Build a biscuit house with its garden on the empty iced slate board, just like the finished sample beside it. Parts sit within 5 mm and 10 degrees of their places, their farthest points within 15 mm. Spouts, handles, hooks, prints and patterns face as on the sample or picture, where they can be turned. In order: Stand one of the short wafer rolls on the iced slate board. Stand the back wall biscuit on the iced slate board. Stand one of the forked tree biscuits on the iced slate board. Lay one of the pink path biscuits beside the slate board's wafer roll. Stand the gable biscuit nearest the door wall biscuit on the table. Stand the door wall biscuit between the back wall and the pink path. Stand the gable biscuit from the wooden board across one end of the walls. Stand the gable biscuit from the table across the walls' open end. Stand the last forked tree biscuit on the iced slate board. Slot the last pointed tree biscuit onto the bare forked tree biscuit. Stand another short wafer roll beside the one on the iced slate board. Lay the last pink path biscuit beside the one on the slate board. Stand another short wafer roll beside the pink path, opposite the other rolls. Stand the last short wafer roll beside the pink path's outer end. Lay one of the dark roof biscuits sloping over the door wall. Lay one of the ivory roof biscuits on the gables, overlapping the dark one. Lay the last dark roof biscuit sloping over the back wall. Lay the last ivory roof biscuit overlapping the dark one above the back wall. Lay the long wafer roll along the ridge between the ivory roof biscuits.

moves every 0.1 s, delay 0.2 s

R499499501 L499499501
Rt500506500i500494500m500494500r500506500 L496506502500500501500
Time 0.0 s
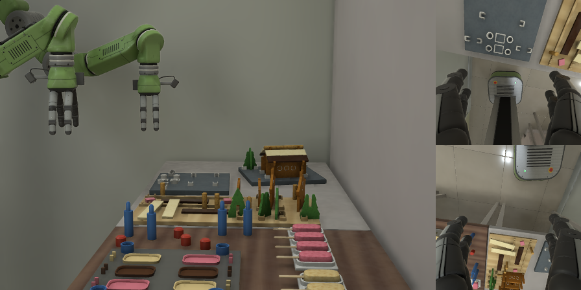C509 R403548607500600500488500599126t518426647i518574647m482574647r482426647e333513624 L448556681500600500512500401126t518574647i518426647m482426647r482574647e377511704

R500500500t500512500i500489500m500489500r500511500 L493516503501500503500
R503500499t500511500i500489500m500489500r500511500 L483524506502500504500
R506499499500499500500t500509499i500490499m500490499r500510499 L471527509502500505500
R509499499t500506500i500489500m500489500r500511500e509496498 L460527513501500505500
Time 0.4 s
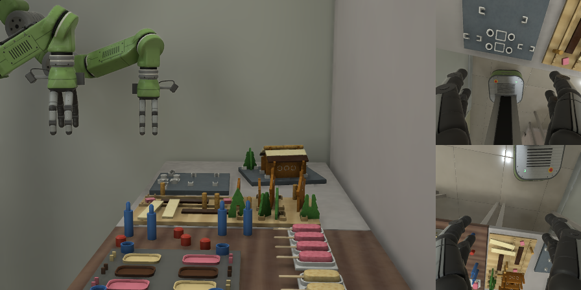C509 R403548607500600500488500599114t518435647i518565647m482565647r482435647e333513624 L447560682497600501512501401126t518574647i518426647m482426647r482574647e376512705

R510499498500498500500t500505500i500489500m500489500r500511500e510495497 L454523515501500504500
R513499497t500505500i500488500m500488500r500512500e513495497 L451521516501500504500
R516499497499498499500t500507500i500489500m500489500r500511500e516496496 L451521516501500504500
R519500496500498499500t500508500i500489500m500489500r500511500e518495496 L452520516501500505500
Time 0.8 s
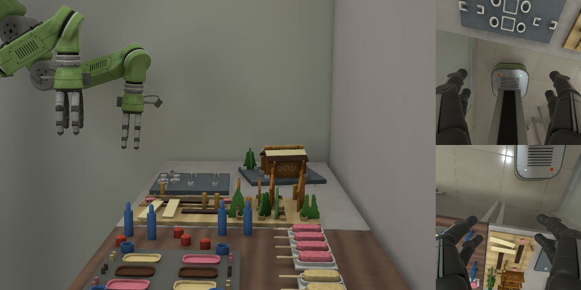C509 R408548606499600500486499599092t518444647i518552647m482552647r482448647e337511623 L430571687491600503512504401126t518574647i518426647m482426647r482574647e365520708

R521500496500497499500t500508500i500488500m500488500r500512500e519494495 L452520516502500505500
R521500495500497500500t500509500i500489500m500489500r500511500e519493495 L453521515502500505500
R520499496t500509500i500495500m500495500r500505500e519494496 L453521515502500505500
R520499495500498499500t500509500i500497500m500497500r500503500 L452520515501500505500
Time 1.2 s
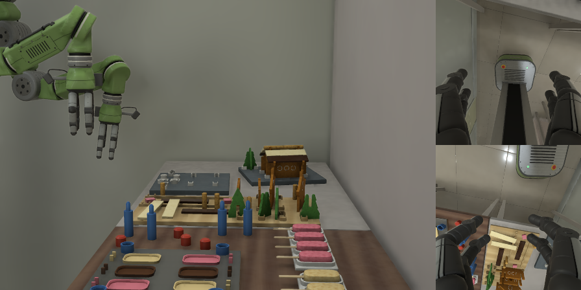C509 R416548604500600500483499598069t518453647i518538647m482538647r482462647e344509622 L410579694485599505511507401126t518574647i518426647m482426647r482574647e349529713

R520499496500497499500t500502500 L451520516501500504500
R519499495499497499500t500509498i500483496m500483496r500517496 L451520516501500504500
R520499496499497499500t500503500i500499500m500499500r500501500 L451520516502500504500
R520500496i500499500m500499500r500501500 L451521516502500505500
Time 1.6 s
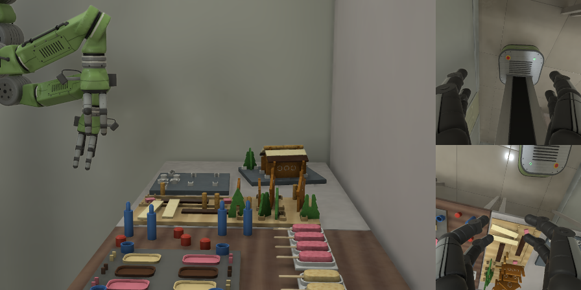C509 R425548602499600501479499598056t518462647i518533647m482533647r482467647e352507620 L390588700480598506511509401126t518574647i518426647m482426647r482574647e332533719

R520500496500498499500t500501501i500507502m500507502r500493502 L453520516501500505500
R520499495500497499500 L452520516501500504500
R520499495500497500500i500503500m500503500r500497500 L451520515501500504500
R520499495500498500500 L451520515502500504500
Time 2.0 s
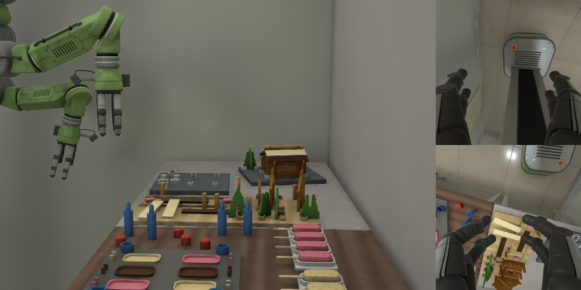C509 R434548600500600500476500597049t518466647i518531647m482531647r482469647e361506618 L371596707474596508510511401126t518574647i518426647m482426647r482574647e316533724

R520500495500498499500 L452519516502500504500
R520500495500497499500 L452519516501500504500
R520499495 L451519516501500504500
R520499495499498499500 L451519515501500504500
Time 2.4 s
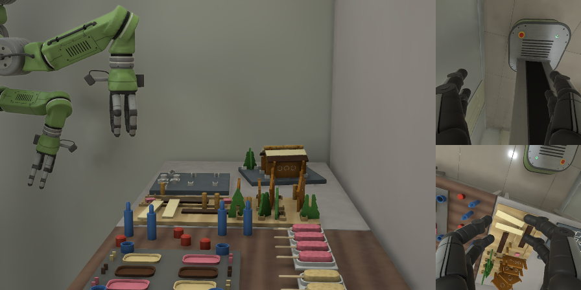C509 R443549598499600501472499596050t518467647i518533647m482533647r482467647e369504615 L350604713468594511509514401126t518574647i518426647m482426647r482574647e300531729

R520499496499497499500 L451519515501500504500
R520500496500497499500 L452519516501500504500
R520499495500497499500 L451519516502500504500
R519500495 L452518516502500504500
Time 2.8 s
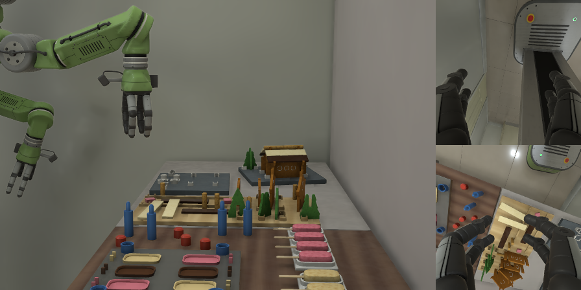C509 R452549595500600500468500595050t518467647i518533646m482533646r482467646e377502614 L330612719463592512509516402126t518574647i518426647m482426647r482574647e287526733

R519499496500498500500 L451518516501500504500
R517499496500498500500 L451519516501500504500
R515499496500498499500 L451518515501500504500
R512500497500498499500 L451518515501500503500
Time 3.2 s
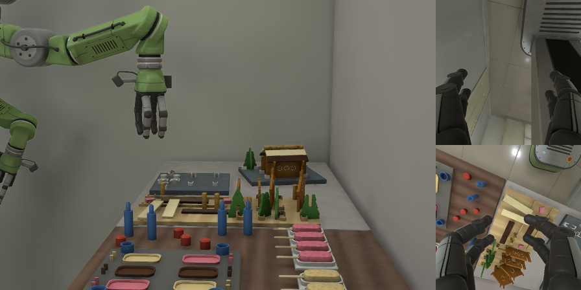C509 R460549593499600500466499594050t518467647i518533646m482533646r482467646e385499612 L310620726457589514508519402126t518574647i518426647m482426647r482574647e278520736

R510499498 L450518516501500504500
R506499499 L457516514501500503500
R503499499 L467512511501500502500
R501499500 L480507507500500501500
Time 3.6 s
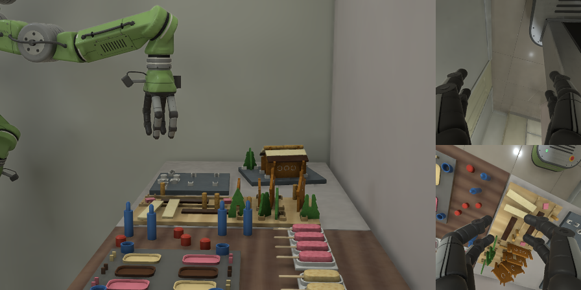C509 R465549592499600500463500593050t518467647i518533646m482533646r482467646e391496610 L290628733452586516506521403126t518574647i518426647m482426647r482574647e272516738

R500500500 L491503502
L498500501500500500500
R499499500
hold
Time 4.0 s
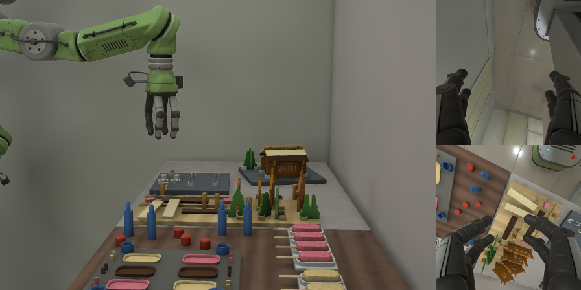C509 R466549592500600500464500593050t518467647i518533646m482533646r482467646e392495610 L283630735450585516506522403126t518574647i518426647m482426647r482574647e271515740

B502499501
B509496504
B518492508
R502501499500499500500 L501500499 B527489512
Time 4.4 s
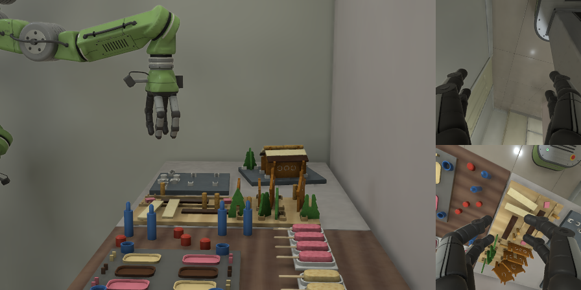C509 R466549592500600500463500593050t518467647i518533646m482533646r482467646e392495610 L283630735450585516506522403126t518574647i518426647m482426647r482574647e271515740

B535485516
B543482519
B549479522
B554478524
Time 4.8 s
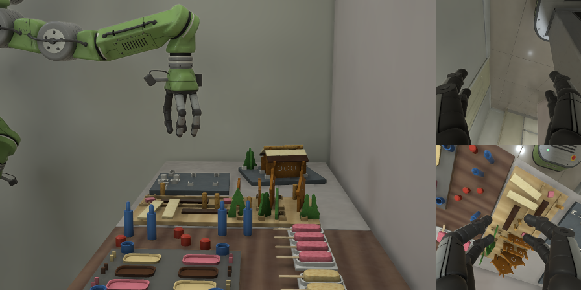C509 R481548595500600500459500591050t518467647i518533646m482533646r482467646e404495610 L293630730450585514510522403126t518574647i518426647m482426647r482574647e279515735

B558476526
B561476528
B562475529
B562475528
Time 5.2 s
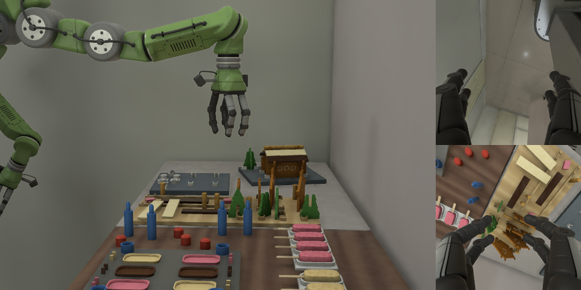C509 R511549600500600500453500588050t518467647i518533646m482533646r482467646e431495610 L313630723449585511517522404126t518574647i518426647m482426647r482574647e298515727

B561475527
B558476526
B553478524
R497498501 B547480521
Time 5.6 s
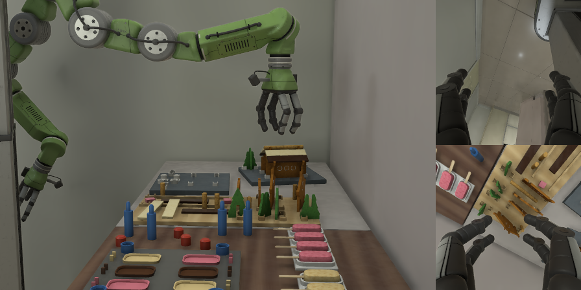C509 R543549610500600500446500584050t518467647i518533646m482533646r482467646e462495614 L336630716448585506524522406126t518574647i518426647m482426647r482574647e320515719

B540483518
B533486515
B525490512
B517493508
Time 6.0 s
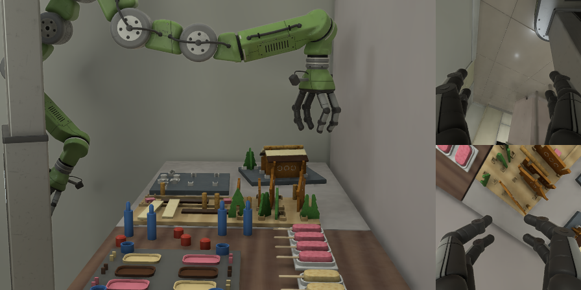C509 R566550619500600500441500581050t518467647i518533646m482533646r482467646e487495618 L353630712448585503530522407126t518574647i518426647m482426647r482574647e338514714

hold
hold
hold
hold
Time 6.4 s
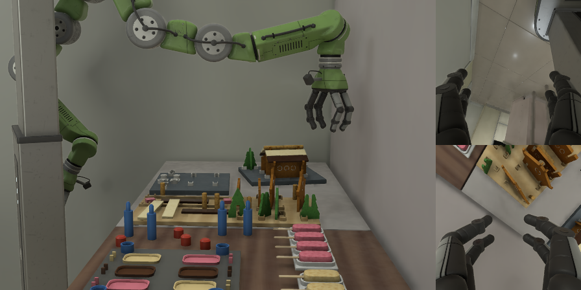C509 R573550622500600500439500579050t518467647i518533646m482533646r482467646e496496620 L358630711448585502532522408126t518574647i518426647m482426647r482574647e345514712

hold
hold
hold
hold
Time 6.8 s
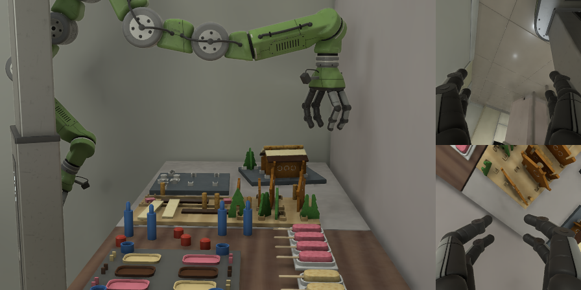C509 R572549622500600500439500580050t518467647i518533646m482533646r482467646e496495620 L357630711448585502532522408126t518574647i518426647m482426647r482574647e345515712

hold
hold
R494492498500501500500t500503500i500498500m500498500r500502500
R488488495499502501500t500508500i500492500m500492500r500508500
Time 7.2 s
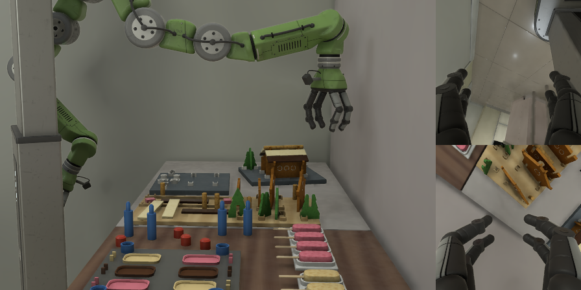C509 R573549622500600500439500580050t518467647i518533646m482533646r482467646e496495620 L358630711448585502532522408126t518574647i518426647m482426647r482574647e345515712

R475493489498504503500t500512500i500488500m500488500r500512500 L500500500
R462502484497506505500t500512500i500488500m500488500r500512500
R453511482496508506500t500505499i500494499m500494499r500506499
R450516483496509507500t500515494i500478492m500478492r500522492
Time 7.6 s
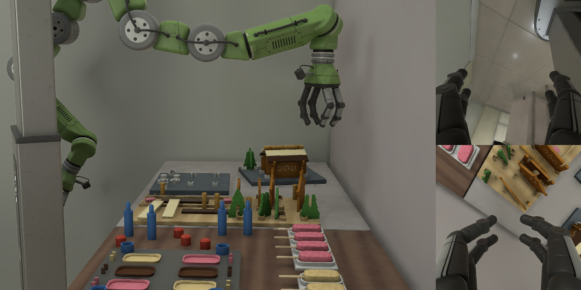C509 R566547619497600498443500582032t518477647i518524647m482524647r482476647e492496619 L358630711448585502532522408126t518574647i518426647m482426647r482574647e345515712

R449520485496509507500t500502500i500497500m500497500r500503500
R450522488496509507500t500508497i500489496m500489496r500511496
R450524490496509508500t500494503i500507504m500507504r500493504
R450524492497509508500
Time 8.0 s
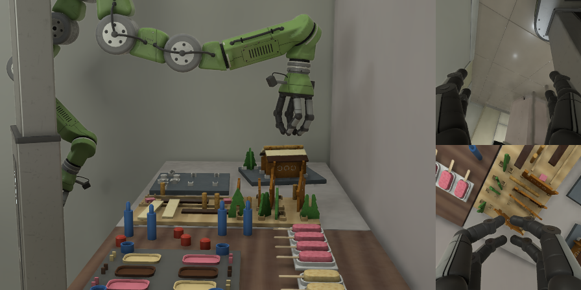C509 R545553613489599494453500588009t518487645i518512644m482512644r482488644e478502618 L358630711448585502532522408126t518574647i518426647m482426647r482574647e345515713

R449525494497509508500i500507503m500507503r500493503
R449524496497509508500
R450524498497509508500e468504501
R450525500498509508500e468502501
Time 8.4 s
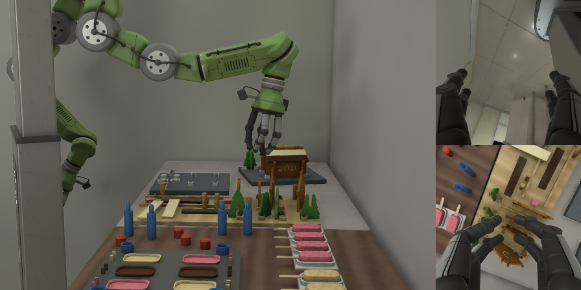C509 R524563610478597492465500594018t518482647i518517647m482517647r482483647e463508617 L358630711448585502532522408126t518574647i518426647m482426647r482574647e345515713

R450525502498509508500
R451526504498509508500
R454527506498509508500
R459528506499508508500
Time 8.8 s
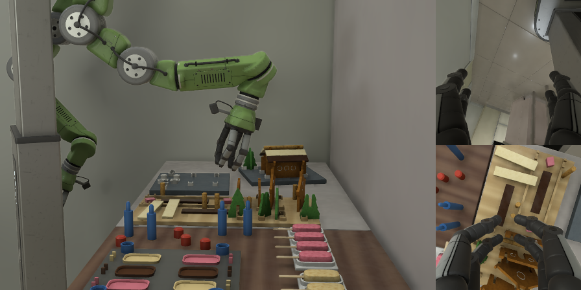C509 R504573610467594492477500597019t518482647i518517647m482517647r482483647e449510618 L358630711448585502532522408126t518574647i518426647m482426647r482574647e345515713

R471523505499506506500
R484517503500504503500
R494510501
hold
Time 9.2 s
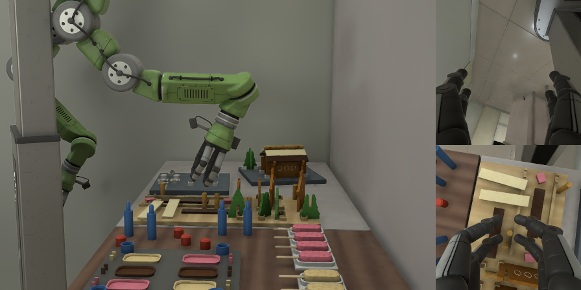C509 R488583612458590494487500599019t518482647i518517647m482517647r482483647e440515618 L358630711448585502532522408126t518574647i518426647m482426647r482574647e345515713

hold
R500499500
R500500500
R500506501
R501512502499500500500
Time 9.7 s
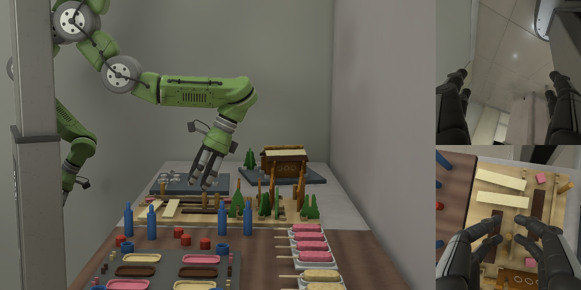C509 R488585612457590495488500599019t518482647i518517647m482517647r482483647e439516618 L358630711448585502532522408126t518574647i518426647m482426647r482574647e345515713

R501515501
R501514500
R501509500
hold
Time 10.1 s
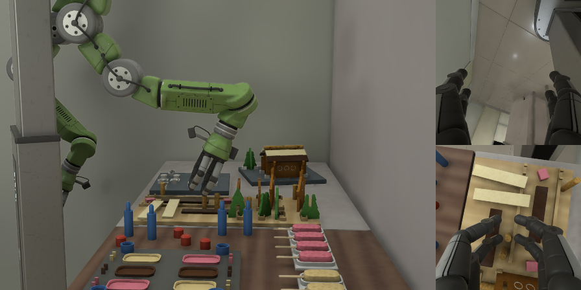C509 R488590613457590494488501599019t518482647i518517647m482517647r482483647e439518618 L358630711448585502532522408126t518574647i518426647m482426647r482574647e345515713

hold
hold
hold
hold
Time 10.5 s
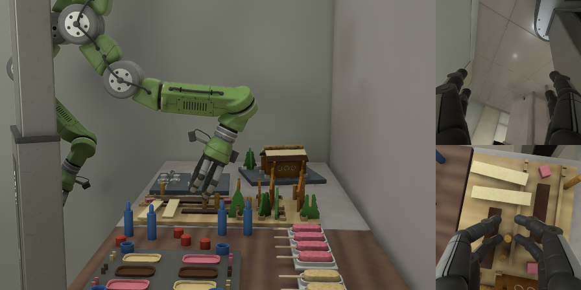C509 R488591613457590494488501599019t518482647i518517647m482517647r482483647e440519618 L358630711448585502532522408126t518574647i518426647m482426647r482574647e345515713

R500501500
R500502500
hold
hold
hold
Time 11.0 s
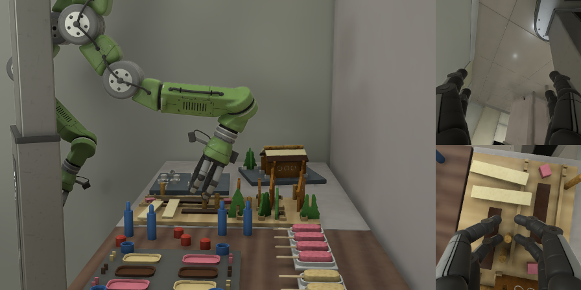C509 R488592613457590494488501599019t518482647i518517647m482517647r482483647e440519618 L358630711448585502532522408126t518574647i518426647m482426647r482574647e345515713

Rt500505500i500495500m500495500r500505500
R500501500
Rt500505500i500495500m500495500r500505500
R500499500t500505500i500495500m500495500r500505500
Rt500505500i500495500m500499500r500500499
R500497500t500505500i500495500m500500499r500500499
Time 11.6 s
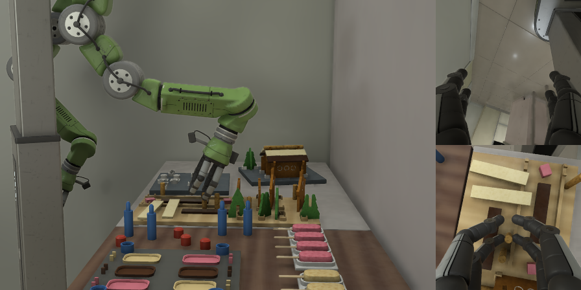C509 R488592613457590494488501599010t518487647i518513647m482514647r482486647e440519618 L358630711448585502532522408126t518574647i518426647m482426647r482574647e345515713

R499492504500499500500t500505500i500495500m500500499
R499486511500498500500t500501499i500498499m500496499r500503499
R497483527500496500500t500503498i500494497m500491497r500508498
R494484543500495501500t500505497i500491495m500488496r500511496
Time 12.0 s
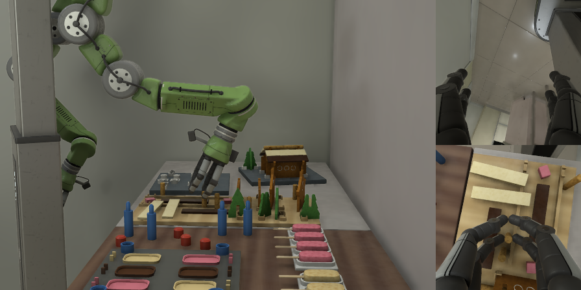C509 R488591613457590494488501599000t518493647i518508647m482514647r482486647e439519618 L358630711448585502532522408126t518574647i518426647m482426647r482574647e345515713

R491487553500494501500r500511496
R490491557501494501500t500502499i500498499m500494498r500505498e504494503
R489495559501493500500i500498499e507496505
R488497558501493500500e509497508
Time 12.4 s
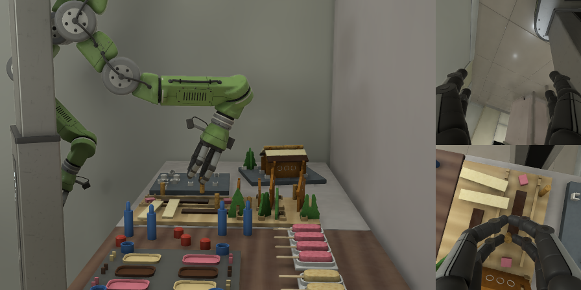C509 R486584629458590491481501598000t518494646i518506645m482512647r482487646e438517619 L358630711448585502532522408126t518574647i518426647m482426647r482574647e345515713

R486498558501494500500e511499511
R485498557501494501500
R483499557501494501500
R483499557501494500500
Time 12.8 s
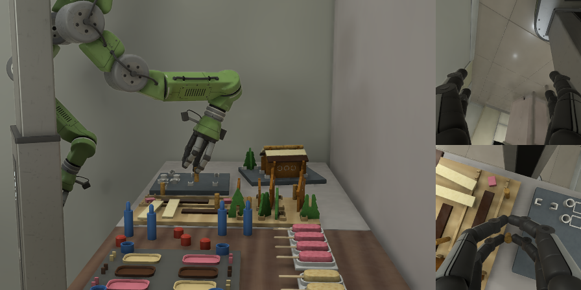C509 R481582653459590486471502596000t518493646i518507646m482512647r482487647e441515622 L358630711448585502532522408126t518574647i518426647m482426647r482574647e345515713

R481500556502493500500
R479501556502493501500
R478503554501494501500
R479505550501494500500
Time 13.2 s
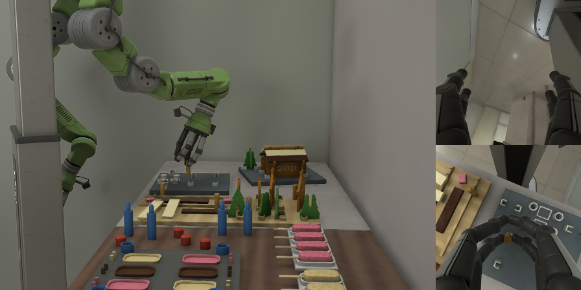C509 R473582676460590482462501592000t518493646i518507646m482512647r482487647e447517630 L358630712448585502532522408126t518574647i518426647m482426647r482574647e345515713

R485508536501496500500
R491510522
R496507509
R499503502502500500500
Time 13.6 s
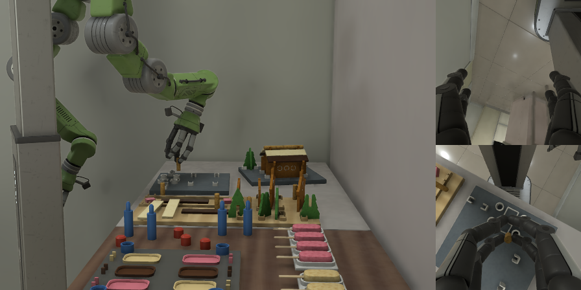C509 R465584696462590478454501589000t518493646i518507646m482512647r482487646e451518643 L358630712448585502532522408126t518574647i518426647m482426647r482574647e345515712

R500500499
hold
hold
hold
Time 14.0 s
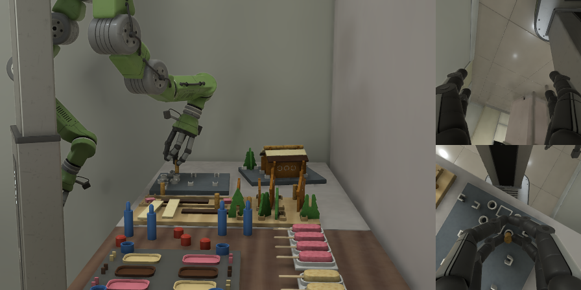C509 R464586698461590479453500589000t518493646i518507646m482512647r482487646e451519645 L358630712448585502532522408126t518574647i518426647m482426647r482574647e345515713

R500502500
R500505499501499500500
R500508499
R500510499
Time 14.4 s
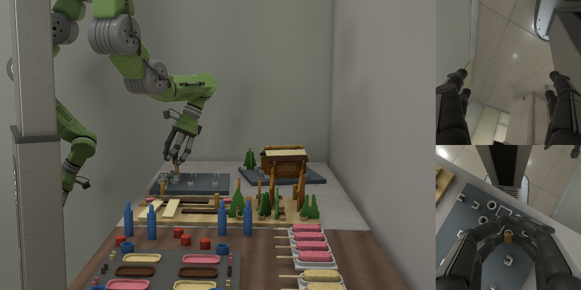C509 R464587698461590480454500589000t518493646i518507646m482512647r482487646e451519644 L358630712448585502532522408126t518574647i518426647m482426647r482574647e345515713

R500510499
R500509498
hold
hold
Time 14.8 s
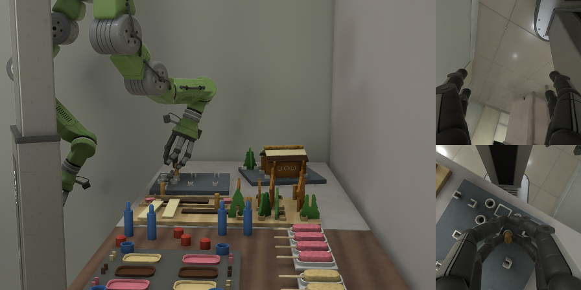C509 R464590698462590480453499588000t518493646i518507646m482512647r482487646e451520645 L358630712448585502532522408126t518574647i518426647m482426647r482574647e345515713

hold
R500496499
R500490499
R500486499
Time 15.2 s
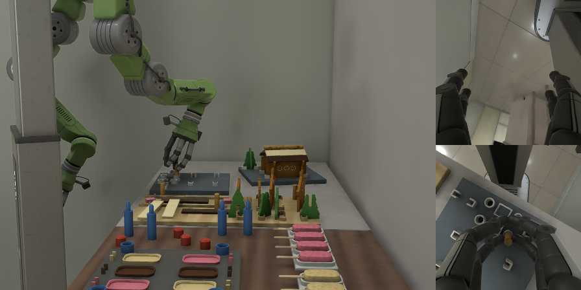C509 R464591698462590480453499588000t518493646i518507646m482512646r482487646e451520645 L358630712448585502532522408126t518574647i518426647m482426647r482574647e345515713

R500486500
R500491499
R500496499
hold
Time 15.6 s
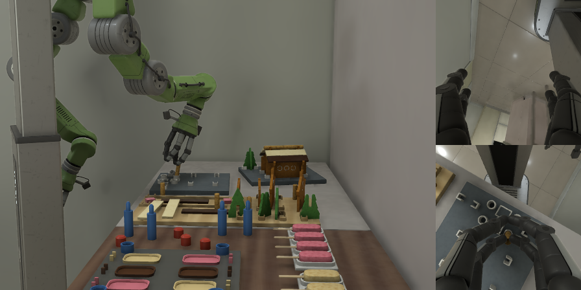C509 R464586698462590480453499588000t518493646i518507646m482508645r482490645e450519644 L358630712448585502532522408126t518574647i518426647m482426647r482574647e345515713

Rt500501501i500500501m500502502r500498502
Rt500494501i500506501m500506502r500496502
Rt500489500i500511500m500511501r500491501
Rt500489500i500511500m500510500r500491500
Rt500493500
hold
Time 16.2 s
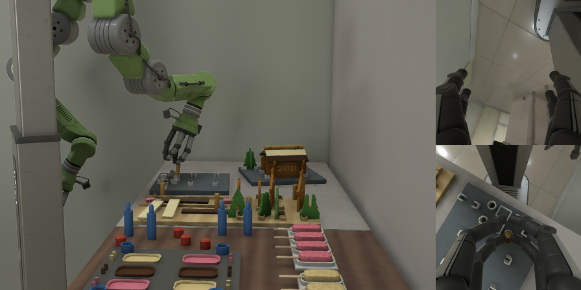C509 R464586698462590480453499588007t518488647i518511646m482512646r482487646e450519644 L358630712448585502532522408126t518574647i518426647m482426647r482574647e345515713

hold
R500500499500501500500
R501501500499502501500
R502502500498504501500
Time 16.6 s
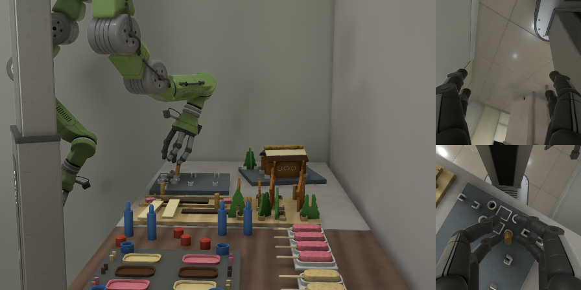C509 R464586698462590480453499588022t518481647i518519647m482519646r482481646e450519644 L358630712448585502532522408126t518574647i518426647m482426647r482574647e345515713

R503504501497506502500
R503506501497508502500
R502508501498506501500
R501509500499503501500
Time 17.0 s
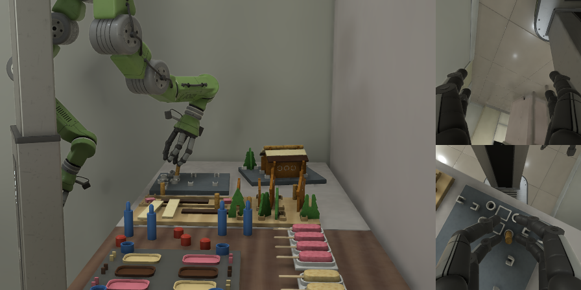C509 R465587699458589480459501591022t518481647i518519647m482519646r482481646e452519645 L358630712448585502532522408126t518574647i518426647m482426647r482574647e345515713

hold
hold
hold
R500500499
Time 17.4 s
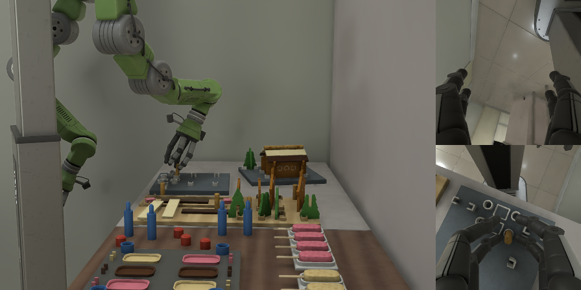C509 R465590699456588480463502593022t518481647i518519647m482519646r482481646e453520647 L358630712448585502532522408126t518574647i518426647m482426647r482574647e345515713

hold
Rt500505500i500495500m500496500r500504500
R500501499
Rt500505500i500495500m500496500r500504500
R500499499t500505500i500495500m500496500r500504500
Rt500505500i500495500m500496500r500504500
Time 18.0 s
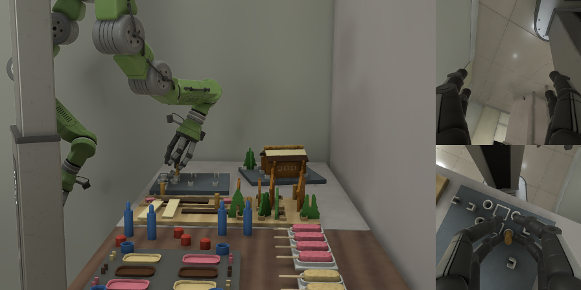C509 R465590699456588480463502593014t518485647i518515647m482516646r482484646e453520647 L358630712448585502532522408126t518574647i518426647m482426647r482574647e345515713

R500498499t500505500i500495500m500496500r500504500
R500499498501500499500t500505500i500495500m500500501r500499500
R499500498502499497500t500505500i500495500m500501500r500499500
R498502498502497495500t500501499i500499499m500497499r500502499
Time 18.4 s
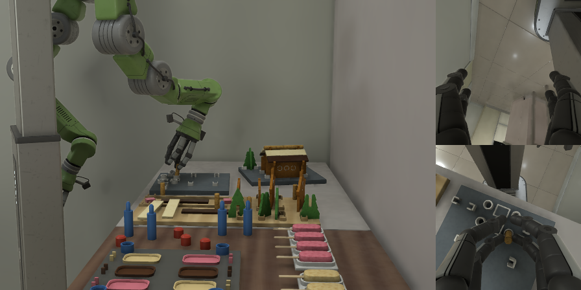C509 R465590699457588480463502593002t518491647i518510647m482513647r482486647e453520647 L358630712448585502532522408126t518574647i518426647m482426647r482574647e345515713

R497504497503496494500t500503498i500495497m500492497r500508498
R496505497504496494500t500506496i500491495m500488495r500512496
R497505496505495493500t500506497i500491496
R498504497504496493500t500502499i500497499m500495498r500505498
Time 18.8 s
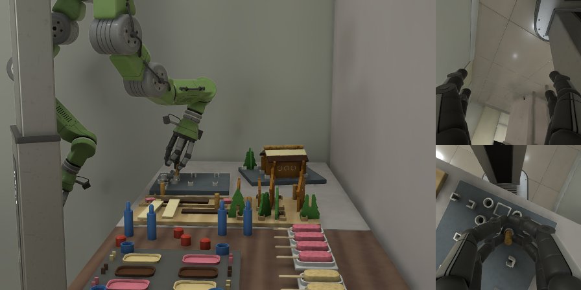C509 R464591699464591482459502591000t518494646i518507646m482512647r482487646e450521644 L358630712448585502532522408126t518574647i518426647m482426647r482574647e345515713

R497504497504496495500
R498504497502498497500
R499503498501499499500m500495499
hold
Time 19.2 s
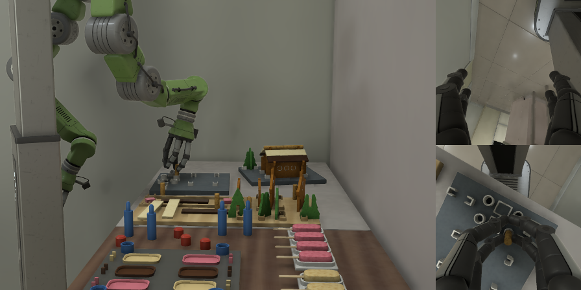C509 R464592698473595486454500589000t518494646i518507646m482512646r482487646e446523639 L358630711448585502532522408126t518574647i518426647m482426647r482574647e345515713

Rt500501500
hold
Rt500500499i500498499m500496499r500505499
Rt500496500i500503500m500500499r500501500
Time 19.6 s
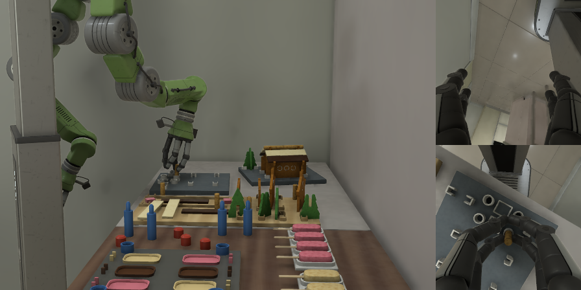C509 R464592698474596487454500589000t518494646i518507646m482512646r482487646e446523638 L358630712448585502532522408126t518574647i518426647m482426647r482574647e345515713

R500501498t500491500i500509500m500504500r500497500
R500500498t500490501i500510501m500505500r500496500
R500499499i500508501m500505501r500496501
R500498500r500497500
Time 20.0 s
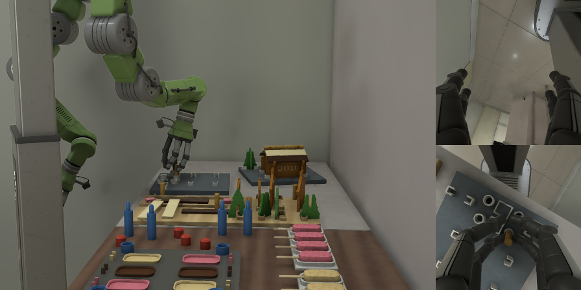C509 R464592698473595486454500589008t518487646i518512646m482514646r482486646e446523638 L358630712448585502532522408126t518574647i518426647m482426647r482574647e345515713

R500494499m500501500r500499500
R500488499
R500484499
R500482500
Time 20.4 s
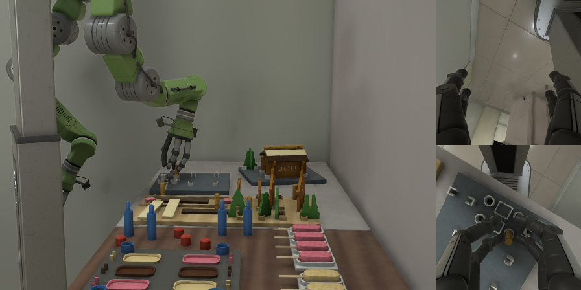C509 R463591698473595486454500589019t518482647i518517647m482518647r482482646e446523638 L358630712448585502532522408126t518574647i518426647m482426647r482574647e345515713

R500486500
R500492500
R500498499
hold
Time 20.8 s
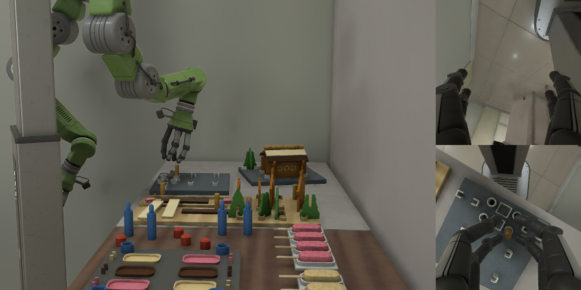C509 R463584698473595487454500589019t518482647i518517647m482518646r482482646e446522637 L358630712448585502532522408126t518574647i518426647m482426647r482574647e345515713

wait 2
R500499499t500503500i500497500m500498500r500502500
Rt500506500i500495500m500495500r500505500
R501498499
Rt500506500i500495500m500495500r500505500
R500501499t500505500i500495500m500495500r500505500
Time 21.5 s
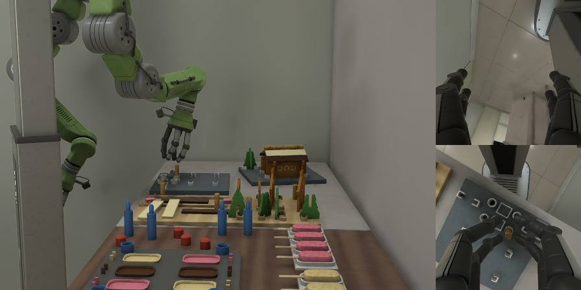C509 R463584698473595486454500589014t518485647i518515647m482516646r482484646e446521637 L358630712448585502532522408126t518574647i518426647m482426647r482574647e345515713

R500503499t500505500i500495500m500495500r500505500
R500504500t500505500i500495500m500495500r500505500
R500504500t500504500i500495500m500495500r500505500
R500505499t500501500i500498500m500499500r500501500
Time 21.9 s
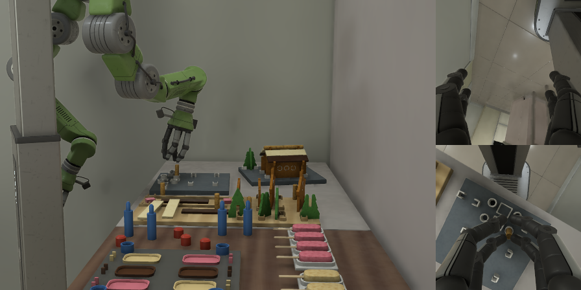C509 R464584698473595486454500589001t518492647i518509647m482510647r482490647e446522638 L358630712448585502532522408126t518574647i518426647m482426647r482574647e345515713

R500504499t500506497i500492496m500494497r500506497
R500504499t500506498i500493497
R500504499m500495498r500506498
Rt500505498
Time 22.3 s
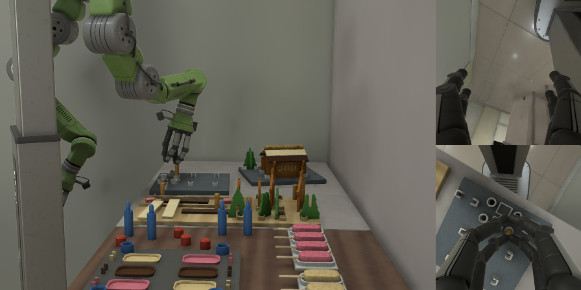C509 R463586698473595486454500589000t518494647i518507647m482507646r482493646e446522638 L358630712448585502532522408126t518574647i518426647m482426647r482574647e345515713

Rr500505499
hold
Rt500504498r500504499
Ri500494497
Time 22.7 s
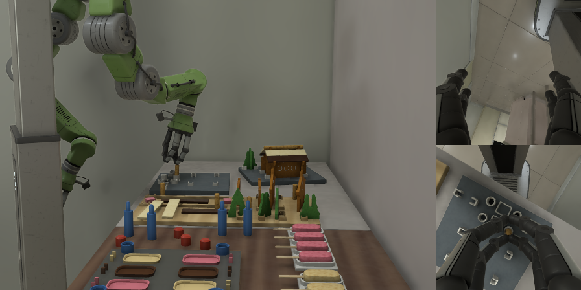C509 R464587698474596487454500589000t518495647i518507647m482506646r482494646e446522638 L358630712448585502532522408126t518574647i518426647m482426647r482574647e345515713

R500504498t500503498r500503498
Rm500496498
R499504498i500495498
hold
Rm500497499
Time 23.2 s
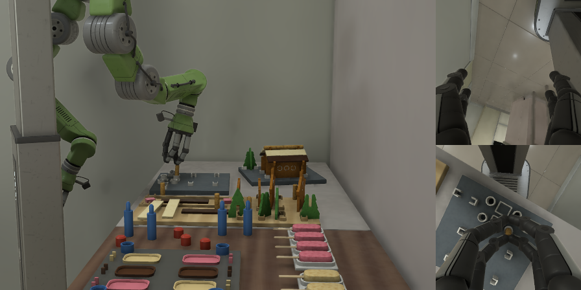C509 R464587698474596487454500589000t518495647i518507647m482506646r482494646e446522638 L358630712448585502532522408126t518574647i518426647m482426647r482574647e345515713

Rr500503499
Rt500503498
R500503498
R500504498
Ri500496498
hold
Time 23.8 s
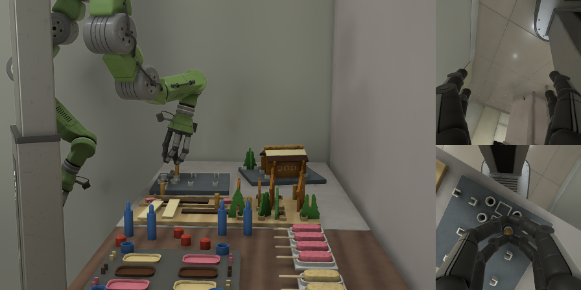C509 R464587698474596487454500589000t518494646i518507647m482506645r482494645e446522638 L358630712448585502532522408126t518574647i518426647m482426647r482574647e345515713

hold
Rm500498499
R500504498
Rr500502499
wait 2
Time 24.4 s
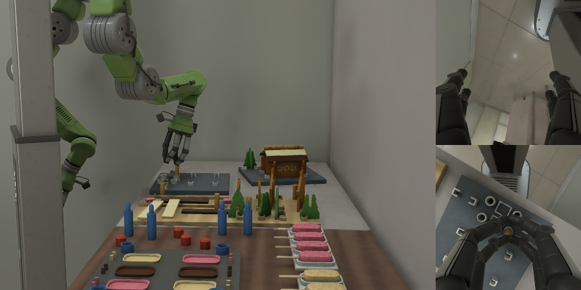C509 R464588698474596487454500589000t518494646i518507646m482507645r482494645e446522638 L358630712448585502532522408126t518574647i518426647m482426647r482574647e345515713

R500498498t500501499i500498499m500499500r500501500
R500492497t500495500i500503500m500504501r500496501
R503486495500498500500t500489500i500509500m500510501r500490501
R507483491500496499500t500489500i500511500m500511501r500489501
R518483478501491498500m500508501r500492501e498489489
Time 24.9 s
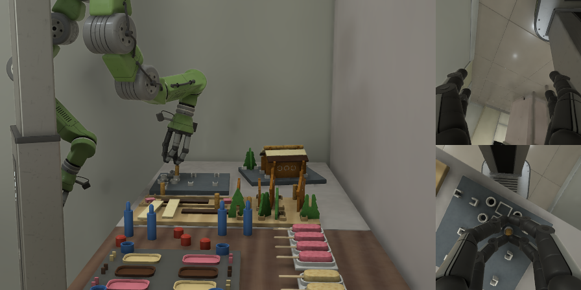C509 R464586698474595486454500589000t518493646i518508646m482507645r482492645e446522637 L358630712448585502532522408126t518574647i518426647m482426647r482574647e345515713

R528486466502485497500i500504501m500503501r500497501
R534491457503482496500t500500501
R537495454503481495500i500499500
R537498453503481496500t500501500m500499500r500501500
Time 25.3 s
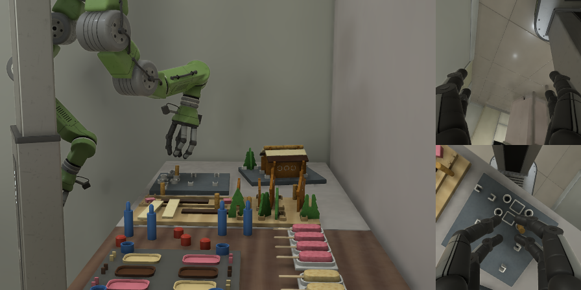C509 R470580690478596485443499582020t518482646i518518646m482517647r482483646e445519633 L358630712448585502532522408126t518574647i518426647m482426647r482574647e345515713

R537500453504480496500
R535501453504480496500i500499500
R535501453504480496500t500501500i500499500m500499500r500501500
R535502452504481496500
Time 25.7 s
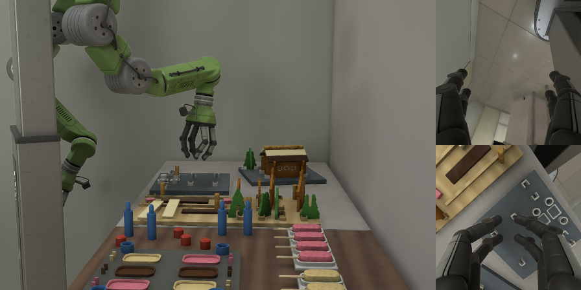C509 R486578671487598487423499564018t518483646i518517647m482517647r482483647e441517623 L358630711448585502532522408126t518574647i518426647m482426647r482574647e345515713

R534503451504481497500
R533503450504480497500
R531504449505480497500
R528507449505481498500
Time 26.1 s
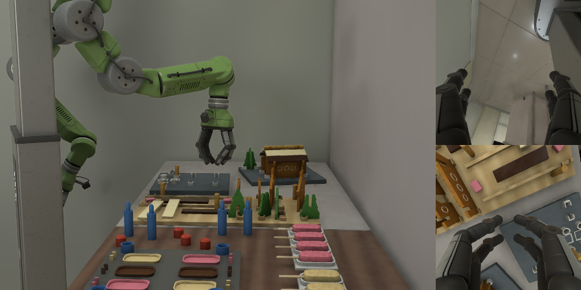C509 R500579651495599491409499541016t518484646i518516647m482516647r482484647e437517619 L358630711448585502532522408126t518574647i518426647m482426647r482574647e345515713

R524510451504482498500
R516511463503487498500
R509511477502492499500
R504508490
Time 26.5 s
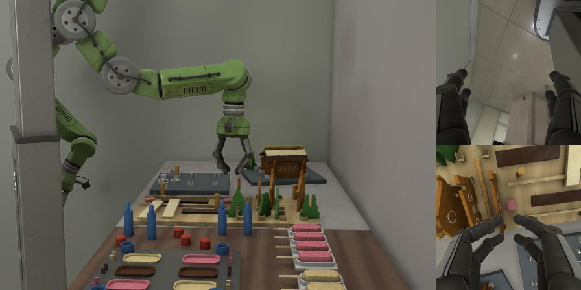C509 R512582631498600498401499515016t518484646i518516647m482516647r482484647e437517618 L358630711448585502532522408126t518574647i518426647m482426647r482574647e345515713

R502503497
hold
hold
R500501500498499500500
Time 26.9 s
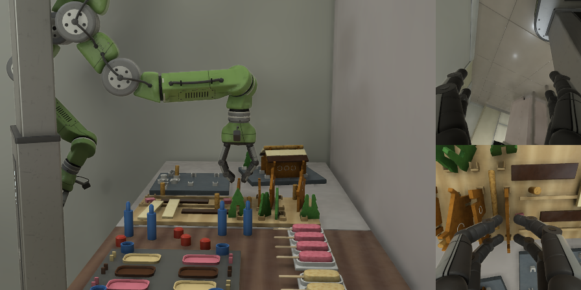C509 R514585625499600500400499508016t518484646i518516647m482516647r482484647e438517618 L358630711448585502532522408126t518574647i518426647m482426647r482574647e345515713

R500502501496499500500
R501503502492500500500e503497501
R501504503488500500500
R501506503488500500500
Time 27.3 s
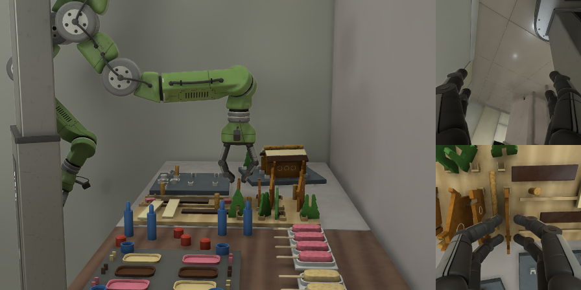C509 R514585625499600497400499507016t518484646i518516647m482516647r482484647e438518618 L358630711448585502532522408126t518574647i518426647m482426647r482574647e345515713

R501509503490500500500
R500511501494500500500
R500512500
R500508500
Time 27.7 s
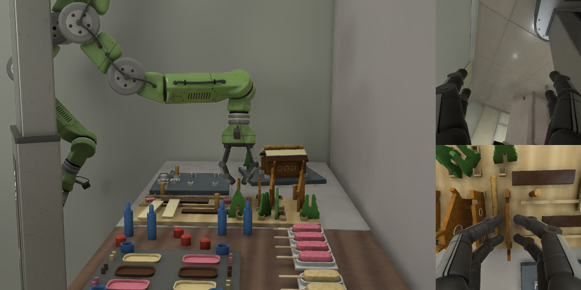C509 R514588626499598482400500507016t518484646i518516647m482516647r482484647e441517619 L358630711448585502532522408126t518574647i518426647m482426647r482574647e345515713

R500503500
hold
hold
Rt500505500i500495500m500494500r500505500
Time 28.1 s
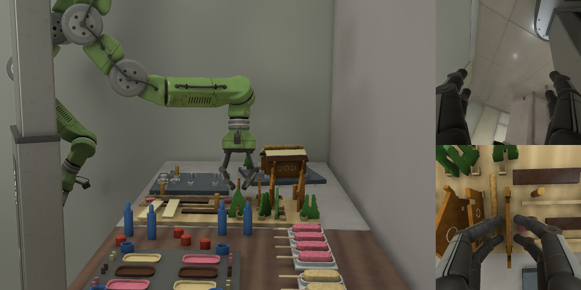C509 R514591626499598480400500507016t518484646i518516647m482516647r482484647e441518620 L358630711448585502532522408126t518574647i518426647m482426647r482574647e345515713

R500501500
Rt500505500i500495500m500494500r500505500
R500499500t500505500i500495500m500494500r500506500
Rt500505500i500495500m500494500r500505500
R500498499t500499500i500497500m500499499r500501500
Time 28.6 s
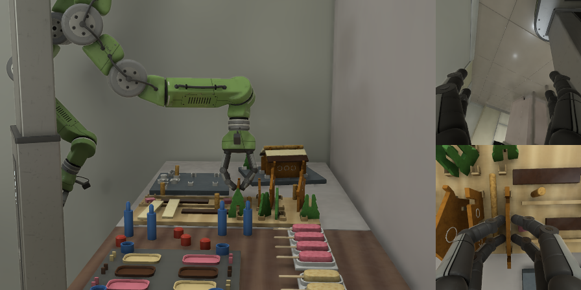C509 R514591626499598480400501507007t518489646i518512647m482511647r482488647e441518620 L358630711448585502532522408126t518574647i518426647m482426647r482574647e345515713

R500495499t500503498i500494497m500493496r500506497
R500490501t500507496i500490495m500488494r500511495
R500481505t500508496r500511495
R500472512
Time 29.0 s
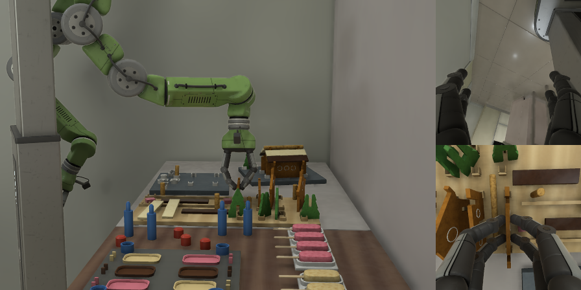C509 R514590626499598480400500507004t518489647i518510647m482510647r482490647e441518619 L358630711448585502532522408126t518574647i518426647m482426647r482574647e345515713

R499471526500499500500t500507497
R497476540501499500500
R495484549
R494490552
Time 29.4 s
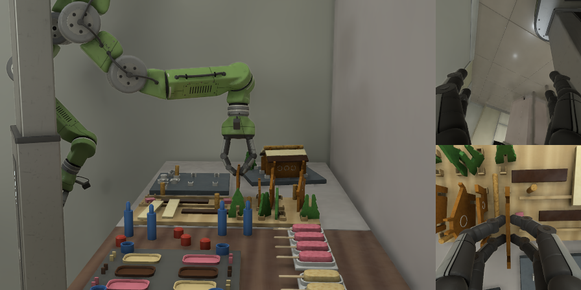C509 R514581631500598480400501506002t518491646i518509646m482509647r482491647e441515620 L358630711448585502532522408126t518574647i518426647m482426647r482574647e345515713

R492495553501499501500
R490498553
R488500552502499500500
R486502552
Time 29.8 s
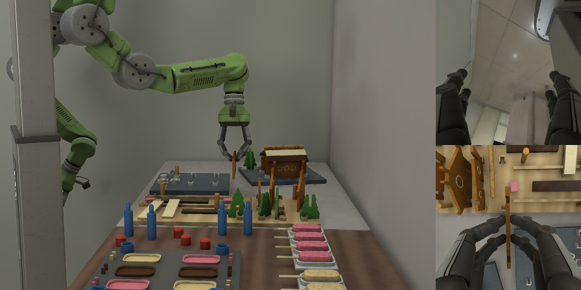C509 R512576652500598480400501505002t518491646i518509646m482509647r482491647e446514624 L358630711448585502532522408126t518574647i518426647m482426647r482574647e345515713

R483505550
R482508549
R482514545502499501500
R483519539
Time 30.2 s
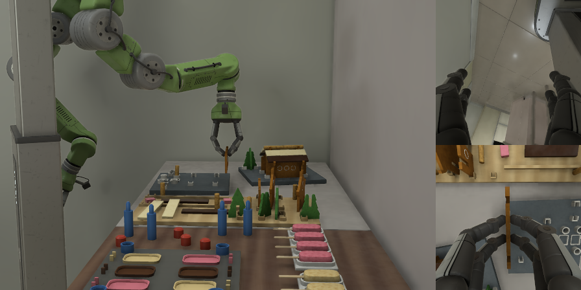C509 R506576674500598481400501505002t518491646i518509646m482509647r482491647e450515632 L358630712448585502532522408126t518574647i518426647m482426647r482574647e345515713

R488520524
R494517511
R499510503
R500504500
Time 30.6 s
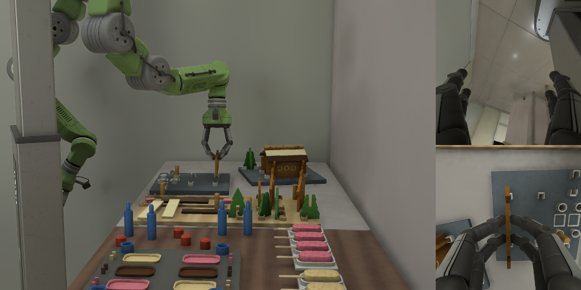C509 R499583690499598482400500504002t518491646i518509646m482509647r482491647e453516640 L358630712448585502532522408126t518574647i518426647m482426647r482574647e345515713

hold
hold
hold
hold
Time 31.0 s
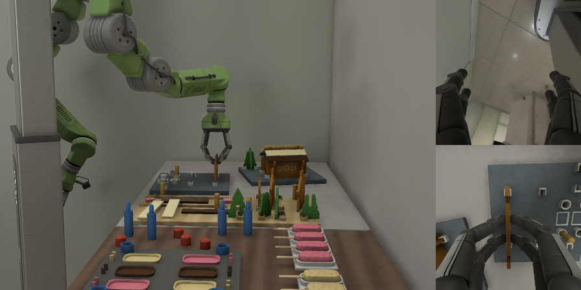C509 R499586691499598482400500504002t518491646i518509646m482509647r482491647e453517640 L358630712448585502532522408126t518574647i518426647m482426647r482574647e345515713

R500499499
R500499498501499500500
R500501498
R500503499
R500504498
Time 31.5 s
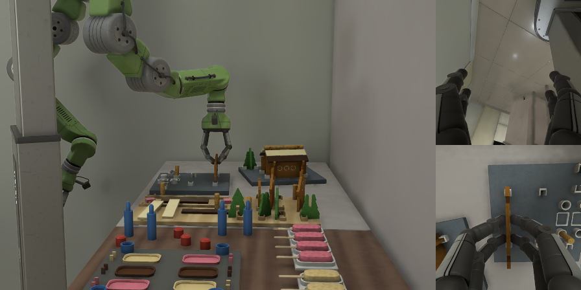C509 R499586690500599483400500503002t518491646i518509646m482509647r482491647e453517640 L358630712448585502532522408126t518574647i518426647m482426647r482574647e345515713

R500503496
R500503496
R500504499
R500505500498500500500
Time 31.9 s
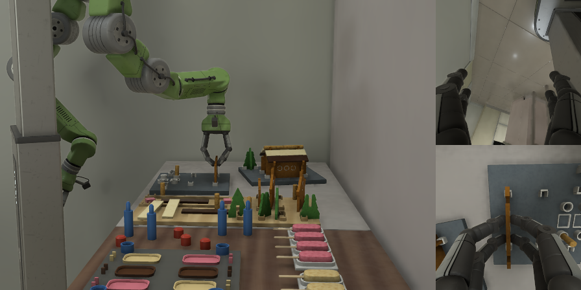C509 R499587689500599483400500503002t518491646i518509646m482509647r482491647e452518639 L358630712448585502532522408126t518574647i518426647m482426647r482574647e345515713

R500505501497500500500
R500506501
R500506501499500500500
R500504500499500500500
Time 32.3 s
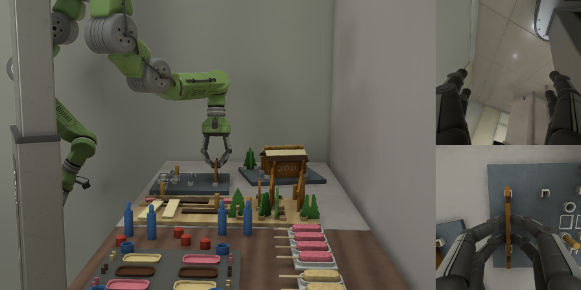C509 R499589690500598481400500503002t518491646i518509646m482509647r482491647e453518641 L358630712448585502532522408126t518574647i518426647m482426647r482574647e345515713

hold
hold
R500501499t500505498i500493497m500492497r500508496
R500500499t500502499i500498499m500497499r500503499
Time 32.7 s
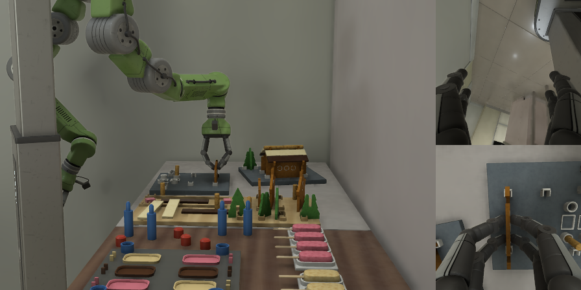C509 R499590690500598480400500503002t518491646i518509646m482509647r482491647e454518642 L358630712448585502532522408126t518574647i518426647m482426647r482574647e345515713

Rt500499500i500501500m500501500r500499500
R500499499t500499500i500501500m500501500r500499500
R500498499t500498500i500502500m500502500r500498500
R500497499t500498500i500502500m500502500r500498500
R500491498t500494500i500505500m500507500r500494500
R500484495t500489500i500510500m500511500r500489500
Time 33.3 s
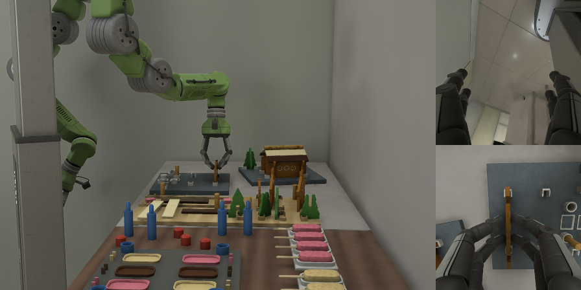C509 R499590690499598480400500503007t518489646i518511646m482511647r482488647e454518642 L358630712448585502532522408126t518574647i518426647m482426647r482574647e345515713

R502475483499500500500t500491500e495490490
R504470470497499500500i500507500r500494500
R505478456496499500500
R506490448495498500500
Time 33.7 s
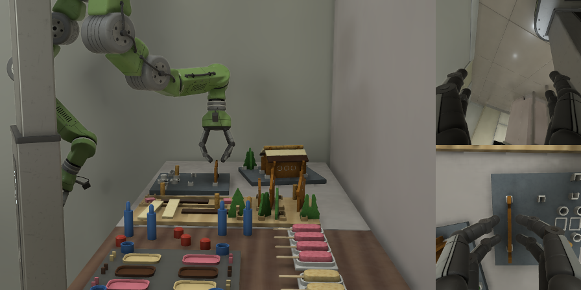C509 R500582686500598479400500503026t518478646i518520646m482521647r482479647e452516639 L358630712448585502532522408126t518574647i518426647m482426647r482574647e345515713

R506501444495498500500
R506507444495498500500
R507511443495499499500
R507513445495499499500
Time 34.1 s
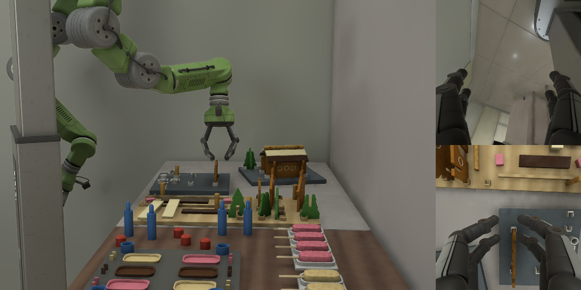C509 R502579665501597474400501500029t518478646i518522647m482522647r482478647e447514629 L358630711448585502532522408126t518574647i518426647m482426647r482574647e345515713

R506515445495498500500
R506516446495498500500
R507518448495498499500
R506520453495498499500
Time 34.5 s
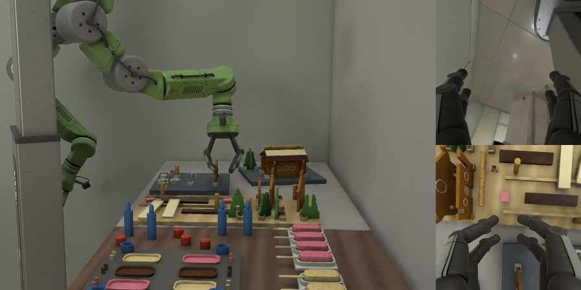C509 R505584642501595468400501498029t518478646i518522647m482522647r482478647e440516621 L358630711448585502532522408126t518574647i518426647m482426647r482574647e345515713

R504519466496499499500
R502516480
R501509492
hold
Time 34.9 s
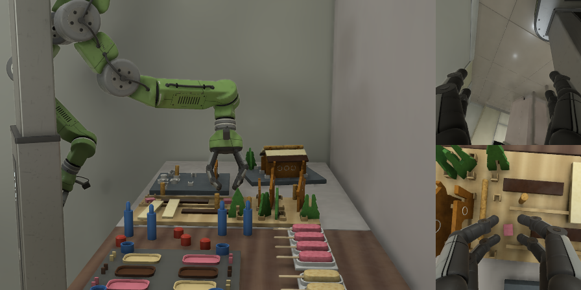C509 R507591625503593464400501496029t518478646i518522647m482522647r482478647e436518618 L358630711448585502532522408126t518574647i518426647m482426647r482574647e345515713

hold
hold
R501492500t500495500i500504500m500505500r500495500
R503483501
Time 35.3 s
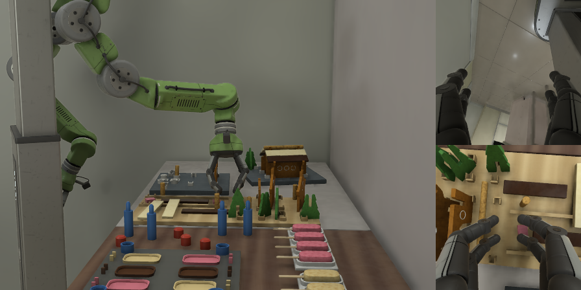C509 R507593624503593463400502496029t518478646i518522647m482522647r482478647e436519618 L358630711448585502532522408126t518574647i518426647m482426647r482574647e345515713

R510469505i500504500
R518460508
R529457509501500501500
R536462506
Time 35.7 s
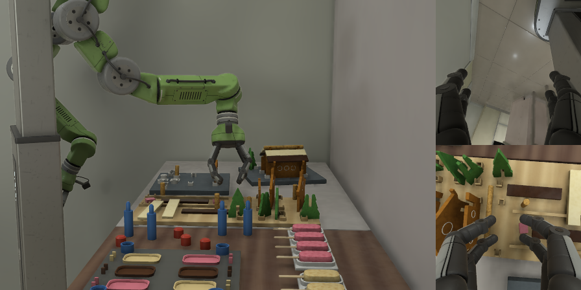C509 R509584625503593463400502496037t518473646i518526647m482527647r482473647e436517618 L358630711448585502532522408126t518574647i518426647m482426647r482574647e345515713

R539471493501499501500
R540480479
R540491468502500500500e529492500
R540500462502500500500
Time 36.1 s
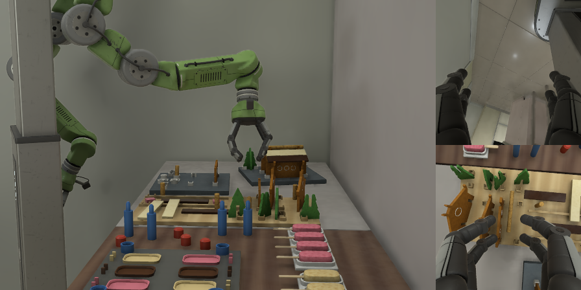C509 R524570625502594465400501495038t518473646i518527647m482527647r482473647e448512622 L358630712448585502532522408126t518574647i518426647m482426647r482574647e345515713

R538507460
R537511459501499500500
R535514458
R534516457502500499500
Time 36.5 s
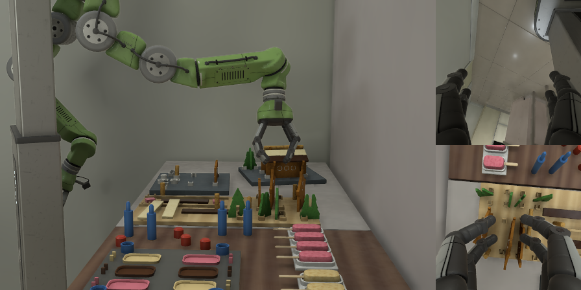C509 R540570610501594467400500495038t518473646i518527647m482527647r482473647e461509622 L358630711448585502532522408126t518574647i518426647m482426647r482574647e345515713

R530518457502500499500
R526518460
R518517471501499499500
R510515483
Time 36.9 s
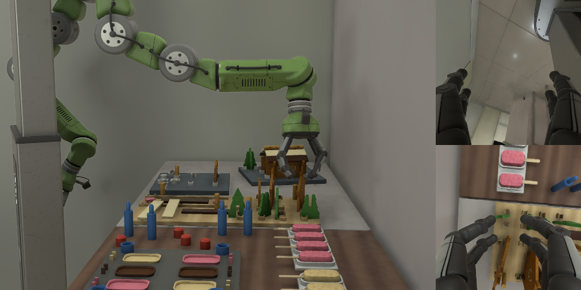C509 R554577592501595469400499495038t518473646i518527647m482527647r482473647e475508617 L358630711448585502532522408126t518574647i518426647m482426647r482574647e345515713

R503509493
hold
hold
hold
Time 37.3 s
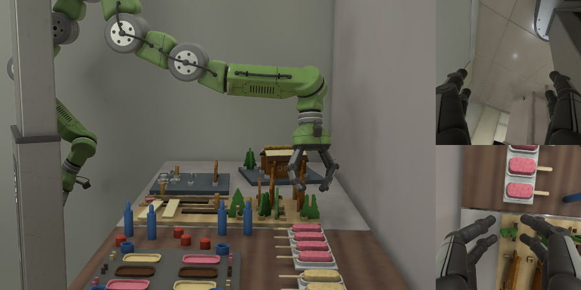C509 R558582585501595470400500494038t518473646i518527647m482527647r482473647e482508613 L358630711448585502532522408126t518574647i518426647m482426647r482574647e345515713

R499500501
hold
hold
R499500501
hold
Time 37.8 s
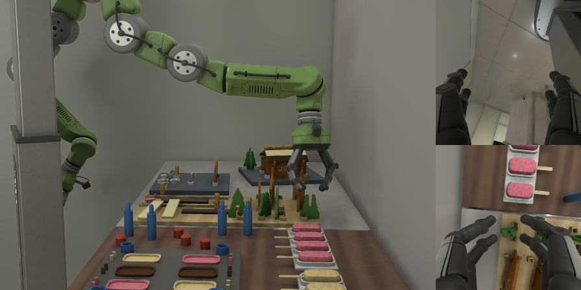C509 R558582585502595470400500494038t518473646i518527647m482527647r482473647e481508613 L358630711448585502532522408126t518574647i518426647m482426647r482574647e345515713

hold
hold
R499502500500499500500
R499506500500497501500
R499513500
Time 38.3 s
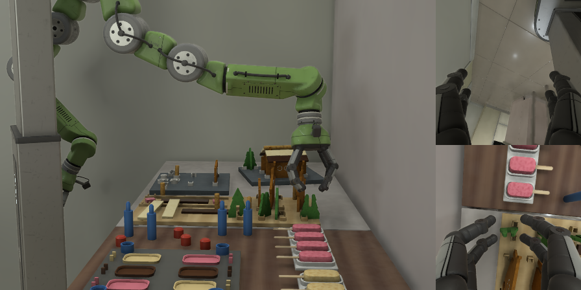C509 R558582586502595470400500494038t518473646i518527647m482527647r482473647e481508613 L358630711448585502532522408126t518574647i518426647m482426647r482574647e345515713

R499518500
R499517500
R499513500
R500507500
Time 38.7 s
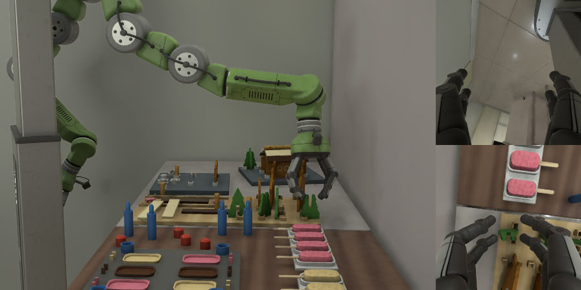C509 R557588586501595470400499492038t518473646i518527647m482527647r482473647e482509613 L358630711448585502532522408126t518574647i518426647m482426647r482574647e345515713

hold
R499499500
hold
Rt500502500i500497500m500496499r500503500
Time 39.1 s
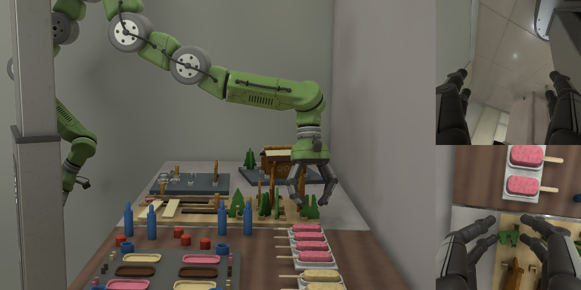C509 R558591586502595470400499492038t518473646i518527647m482527647r482473647e483510613 L358630711448585502532522408126t518574647i518426647m482426647r482574647e345515713

R499500500t500508500i500492500m500490499r500509500
Rt500511500i500489500m500489500r500511500
Rt500503500i500495499m500495499r500505499
Rt500503498i500493497m500492497r500509496
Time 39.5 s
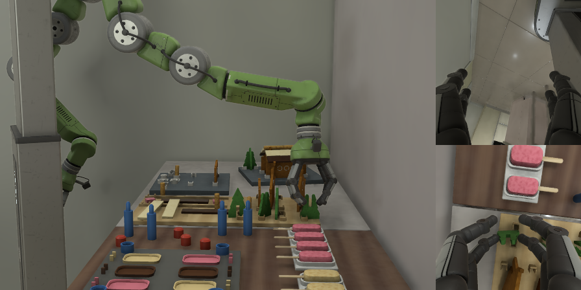C509 R557591586502595470400499492029t518478646i518523647m482522646r482477647e483510613 L358630711448585502532522408126t518574647i518426647m482426647r482574647e345515713

R499499500i500494497m500491496r500509496
R500497500m500491497
R500494500
R499489500
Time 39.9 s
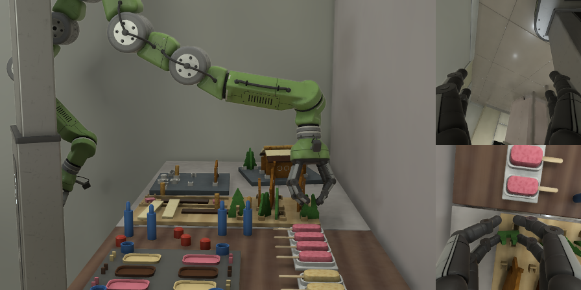C509 R557591586502595470400499492015t518483645i518514644m482520646r482479646e483510613 L358630711448585502532522408126t518574647i518426647m482426647r482574647e345515713

R497476502500501500500r500509497
R496463504500503499500
R491455510500510499500
R484453518500516499500
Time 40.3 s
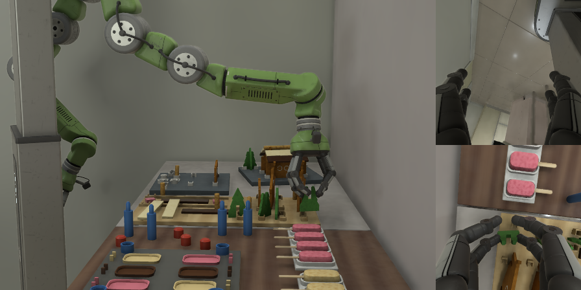C509 R557584586502595470400500493014t518483644i518513644m482520646r482479646e481509613 L358630711448585502532522408126t518574647i518426647m482426647r482574647e345515713

R477458527500519499500
R470467534500520500500
R465479538500520500500
R462490540500520500500e476497511
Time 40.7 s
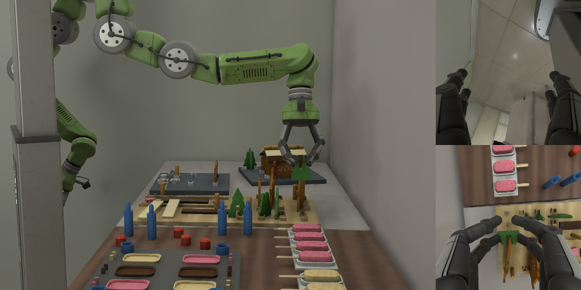C509 R550566594498595470401502514014t518483644i518513644m482520646r482479646e475507616 L358630711448585502532522408126t518574647i518426647m482426647r482574647e345515713

R460499541500520500500
R460504541500520500500
R460506541500520500500
R459507540500519500500
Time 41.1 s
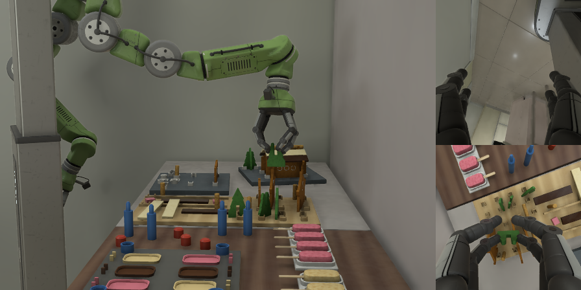C509 R534562611491595471409504541014t518483644i518513644m482520646r482479646e465506620 L358630711448585502532522408126t518574647i518426647m482426647r482574647e345515713

R459508540500519500500
R458509539500520500500
R458508538500520500500
R458508538499520500500e480502499
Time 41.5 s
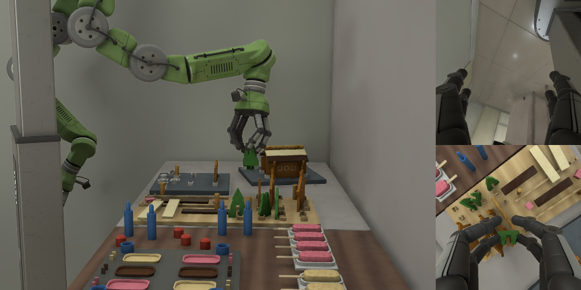C509 R518565628485595474423505564014t518483644i518513644m482520646r482479646e454509623 L358630711448585502532522408126t518574647i518426647m482426647r482574647e345515713

R457508538500520500500e481497498
R456508537500520500500e482495497
R456508536500519501500e484499496
R456508535500519501500e485502495
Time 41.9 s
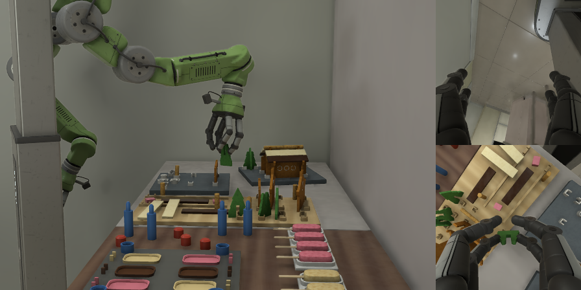C509 R500568643480595478444507582014t518483644i518513644m482520646r482479646e445510623 L358630711448585502532522408126t518574647i518426647m482426647r482574647e345515713

R454509534500520500500e485505493
R453510531499520500500e485511490 Le500501500
R451512528499520500500e486517488 Le501500500
R451514525500520501500
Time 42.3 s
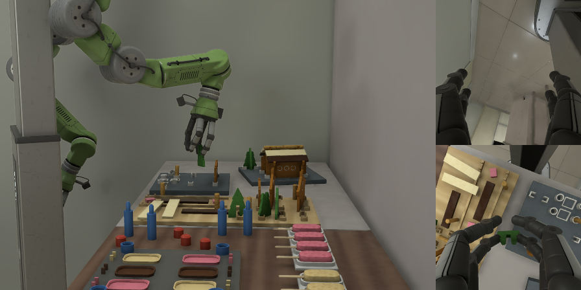C509 R482572658475595483468508594014t518483644i518513644m482520646r482479646e439510620 L358630711448585502532522408126t518574647i518426647m482426647r482574647e345515713

R453520521500519501500
R458524517500518501500
R471524511500513501500
R485520506501508501500
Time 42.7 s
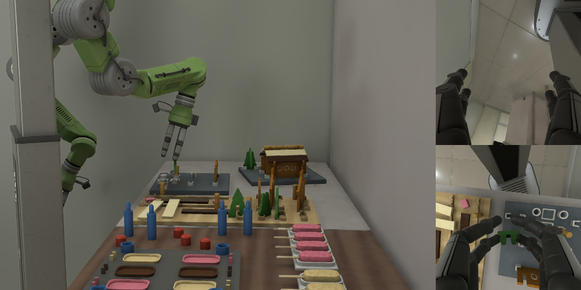C509 R462578668472595488494510599014t518483644i518513644m482520646r482479646e433518615 L358630711448585502532522408126t518574647i518426647m482426647r482574647e345515713

R495512502
hold
hold
hold
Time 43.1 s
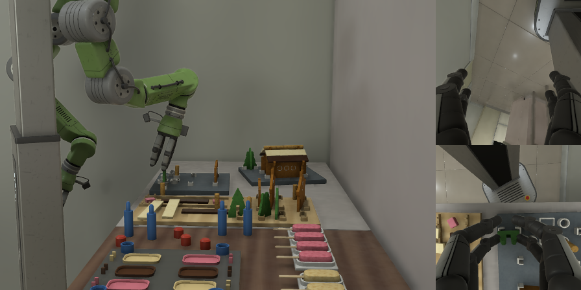C509 R456585670470595492504510599014t518483644i518513644m482520646r482479646e432523612 L358630711448585502532522408126t518574647i518426647m482426647r482574647e345515713

hold
hold
hold
R501500499
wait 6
R501500499500501500500
R500501499501501500500
R500503499
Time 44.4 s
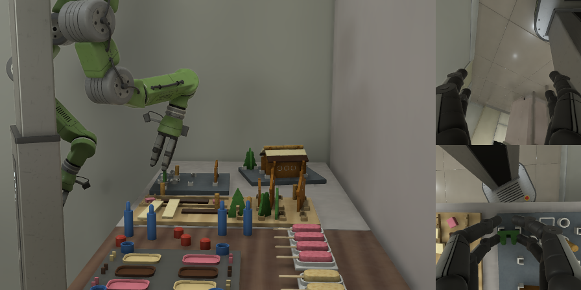C509 R456585670470595492504510599014t518483644i518513644m482520646r482479646e431523612 L358630711448585502532522408126t518574647i518426647m482426647r482574647e345515713

R500505499
R501505501
R501504503
R500503502
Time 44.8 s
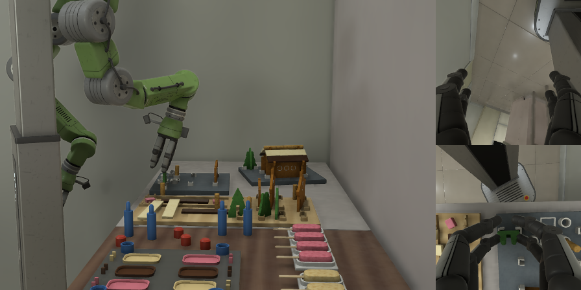C509 R456587670470595493505509600014t518483644i518513644m482520646r482479646e431523611 L358630711448585502532522408126t518574647i518426647m482426647r482574647e345515713

R500504500501500500500
R500505497504500500500
R500505495507500500500
R500506494507500500500
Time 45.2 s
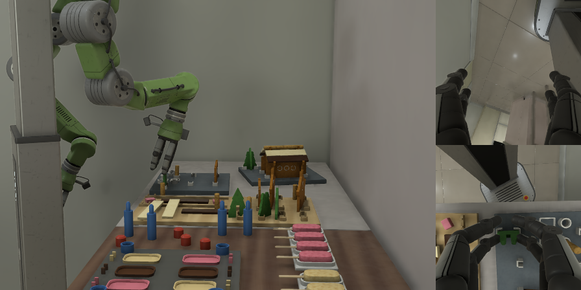C509 R457588671470595494505508600014t518483644i518513644m482520646r482479646e431524612 L358630712448585502532522408126t518574647i518426647m482426647r482574647e345515713

R500506496505500499500
hold
hold
hold
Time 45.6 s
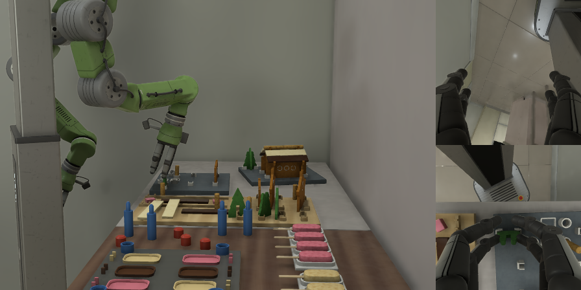C509 R456590669470596502505499600014t518483644i518513644m482520646r482479646e428524608 L358630711448585502532522408126t518574647i518426647m482426647r482574647e345515713

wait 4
R501500499t500499501i500502501m500493498r500507498
Rt500496501i500507502m500499499r500502499
Rt500493502i500511503m500504501r500497501
R500500500t500493501i500511502m500504500r500495500
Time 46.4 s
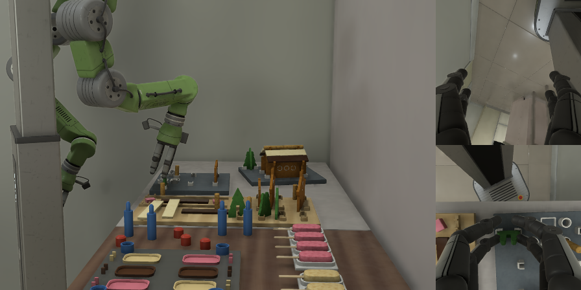C509 R456590669471596502505499600015t518482645i518514644m482521646r482479646e427524608 L358630711448585502532522408126t518574647i518426647m482426647r482574647e345515713

Ri500507501m500504501r500495501
Rr500497500
Rm500501500r500499500
Rt500502500i500497500m500497500r500503500
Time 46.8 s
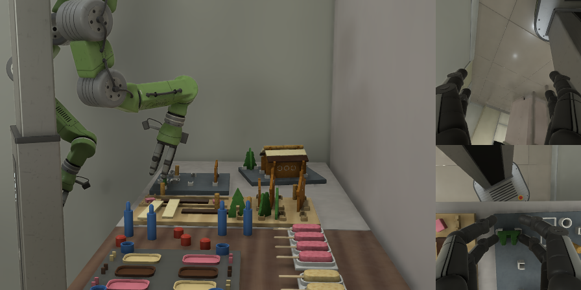C509 R456590669470596502505500600034t518475646i518525646m482525647r482474647e427524608 L358630711448585502532522408126t518574647i518426647m482426647r482574647e345515713

R500496500t500508500i500495500m500494500r500508500
R501490500t500509500r500505500
R502481500t500504500i500495500m500495500r500505500
R505475499t500503500i500495500m500499499r500500499
R519474496500500499500t500499500i500499500m500497499r500502499
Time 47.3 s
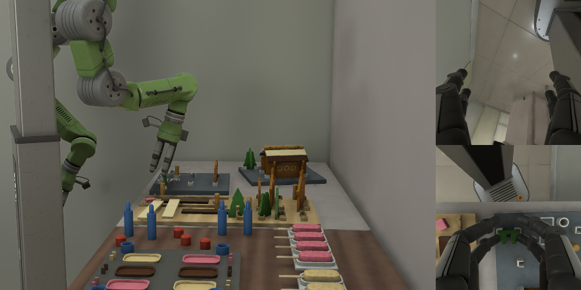C509 R456587669471596502505499600022t518482646i518521646m482522647r482478647e427524608 L358630711448585502532522408126t518574647i518426647m482426647r482574647e345515713

R535478492500500497500t500503499i500496499m500492498r500507498
R546485487500499496500t500506498i500493497m500488497r500512497
R551490483499499496500i500492497m500488496
R554494479499499495500i500495498
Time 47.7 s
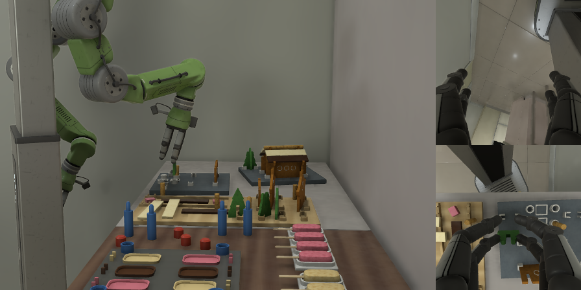C509 R466578667473596503505499600017t518484646i518517646m482520647r482479647e428521610 L358630711448585502532522408126t518574647i518426647m482426647r482574647e345515713

R553496475499499495500
R549498470499498495500
R546499465499498494500e514494508
R542500460499499494500
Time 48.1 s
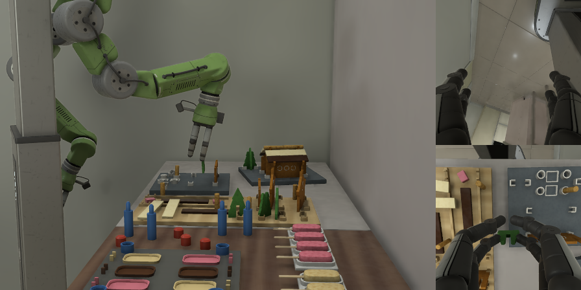C509 R488575658479598502503499600006t518489644i518511644m482519646r482479647e434519617 L358630712448585502532522408126t518574647i518426647m482426647r482574647e345515713

R538500456499499494500
R532500452499499495500
R527500449499499495500
R520501446499499495500
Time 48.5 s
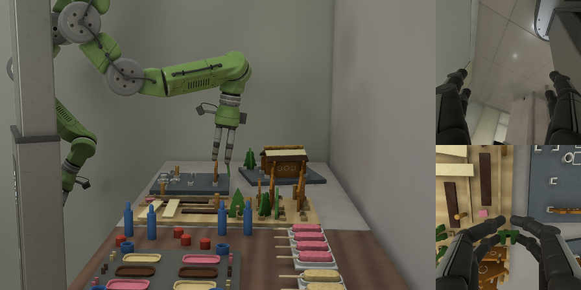C509 R504575641486599502501499600006t518489644i518510644m482519646r482479647e439518619 L358630711448585502532522408126t518574647i518426647m482426647r482574647e345515713

R515502444498499494500
R510502443498499494500
R505503443499499495500
R501506443499499495500
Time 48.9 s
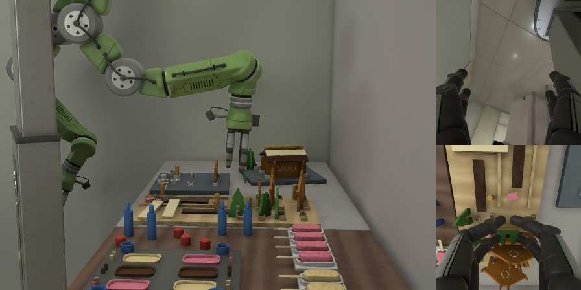C509 R513575619493600501500499600006t518489644i518510644m482519646r482479647e441518618 L358630711448585502532522408126t518574647i518426647m482426647r482574647e345515713

R498508447499499495500
R497510461
R498510477499499498500
R500507490
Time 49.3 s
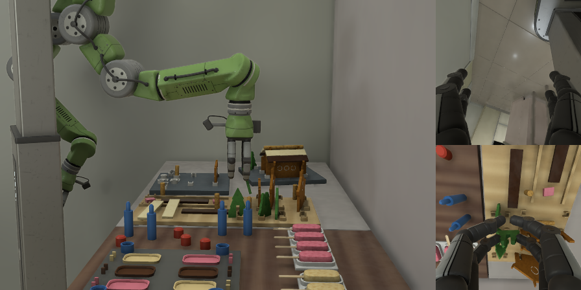C509 R513577597499600501499499600006t518489644i518510644m482519646r482479647e440518617 L358630711448585502532522408126t518574647i518426647m482426647r482574647e345515713

R500503496
hold
hold
hold
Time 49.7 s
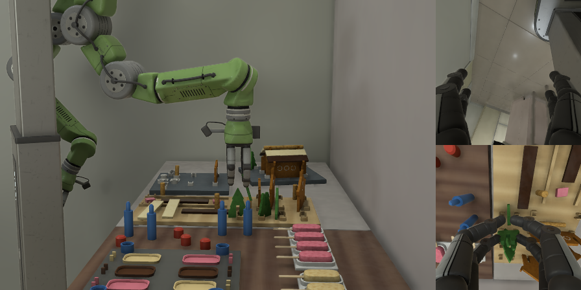C509 R513580592500600500498500600006t518489644i518510644m482519646r482479647e440519617 L358630711448585502532522408126t518574647i518426647m482426647r482574647e345515713

hold
R501505501
R501511502499500500500
R501518501
R500522501
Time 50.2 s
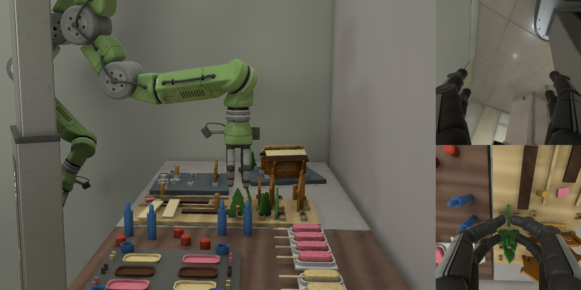C509 R513581593500600500498500600006t518489644i518510644m482519646r482479647e440520617 L358630711448585502532522408126t518574647i518426647m482426647r482574647e345515713

R500524500
R500524500
R500520500
R500515500
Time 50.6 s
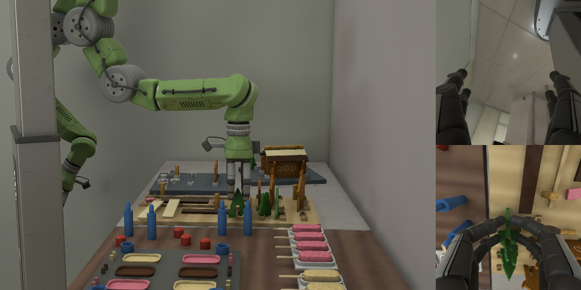C509 R513590593500600499498501600006t518489644i518510644m482519646r482479647e440522617 L358630711448585502532522408126t518574647i518426647m482426647r482574647e345515713

R498512500
hold
hold
Rm500490498
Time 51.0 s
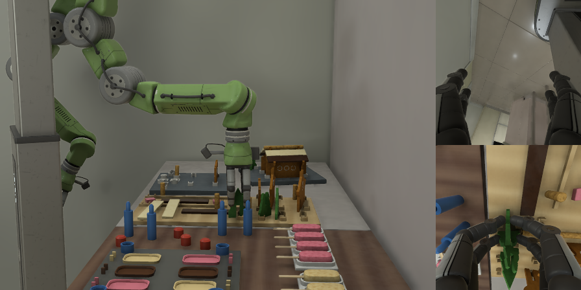C509 R513593593502600499498501600006t518489644i518510644m482520645r482479646e440523617 L357631712448586502532522408126t518574647i518426647m482426647r482574647e345515713

Rt500498501i500503501m500492499r500508499
R500510500t500500499i500500499m500489498r500511498
Rt500500499i500499500
R500509500t500501500i500499500r500512497
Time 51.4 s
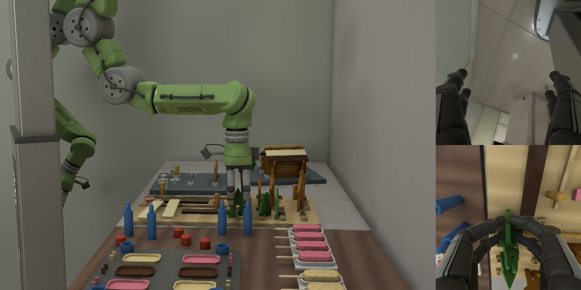C509 R513593593502600499498501600007t518488645i518511644m482520645r482479646e439523617 L357630712448585502532522408126t518574647i518426647m482426647r482574647e345515713

R501505500
R500504500
R500502500
R501496502
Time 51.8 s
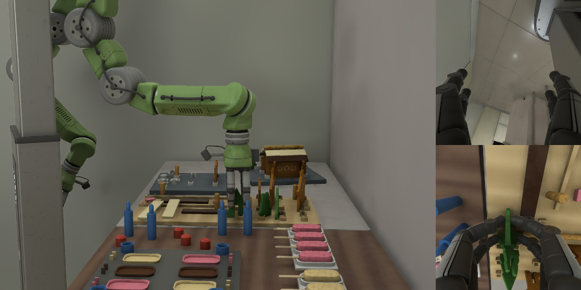C509 R513594593502600499499501600006t518489644i518511644m482521646r482477647e440523617 L358630711448585502532522408126t518574647i518426647m482426647r482574647e345515713

R503488506
R508476518e502491500
R511469531
R512470543
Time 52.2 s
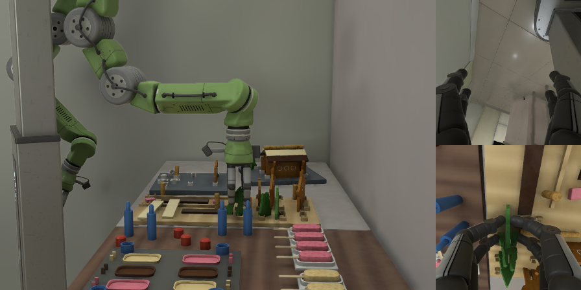C509 R514591595501600499498501600006t518489645i518511644m482521647r482478647e440523617 L358630711448585502532522408126t518574647i518426647m482426647r482574647e345515713

R512476550501501500500
R512483554
R510487555501501500500
R504491556
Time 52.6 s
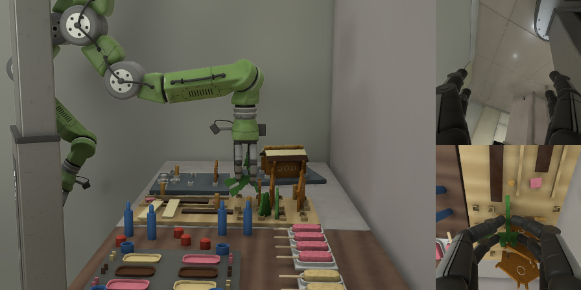C509 R519580613501600499499501600006t518489645i518511644m482521647r482478647e441520618 L358630711448585502532522408126t518574647i518426647m482426647r482574647e345515713

R499493557501501500500
R491495556
R484496555501501500500
R474496551
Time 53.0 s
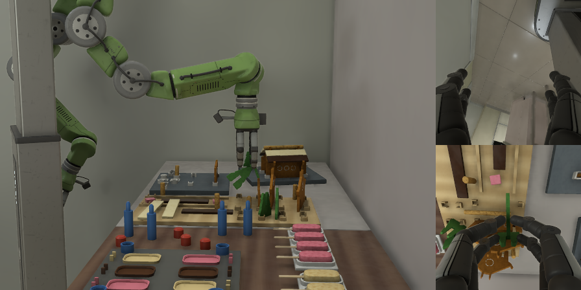C509 R520576636501600499500501600006t518489645i518511644m482521647r482478647e444519620 L358630711448585502532522408126t518574647i518426647m482426647r482574647e345515713

R466496546501501501500
R458497538501501501500
R453498531
R448499524501501500500
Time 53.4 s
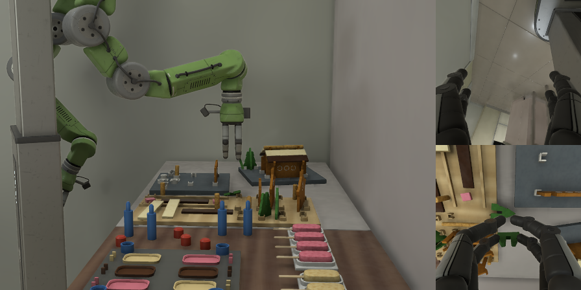C509 R508574657500600499502501600006t518489645i518511644m482521647r482478647e442520621 L358630712448585502532522408126t518574647i518426647m482426647r482574647e345515713

R445499519
R443500514e478497476
R443502509501501501500e482496473
R444504505
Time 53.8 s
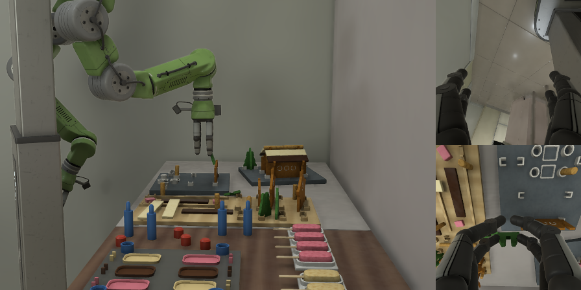C509 R487574667501600499503501600006t518489645i518511644m482521647r482478647e433521615 L358630711448585502532522408126t518574647i518426647m482426647r482574647e345515713

R448506503
R461508501
R476509500
R489506500
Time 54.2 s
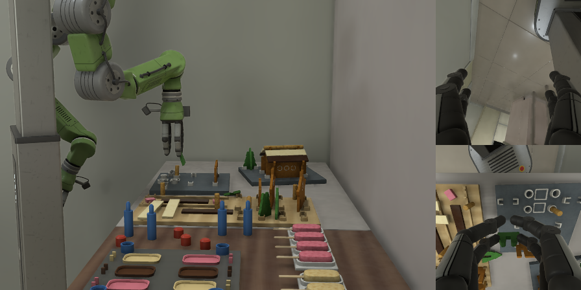C509 R465575669501600499503501600006t518489645i518511644m482521647r482478647e427520604 L358630711448585502532522408126t518574647i518426647m482426647r482574647e345515713

hold
hold
hold
hold
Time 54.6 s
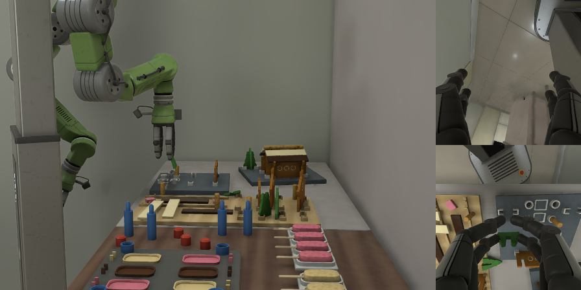C509 R460577669500600500504500600006t518489645i518511644m482521647r482478647e427520600 L358630711448585502532522408126t518574647i518426647m482426647r482574647e345515713

hold
hold
hold
hold
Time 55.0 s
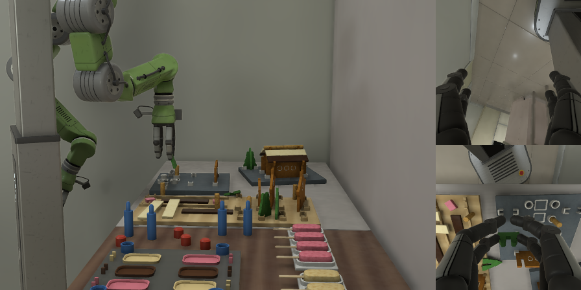C509 R460577669500600500503500600006t518489645i518511644m482521647r482478647e427520600 L358630711448585502532522408126t518574647i518426647m482426647r482574647e345515713

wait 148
R499496500499501502500
R498493500499501505500
R496501502498501510500
R493512502496501514500
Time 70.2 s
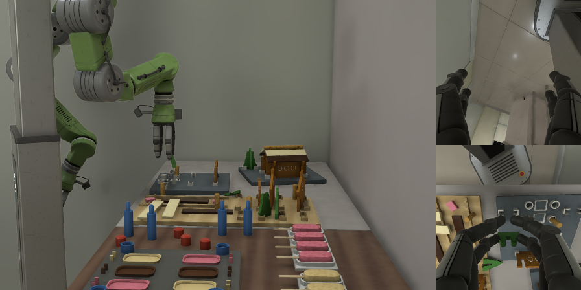C509 R460576669498600499504501600006t518489645i518511644m482521647r482478647e427520601 L358630711448585502532522408126t518574647i518426647m482426647r482574647e345515713

R493520503496502517500
R495522502496502517500
R498519501497502514500
R500514501498501509500
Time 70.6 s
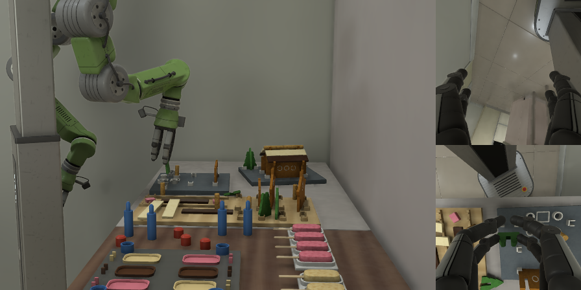C509 R457581670478597495506507600006t518489645i518511644m482521647r482478647e429521607 L358630711448585502532522408126t518574647i518426647m482426647r482574647e345515713

R500507500
R500502499500500501500
hold
hold
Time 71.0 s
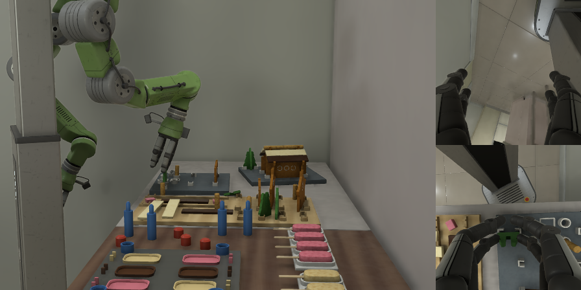C509 R456586670467594492506510599006t518489645i518511644m482521647r482478647e432522613 L358630712448585502532522408126t518574647i518426647m482426647r482574647e345515713

hold
hold
R500500500
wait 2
R500501499
R500503499
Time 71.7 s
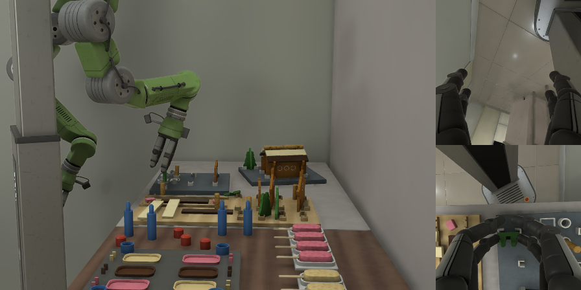C509 R456586670467594493506510599006t518489645i518511644m482521647r482478647e432522613 L358630711448585502532522408126t518574647i518426647m482426647r482574647e345515713

R500505499
R501505501
R500504503
R500503503
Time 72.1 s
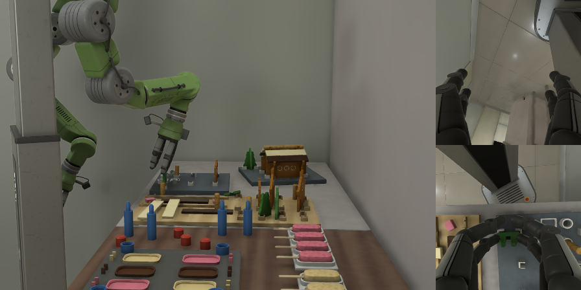C509 R456588670467594492506510599006t518489645i518511644m482521647r482478647e432523612 L358630711448585502532522408126t518574647i518426647m482426647r482574647e345515713

R500503501501500500500
R501504498503500500500
R500506495506500500500
R500506495507500500500
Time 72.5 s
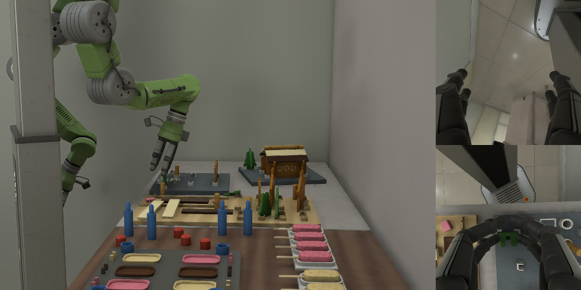C509 R456589671467594493506509599006t518489645i518511644m482521647r482477647e432523613 L358630711448585502532522408126t518574647i518426647m482426647r482574647e345515713

R500506496506500500500
R500505498504500500500
hold
hold
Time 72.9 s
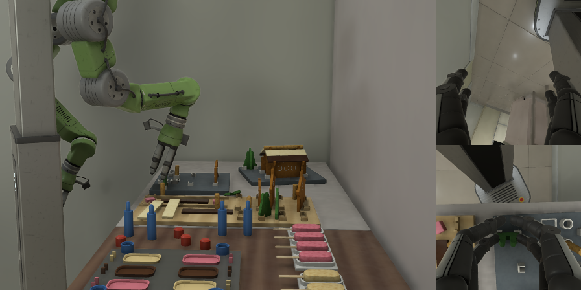C509 R456591670468595501506501600006t518489645i518511644m482521647r482477647e429524609 L358630711448585502532522408126t518574647i518426647m482426647r482574647e345515713

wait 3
R500502499
R500501499t500498500i500502500m500491497r500511497
Rt500491502i500509502m500498499r500504499
Rt500486502i500514503m500504500r500498500
Rt500487501i500514502m500505500r500496499
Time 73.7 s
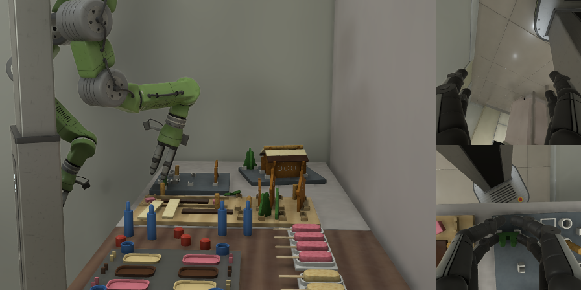C509 R456591670468595502506500600008t518488645i518512644m482521647r482477647e428524609 L358630711448585502532522408126t518574647i518426647m482426647r482574647e345515713

Ri500509501m500505500
Rt500497500r500497500
Rr500499500
hold
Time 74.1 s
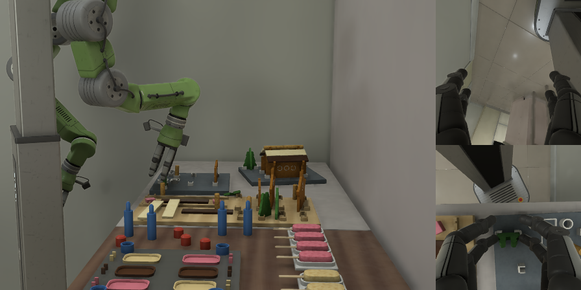C509 R456591669468595502506500600037t518473646i518526646m482526647r482474646e428524609 L358630711448585502532522408126t518574647i518426647m482426647r482574647e345515713

R500498500
R500495500
R501491500
R501488500
R500484499
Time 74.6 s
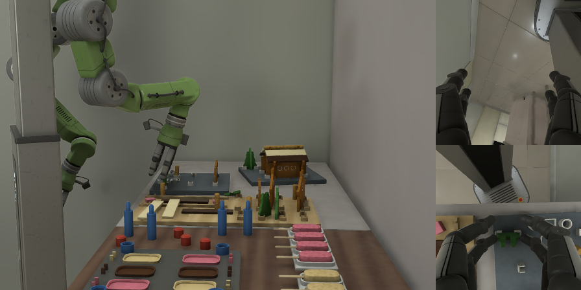C509 R456590669468595502506500600038t518473646i518527646m482527646r482473646e428524609 L358630711448585502532522408126t518574647i518426647m482426647r482574647e345515713

R500480496500499500500
R499474487500495501500
R498472475500490501500
R496484461500486502500
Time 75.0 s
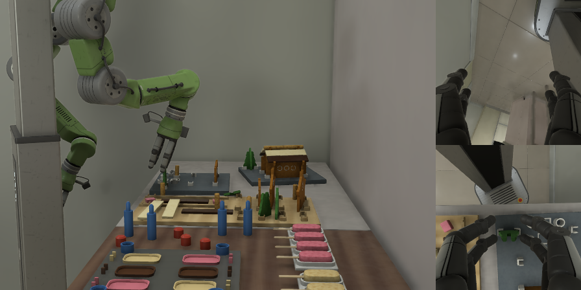C509 R456584669468595502505500600038t518473646i518527646m482527646r482473646e427522608 L358630711448585502532522408126t518574647i518426647m482426647r482574647e345515713

R495501451500485502500
R494516447500485502500
R495523447500484502500
R495528451499484502500e473499499 Le500499500
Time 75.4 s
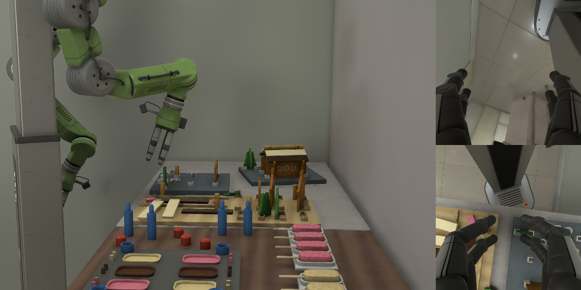C509 R454577654466594497488499599038t518473646i518527646m482527646r482473646e420516603 L358630711448585502532522408126t518574647i518426647m482426647r482574647e345515713

R496529456499486501500e477503503
R497525469499489501500e486504504
R498520482499493501500e493504503 Le500501500
R501511493
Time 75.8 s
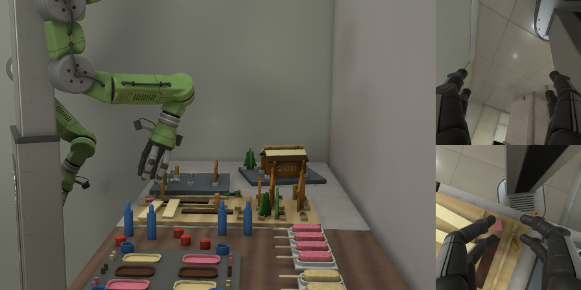C509 R452588634465593491468497595038t518473646i518527646m482527646r482473646e409515603 L358630711448585502532522408126t518574647i518426647m482426647r482574647e345515713

R501505497
hold
hold
Rt500502500i500498500m500497500r500502500
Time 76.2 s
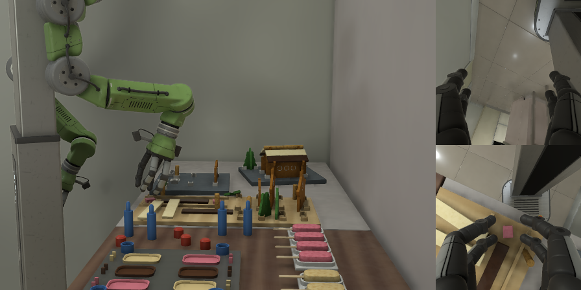C509 R452593629465593488462498593038t518473646i518527646m482527646r482473646e407516604 L358630711448585502532522408126t518574647i518426647m482426647r482574647e345515713

Rt500504500i500495500m500495500r500504500
Rt500504500
Rt500504500i500496500m500496500r500504500
Ri500496499m500496499r500503499
Rt500506499i500491498m500491498r500509498
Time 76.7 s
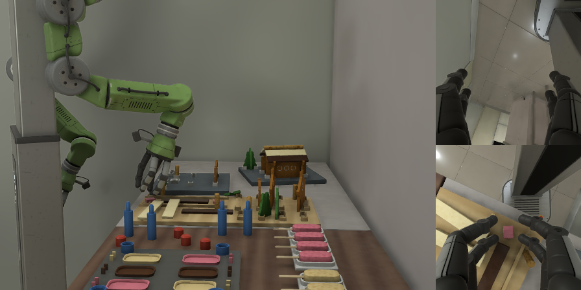C509 R452593629465593488462498593031t518477646i518523646m482524646r482476646e407516604 L358630711448585502532522408126t518574647i518426647m482426647r482574647e345515713

R500501500t500501500i500499500m500499500r500501500
R501504501t500503499i500496499m500495499r500504499
R501508501500500499500t500498500i500504501m500504501r500497501
R501511500t500498501m500503501r500498501
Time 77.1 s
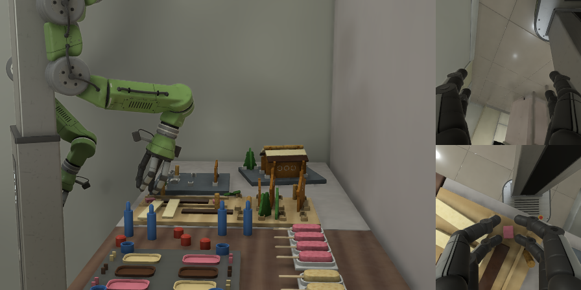C509 R452593629465593488462498593020t518481646i518517645m482517645r482482645e407516604 L358630711448585502532522408126t518574647i518426647m482426647r482574647e345515713

R501512500
R501510500
R501507500
hold
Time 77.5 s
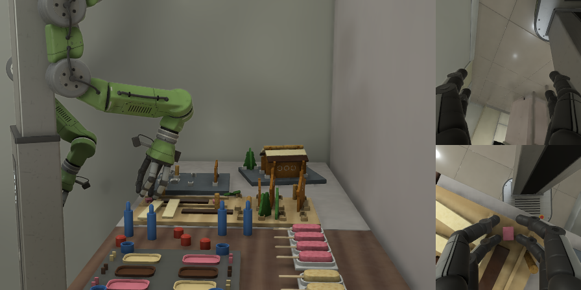C509 R452597629466593488462498593025t518479647i518520646m482520646r482480646e408518604 L358630711448585502532522408126t518574647i518426647m482426647r482574647e345515713

Rr500499501
hold
hold
R501502500t500506500i500496501m500496501r500503501
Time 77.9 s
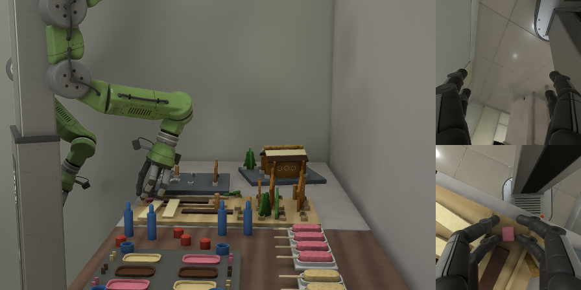C509 R452599630466593488462499593026t518479647i518521646m482521646r482480646e408518604 L358630711448585502532522408126t518574647i518426647m482426647r482574647e345515713

R502502500
Rt500506500i500495500m500495500r500504501
R502503500t500504500i500494500m500493500r500505500
R503503501t500503500m500493499r500506500
R503502501500499501500m500493499
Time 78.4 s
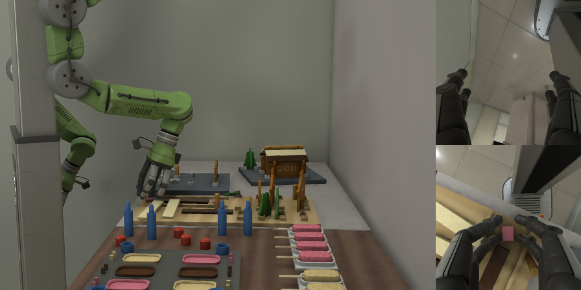C509 R452598630466593488463498593016t518485647i518517647m482520648r482480647e408518604 L358630711448585502532522408126t518574647i518426647m482426647r482574647e345515713

R503499501r500507499
R503494502t500502500i500497499r500504499
R502483504500497500500t500500499i500499500m500496499r500508499
R502472508500493500500t500499500m500495499r500508499
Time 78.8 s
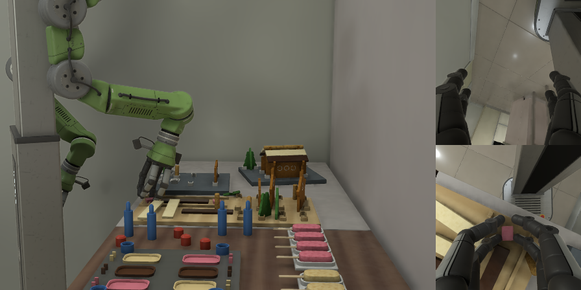C509 R453598630466593487462499593009t518488647i518513647m482515647r482482648e409518604 L358630711448585502532522408126t518574647i518426647m482426647r482574647e345515713

R504467517500487500500t500499500m500494498r500510498
R506469525500483501500m500493498r500510497
R508473532500481501500m500492498r500510497
R508479536499481501500m500491497r500511496
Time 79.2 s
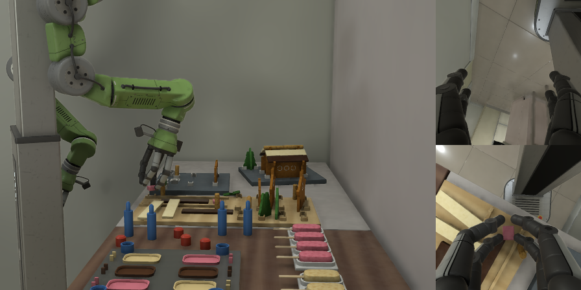C509 R454588633468593484453499588008t518488647i518512647m482516648r482483648e411516602 L358630711448585502532522408126t518574647i518426647m482426647r482574647e345515713

R509483540499481500500m500490497r500511496
R509486542500482500500m500489496r500512496
R509489542501482501500m500488495r500512495
R509492542500481501500m500487495r500513495e526491533
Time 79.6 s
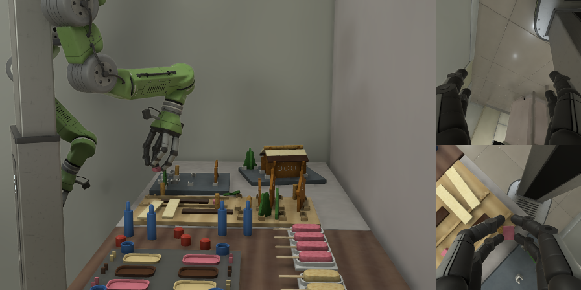C509 R457579648473593475431500572008t518488647i518512647m482517648r482484648e425515605 L358630711448585502532522408126t518574647i518426647m482426647r482574647e345515713

R509495542500481500500m500486495e523487535
R509497543501481500500r500514495e520489536
R509503542501481500500m500485494r500514494
R509508541501482500500m500484494r500515494
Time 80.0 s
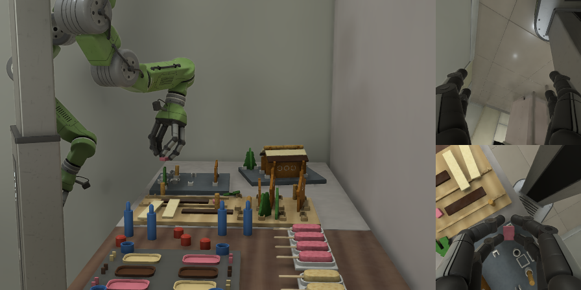C509 R461575665481593468414500551008t518488647i518512647m482517648r482485648e436511618 L358630712448585502532522408126t518574647i518426647m482426647r482574647e345514713

R508517537500482499500m500483494
R507525532501481499500m500483493r500516493
R505532523501482500500m500482493
R503535514501484500500m500481493r500517493
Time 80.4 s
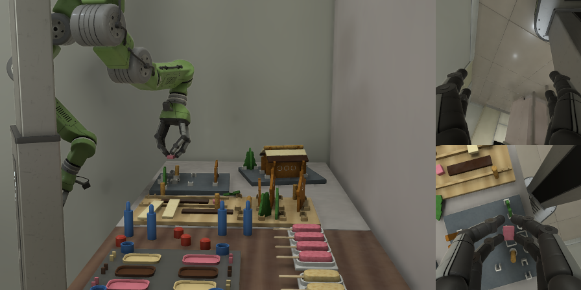C509 R464578682490593463403500526008t518488647i518512647m482516648r482485648e442511634 L358630712448585502532522408126t518574647i518426647m482426647r482574647e345514712

R502531506501490500500m500480492r500518492
R501523501
R501513498m500479492r500519492
Rm500478491
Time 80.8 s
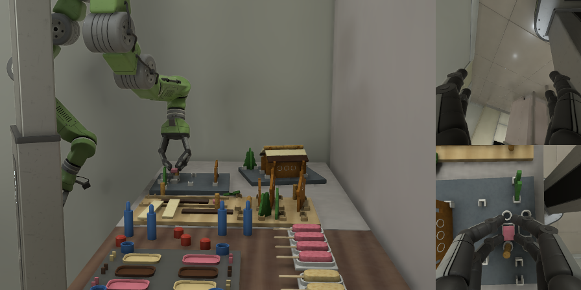C509 R466591690498592462400500504008t518488647i518512647m482516648r482485647e444515642 L358630712448585502532522408126t518574647i518426647m482426647r482574647e345514712

Rr500520491
Rm500477490
Rr500521491
Rm500476489r500521490
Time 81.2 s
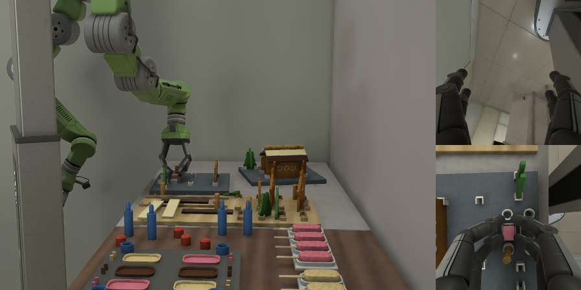C509 R466595690498593463400500504008t518488647i518512647m482516648r482485647e444517642 L358630712448585502532522408126t518574647i518426647m482426647r482574647e345514713

R500502499501499500500m500475489r500522490
R500504499
R500507499m500474488r500523489
R500508500r500524489
R500506500m500473488
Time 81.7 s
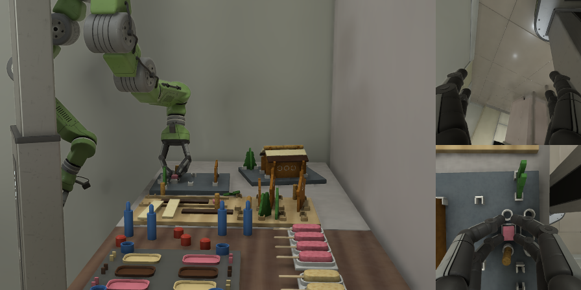C509 R466596689499593463400500503008t518488647i518512647m482516648r482485647e444517642 L358630712448585502532522408126t518574647i518426647m482426647r482574647e345515713

R500503499m500473487r500525489
Rm500472487r500526488
hold
Rm500471486r500527487
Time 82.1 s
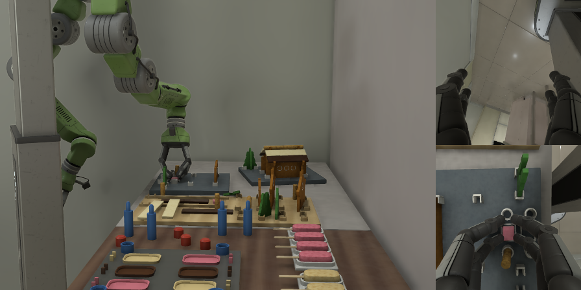C509 R466597690499593464400500503008t518488647i518512647m482516647r482484647e444518642 L358630712448585502532522408126t518574647i518426647m482426647r482574647e345514713

Rt500494500i500506500m500477488r500521489
Rt500493500i500508500m500479488r500519489
R501501499m500480488r500518489
hold
Rm500481490r500518491
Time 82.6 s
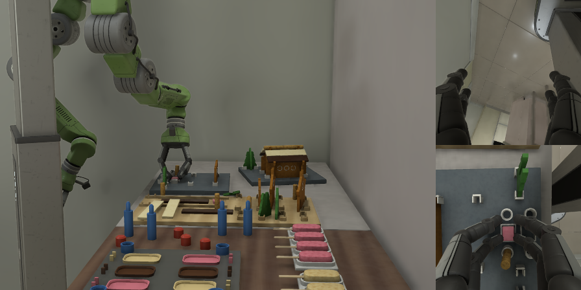C509 R466598690499593464400500503019t518482647i518517647m482515646r482484646e444518642 L358630712448585502532522408126t518574647i518426647m482426647r482574647e345515713

Rm500482491
Rr500517492
Rm500483491r500516492
R500499499m500483492r500516493
Rm500484492r500515493
Rm500484493r500515494
Rm500485493r500514494
Rm500486494r500514495
Rr500513495
Rm500487495r500513496
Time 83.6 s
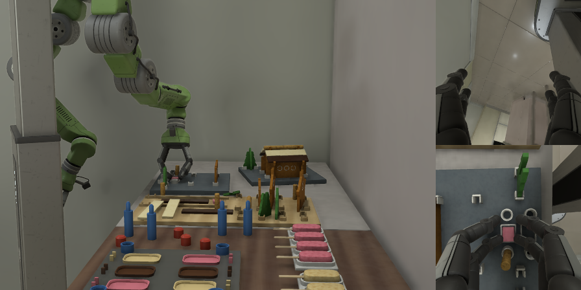C509 R466598689499593463400500503023t518481647i518520647m482516645r482483645e444518642 L358630712448585502532522408126t518574647i518426647m482426647r482574647e345514713

hold
Rm500488496r500512496
Rm500489496r500511496
Rm500489497
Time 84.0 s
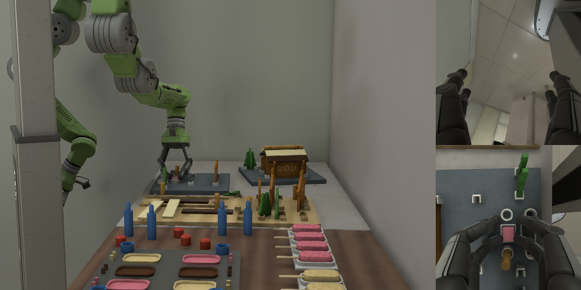C509 R466598689499593463400500503023t518481647i518520647m482516645r482483645e444518642 L358630712448585502532522408126t518574647i518426647m482426647r482574647e345514713

Rm500490497r500510497
hold
Rm500491497r500509497
Rm500492498
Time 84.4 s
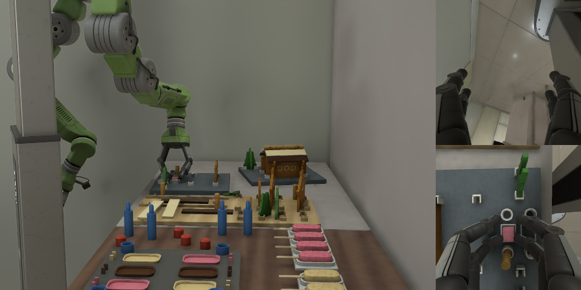C509 R466598689499593463400500503023t518481647i518520647m482516645r482483646e444518642 L358630712448585502532522408126t518574647i518426647m482426647r482574647e345514713

Rm500493498r500508498
hold
Rm500494498r500507498
Rr500506498
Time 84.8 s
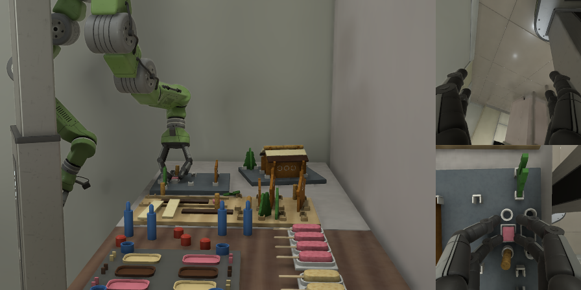C509 R466598689499593463400500503023t518481647i518520647m482516646r482484646e444518642 L358630712448585502532522408126t518574647i518426647m482426647r482574647e345515713

Rm500495499
Rr500505498
Rm500496498
R500499499t500495500i500505500m500501499r500499499
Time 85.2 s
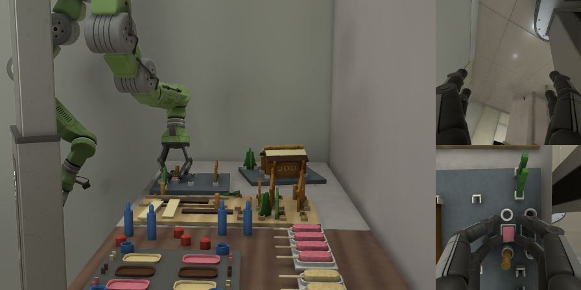C509 R466598689499593463400500503023t518481647i518520647m482517646r482483646e444518642 L358630712448585502532522408126t518574647i518426647m482426647r482574647e345515713

R500496499t500492500i500507499m500506499r500494499
R500489500i500506500m500507500r500493500
R500481499m500507501r500492501
R500473499m500505501
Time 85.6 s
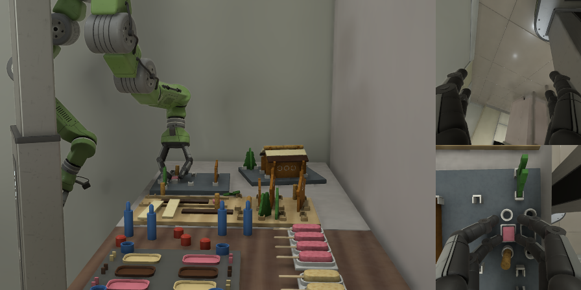C509 R466597689499593463400500503031t518476647i518523647m482519646r482482645e444518642 L358630712448585502532522408126t518574647i518426647m482426647r482574647e345515713

R500467499i500501500r500496501
R500469499
R500477499m500501500
R501487499
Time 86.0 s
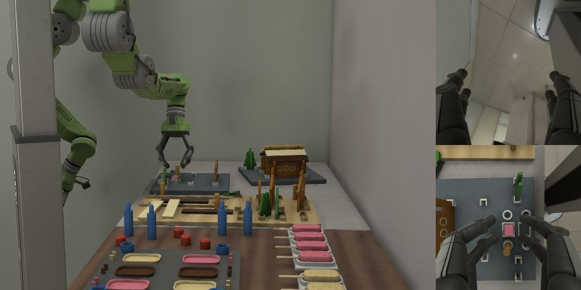C509 R466587689499593464400500503037t518473647i518526647m482525646r482474646e443515640 L358630712448585502532522408126t518574647i518426647m482426647r482574647e345515713

hold
hold
R500500500
hold
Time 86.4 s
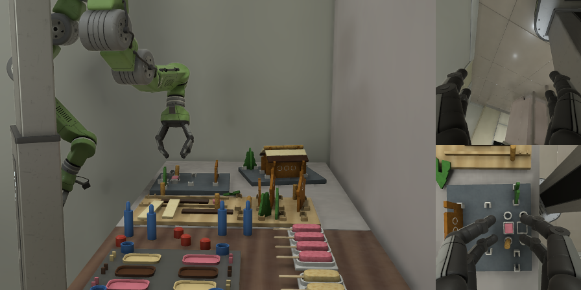C509 R466580689499593464400500503038t518473647i518527647m482526646r482473647e443512640 L358630712448585502532522408126t518574647i518426647m482426647r482574647e345515713

B502504500
B507514500
B514528499
B520540498
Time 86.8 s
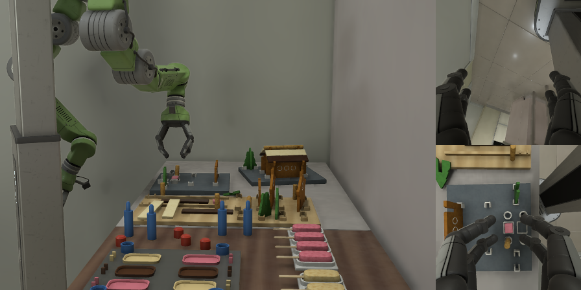C509 R466580690499593463400500503038t518473647i518527647m482526646r482473647e443512640 L358630712448585502532522408126t518574647i518426647m482426647r482574647e345515713

B522545498
B521543499
B517534500
B510520500
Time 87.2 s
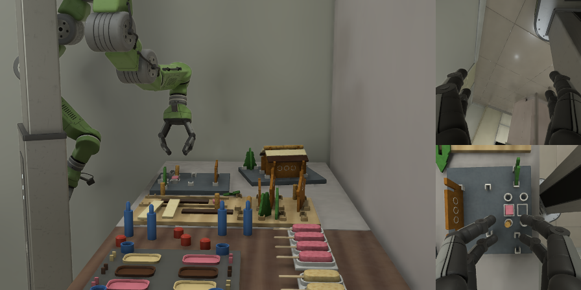C509 R467580705499593464400500504038t518473647i518527647m482526646r482473647e444512656 L359630727448585503531522408126t518574647i518426647m482426647r482574647e347515729

hold
hold
hold
hold
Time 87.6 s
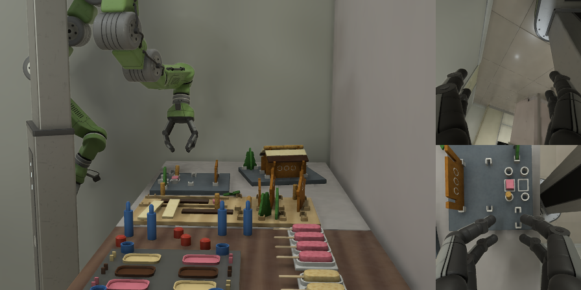C509 R469580718498593463400500504038t518473647i518527647m482526646r482473647e445512666 L360631741448585502531521407126t518574647i518426647m482426647r482574647e347514739

hold
hold
hold
hold
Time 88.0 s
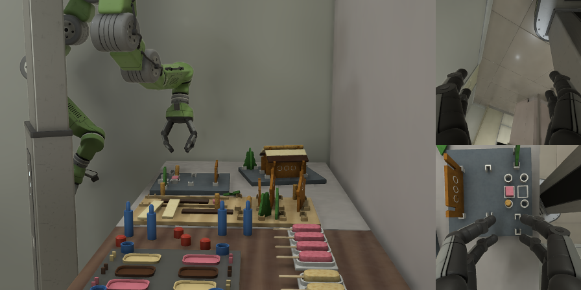C509 R468580714499593464400500504038t518473647i518527647m482526646r482473647e445512666 L360630737448585503531522408126t518574647i518426647m482426647r482574647e348515739

hold
hold
R502491496
R507485494498501499500
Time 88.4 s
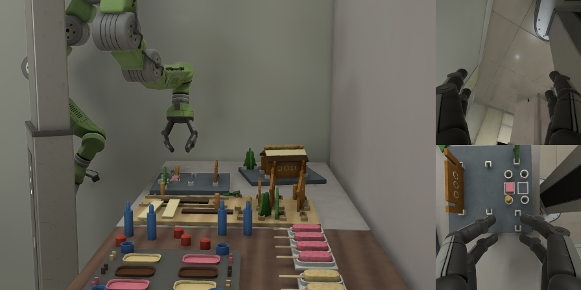C509 R468580716499593463400500504038t518473647i518527647m482526646r482473647e445512666 L360630739448585502531522408126t518574647i518426647m482426647r482574647e348515740

R517485483495502497500
R527489470492503495500
R533493462490504494500
R534498458489504494500
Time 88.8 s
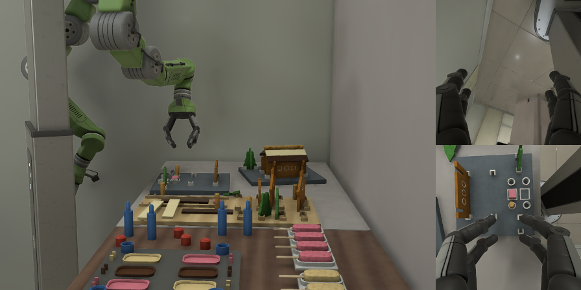C509 R471576712500592461400502505038t518473647i518527647m482526646r482473647e445509665 L360630738448585503531522408126t518574647i518426647m482426647r482574647e348515740

R534502455488504494500
R533504455488504494500
R531504455488504494500
R530505454488504495500
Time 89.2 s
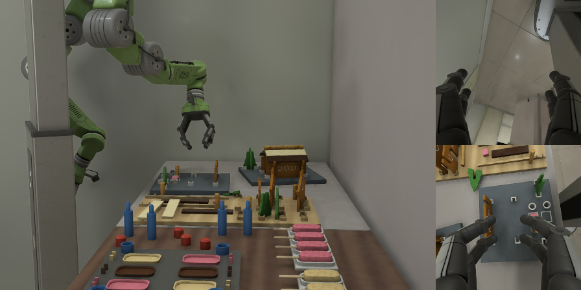C509 R485574696504585448401511510038t518473647i518527647m482526646r482473647e447507662 L360630738448585502531522408126t518574647i518426647m482426647r482574647e348515740

R529507453488504496500
R528508453488504496500
R527510452488504496500
R525513453488504496500
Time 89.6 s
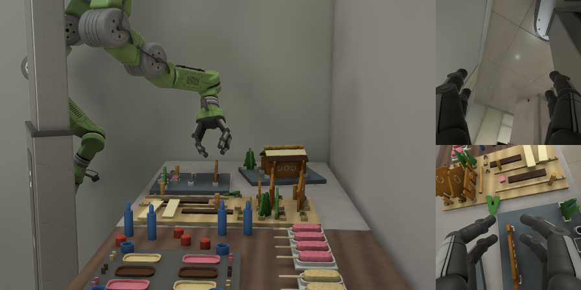C509 R498576677505576435403519514038t518473647i518527647m482526646r482473647e449508659 L360630739448585502531522408126t518574647i518426647m482426647r482574647e348514740

R522519455488504497500e512509501
R519523461488503497500
R512522474492502498500
R506519487496501499500
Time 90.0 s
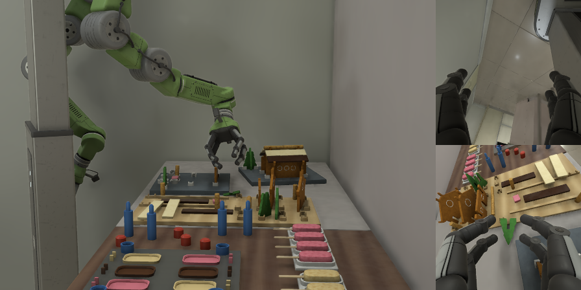C509 R508581657503563423405526517038t518473647i518527647m482526646r482473647e453511658 L360630738448585503531522408126t518574647i518426647m482426647r482574647e347515740

R502511495
hold
hold
hold
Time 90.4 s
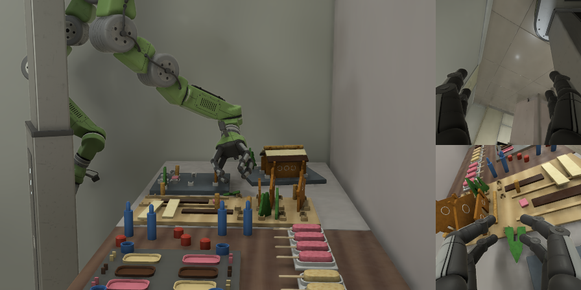C509 R511588650502557418406528517038t518473647i518527647m482526646r482473647e457515660 L360630738448585502531522408126t518574647i518426647m482426647r482574647e347515740

hold
hold
R500503501501500502500
R500506502502500504500
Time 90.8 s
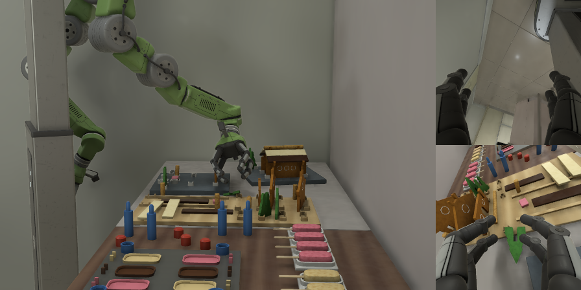C509 R511588650503557418406528517038t518473647i518527647m482526646r482473647e457515660 L360630738448585503531522408126t518574647i518426647m482426647r482574647e347515740

R500512502502501504500
R500517501501501503500
R500520500
R500519500
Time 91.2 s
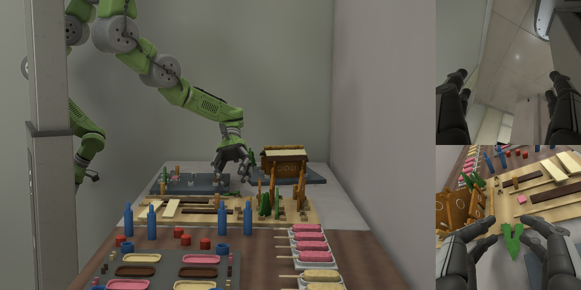C509 R511592650499559419405524518038t518473647i518527647m482526646r482473647e458515661 L360630738448585503531522408126t518574647i518426647m482426647r482574647e347515740

R500514499
R500509500
R499506499
Rm500503501
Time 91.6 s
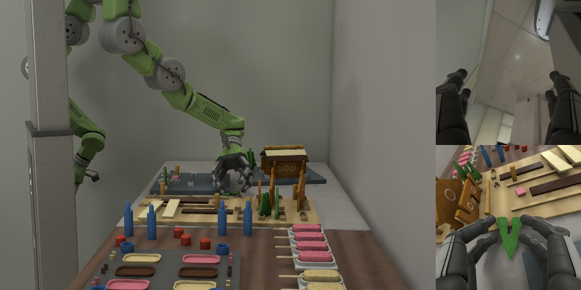C509 R511598651499559419404523518038t518473647i518527647m482525646r482473647e462518663 L360630739448585503531522408126t518574647i518426647m482426647r482574647e347515740

hold
Rm500505502
R499504497499500498500m500506502
R499502496503500498500
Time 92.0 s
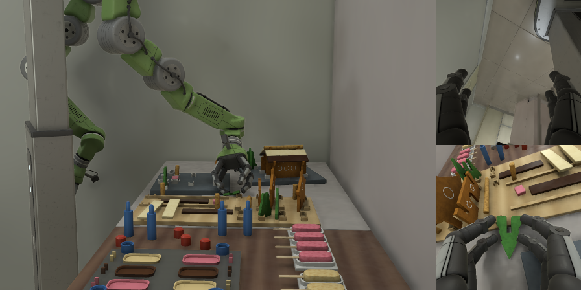C509 R511598651498560420404521518038t518473647i518527647m482523646r482473647e462518663 L360630738448585503531522408126t518574647i518426647m482426647r482574647e348515739

R499500495508499497500m500506501
R498500494512498496500m500506501
R498501494514496496500
R498501495515496496500
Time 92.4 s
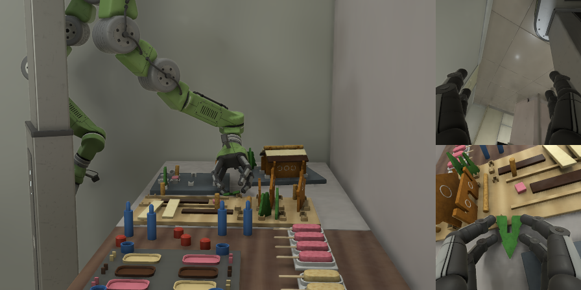C509 R511599650500567426404521519038t518473647i518527647m482527647r482473647e458518659 L360630739448585502531522408126t518574647i518426647m482426647r482574647e347515740

R499502497513497497500m500502500
R499503498508498498500
R500503499504499499500
hold
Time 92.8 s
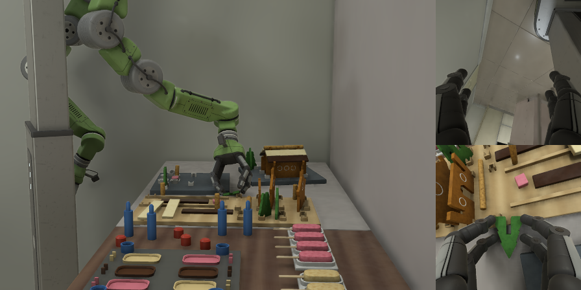C509 R511599649507580440404522519038t518473647i518527647m482528647r482473647e447519651 L360630738448585503531522408126t518574647i518426647m482426647r482574647e347515740

Rm500503501
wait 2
R500502498
R500502497
R500502496
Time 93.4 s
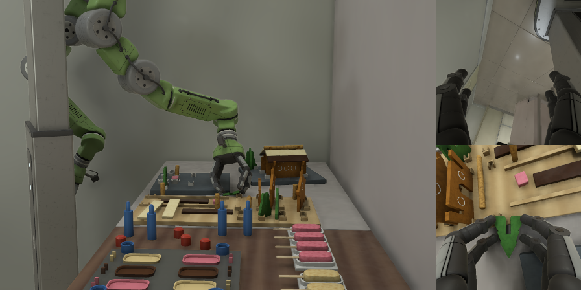C509 R511600649507581442404522519038t518473647i518527647m482527646r482473647e445519649 L360630738448585503531522408126t518574647i518426647m482426647r482574647e347515740

hold
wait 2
Rt500506500i500494500m500496501r500505500
Rt500510500m500490501
Rt500505500r500505500
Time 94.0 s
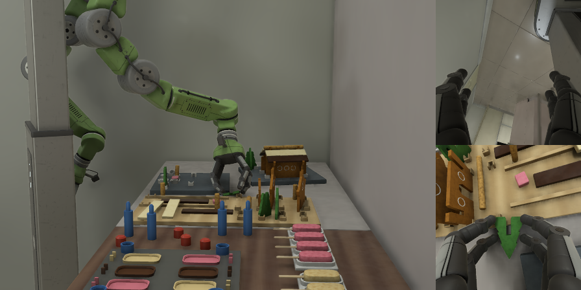C509 R511599649507581442404522519038t518473647i518527647m482527646r482473647e445519649 L360630739448585502531522408126t518574647i518426647m482426647r482574647e347515740

Rt500502500i500494500m500499500r500501500
Rt500504499i500496499m500497499r500505499
Rt500508498i500493498m500492497r500510497
Rt500509497i500493497m500489496r500512496
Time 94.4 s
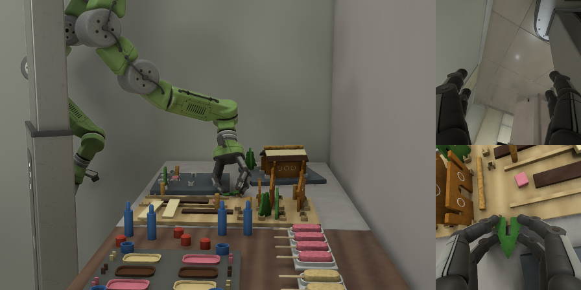C509 R510600648507581442404522519027t519478647i518521647m482522647r482476647e445519649 L360630738448585502531522408126t518574647i518426647m482426647r482574647e347515740

R500501499i500495498
R500500499t500505498i500497499m500489497r500509497
R500497499i500498499
R500494499t500503499i500499500m500491498r500507498
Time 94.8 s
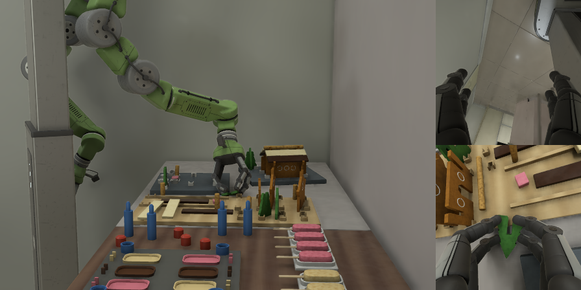C509 R511600648507581442404522519015t519482646i518514644m482522646r482479646e445519649 L360630738448585503531522408126t518574647i518426647m482426647r482574647e347515740

R500492500t500501499i500502501m500492498r500505499
R500490500
R500488500m500490497
R500489500
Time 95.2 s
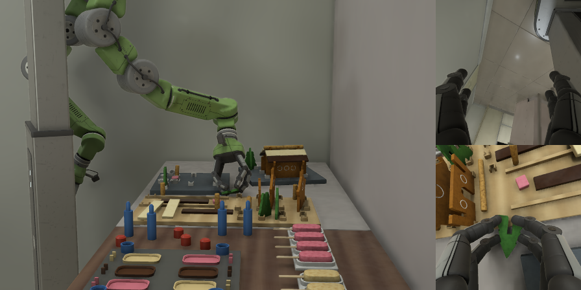C509 R511598648507581442404522519014t519482646i518513644m482523647r482479646e444518649 L360630738448585503531522408126t518574647i518426647m482426647r482574647e347515740

hold
R500499499500500500500
hold
hold
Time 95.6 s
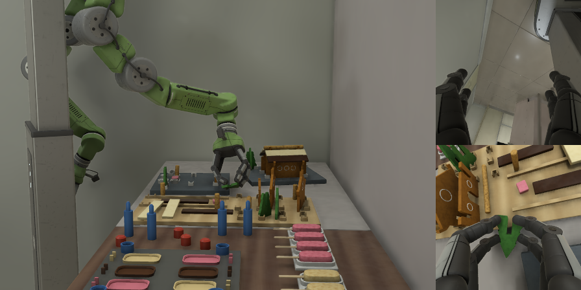C509 R510594648508581442404522519016t519482646i518514645m482522646r482479646e443517648 L360630738448585503531522408126t518574647i518426647m482426647r482574647e347515740

R503495501
R506491502500499501500
R510491505497496503500
R514495507494492506500
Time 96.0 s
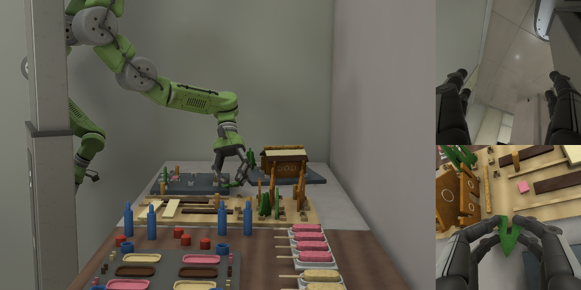C509 R511593648508581442404522518016t519482646i518514645m482522646r482479646e443517648 L360630738448585503531522408126t518574647i518426647m482426647r482574647e347515740

R519498509492489508500
R522499509491488508500
R522500510490488508500i500499499r500506498
R521502510490487507500t500503500i500498499m500489497r500507498
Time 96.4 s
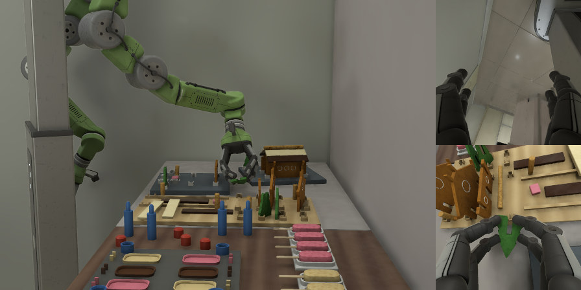C509 R518591651508577436401514505016t519482646i518514645m482522646r482479646e450516652 L360630738448585503531522408126t518574647i518426647m482426647r482574647e347515740

R518507509490487506500t500504499r500508497
R514511506490488505500m500488496r500509497
R508513504493492504500i500499500m500489497
R503513501496495502500
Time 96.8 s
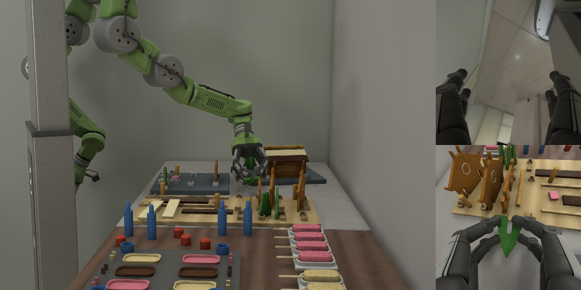C509 R526592655513567427401504486015t519482646i518513644m482522646r482479646e461515660 L360630738448585503531522408126t518574647i518426647m482426647r482574647e347515740

R500512500
R499510499t500501500i500502501m500492498r500505499
R499509500
R499508499500499500500t500501500m500492498
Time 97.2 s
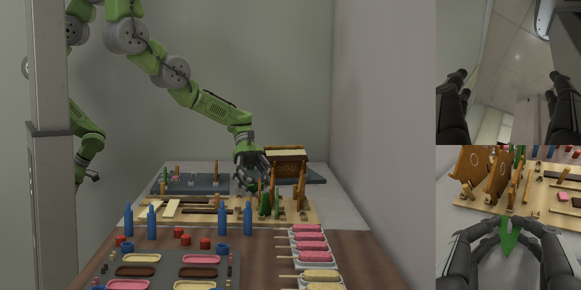C509 R528597655516563424402500480013t519483646i518512644m482522646r482479646e465516665 L360630739448585502531522408126t518574647i518426647m482426647r482574647e347515740

Rt500502499i500500499m500491498r500508498
R500501500500500500500t500503498i500498499m500491497r500509497
R500500500m500491497
hold
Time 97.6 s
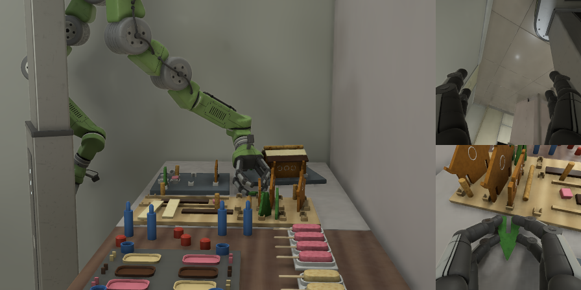C509 R528600655516563424402500479012t519485645i518513644m482521646r482479646e466517665 L360630738448585502531522408126t518574647i518426647m482426647r482574647e347515740

Rm500491497
R500496499
R500492499
R500489500
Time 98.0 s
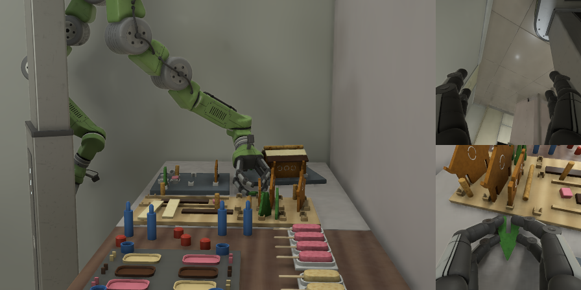C509 R528600655516563424402500479009t519487644i518512644m482520646r482479646e466517666 L360630738448585502531522408126t518574647i518426647m482426647r482574647e347515740

R500489500501501500500
R500489501504504500500
R500489502508508501500e502491496
R501490504512512501500
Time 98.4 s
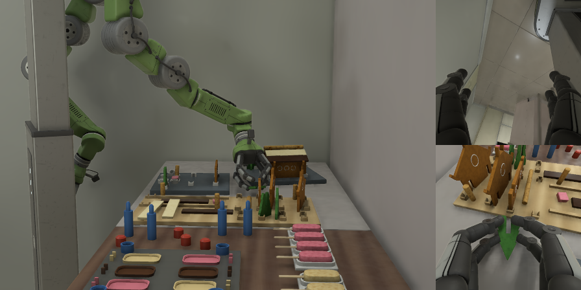C509 R528596655515564425402500480009t519487644i518512644m482520646r482479646e465516664 L360630738448585502531522408126t518574647i518426647m482426647r482574647e347515740

R502491504514514501500
R502492505515514500500
R502492506515514499500
R501493507515514498500
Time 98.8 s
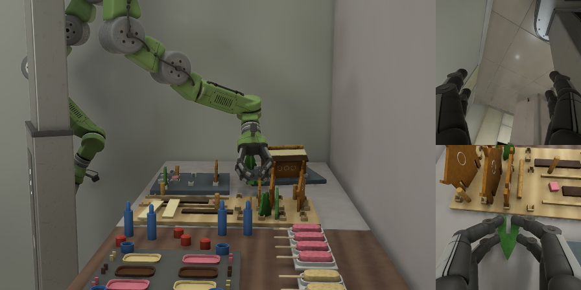C509 R528592658503576435400501497009t519487644i518512644m482520646r482479646e466513662 L360630738448585502531522408126t518574647i518426647m482426647r482574647e348515740

R502493507514514497500
R502495507514514497500
R503496507514515496500
R503496508514514495500
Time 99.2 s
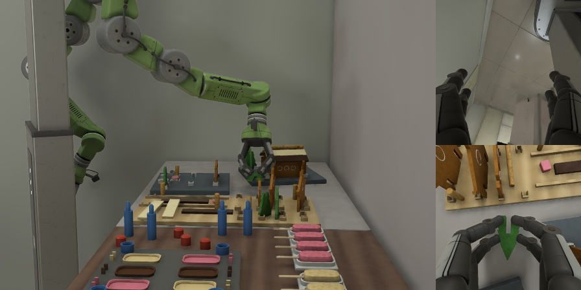C509 R528590661494588453402503517009t519487644i518512644m482520646r482479646e466512659 L360630738448585502531522408126t518574647i518426647m482426647r482574647e348515740

R503496508514514495500
R503497507514514494500
R503498507513514493500
R503498507513514493500
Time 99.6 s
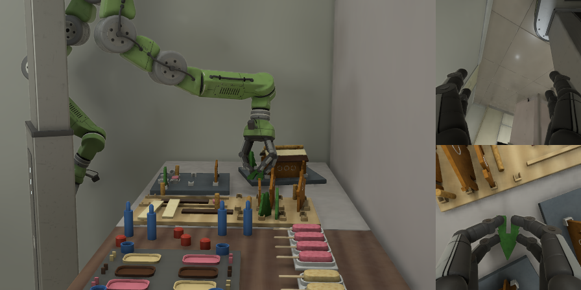C509 R530588665493596473408504538009t519486644i518512644m482520646r482479646e464513655 L360630738448585502531522408126t518574647i518426647m482426647r482574647e348515740

R504498507513514492500
R505499507512514491500
R504500507511514491500
R504501506511514490500
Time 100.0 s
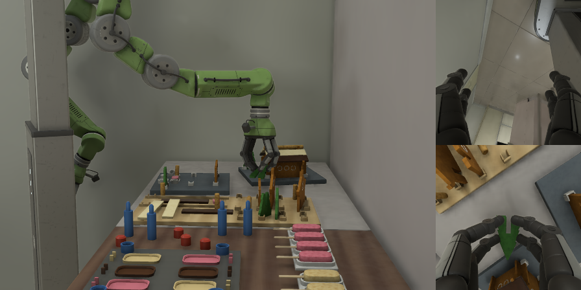C509 R532588669500600492418505557009t519486644i518512644m482520646r482479646e459515652 L360630738448585503531522408126t518574647i518426647m482426647r482574647e348515740

R506501506511514489500
R506503505511514489500
R506503504510514488500
R505505502509514488500
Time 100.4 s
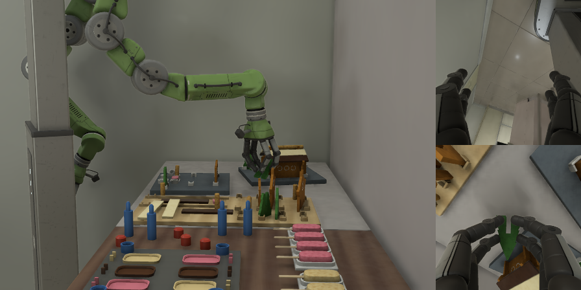C509 R535588672515599506432506573009t519486644i518512644m482520646r482479646e452519649 L360630738448585503531522408126t518574647i518426647m482426647r482574647e348515740

R506505499508514487500
R506505496507514487500
R506505494507514486500
R505505493506514486500
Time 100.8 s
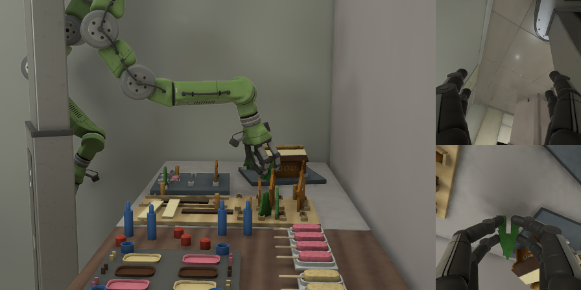C509 R538590673533593513449506586009t519486644i518512644m482520646r482479646e444522646 L360630738448585503531522408126t518574647i518426647m482426647r482574647e348515740

R504505493506514486500
R504504493505514486500
R505505493504514485500
R505505493503514485500
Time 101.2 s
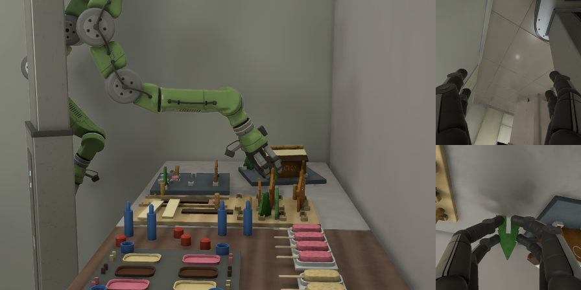C509 R541592670553584512469506595009t519486644i518512644m482520646r482479646e435525644 L360630738448585503531522408126t518574647i518426647m482426647r482574647e348515740

R505506493502514485500
R504507494502514485500
R504507495501513486500
R503508496501510490500
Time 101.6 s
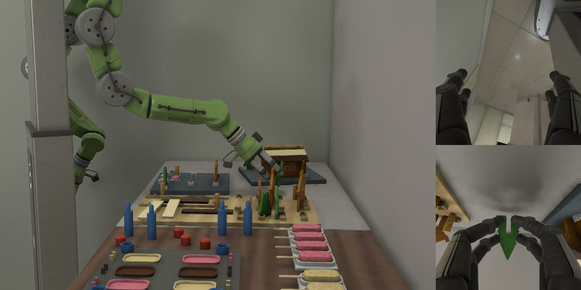C509 R543594667571570502490507599009t519486644i518512644m482520646r482479646e429527642 L360630738448585503531522408126t518574647i518426647m482426647r482574647e348514740

R503508497501506494500
R501506498
R500502499500501499500
hold
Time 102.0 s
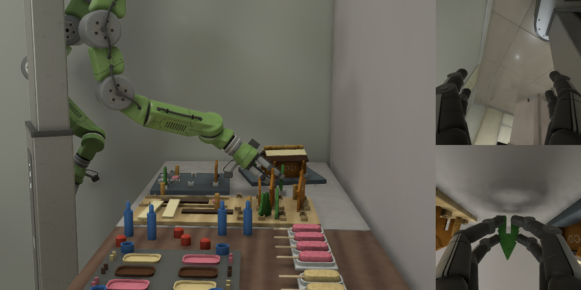C509 R544597665579561494503506600009t519486644i518512644m482520646r482479646e429529641 L360630738448585503531522408126t518574647i518426647m482426647r482574647e348514740

R500500500
hold
hold
R501502500500500499500
R501504500501500497500
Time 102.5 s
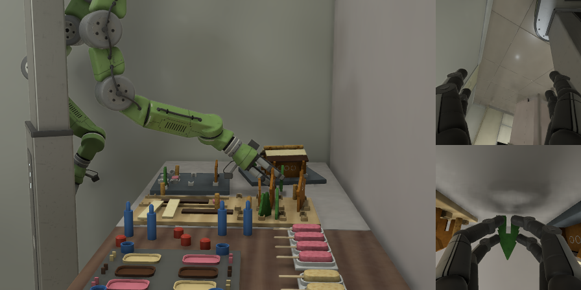C509 R544597665579561494503506600009t519486644i518512644m482520646r482479646e429529641 L360630738448585503531522408126t518574647i518426647m482426647r482574647e348515740

R500506499501500496500
R500506499501500496500
R500506500
R500505501
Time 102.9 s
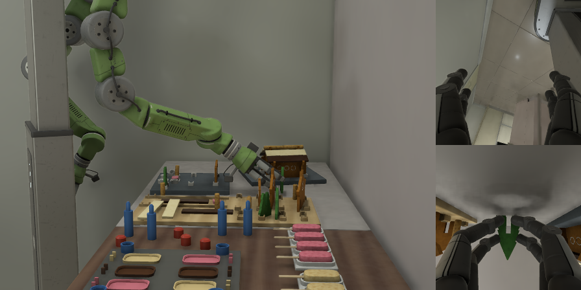C509 R545598665582557494503505600009t519486644i518512644m482520646r482479646e429530641 L360630738448585503531522408126t518574647i518426647m482426647r482574647e348515740

hold
hold
hold
hold
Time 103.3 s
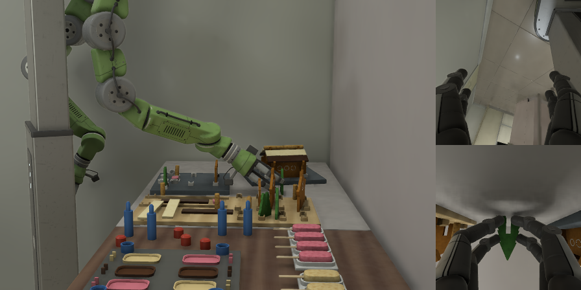C509 R545600665583556495503505600009t519486644i518512644m482520646r482479646e430530641 L360630738448585503531522408126t518574647i518426647m482426647r482574647e348514740

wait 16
Rt500499501i500501501m500492498r500508498
Rt500494502i500506502m500498499r500503499
Rt500488502i500513502m500505500r500496500
Rt500487502i500515502m500507500r500494500
Rm500507500r500493500
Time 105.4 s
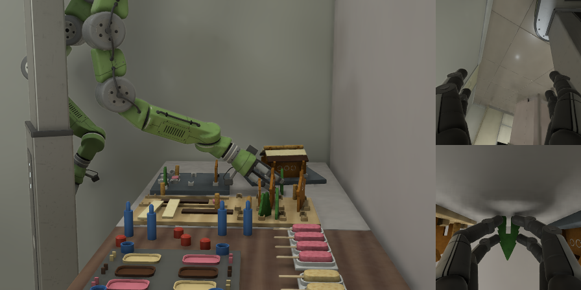C509 R545600665583556495503505600016t519483645i518515645m482521646r482478646e430530641 L360630738448585503531522408126t518574647i518426647m482426647r482574647e348515740

Rr500496500
Ri500506501m500502500
Ri500506501
hold
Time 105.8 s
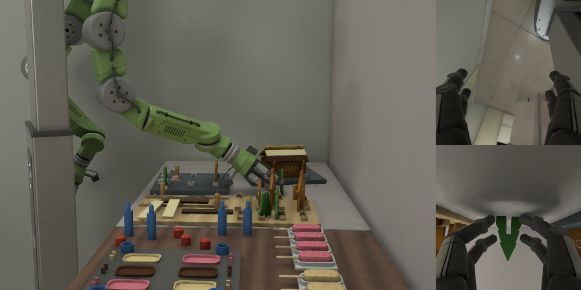C509 R544600665582556495503505600037t519472647i518525646m482528646r482472646e430530641 L360630738448585503531522408126t518574647i518426647m482426647r482574647e348515740

Ri500505501
Ri500505501
hold
hold
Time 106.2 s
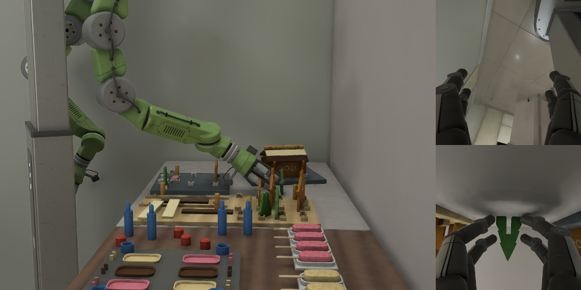C509 R544600665582556495503505600039t519472647i518527646m482528646r482472646e430530641 L360630738448585503531522408126t518574647i518426647m482426647r482574647e348515740

Ri500505502
hold
hold
hold
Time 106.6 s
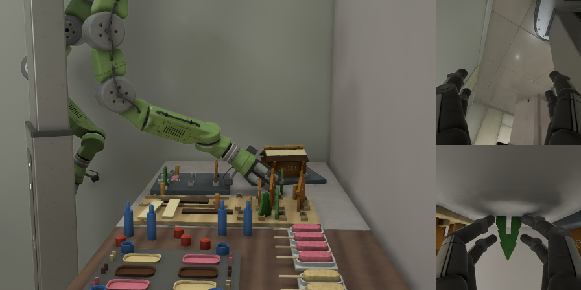C509 R544600665582556495503505600040t519472647i518528647m482528646r482472646e430530641 L360630738448585503531522408126t518574647i518426647m482426647r482574647e348515740

hold
hold
hold
hold
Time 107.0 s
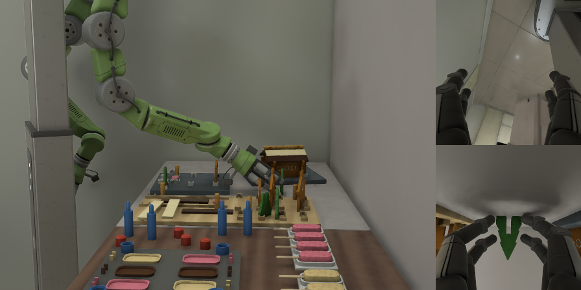C509 R544600665582556495503505600040t519472647i518528647m482528646r482472646e429530641 L360630738448585503531522408126t518574647i518426647m482426647r482574647e348515740

hold
R501499499500501503500
R501496499500501508500i500504500
R501491500500501512500
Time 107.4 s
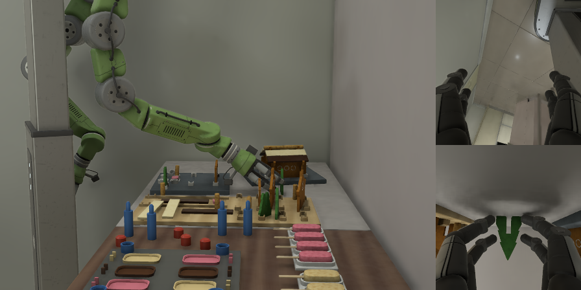C509 R544600665582557495503505600040t519472647i518528647m482528646r482472646e429530641 L360630738448585503531522408126t518574647i518426647m482426647r482574647e348515740

R501487500500501515500i500498499
R500485500500501517500
R501482501501501518500i500497500
R501480501501501519500i500498500
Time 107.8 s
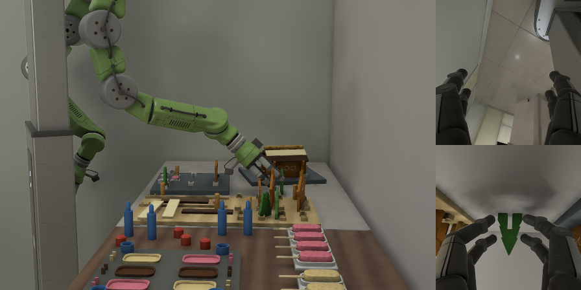C509 R544596665571570493504505600043t519472647i518531647m482528646r482472646e431528642 L360630738448585503531522408126t518574647i518426647m482426647r482574647e348515740

R501478501501500518500
R501481500500499512500
R501486499500497506500
R501491499500492505500
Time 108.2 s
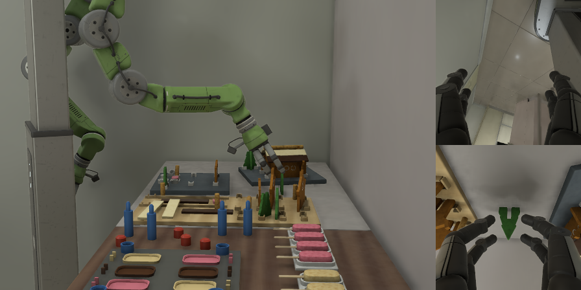C509 R544588665552586495503504600041t519472647i518528647m482528646r482472646e438525645 L360630738448585503531522408126t518574647i518426647m482426647r482574647e348515740

R501494498500487506500e508493502
R502494499500484507500
R502495499499483508500
R502495499498483508500
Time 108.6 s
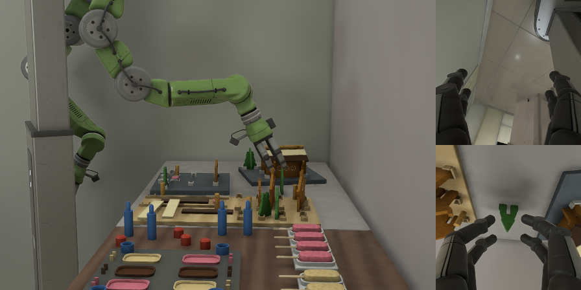C509 R544585665545589501489504599041t519472647i518528647m482528646r482472646e441523646 L360630738448585503531522408126t518574647i518426647m482426647r482574647e348515740

R502495499498483508500
R502495499498483508500
R502494499497483508500
R502495499496483508500
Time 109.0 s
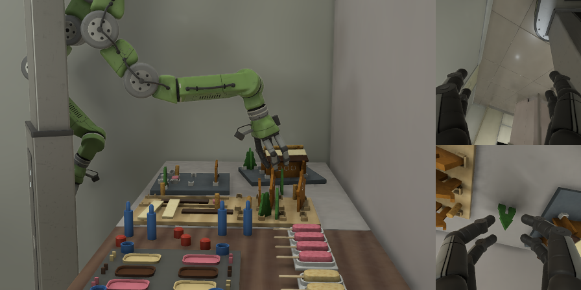C509 R544583665533594509465504594041t519472647i518528647m482528646r482472646e446521646 L360630738448585503531522408126t518574647i518426647m482426647r482574647e348515740

R502494500496482508500
R502495500496482507500
R503495500496483507500
R503495500495483507500
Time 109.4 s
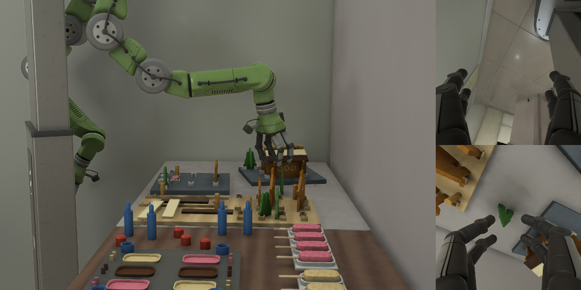C509 R544581665520597511442503582041t519472647i518528647m482528646r482472646e455518647 L360630738448585503531522408126t518574647i518426647m482426647r482574647e348514740

R504495501495483506500
R504496501494483506500
R504496501494483505500
R505496501493483505500
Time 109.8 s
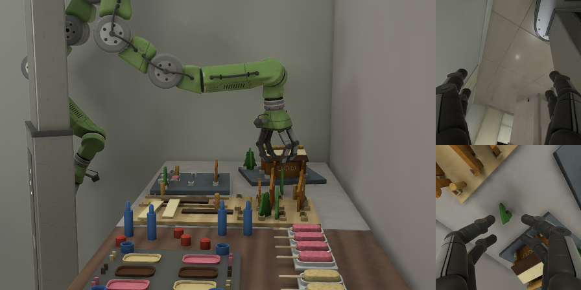C509 R546579665509599508424502565041t519472647i518528647m482528646r482472646e463515649 L360630738448585503531522408126t518574647i518426647m482426647r482574647e348514740

R505498500493483505500
R504500500493483504500
R503502501493482504500
R502503501493482503500
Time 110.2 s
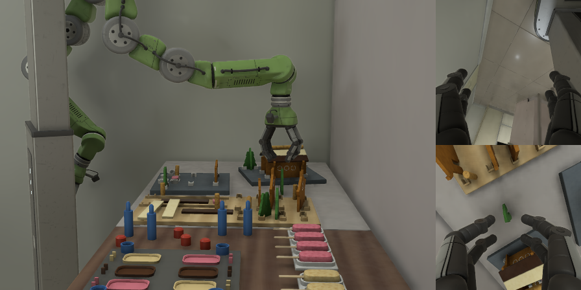C509 R548578665501600499410501544041t519472647i518528647m482528646r482472646e471511651 L360630738448585503531522408126t518574647i518426647m482426647r482574647e348514740

R502504501493483502500
R501505501492484502500
R500504500493485502500
R499504500495489501500
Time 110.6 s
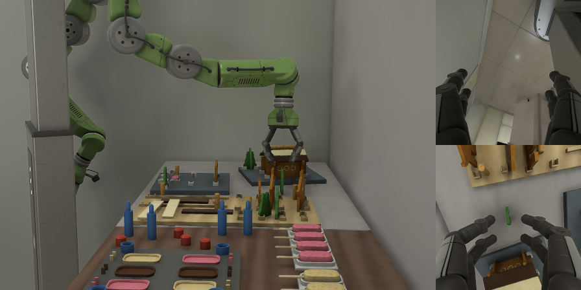C509 R549580665498599488402500520041t519472647i518528647m482528646r482472646e475508654 L360630738448585503531522408126t518574647i518426647m482426647r482574647e348515740

R500504500497493500500
hold
R499501500
R499500500500500500500
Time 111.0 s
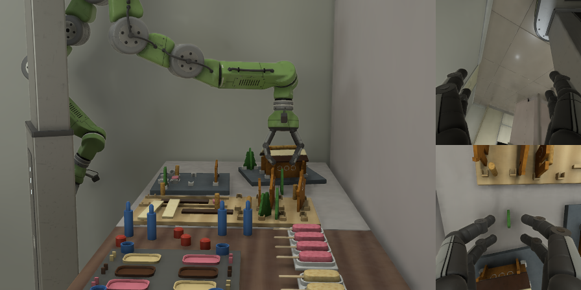C509 R549582665499598481400500506041t519472647i518528647m482528646r482472646e477508656 L360630738448585503531522408126t518574647i518426647m482426647r482574647e348515740

hold
R499500500
R498505500500499500500
R498511499500498499500
R499518499
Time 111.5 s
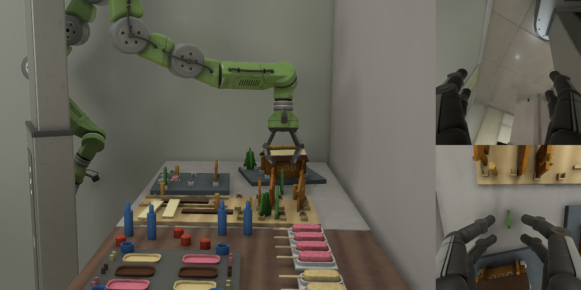C509 R549582666499598481400500505041t519472647i518528647m482528646r482472646e477508656 L360630738448585503531522408126t518574647i518426647m482426647r482574647e348515740

R499522499
R499524500500500500500
R500523500
R500519500
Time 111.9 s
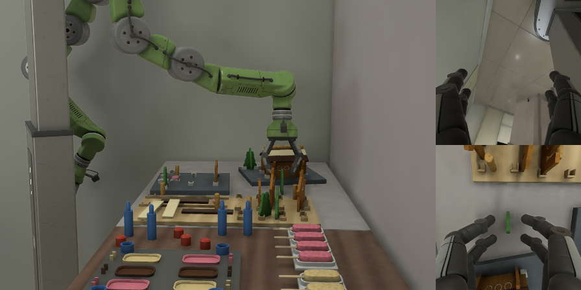C509 R548590665499598481400500504041t519472647i518528647m482528646r482472646e477510656 L360630738448585503531522408126t518574647i518426647m482426647r482574647e348515740

R499514499
R499508499
hold
R499499500
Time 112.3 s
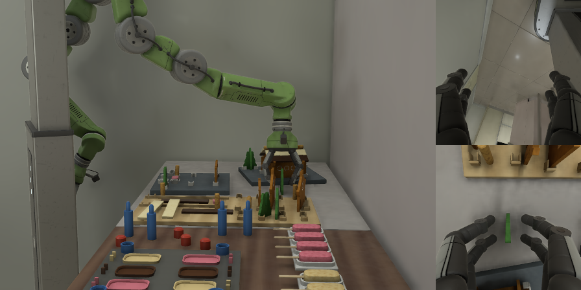C509 R548598665499598481400500504041t519472647i518528647m482528646r482472646e479512657 L360630738448585503531522408126t518574647i518426647m482426647r482574647e348514740

hold
Rt500503500i500497500m500498501r500502501
R500500500t500505500i500495500m500496501r500504501
R500501500t500505500i500495500m500495500r500505500
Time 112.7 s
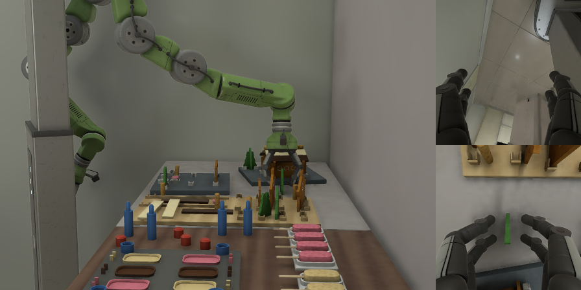C509 R548598665499598481400500504040t519472647i518528647m482528646r482472646e478512657 L360630738448585503531522408126t518574647i518426647m482426647r482574647e348515740

R500501499t500505500i500495500m500494500r500506500
R499501499t500505500i500495500m500494500r500506500
R499501499t500505500i500495500m500495500r500505500
R499501500t500505500i500495500m500494500r500506500
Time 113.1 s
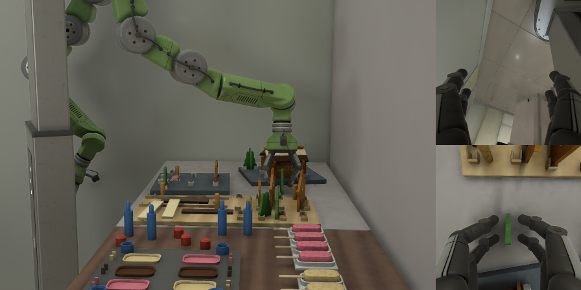C509 R549599665499598481400500504028t519478647i518522647m482523647r482477647e479512657 L360630738448585503531522408126t518574647i518426647m482426647r482574647e348515740

R500501500t500505500i500495500m500494500r500506500
R500501500t500505500i500495500m500494500r500506500
Rt500505500i500494500m500494500r500506500
R499501499t500505500i500494500m500494500r500506500
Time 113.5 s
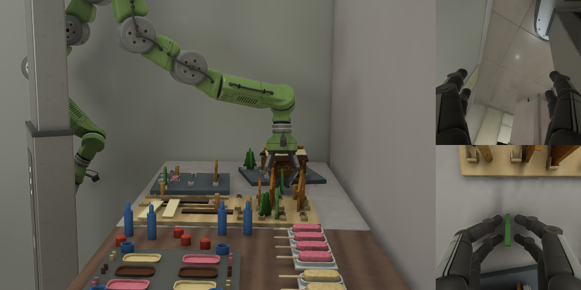C509 R548599665499598481400500504016t519485647i518517647m482516647r482484647e479512657 L360630738448585503531522408126t518574647i518426647m482426647r482574647e348515740

Rt500505500i500494500m500494500r500506500
R499499500t500505500i500494500m500494500r500506500
R499498500t500501499i500498499m500498499r500502499
R499497500t500504497i500493496m500493496r500507496
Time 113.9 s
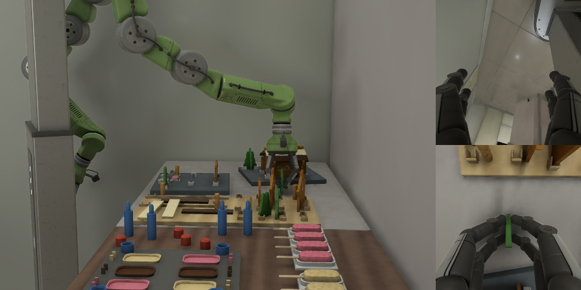C509 R548600665499598481400500504004t519490647i518511647m482510647r482490647e479513657 L360630738448585503531522408126t518574647i518426647m482426647r482574647e348515740

R500494500t500507496i500489494m500488494r500512494
R499489500500501500500m500489495r500511495
R493482502500504500500
R484476505500509500500i500491497
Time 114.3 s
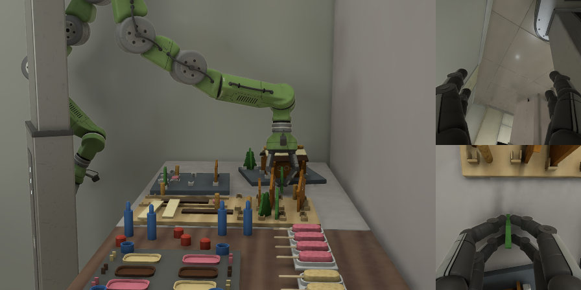C509 R548598665500598481400500504002t519491646i518509646m482509647r482491647e478512657 L360630738448585503531522408126t518574647i518426647m482426647r482574647e348515740

R475475508500514500500e480496499
R467479510500518500500
R462483510500520501500
R461486510500521501500
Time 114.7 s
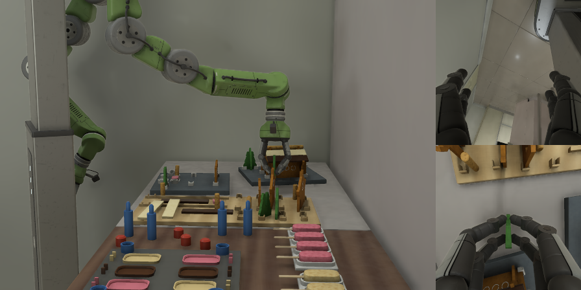C509 R541589668497598481402501519002t519491646i518509646m482509647r482491647e472512656 L360630738448585503531522408126t518574647i518426647m482426647r482574647e348515740

R460487509500521501500
R460489508499521501500
R459490506500521501500
R459491505500521501500
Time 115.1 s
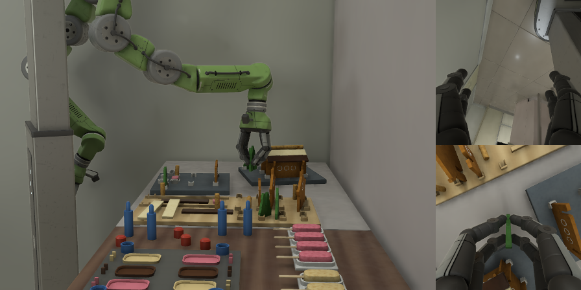C509 R525583672492598483411501546002t519491646i518509647m482509647r482491647e461512654 L360630738448585502531522408126t518574647i518426647m482426647r482574647e348515740

R458491504500521501500
R459491502500520501500
R458491501500520501500
R458492499500521501500
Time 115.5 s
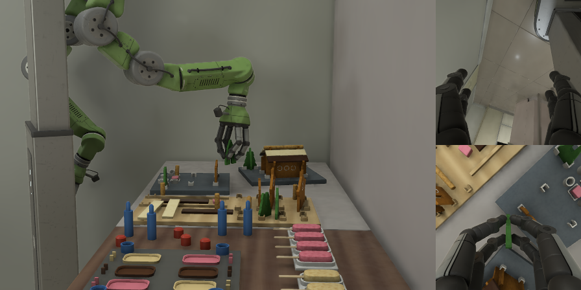C509 R508579674488598486428501570002t519491646i518509647m482509647r482491647e448513650 L360630738448585503531522408126t518574647i518426647m482426647r482574647e348515740

R458492498500521501500
R458492497500521501500
R458493496500520501500
R459494494500520501500
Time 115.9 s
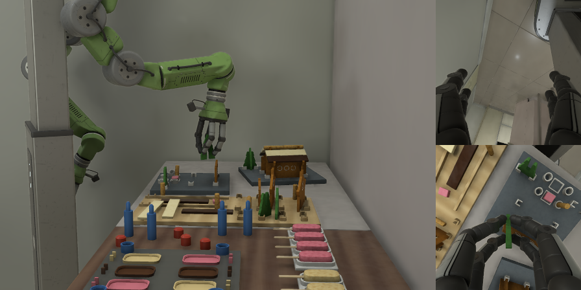C509 R491575674484598491452501588002t519491646i518509647m482509647r482491647e435513643 L360630738448585503531522408126t518574647i518426647m482426647r482574647e348515740

R459496492500520501500
R459499491500520501500
R461504491500520500500e468505476 Le501500500
R465509491500519500500e471510477 Le502500500
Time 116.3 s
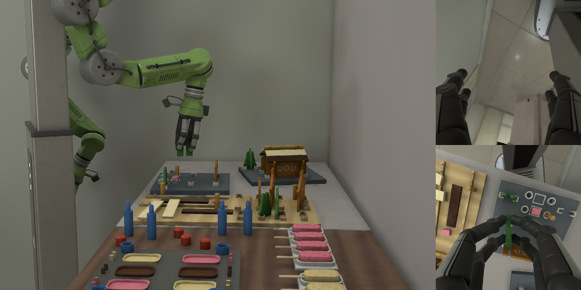C509 R473572672482598496479500598002t519491646i518509647m482509647r482491647e422512635 L360630738448585503531522408126t518574647i518426647m482426647r482574647e348515740

R476513493500513501500e480511484 Le502500500
R488514496500507501500e490510492 Le501500500
R497510499500503501500
R500504500
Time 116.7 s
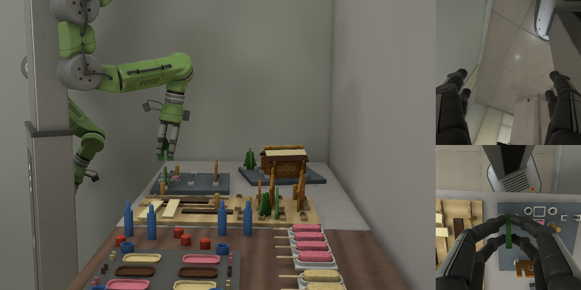C509 R461576669482598500501500600002t519491646i518509647m482509647r482491647e410515625 L360630738448585503531522408126t518574647i518426647m482426647r482574647e348514740

hold
hold
hold
hold
R501503500501500500500
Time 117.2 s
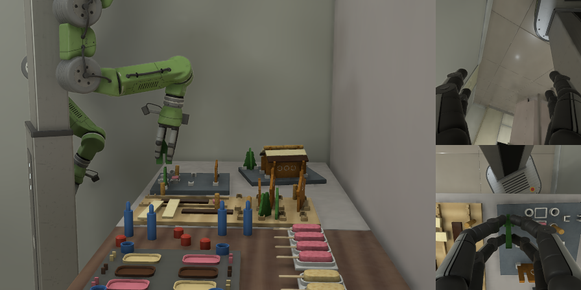C509 R460578669481598500503500600002t519491646i518509647m482509647r482491647e409516625 L360630738448585503531522408126t518574647i518426647m482426647r482574647e348514740

R501506501
R501508501
R501510500
R501514500
R500517500
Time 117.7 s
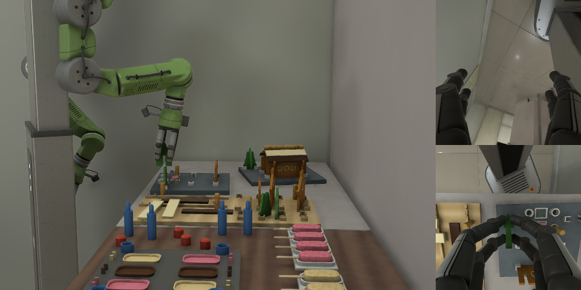C509 R460580669481598501503500600002t519491646i518509647m482509647r482491647e409517625 L360630738448585503531522408126t518574647i518426647m482426647r482574647e348514740

R500521500
R501523500
R501523500
R500520500
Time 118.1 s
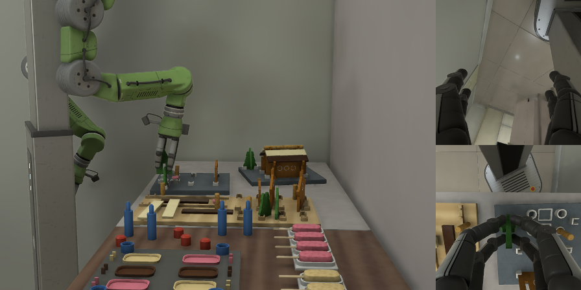C509 R460587669481598501503500600002t519491646i518509647m482509647r482491647e409519625 L360630738448585503531522408126t518574647i518426647m482426647r482574647e348514740

R500515500
R500509500
R500505499t500506498i500490496
hold
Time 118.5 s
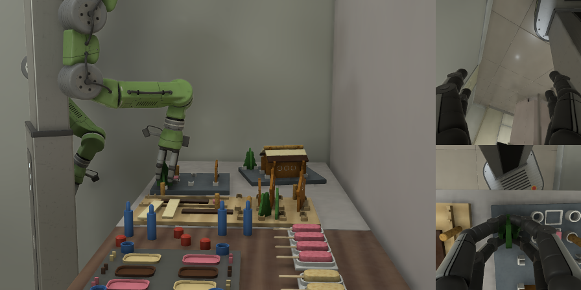C509 R460595669481598501503500600002t519491646i518509647m482509646r482491646e410521626 L360630738448585503531522408126t518574647i518426647m482426647r482574647e348514740

hold
R500500500t500505498i500493497m500492497r500508497
Rt500502499i500497499m500497499r500503499
R500499500t500499500i500501500m500501500r500499500
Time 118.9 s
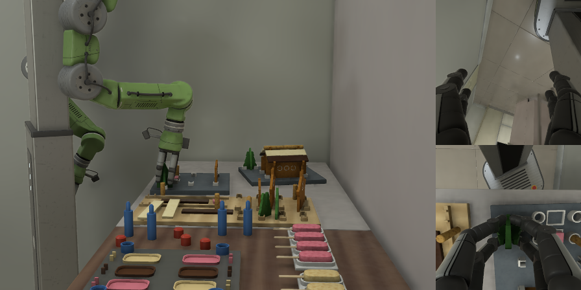C509 R460596669481598501503500600002t519491646i518509647m482509646r482491646e410521626 L360630738448585503531522408126t518574647i518426647m482426647r482574647e348514740

Rt500499500i500501500m500501500r500499500
R500498500t500498500i500502500m500502500r500498500
R500497500t500498500i500502500m500502500r500498500
R501491500t500495500i500504500m500505500r500495500
R502483500t500496500i500504500
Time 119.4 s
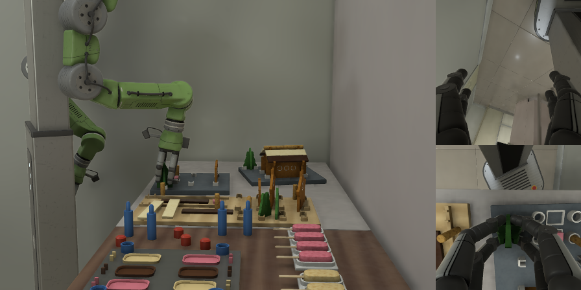C509 R460596669481598501503500600006t519489647i518511647m482511647r482489647e410521626 L360630738448585503531522408126t518574647i518426647m482426647r482574647e348514740

R504468501
R507457502500499500500
R514452504500495499500
R520454507500490499500
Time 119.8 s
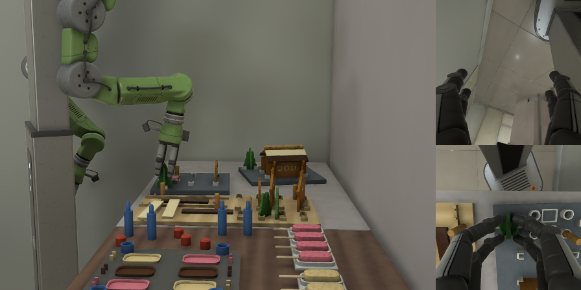C509 R461588669481598501503499600014t519485647i518515647m482515647r482485647e409519625 L360630738448585503531522408126t518574647i518426647m482426647r482574647e348514740

R529462509500485499500
R536471510500482498500
R542482510500481498500
R546492509501481498500
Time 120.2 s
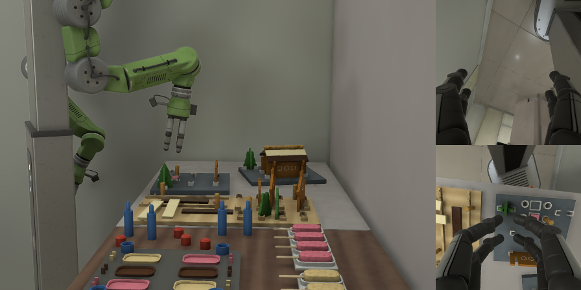C509 R468570671483599499490499599015t519485647i518516647m482516647r482484647e415516630 L360630738448585503531522408126t518574647i518426647m482426647r482574647e348514740

R548499505501481498500
R549501501501481497500
R548502497501481497500
R547503493502480497500
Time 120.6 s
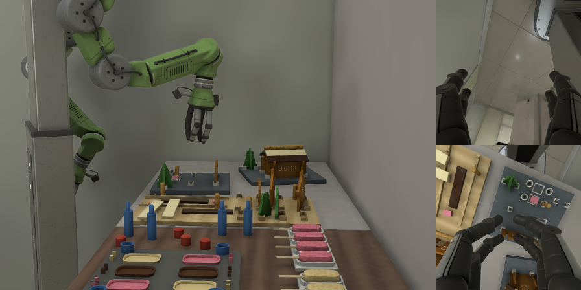C509 R487565675487599496463499593015t519485647i518516647m482516647r482484647e429515640 L360630738448585503531522408126t518574647i518426647m482426647r482574647e348514740

R546503487502480497500
R544503481502481497500e525495508
R541503475502481498500
R537503470502481498500
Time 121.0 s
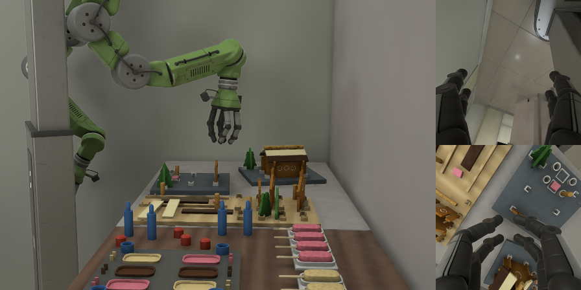C509 R506566672491599495439498579015t519485647i518516647m482516647r482484647e442515646 L360630738448585503531522408126t518574647i518426647m482426647r482574647e348514740

R534503465502481497500
R530503462502481497500
R526503459502481498500
R522503457502480498500
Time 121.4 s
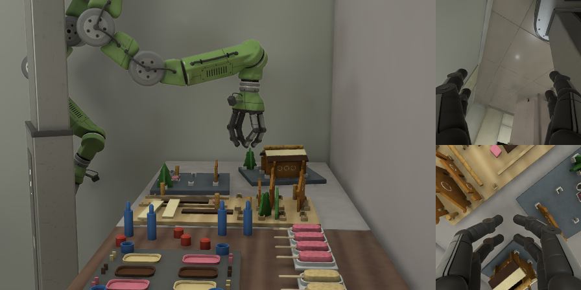C509 R522568660494600497420497560015t519485647i518516647m482516647r482484647e451513647 L360630738448585503531522408126t518574647i518426647m482426647r482574647e348514740

R518503455502480498500
R515504455502481498500
R513507455502482499500
R510510459501483499500
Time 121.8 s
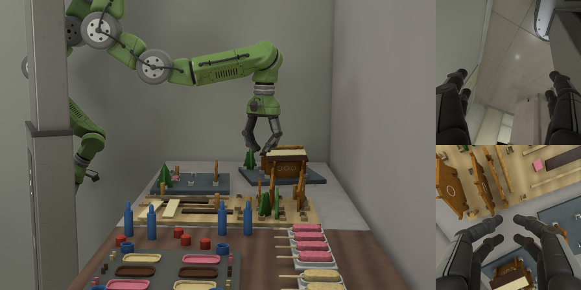C509 R532569643497600499406497535015t519485647i518516647m482516647r482484647e457512644 L360630738448585503531522408126t518574647i518426647m482426647r482574647e348514740

R507511470501488499500
R503511483500494499500
R501507493
R499503499499499500500
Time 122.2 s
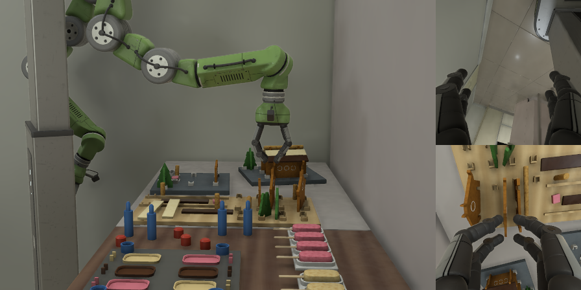C509 R537572626498600502401497513015t519485647i518516647m482516647r482484647e463511640 L360630738448585503531522408126t518574647i518426647m482426647r482574647e348514740

hold
R499499501500500500500
R500500500
R500502500500503499500
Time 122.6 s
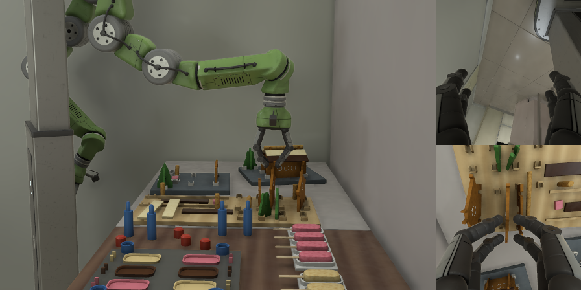C509 R537574625498600501401498511015t519485647i518516647m482516647r482484647e463512640 L360630738448585503531522408126t518574647i518426647m482426647r482574647e348514740

R500506500499505498500
R500514501499504498500
R500521501
R500522500500501499500
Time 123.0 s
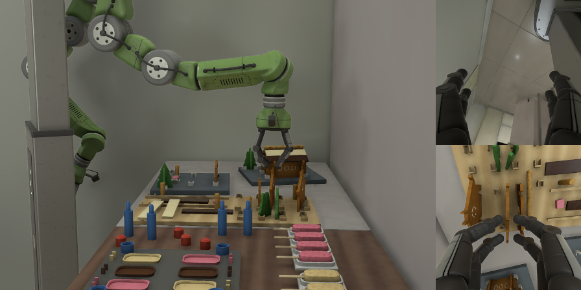C509 R537576625499600501401499515015t519485647i518516647m482516647r482484647e462512640 L360630738448585503531522408126t518574647i518426647m482426647r482574647e348514740

R500519500
R500511500
hold
hold
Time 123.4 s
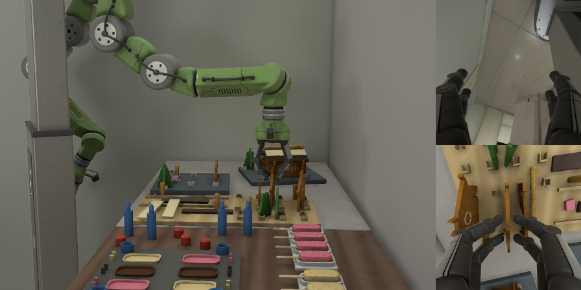C509 R537584625500600500401500517015t519485647i518516647m482516647r482484647e462515640 L360630738448585503531522408126t518574647i518426647m482426647r482574647e348514740

hold
hold
hold
R499500501
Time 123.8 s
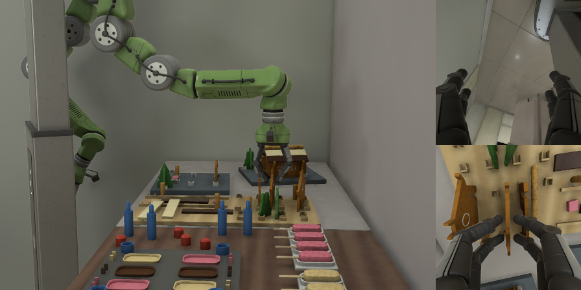C509 R537585625501600500401500517015t519485647i518516647m482516647r482484647e462516640 L360630738448585503531522408126t518574647i518426647m482426647r482574647e348514740

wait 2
R500499500
hold
Rt500503500i500497500m500496500r500503500
Rt500505500i500494500m500494500r500506500
R499501500t500505500
R499500500t500505500i500494500m500494500r500506500
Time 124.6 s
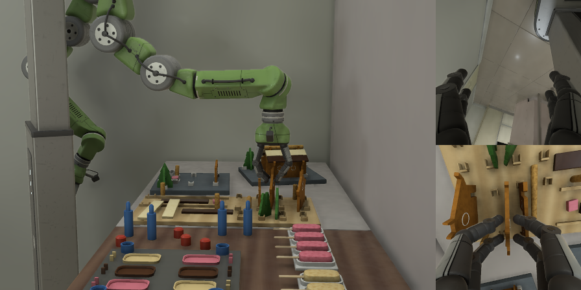C509 R537585625500600500401500517012t519486647i518514647m482514647r482485647e462516640 L360630738448585503531522408126t518574647i518426647m482426647r482574647e348514740

Rt500505500i500494500m500494500r500506500
R500498500t500501500i500497499m500497499r500503499
R500497501t500504497i500492496m500493496r500507496
R500491504t500507496i500489494m500489494r500511494
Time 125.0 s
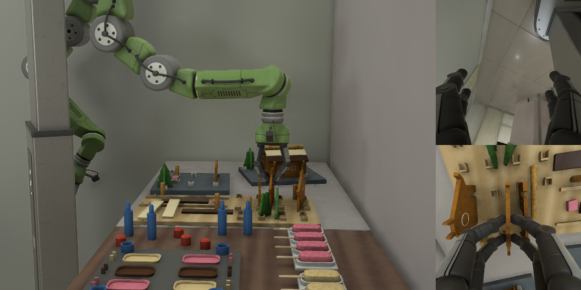C509 R537585625501600500401500517004t519490647i518510648m482510648r482490648e461516640 L360630738448585503531522408126t518574647i518426647m482426647r482574647e348514740

R501485509
R502483526i500491496m500490496
R502486543
R503492555
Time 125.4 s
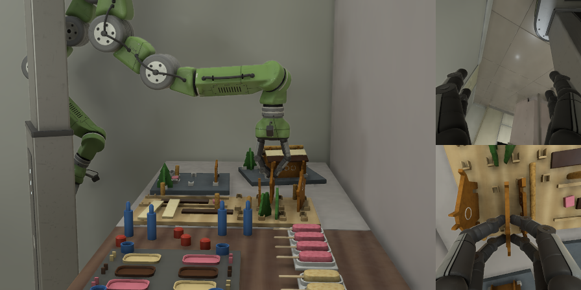C509 R537581627501600500401501517002t519490646i518509646m482509646r482491647e461515640 L360630738448585503531522408126t518574647i518426647m482426647r482574647e348514740

R503500558
R504507557
R504511551
R502514537
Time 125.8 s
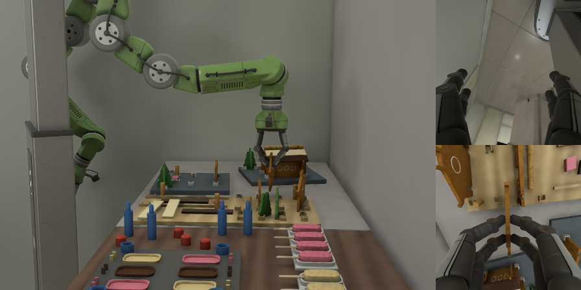C509 R539579650500600500401500517002t519490646i518509646m482509647r482491647e461515645 L360630738448585503531522408126t518574647i518426647m482426647r482574647e348514740

R501514521
R500509508
hold
hold
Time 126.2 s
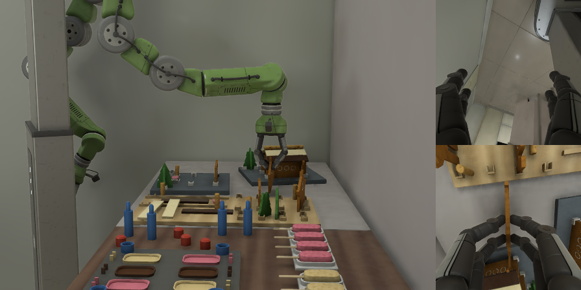C509 R540585664500600500401500517002t519490646i518509646m482509647r482491646e464516650 L360630738448585503531522408126t518574647i518426647m482426647r482574647e348514740

hold
hold
hold
R501503500
R501506500499500501500
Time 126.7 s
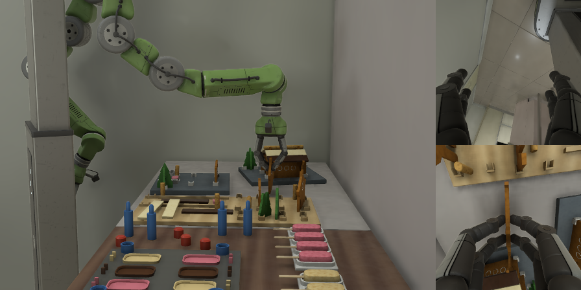C509 R540585664500600500401500517002t519490646i518509646m482509647r482491646e464517650 L360630738448585503531522408126t518574647i518426647m482426647r482574647e348514740

R500508500
R500507500
R500504500
hold
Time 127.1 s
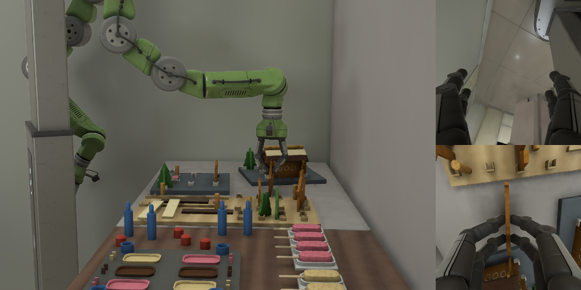C509 R540588664499600499401499517002t519490646i518509646m482509647r482491646e465517650 L360630738448585503531522408126t518574647i518426647m482426647r482574647e348514740

hold
R499500500t500505498i500493497m500493497r500507497
Rt500502499i500498499m500497499r500503499
Rt500499500i500501500m500501500r500499500
Rt500498500i500501500m500501500r500499500
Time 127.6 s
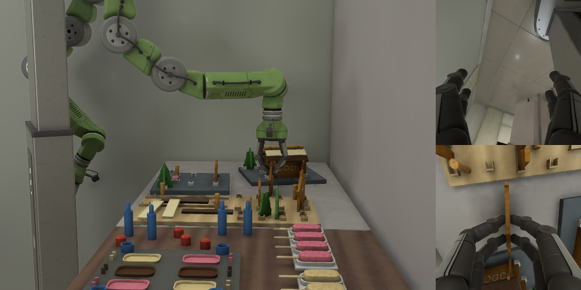C509 R540588664499600499401500517002t519490646i518509646m482509647r482491646e465517650 L360630738448585503531522408126t518574647i518426647m482426647r482574647e348514740

Rt500498500i500501500m500502500r500498500
Rt500498500i500502500m500502500r500498500
Rt500497500i500503500m500503500r500497500
Rt500498500i500503500m500503500
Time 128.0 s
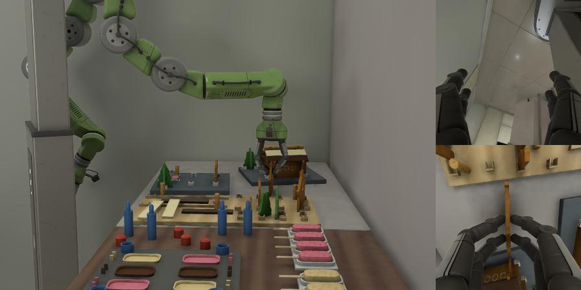C509 R540588664499600499401500517006t519488646i518511647m482511647r482489647e465517650 L360630738448585503531522408126t518574647i518426647m482426647r482574647e348514740

hold
hold
Ri500501500
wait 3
R499496499t500498500i500502500m500502500r500498500
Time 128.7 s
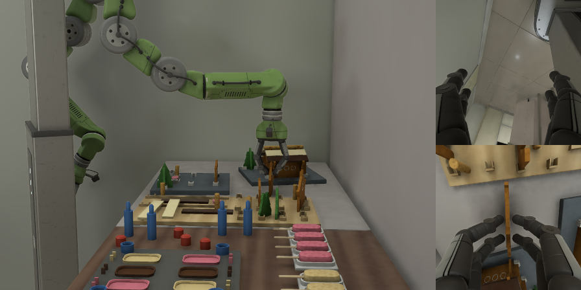C509 R540588664499600499401500517012t519486646i518514647m482514647r482486647e465517650 L360630738448585503531522408126t518574647i518426647m482426647r482574647e348514740

R499493499
R500489500i500501500
R500488500
R500489500
R499490500
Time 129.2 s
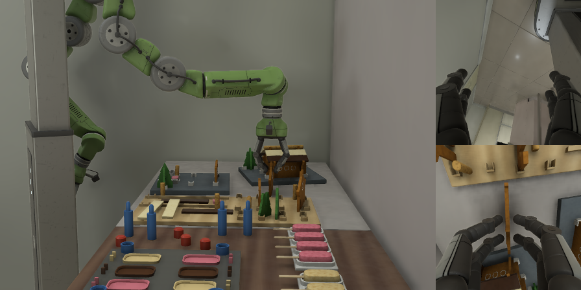C509 R540586664500600499401500517016t519484646i518516647m482516647r482484647e465517650 L360630738448585503531522408126t518574647i518426647m482426647r482574647e348514740

R499488499
R499484496
R496479484500499500500e494491495
R491478471500498500500
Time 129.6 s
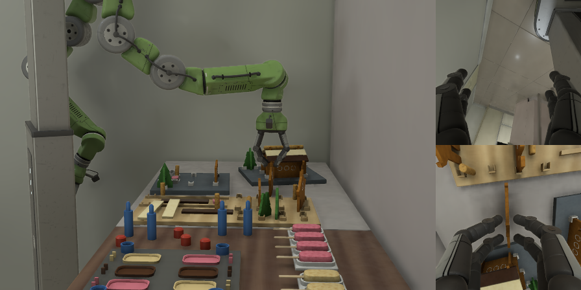C509 R540581664500600499401500517016t519484646i518516647m482516647r482484647e465515650 L360630738448585503531522408126t518574647i518426647m482426647r482574647e348514740

R487487459500497500500
R486498452500497500500
R485508449500496500500
R486512450500496500500
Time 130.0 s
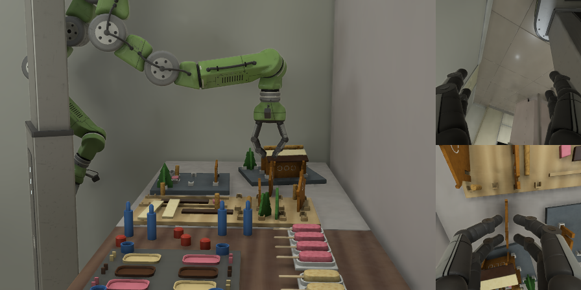C509 R537574653500600500401500514016t519484646i518516647m482516647r482484647e460513647 L360630738448585502531522408126t518574647i518426647m482426647r482574647e348514740

R486517454499497500500
R488519459499497500500
R491518472
R495514485
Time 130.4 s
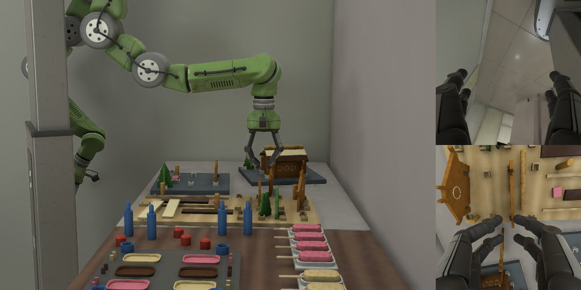C509 R531578633500600500400500509016t519484647i518516647m482516647r482484647e455514642 L360630738448585503531522408126t518574647i518426647m482426647r482574647e348514740

R498509495
hold
R500500500
hold
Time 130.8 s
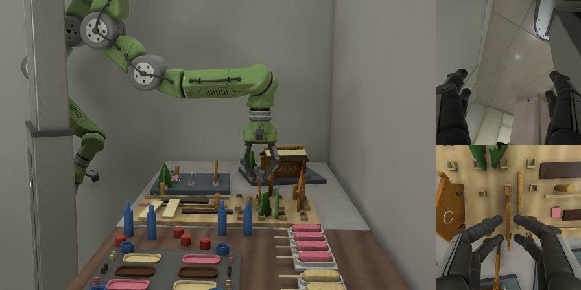C509 R529584625500600500400500507016t519484646i518516647m482516647r482484647e453516641 L360630738448585503531522408126t518574647i518426647m482426647r482574647e348514740

R500500500
R500505500500499500500
R500511499
R500514499
R499514500
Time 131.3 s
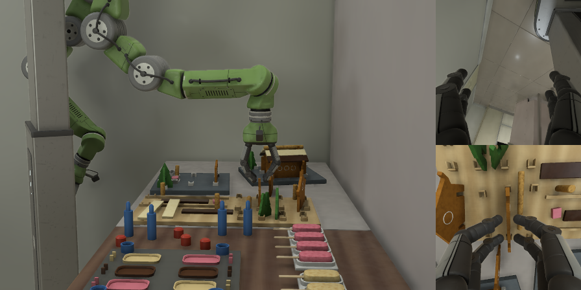C509 R529585625500600500400500507016t519484646i518516647m482516647r482484647e454516641 L360630738448585503531522408126t518574647i518426647m482426647r482574647e348514740

hold
R500503500
hold
hold
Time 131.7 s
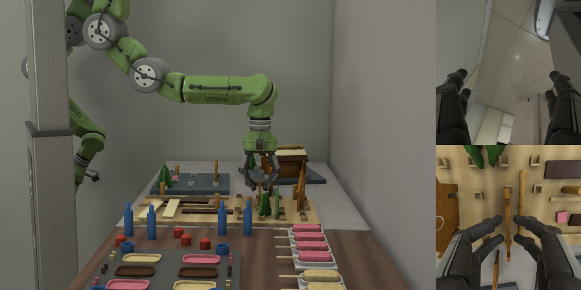C509 R529590624500600500400500506016t519484646i518516647m482516647r482484647e454518641 L360630738448585503531522408126t518574647i518426647m482426647r482574647e348514740

Rt500503500i500497500m500497500r500503500
R500500500t500505500i500495500m500494500r500506500
Ri500495500
R500499500t500505500i500494500m500494500r500506500
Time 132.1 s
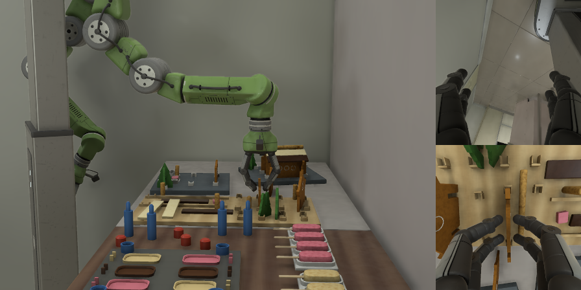C509 R529590624500600500400500506013t519486647i518515647m482515647r482485647e454518641 L360630738448585503531522408126t518574647i518426647m482426647r482574647e348514740

Rt500505500i500494500m500494500r500506500
R499498500t500505500i500494500m500497500r500501500
R499495500t500502498i500495497m500494497r500505497
R500490501t500505496i500490494m500489494r500511494
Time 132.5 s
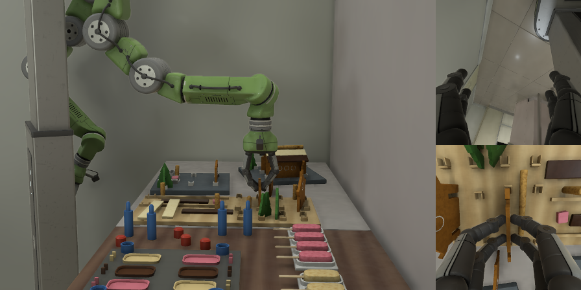C509 R529590624500600500400500506004t519490647i518510648m482510648r482490648e454518641 L360630738448585503531522408126t518574647i518426647m482426647r482574647e348514740

R501480507t500507496i500489494m500489494r500512494
R501473517r500511495
R501474532i500491496m500490496
R501479545
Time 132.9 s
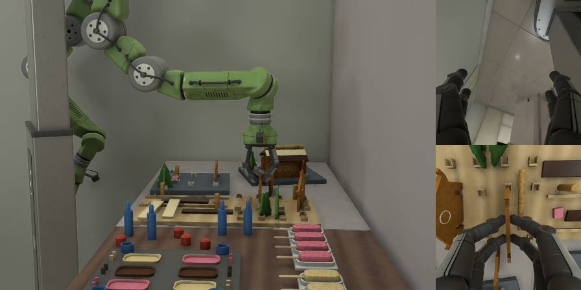C509 R529585626501600500400501507002t519490646i518509646m482509646r482491646e453517641 L360630738448585503531522408126t518574647i518426647m482426647r482574647e348514740

R500487553501499500500
R498491555
R494494555
R491494554
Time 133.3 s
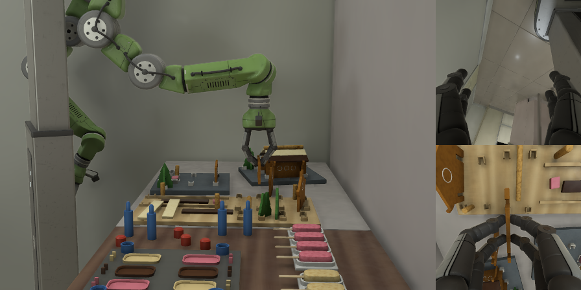C509 R529577645501600500400501506002t519491646i518509646m482509647r482491646e452515644 L360630738448585503531522408126t518574647i518426647m482426647r482574647e348514740

R487494553502499500500
R484493553
R479493551e494497506
R475493549
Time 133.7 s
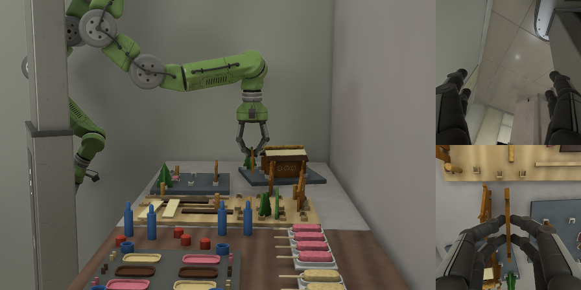C509 R525574667501600500400501505002t519491646i518509646m482509647r482491646e450515648 L360630738448585503531522408126t518574647i518426647m482426647r482574647e348514740

R469494544501499501500
R463494538502499501500
R455496526
R448498514
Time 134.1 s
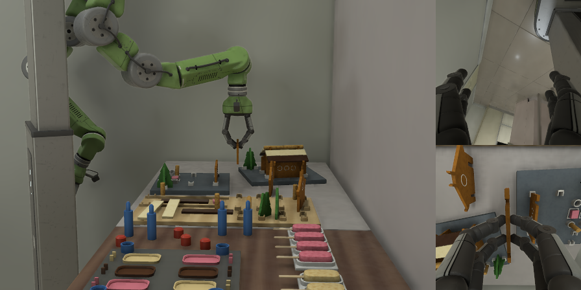C509 R514572687501600501400501504002t519491646i518509646m482509647r482491646e447515650 L360630738448585503531522408126t518574647i518426647m482426647r482574647e348514740

R446504503501499500500
R447512497
R454524494501499501500
R464531494
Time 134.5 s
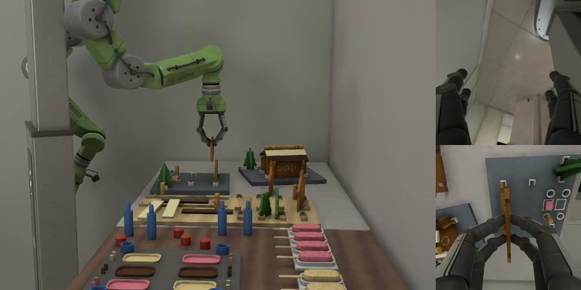C509 R493572693502600502400501503002t519491646i518509646m482509647r482491646e436515643 L360630738448585502531522408126t518574647i518426647m482426647r482574647e348514740

R479529496
R491522498501500501500
R498512500
R500504500
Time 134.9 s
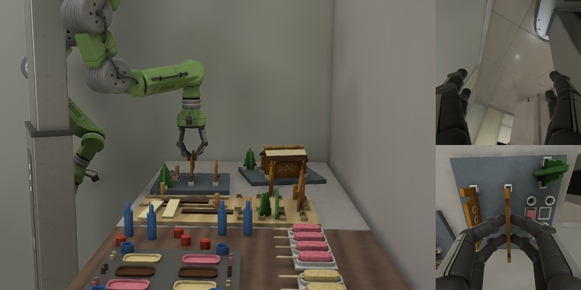C509 R480583691501600503400501502002t519491646i518509646m482509647r482491646e427518634 L360630738448585503531522408126t518574647i518426647m482426647r482574647e348514740

hold
hold
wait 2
R501500499
hold
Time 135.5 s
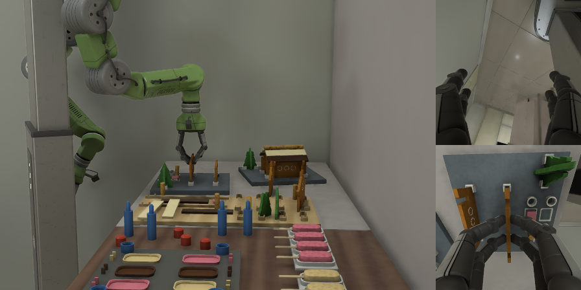C509 R480585691500600503400500503002t519491646i518509646m482509647r482491646e426518633 L360630738448585503531522408126t518574647i518426647m482426647r482574647e348514740

hold
R501500500
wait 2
R501500501
R501501501500501500500
R501503501
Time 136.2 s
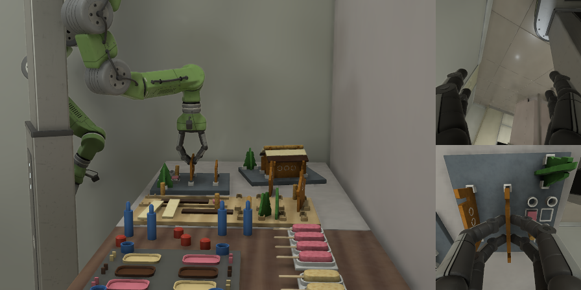C509 R480585691500600503400500502002t519491646i518509646m482509647r482491646e426518633 L360630738448585503531522408126t518574647i518426647m482426647r482574647e348514740

R500504500
R500504498
R500503497
R500503497
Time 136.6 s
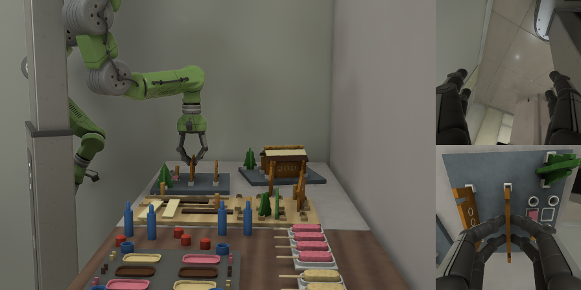C509 R480586691500600503400500503002t519491646i518509646m482509647r482491646e427519634 L360630738448585503531522408126t518574647i518426647m482426647r482574647e348514740

R501504499499500500500
R501505501498500500500
R500505502497500500500
R500506502
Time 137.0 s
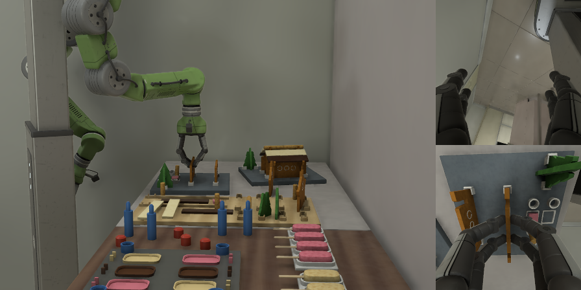C509 R480588690500600503400500503002t519491646i518509646m482509647r482491646e427519634 L360630738448585503531522408126t518574647i518426647m482426647r482574647e348514740

R500506502499500500500
R501504501
R500503500
hold
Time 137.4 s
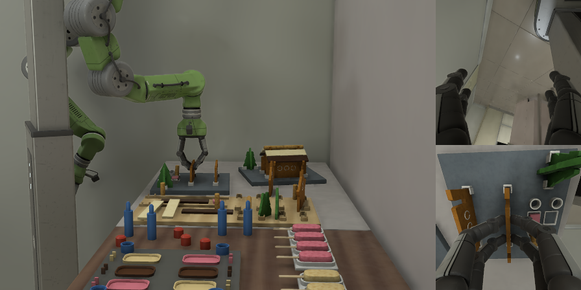C509 R480590691500600500400500503002t519491646i518509646m482509647r482491646e428520635 L360630738448585503531522408126t518574647i518426647m482426647r482574647e348514740

hold
R501502500t500505498i500493497m500492496r500507497
Rt500502499i500497499m500497499r500503499
R501501500t500499500i500501500m500501500r500499500
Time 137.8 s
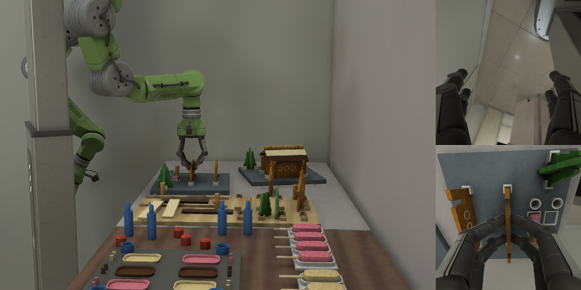C509 R480590691501600500400501503002t519491646i518509646m482509646r482491646e428520635 L360630738448585503531522408126t518574647i518426647m482426647r482574647e348514739

R500500500i500501500m500501500r500499500
R500500500t500498500i500502500m500502500r500498500
R500498500t500497500i500502500m500502500r500498500
R501491500t500496500i500504500m500504500r500496500
R503483500m500504500r500496500
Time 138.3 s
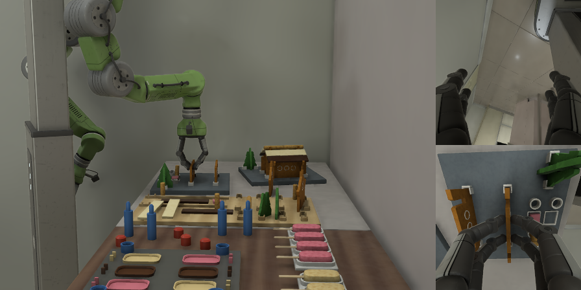C509 R480590691500600500400500503006t519489646i518511646m482511647r482489646e428520635 L360630738448585503531522408126t518574647i518426647m482426647r482574647e348514740

R511471499500501500500t500498500i500503500
R521462499r500498500
R535465496499502501500
R546475493499503501500e522490524
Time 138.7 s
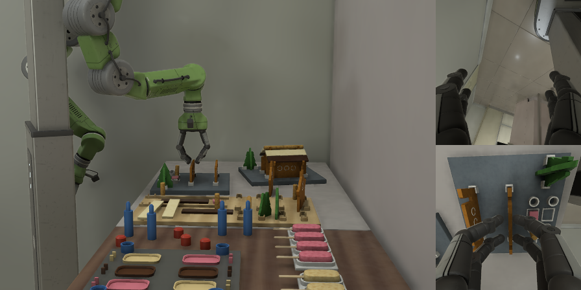C509 R482583691500600500400500504013t519485646i518515647m482515647r482485646e429518635 L360630738448585503531522408126t518574647i518426647m482426647r482574647e348514740

R552486487500504500500t500499500
R553493481500504499500
R549498473499504499500
R546498467499503499500
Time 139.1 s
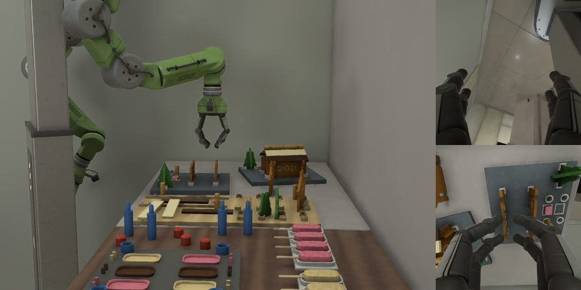C509 R499572688500600500400500508015t519485646i518515647m482515647r482484646e436515644 L360630738448585503531522408126t518574647i518426647m482426647r482574647e348514740

R542498462500503499500
R539498459500503499500
R537499457499504499500
R536499456499504499500
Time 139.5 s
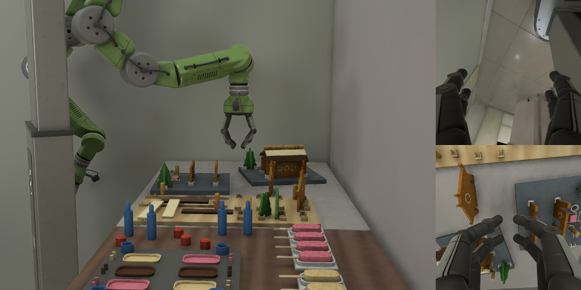C509 R518571675500600500401500513015t519484646i518515647m482515647r482484646e446514648 L360630738448585503531522408126t518574647i518426647m482426647r482574647e348514740

R535499455499504499500
R534498454500503500500
R532498453500503500500
R530498453499504499500
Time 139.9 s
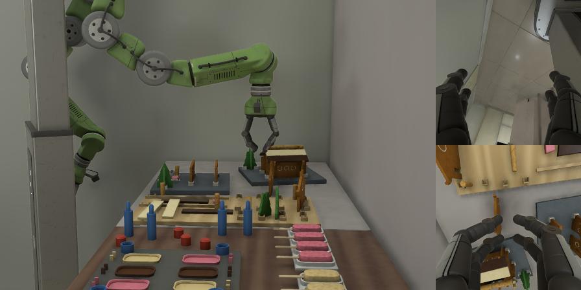C509 R533570657500600500402500518015t519484646i518515647m482515647r482484646e457513647 L360630738448585503531522408126t518574647i518426647m482426647r482574647e348514740

R529499452499504499500
R527499451499503499500
R525501452499503499500
R522505455499503499500
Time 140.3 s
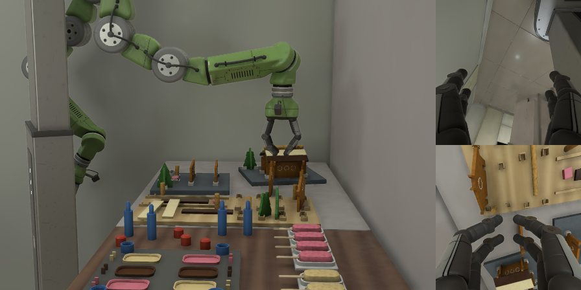C509 R546570637500600500403500523015t519484646i518515647m482515647r482484646e469510642 L360630738448585503531522408126t518574647i518426647m482426647r482574647e348514740

R515509468499502499500
R508511482
R502508494500501499500
hold
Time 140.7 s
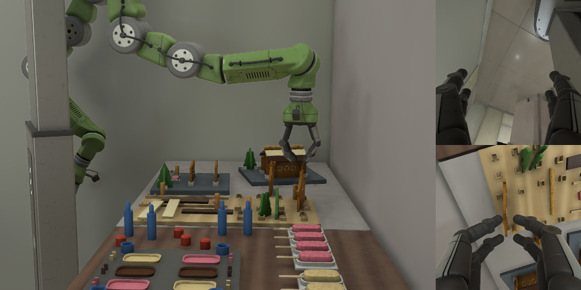C509 R555572619500600500404500527015t519484646i518515647m482515647r482484646e480507636 L360630738448585503531522408126t518574647i518426647m482426647r482574647e348514740

hold
hold
hold
hold
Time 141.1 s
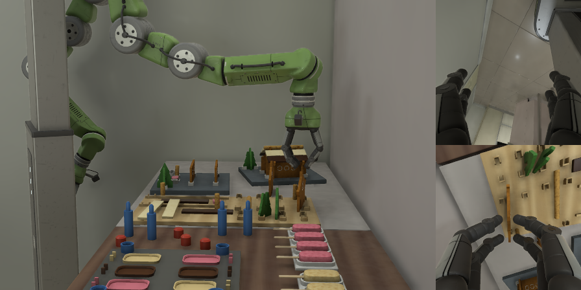C509 R556574618501600500404501527015t519484646i518515647m482515647r482484646e481507635 L360630738448585503531522408126t518574647i518426647m482426647r482574647e348514740

R499500501
hold
hold
hold
R499505501
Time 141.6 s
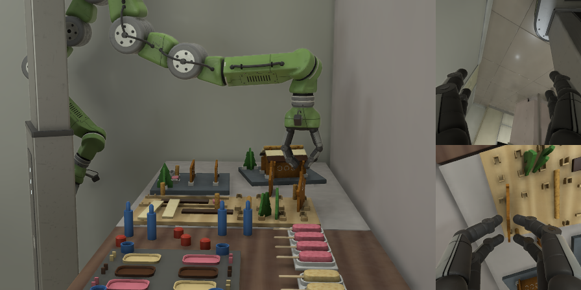C509 R556574618501600500404501527015t519484646i518515647m482515647r482484646e480508635 L360630738448585503531522408126t518574647i518426647m482426647r482574647e348514740

R500511501499500500500
R500518501
R500521500
R499521500
R499515500
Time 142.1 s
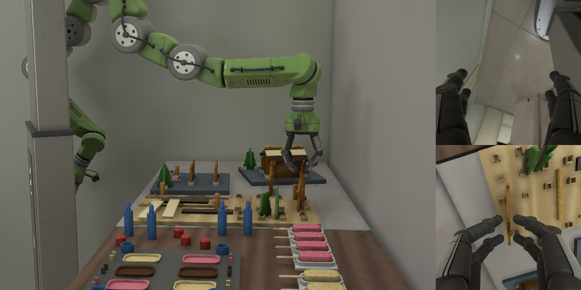C509 R556578618501600499404501527015t519484646i518515647m482515647r482484646e481509635 L360630738448585503531522408126t518574647i518426647m482426647r482574647e348514740

R499508500
hold
hold
hold
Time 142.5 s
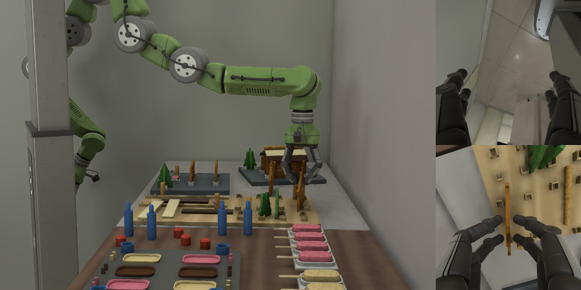C509 R556585618500600499404501528015t519484646i518515647m482515647r482484646e481510635 L360630738448585503531522408126t518574647i518426647m482426647r482574647e348514740

hold
Rt500502500i500497500m500497500r500503500
R499500500t500504500i500495500m500495500r500505500
Rm500495500
R499499500t500504501i500495500m500495500r500505500
Rt500504501i500495500m500495500r500505500
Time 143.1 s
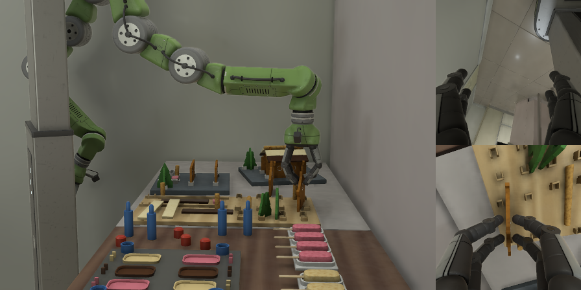C509 R556585618501600499404501527011t519486646i518513647m482513647r482486647e481511635 L360630738448585503531522408126t518574647i518426647m482426647r482574647e348514740

R500496501t500504500i500495500m500495500r500505500
R499489501t500502499i500497499m500497499r500503499
R499480503t500505497i500492496m500492496r500508496
R496468511500506500500t500507496i500489494m500488494r500511494
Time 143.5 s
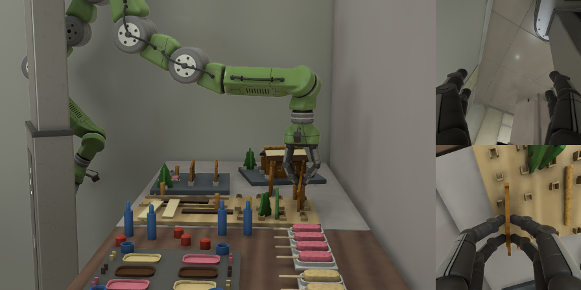C509 R556585618501600499404501528004t519490647i518510647m482510648r482490648e481510635 L360630738448585503531522408126t518574647i518426647m482426647r482574647e348514740

R494458522500512500500i500490495m500489495
R489458535500517501500e488491513
R486464545500518501500r500510496e486492516
R482475551500519501500
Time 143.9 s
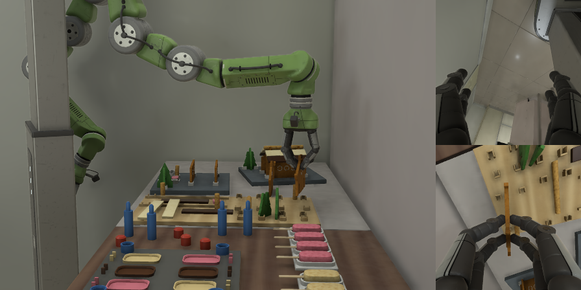C509 R555573622501600499406501535002t519490646i518508646m482509647r482491646e478509637 L360630738448585503531522408126t518574647i518426647m482426647r482574647e348514740

R480482553501519500500
R477489554501519500500
R475493554501519501500
R472497553501520501500
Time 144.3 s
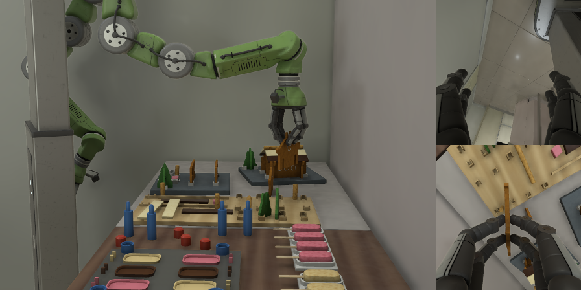C509 R548561642501600499419502558002t519490646i518508646m482509647r482491646e471508644 L360630738448585503531522408126t518574647i518426647m482426647r482574647e348514740

R470498552501520501500
R468498550500519501500
R465498549500519500500
R463500547501519500500
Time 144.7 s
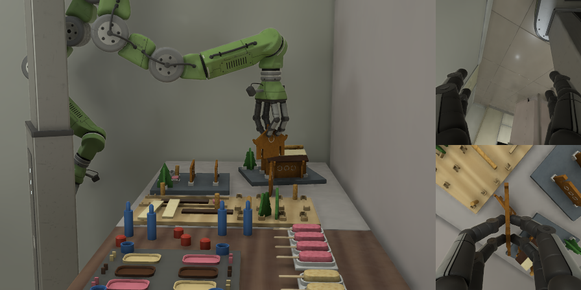C509 R537559664501600499438501578002t519490646i518508646m482509647r482491646e463511650 L360630738448585503531522408126t518574647i518426647m482426647r482574647e348514740

R460502543501519500500
R460504535501517501500
R460505524501516501500
R456507506501517501500
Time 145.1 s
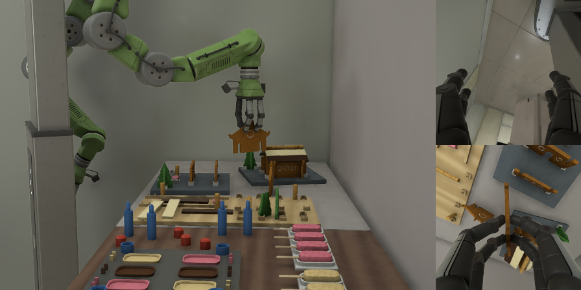C509 R523559683501600499461502592002t519490646i518508646m482509647r482491646e454514652 L360630738448585503531522408126t518574647i518426647m482426647r482574647e348514740

R450509489501518501500
R448511477501518500500
R453513474500517500500e455503470
R466514479500512501500
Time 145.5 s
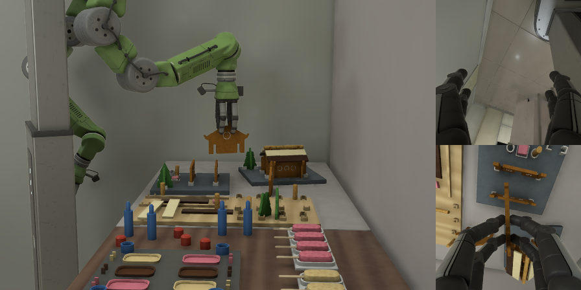C509 R504562688500600499484501599002t519490646i518508646m482509647r482491646e441518647 L360630739448585502531522408126t518574647i518426647m482426647r482574647e348514740

R480513487500507501500
R492508495
hold
hold
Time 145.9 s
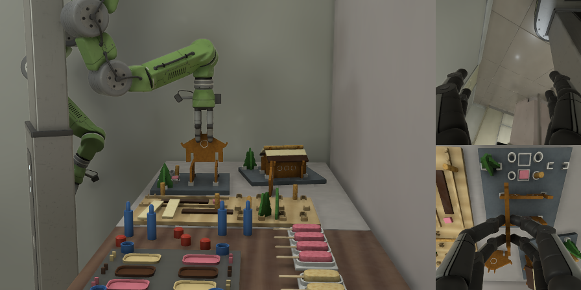C509 R489567679501600500502500600002t519490646i518508646m482509647r482491646e427519637 L360630738448585503531522408126t518574647i518426647m482426647r482574647e348514740

hold
hold
R500500499
R500501499
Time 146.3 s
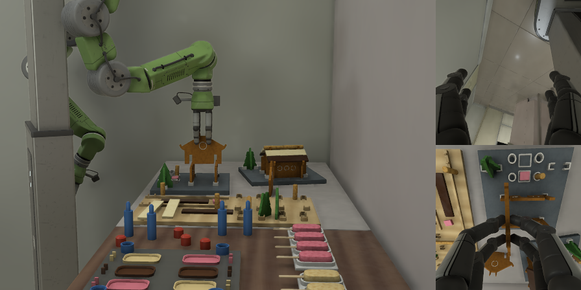C509 R489568679500600500503500600002t519490646i518508646m482509647r482491646e426520637 L360630738448585502531522408126t518574647i518426647m482426647r482574647e348514740

R501504499501501500500
R501506499
R501508499501501500500
R501511499
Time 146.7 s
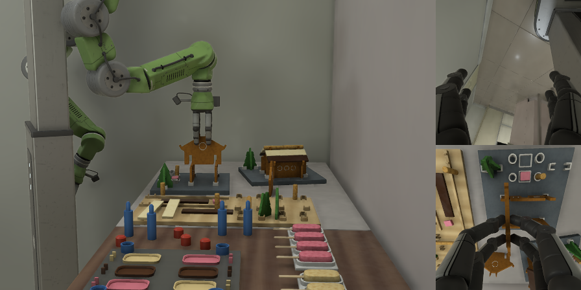C509 R489569679500600500503500600002t519490646i518508646m482509647r482491646e426520637 L360630738448585503531522408126t518574647i518426647m482426647r482574647e348514740

R501513500
R500517500
R500520500
R500521500
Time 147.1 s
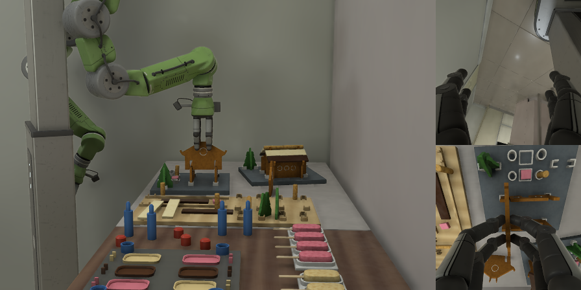C509 R489573679500600501504499600002t519490646i518508646m482509647r482491646e425521637 L360630738448585503531522408126t518574647i518426647m482426647r482574647e348514740

R500520500
R500517500
R500512500
R500506499
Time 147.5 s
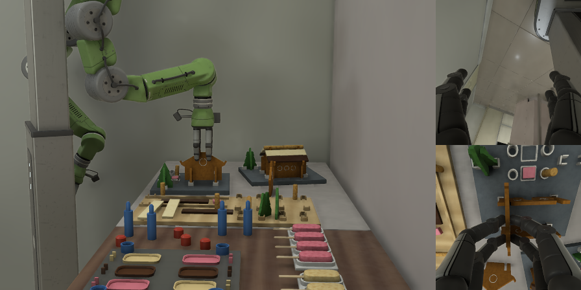C509 R489582679500600501504499600002t519490646i518508646m482509647r482491646e425523636 L360630738448585503531522408126t518574647i518426647m482426647r482574647e348514740

hold
hold
hold
Rt500503499i500495498m500495498r500505498
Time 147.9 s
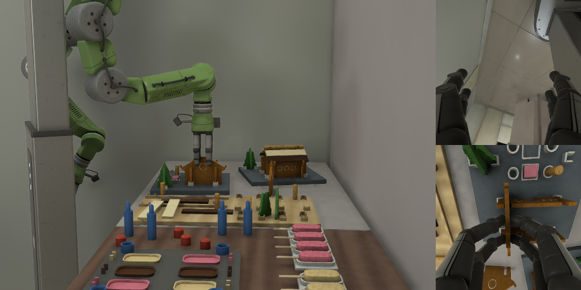C509 R489584679500600501504499600002t519490646i518508646m482509647r482491646e425524636 L360630738448585503531522408126t518574647i518426647m482426647r482574647e348514740

R500501500t500500501i500499500m500499500r500501500
Rt500499500i500501500m500501500r500499500
R500500499t500498500i500502500m500502500r500498500
Rt500498499i500502500m500502500r500498500
R501497500t500497500i500503500m500503500r500497500
R501490500t500498500i500503500m500503500r500497500
R501482500500499500500t500498500i500504500m500504500r500497500
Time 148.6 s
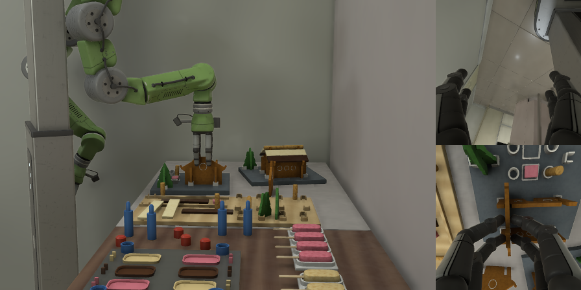C509 R489584679500600501504499600007t519488646i518511646m482511647r482488647e424524636 L360630738448585503531522408126t518574647i518426647m482426647r482574647e348514740

R503473500500495500500
R506466501500489501500t500499500
R511466502500484501500r500499500
R514470503500481500500
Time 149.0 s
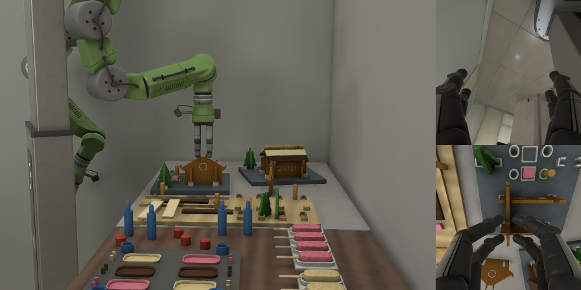C509 R490576679500600501499499600013t519485646i518515646m482515647r482485647e425523637 L360630738448585503531522408126t518574647i518426647m482426647r482574647e348514740

R520475503499480500500t500499500i500501500
R524479502499480500500
R528485501500480500500
R531491500500479500500
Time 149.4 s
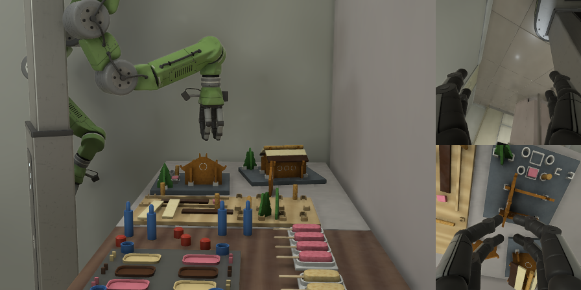C509 R496564680500600501472499596015t519485646i518515646m482515647r482484647e431519641 L360630738448585503531522408126t518574647i518426647m482426647r482574647e348514740

R533498499500479500500
R533502497500480500500
R532506494500480500500
R530509492500480499500
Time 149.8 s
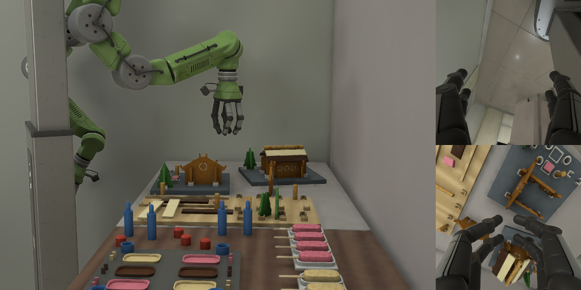C509 R509561680499600501446499584016t519484646i518516646m482515647r482484647e441516646 L360630738448585503531522408126t518574647i518426647m482426647r482574647e348514740

R529511490500480499500
R528511488500480499500
R527512486500479499500
R526512485500479499500
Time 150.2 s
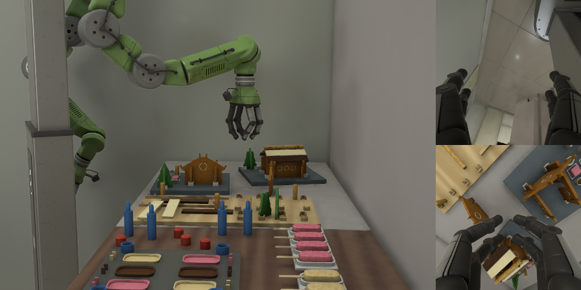C509 R522565676499600500424499565016t519484646i518516646m482515647r482484647e450515650 L360630738448585503531522408126t518574647i518426647m482426647r482574647e348514740

R525513483500480499500
R524513482500480499500
R521515481500481499500
R518515483500482499500
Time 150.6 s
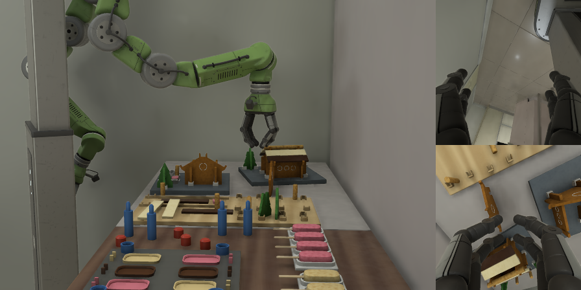C509 R533570670499600500408499540016t519484646i518516646m482515647r482484647e458515650 L360630738448585503531522408126t518574647i518426647m482426647r482574647e348514740

R512514487500486499500
R507511492500491499500
R503506497
R500502499
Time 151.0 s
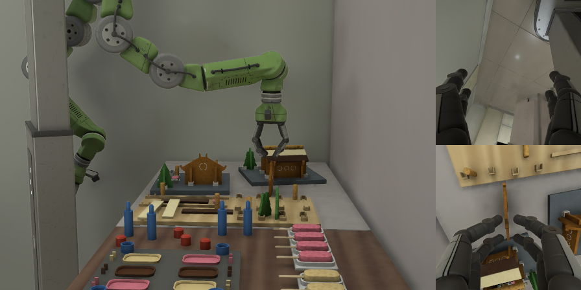C509 R540576664499600500402499517016t519484646i518516646m482515647r482484647e464515650 L360630738448585503531522408126t518574647i518426647m482426647r482574647e348514740

hold
hold
hold
R499505500
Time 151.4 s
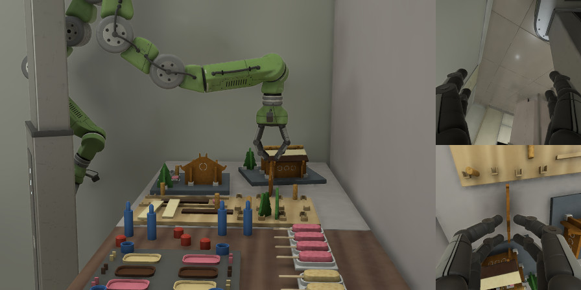C509 R540577663500600500401500516016t519484646i518516646m482515647r482484647e464515649 L360630738448585503531522408126t518574647i518426647m482426647r482574647e348514740

R499512501499500500500
R500518501
R500521500
R500519500
R499515499
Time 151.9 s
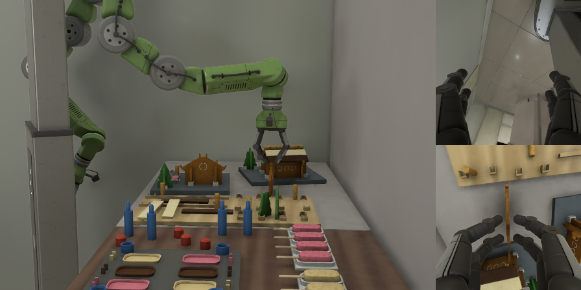C509 R540582663500600499401500516016t519484646i518516646m482515647r482484647e465516650 L360630738448585503531522408126t518574647i518426647m482426647r482574647e348514740

R499507500
hold
hold
R500500500
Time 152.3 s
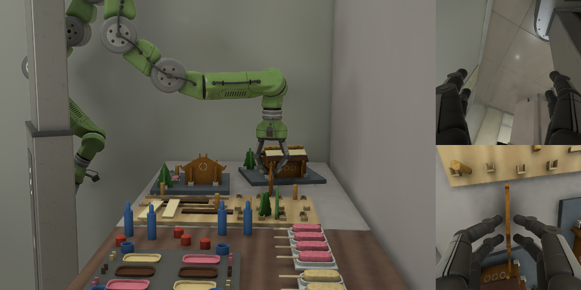C509 R540588663500600499401500516016t519484646i518516646m482515647r482484647e465518650 L360630738448585503531522408126t518574647i518426647m482426647r482574647e348514740

hold
Rt500502500i500498500m500496500r500503500
Rt500504500i500495500m500494500r500506500
R499500499
Rt500504500i500495500m500494499r500506499
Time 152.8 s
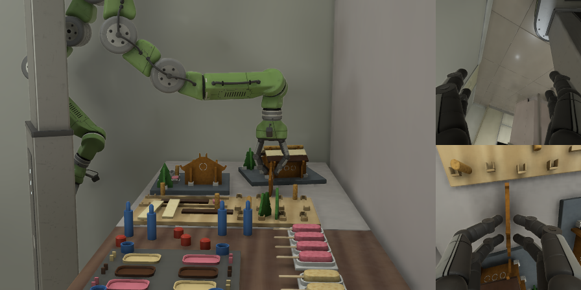C509 R540588663500600499401500516015t519484646i518516646m482515647r482485647e465518650 L360630738448585503531522408126t518574647i518426647m482426647r482574647e348514740

Rt500504500i500495500m500494499r500506499
R500498500t500504500i500495500m500499499r500501499
R500497500t499500500i500499499m500498499r500502499
R500495500t499503498i500494497m500492497r500507497
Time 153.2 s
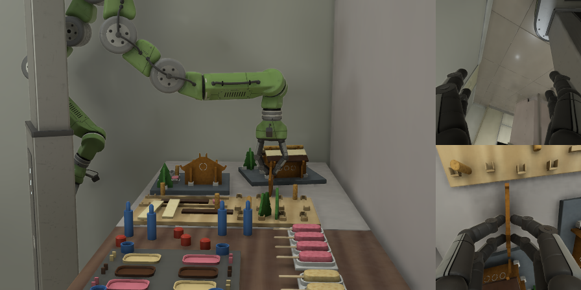C509 R540588663500600499401500516005t519489646i518510647m482510647r482490647e465518650 L360630738448585503531522408126t518574647i518426647m482426647r482574647e348514740

R499491500t500506497i500490495m500488495r500512495
R496483502500503500500e496493500
R492476506500507500500
R486475511500513500500
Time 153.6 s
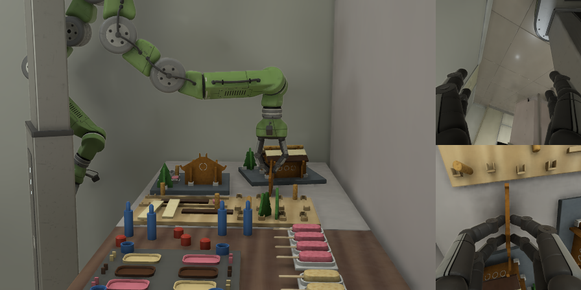C509 R540586663500600499401500516003t518490646i518509646m482509647r482490647e464517650 L360630738448585503531522408126t518574647i518426647m482426647r482574647e348514740

R482477514500517500500
R479481516500519500500
R477482517500519500500
R477484518500519501500
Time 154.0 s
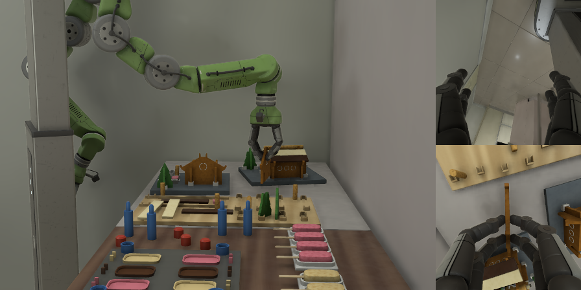C509 R535577667500600499405501532003t519490646i518509646m482509647r482490646e460515650 L360630738448585503531522408126t518574647i518426647m482426647r482574647e348514740

R477485518500519501500
R476486518500519500500
R476487518501519500500
R476487518501519501500
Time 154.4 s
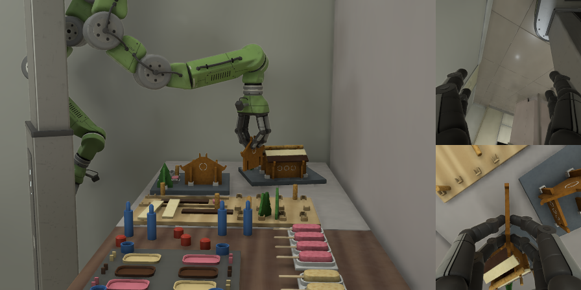C509 R526570675500600499418501557003t519490646i518509646m482509647r482490646e453515650 L360630738448585503531522408126t518574647i518426647m482426647r482574647e348514740

R476488518500519501500
R475488519500519500500
R475489519500519500500
R475490519500519501500
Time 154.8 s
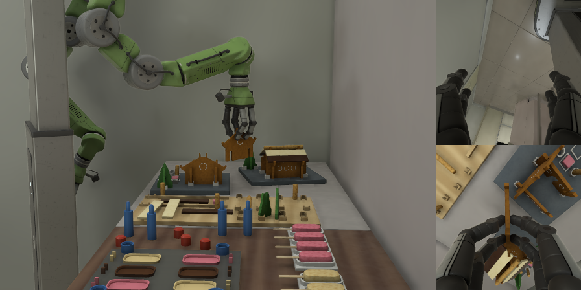C509 R516564682500600499436501577003t519490646i518509646m482509647r482490646e447516650 L360630738448585503531522408126t518574647i518426647m482426647r482574647e348514740

R476491519501519501500
R475493519501519500500
R474495519500519500500
R474499520500519501500
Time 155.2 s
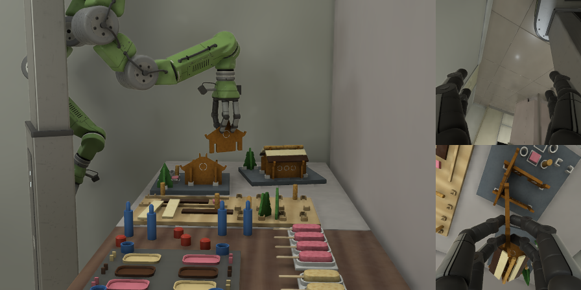C509 R505560691500600499460501591003t519490646i518509646m482509647r482490646e443516649 L360630738448585503531522408126t518574647i518426647m482426647r482574647e348514740

R475504519501518501500
R479512516501518500500
R484518512500517500500
R491519507500512501500
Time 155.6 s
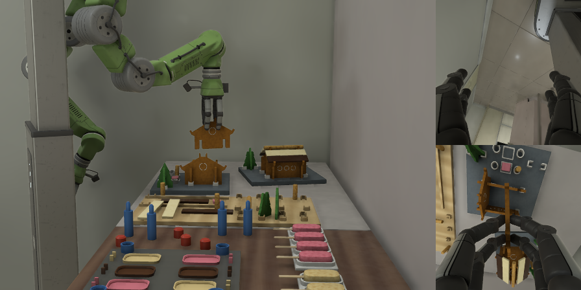C509 R494560699500600499486501599003t519490646i518509646m482509647r482490646e441518648 L360630738448585503531522408126t518574647i518426647m482426647r482574647e348514740

R496517503
R499510501
hold
hold
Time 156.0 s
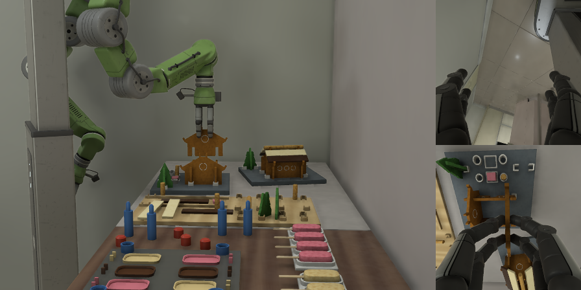C509 R490567702500600499503501600003t519490646i518509646m482509647r482490646e440522647 L360630738448585503531522408126t518574647i518426647m482426647r482574647e348514740

hold
R500500499
hold
R500502499500501500500
R500505499
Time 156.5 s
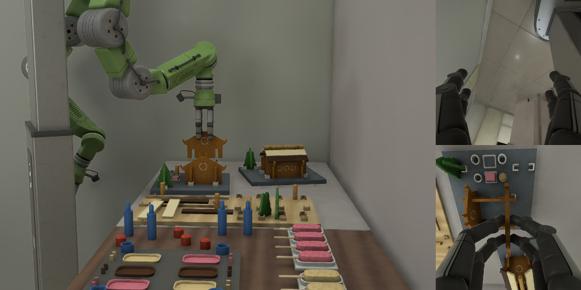C509 R490568703500600499503501600003t519490646i518509646m482509647r482490646e440523647 L360630738448585503531522408126t518574647i518426647m482426647r482574647e348514740

R500508499501501500500i499492497
R500509499
R500511499
R500514500
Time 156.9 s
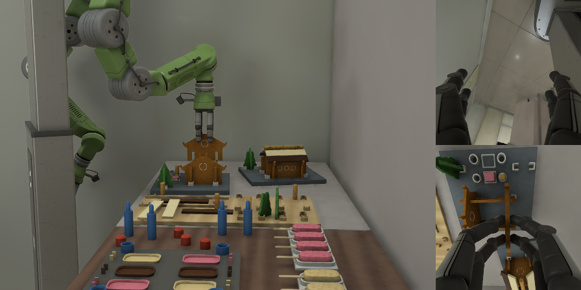C509 R490571702500600500504500600003t519490646i518509646m482509647r482490646e439523647 L360630738448585503531522408126t518574647i518426647m482426647r482574647e348514740

R500519500
R500522499
R500521499
R500518500
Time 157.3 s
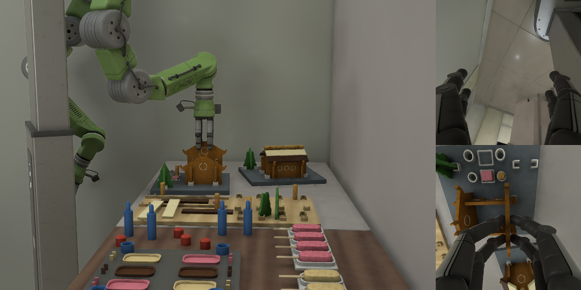C509 R490577702500600500504500600003t519490646i518509646m482509647r482490646e439525646 L360630738448585503531522408126t518574647i518426647m482426647r482574647e348514740

R500513500
R500509499
hold
R500502499
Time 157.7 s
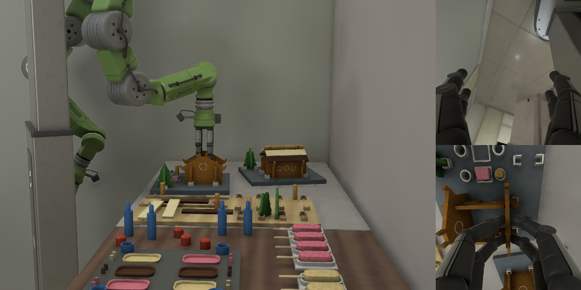C509 R490584703500600500504500600003t519490646i518509646m482509647r482490646e438527646 L360630738448585503531522408126t518574647i518426647m482426647r482574647e348514740

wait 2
Rt500505498i499494498m499492497r499508497
R500501499t500502499i500498499m500497499r500503499
R500500499t500499500i500501500m500501500r500499500
Rt500498500i500501500m500501500r500499500
R500499499t500498500i500502500m500502500r500498500
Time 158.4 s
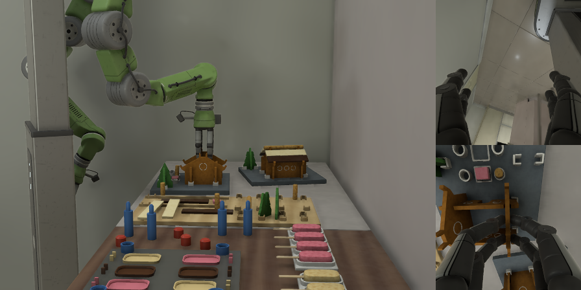C509 R490585703500600500504500600003t519490646i518509646m482509647r482490647e438527646 L360630738448585503531522408126t518574647i518426647m482426647r482574647e348514740

R500498499t500498500i500502500m500502500r500498500
R500492499t500495500i500506500m500507500r500494500
R501483498t500489500i500512500m500512500r500489500
R503469496t500487500i500514500m500514500r500486500
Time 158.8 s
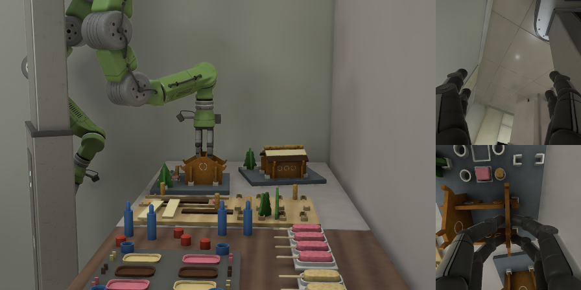C509 R490584702500600500504500600008t519487646i518512646m482512647r482488647e438527645 L360630738448585503531522408126t518574647i518426647m482426647r482574647e348514740

R505458492
R510457482499504500500i500506500r500494500e500483500
R516464470499507500500
R521480460500509501500
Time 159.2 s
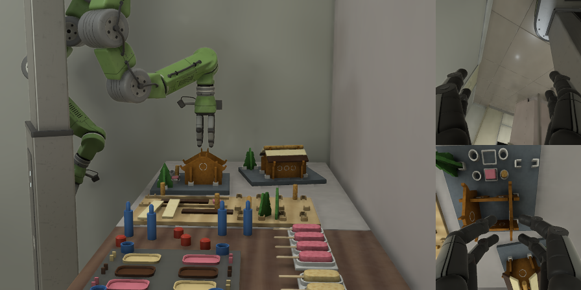C509 R491570700500600501504499600035t519474646i518525646m482525647r482474647e438525646 L360630738448585502531522408126t518574647i518426647m482426647r482574647e348514740

R523496453500509500500
R522506449499509500500
R521509449499509500500
R519510449499510500500
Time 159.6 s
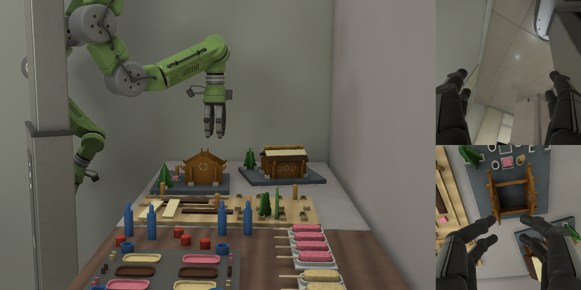C509 R499564683500600501517499599037t519473646i518527646m482526647r482473647e437520644 L360630738448585503531522408126t518574647i518426647m482426647r482574647e348514740

R519510448499510500500
R517509447499509500500
R517509447499509500500
R517509447499509499500
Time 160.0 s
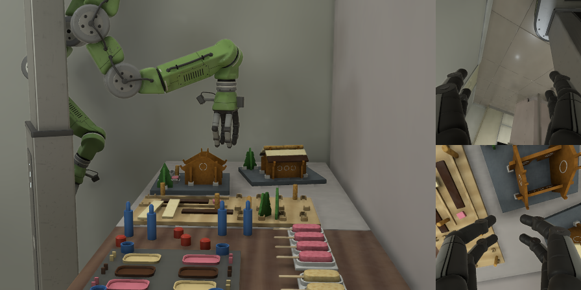C509 R507568662499600501530499595037t519473646i518527646m482526647r482473647e434521644 L360630738448585503531522408126t518574647i518426647m482426647r482574647e348514740

R517510447499509499500
R516510447499510500500
R516509447499510500500
R515509447499509500500
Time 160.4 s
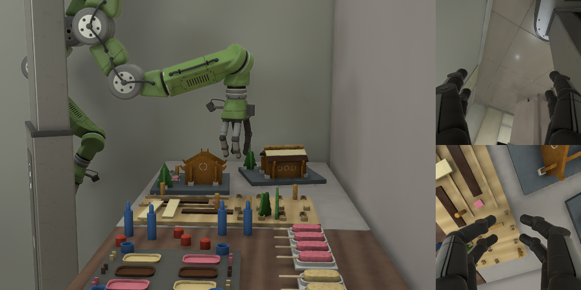C509 R514571640500600501542499591037t519473646i518527646m482526647r482473647e438522645 L360630738448585503531522408126t518574647i518426647m482426647r482574647e348514740

R515509447499509500500
R514509447499509500500
R514510447499509499500
R513513449499509500500
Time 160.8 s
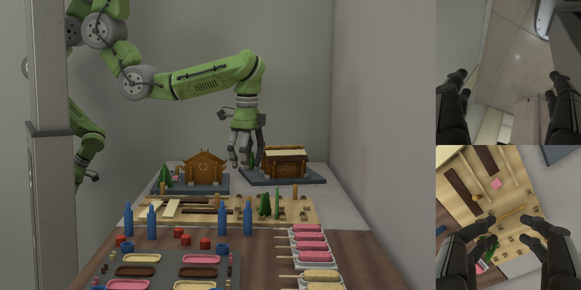C509 R520575619499600502554499584037t519473646i518527646m482526647r482473647e447523642 L360630738448585503531522408126t518574647i518426647m482426647r482574647e348514740

R512516454499508500500
R508516468499506500500
R504515484
R501509495499501499500
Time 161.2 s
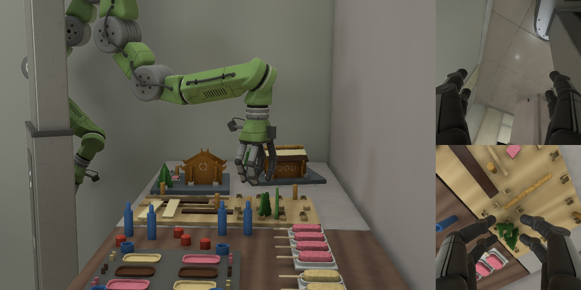C509 R525581599499600502563499578037t519473646i518527646m482526647r482473647e457522635 L360630738448585503531522408126t518574647i518426647m482426647r482574647e348514740

hold
hold
hold
R502507501499500500500
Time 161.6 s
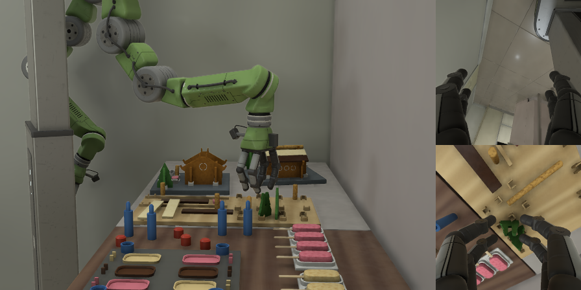C509 R526584596500600501564499577037t519473646i518527646m482526647r482473647e458523633 L360630738448585503531522408126t518574647i518426647m482426647r482574647e348514740

R503515501
R503519501499500500500
R501518501
R500511501
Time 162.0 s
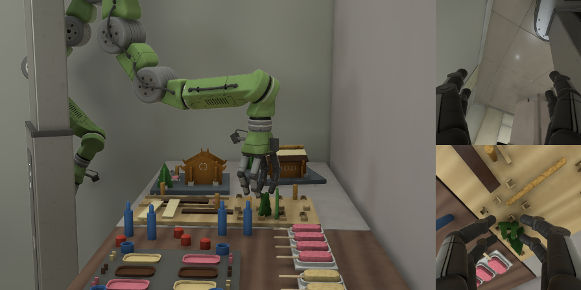C509 R526588597500600500564500577037t519473646i518527646m482526647r482473647e459523633 L360630738448585503531522408126t518574647i518426647m482426647r482574647e348514740

R499504500
hold
hold
Rt500502501i500498501m500496500r500503500
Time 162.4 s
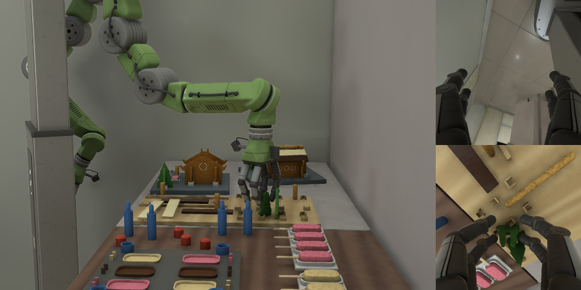C509 R527592597500600500564500576037t519473646i518527646m482526647r482473647e459524633 L360630738448585503531522408126t518574647i518426647m482426647r482574647e348514740

R500501501t500507501i500492501m500491500r500509500
R500500501t500506500i500495500m500495500r500505500
Rt500505499i500492498m500492498r500508498
R499498500t500505497i500490496m500489496r500511496
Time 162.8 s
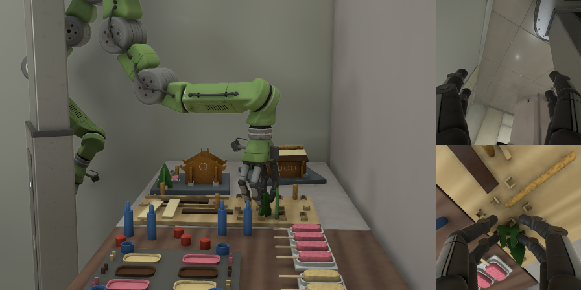C509 R527592597500600500564500576029t519478647i518523647m482522647r482477647e459524633 L360630738448585503531522408126t518574647i518426647m482426647r482574647e348514740

R499497500t500505498
R500494500t500503499i500495498
R500490502
R500481511500499500500
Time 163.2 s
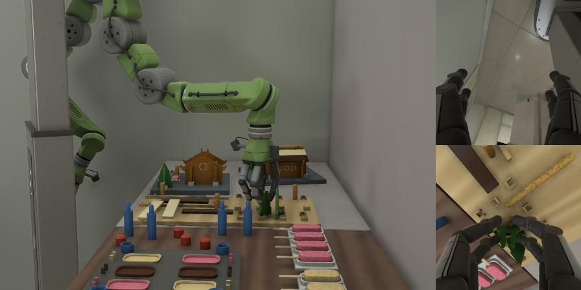C509 R527591597500600500564500576013t519484645i518513644m482520646r482479646e459524633 L360630738448585503531522408126t518574647i518426647m482426647r482574647e348514740

R500474522499497500500
R500474537499495501500
R499478549499494501500
R498482554500493501500e487495515
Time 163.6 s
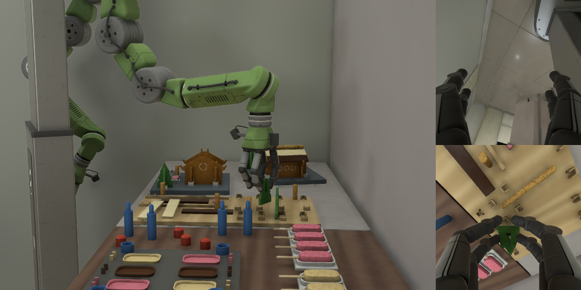C509 R527583603500600499562501578012t519484645i518512643m482520646r482479646e457524635 L360630738448585503531522408126t518574647i518426647m482426647r482574647e348514740

R495485556500493501500
R493487556500493501500
R491489556500493501500
R488490555500493501500
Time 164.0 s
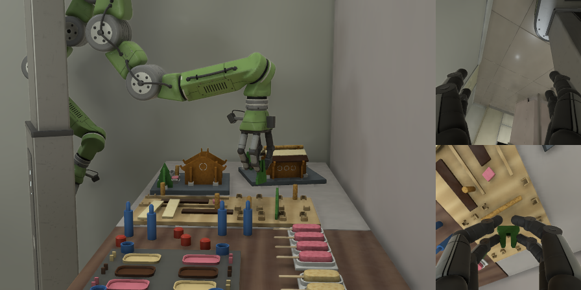C509 R525576625499600497555503584012t519484645i518512643m482520646r482479646e452522641 L360630738448585503531522408126t518574647i518426647m482426647r482574647e348514739

R485490555500493501500
R482490554500493501500
R479489553500493501500
R476489552500493501500
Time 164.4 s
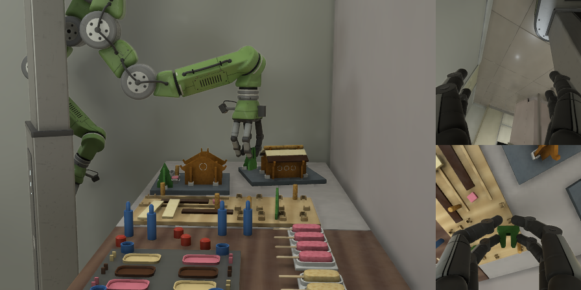C509 R520571648499600496546504589012t519484645i518512643m482520646r482479646e446522645 L360630738448585503531522408126t518574647i518426647m482426647r482574647e348514740

R474489551500493501500
R471490549500493501500
R469490547500493501500
R466490545500493501500
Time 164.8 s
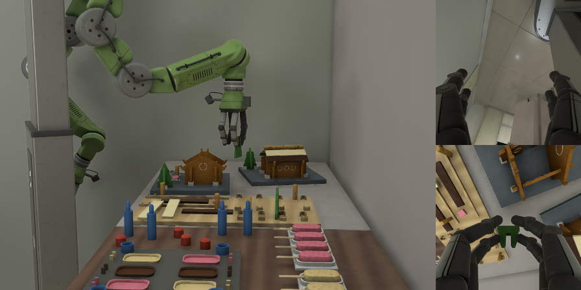C509 R510567669499600494537506593012t519484645i518512643m482520646r482479646e441521646 L360630738448585503531522408126t518574647i518426647m482426647r482574647e348514740

R463490543500493501500
R460490542500493501500e496491498
R459491540500493501500e497486498
R457493537500493501500e498487499
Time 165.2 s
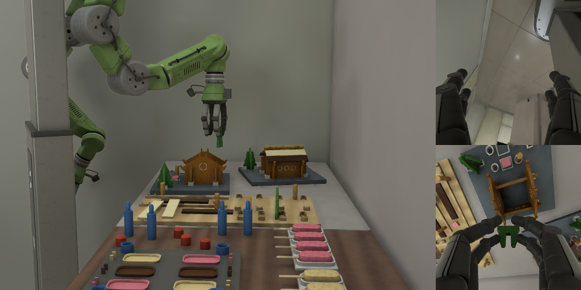C509 R496562688499600493527507596012t519484645i518512643m482520646r482479646e439520646 L360630738448585503531522408126t518574647i518426647m482426647r482574647e348514740

R455497535500493501500e499492500
R454505533500493501500e500498501
R454514531500493501500e501504503
R458527526500493501500
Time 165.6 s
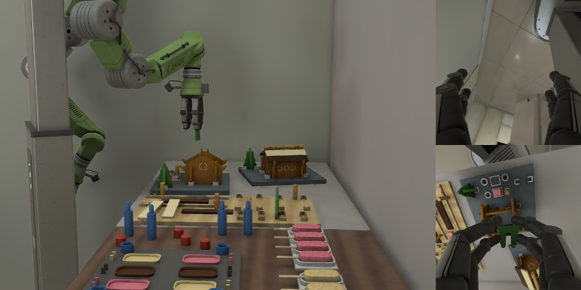C509 R477560703500600491517509598012t519484645i518512643m482520646r482479646e438515645 L360630738448585503531522408126t518574647i518426647m482426647r482574647e348514740

R464537521500493501500
R474545514500494502500
R483548508500495501500
R492540503500497501500
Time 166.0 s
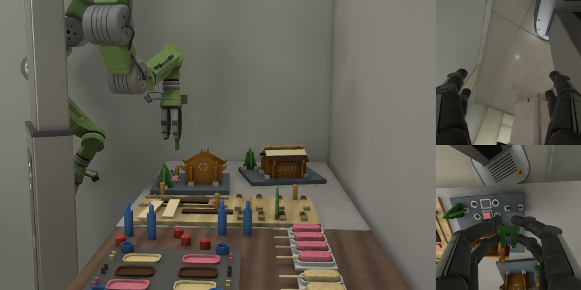C509 R461572713500599490507510599012t519484645i518512643m482520646r482479646e438519647 L360630738448585502531522408126t518574647i518426647m482426647r482574647e347515740

R497527501
R500514500
hold
hold
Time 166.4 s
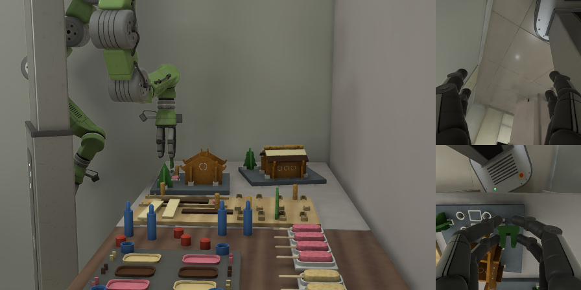C509 R458586715500599489504511599012t519484645i518512643m482520646r482479646e438525647 L360630739448585502531522408126t518574647i518426647m482426647r482574647e347515740

hold
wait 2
R502500499
hold
hold
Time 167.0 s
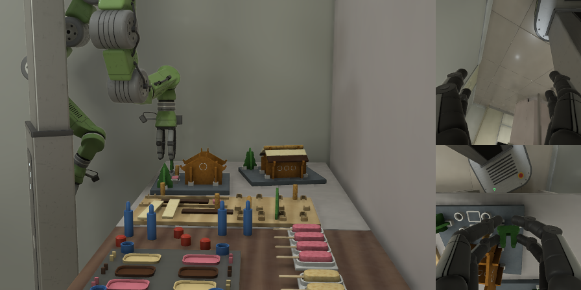C509 R458587715500599490504510599012t519484645i518512643m482520646r482479646e438525647 L360630738448585502531522408126t518574647i518426647m482426647r482574647e347515740

hold
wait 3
R499500499501499501500
R497500499
R498501499
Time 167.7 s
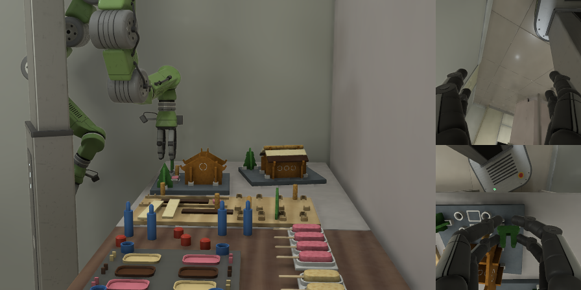C509 R458587715499599490503510599012t519484645i518512643m482520646r482479646e438525647 L360630738448585502531522408126t518574647i518426647m482426647r482574647e347515740

R499503500501500500500
R500504502
R501504503
R501504502
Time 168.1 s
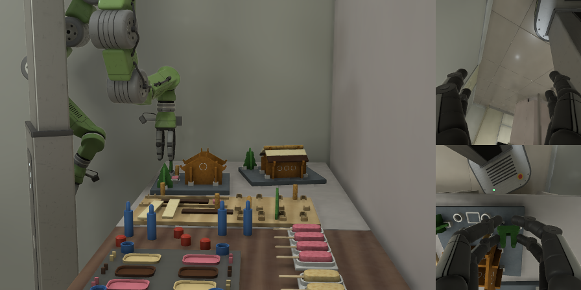C509 R457588715499600491503509600012t519484645i518512643m482520646r482479646e438525646 L360630738448585503531522408126t518574647i518426647m482426647r482574647e347515740

R500504499501500500500
R500504497504500500500
R500505495507500500500
R500506495507500500500
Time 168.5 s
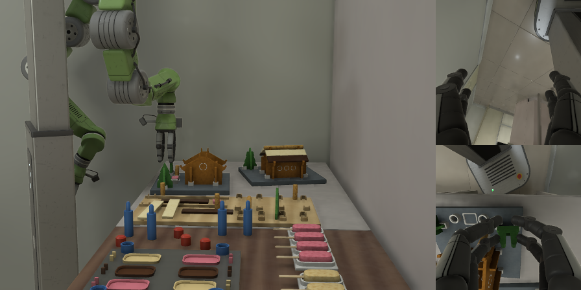C509 R457589715499600492503508600012t519484645i518512643m482520646r482479646e438526646 L360630738448585502531522408126t518574647i518426647m482426647r482574647e347515740

R500506496505500500500
hold
hold
hold
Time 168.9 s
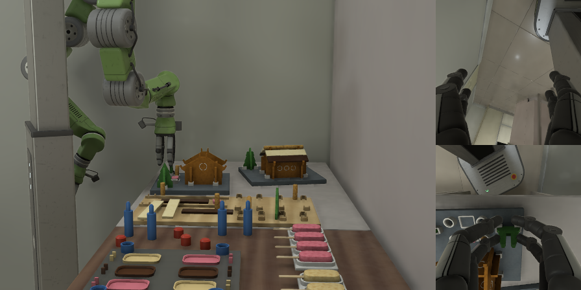C509 R457591714499600500503500600012t519484645i518512643m482520646r482479646e436527640 L360630738448585503531522408126t518574647i518426647m482426647r482574647e347515740

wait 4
Rt500499500i500501501m500492498r500508498
R501500499t500495501i500507502m500498499r500503499
Rt500491502i500512503m500504500r500496500
Rt500491501i500513502m500506500r500494500
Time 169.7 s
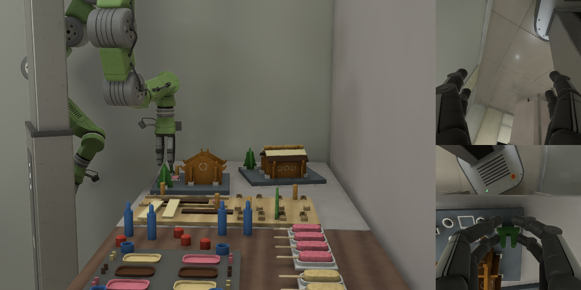C509 R457591714499600500503500600013t519484645i518513644m482520646r482479646e436527640 L360630738448585503531522408126t518574647i518426647m482426647r482574647e347515740

Rt500494501m500506500r500494501
R500500500
Rm500502500r500499500
hold
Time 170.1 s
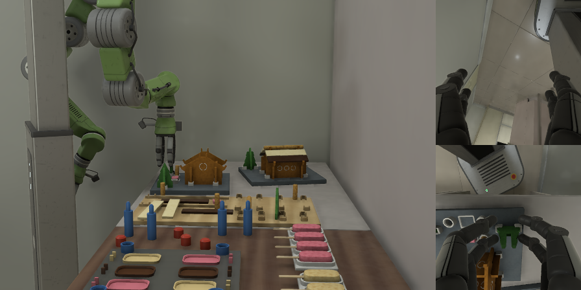C509 R457591714499600500503500600035t519474646i518525646m482526646r482474646e436527640 L360630738448585502531522408126t518574647i518426647m482426647r482574647e347515740

hold
R500497500
R500494500
R501491499
R501488499
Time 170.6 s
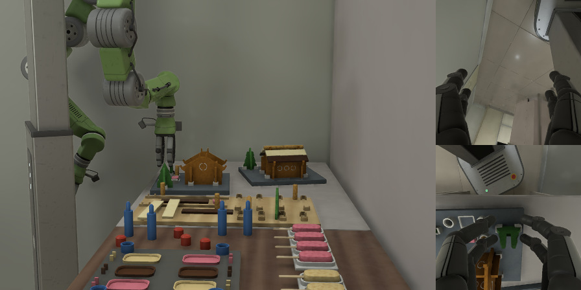C509 R457591714499600500503500600037t519473647i518527646m482527646r482473646e436527640 L360630738448585503531522408126t518574647i518426647m482426647r482574647e347515740

R501484499
R505480498500499500500
R517473493500494500500
R530468487500489500500
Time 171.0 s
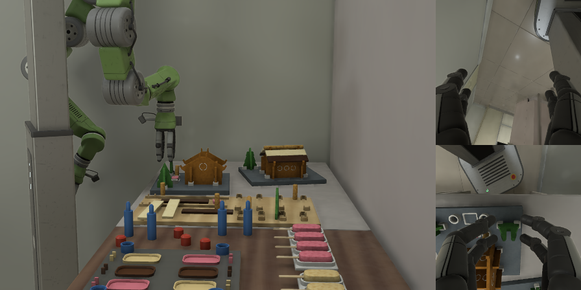C509 R457586714499600500503500600038t519473647i518527646m482527646r482473646e436526640 L360630738448585503531522408126t518574647i518426647m482426647r482574647e347515740

R542472482500486500500
R549480477500485500500
R551489473499485500500
R552494471499484499500
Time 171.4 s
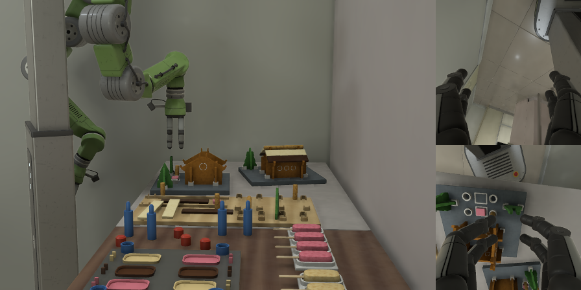C509 R468575709499600501490499599038t519473647i518527646m482527646r482473646e435522640 L360630738448585502531522408126t518574647i518426647m482426647r482574647e347515740

R551498469499484499500
R550500467499485499500e507492508
R547502464499485499500
R545502461499485499500
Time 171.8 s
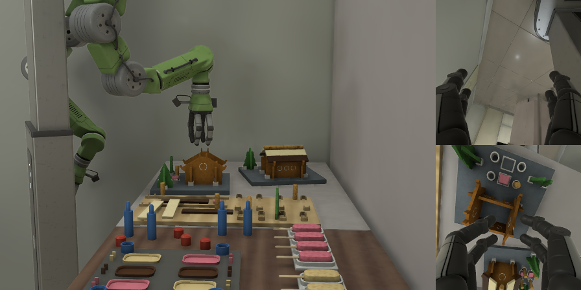C509 R489571698498600501468499595038t519473647i518527646m482527646r482473646e436520643 L360630738448585503531522408126t518574647i518426647m482426647r482574647e347515740

R543502458500484499500
R541502457500484499500
R539503455499485499500
R536503452499485499500
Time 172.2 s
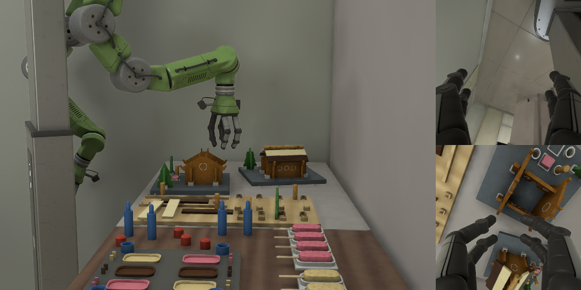C509 R507572682498600501449499586038t519473647i518527646m482527646r482473646e441517646 L360630738448585503531522408126t518574647i518426647m482426647r482574647e348514740

R533503450499485499500
R530502448499484499500
R526502447499484499500
R523502445499485499500
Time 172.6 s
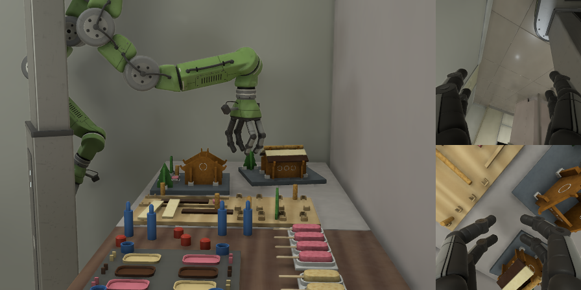C509 R522573663499600501431499573038t519473647i518527646m482527646r482473646e448516647 L360630738448585503531522408126t518574647i518426647m482426647r482574647e348514740

R520502444499485499500
R517502443500485499500
R514503442500484500500
R511503442499484500500
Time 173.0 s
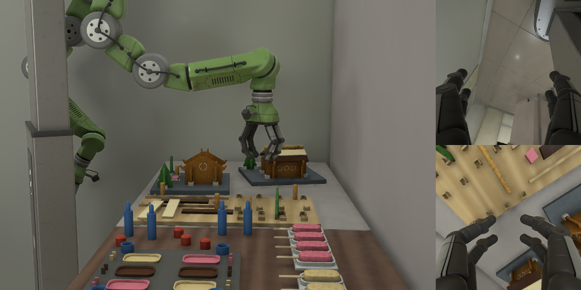C509 R532574641499600500417499556038t519473647i518527646m482527646r482473646e455514644 L360630738448585503531522408126t518574647i518426647m482426647r482574647e348514740

R509504441499485499500
R506505442499485499500
R503507443499485500500e516491479
R501509447499486500500
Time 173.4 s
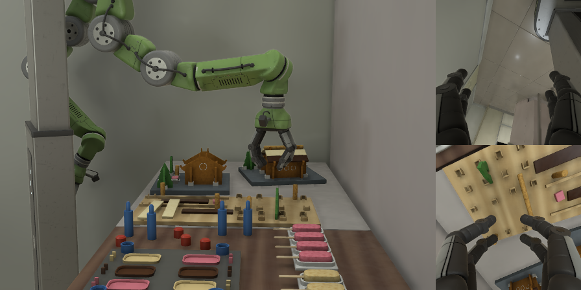C509 R537575617500600501407499537038t519473647i518527646m482527646r482473646e463512637 L360630738448585503531522408126t518574647i518426647m482426647r482574647e348514740

R500510461499490499500
R500510476499494499500
R499507490499497500500
hold
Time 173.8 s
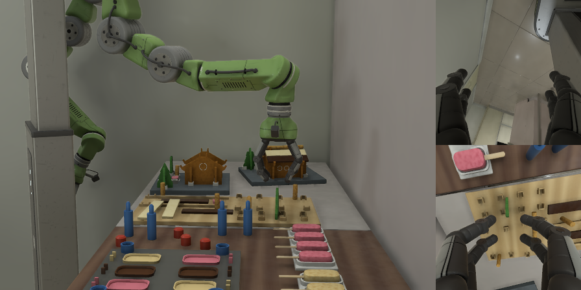C509 R538578596500600501402499518038t519473647i518527646m482527646r482473646e469510629 L360630738448585503531522408126t518574647i518426647m482426647r482574647e348514740

hold
hold
hold
hold
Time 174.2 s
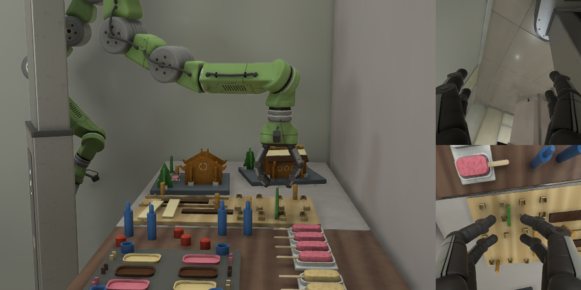C509 R538580593499600500401499516038t519473647i518527646m482527646r482473646e470510628 L360630738448585503531522408126t518574647i518426647m482426647r482574647e348514740

hold
R499499501
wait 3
R499507500
R499516500500501499500
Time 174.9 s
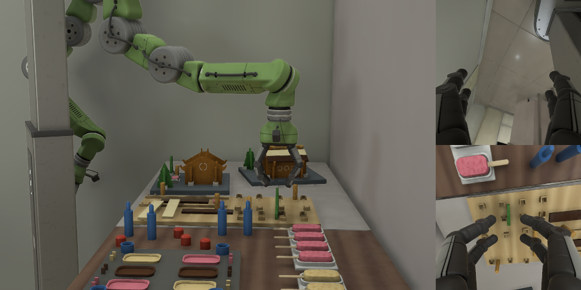C509 R538580593500600500401500516038t519473647i518527646m482527646r482473646e470510628 L360630738448585503531522408126t518574647i518426647m482426647r482574647e348514740

R499523500
R499526500
R499525501
R499520501
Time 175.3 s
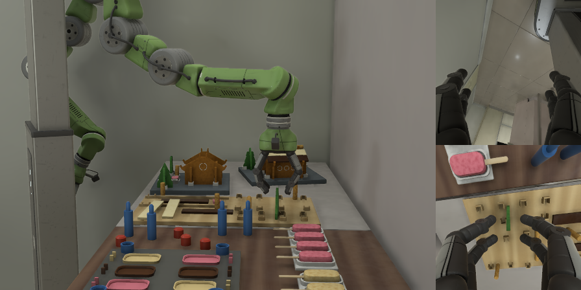C509 R537586593500600500401500517038t519473647i518527646m482527646r482473646e470512628 L360630738448585503531522408126t518574647i518426647m482426647r482574647e348514740

R500510501
R500503500
hold
hold
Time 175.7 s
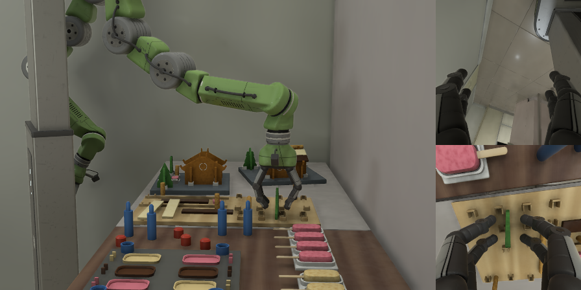C509 R537594593500600500401500517038t519473647i518527646m482527646r482473646e470514628 L360630738448585503531522408126t518574647i518426647m482426647r482574647e348514740

R499500501t500505500i500496500m500496500r500504500
hold
R500501500t500505500i500496500m500496500r500504500
R500501500t500505500i500496500m500496500r500504500
R500501500t500505500i500496500m500496500r500504500
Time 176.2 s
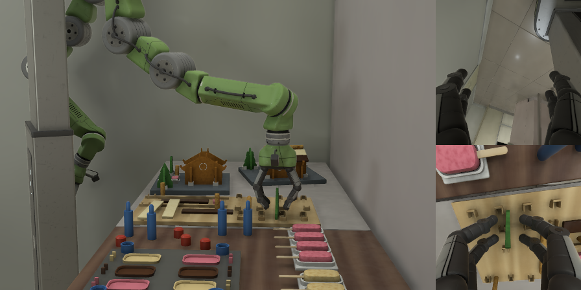C509 R537595594500600500401500517031t519477647i518524646m482525646r482476646e470514628 L360630738448585503531522408126t518574647i518426647m482426647r482574647e348514740

R499501500t500505500i500496500m500496500r500504500
R499501500t500505500i500496500m500496500r500504500
R499501501t500505500i500496500m500496500r500504500
R500501501t500505500i500496500m500496500r500504500
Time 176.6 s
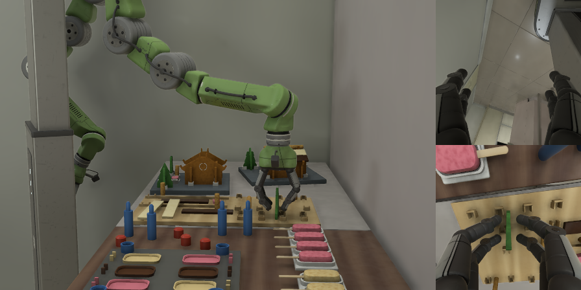C509 R537595593500600500401500517021t519483647i518520646m482520646r482480646e471514628 L360630738448585503531522408126t518574647i518426647m482426647r482574647e348514740

Rt500505500i500496500m500496500r500504500
Rt500505500i500496500m500496500r500504500
R499499500t500505500i500496500m500496500r500504500
R499498500t500505500i500496500m500496500r500504500
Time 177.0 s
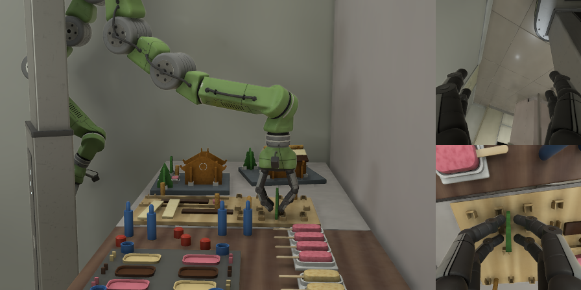C509 R537596593501600500401500517010t519489647i518515646m482516646r482485646e471514628 L360630738448585503531522408126t518574647i518426647m482426647r482574647e348514740

R499497501t500501500i500500501m500496500r500504500
R500492505m500496500r500504500
R502486511500502500500t500499499i500500499m500495500r500504500
R505481525500507500500t500503499i500496498m500498499r500501499
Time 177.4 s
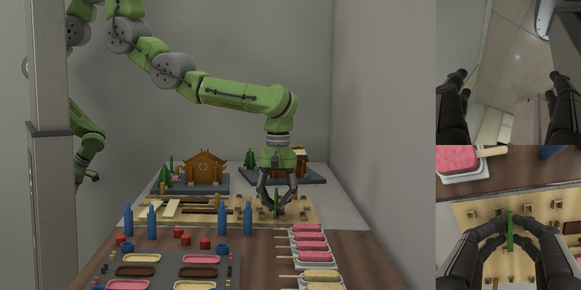C509 R537595593500600500401500517004t519493647i518514647m482511646r482489646e471514628 L360630738448585503531522408126t518574647i518426647m482426647r482574647e348514740

R506480540500511500500t500507498i500491497m500494497r500506497
R506481550500513500500t500509497i500488496m500490495r500510495
R504484554500514500500
R503486555500514500500
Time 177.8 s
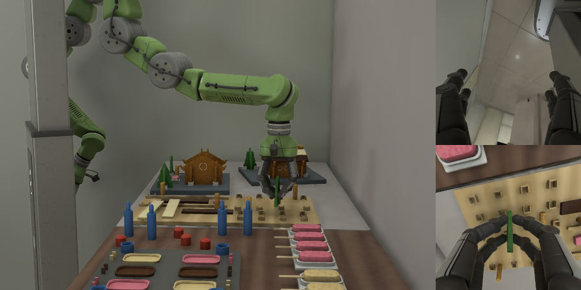C509 R539589603501600500403501525003t519494647i518513647m482510646r482490646e468514632 L360630738448585503531522408126t518574647i518426647m482426647r482574647e348514740

R501488555501514500500
R498489556501514500500
R495491556501514501500
R492491555501514501500
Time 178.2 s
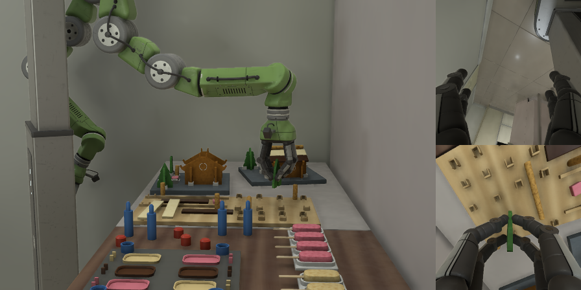C509 R541582626501600499410501544002t519494647i518512647m482509646r482491646e464515640 L360630738448585503531522408126t518574647i518426647m482426647r482574647e348514740

R489490554501514500500
R486489554501514500500
R482490552501514500500
R478490550501514500500
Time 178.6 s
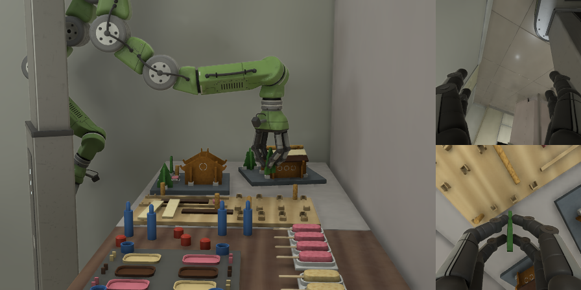C509 R538579649500600499421501561002t519494647i518512647m482509646r482491646e460516646 L360630738448585503531522408126t518574647i518426647m482426647r482574647e348514740

R474490549501514500500e485498507
R470490547501514500500
R467490545501514501500t500508496i500488495m500492497r500508497
R464490542501514501500
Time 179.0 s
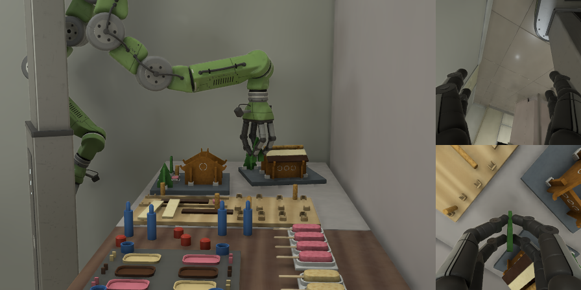C509 R529574670501600499435501576002t519494647i518512647m482509646r482491646e454516650 L360630738448585503531522408126t518574647i518426647m482426647r482574647e348514740

R461490539501514500500
R458490536501514500500
R456491534501514501500
R454491531501514501500
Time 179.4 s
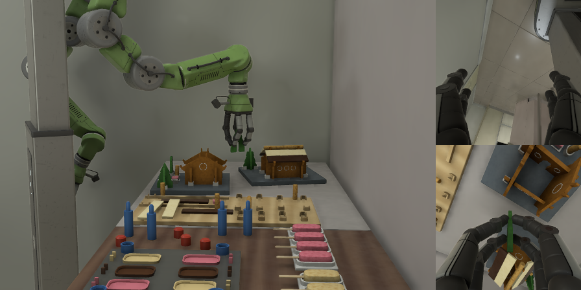C509 R514570688501600499452501588002t519495647i518512647m482509646r482491646e447516650 L360630738448585503531522408126t518574647i518426647m482426647r482574647e348514740

R452492528500514501500
R450495525501514501500
R449498524501514501500
R448502521501514501500
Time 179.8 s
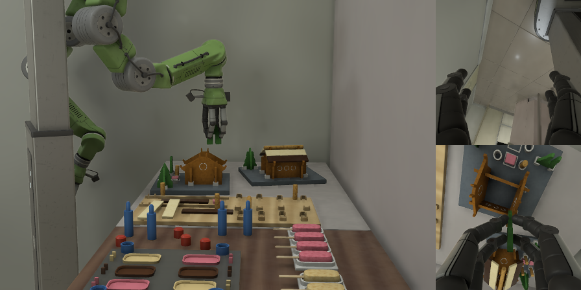C509 R495566701501600499470501595002t519495647i518512647m482509646r482491646e441517648 L360630738448585503531522408126t518574647i518426647m482426647r482574647e348514740

R449507519500514501500
R453517515500513501500
R460525512501512501500
R474525507501508501500
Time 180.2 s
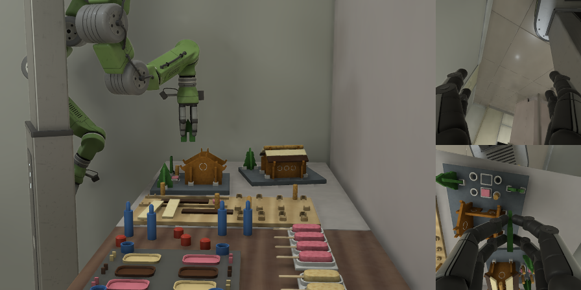C509 R474567711501600499490501600002t519495647i518512647m482509646r482491646e437520645 L360630738448585503531522408126t518574647i518426647m482426647r482574647e348514740

R488521503501504501500
R498512501
R500505499
hold
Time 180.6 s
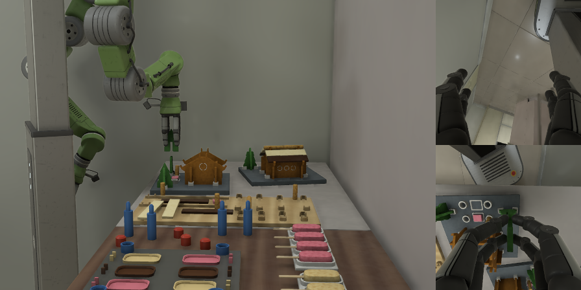C509 R462576714501600500502500600002t519495647i518512647m482509646r482491646e437524642 L360630738448585503531522408126t518574647i518426647m482426647r482574647e348514740

hold
hold
hold
R501501499
hold
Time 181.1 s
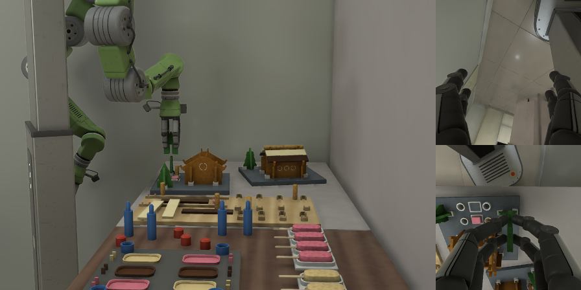C509 R462577714500600500503500600002t519495647i518512647m482509646r482491646e437524642 L360630738448585503531522408126t518574647i518426647m482426647r482574647e348514740

R501500499
hold
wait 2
R500502498499500500500
R500505497
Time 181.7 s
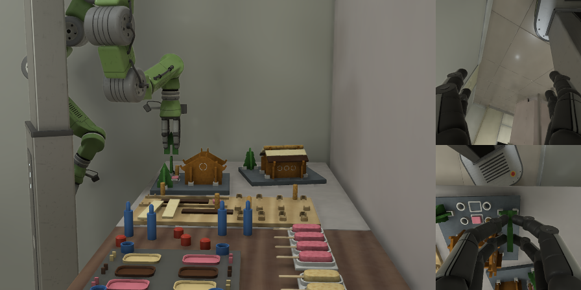C509 R462577714500600500503500600002t519495647i518512647m482509646r482491646e436524642 L360630738448585503531522408126t518574647i518426647m482426647r482574647e348514740

R500508498m500493498r500507498
R501510499500500501500
R501513499
R500517499
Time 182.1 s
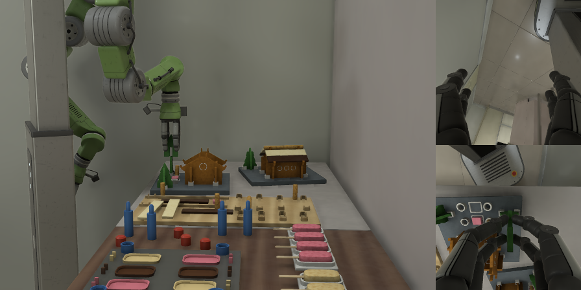C509 R462580713500600499503501600002t519495647i518512647m482510646r482491646e436524641 L360630738448585503531522408126t518574647i518426647m482426647r482574647e348514740

R500521499
R500523500
R500522500
R500519499
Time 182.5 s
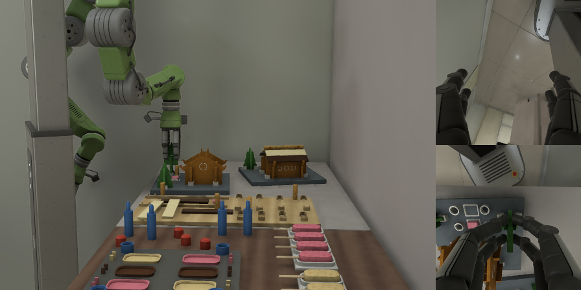C509 R462587713499600499503501600002t519495647i518512647m482510647r482491647e436526641 L360630738448585503531522408126t518574647i518426647m482426647r482574647e348514740

R500514499
R500509499
R500505500
hold
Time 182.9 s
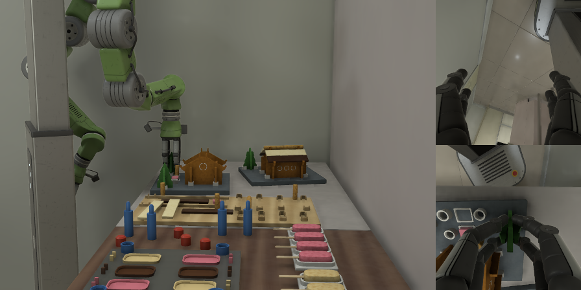C509 R462595713499600499503501600002t519495647i518512647m482509647r482491647e436527641 L360630738448585503531522408126t518574647i518426647m482426647r482574647e348514740

R501502499
hold
Rt500506497i500491496m500495498r500505498
Rt500502499i500497499m500498499r500502499
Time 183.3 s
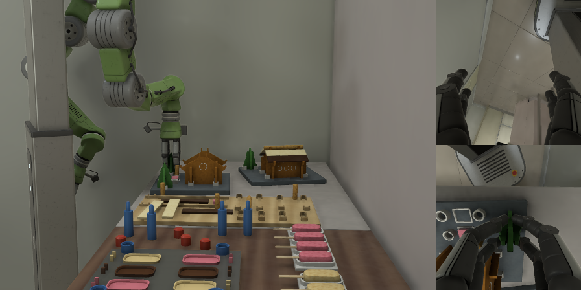C509 R462595713500600499503501600002t519495647i518512647m482509646r482491646e436528641 L360630738448585503531522408126t518574647i518426647m482426647r482574647e348514740

R501501499t500499500i500501500m500501500r500499500
R501500499t500499500i500501500m500501500r500499500
Rt500498500i500502500m500502500r500498500
R500499500t500498500i500502500m500502500r500498500
R500498500t500493500i500505500m500506500r500495500
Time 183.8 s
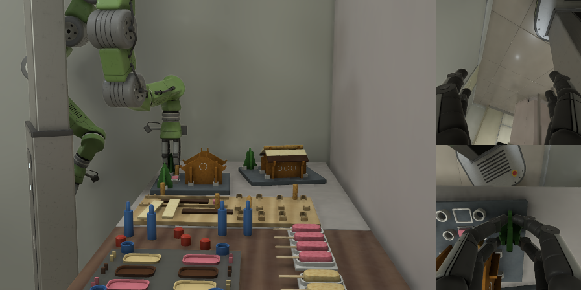C509 R462595713500600499502501600005t519493647i518514647m482511646r482489647e436528641 L360630738448585503531522408126t518574647i518426647m482426647r482574647e348514740

R500494500t500489500i500508500m500508500r500492500
R501489499i500505500m500506500
R501476499i500502500r500496500
R502464498i500498500
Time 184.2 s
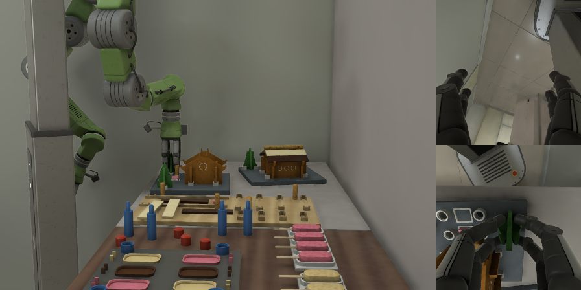C509 R462594713499600499503501600017t519486647i518518647m482516646r482485646e436527641 L360630738448585502531522408126t518574647i518426647m482426647r482574647e348514740

R505453496i500498500e500486500
R510449491499499500500
R518453484
R527463476500498500500
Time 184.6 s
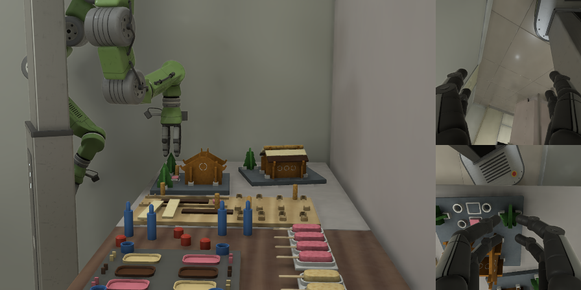C509 R463580713500600500502500600023t519481647i518520647m482519646r482481647e436524641 L360630738448585502531522408126t518574647i518426647m482426647r482574647e348514740

R535482469
R541499464499498500500
R542509462
R543510462499498499500
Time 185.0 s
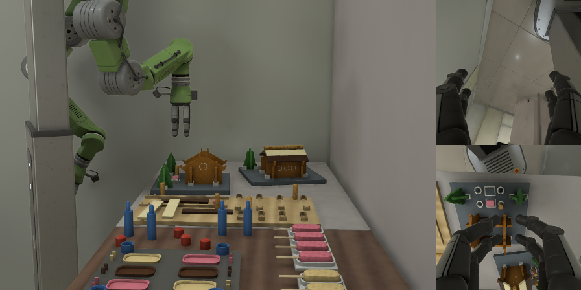C509 R473565704500600500500500600022t519481647i518519647m482519646r482481647e434519639 L360630738448585502531522408126t518574647i518426647m482426647r482574647e348514740

R543511461499498499500
R544511461499498499500
R544511462499498499500
R543511462
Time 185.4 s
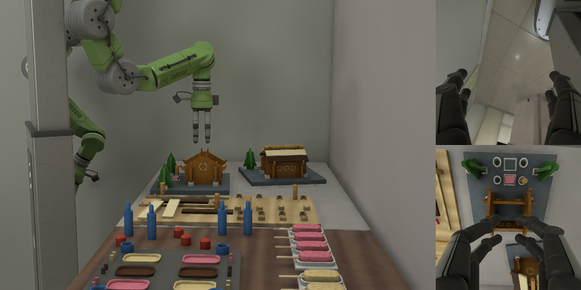C509 R490569688499600500498500600022t519481647i518519647m482519646r482481647e432519640 L360630738448585503531522408126t518574647i518426647m482426647r482574647e348514740

R543511461499498499500
R544511461500498499500
R544510461500498499500
R543510461499498499500
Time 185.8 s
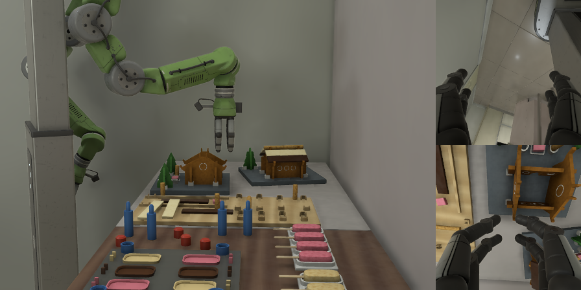C509 R507573673499600500495500600022t519481647i518519647m482519646r482481647e437520644 L360630738448585503531522408126t518574647i518426647m482426647r482574647e348514740

R542511462499498499500
R543510462
R543510462499498499500e538493496
R543511461499498499500
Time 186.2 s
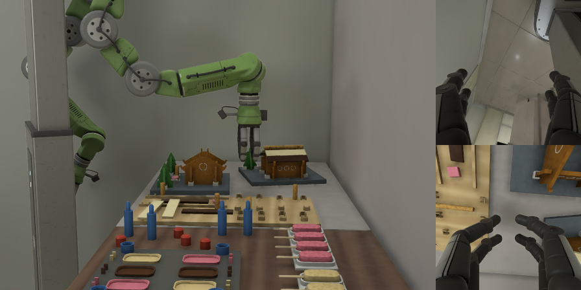C509 R525577657500600500492500600022t519481647i518519647m482519646r482481647e449520646 L360630738448585503531522408126t518574647i518426647m482426647r482574647e348514740

R541514463500498499500
R537516466
R526517476499499499500
R514516487499499499500
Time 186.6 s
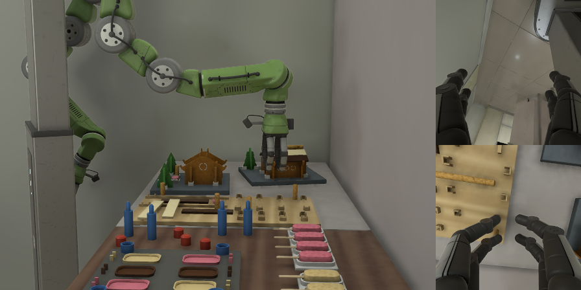C509 R542582642500600500490500599022t519481647i518519647m482519646r482481647e466517644 L360630738448585503531522408126t518574647i518426647m482426647r482574647e348514740

R505510495
hold
hold
R499499500
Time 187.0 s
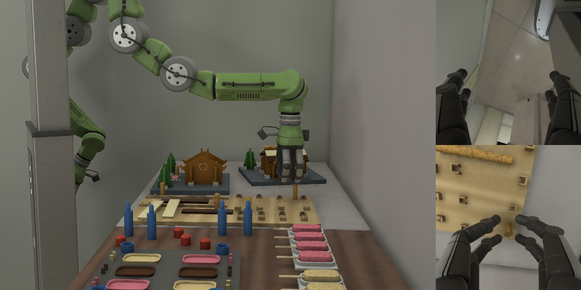C509 R550588635500600500489500599022t519481647i518519647m482519646r482481647e474516642 L360630738448585503531522408126t518574647i518426647m482426647r482574647e348514740

hold
hold
hold
R499500500
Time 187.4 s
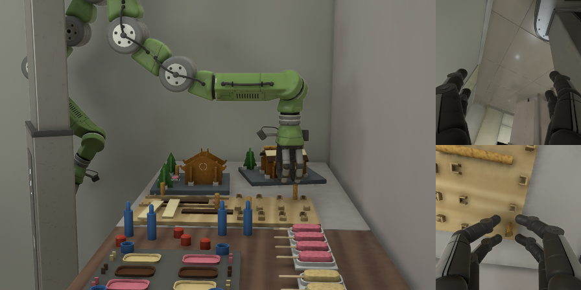C509 R550588635500600500489500599022t519481647i518519647m482519646r482481647e473517642 L360630738448585503531522408126t518574647i518426647m482426647r482574647e348514740

hold
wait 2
R500504502
R500510503
R500513502
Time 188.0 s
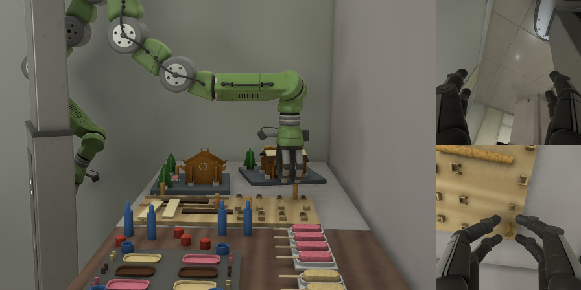C509 R550588635500600500489500599022t519481647i518519647m482519646r482481647e473517642 L360630738448585503531522408126t518574647i518426647m482426647r482574647e348514740

R500512500
R500507500
R499503500
hold
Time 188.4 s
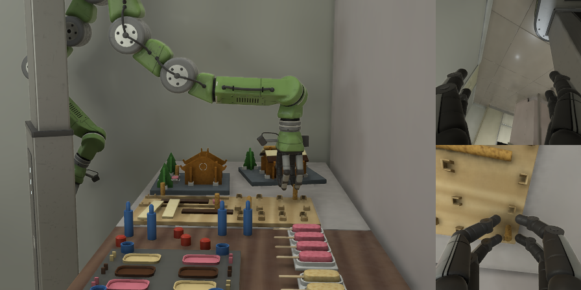C509 R550593636500600500489500599022t519481647i518519647m482519646r482481647e474517642 L360630738448585503531522408126t518574647i518426647m482426647r482574647e348514740

hold
Rt500506500i500495500m500495500r500505500
R499500500
Rt500506500i500495500m500495500r500505500
R500499500t500506500i500495500m500495500r500505500
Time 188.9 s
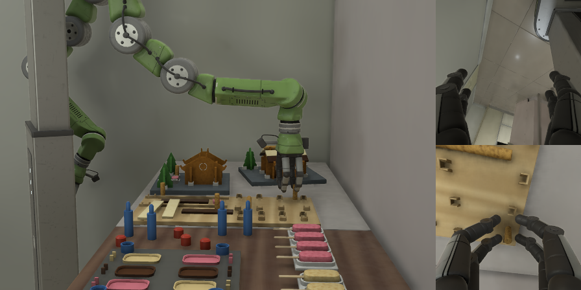C509 R550594636500600500489500599020t519482647i518518647m482518647r482482647e474518642 L360630738448585503531522408126t518574647i518426647m482426647r482574647e348514740

R500498500t500505500i500495500m500495500r500505500
R499497500t500506500i500495500m500499500r500501500
R497492503t500506500i500494500
R495485509500499500500i500494500m500500499r500500499
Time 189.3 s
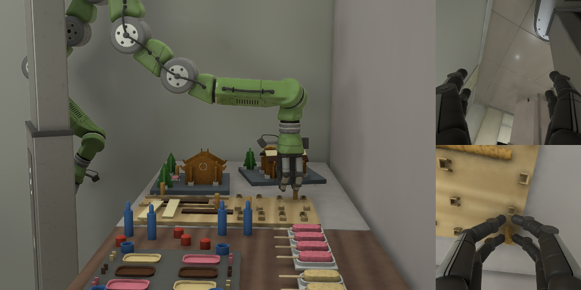C509 R550594636500600500489500599005t519490647i518512647m482513647r482487647e474518642 L360630738448585503531522408126t518574647i518426647m482426647r482574647e348514740

R488480523t500501499i500498499m500496499r500504499
R481478537t500504497i500493496m500491497r500509497
R474480545500499501500t500503498i500496497m500493498r500507498
R471483547501498501500i500496498
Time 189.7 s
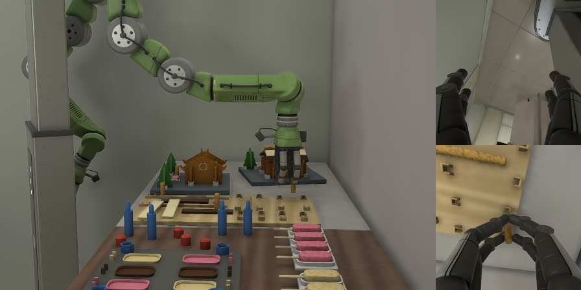C509 R548588640501600500488500599000t519494647i518508647m482513647r482486647e471518643 L360630738448585503531522408126t518574647i518426647m482426647r482574647e348514740

R467486547501498501500
R465488546
R463489543500499500500
R461490541500498500500
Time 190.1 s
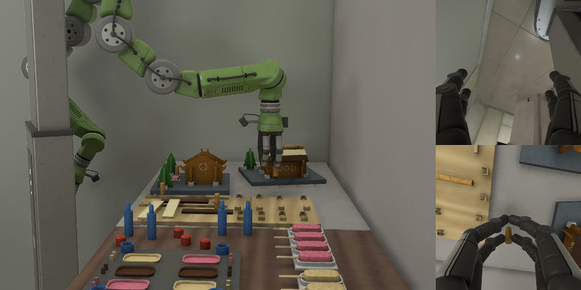C509 R536581659500600500486500599000t519495646i518507646m482512647r482487647e460519648 L360630738448585503531522408126t518574647i518426647m482426647r482574647e348514740

R458490538501498501500
R455490536
R452490533501499501500
R451490530501498501500
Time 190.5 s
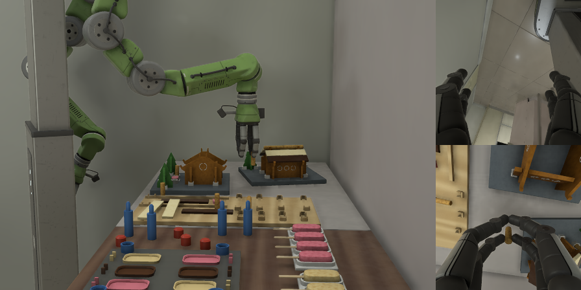C509 R521576676501600499484501599000t519495646i518507646m482512647r482487647e448520649 L360630738448585503531522408126t518574647i518426647m482426647r482574647e348514740

R450490527
R448490524500498501500
R446491520
R445492517501499501500e484494479
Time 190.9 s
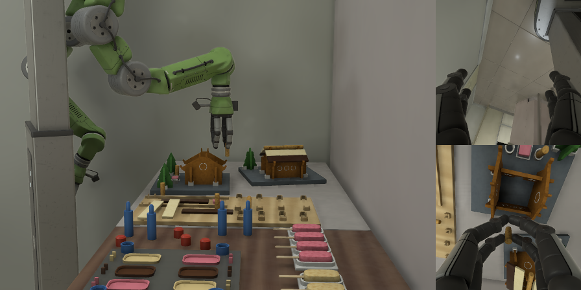C509 R501572689501600500482500598000t519495646i518507646m482512647r482487647e438520645 L360630738448585503531522408126t518574647i518426647m482426647r482574647e348514740

R444497514501499501500
R443502511501498501500
R444510507500498501500
R448519505
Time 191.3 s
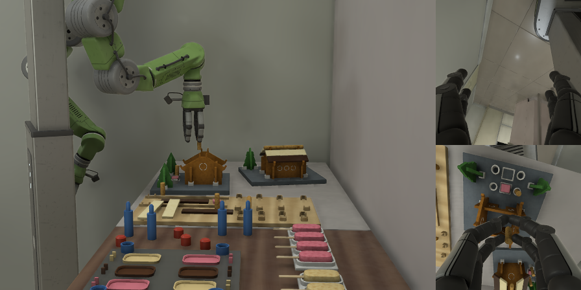C509 R478569697501600500480500598000t519495646i518507646m482512647r482487647e431518636 L360630738448585502531522408126t518574647i518426647m482426647r482574647e348514740

R457532503500499501500
R469540501501498502500
R482536500
R493526500
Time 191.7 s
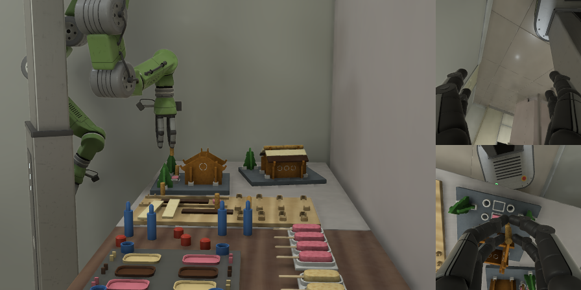C509 R457576699501600499478501598000t519495646i518507646m482512647r482487647e432520627 L360630738448585503531522408126t518574647i518426647m482426647r482574647e348514740

R498514501
R500505500i500497499
Rt500502499
hold
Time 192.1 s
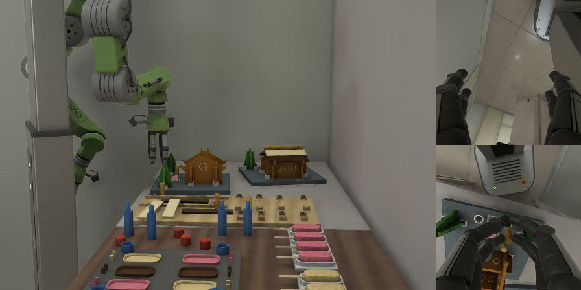C509 R452587699500600500477500597000t519495646i518507646m482512647r482487647e432523625 L360630738448585503531522408126t518574647i518426647m482426647r482574647e348514740

Ri500497498
hold
hold
R501500500
hold
Ri500496499
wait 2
R501503499
R501505499
R501507499
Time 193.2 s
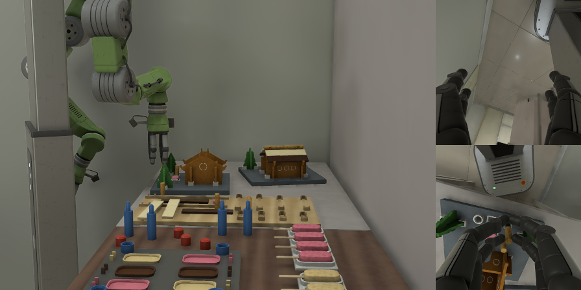C509 R452587699499600500477499597000t519495646i518508646m482512647r482487647e432523625 L360630738448585503531522408126t518574647i518426647m482426647r482574647e348514740

R501508499500500501500
R500509499
R500509499
R500508499
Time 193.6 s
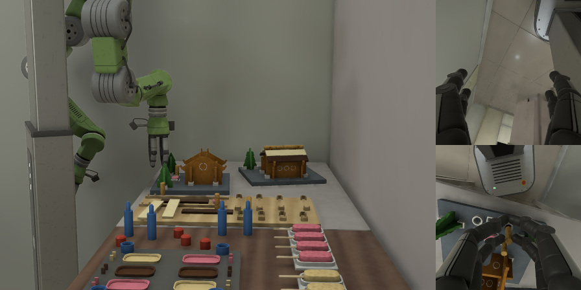C509 R452590699499600500477499597000t519495646i518508646m482512647r482487647e432523625 L360630738448585503531522408126t518574647i518426647m482426647r482574647e348514740

R500508499t500503499
R500506499
hold
Rt500502499
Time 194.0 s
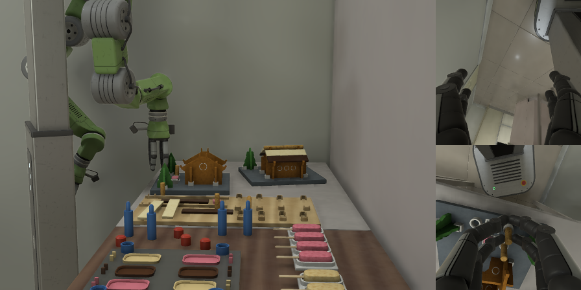C509 R452593699499600500477499597000t519495646i518508646m482512647r482487647e432524625 L360630738448585503531522408126t518574647i518426647m482426647r482574647e348514740

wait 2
Rt500497500i500501500m500498499r500502499
R501501500t500489500i500509500m500505499r500495499
R501500500t500484500i500514500m500509500r500491500
R501499500i500513500m500510500r500490500
R500498500r500494500
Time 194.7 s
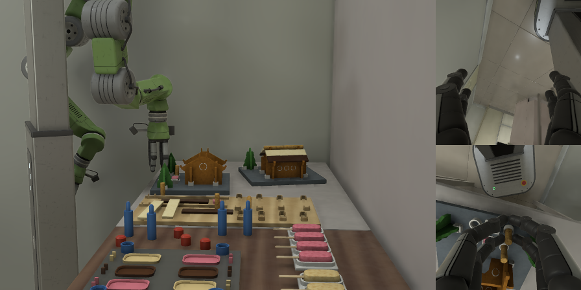C509 R452594699499600500477499597003t519491646i518509646m482514646r482486646e432524625 L360630738448585503531522408126t518574647i518426647m482426647r482574647e348514740

R500497500m500503500r500497500
R501490500
R504482500500502500500
R511473499499507501500
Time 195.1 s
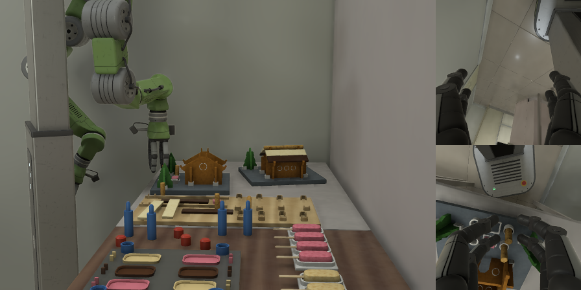C509 R452593699499600500477499597028t519478646i518522646m482523646r482478646e432524625 L360630738448585503531522408126t518574647i518426647m482426647r482574647e348514740

R520466499499513503500
R530467499499517504500
R536472498499519504500
R541479496500520504500
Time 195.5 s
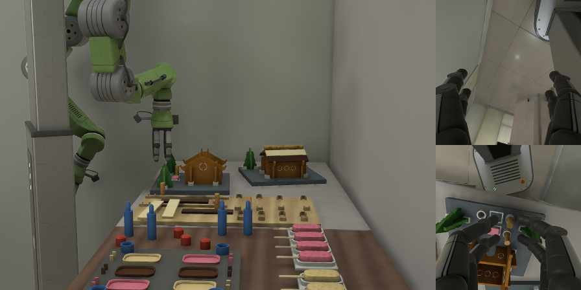C509 R456582699497600500486499599028t519478646i518522646m482523646r482477646e431522627 L360630738448585503531522408126t518574647i518426647m482426647r482574647e348514740

R543483494500521504500
R544487491500521504500
R544490488500520504500
R543494483501519504500
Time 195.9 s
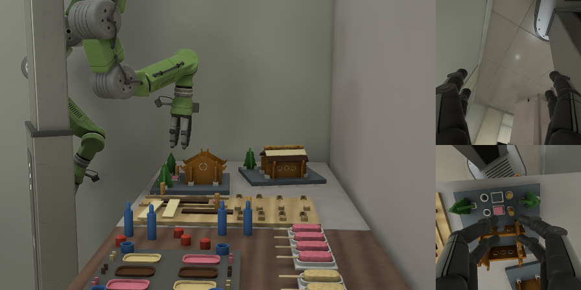C509 R472573697491600503514499599028t519478646i518522646m482523646r482477646e431521636 L360630738448585503531522408126t518574647i518426647m482426647r482574647e348514740

R542496479501520503500e513495513
R538498474501520503500
R535499469501520503500
R529500464502520503500
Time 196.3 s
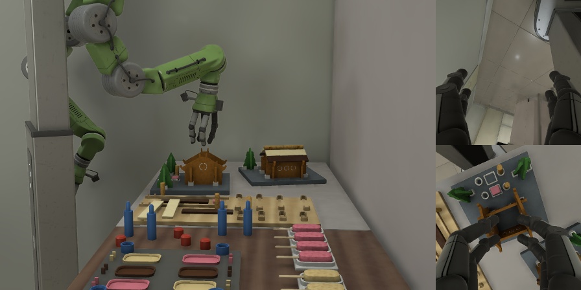C509 R490570691486599507542499591028t519478646i518522646m482523646r482477646e436520644 L360630738448585503531522408126t518574647i518426647m482426647r482574647e348514740

R524501461502520503500
R518503458502519502500
R514504456502519502500
R509506455502520502500
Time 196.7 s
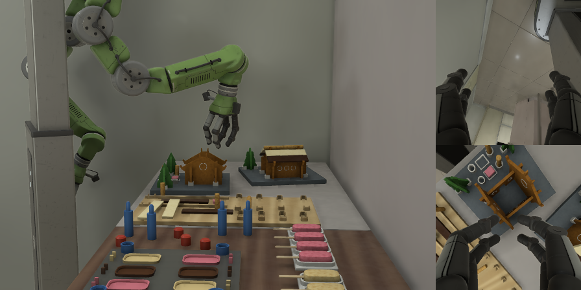C509 R502569677484597515566499575028t519478646i518522646m482523646r482477646e440520645 L360630738448585503531522408126t518574647i518426647m482426647r482574647e348514740

R504509456503520502500
R500513456503520502500
R498516457503520502500
R496521459503519502500
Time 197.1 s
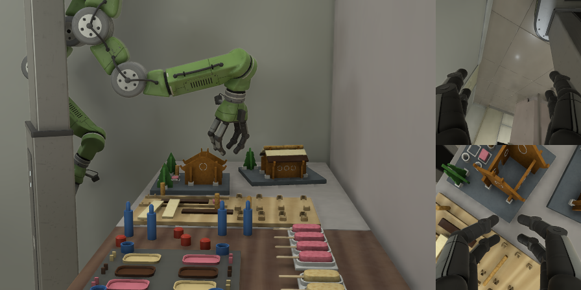C509 R507572659486596524585499553028t519478646i518522646m482523646r482477646e439521645 L360630738448585503531522408126t518574647i518426647m482426647r482574647e348514740

R494526462503519502500
R494531469503519501500
R495534477502518501500
R497530486501512500500
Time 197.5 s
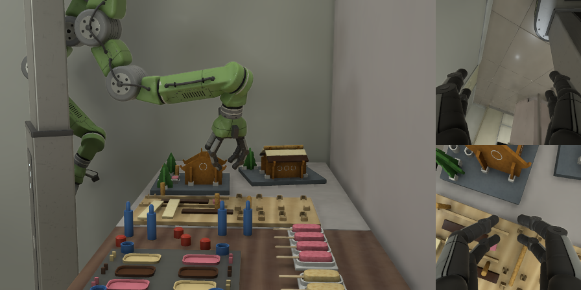C509 R505580642491594533596499528028t519478646i518522646m482523646r482477646e438523645 L360630738448585503531522408126t518574647i518426647m482426647r482574647e348514740

R498523494
R499513499
hold
hold
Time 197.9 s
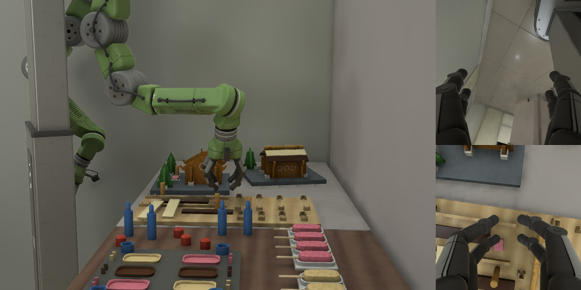C509 R504592635497593537599500510028t519478646i518522646m482523646r482477646e437527645 L360630738448585503531522408126t518574647i518426647m482426647r482574647e348514740

hold
hold
R500503500
R500507500
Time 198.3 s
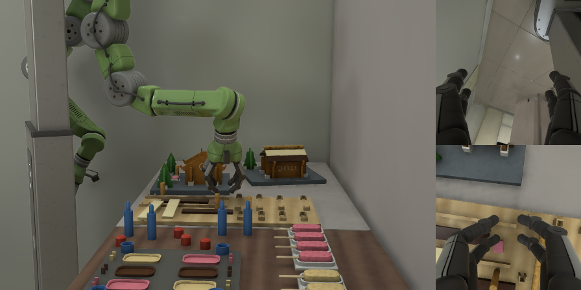C509 R504593635497593536599499510028t519478646i518522646m482523646r482477646e437527645 L360630738448585503531522408126t518574647i518426647m482426647r482574647e348514740

R501509500
R501509500
R500508499
R500506497
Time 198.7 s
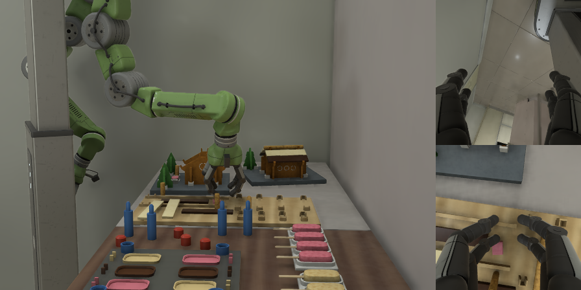C509 R504596635497593536599499510028t519478646i518522646m482523646r482477646e437527645 L360630738448585503531522408126t518574647i518426647m482426647r482574647e348514740

R501503494
R501501491
R501500491
R501499492
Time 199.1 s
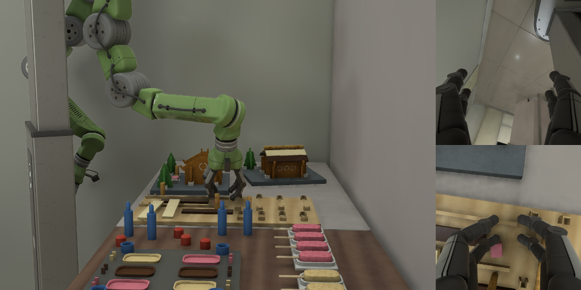C509 R505598633497593536599499510028t519478646i518522646m482523646r482477646e438528644 L360630738448585503531522408126t518574647i518426647m482426647r482574647e348514740

R501496496
R500492500
R499490503
R499491504
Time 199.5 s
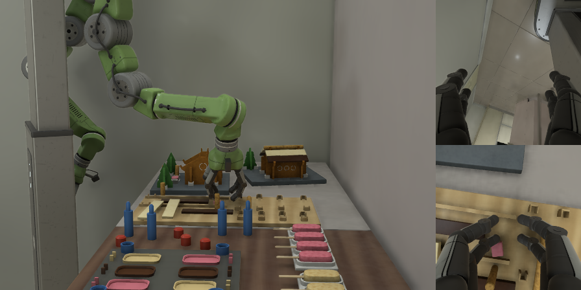C509 R505597631497593536599499510028t519478646i518522646m482523646r482477646e440527644 L360630738448585503531522408126t518574647i518426647m482426647r482574647e348514740

R500495502
R500498501
hold
hold
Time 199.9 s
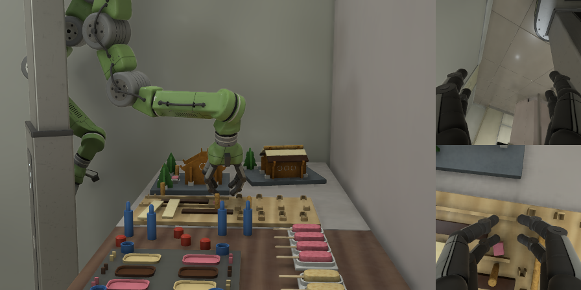C509 R505594632497593536599499510028t519478646i518522646m482523646r482477646e439527644 L360630738448585503531522408126t518574647i518426647m482426647r482574647e348514740

R499493498
R497487495500499500500
R492487487500497500500
R487493481500496501500
R489503484
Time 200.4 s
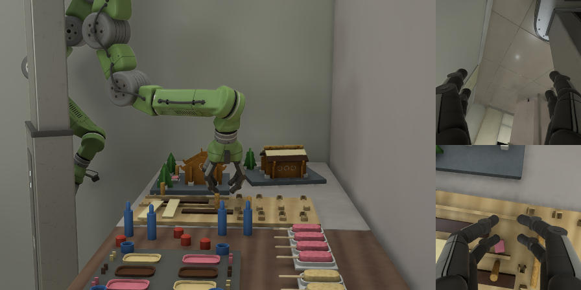C509 R504592631497593536599499511028t519478646i518522646m482523646r482477646e438526644 L360630738448585503531522408126t518574647i518426647m482426647r482574647e348514740

R494510491500498501500
R499509497
hold
hold
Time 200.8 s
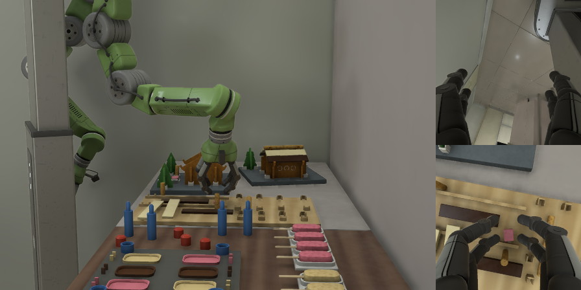C509 R500592625495593536599500515028t519478646i518522646m482523646r482477646e439526644 L360630738448585503531522408126t518574647i518426647m482426647r482574647e348514740

hold
R499500500
hold
R500502500
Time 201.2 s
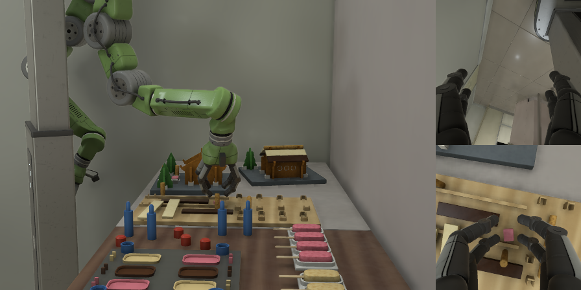C509 R500593625494593536599500515028t519478646i518522646m482523646r482477646e439526644 L360630738448585503531522408126t518574647i518426647m482426647r482574647e348514740

R500506500501499500500
R500510500
R500512500
R500511500
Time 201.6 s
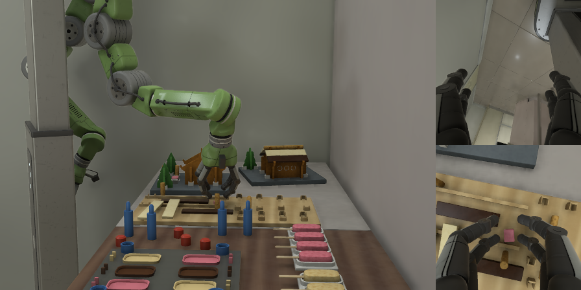C509 R500595625494593537599500516028t519478646i518522646m482523646r482477646e440526643 L360630738448585503531522408126t518574647i518426647m482426647r482574647e348514740

R500508500
R500505500
hold
hold
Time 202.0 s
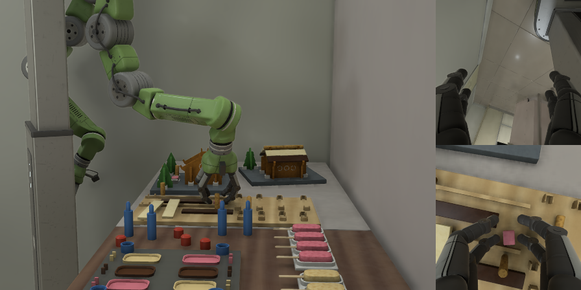C509 R500599625494593537599500516028t519478646i518522646m482522646r482477646e440527643 L360630738448585503531522408126t518574647i518426647m482426647r482574647e348514740

Rm500500501r500501501
hold
Rt500505500i500495500m500496500r500504500
R500503499t500510500i500490500m500490500r500510500
Rt500502499i500497499m500496499r500504499
R500503498t500504498i500492497m500488497r500512497
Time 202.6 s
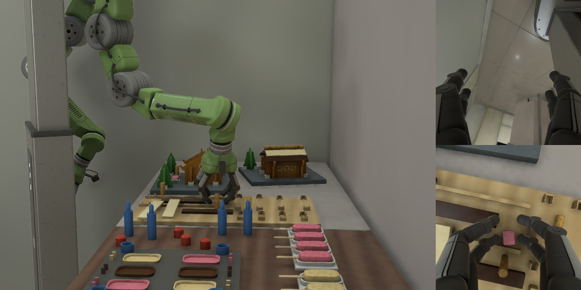C509 R500598625494593537599500516024t519481646i518520646m482522647r482477647e440527643 L360630738448585503531522408126t518574647i518426647m482426647r482574647e348514740

Rt500505498i500491497m500488496r500515496
R502503497
R502501498
R502498498500499499500
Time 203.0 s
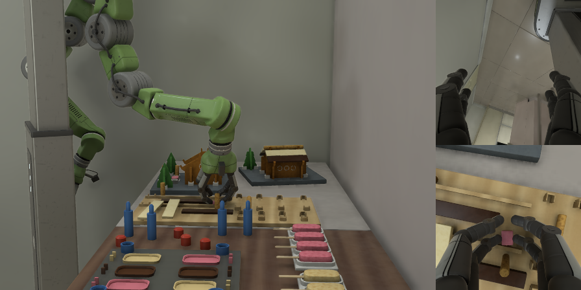C509 R499599624494593537599500516007t519488645i518510644m482514645r482481646e440527643 L360630738448585503531522408126t518574647i518426647m482426647r482574647e348514740

R502492499
R501482499
R500473500
R500466501
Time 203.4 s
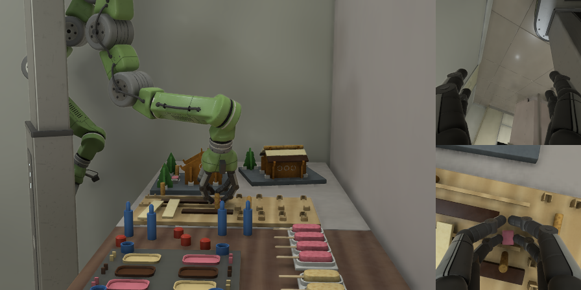C509 R500597624494593537599500517002t519490644i518507643m482515646r482483646e440527643 L360630738448585503531522408126t518574647i518426647m482426647r482574647e348514740

R500468501e500489500
R500477500
R500488500
R501495500
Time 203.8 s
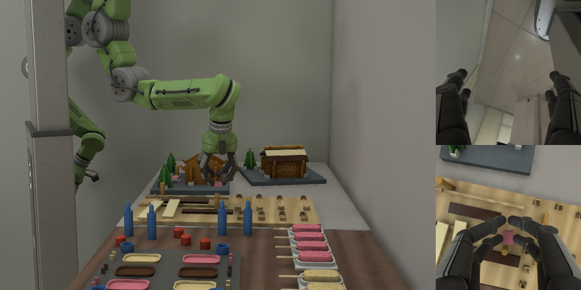C509 R500584624495593536599499517001t519490644i518507643m482515646r482483646e439524643 L360630738448585503531522408126t518574647i518426647m482426647r482574647e348514740

hold
hold
hold
hold
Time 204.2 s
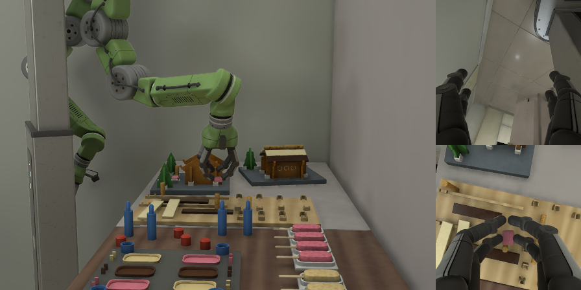C509 R500582624494593537599500517001t519490644i518507643m482515646r482483646e440522643 L360630738448585503531522408126t518574647i518426647m482426647r482574647e348514740

hold
B499502499
B498503498
B497504496
B496505495
B495506495
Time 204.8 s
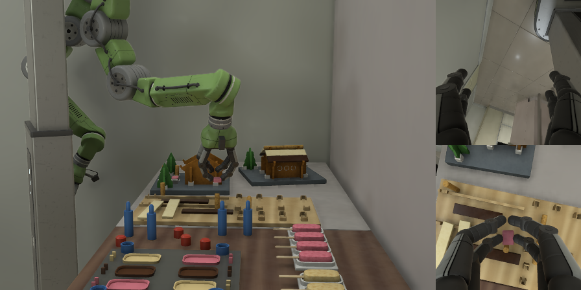C509 R499582624494593537599500516001t519490644i518507643m482515646r482483646e439522644 L360630739448585503531522407126t518574647i518426647m482426647r482574647e347514740

B494507494
B494508493
B494509493
B494509493
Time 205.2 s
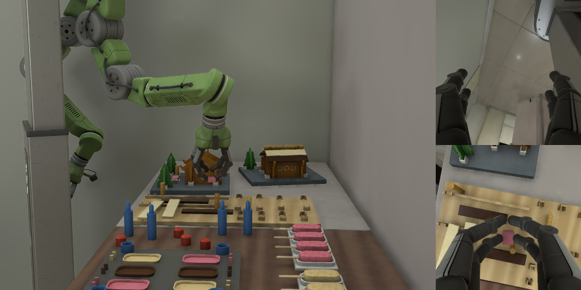C509 R495582624495593537599500515001t519490644i518507643m482515646r482483646e436522644 L357630741448585504529522407126t518574647i518426647m482426647r482574647e346514742

B493508493
B493508493
B494508493
B495507493
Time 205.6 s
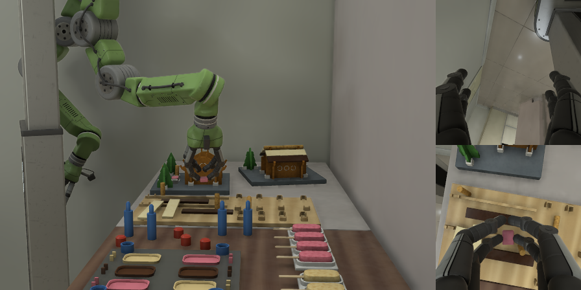C509 R490582624496593537599500513001t519490644i518507643m482515646r482483646e431522646 L355630745448585505527522406126t518574647i518426647m482426647r482574647e343514746

B495506494
B496505495
B497504497
B498503498
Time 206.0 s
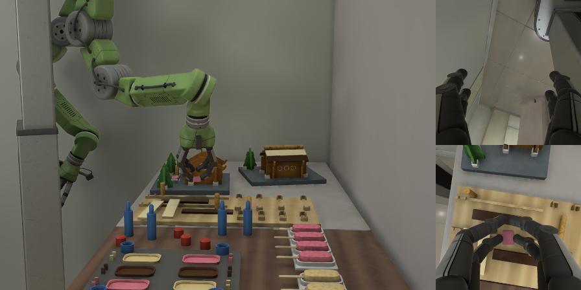C509 R486582624496593537599500511001t519490644i518507643m482515646r482483646e427522647 L353630747448585506526522406126t518574647i518426647m482426647r482574647e341514749

B498502499
B497504496
B490512489
B482524479
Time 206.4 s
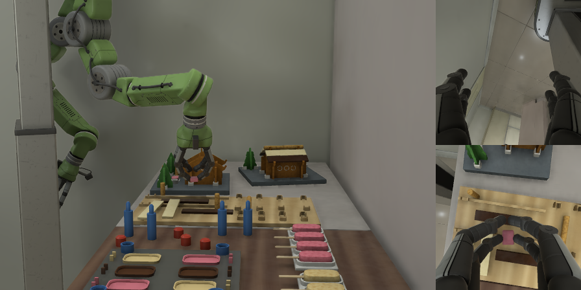C509 R484582625497593537599500510001t519490644i518507643m482515646r482483646e425522648 L352630748448585506525522406126t518574647i518426647m482426647r482574647e340514750

B475533472
B475533472
B482524480
hold
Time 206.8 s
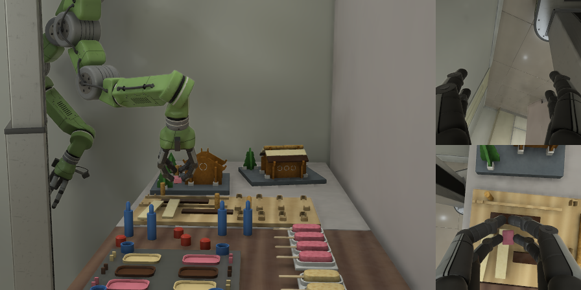C509 R470582625498593538600500504001t519490644i518507643m482515646r482483646e414522652 L346630757448585509519522404126t518574647i518426647m482426647r482574647e335514759

hold
hold
hold
hold
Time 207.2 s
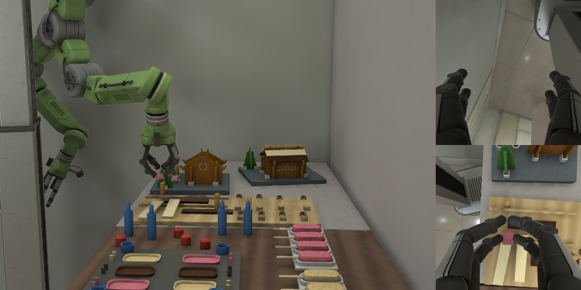C509 R463581628500593537600499502001t519490644i518507643m482515646r482483646e407523656 L342631763449586510517521404126t518574647i518426647m482426647r482574647e331514765

hold
hold
hold
hold
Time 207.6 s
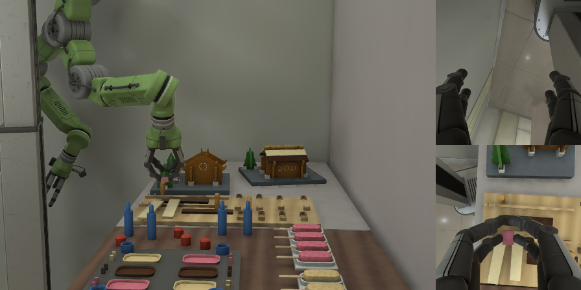C509 R464582627500593537600500502001t519490644i518507643m482515646r482483646e407522655 L343630761449585511517522404126t518574647i518426647m482426647r482574647e331514764

hold
hold
hold
L499500501
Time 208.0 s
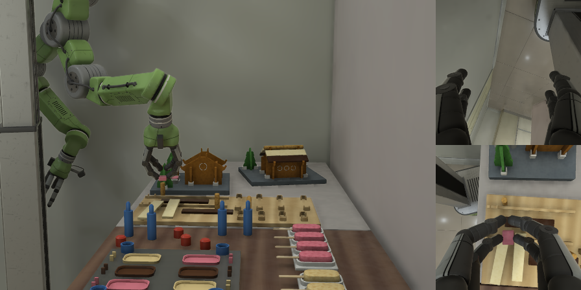C509 R464582627500593537600500502001t519490644i518507643m482515646r482483646e407522656 L343630762449585510517522404126t518574647i518426647m482426647r482574647e331514765

hold
hold
hold
hold
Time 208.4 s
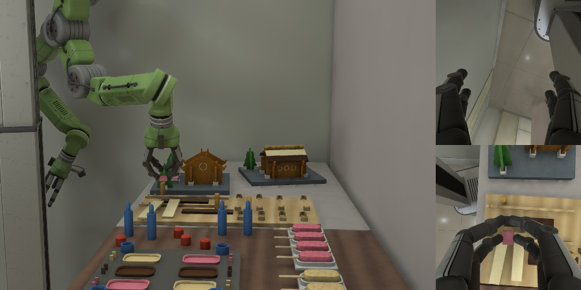C509 R464582627500593537600500502001t519490644i518507643m482515646r482483646e407522656 L343630762449585510517522404126t518574647i518426647m482426647r482574647e331514765

hold
hold
hold
hold
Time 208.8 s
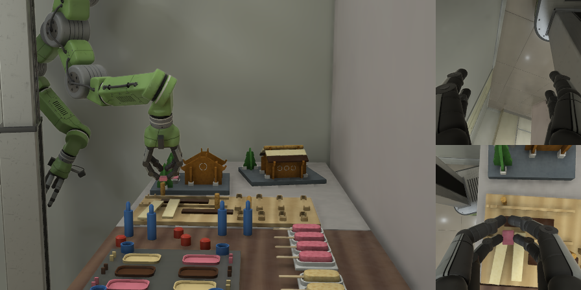C509 R464582627500593537600500502001t519490644i518507643m482515646r482483646e407522656 L343630762449585510517522404126t518574647i518426647m482426647r482574647e331514765

hold
hold
R501494502500498500500
R503488504500496500500
R505487507500490500500
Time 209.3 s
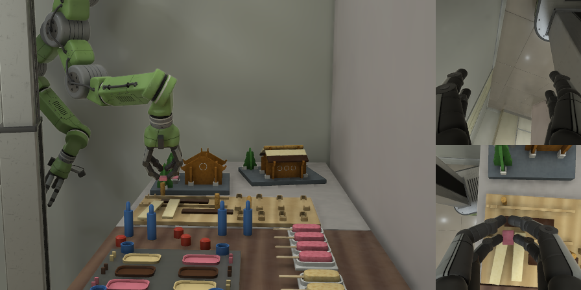C509 R464582627500593537600500502001t519490644i518507643m482515646r482483646e407522656 L343630762449585510517522404126t518574647i518426647m482426647r482574647e331514765

R506490510500484500500
R507492513500481500500 L500500500
R508493514500480500500
R508494514501480500500
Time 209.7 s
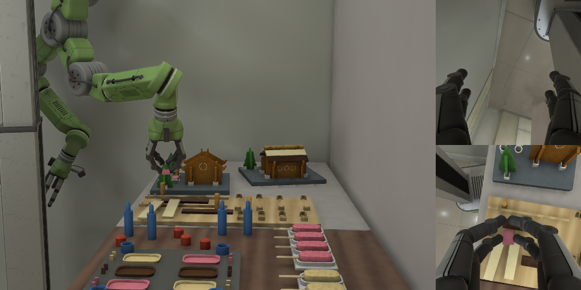C509 R465577630495593537599499515001t519490644i518507643m482515646r482483646e409520655 L343630762449585510517522404126t518574647i518426647m482426647r482574647e331514765

R508495515501480500500
R507496516500480500500
R506496516500480500500e508487499
R505496516500479500500e508486500
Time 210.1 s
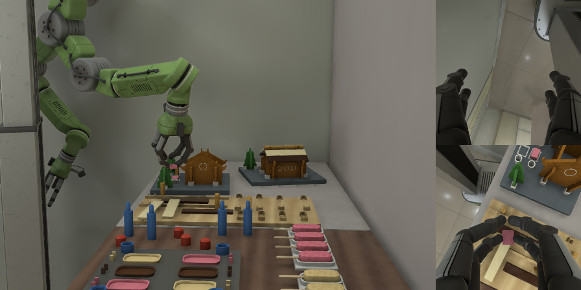C509 R468575636485593534590499543001t519490644i518507643m482515646r482483646e412517653 L343630762449585510517522404126t518574647i518426647m482426647r482574647e331514765

R505497517500479500500
R505497517500480500500
R505497517500481500500
R504498517501480500500e506488502
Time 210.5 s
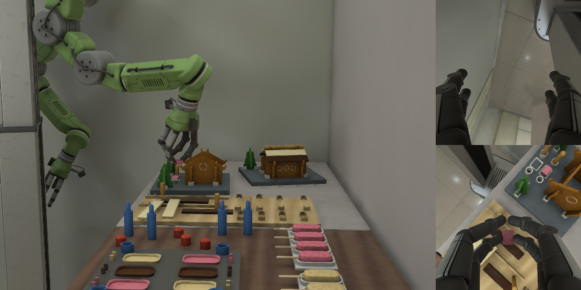C509 R470573642475593527574500568001t519490644i518507643m482515646r482483646e415512654 L343630762449585510517522404126t518574647i518426647m482426647r482574647e331514765

R503498517501480500500
R502498517500480500500
R502498517500480500500
R501499518500480500500
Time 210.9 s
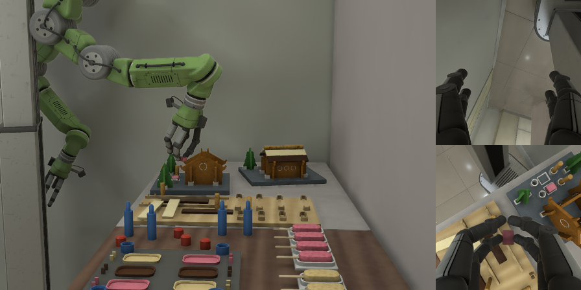C509 R472572649468593520551500586001t519490644i518507643m482515646r482483646e417508654 L343630762449585510517522404126t518574647i518426647m482426647r482574647e331514765

R500499518501480500500
R499499517501480500500
R498499517500480500500
R497499518500480500500
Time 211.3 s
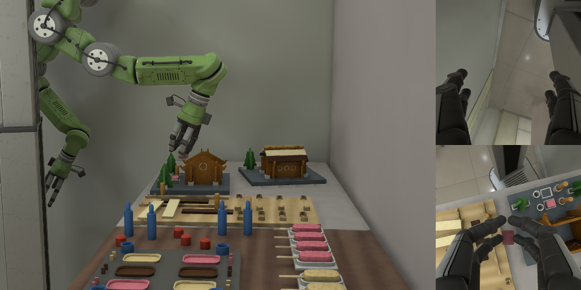C509 R472572656464593509524500597001t519490644i518507643m482515646r482483646e419507656 L343630762449585510517522404126t518574647i518426647m482426647r482574647e331514765

R497500517500480500500
R496501517501480500500
R495501517501480500500
R494501516500480500500
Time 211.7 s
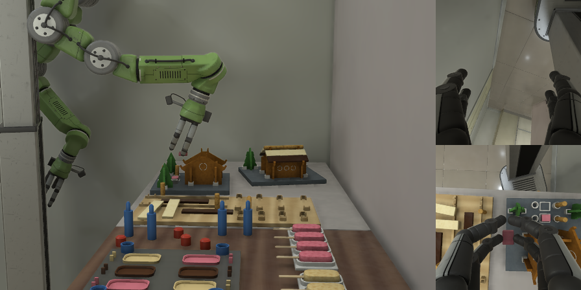C509 R471572663462593498495500600001t519490644i518507643m482515646r482483646e419505658 L343630762449585510517522404126t518574647i518426647m482426647r482574647e331514765

R494502516500480500500
R493503516500480500500
R492504515501480500500
R492504515501480500500
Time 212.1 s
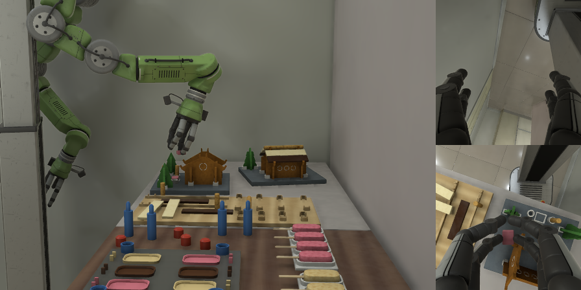C509 R469572670465593487466500594001t519490644i518507643m482515646r482483646e417505660 L343630762449585510517522404126t518574647i518426647m482426647r482574647e331514765

R492505514501480500500
R492506514500480500500
R491507513500480500500e493499501
R492508512500480500500e493499500
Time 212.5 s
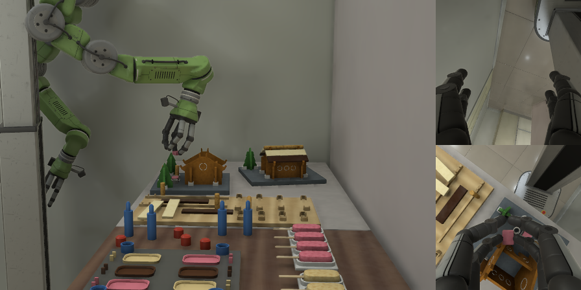C509 R466574676470593478441500580001t519490644i518507643m482515646r482483646e415505661 L343630762449585510517522404126t518574647i518426647m482426647r482574647e331514765

R491509512501480500500
R492510511501480500500
R492511510501480500500
R492513508500480500500
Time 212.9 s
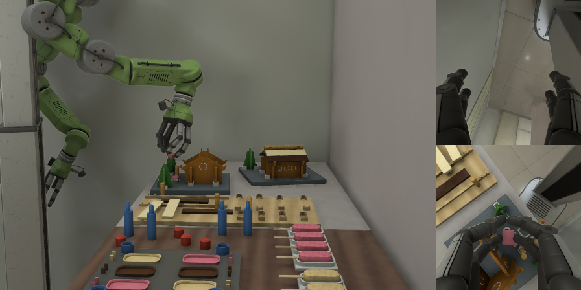C509 R463578681477593470420500560001t519490644i518507643m482515646r482483646e412505661 L343630762449585510517522404126t518574647i518426647m482426647r482574647e331514765

R492514507500480500500
R494514506501480500500
R495515505501480500500
R496515504501480500500
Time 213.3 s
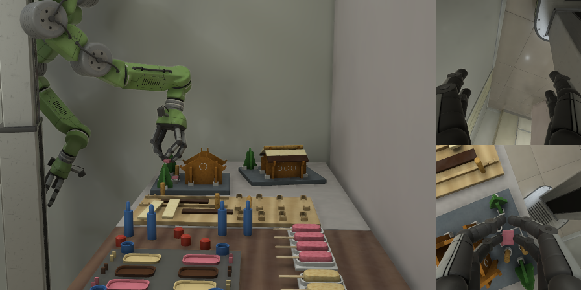C509 R460583685487593465406500534001t519490644i518507643m482515646r482483646e409507660 L343630762449585510517522404126t518574647i518426647m482426647r482574647e331514765

R496516503500482500500
R497517502500489500500
R499518501501495499500
R500512500
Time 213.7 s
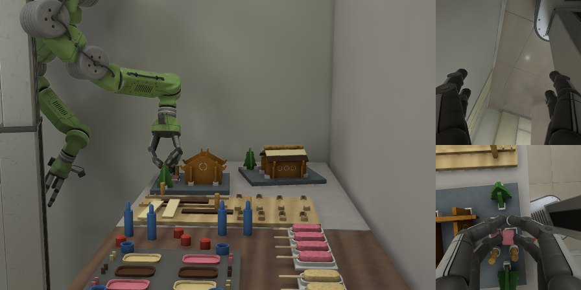C509 R458589687497593463400499507001t519490644i518507643m482515646r482483646e407510659 L343630762449585510517522404126t518574647i518426647m482426647r482574647e331514765

R500504500500500500500
hold
hold
hold
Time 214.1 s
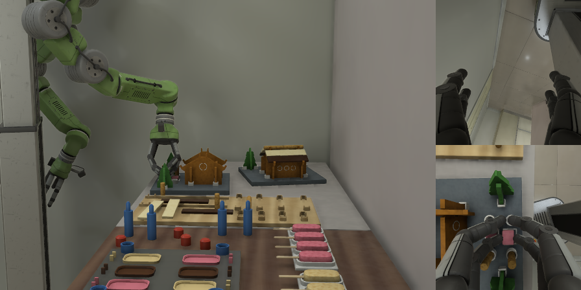C509 R458594687499593463400500502001t519490644i518507643m482515646r482483646e407512659 L343630762449585510517522404126t518574647i518426647m482426647r482574647e331514765

hold
hold
R499500500
hold
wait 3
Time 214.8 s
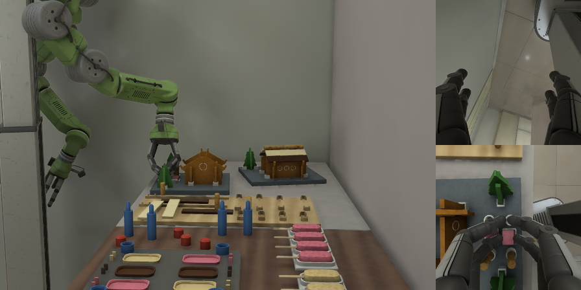C509 R457594687499593463400500502001t519490644i518507643m482515646r482483646e407512659 L343630762449585510517522404126t518574647i518426647m482426647r482574647e331514765

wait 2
R500502500501500500500
R499503501
R499505501501500499500
R499506501
R499506500501500500500
R500505500
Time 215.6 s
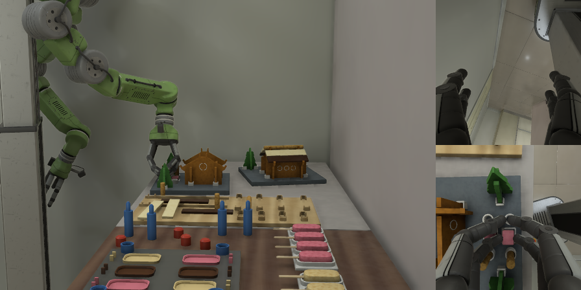C509 R457595688499593464400500503001t519490644i518507643m482515646r482483646e406512658 L343630762449585510517522404126t518574647i518426647m482426647r482574647e331514765

hold
hold
hold
hold
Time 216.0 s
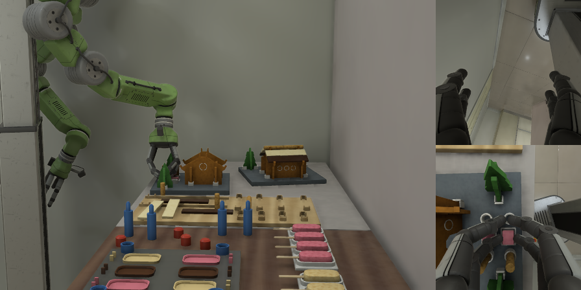C509 R457597688499593464400500503001t519490644i518507643m482515646r482483646e407513659 L343630762449585510517522404126t518574647i518426647m482426647r482574647e331514765

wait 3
Rt500499500i500502501m500493498r500509497
R500499500t500496501i500506502m500498499r500504498
Rt500492502i500511503m500503500r500499500
R500498499t500492502i500510502m500503500r500498500
Ri500507502m500503501r500497501
R500498500
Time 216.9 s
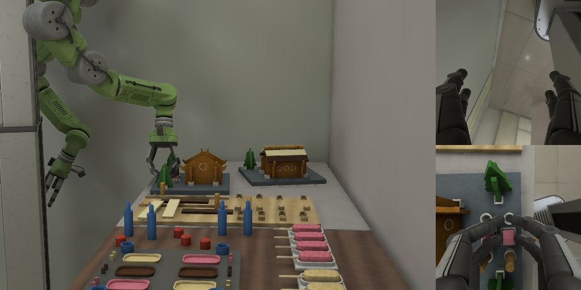C509 R457597688499593464400500503011t519486645i518512645m482517646r482483646e406513658 L343630762449585510517522404126t518574647i518426647m482426647r482574647e331514765

R500495500m500501500r500499500
R501492500
R501492499
R501493499
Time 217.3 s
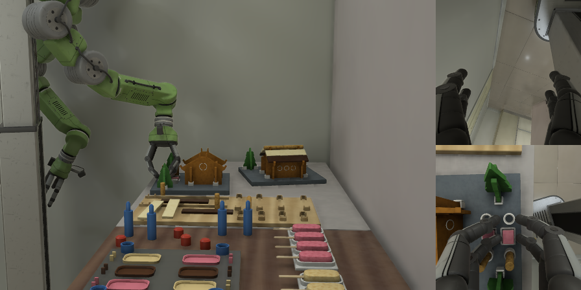C509 R457596688499593464400500502022t519481646i518519647m482520647r482480647e406513658 L343630762449585510517522404126t518574647i518426647m482426647r482574647e331514765

R501495499
hold
hold
hold
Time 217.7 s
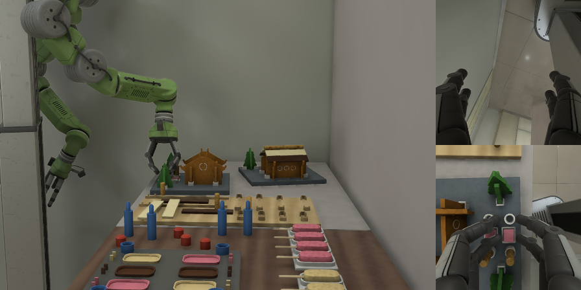C509 R457593688499594465400500502023t519480646i518519647m482520646r482480647e406511658 L343630762449585510517522404126t518574647i518426647m482426647r482574647e331514765

Rt500505500i500494500m500496500r500505500
R500499499
R500498499i500494500m500496500r500505500
Rt500505500i500494500m500496500r500505500
R500501500i500494500m500496500r500505500
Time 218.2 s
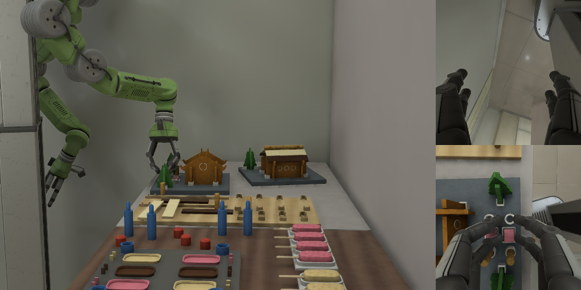C509 R457592688499593464400500503014t519485646i518514647m482517646r482484647e406511658 L343630762449585510517522404126t518574647i518426647m482426647r482574647e331514765

R500503500t500504500i500494499m500496500r500505500
R500504500t500505500i500494499m500496500r500505500
R500505500i500495500m500496500r500505500
R500505500t500505500i500497500m500496500r500505500
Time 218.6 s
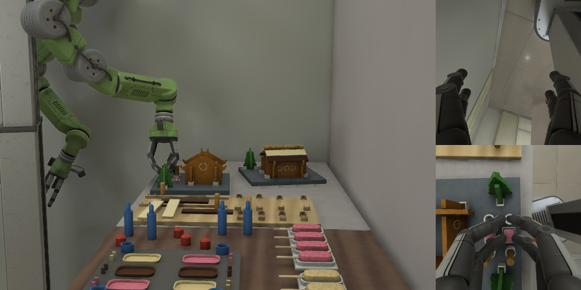C509 R457593688499593464400500503002t519490646i518508647m482512646r482490647e406511658 L343630762449585510517522404126t518574647i518426647m482426647r482574647e331514765

R500504499m500496500r500504500
R500504499m500495501
R500503499t500502499i500497499m500499500r500502499
Rt500505498i500492497m500495497r500506497
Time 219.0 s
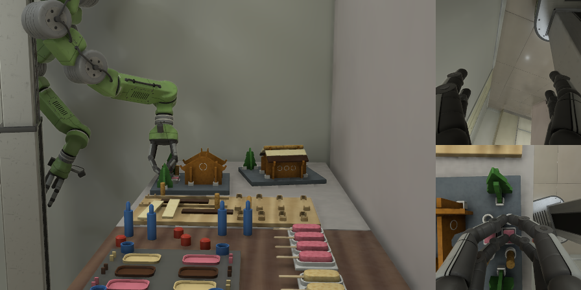C509 R457595688499593464400500503000t519493647i518506647m482508647r482494647e406512658 L343630762449585510517522404126t518574647i518426647m482426647r482574647e331514765

Rm500495497r500507497
hold
hold
R500499500i500493497r500505498
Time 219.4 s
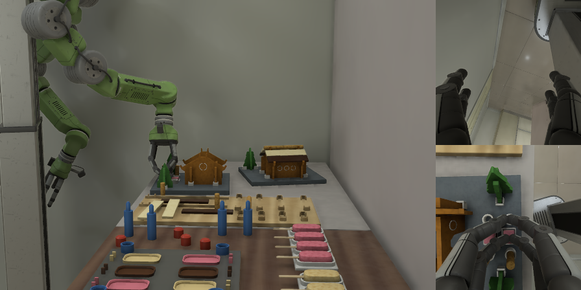C509 R457595688499594465400500503000t519493647i518506647m482508646r482495646e406512658 L343630762449585510517522404126t518574647i518426647m482426647r482574647e331514765

R500495500t500501499i500498498m500499499r500501499
R500488500t500493499i500508499m500506500r500492500
R502480499t500488499i500513499m500511500r500486500
R508467497501498500500t500489500i500513501
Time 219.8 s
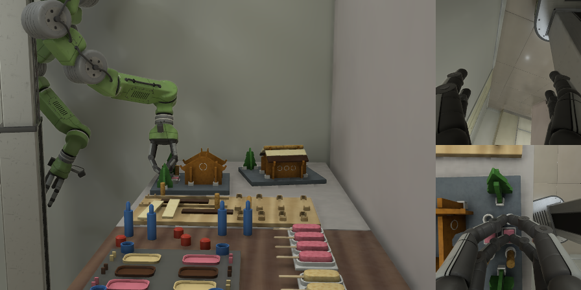C509 R457594688499594465400500503000t519493647i518506647m482508646r482495646e406512658 L343630762449585510517522404126t518574647i518426647m482426647r482574647e331514765

R516457494503497500500i500508500
R528456491504495500500i500503500
R538463487505494501500e506491505
R545474482505494501500e512496508
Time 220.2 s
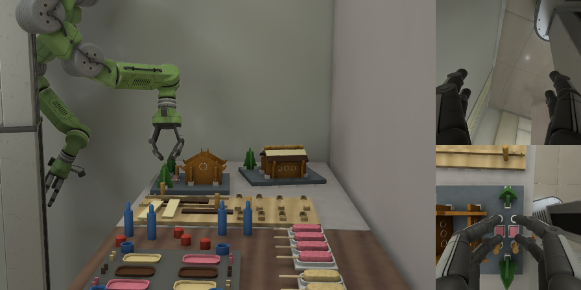C509 R462579686501595468400501499021t519481647i518519646m482518646r482482646e404507656 L343630762449585510517522404126t518574647i518426647m482426647r482574647e331514765

R549484477505494500500
R549494471505494500500
R547501466505494500500
R543507461505493500500
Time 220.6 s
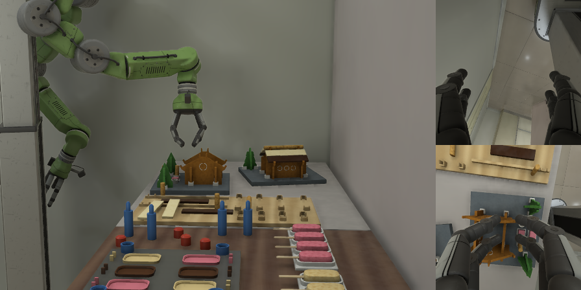C509 R480570678502597476400500491022t519481647i518519646m482519646r482481646e409505659 L343630762449585510517522404126t518574647i518426647m482426647r482574647e331514765

R537512456505493500500
R529514452506494501500
R522514448506494501500
R514514446505493500500
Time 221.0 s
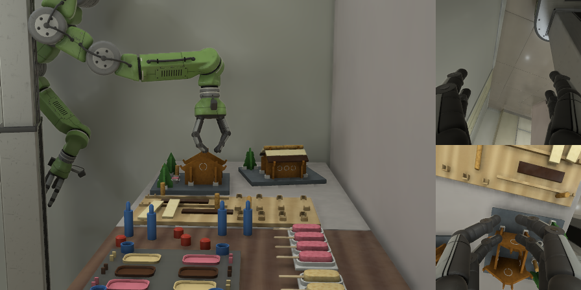C509 R497573662503599484402500481022t519481647i518519646m482519646r482481646e418506660 L343630762449585510517522404126t518574647i518426647m482426647r482574647e331514765

R508515444505493500500
R501516444505494501500
R496516444505494501500
R492516446505494501500
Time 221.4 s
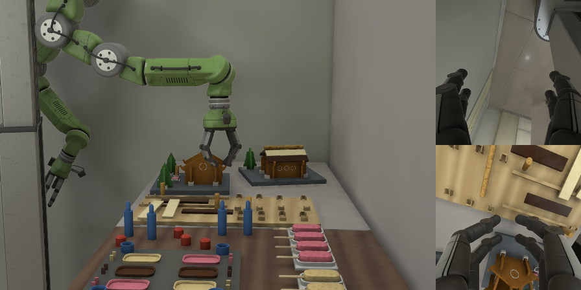C509 R503579640502600493404500472022t519481647i518519646m482519646r482481646e425507655 L343630762449585510517522404126t518574647i518426647m482426647r482574647e331514765

R490517451505494502500
R491516465503496501500
R493513479501497501500
R497507492
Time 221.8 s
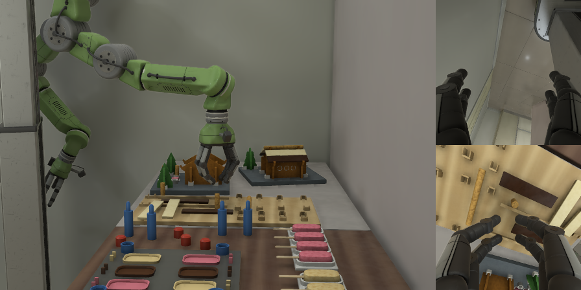C509 R499586618500600501407500464022t519481647i518519646m482519646r482481646e429508648 L343630762449585510517522404126t518574647i518426647m482426647r482574647e331514765

R499502498
hold
hold
hold
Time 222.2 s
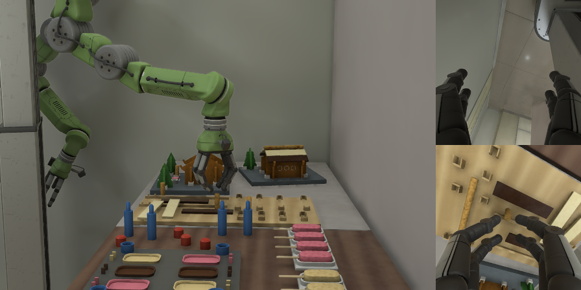C509 R498588615499600501407500463022t519481647i518519646m482519646r482481646e431509646 L343630762449585510517522404126t518574647i518426647m482426647r482574647e331514765

R500505501
R500510502500501499500e500500500
R499513502
R499512501
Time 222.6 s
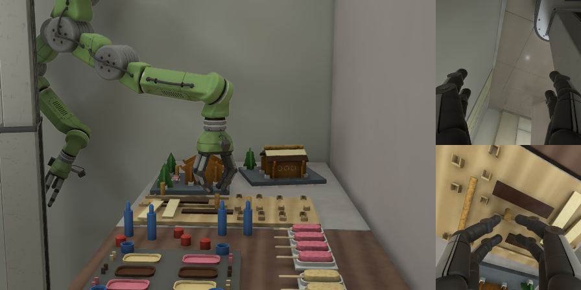C509 R498590615499600501407500463022t519481647i518519646m482519646r482481646e430509646 L343630762449585510517522404126t518574647i518426647m482426647r482574647e331514765

R500507500
R500502500
hold
hold
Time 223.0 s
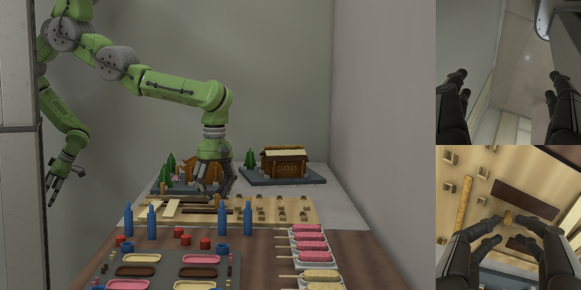C509 R498594615500600501407500464022t519481647i518519646m482519646r482481646e431510646 L343630762449585510517522404126t518574647i518426647m482426647r482574647e331514765

hold
R500500500t500503500i500498500m500498500r500502500
R500501500t500505500i500496500m500496500r500505500
R500500500t500505500i500496500
Rt500505500i500496500m500496500r500505500
R500498500t500505500i500496500m500496500r500505500
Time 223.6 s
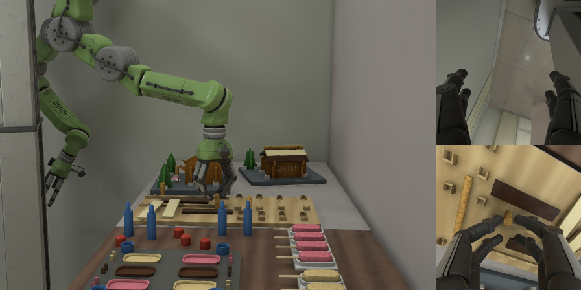C509 R498594615500600501407500464016t519484647i518516646m482517646r482484647e431510646 L343630762449585510517522404126t518574647i518426647m482426647r482574647e331514765

R499497501t500505500i500496500m500496500r500505500
R500491502t499500500i500501500m500496500r500505500
R501485506i500500499m500496500r500505500
R503477518500499500500t500499499m500496500r500505500
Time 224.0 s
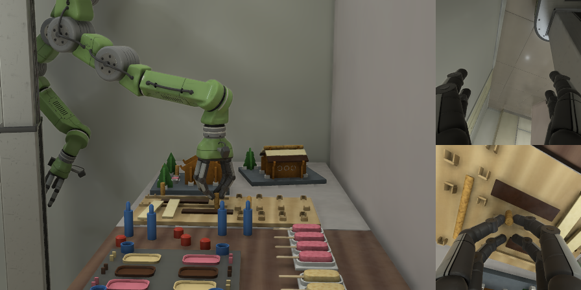C509 R498593616500600501407500464010t519488647i518515647m482512646r482490647e431509646 L343630762449585510517522404126t518574647i518426647m482426647r482574647e331514765

R505472532m500495500r500504500
R507473544500498500500m500495500r500503500
R506478549t500502500i500499500m500498500r500502499
R505481552500498500500t500506498i500493498m500494497r500508496
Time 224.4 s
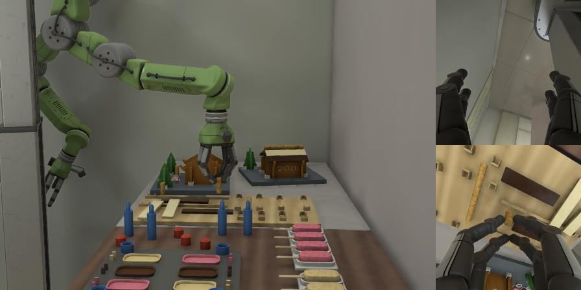C509 R500583625501600500407501463012t519487647i518515646m482508647r482494647e428507649 L343630762449585510517522404126t518574647i518426647m482426647r482574647e331514765

R503482552t500508497i500490496m500491495r500511494
R501482552501498501500i500490496
R498482552m500491496
R496481551501498500500r500510496
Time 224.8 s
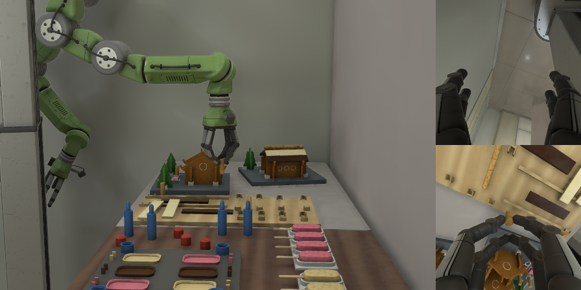C509 R502575646501600500408501460009t519489646i518514646m482507646r482495646e426506654 L343630762449585510517522404126t518574647i518426647m482426647r482574647e331514765

R493482551
R490480551501498500500
R487481550
R485482547500499500500
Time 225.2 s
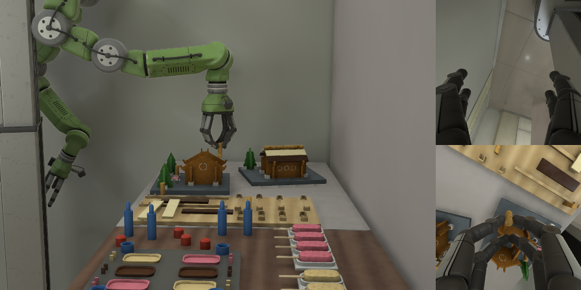C509 R500568667500600500409500458009t519489646i518514646m482507646r482495646e423504659 L343630762449585510517522404126t518574647i518426647m482426647r482574647e331514765

R483484542500499500500
R476492531501498500500e487507502 Le500500500
R469501519e478511496
R459513507501498501500e467511490
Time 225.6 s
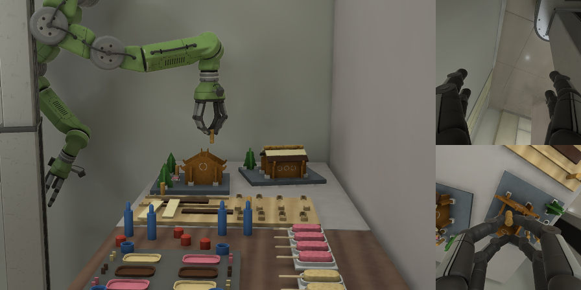C509 R493561686501600499410501456009t519489646i518514646m482507646r482495646e420502662 L343630762449585510517522404126t518574647i518426647m482426647r482574647e331514765

R454520499e462508485
R455529494500498501500e461510483 Le500501500
R461536493
R471543494500499500500
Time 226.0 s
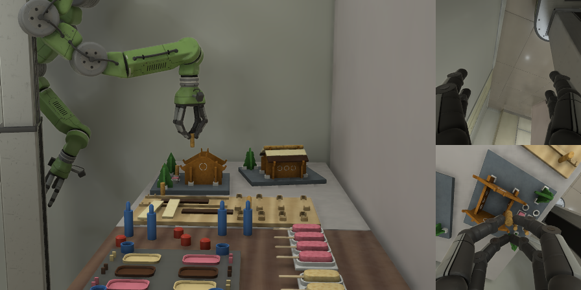C509 R476566689501600500411501454009t519489646i518514646m482507646r482495646e408507658 L343630762449585510517522404126t518574647i518426647m482426647r482574647e331515765

R481545495
R490536497
R497524499
R500511500
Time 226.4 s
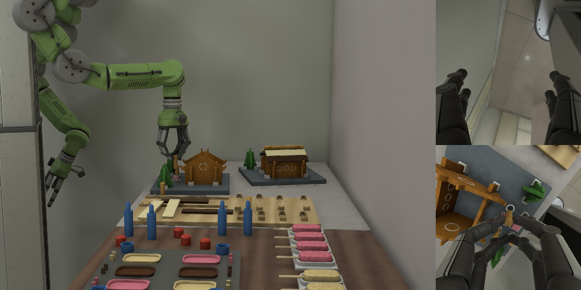C509 R465584687501600500412500453009t519489646i518514646m482507646r482495646e397512653 L343630762449585510517522404126t518574647i518426647m482426647r482574647e331514765

R500504500
hold
hold
R500502499
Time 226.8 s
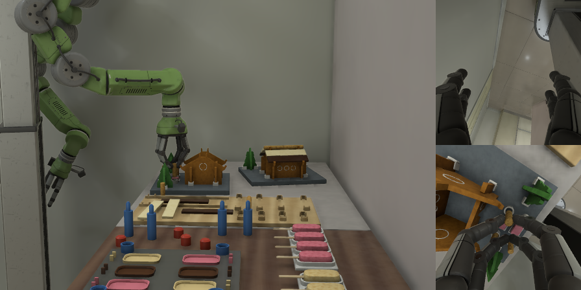C509 R465588687501600500412501453009t519489646i518514646m482507646r482495646e396514653 L343630762449585510517522404126t518574647i518426647m482426647r482574647e331514765

R501506499500500501500
R501509499
R501510500
R500510500
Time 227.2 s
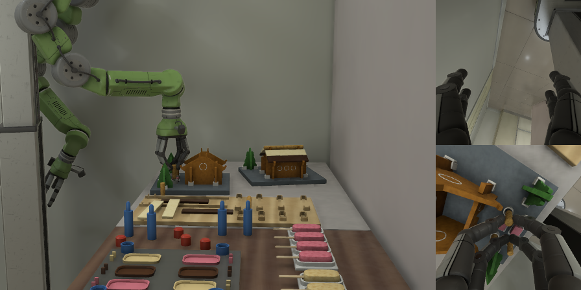C509 R465590687500600500412500453009t519489646i518514646m482507646r482495646e397514653 L343630762449585510517522404126t518574647i518426647m482426647r482574647e331514765

R500509500
R499507499
hold
hold
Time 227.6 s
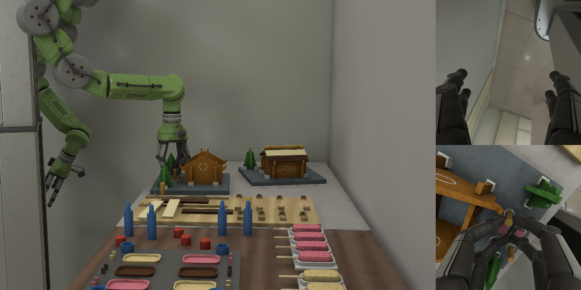C509 R465593687500600500412500453008t519489646i518513645m482507646r482495646e397515653 L343630762449585510517522404126t518574647i518426647m482426647r482574647e331514765

hold
R500501500t500503499i500495499m500495498r500505498
R500500500t500499500i500499500m500499500r500501500
Ri500501500m500501500r500499500
R500499500t500498500i500502500m500502500r500498500
Rt500498500i500502500r500498500
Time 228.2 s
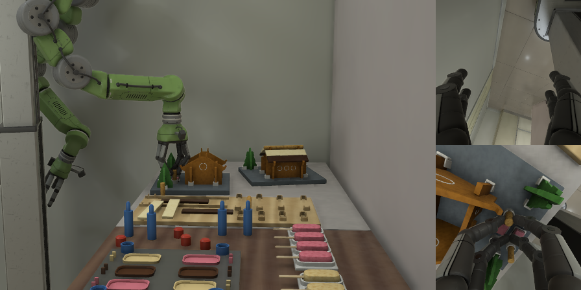C509 R465593687500600500412500453010t519488646i518514646m482508647r482495647e397515653 L343630762449585510517522404126t518574647i518426647m482426647r482574647e331514765

R500498500t500497500i500503500m500503500r500497500
R500494499t500494500i500506500m500509500r500489500
R500489499t500496500m500509500r500489500
R500477500t500497500i500502500r500491500
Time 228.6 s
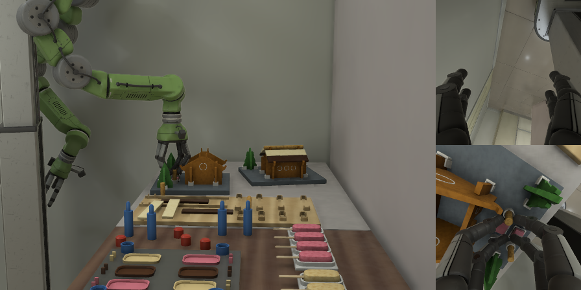C509 R465593687500600500412500453016t519485646i518517646m482511647r482492647e397515653 L343630762449585510517522404126t518574647i518426647m482426647r482574647e331514765

R500467500i500499500
R500468500
R500476500i500499501m500501500
R501487500
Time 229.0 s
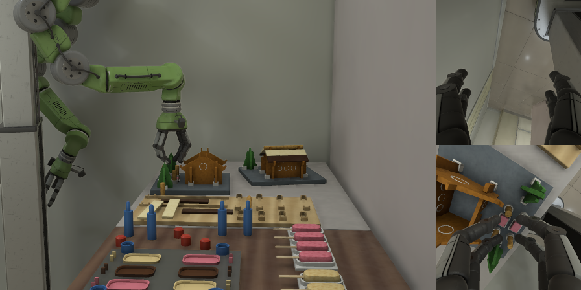C509 R465582687500600500412500453023t519481646i518520646m482518647r482482647e396513653 L343630762449585510517522404126t518574647i518426647m482426647r482574647e331514765

hold
hold
hold
B499500500
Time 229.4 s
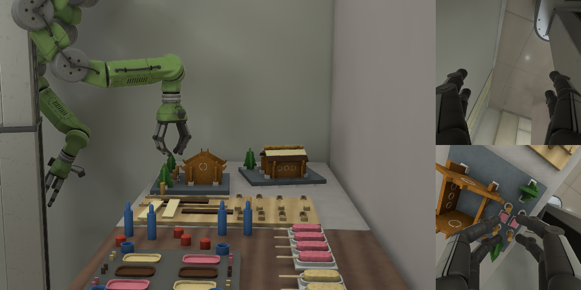C509 R465578687500600500412500453023t519481646i518519647m482519647r482481647e396511653 L343630762449585510517522404126t518574647i518426647m482426647r482574647e331514765

B491501500
B478501500
B463501500
B454500500
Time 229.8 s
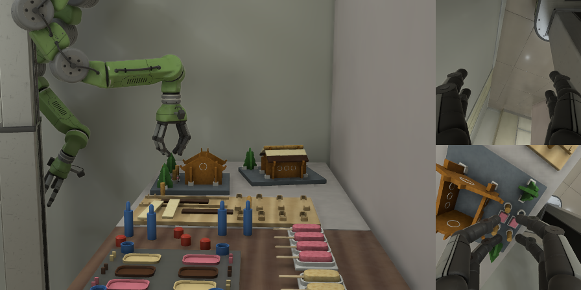C509 R464578687499600500412499453023t519481646i518519647m482519647r482481647e395511653 L341630762448585510517522404126t518574647i518426647m482426647r482574647e330514765

B450501499
B455501499
B465501500
B481500500
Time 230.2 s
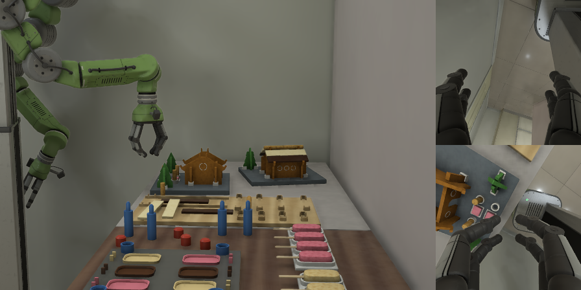C509 R443578682500600500412500453023t519481646i518519647m482519647r482481647e378511649 L321630757449585511517522404126t518574647i518426647m482426647r482574647e313514761

R509503502499500501500
hold
hold
hold
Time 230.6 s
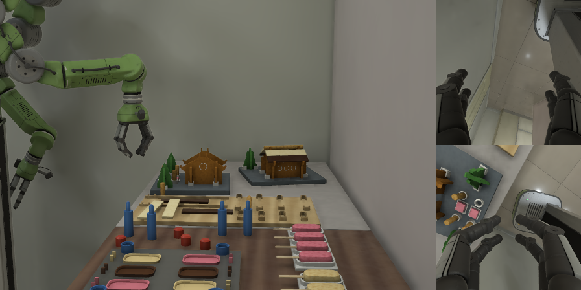C509 R437578681500600500412500453023t519481646i518519647m482519647r482481647e369511647 L315630756449586511517522404126t518574647i518426647m482426647r482574647e303515760

hold
hold
hold
hold
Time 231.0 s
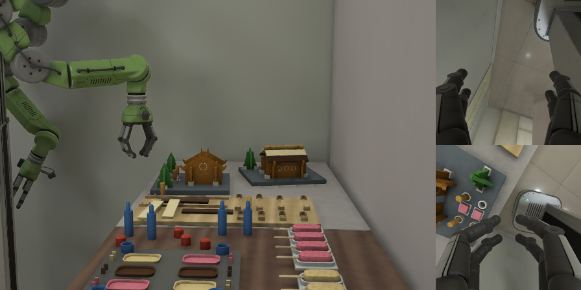C509 R438578681500600499412500453023t519481646i518519647m482519647r482481647e369511647 L316630756449585510517522404126t518574647i518426647m482426647r482574647e304514759

hold
R504500501
R507495502
R513490505
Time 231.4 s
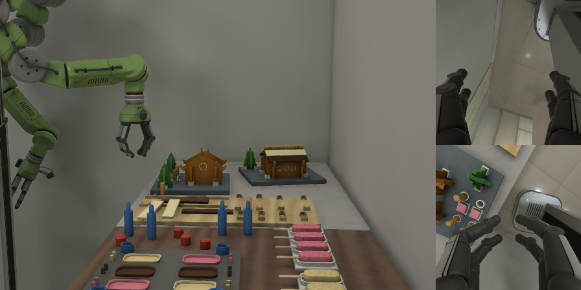C509 R437578681500600499412500453023t519481646i518519647m482519647r482481647e369511647 L315630756449585510517522404126t518574647i518426647m482426647r482574647e303514759

R527489511503499501500
R541490517505497503500 L499500500
R547493515506496503500
R544496508505497503500
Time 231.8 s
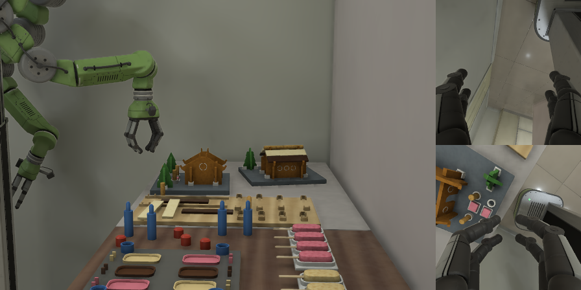C509 R445574684499600502412500452023t519481646i518519647m482519647r482481647e374511650 L315630756449585511517522404126t518574647i518426647m482426647r482574647e304514759

R532500492505498503500
R521503476505498502500
R512509460506497502500
R508512449506496503500
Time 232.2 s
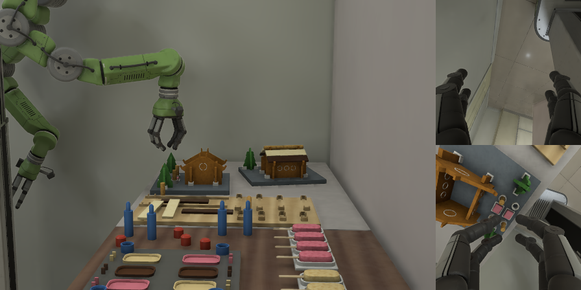C509 R462573685493599509414499448023t519481646i518519647m482519647r482481647e391510656 L316630756449585510517522404126t518574647i518426647m482426647r482574647e304514759

R502514444506496504500
R497515444506496504500
R491518447506496504500
R489519452506496504500
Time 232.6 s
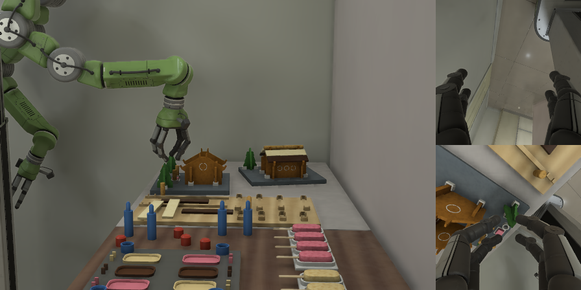C509 R464578664488598518417500444023t519481646i518519647m482519647r482481647e395510652 L315630756449585510517522404126t518574647i518426647m482426647r482574647e304514759

R491518466503498503500
R493515480501499502500
R496509492
hold
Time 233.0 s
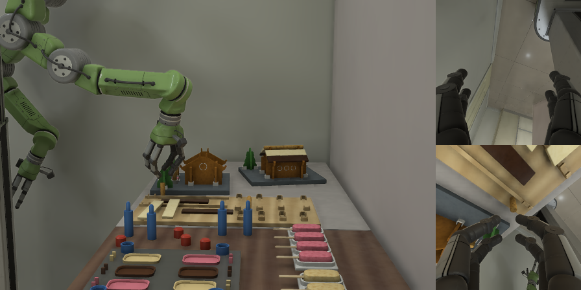C509 R460586647482595525420500441023t519481646i518519647m482519647r482481647e397511648 L316630756449585510517522404126t518574647i518426647m482426647r482574647e304514759

hold
hold
hold
hold
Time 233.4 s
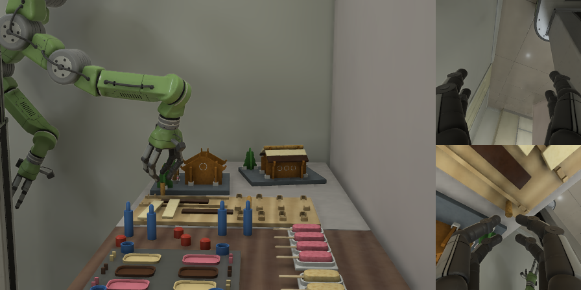C509 R459587646482595524420500440023t519481646i518519647m482519647r482481647e397512647 L316630756449585510517522404126t518574647i518426647m482426647r482574647e304514759

R500499500
R500498500
R500498500
hold
hold
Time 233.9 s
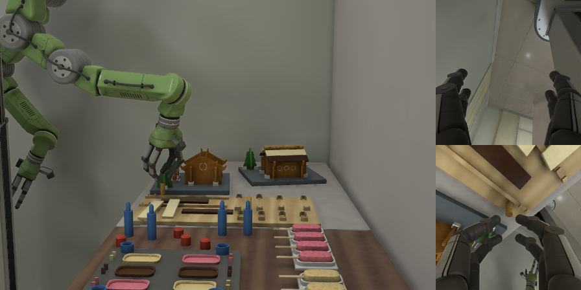C509 R459587646482595524420500440023t519481646i518519647m482519647r482481647e397511647 L316630756449585510517522404126t518574647i518426647m482426647r482574647e304514759

R499505500
R498511499
R498514499
R499512500
R499508500
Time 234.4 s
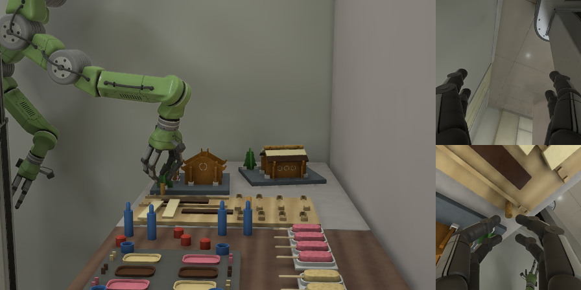C509 R459589646482595524420500440023t519481646i518519647m482519647r482481647e397512647 L316630756449585510517522404126t518574647i518426647m482426647r482574647e304514759

hold
hold
hold
R500500500t500504500i500494500m500495500r500505500
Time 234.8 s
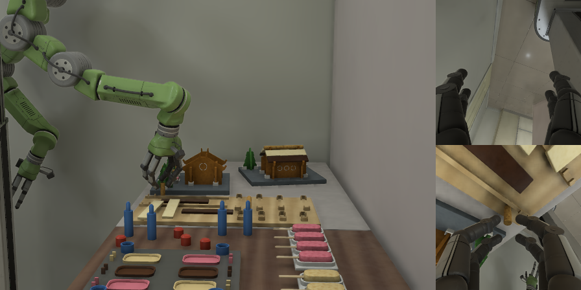C509 R459593646482595524420500440023t519481646i518519647m482519647r482481647e398513647 L316630756449585510517522404126t518574647i518426647m482426647r482574647e304514759

hold
Rt500504500i500494500m500495500r500506500
R500499500t500504500i500494500m500495500r500506500
Rt500504500i500494500m500495500r500506500
R500498500t500499500i500498499m500495500r500506500
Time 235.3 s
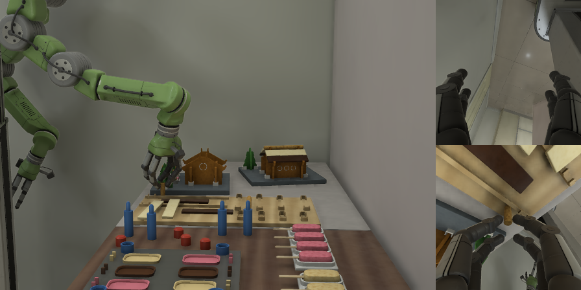C509 R459593646482595524420500440013t519485646i518514647m482515647r482486647e398513647 L316630756449585510517522404126t518574647i518426647m482426647r482574647e304514759

R500495500t500499500i500499499m500494500r500506500
R500490500500499500500m500494500r500505500
R499480502500498500500t500502499i500497499m500498499r500502499
R499469506500497500500t500506498i500492497m500495497r500506497e496486502
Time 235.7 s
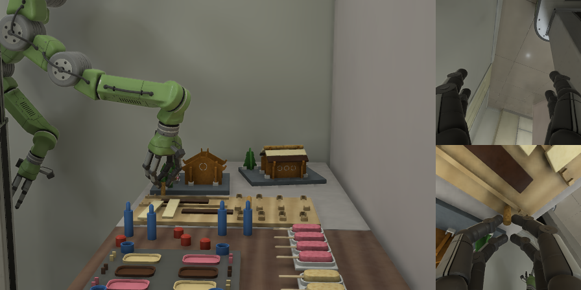C509 R459592646482595524420500440012t519484647i518512647m482509647r482493647e397513647 L316630756449585510517522404126t518574647i518426647m482426647r482574647e304514759

R498461515500494500500t500508497i500488495m500491495r500510494e495482504
R496459525500492500500
R494465536500490500500r500509496
R493472544501490501500
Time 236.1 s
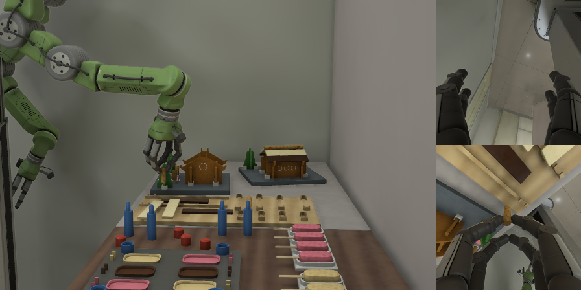C509 R459580649481596523423500436009t519486646i518511647m482507646r482495646e396508648 L316630756449585511517522404126t518574647i518426647m482426647r482574647e304514759

R492482550501490501500
R493491551500490501500
R493507548500490500500
R494523542501490500500
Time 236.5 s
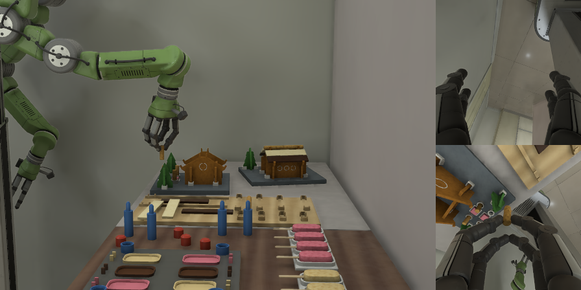C509 R456568666478596520432500426009t519486646i518511646m482507646r482495646e393504652 L315630756449585510517522404126t518574647i518426647m482426647r482574647e304514759

R495537530501490500500
R497542518501491500500
R499536508
R500524502
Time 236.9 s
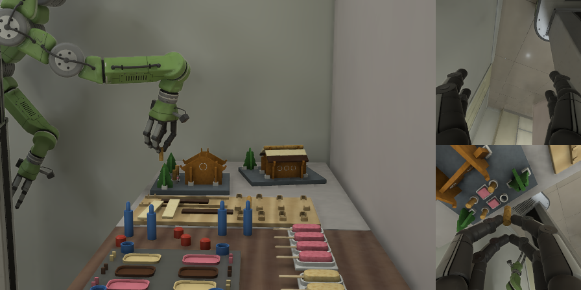C509 R453576683475596516444499417009t519486646i518511646m482507646r482495646e394508655 L315630756449585510517522404126t518574647i518426647m482426647r482574647e304514759

R500512500
hold
hold
hold
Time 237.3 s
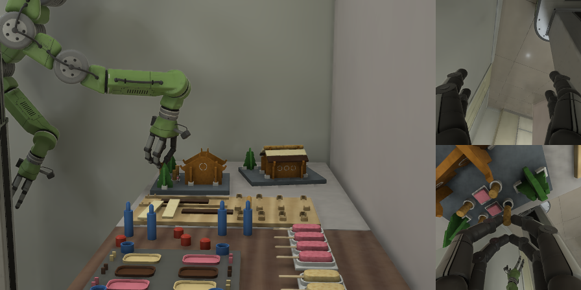C509 R453586685474595515448500415009t519486646i518511646m482507646r482495646e396512656 L316630756449585510517522404126t518574647i518426647m482426647r482574647e304514759

hold
R499502499
R498505498501500499500
R498507498
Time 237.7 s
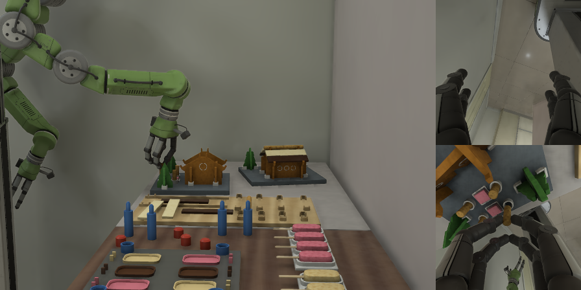C509 R453586685475596516448500415009t519486646i518511646m482507646r482495646e396512656 L315630756449585510517522404126t518574647i518426647m482426647r482574647e304514759

R499508499
R501508499500500499500
R500508500
R500507500
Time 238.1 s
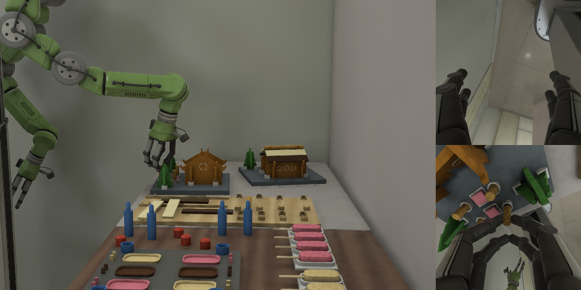C509 R452589685476596516448501415009t519486646i518511646m482507646r482495646e395513656 L316630756449585510517522404126t518574647i518426647m482426647r482574647e304514759

R499507500
R499506499
hold
hold
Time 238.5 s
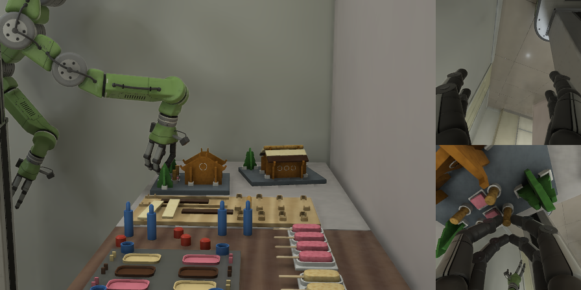C509 R453591685477596516448502415008t518486646i518510646m482507646r482495646e395514656 L315630756449585510517522404126t518574647i518426647m482426647r482574647e304514759

hold
Rt500504499i500495499m500496498r500504498
R499501499t501500500i500499500m500499500r500501500
R499500499t500499500i500501500m500501500r500499500
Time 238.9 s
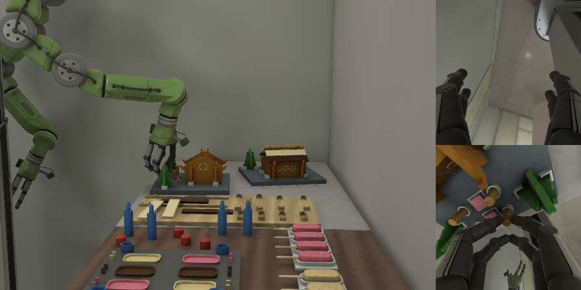C509 R453592685477596516448502415008t518486646i518510646m482507646r482495646e395514656 L315630756449585510517522404126t518574647i518426647m482426647r482574647e304514759

Rt500498500i500502500m500502500r500498500
R499499500t500498500i500502500m500502500r500498500
R500498500t500498500i500503500m500503500r500497500
R500495500t500497500i500504500m500504500r500496500
R500491499t500498500i500504500m500507500r500491500
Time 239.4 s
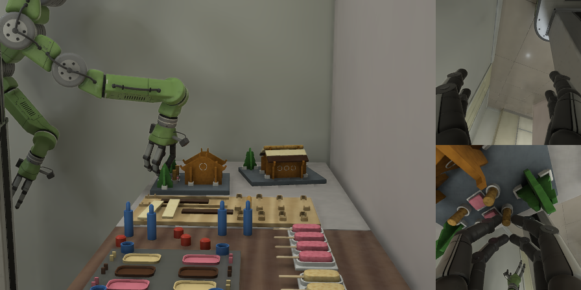C509 R452592685476596516448502415013t519483647i518512646m482509646r482493646e395514656 L316630756449585510517522404126t518574647i518426647m482426647r482574647e304514759

R499481499t500501500m500506500r500492500
R500472500i500502500m500505500
R500473500r500497500
R500480500
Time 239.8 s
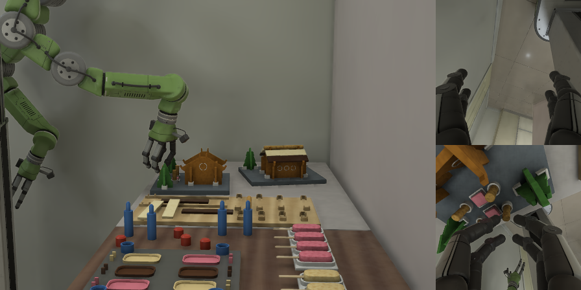C509 R452588685476596516447502415019t519481647i518516646m482515646r482486646e394513656 L316630756449585510517522404126t518574647i518426647m482426647r482574647e304514759

R499490500
R500496500
hold
hold
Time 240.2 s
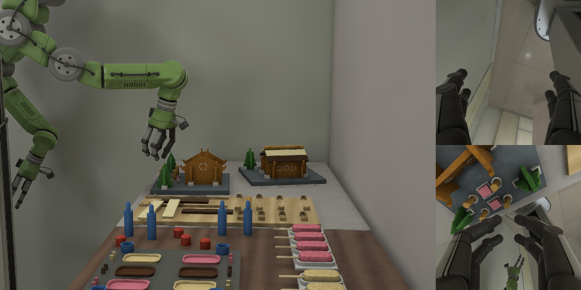C509 R452579685477596516448502415019t519483647i518517647m482517646r482483646e393510655 L315630756449585510517522404126t518574647i518426647m482426647r482574647e304514759

Rt500497501i500503501m500503501r500497501
Rt500484504i500516504m500516504r500484504
Rt500464505i500536505m500536505r500464505
Rt500456500i500548500m500548500r500452500
Rt500462496i500541496m500541496r500459496
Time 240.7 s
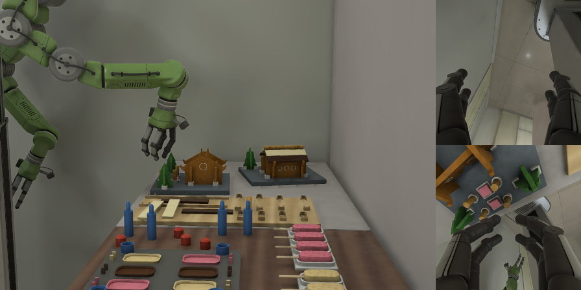C509 R452579685476596516448501415028t519477648i518522648m482522648r482478648e393510655 L316630756449585510517522404126t518574647i518426647m482426647r482574647e304514759

Rt500477495m500524495
hold
hold
Ri500501499
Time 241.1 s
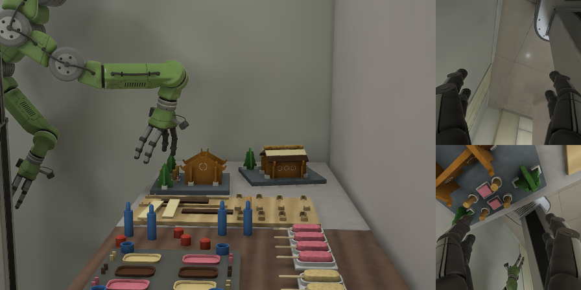C509 R452579685476596516448501415126t519429648i518571648m482571648r482429648e393510655 L316630756449585510517522404126t518574647i518426647m482426647r482574647e304514759

R500499499t500511500i500495500m500495500r500505500
R500497499t500513500i500489500m500489500r500511500
R501494497500499500500t500511499i500489499m500489499r500511499
R503492494t500507499i500490499m500490499r500510499
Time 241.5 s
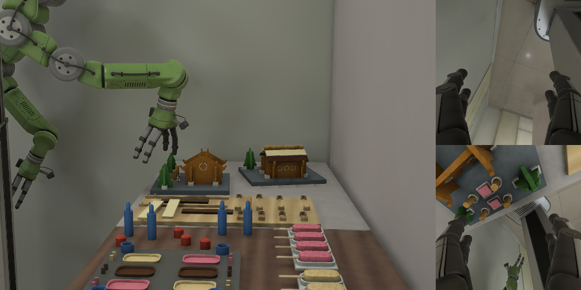C509 R452579685476596516448501415126t519429647i518572647m482572647r482428647e393510655 L316630756449585510517522404126t518574647i518426647m482426647r482574647e304514759

R506492489499498499500t500505499i500490499m500490499r500510499
R508495484499496498500t500505500i500488500m500488500r500512500
R511499480499495497500t500505500i500488500m500488500r500512500
R513501477498495497500t500506500i500488497m500488497r500512497e506494498
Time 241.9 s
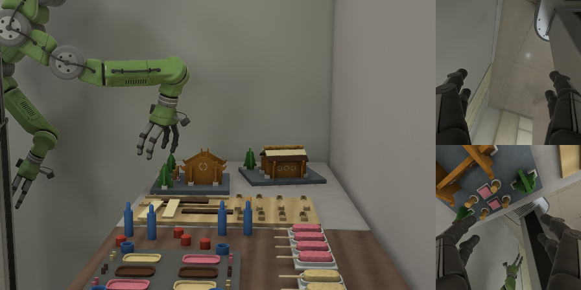C509 R454576682477596516449501414100t519442646i518558647m482558647r482442647e394509655 L315630756449585510517522404126t518574647i518426647m482426647r482574647e304514759

R513504476498494497500t500507500i500488492m500488492r500512492
R513505476498494497500t500508500i500487487m500487487r500513487
R512506476498494497500t500509497i500488487m500488487r500512487
R512507476498494496500t500509494i500489492m500489492r500511492
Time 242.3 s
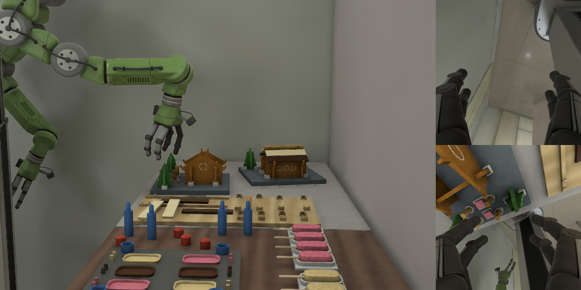C509 R459577673479597512456502410076t519449646i518542643m482542643r482458643e396507654 L315630756449585510517522404126t518574647i518426647m482426647r482574647e304514759

R512508476498494496500t500509490i500497496m500497496r500503496
R512508477498495496500t500511487i500497499m500497499r500503499
R512508477498495496500t500511491i500497500m500497500r500503500
R511509477499494497500t500509495
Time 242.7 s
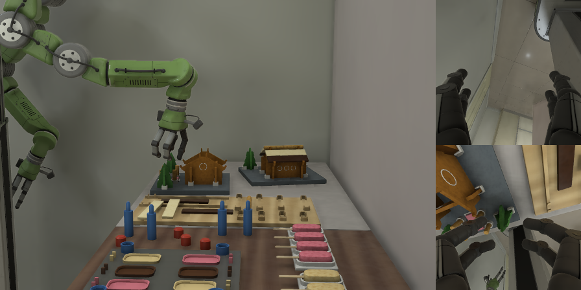C509 R464580663483598508464501407051t519461640i518528631m482528631r482472631e399507653 L316630756449585510517522404126t518574647i518426647m482426647r482574647e304514759

R512509477499494497500t500500502i500498499m500498499r500502499
R512509477498494496500i500494498m500494498r500506498
R512509477498494496500t500498499i500499500m500499500r500501500
R511509477499494496500t500502497
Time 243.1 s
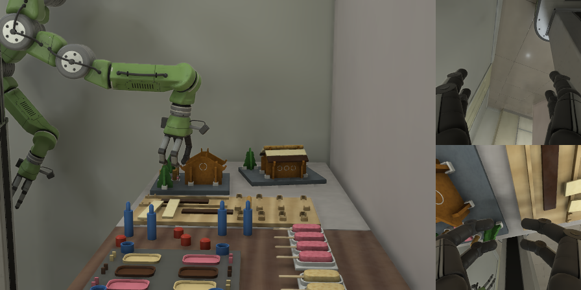C509 R469584653487599506471501404038t519472632i518526631m482526631r482474631e402508651 L316630756449585510517522404126t518574647i518426647m482426647r482574647e304514759

R512509477499495496500i500502501m500502501r500498501
R512510477499495496500t500502499
R511511478499494496500t500503500
R511512477499494496500
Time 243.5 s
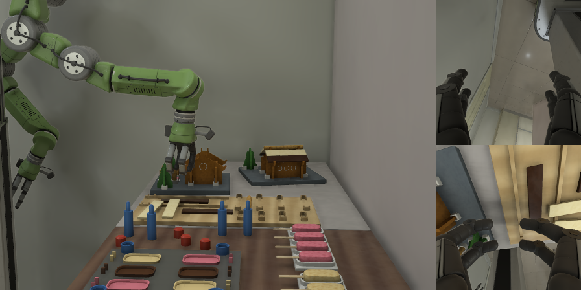C509 R474587644492600503479501402037t519471631i518524630m482524630r482476630e404509649 L316630756449585510517522404126t518574647i518426647m482426647r482574647e304514759

R511512479499495496500
R510512481499495496500
R508511484499495497500
R505511488499496497500
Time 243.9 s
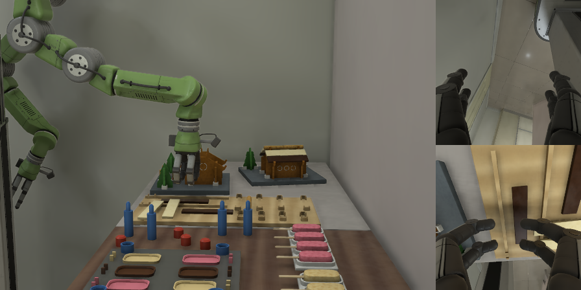C509 R479593634496600502487501401035t519474631i518525630m482525630r482475630e408511646 L316630756449585510517522404126t518574647i518426647m482426647r482574647e304514759

R503508492
R501506496
R501503499
hold
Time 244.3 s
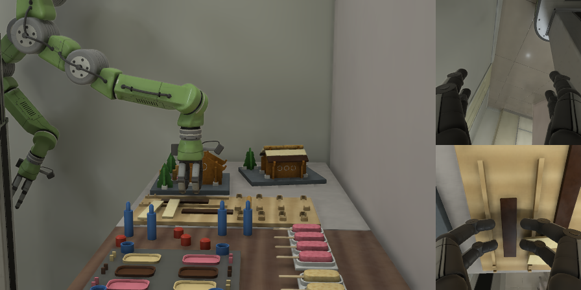C509 R482597629500600500493500400034t519474631i518525630m482525630r482475630e410512644 L316630756449585510517522404126t518574647i518426647m482426647r482574647e304514759

hold
hold
R499506500500499500500
R499512500
R499513500
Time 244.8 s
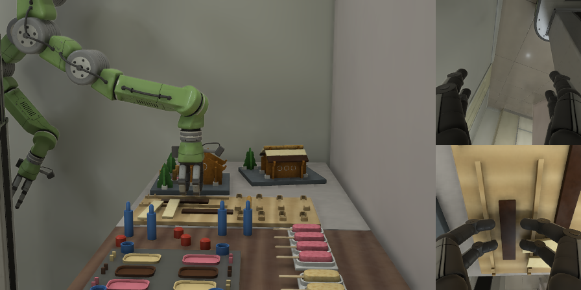C509 R482598629500600500493500400034t519474631i518525630m482525630r482475630e411512644 L316630756449585510517522404126t518574647i518426647m482426647r482574647e304514759

R500509499
R499507498
R500505498
R500503498
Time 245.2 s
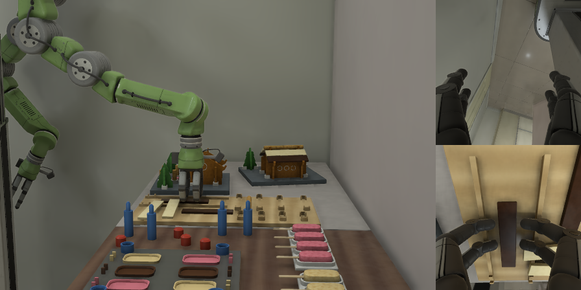C509 R482603629500600500493500400034t519474631i518525630m482525630r482475630e412513644 L316630756449585510517522404126t518574647i518426647m482426647r482574647e304514759

R499502499
hold
hold
Rt500505500i500495500m500495500r500505500
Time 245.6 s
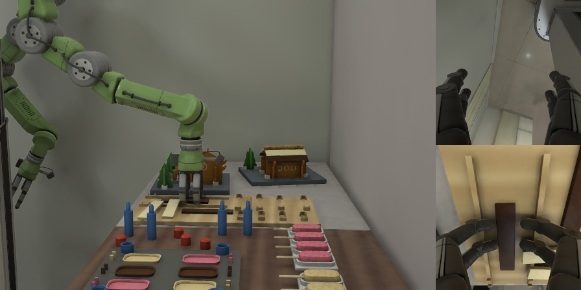C509 R482604628501600501493501400034t519475630i518525630m482525630r482475630e412513644 L315630756449585510517522404126t518574647i518426647m482426647r482574647e304514759

R498502500499500500500
Ri500495500m500495500r500505500
Rt500503500i500495500m500495500r500505500
Ri500495500m500495500r500500501
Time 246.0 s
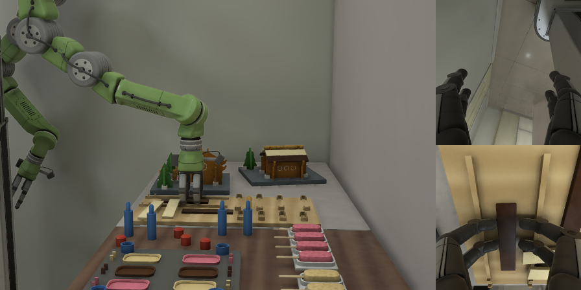C509 R482604628501600501493501400028t519478630i518522630m482522630r482478630e412513644 L316630756449585510517522404126t518574647i518426647m482426647r482574647e304514759

Rt500498501i500499500m500499500r500501500
Rt500500499i500497498m500497498r500504498
Rt500502499i500495497m500495497r500507497
R499500500
R499497500r500506498
R499496500t500501499
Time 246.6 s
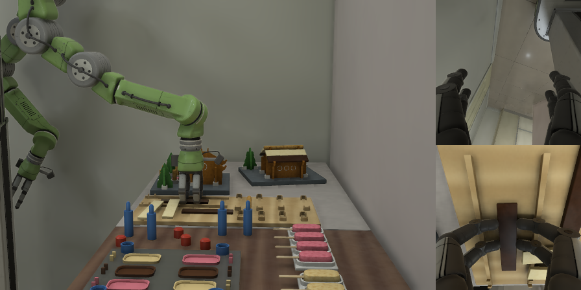C509 R482604628501600500493500400023t519479630i518519630m482519630r482480630e412513644 L316630756449585510517522404126t518574647i518426647m482426647r482574647e304514759

R500493500
R500491500
R499488500
R499489500i500496499
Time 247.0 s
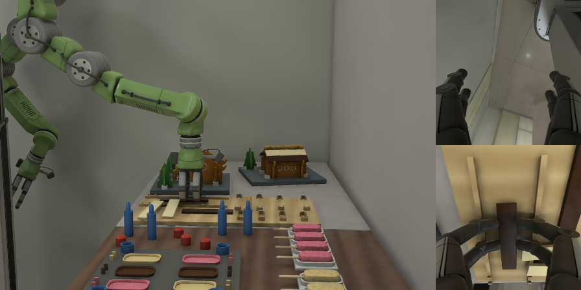C509 R482602628501600500493500400023t519479630i518518630m482518630r482480631e411513644 L316630756449585510517522404126t518574647i518426647m482426647r482574647e304514759

hold
hold
hold
R501493502501501500500
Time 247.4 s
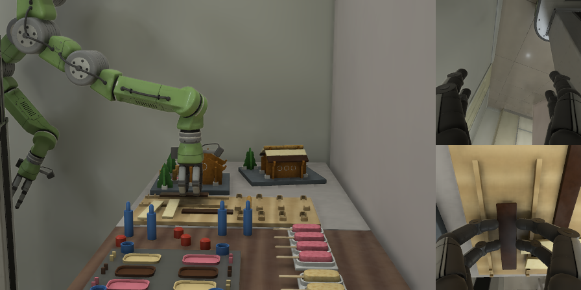C509 R482599628501600500493500400023t519479630i518518630m482518630r482480631e410512644 L316630756449585510517522404126t518574647i518426647m482426647r482574647e304514759

R502486505501504500500
R505480511503510500500
R507478518505515500500
R508478523506518499500
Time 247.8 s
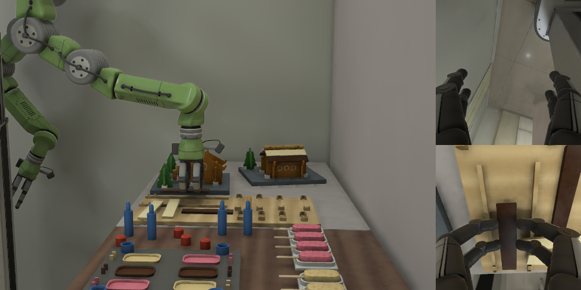C509 R483595629501600501489501401023t519479630i518518630m482518630r482480631e410512644 L316630756449585511517522404126t518574647i518426647m482426647r482574647e304514759

R509479525506519499500
R508480527506519499500
R509480528506519498500r500506497
R507482529505519497500
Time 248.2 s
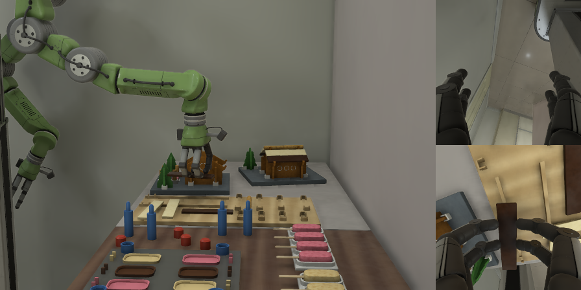C509 R487586639503600509465509407023t519479630i518518630m482518630r482480631e410510646 L316630756449585510517522404126t518574647i518426647m482426647r482574647e304514759

R506482529505519497500
R506482530505519497500
R505483530505519496500e490499507
R503484530505519496500
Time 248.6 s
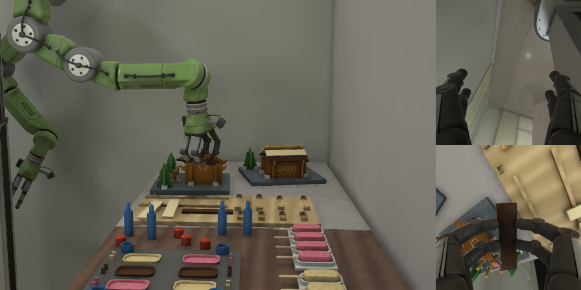C509 R490579651510598514441517421023t519479630i518518630m482519630r482480630e407510649 L316630756449585510517522404126t518574647i518426647m482426647r482574647e304514759

R502484531505519496500
R501485532505519495500
R500487533504519495500
R498491534504519495500
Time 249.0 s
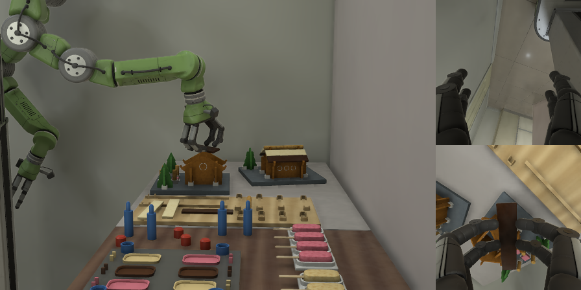C509 R492572664520597516423526441023t519479630i518518630m482519630r482480630e403511652 L316630756449585510517522404126t518574647i518426647m482426647r482574647e304514759

R496494533503519495500
R489501530503519495500
R482506525503519494500
R475511518502519494500
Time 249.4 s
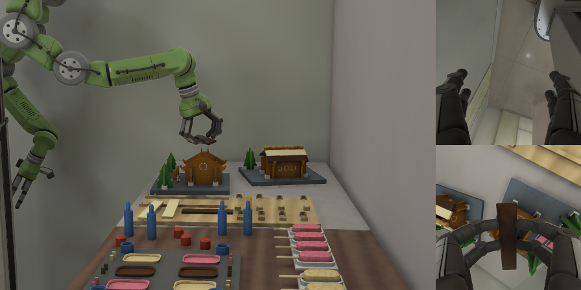C509 R491568678531594513413534465023t519479630i518518630m482519630r482480630e397513655 L316630756449585510517522404126t518574647i518426647m482426647r482574647e304514759

R471515512502519494500
R473519508502519494500
R477522505501518495500
R485522503501511497500
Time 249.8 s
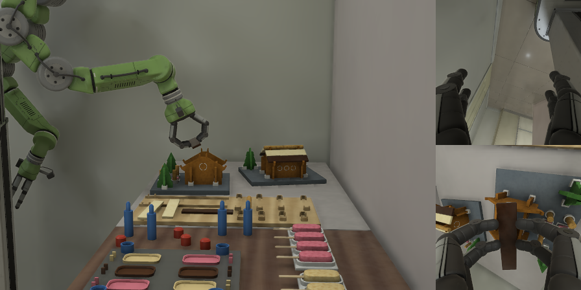C509 R481574685542591505410542491023t519479630i518518630m482519630r482480630e385517654 L315630756449585510517522404126t518574647i518426647m482426647r482574647e304514759

R492520502
R497513501500501500500
hold
R501500499
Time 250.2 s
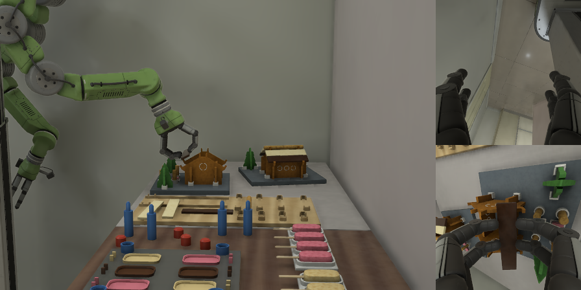C509 R475582686546589500411546503023t519479630i518518630m482519630r482480630e378520652 L315630756449585510517522404126t518574647i518426647m482426647r482574647e304514759

Rm500496499
hold
R501502500
R501505499
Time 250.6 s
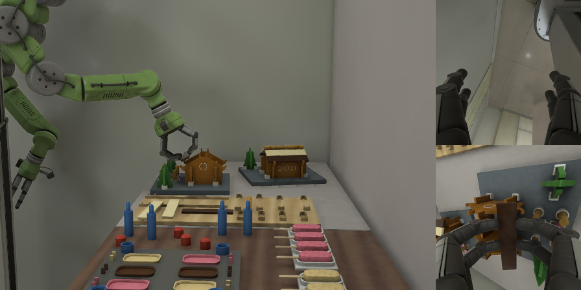C509 R476583686546589500411546503023t519479630i518518630m482519630r482480630e378520652 L315630756449585510517522404126t518574647i518426647m482426647r482574647e304514759

R501507499t500501500
R500509499i500496498
R500508499501501500500
R500507499
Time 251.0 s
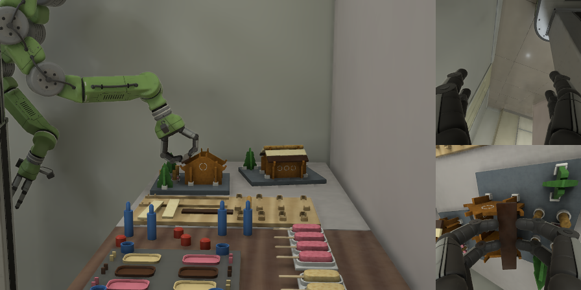C509 R476585686546589500411546503023t519479630i518518630m482519631r482480630e379520652 L315630756449585510517522404126t518574647i518426647m482426647r482574647e304514759

R500504500500500500500
hold
hold
hold
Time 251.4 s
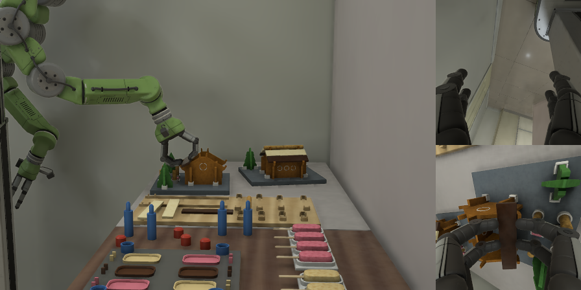C509 R476587686546589500411546504023t519479630i518518630m482519631r482480630e379521652 L315630756449585510517522404126t518574647i518426647m482426647r482574647e304514759

Ri500498499m500498499r500503499
R500499499t500500499i500499500m500499500r500501500
R500498499t500499500i500501500m500501500r500499500
R500498500t500498500i500502500m500502500r500498500
Rt500497500i500503500m500503500r500497500
Rt500498501i500504500m500504500
hold
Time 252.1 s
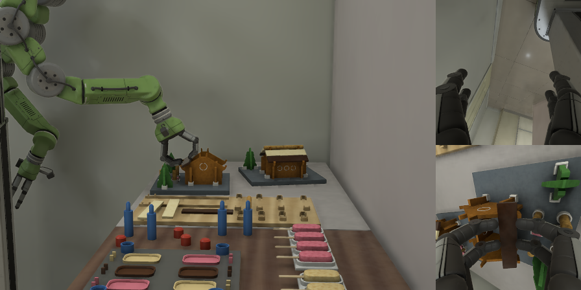C509 R476587686546589500411546504024t519478630i518519630m482519631r482479630e379521652 L315630756449585510517522404126t518574647i518426647m482426647r482574647e304514759

hold
R500498499t500499500i500502500m500502500r500498500
R498496499
R497494500r500499500
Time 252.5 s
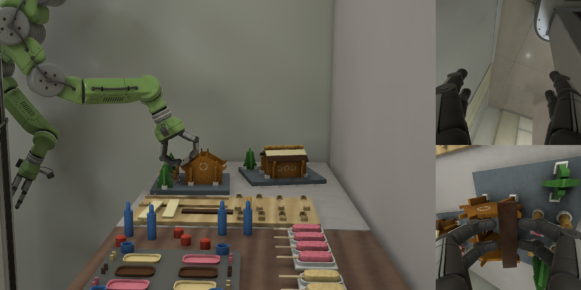C509 R476587686546589500411546504030t519476631i518522630m482523631r482477631e379521652 L315630756449585510517522404126t518574647i518426647m482426647r482574647e304514759

R496493500
R498489498500501500500
R499485496500503501500
R499485493500509502500
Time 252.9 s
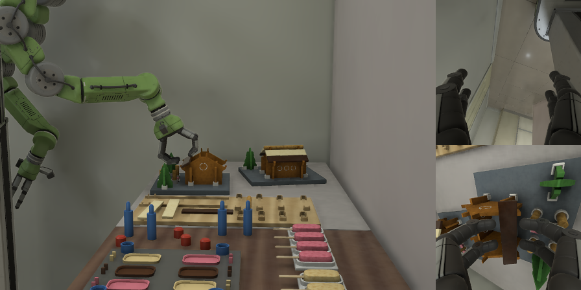C509 R475584686546589500411546504032t519475630i518524631m482524631r482476631e378520651 L315630756449585510517522404126t518574647i518426647m482426647r482574647e304514759

R498488490500515503500
R497491486500518503500
R497493484500520503500
R497495483500520503500
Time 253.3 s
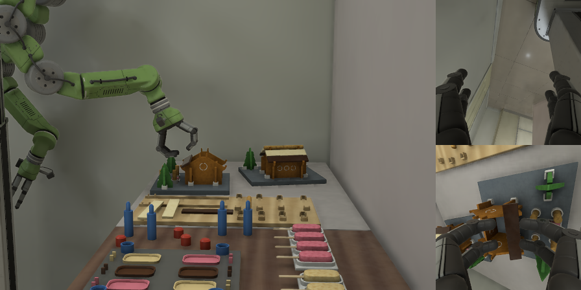C509 R474579683543590495411544514032t519475630i518524631m482524631r482476631e378519652 L315630756449585510517522404126t518574647i518426647m482426647r482574647e304514759

R497497482500520503500
R497499482501520503500
R497500482501520503500
R497500482501519503500
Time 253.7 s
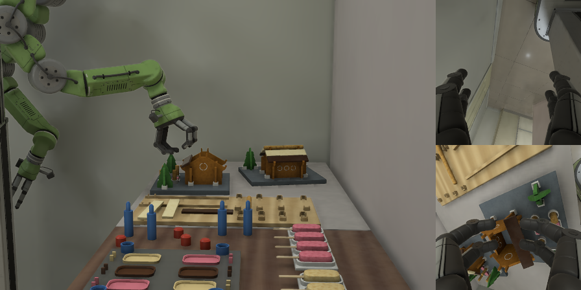C509 R472577676537592484417540539032t519475630i518524631m482524631r482476631e380518652 L315630756449585510517522404126t518574647i518426647m482426647r482574647e304514759

R497501482501519503500
R497502482501520503500
R497502482502520503500e508496502
R497503482502520503500
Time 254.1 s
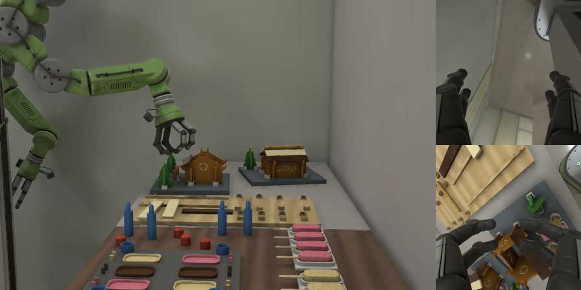C509 R471577668527593477430536562032t519475630i518524631m482524631r482476631e383518653 L315630756449585510517522404126t518574647i518426647m482426647r482574647e304514759

R496503482502520503500
R497503482502520502500
R497503482502519501500
R497504482502519502500
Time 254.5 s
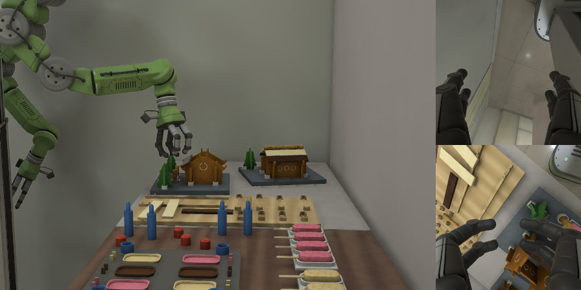C509 R469578661516595474449531580032t519475630i518524631m482524631r482476631e386517654 L315630756449585510517522404126t518574647i518426647m482426647r482574647e304514759

R496504481502520502500
R497504481503520501500
R497505482503519501500
R497504482503519501500
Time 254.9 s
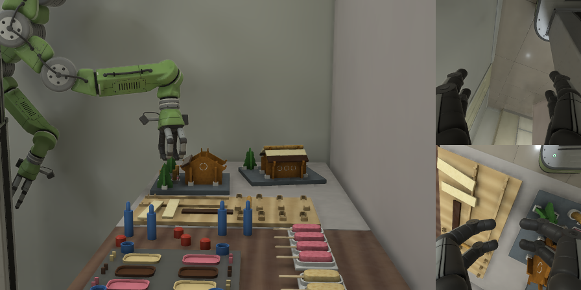C509 R468580653506596474473527593032t519475630i518524631m482524631r482476631e389517654 L315630756449585510517522404126t518574647i518426647m482426647r482574647e304514759

R497504482503519501500
R496505481503520501500
R496504481502520500500
R496503482502520500500
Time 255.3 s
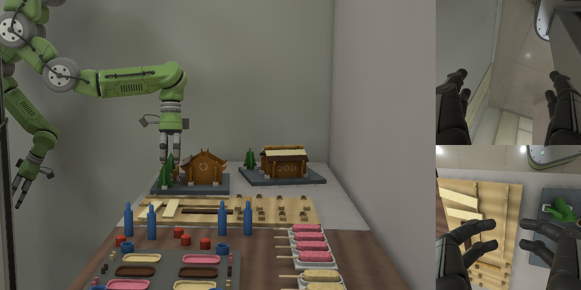C509 R466582646498597478500522598032t519475630i518524631m482524631r482476631e391518653 L316630756449585510517522404126t518574647i518426647m482426647r482574647e304514759

R496504482503519500500
R497504482503519500500
R496504482503520499500
R496504482503520499500
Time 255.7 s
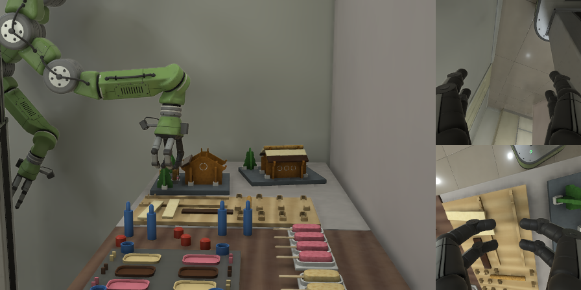C509 R464583638492598483527518594032t519475630i518524631m482524631r482476631e392518651 L316630756449585510517522404126t518574647i518426647m482426647r482574647e304514759

R496504481503519499500
R496504481502519499500
R496505482502520499500
R497504482502520498500
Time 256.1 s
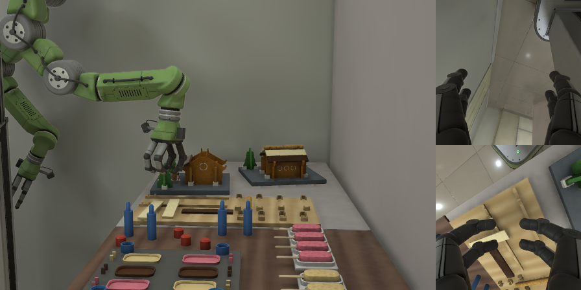C509 R463585631489599491553514584032t519475630i518524631m482524631r482476631e394519649 L316630756449585510517522404126t518574647i518426647m482426647r482574647e304514759

R496505482502519498500
R495505482502519498500
R495505482502519498500
R496504482502520498500
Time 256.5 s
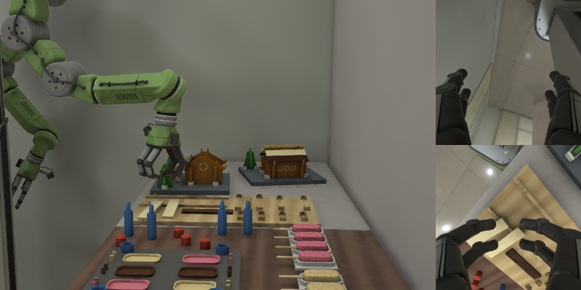C509 R461587623490599497575510566032t519475630i518524631m482524631r482476631e394520647 L316630756449585510517522404126t518574647i518426647m482426647r482574647e304514759

R496505482502520498500
R496505482501520497500
R496506483501519497500
R495506483501519497500
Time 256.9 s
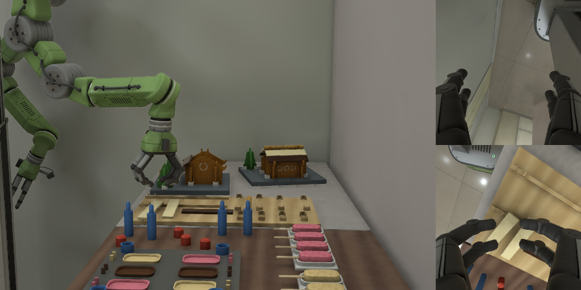C509 R460589616493600503591506542032t519475630i518524631m482524631r482476631e394522645 L316630756449585510517522404126t518574647i518426647m482426647r482574647e304514759

R495506484501518497500
R497503490500512498500
R499501496
hold
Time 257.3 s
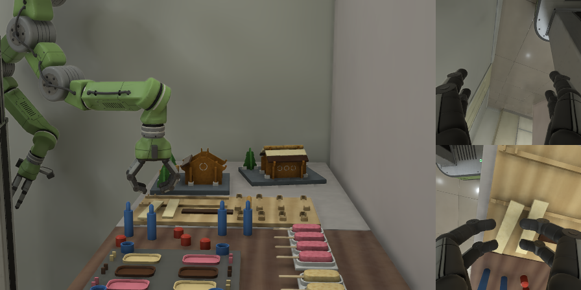C509 R458592609498600506599501516032t519475630i518524631m482524631r482476631e393523643 L316630756449585510517522404126t518574647i518426647m482426647r482574647e304514759

hold
R499503494500508499500
R497506487500516498500
R496508485500519497500
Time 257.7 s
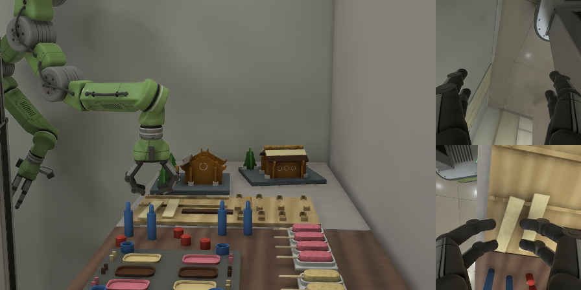C509 R458592608499600506599500512032t519475630i518524631m482524631r482476631e392523643 L316630756449585510517522404126t518574647i518426647m482426647r482574647e304514759

R496509486500518497500
R496509490500513498500
R498508494500508499500
R500505498500504499500
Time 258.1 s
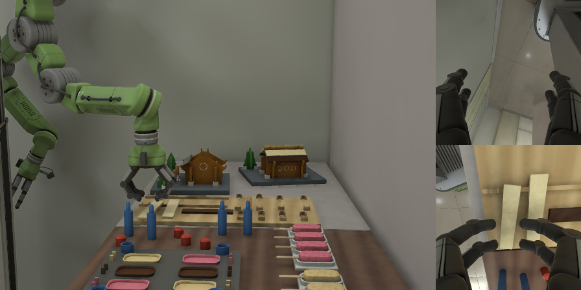C509 R457596602504600506599497488032t519475630i518524631m482524631r482476631e391525642 L316630756449585510517522404126t518574647i518426647m482426647r482574647e304514759

hold
hold
hold
hold
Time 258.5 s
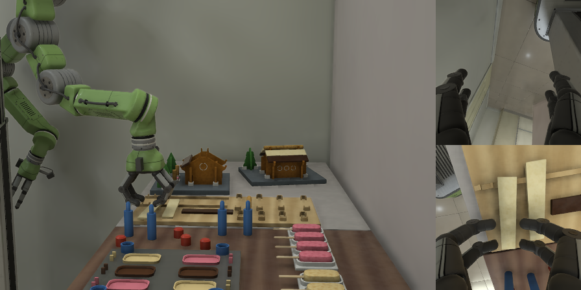C509 R456598600506600506598496480032t519475630i518524631m482524631r482476631e391525642 L316630756449585510517522404126t518574647i518426647m482426647r482574647e304514759

R499506501
R500513502499500501500
R500515502
R501510501
R500505501
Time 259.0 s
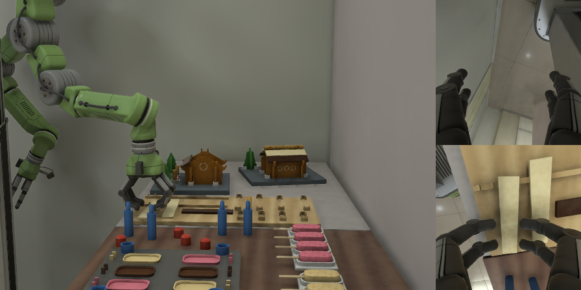C509 R456601601505600505598497480032t519475630i518524631m482524631r482476631e391526642 L315630756449585510517522404126t518574647i518426647m482426647r482574647e304514759

hold
hold
hold
Rt500506500i500495500m500495500r500505500
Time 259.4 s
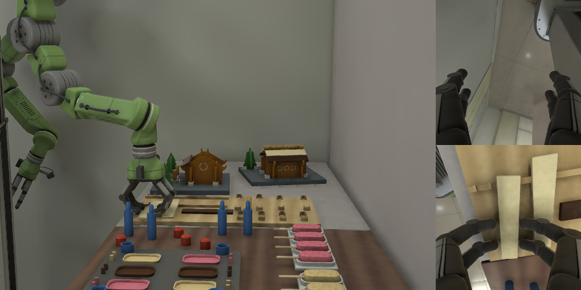C509 R456603601505600505598496480032t519475630i518524631m482524631r482476631e392526642 L316630756449585511517522404126t518574647i518426647m482426647r482574647e304514759

hold
Ri500495500m500495500r500505500
Rt500498500i500499500m500499500r500505500
Rt500498500i500498499m500498499r500502499
Rt500501499i500495498m500495498r500504498
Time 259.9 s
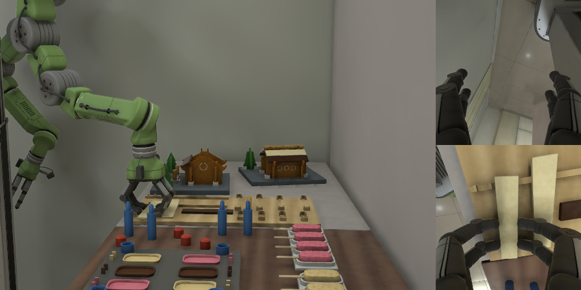C509 R456603601505600505598496480024t519480631i518520631m482521631r482480631e392526642 L316630756449585510517522404126t518574647i518426647m482426647r482574647e304514759

R500498500i500494497m500494497r500505497
R500493501i500495498
R501489503500497500500t500502499
R503485507500492501500
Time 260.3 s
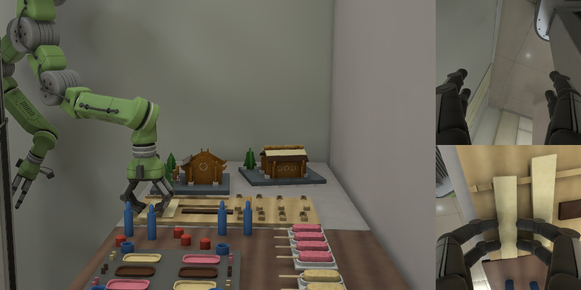C509 R456603601505600505598496480024t519479630i518519630m482519630r482481630e392526642 L316630756449585511517522404126t518574647i518426647m482426647r482574647e304514759

R503485511500486501500
R504485515500482502500
R505487517500480502500e503492502
R506487518500480502500
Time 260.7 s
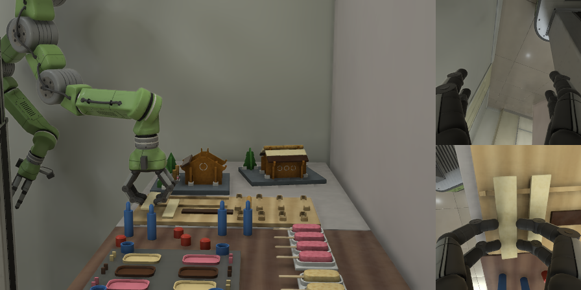C509 R457597604503600505600497494023t519479630i518519630m482519630r482481630e391525643 L316630756449585511517522404126t518574647i518426647m482426647r482574647e304514759

R505489519500480502500
R505490520500480502500
R506490519499480502500
R506491520499480502500
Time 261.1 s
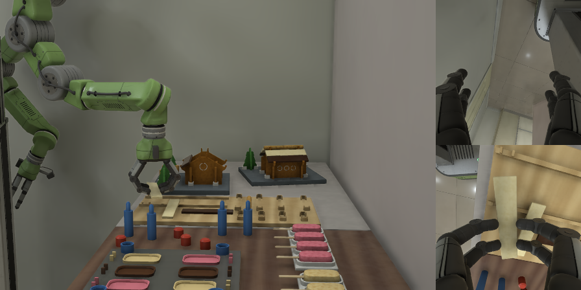C509 R459592612499600505597500523023t519479630i518519630m482519630r482481630e392523644 L316630756449585511517522404126t518574647i518426647m482426647r482574647e304514759

R506491520499480502500
R505492520499480502500
R506491520499480502500
R506492520499480502500
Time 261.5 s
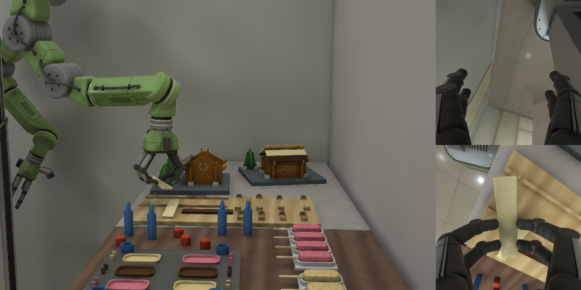C509 R462588620495600502587504550023t519479630i518519630m482519630r482481630e393521646 L316630756449585511517522404126t518574647i518426647m482426647r482574647e304514759

R506492521499480501500
R505493521499480501500
R505492520499480501500
R506493520499480501500
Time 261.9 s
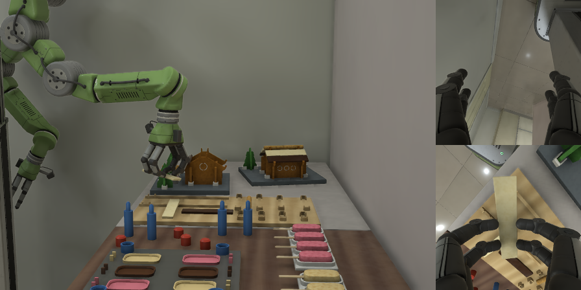C509 R464585629493600498569506572023t519479630i518519630m482519630r482481630e394520647 L316630756449585510517522404126t518574647i518426647m482426647r482574647e304514759

R506493520499480501500
R505493521498480501500
R505493521498480500500
R506493521499480500500
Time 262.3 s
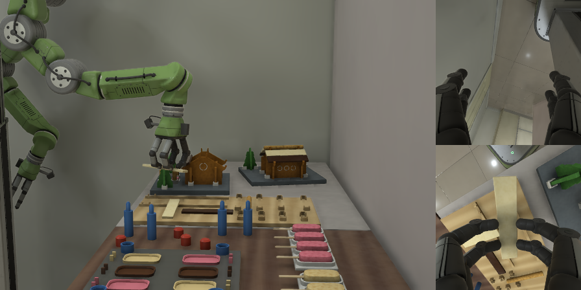C509 R466582637492599494545509589023t519479630i518519630m482519630r482481630e395518649 L316630756449585510517522404126t518574647i518426647m482426647r482574647e304514759

R506493521499480500500
R505492520498480500500
R505493520498480500500
R505493520499480500500
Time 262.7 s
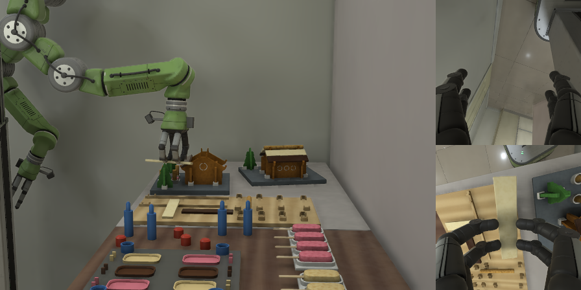C509 R469579646495599489517512598023t519479630i518519630m482519630r482481630e395517651 L316630756449585510517522404126t518574647i518426647m482426647r482574647e304514759

R506493520499480500500
R505493520498480499500
R505493521498480499500
R505492521499480499500
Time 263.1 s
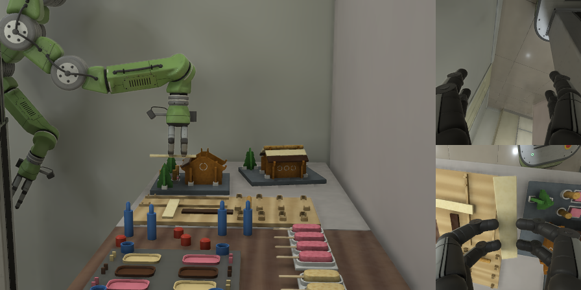C509 R471576654498599485488514598023t519479630i518519630m482519630r482481630e396516653 L316630756449585510517522404126t518574647i518426647m482426647r482574647e304514759

R505492520499480499500e501493505
R505493520499480499500
R505494520499480499500
R505494520499480498500
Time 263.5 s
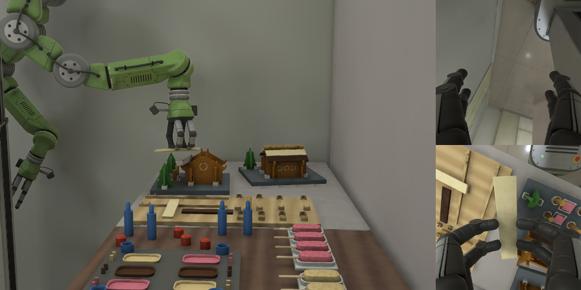C509 R474573662505598483461517590023t519479630i518519630m482519630r482481630e396514655 L316630756449585510517522404126t518574647i518426647m482426647r482574647e304514759

R505494520499480498500
R505494520499480498500
R505494520499480499500
R505495521499480498500
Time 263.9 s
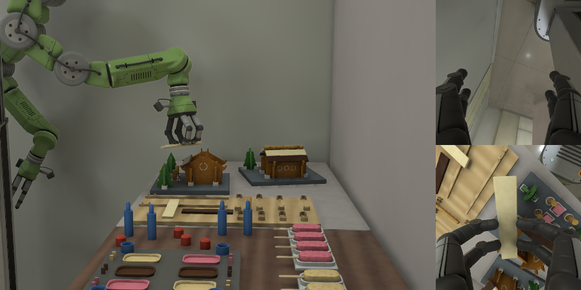C509 R476571671512598483437520575023t519479630i518519630m482519630r482481630e396513657 L316630756449585510517522404126t518574647i518426647m482426647r482574647e304514759

R506497521499480498500
R505498521500480498500
R505499521500480498500
R506501520500480498500
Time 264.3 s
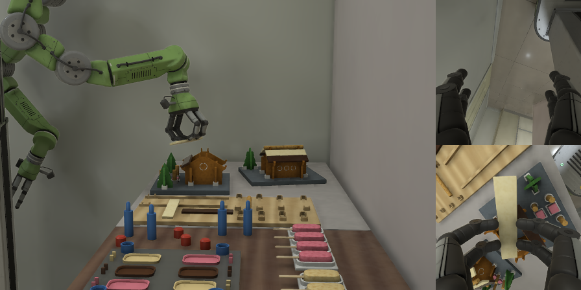C509 R479569680518597486419523553023t519479630i518519630m482519630r482481630e396513659 L316630756449585510517522404126t518574647i518426647m482426647r482574647e304514759

R505504520500480498500
R505507519500479498500
R503507514500484498500
R502503507501492499500
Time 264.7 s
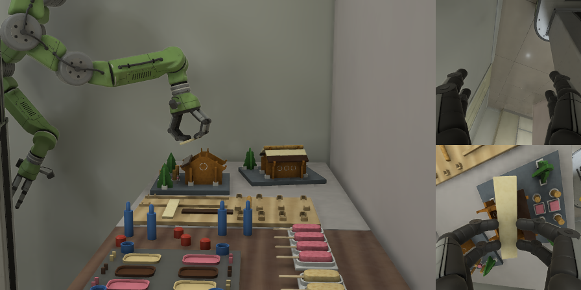C509 R481570689524597492407525528023t519479630i518519630m482519630r482481630e397513660 L316630756449585510517522404126t518574647i518426647m482426647r482574647e304514759

hold
hold
hold
hold
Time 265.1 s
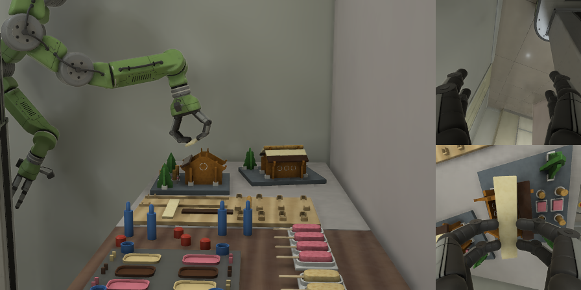C509 R482572692526596495405526517023t519479630i518519630m482519630r482481630e397514661 L316630756449585510517522404126t518574647i518426647m482426647r482574647e304514759

R499500499
R499500498
hold
hold
hold
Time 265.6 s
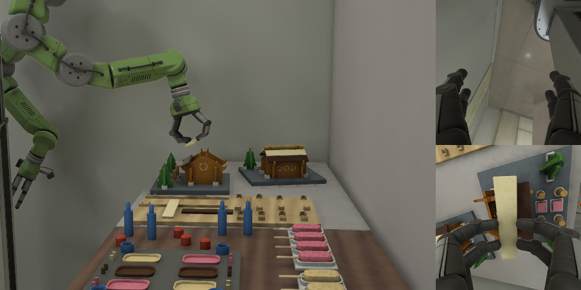C509 R482572691526596495405526518023t519479630i518519630m482519630r482481630e397514661 L316630756449585510517522404126t518574647i518426647m482426647r482574647e304514759

R501507504500492499500
R502514507500485499500
R501517507500487499500
R501515503500494499500
R500510501
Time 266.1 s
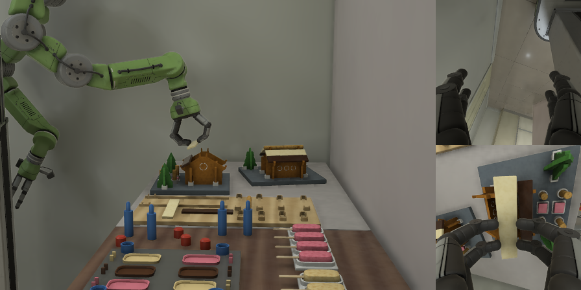C509 R482575693527596498404527508023t519479630i518519630m482519630r482481630e396515661 L316630756449585510517522404126t518574647i518426647m482426647r482574647e304514759

hold
hold
hold
R500501499501501500500
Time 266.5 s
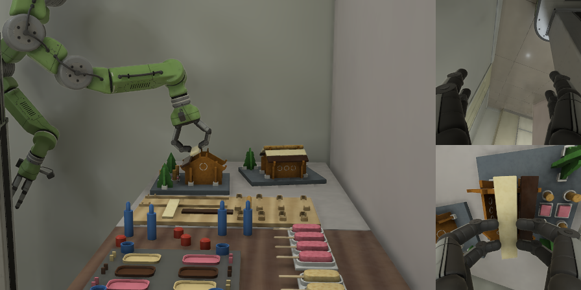C509 R483579694528596499404528503023t519479630i518519630m482519630r482481630e396516661 L316630756449585510517522404126t518574647i518426647m482426647r482574647e304514759

R500503499501502500500
R500506500501502500500
R500508500
R500508500
R500506499
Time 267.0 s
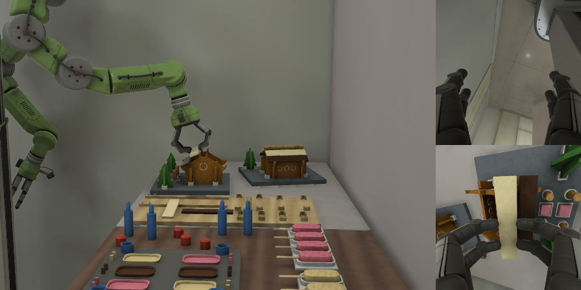C509 R483580694528596499404528505023t519479630i518519630m482519630r482481630e396516660 L316630756449585510517522404126t518574647i518426647m482426647r482574647e304514759

R500504499i500495497
hold
hold
hold
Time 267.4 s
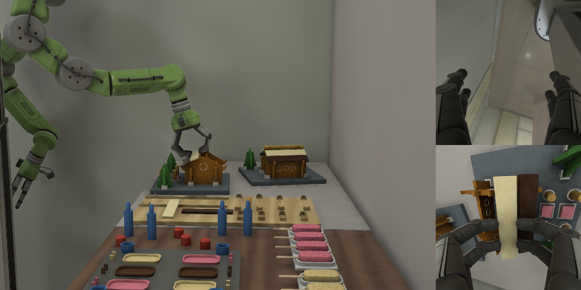C509 R483583694528596500404528505023t519479630i518519630m482519630r482481630e397517661 L316630756449585510517522404126t518574647i518426647m482426647r482574647e304514759

R499499500t500501500i500498499m500498499r500503499
Rt500501500i500500501m500500501r500501500
R500498500t500499500i500501500m500501500r500499500
Rt500498500i500502500m500502500r500498500
Rt500497500i500503499m500503499r500497500
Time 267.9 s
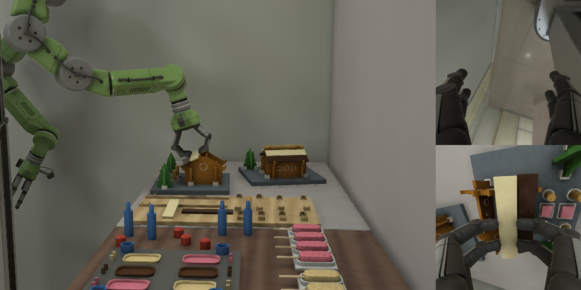C509 R483583694528596500404528505024t519479630i518519630m482520631r482481630e396517660 L316630756449585510517522404126t518574647i518426647m482426647r482574647e304514759

Rt500495500i500506500m500506500r500494500
Rt500490501i500511500m500510500r500489500
Rt500490503i500511503m500511503r500489503
Rm500508502r500492502
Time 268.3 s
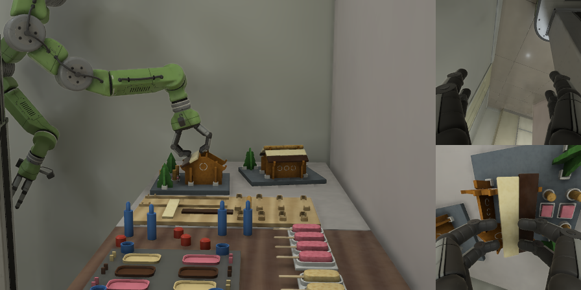C509 R483583694528596500404528505030t519476630i518522630m482523630r482477631e397517661 L316630756449585510517522404126t518574647i518426647m482426647r482574647e304514759

Ri500504502
R499498499
R499497499
R498495499
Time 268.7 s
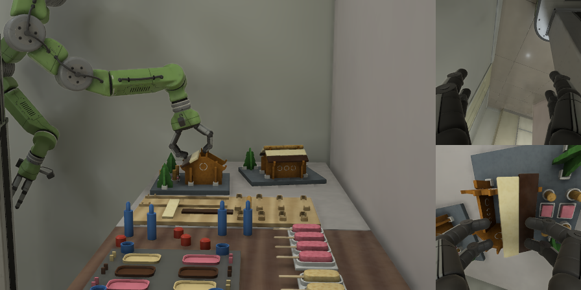C509 R483583694528596500404528505050t519466633i518533633m482533633r482467633e397517661 L316630756449585510517522404126t518574647i518426647m482426647r482574647e304514759

R498493500
R498491500
R499491500
R500487499
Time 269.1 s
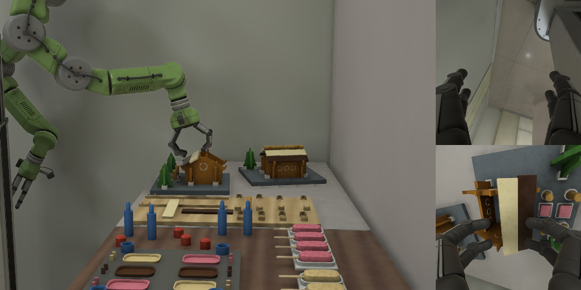C509 R482581694528596500404528505051t519466633i518533633m482534633r482466633e396517660 L316630756449585510517522404126t518574647i518426647m482426647r482574647e304514759

R500477499
R500472500
R500475500
R499484499
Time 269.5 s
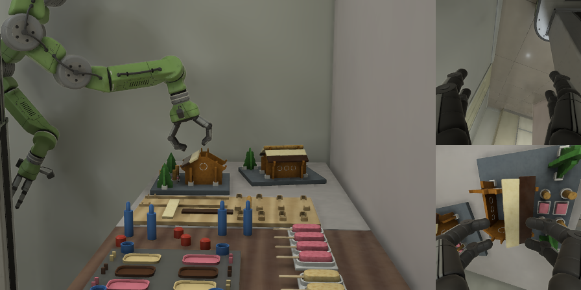C509 R482575694528596500404528505051t519466633i518533633m482534633r482466633e396515660 L316630756449585510517522404126t518574647i518426647m482426647r482574647e304514759

R500492499
hold
hold
R500500500
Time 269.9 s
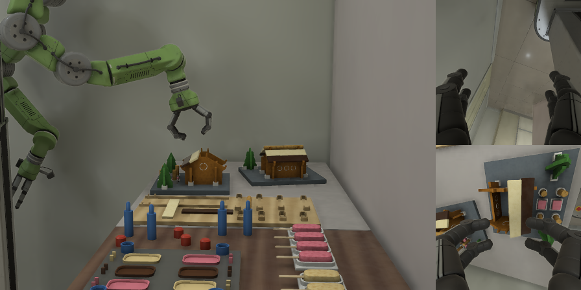C509 R482567694528596500404528505051t519466633i518533633m482534633r482466633e396514660 L315630756449585510517522404126t518574647i518426647m482426647r482574647e304514759

hold
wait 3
R500500500 B503500500
B513499500
B527498500
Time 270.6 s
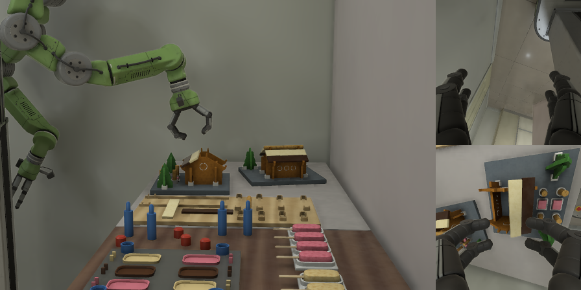C509 R482567694528596500404528505051t519466633i518533633m482534633r482466633e396513660 L316630756449585510517522404126t518574647i518426647m482426647r482574647e304514759

B540497499
B548497499
B549497499
R502501500 B544497499
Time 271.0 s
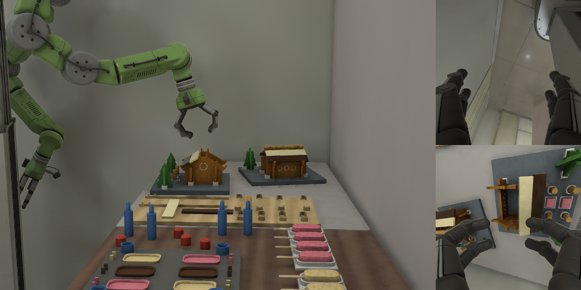C509 R490566696529596500404529505051t519466633i518533633m482534633r482466633e406513662 L324630757450586511517522404126t518574647i518426647m482426647r482574647e313514761

B532497499
B516499500
hold
hold
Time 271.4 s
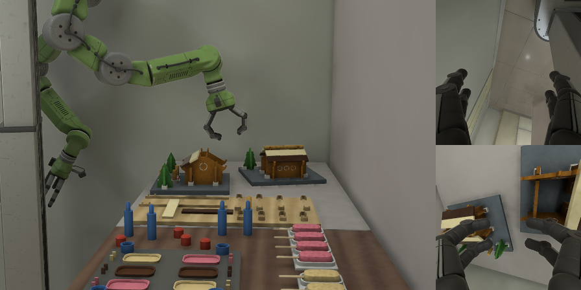C509 R512569699527596499404527505051t519466633i518533633m482534633r482466633e423513665 L345630761448585510516522404126t518574647i518426647m482426647r482574647e332514764

hold
hold
hold
hold
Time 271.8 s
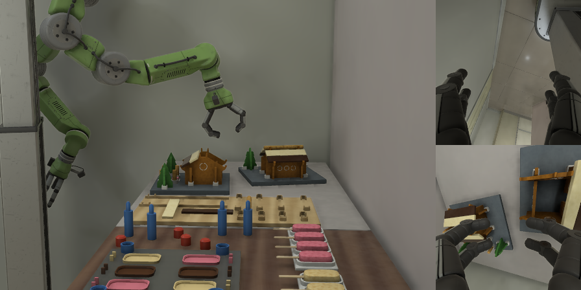C509 R508566698528596500404528505051t519466633i518533633m482534633r482466633e423513665 L342630761449586511517522404126t518574647i518426647m482426647r482574647e332514764

hold
hold
hold
hold
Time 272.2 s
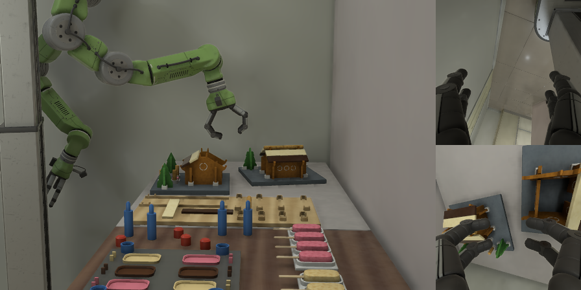C509 R511568699528596499404528505051t519466633i518533633m482534633r482466633e424513665 L344630761449585511516522404126t518574647i518426647m482426647r482574647e332514764

R498492496500501500500t500504498i500497498m500496498r500504498
R499488490500504501500t500506498i500496498m500495498r500505498
R498491478500510502500i500496498
R495498466500515503500t500502499i500497499m500496499r500504499
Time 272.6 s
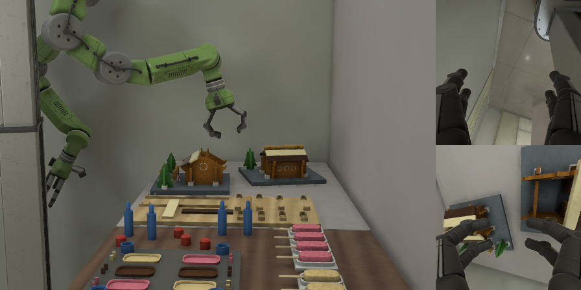C509 R510566698528596499404528506049t519467633i518533633m482533632r482467632e424513665 L344630761449585511517522404126t518574647i518426647m482426647r482574647e332514764

R493503459501518504500t500502500i500495500m500495500r500505500
R492507458501519504500t500504499i500498499m500498499r500502499
R492510458501520504500t500506498i500496498m500496498r500504498
R493512458501519504500t499500500i500499500m500499500r500501500
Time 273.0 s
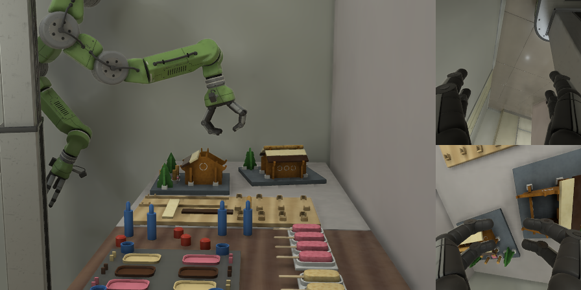C509 R508564686524597495406524524040t519472631i518528631m482527631r482473631e422513662 L344630761449585511516522404126t518574647i518426647m482426647r482574647e332514764

R493513459501519504500t500499500i500497500m500497500r500503500
R493515459501519504500t500499501i500499501m500500501r500500501
R493515459502520504500t500501500i500498500m500498500r500502500
R493514459502520503500i500500501m500500501r500499501
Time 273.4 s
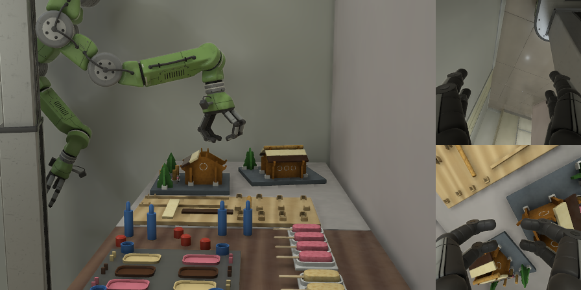C509 R505569669516598492415518549034t518475630i518525630m482525630r482476630e419514659 L344630761449585511517522404126t518574647i518426647m482426647r482574647e332514764

R493514459502519503500
R493514460502519503500
R493514459502519503500
R493514459503519502500
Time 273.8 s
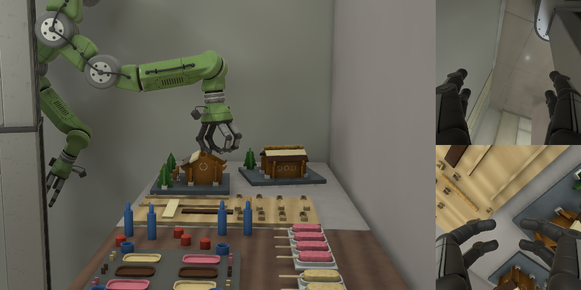C509 R502575652509599492431512572033t518476630i518524631m482524631r482476631e419516656 L344630761449585511517522404126t518574647i518426647m482426647r482574647e332514764

R493514459503519502500
R493514459503520502500
R493515459503520502500
R493516460503519502500
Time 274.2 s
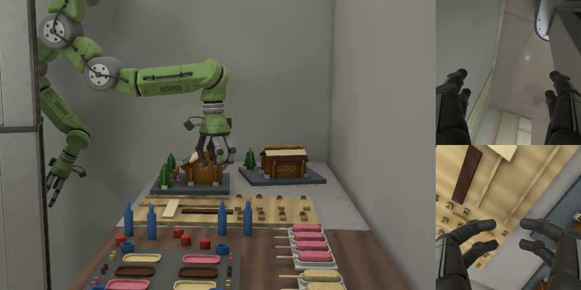C509 R499581635504600495453506588033t518476630i518524631m482524631r482475631e421517653 L344630761449585511517522404126t518574647i518426647m482426647r482574647e332514764

R493516460503519501500
R493516461503519501500
R493518462503519500500
R494519465503517500500 L500500500
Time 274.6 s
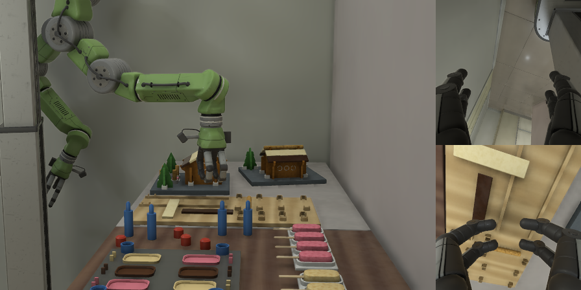C509 R496588618500600500480500598033t518476630i518524631m482524631r482475631e425518648 L344630761449585511517522404126t518574647i518426647m482426647r482574647e332514764

R495517476502513500500
R497513487501508500500
R499508495
hold
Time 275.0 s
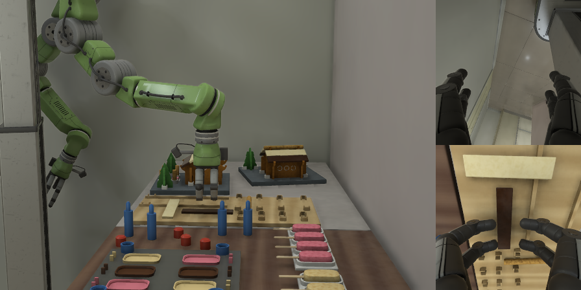C509 R493596604500600505504495600033t518476630i518524631m482524631r482475631e429519641 L344630761449585511516522404126t518574647i518426647m482426647r482574647e332514764

hold
hold
hold
hold
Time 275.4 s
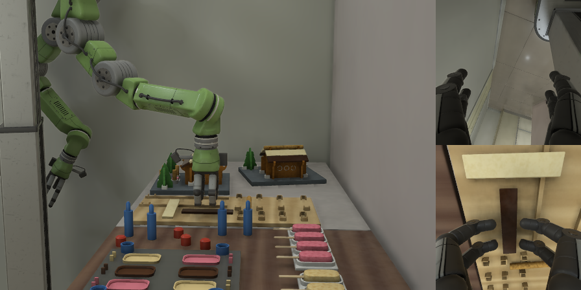C509 R493598603501600505507495600033t518476630i518524631m482524631r482475631e430519640 L344630761449585511516522404126t518574647i518426647m482426647r482574647e332514764

R500501500
hold
R500501501
hold
hold
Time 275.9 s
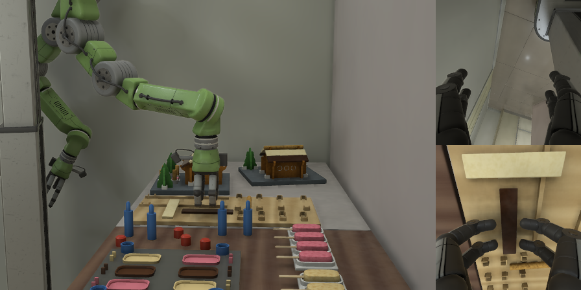C509 R493598603501600505507495600033t518476630i518524631m482524631r482475631e430519640 L344630761449585511516522404126t518574647i518426647m482426647r482574647e332514764

R500503501500501500500
R501507501
R501511501
R500512501
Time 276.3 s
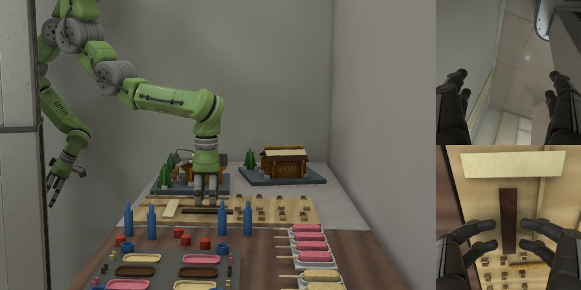C509 R493599603501600505507495600033t518476630i518524631m482524631r482475631e430520641 L344630761449585511517522404126t518574647i518426647m482426647r482574647e332514764

R499510501
R500506500
R500503500
hold
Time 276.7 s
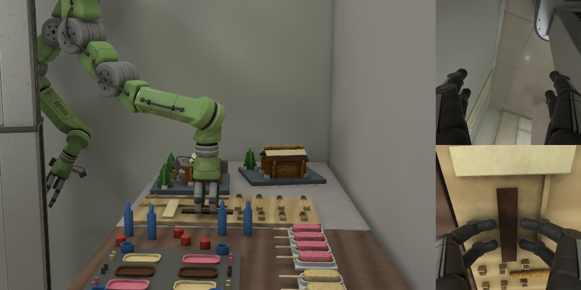C509 R494603603500600506507494600033t518476630i518524631m482524631r482475631e431520640 L344630761449585511516522404126t518574647i518426647m482426647r482574647e332514764

hold
Rt500503500i500497500m500497500r500503500
Rt500505500i500495500m500495500r500505500
Ri500495500m500495500r500505500
Ri500495500m500495500r500505500
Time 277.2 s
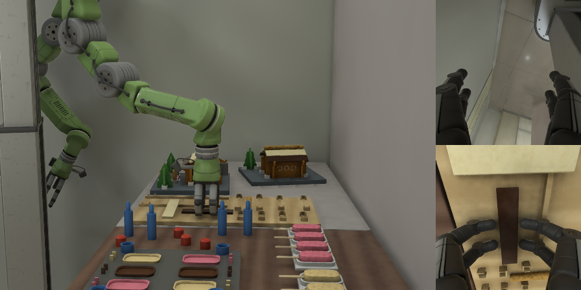C509 R494604603501600505507495600031t518476630i518524631m482524631r482476631e431520640 L344630761449585511516522404126t518574647i518426647m482426647r482574647e332514764

Rt500498500i500499499m500499499r500501499
Rt500500499i500496498m500496498r500504498
Rt500502498i500495497m500495497r500506497
R500496500r500505498
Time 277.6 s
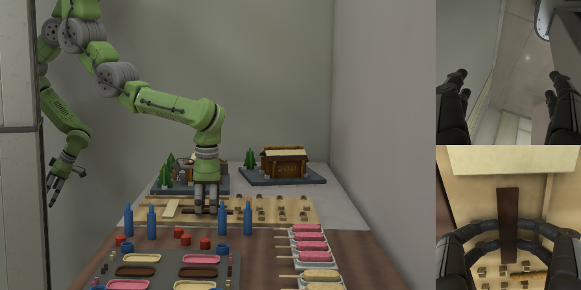C509 R494604603501600505507495600025t518479631i518520631m482520631r482479631e431520640 L344630761449585511517522404126t518574647i518426647m482426647r482574647e332514764

R500491501499501500500t500502499r500505498
R500482506498504500500i500497499
R501475512497508500500e492495510
R502472521496513501500
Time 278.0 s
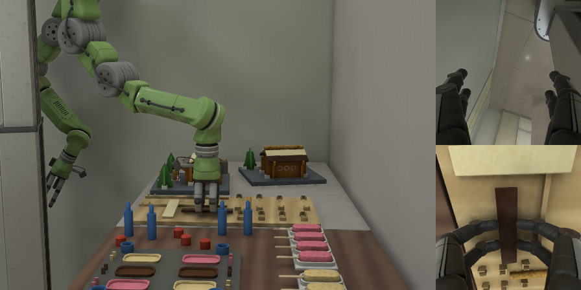C509 R494603603500600505508495600023t518479629i518519630m482519630r482480630e431520640 L344630761449585511516522404126t518574647i518426647m482426647r482574647e332514764

R502474528496517501500
R503477534495518502500
R504481536495518502500
R505483537495518502500
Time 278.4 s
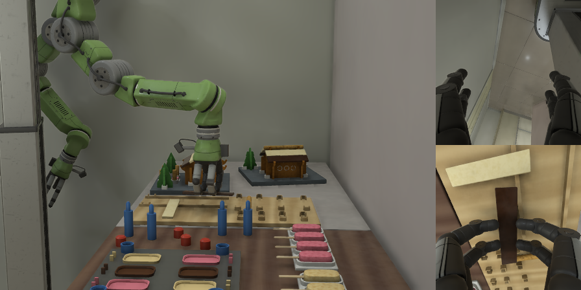C509 R494592611500600499525500597023t518480629i518519630m482519630r482480630e426519646 L344630761449585511516522404126t518574647i518426647m482426647r482574647e332514764

R504485538496518503500
R504487538496518503500
R505488539496518503500
R505489539496519503500
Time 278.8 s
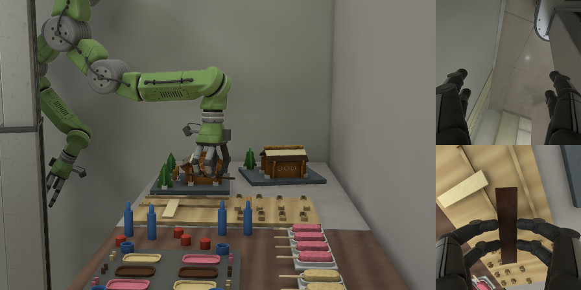C509 R496585626496600492549509587023t518480629i518519630m482519630r482480630e424519651 L344630761449585511516522404126t518574647i518426647m482426647r482574647e332514764

R505489539497519504500
R504489539497518504500
R505489538497518504500
R505489538497518505500
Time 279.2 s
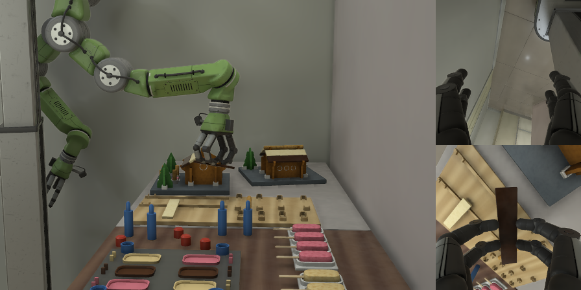C509 R498580642489599488570516570023t518480629i518519630m482519630r482480630e428517655 L344630761449585511516522404126t518574647i518426647m482426647r482574647e332514764

R505489539498518505500
R504490539498518505500
R504492538498518505500
R505493539498519505500
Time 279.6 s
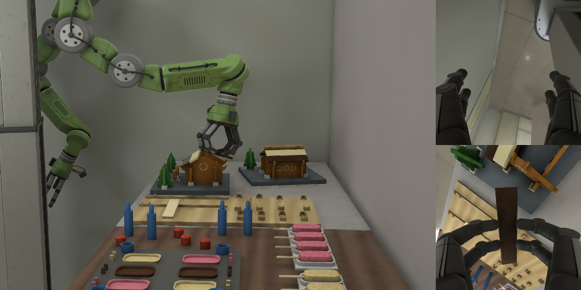C509 R500575658479597487584524549023t518480629i518519630m482519630r482480630e436514659 L344630761449585511516522404126t518574647i518426647m482426647r482574647e332514764

R505496539499519505500t500501500
R505500538500518505500
R504505537500518505500
R503513533500517505500
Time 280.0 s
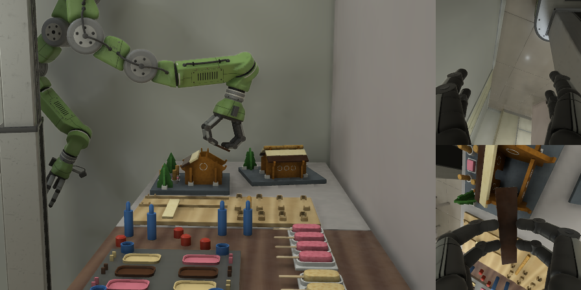C509 R501573675469595491592532524023t518480630i518519630m482519630r482480630e445511664 L344630761449585511516522404126t518574647i518426647m482426647r482574647e332514764

R502521525500516504500
R501522515501511503500
R500518506501506501500r500505498
R500510501
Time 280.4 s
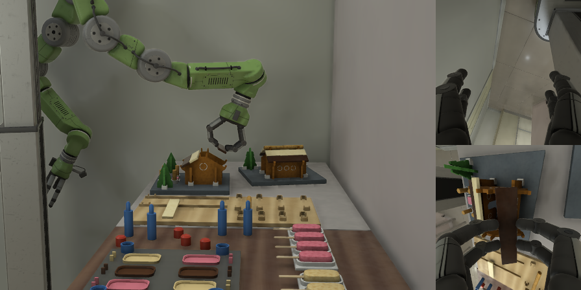C509 R503578689461592498592539501023t518479630i518519630m482519630r482480630e454512669 L344630761449585511516522404126t518574647i518426647m482426647r482574647e332514764

R499504499
hold
hold
hold
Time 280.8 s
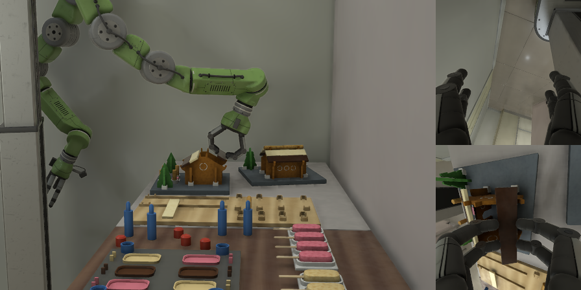C509 R503583691459591501591541496023t518480630i518519630m482519630r482480630e455513670 L344630761449585511516522404126t518574647i518426647m482426647r482574647e332514764

hold
R499499499
R499499498
hold
hold
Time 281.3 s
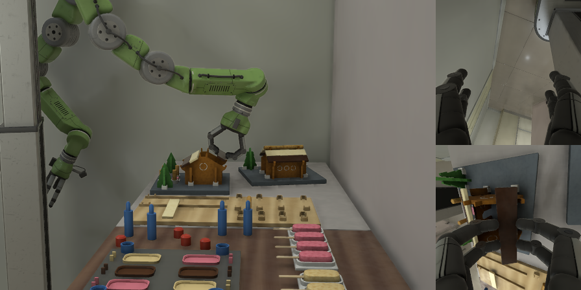C509 R503583690460592501591540497023t518480630i518519630m482519630r482480630e455513669 L344630761449585511516522404126t518574647i518426647m482426647r482574647e332514764

hold
R499502500
R498505500
R498507499
R499508499
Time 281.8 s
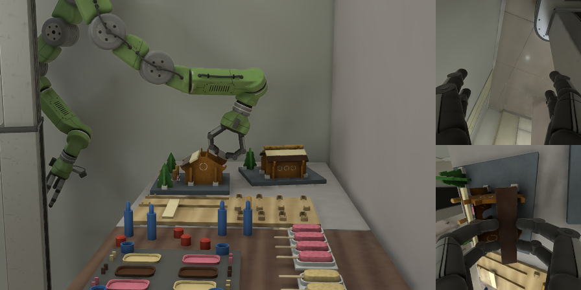C509 R503583690460592501592540497023t518480630i518519630m482519630r482480630e455513669 L344630761449585511516522404126t518574647i518426647m482426647r482574647e332514764

R499507499
R499507499
hold
hold
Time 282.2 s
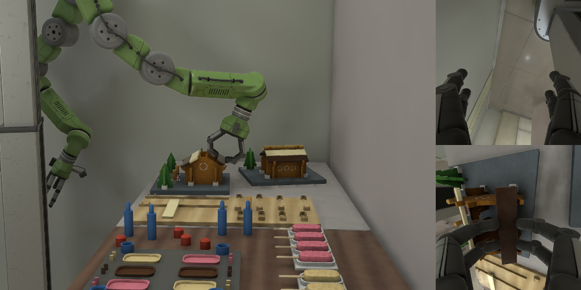C509 R503587690460591501591540497023t518480630i518519630m482519630r482480630e455514669 L344630761449585511516522404126t518574647i518426647m482426647r482574647e332514764

R499500500
hold
Ri500498499m500497499r500504498
Rt500501500i500499500m500499500r500501500
R499499499t500499500i500501500m500501500r500499500
R499498499t500498500
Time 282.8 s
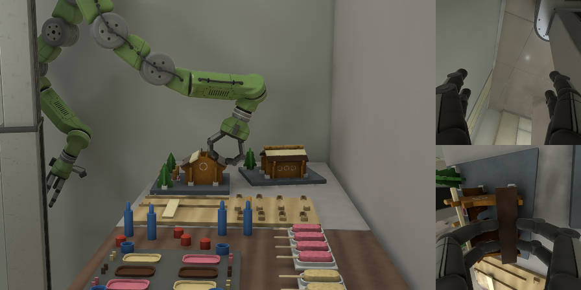C509 R503588690460592501592540497023t518479630i518519630m482519630r482480630e455514669 L344630761449585511516522404126t518574647i518426647m482426647r482574647e332514764

Rt500497500i500502500m500502500r500498500
Rt500497500i500503500m500503500r500497500
R499499500t500494500i500508500m500508500r500493500
Rt500490503i500513503m500512503r500488503
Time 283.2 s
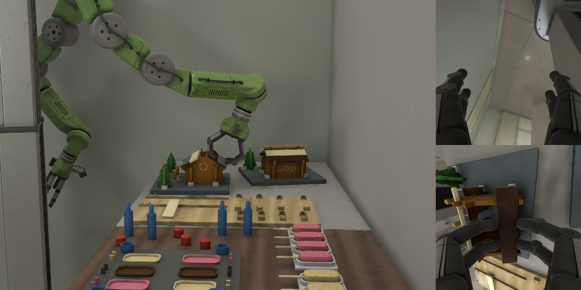C509 R503587690460592501592540497026t518478630i518520630m482520630r482479630e455514669 L344630761449585511516522404126t518574647i518426647m482426647r482574647e332514764

hold
Rr500494502
Rm500503500
R500499499
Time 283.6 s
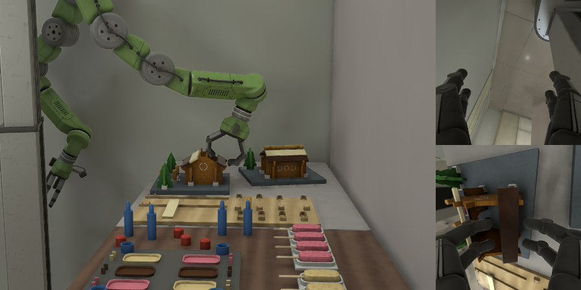C509 R503587690460592501591540497047t518468632i518531632m482531633r482469633e455514669 L344630761449585511516522404126t518574647i518426647m482426647r482574647e332514764

R501497499m500501500
R501495499
R502493500
R501490499
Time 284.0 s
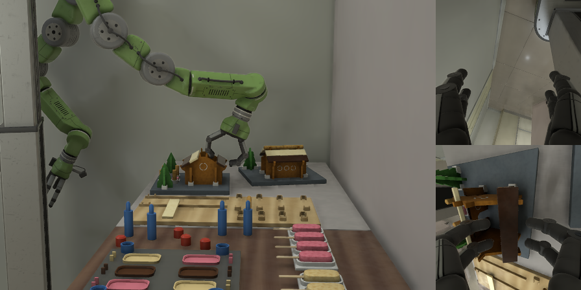C509 R503587690460592501591540497051t518467633i518533633m482534633r482467633e455514669 L344630761449585511516522404126t518574647i518426647m482426647r482574647e332514764

R500484498
R496479491500500499500e491496495
R491473478501500496500e479498488
R484475464501500494500e468499481
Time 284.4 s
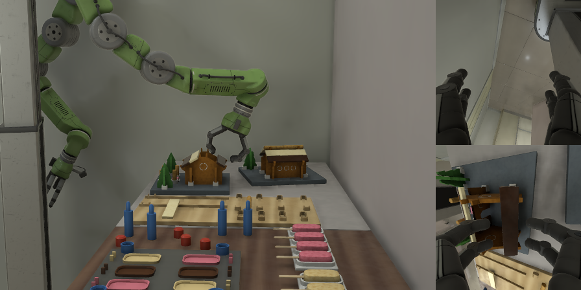C509 R504583690460592501592540497051t518467633i518533633m482534633r482467633e455513669 L344630761449585511516522404126t518574647i518426647m482426647r482574647e332514764

R479485454501501494500e463502478
R477498448501501494500
R477507446501501494500
R478512447500501494500
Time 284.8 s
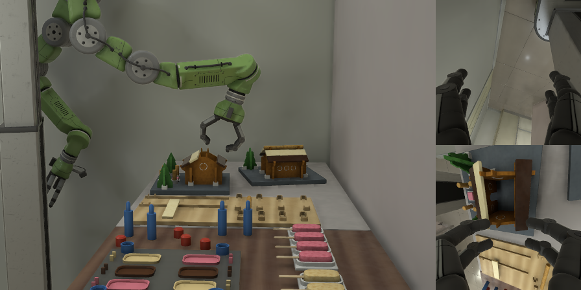C509 R499574677467595503594533497051t518467633i518533633m482534633r482467633e443513662 L344630761449585511517522404126t518574647i518426647m482426647r482574647e332514764

R478515448500500494500
R478516448500500494500
R478517449500501493500
R478517448500501493500
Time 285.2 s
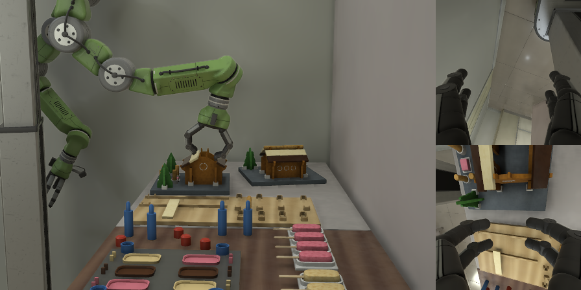C509 R490578655477597505597524496051t518467633i518533633m482534633r482467633e428518655 L344630761449585511517522404126t518574647i518426647m482426647r482574647e332514764

R479517449500501493500
R479517449500501493500
R479518449500501493500
R479520450500500493500
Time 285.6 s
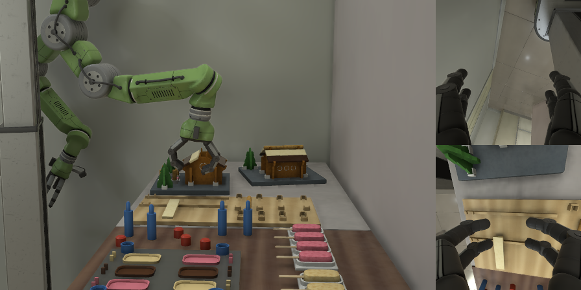C509 R481584634487599507599514495051t518467633i518533633m482534633r482467633e416522653 L344630761449585511517522404126t518574647i518426647m482426647r482574647e332514764

R480522452500500493500
R484521461500501495500
R489519474499501496500
R495514486
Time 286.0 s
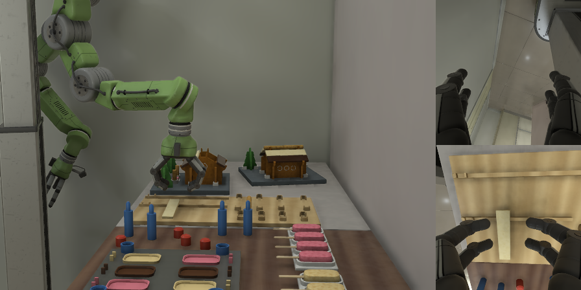C509 R473592614497600508600504494051t518467633i518533633m482534633r482467633e412525652 L344630761449585511517522404126t518574647i518426647m482426647r482574647e332514764

R498507495
hold
hold
hold
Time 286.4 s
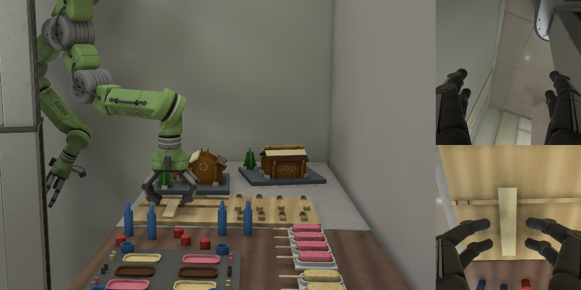C509 R470598606501600508600500493051t518467633i518533633m482534633r482467633e412526651 L344630761449585511517522404126t518574647i518426647m482426647r482574647e332514764

hold
hold
hold
R500507501
R500513502
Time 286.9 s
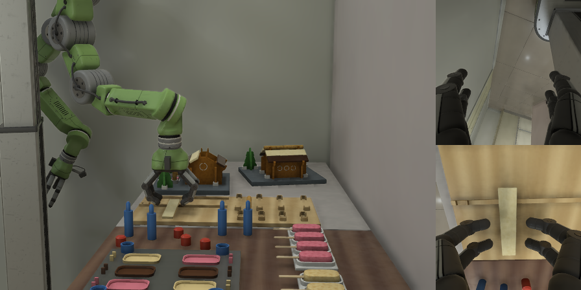C509 R470598606500600507600500493051t518467633i518533633m482534633r482467633e412526651 L344630761449585511517522404126t518574647i518426647m482426647r482574647e332514764

R500514502
R500510501
R500505500
hold
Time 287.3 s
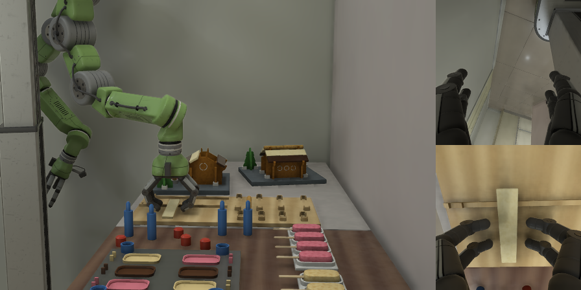C509 R470603607500600507600500493051t518467633i518533633m482534633r482467633e412527651 L344630761449585511517522404126t518574647i518426647m482426647r482574647e332514764

hold
Rt500503498i500498498m500497498r500502498
Rt500505498i500495498m500495498r500504498
Rm500495498r500504498
Ri500496499m500496499r500504499
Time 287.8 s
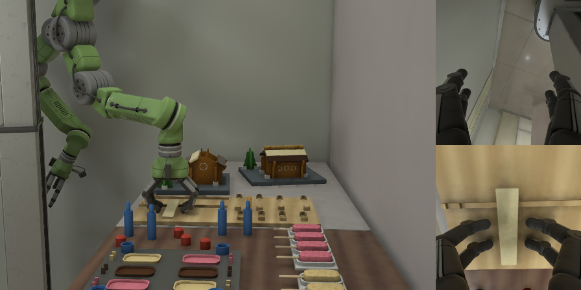C509 R470603607500600507600500493048t518468632i518532632m482532632r482468632e412527651 L344630761449585511517522404126t518574647i518426647m482426647r482574647e332514764

Ri500495499m500495499r500505499
Rt500505500i500494500m500495500r500505500
Rt500506500i500495500m500495500r500505500
Rt500504500i500495500m500495500r500505500
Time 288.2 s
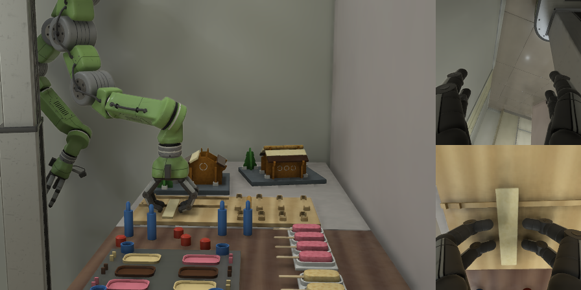C509 R470603607500600507600500493039t518472631i518527631m482527630r482473631e412527651 L344630761449585511517522404126t518574647i518426647m482426647r482574647e332514764

Rt500502500i500495500m500495500r500505500
Rt500502500i500495500m500495500r500505500
Rt500503500i500495500m500495500r500505500
Rt500504500i500500499m500501500r500500499
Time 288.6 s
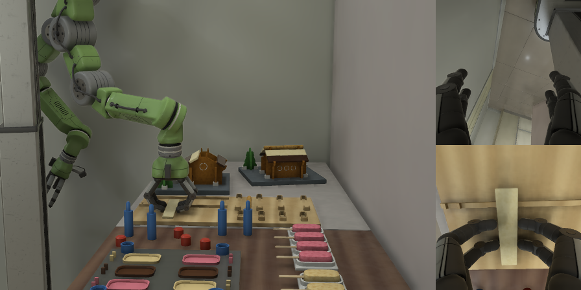C509 R470603607500600507600500493028t518477631i518521631m482521631r482479631e412527651 L344630761449585511517522404126t518574647i518426647m482426647r482574647e332514764

Rt500500499i500497499m500498499r500503499
Rt500502498i500494497m500494497r500507497
Ri500493497m500493497
R500497500
R501491501
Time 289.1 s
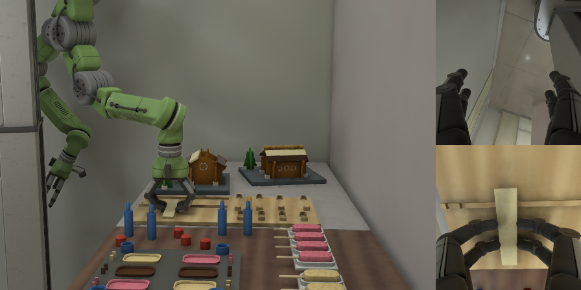C509 R470603607500600507600500493025t518478630i518519631m482520630r482480631e412527651 L344630761449585511517522404126t518574647i518426647m482426647r482574647e332514764

R502480505i500495498m500495498
R503470510500500502500
R506464522500499503500
R510464533500499504500
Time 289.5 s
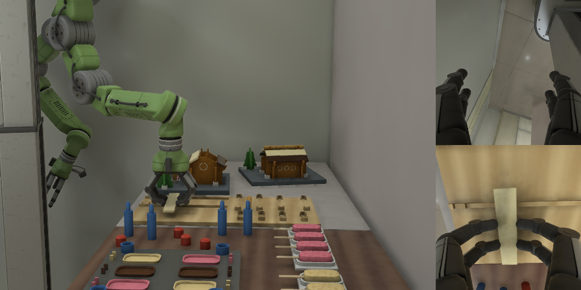C509 R471598608500600507600500493024t518478630i518519630m482520630r482480631e411526652 L344630761449585511516522404126t518574647i518426647m482426647r482574647e332514764

R513469541499499505500
R515475546499499506500
R516481549500499505500
R516486551500499505500
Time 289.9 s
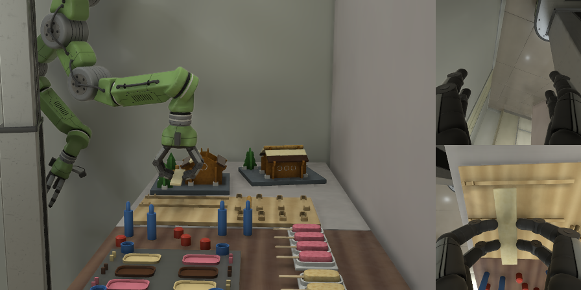C509 R475584622494600505600506494024t518478630i518519630m482520630r482480631e410524654 L344630761449585511516522404126t518574647i518426647m482426647r482574647e332514764

R516489551500499505500
R517489551500499505500
R517490552500500505500
R517490552500500505500
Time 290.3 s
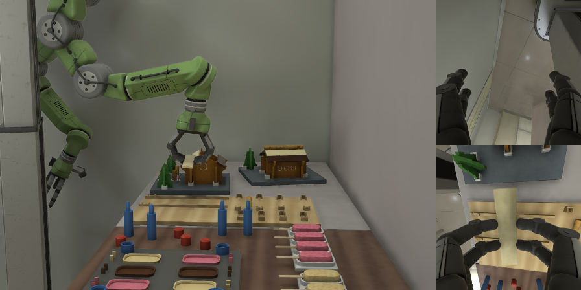C509 R481578642487599504599513496024t518478630i518519630m482520630r482480631e413522654 L344630761449585511516522404126t518574647i518426647m482426647r482574647e332514764

R517491552500499505500e526490508
R517492552500499505500
R516494552500499505500
R516497552500499505500
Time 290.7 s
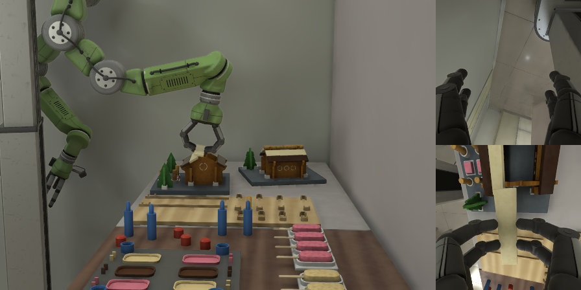C509 R488574664480598502598520496024t518478630i518519630m482520630r482480631e422519657 L344630761449585511516522404126t518574647i518426647m482426647r482574647e332514764

R516503549500499504500
R514509545500499504500
R509514530
R505514515501500501500
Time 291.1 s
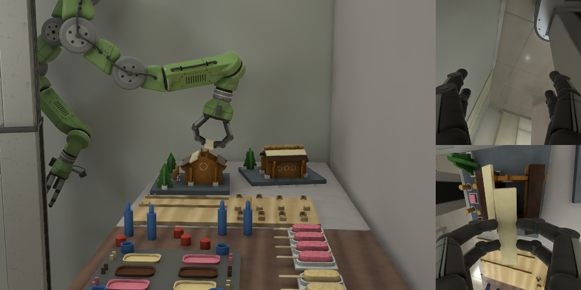C509 R494574684473596501596527497024t518478630i518519630m482520630r482480631e435517663 L344630761449585511516522404126t518574647i518426647m482426647r482574647e332514764

R501509504
hold
hold
R499500499
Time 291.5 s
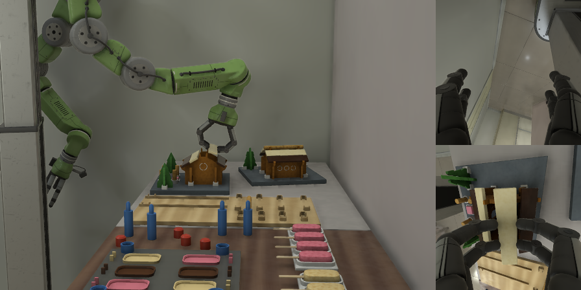C509 R496579691471596501596529498024t518478630i518519630m482520630r482480631e441517667 L344630761449585511516522404126t518574647i518426647m482426647r482574647e332514764

hold
R500503499500501500500
R499505499499502500500
R499507499
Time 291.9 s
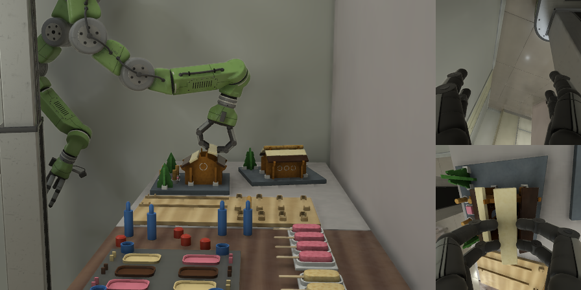C509 R496579691471596501596529498024t518478630i518519630m482520630r482480631e441517667 L344630761449585511517522404126t518574647i518426647m482426647r482574647e332514764

R500508499
R499509499500501500500
R499508499
Rr500505498
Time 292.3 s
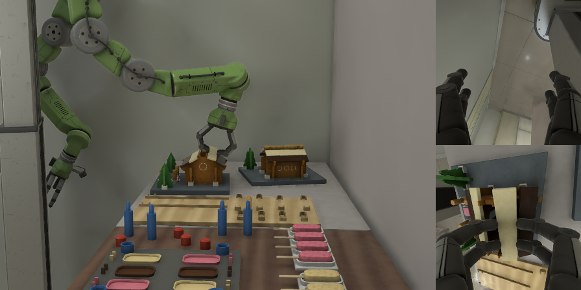C509 R496582690471596501596529496024t518478630i518519630m482519630r482481630e441518667 L344630761449585511516522404126t518574647i518426647m482426647r482574647e332514764

hold
Rr500504499
Rm500494497
hold
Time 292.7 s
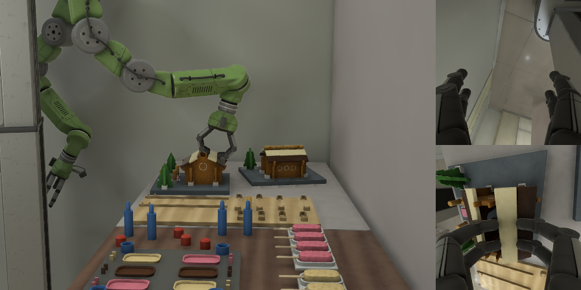C509 R496583690471596501596529495023t518480629i518519631m482520631r482481630e441519667 L344630761449585511517522404126t518574647i518426647m482426647r482574647e332514764

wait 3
Ri500497499m500497499r500502500
R498500500t500499500i500501500m500501500r500500501
Rr500499500
R498499499t500498500i500502500m500502500r500498500
Rt500497500i500503500m500502500r500497500
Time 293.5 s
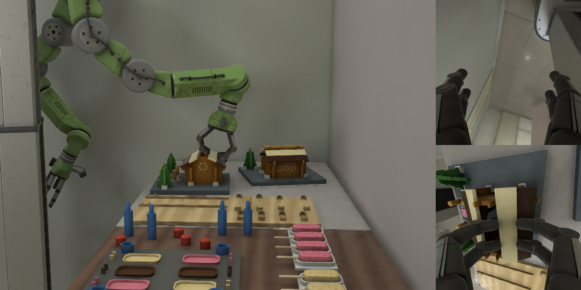C509 R496583690471596501596529495023t518480629i518519631m482520631r482481630e441519667 L344630761449585511516522404126t518574647i518426647m482426647r482574647e332514764

Rt500496500i500505500m500504500r500496500
Rt500491501i500510500m500509500r500491501
Rt500490503i500512502m500511502r500488503
Ri500509502
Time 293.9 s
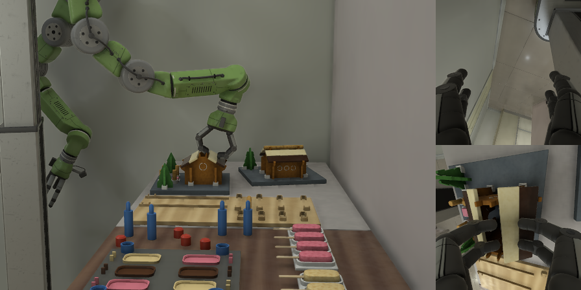C509 R496583690471596501596529495030t518476629i518522631m482523631r482478630e441519667 L344630761449585511516522404126t518574647i518426647m482426647r482574647e332514764

hold
R500499500t500499501
R501497500
R501494500
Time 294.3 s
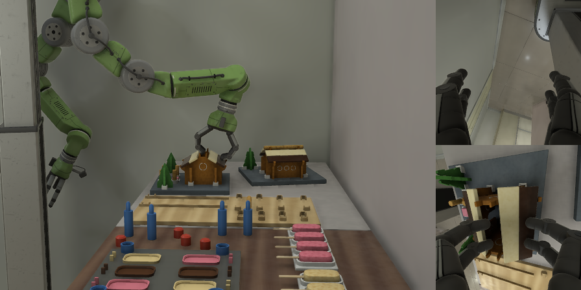C509 R496583690471596501596529495051t518466632i518533633m482533633r482467633e441519667 L344630761449585511516522404126t518574647i518426647m482426647r482574647e332514764

R501492499
R501492499
R501492499
R500490500
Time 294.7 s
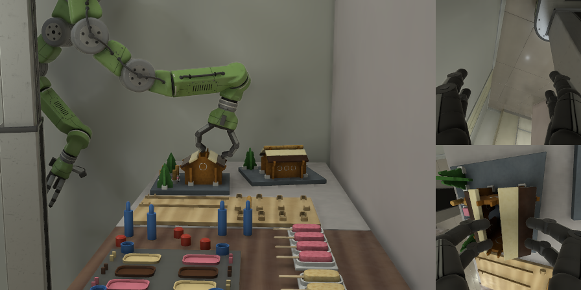C509 R497581690471596501596529495051t518466633i518534633m482533633r482466633e441518667 L344630761449585511516522404126t518574647i518426647m482426647r482574647e332514764

R499487500
R500488500
R499493499
R499498499
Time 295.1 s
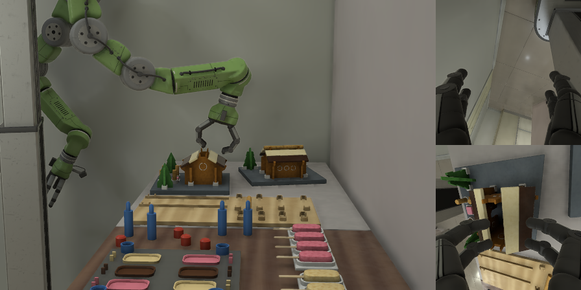C509 R497577690471596501596529495051t518466633i518534633m482533633r482466633e441517667 L344630761449585511516522404126t518574647i518426647m482426647r482574647e332514764

hold
hold
Rt500498502i500502502m500502502r500498502
Rt500490509i500511509m500511509r500489509
Rt500478513i500525514m500525514r500475514
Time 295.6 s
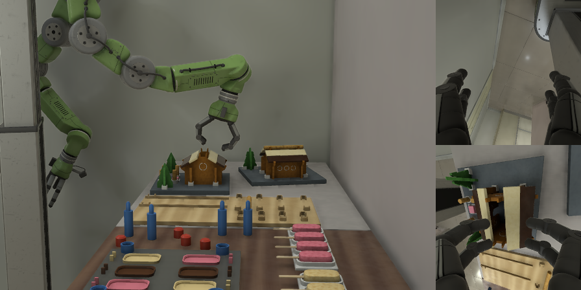C509 R497575690471596501596529495051t518466633i518534633m482533633r482466633e441516667 L344630761449585511516522404126t518574647i518426647m482426647r482574647e332514764

Rt500468511i500531511m500532511r500469511
Rt500473505i500527505m500527505r500473505
Rt500482500i500516500m500516500r500484500
Rt500493499
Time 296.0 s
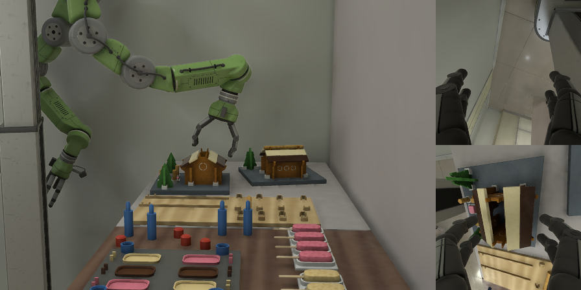C509 R497575690471596501596529495110t518438647i518563647m482563647r482437647e441516667 L344630761449585511516522404126t518574647i518426647m482426647r482574647e332514764

hold
hold
R500495497500498500500t500510500i500494500m500494500r500506500
R501491495500495499500t500513500i500489500m500489500r500511500
R503491491500490499500t500511500i500489500m500488500r500512500
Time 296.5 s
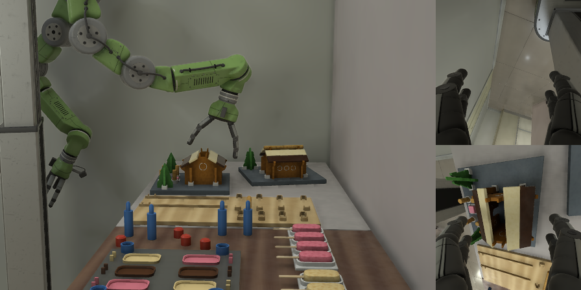C509 R497575690471596501596529495126t518427647i518574647m482574647r482426647e441516667 L344630761449585511516522404126t518574647i518426647m482426647r482574647e332514764

R504494487500484499500t500507500i500489500m500489500r500511500
R504496485500481498500t500505500i500489500m500489500r500511500
R504498484500480498500t500505500i500489500m500489500r500511500
R505500483500480498500t500505500i500489500m500489500r500511500
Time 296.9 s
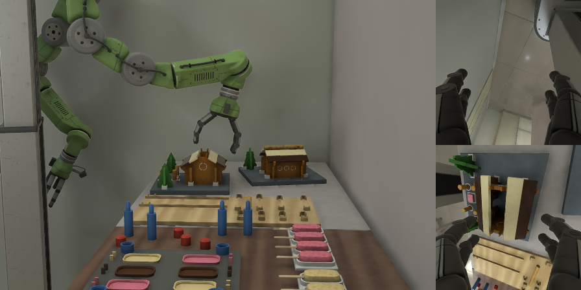C509 R498572686473596496596527512102t518441647i518559647m482559647r482441647e442514666 L344630761449585511516522404126t518574647i518426647m482426647r482574647e332514764

R505501483500479498500t500506500i500489500m500489500r500511500
R505502484500480498500t500507500i500489500m500489500r500511500
R505502484500480498500t500508500i500489500m500488500r500511500
R504503484500480498500t500509500i500488500m500488500r500512500
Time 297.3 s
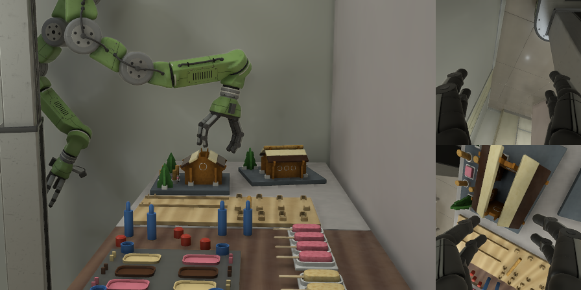C509 R501572679478597490589524539081t518448647i518545647m482545647r482455647e440513665 L344630761449585511516522404126t518574647i518426647m482426647r482574647e332514764

R504503484501480498500t500509500i500488500m500488500r500512500
R505503484501480498500t500508500i500488500m500488500r500512500e494498496
R505503483501479498500t500510500i500487500m500487500r500513500
R504504483501479498500t500512500i500489500m500489500r500511500
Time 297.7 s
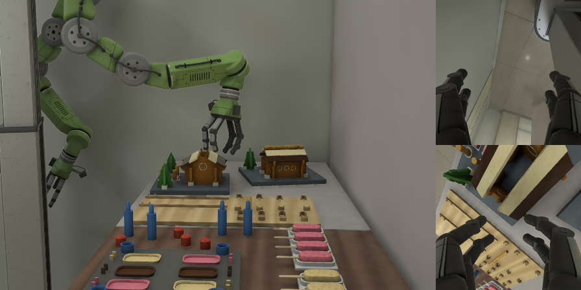C509 R503574672484598485574521563057t518459647i518532647m482531647r482469647e438514664 L344630761449585511516522404126t518574647i518426647m482426647r482574647e332514764

R504504484501480498500t500512500i500494500m500494500r500506500
R504504484501480499500t500513500i500496500m500497500r500504500
R505504484501480499500t500503499i500494499m500495499r500505499
R505505484501480499500t500505498i500490497m500490497r500510497
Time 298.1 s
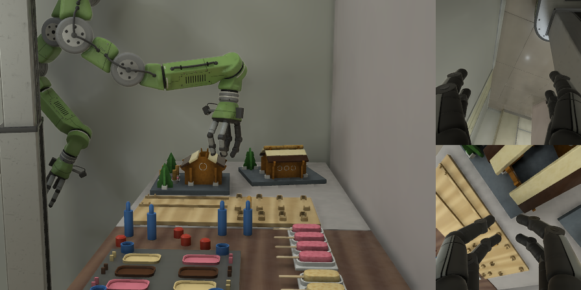C509 R505575666492598483553519583031t518473647i518520647m482520647r482480647e435514662 L344630761449585511517522404126t518574647i518426647m482426647r482574647e332514764

R505505483501480499500t500502500i500500499m500499500r500500499
R505504484502480499500t500505499i500498499m500497499r500503499
R504504484502480499500t500500501i500505501m500505501r500495501
R504504484502480499500t500502500
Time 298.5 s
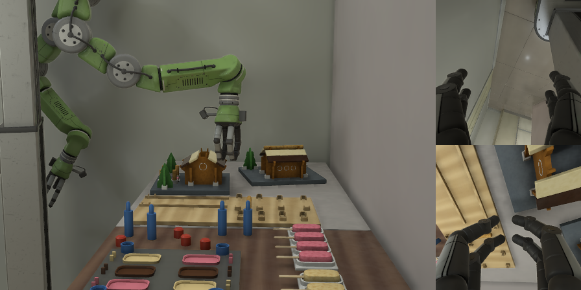C509 R508577659498599483527517595020t518479646i518515645m482514646r482485645e433515660 L344630761449585511517522404126t518574647i518426647m482426647r482574647e332514764

R505505484502479499500r500496501
R505505483502480499500
R504505484501480500500
R504505484501480500500
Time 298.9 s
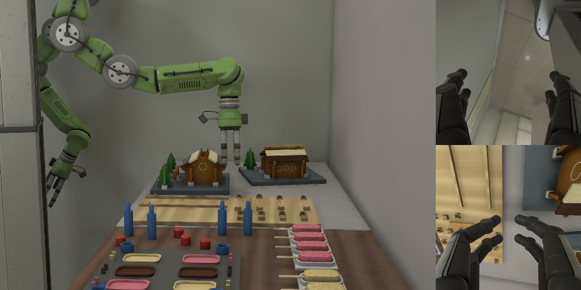C509 R510579652503599487498513599021t518481646i518518646m482518646r482482646e431516657 L344630761449585511517522404126t518574647i518426647m482426647r482574647e332514764

R505505484502480500500
R505505484502480500500
R505505483502480500500
R505505483502480500500
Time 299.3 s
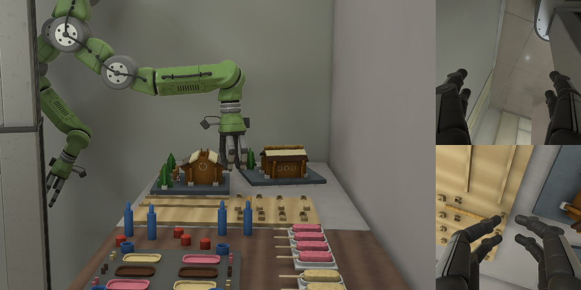C509 R512582646506599491470511595021t518482646i518518646m482518646r482482646e431516655 L344630761449585511517522404126t518574647i518426647m482426647r482574647e332514764

R505505484502479500500
R505505484501479500500
R505505484501480501500
R505505484501480501500
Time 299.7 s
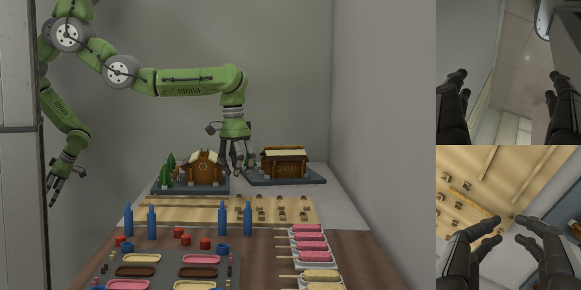C509 R514584639508600496443508582021t518482646i518518646m482518646r482481646e433516653 L344630761449585511517522404126t518574647i518426647m482426647r482574647e332514764

R506505484501480501500
R505506484501480501500
R505506484502480501500
R505506485501479501500
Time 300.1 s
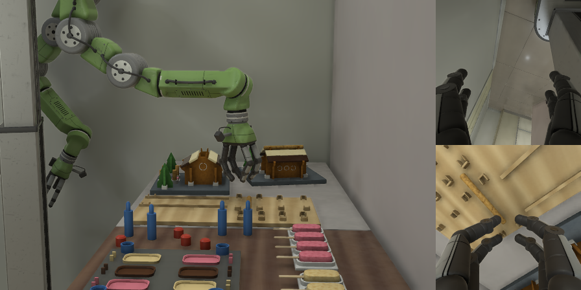C509 R517586632507600500422506563021t518482646i518518646m482518646r482481646e437514649 L344630761449585511517522404126t518574647i518426647m482426647r482574647e332514764

R505506485501479501500
R505507485501480501500
R505508485501480501500
R505508486500480502500
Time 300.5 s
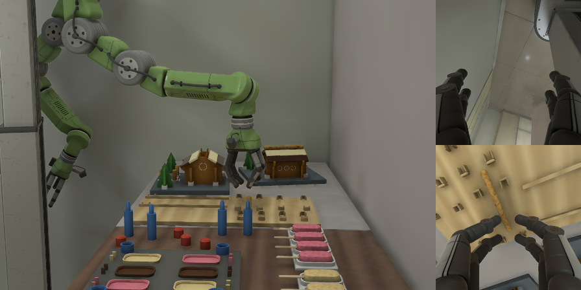C509 R519589626505600504407503537021t518482646i518518646m482518646r482481646e443512646 L344630761449585511517522404126t518574647i518426647m482426647r482574647e332514764

R504508488500482502500
R503508492500486501500
R501507495500491500500
R500504498
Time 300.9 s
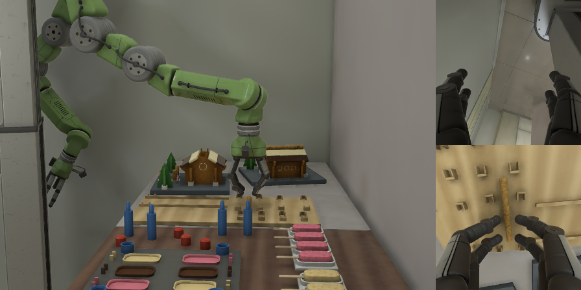C509 R521593621501600505401500511021t518482646i518518646m482518646r482481646e450510641 L344630761449585511516522404126t518574647i518426647m482426647r482574647e332514764

R499501499
hold
hold
R500501503498501500500
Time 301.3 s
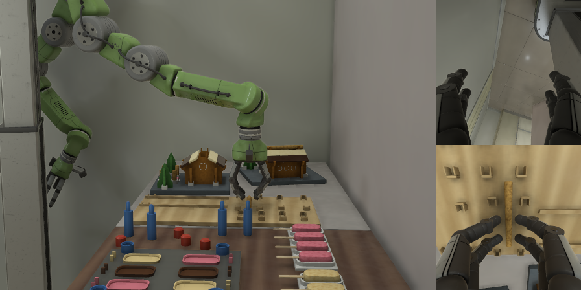C509 R521595620500600505400500505021t518482646i518518646m482518646r482481646e452509640 L344630761449585511516522404126t518574647i518426647m482426647r482574647e332514764

R500505506497501500500
R499509506496501500500
R499511505497501500500
R500510504
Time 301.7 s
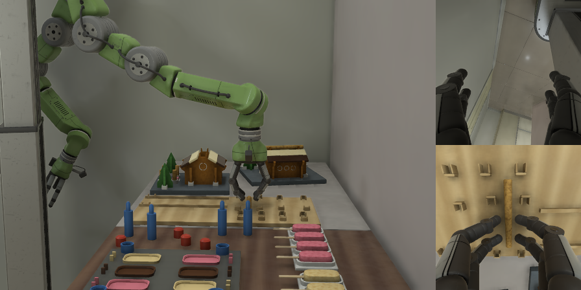C509 R521596621500600503400500506021t518482646i518518646m482518646r482481646e451510641 L344630761449585511516522404126t518574647i518426647m482426647r482574647e332514764

R500507502
R499504500
hold
hold
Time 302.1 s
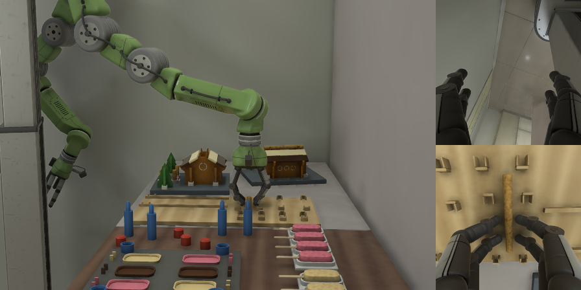C509 R521600622500600501400500507021t518482646i518518646m482518646r482481646e452511642 L344630761449585511516522404126t518574647i518426647m482426647r482574647e332514764

Rt500504500i500496500m500496500r500504500
hold
Rt500504500m500496500r500505500
Rt500504500i500496500m500496500r500505500
Rt500504500i500496500m500496500r500505500
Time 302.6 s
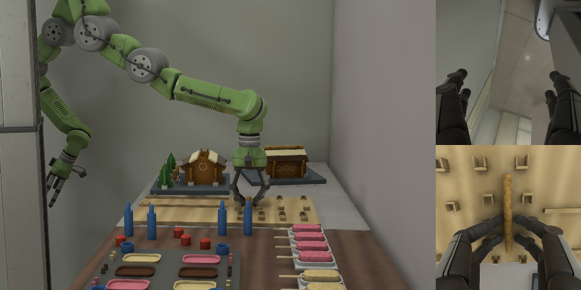C509 R521600622500600501400500507015t518485646i518516646m482516646r482483647e452511642 L344630761449585511516522404126t518574647i518426647m482426647r482574647e332514764

Rt500504500i500496500m500495500r500505500
Rt500499500i500501500m500500501r500506500
Rt500502499i500497499m500497499r500504499
Rt500506498i500492497m500492497r500508497
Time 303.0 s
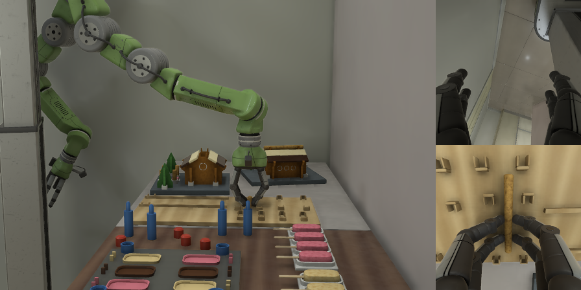C509 R522600622500600501400500507010t518488647i518514647m482513647r482486647e452511642 L344630761449585511516522404126t518574647i518426647m482426647r482574647e332514764

Rt500507498i500490497m500491496r500509496
R499498500r500509496
R499495501t500505498i500492497
R497487506
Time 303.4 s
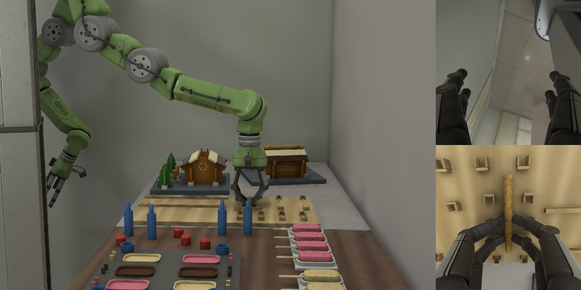C509 R521600622500600501400500507008t518488647i518513646m482512647r482487647e452511642 L344630761449585511516522404126t518574647i518426647m482426647r482574647e332514764

R494478514e487497509
R489472524
R484471535499499500500
R481473542
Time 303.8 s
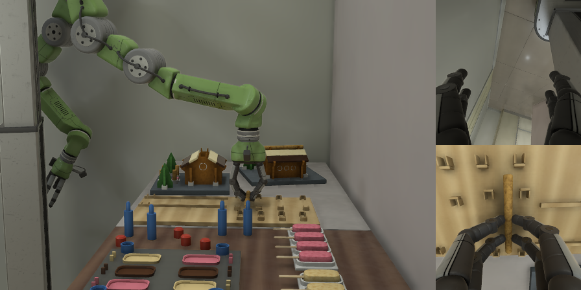C509 R520596624500600501400500507008t518488647i518513647m482512647r482488647e449511644 L344630761449585511516522404126t518574647i518426647m482426647r482574647e332514764

R480476545
R479478546501499501500
R479480547
R480481547
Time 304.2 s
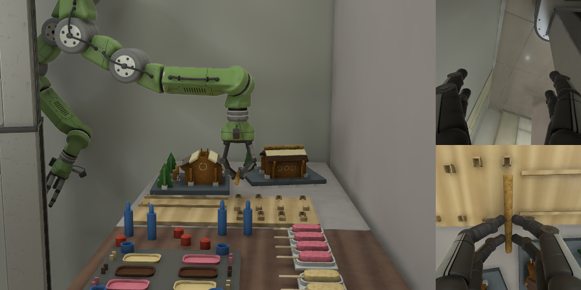C509 R513584640501600499400501506008t518488647i518513647m482512647r482488647e437511652 L344630761449585511516522404126t518574647i518426647m482426647r482574647e332514764

R480482547500499501500
R479482547
R479482547
R479483548501499500500
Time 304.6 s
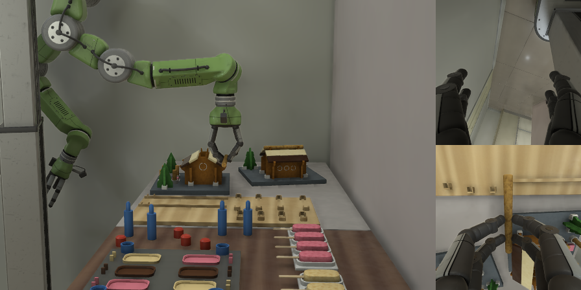C509 R505576659501600499400501505008t518488647i518513647m482512647r482488647e428511657 L344630761449585511516522404126t518574647i518426647m482426647r482574647e332514764

R479486548
R479491548
R480498546501499501500
R484505536
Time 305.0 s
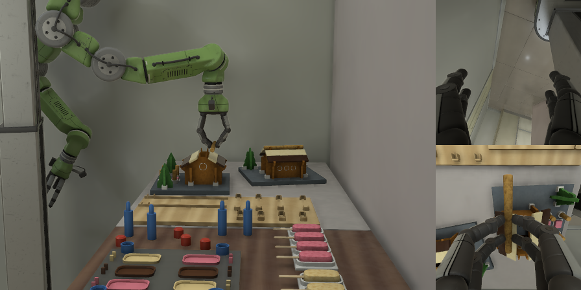C509 R496569679501600499400501504008t518488647i518513647m482512647r482488647e421510660 L344630761449585511516522404126t518574647i518426647m482426647r482574647e332514764

R491512521e499501503
R497511509
R499506502t500506497i500492496r500507497
R500501500
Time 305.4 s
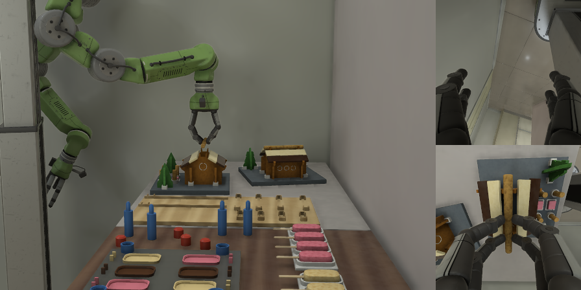C509 R490571694500600499400500503008t518488647i518513647m482512647r482488647e420511662 L344630761449585511516522404126t518574647i518426647m482426647r482574647e332514764

hold
hold
R499502499500499500500
R499505498500497500500
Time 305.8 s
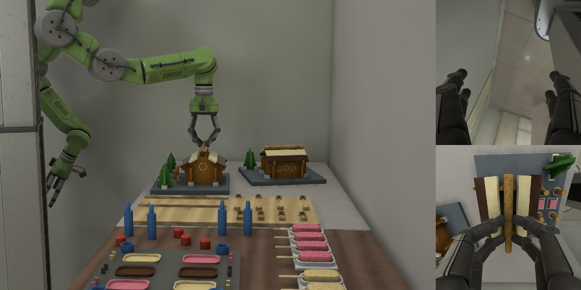C509 R490572695500600500400500503008t518489646i518513646m482512647r482487647e420511662 L344630761449585511517522404126t518574647i518426647m482426647r482574647e332514764

R499508498
R500509499
R501509500
R500508500
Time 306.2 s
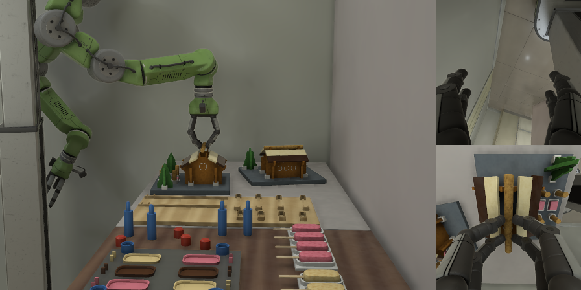C509 R489574695500600500400500500008t518489646i518513646m482512647r482487647e419512662 L344630761449585511517522404126t518574647i518426647m482426647r482574647e332514764

R499506499
hold
hold
hold
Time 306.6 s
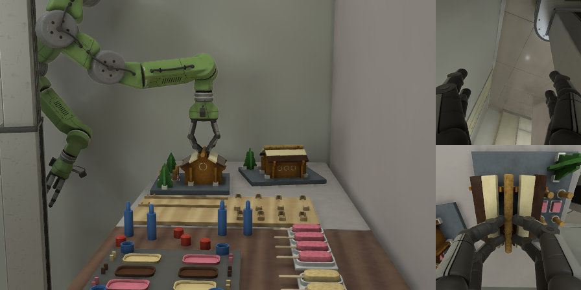C509 R489577695500600500400500500008t518489646i518513646m482512647r482487647e420513662 L344630761449585511517522404126t518574647i518426647m482426647r482574647e332514764

hold
R500499500
R500498500
R500498501
R500500501
hold
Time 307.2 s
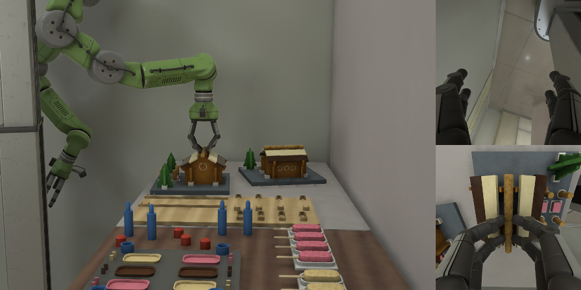C509 R489577695500600500400500500008t518489646i518513646m482512646r482487647e420513662 L344630761449585511517522404126t518574647i518426647m482426647r482574647e332514764

R500501500
hold
hold
hold
Rt500503499i500496499m500496499r500504499
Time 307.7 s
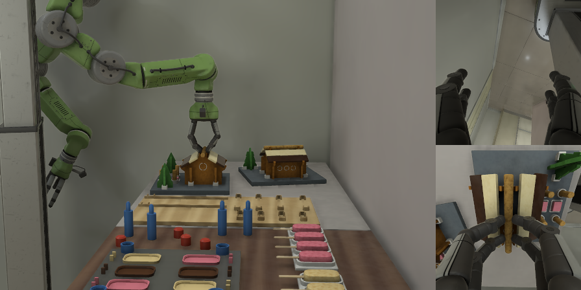C509 R490577695500600500400500500008t518489646i518513646m482512646r482487647e420513662 L344630761449585511517522404126t518574647i518426647m482426647r482574647e332514764

R500499500t500501500i500499500m500499500r500501500
Rt500499500i500501500m500501500r500499500
Rt500498500i500502500m500502500r500498500
Rt500498499i500502499m500502499r500498499
Rt500498500
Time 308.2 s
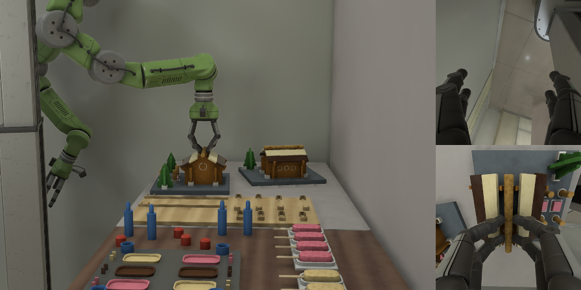C509 R490577695500600500400500500011t518487647i518514647m482513647r482486647e420513662 L344630761449585511517522404126t518574647i518426647m482426647r482574647e332514764

Rm500502500
Rt500499500i500500501r500499500
Rt500499500i500500501
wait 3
R499498499t500494500i500506500m500506500r500494500
R499496499t500488500i500512500m500512500r500488500
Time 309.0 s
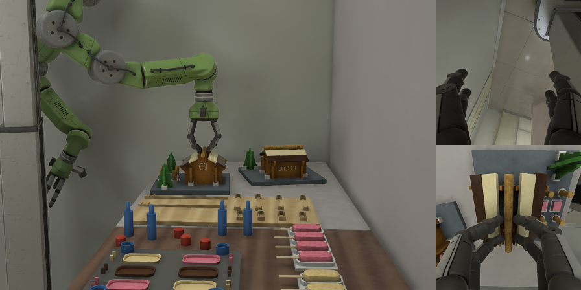C509 R490577695500600500400500500015t518485646i518516647m482516647r482484646e420513662 L344630761449585511517522404126t518574647i518426647m482426647r482574647e332514764

R500493499t500484500i500516500m500516500r500484500
R499491499t500483500i500518500m500518500r500482500
R497487498t500484500i500517500m500517500r500483500
R493483496
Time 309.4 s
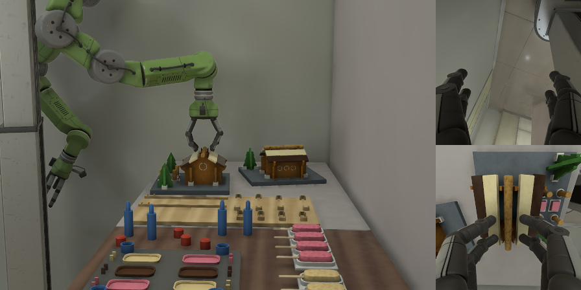C509 R490575695500600500400500500042t518470646i518528647m482528647r482471646e420512662 L344630761449585511517522404126t518574647i518426647m482426647r482574647e332514764

R488479493
R481480489
R477483487
R475487485
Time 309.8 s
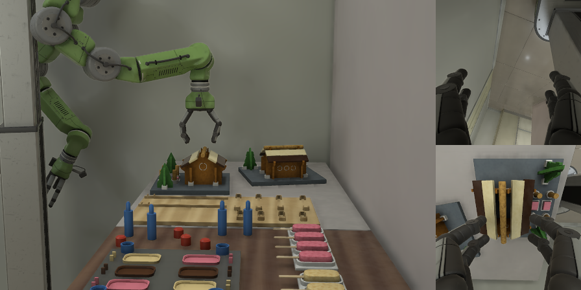C509 R486568693501600500400501500068t518458646i518542647m482542647r482458646e417510661 L344630761449585511516522404126t518574647i518426647m482426647r482574647e332514764

R475491485
R476494486
R480500488
R486505491
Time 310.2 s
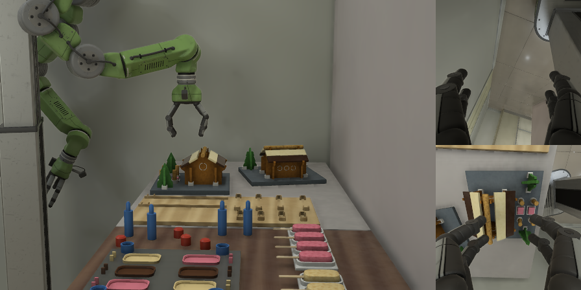C509 R475563687501600500400501500069t518457646i518542647m482542647r482458646e407508656 L344630761449585511517522404126t518574647i518426647m482426647r482574647e332514764

R492507495
R497506498
R500504500
R501502500
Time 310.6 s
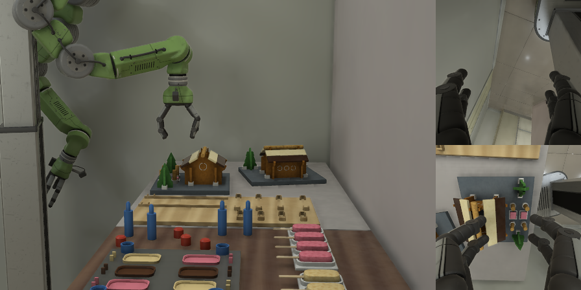C509 R470564684500600500400500500069t518457646i518542647m482542647r482458646e400508653 L344630761449585511517522404126t518574647i518426647m482426647r482574647e332514764

hold
hold
hold
hold
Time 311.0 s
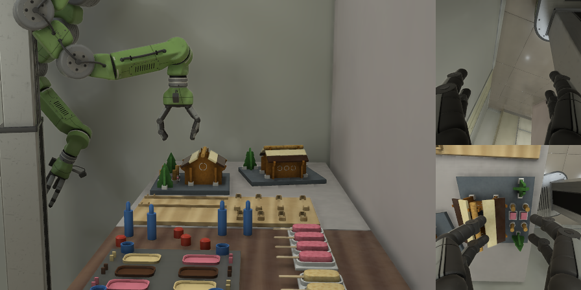C509 R470565684500600500400500500069t518457646i518542647m482542647r482458646e400508653 L344630761449585511517522404126t518574647i518426647m482426647r482574647e332514764

hold
R500500500
hold
hold
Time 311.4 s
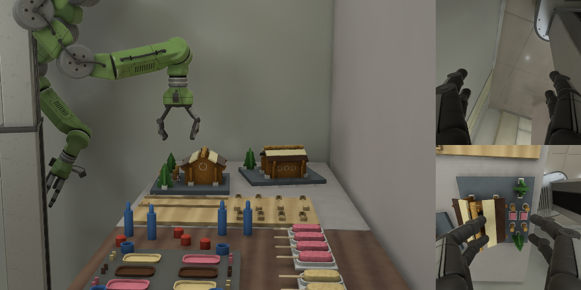C509 R470565684500600500400500500069t518457646i518542647m482542647r482458646e400508653 L344630761449585511517522404126t518574647i518426647m482426647r482574647e332514764

hold
hold
hold
hold
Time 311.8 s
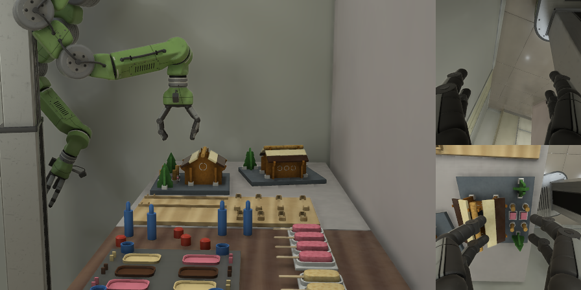C509 R470565684500600500400500500069t518457646i518542647m482542647r482458646e400508653 L344630761449585511517522404126t518574647i518426647m482426647r482574647e332514764

done
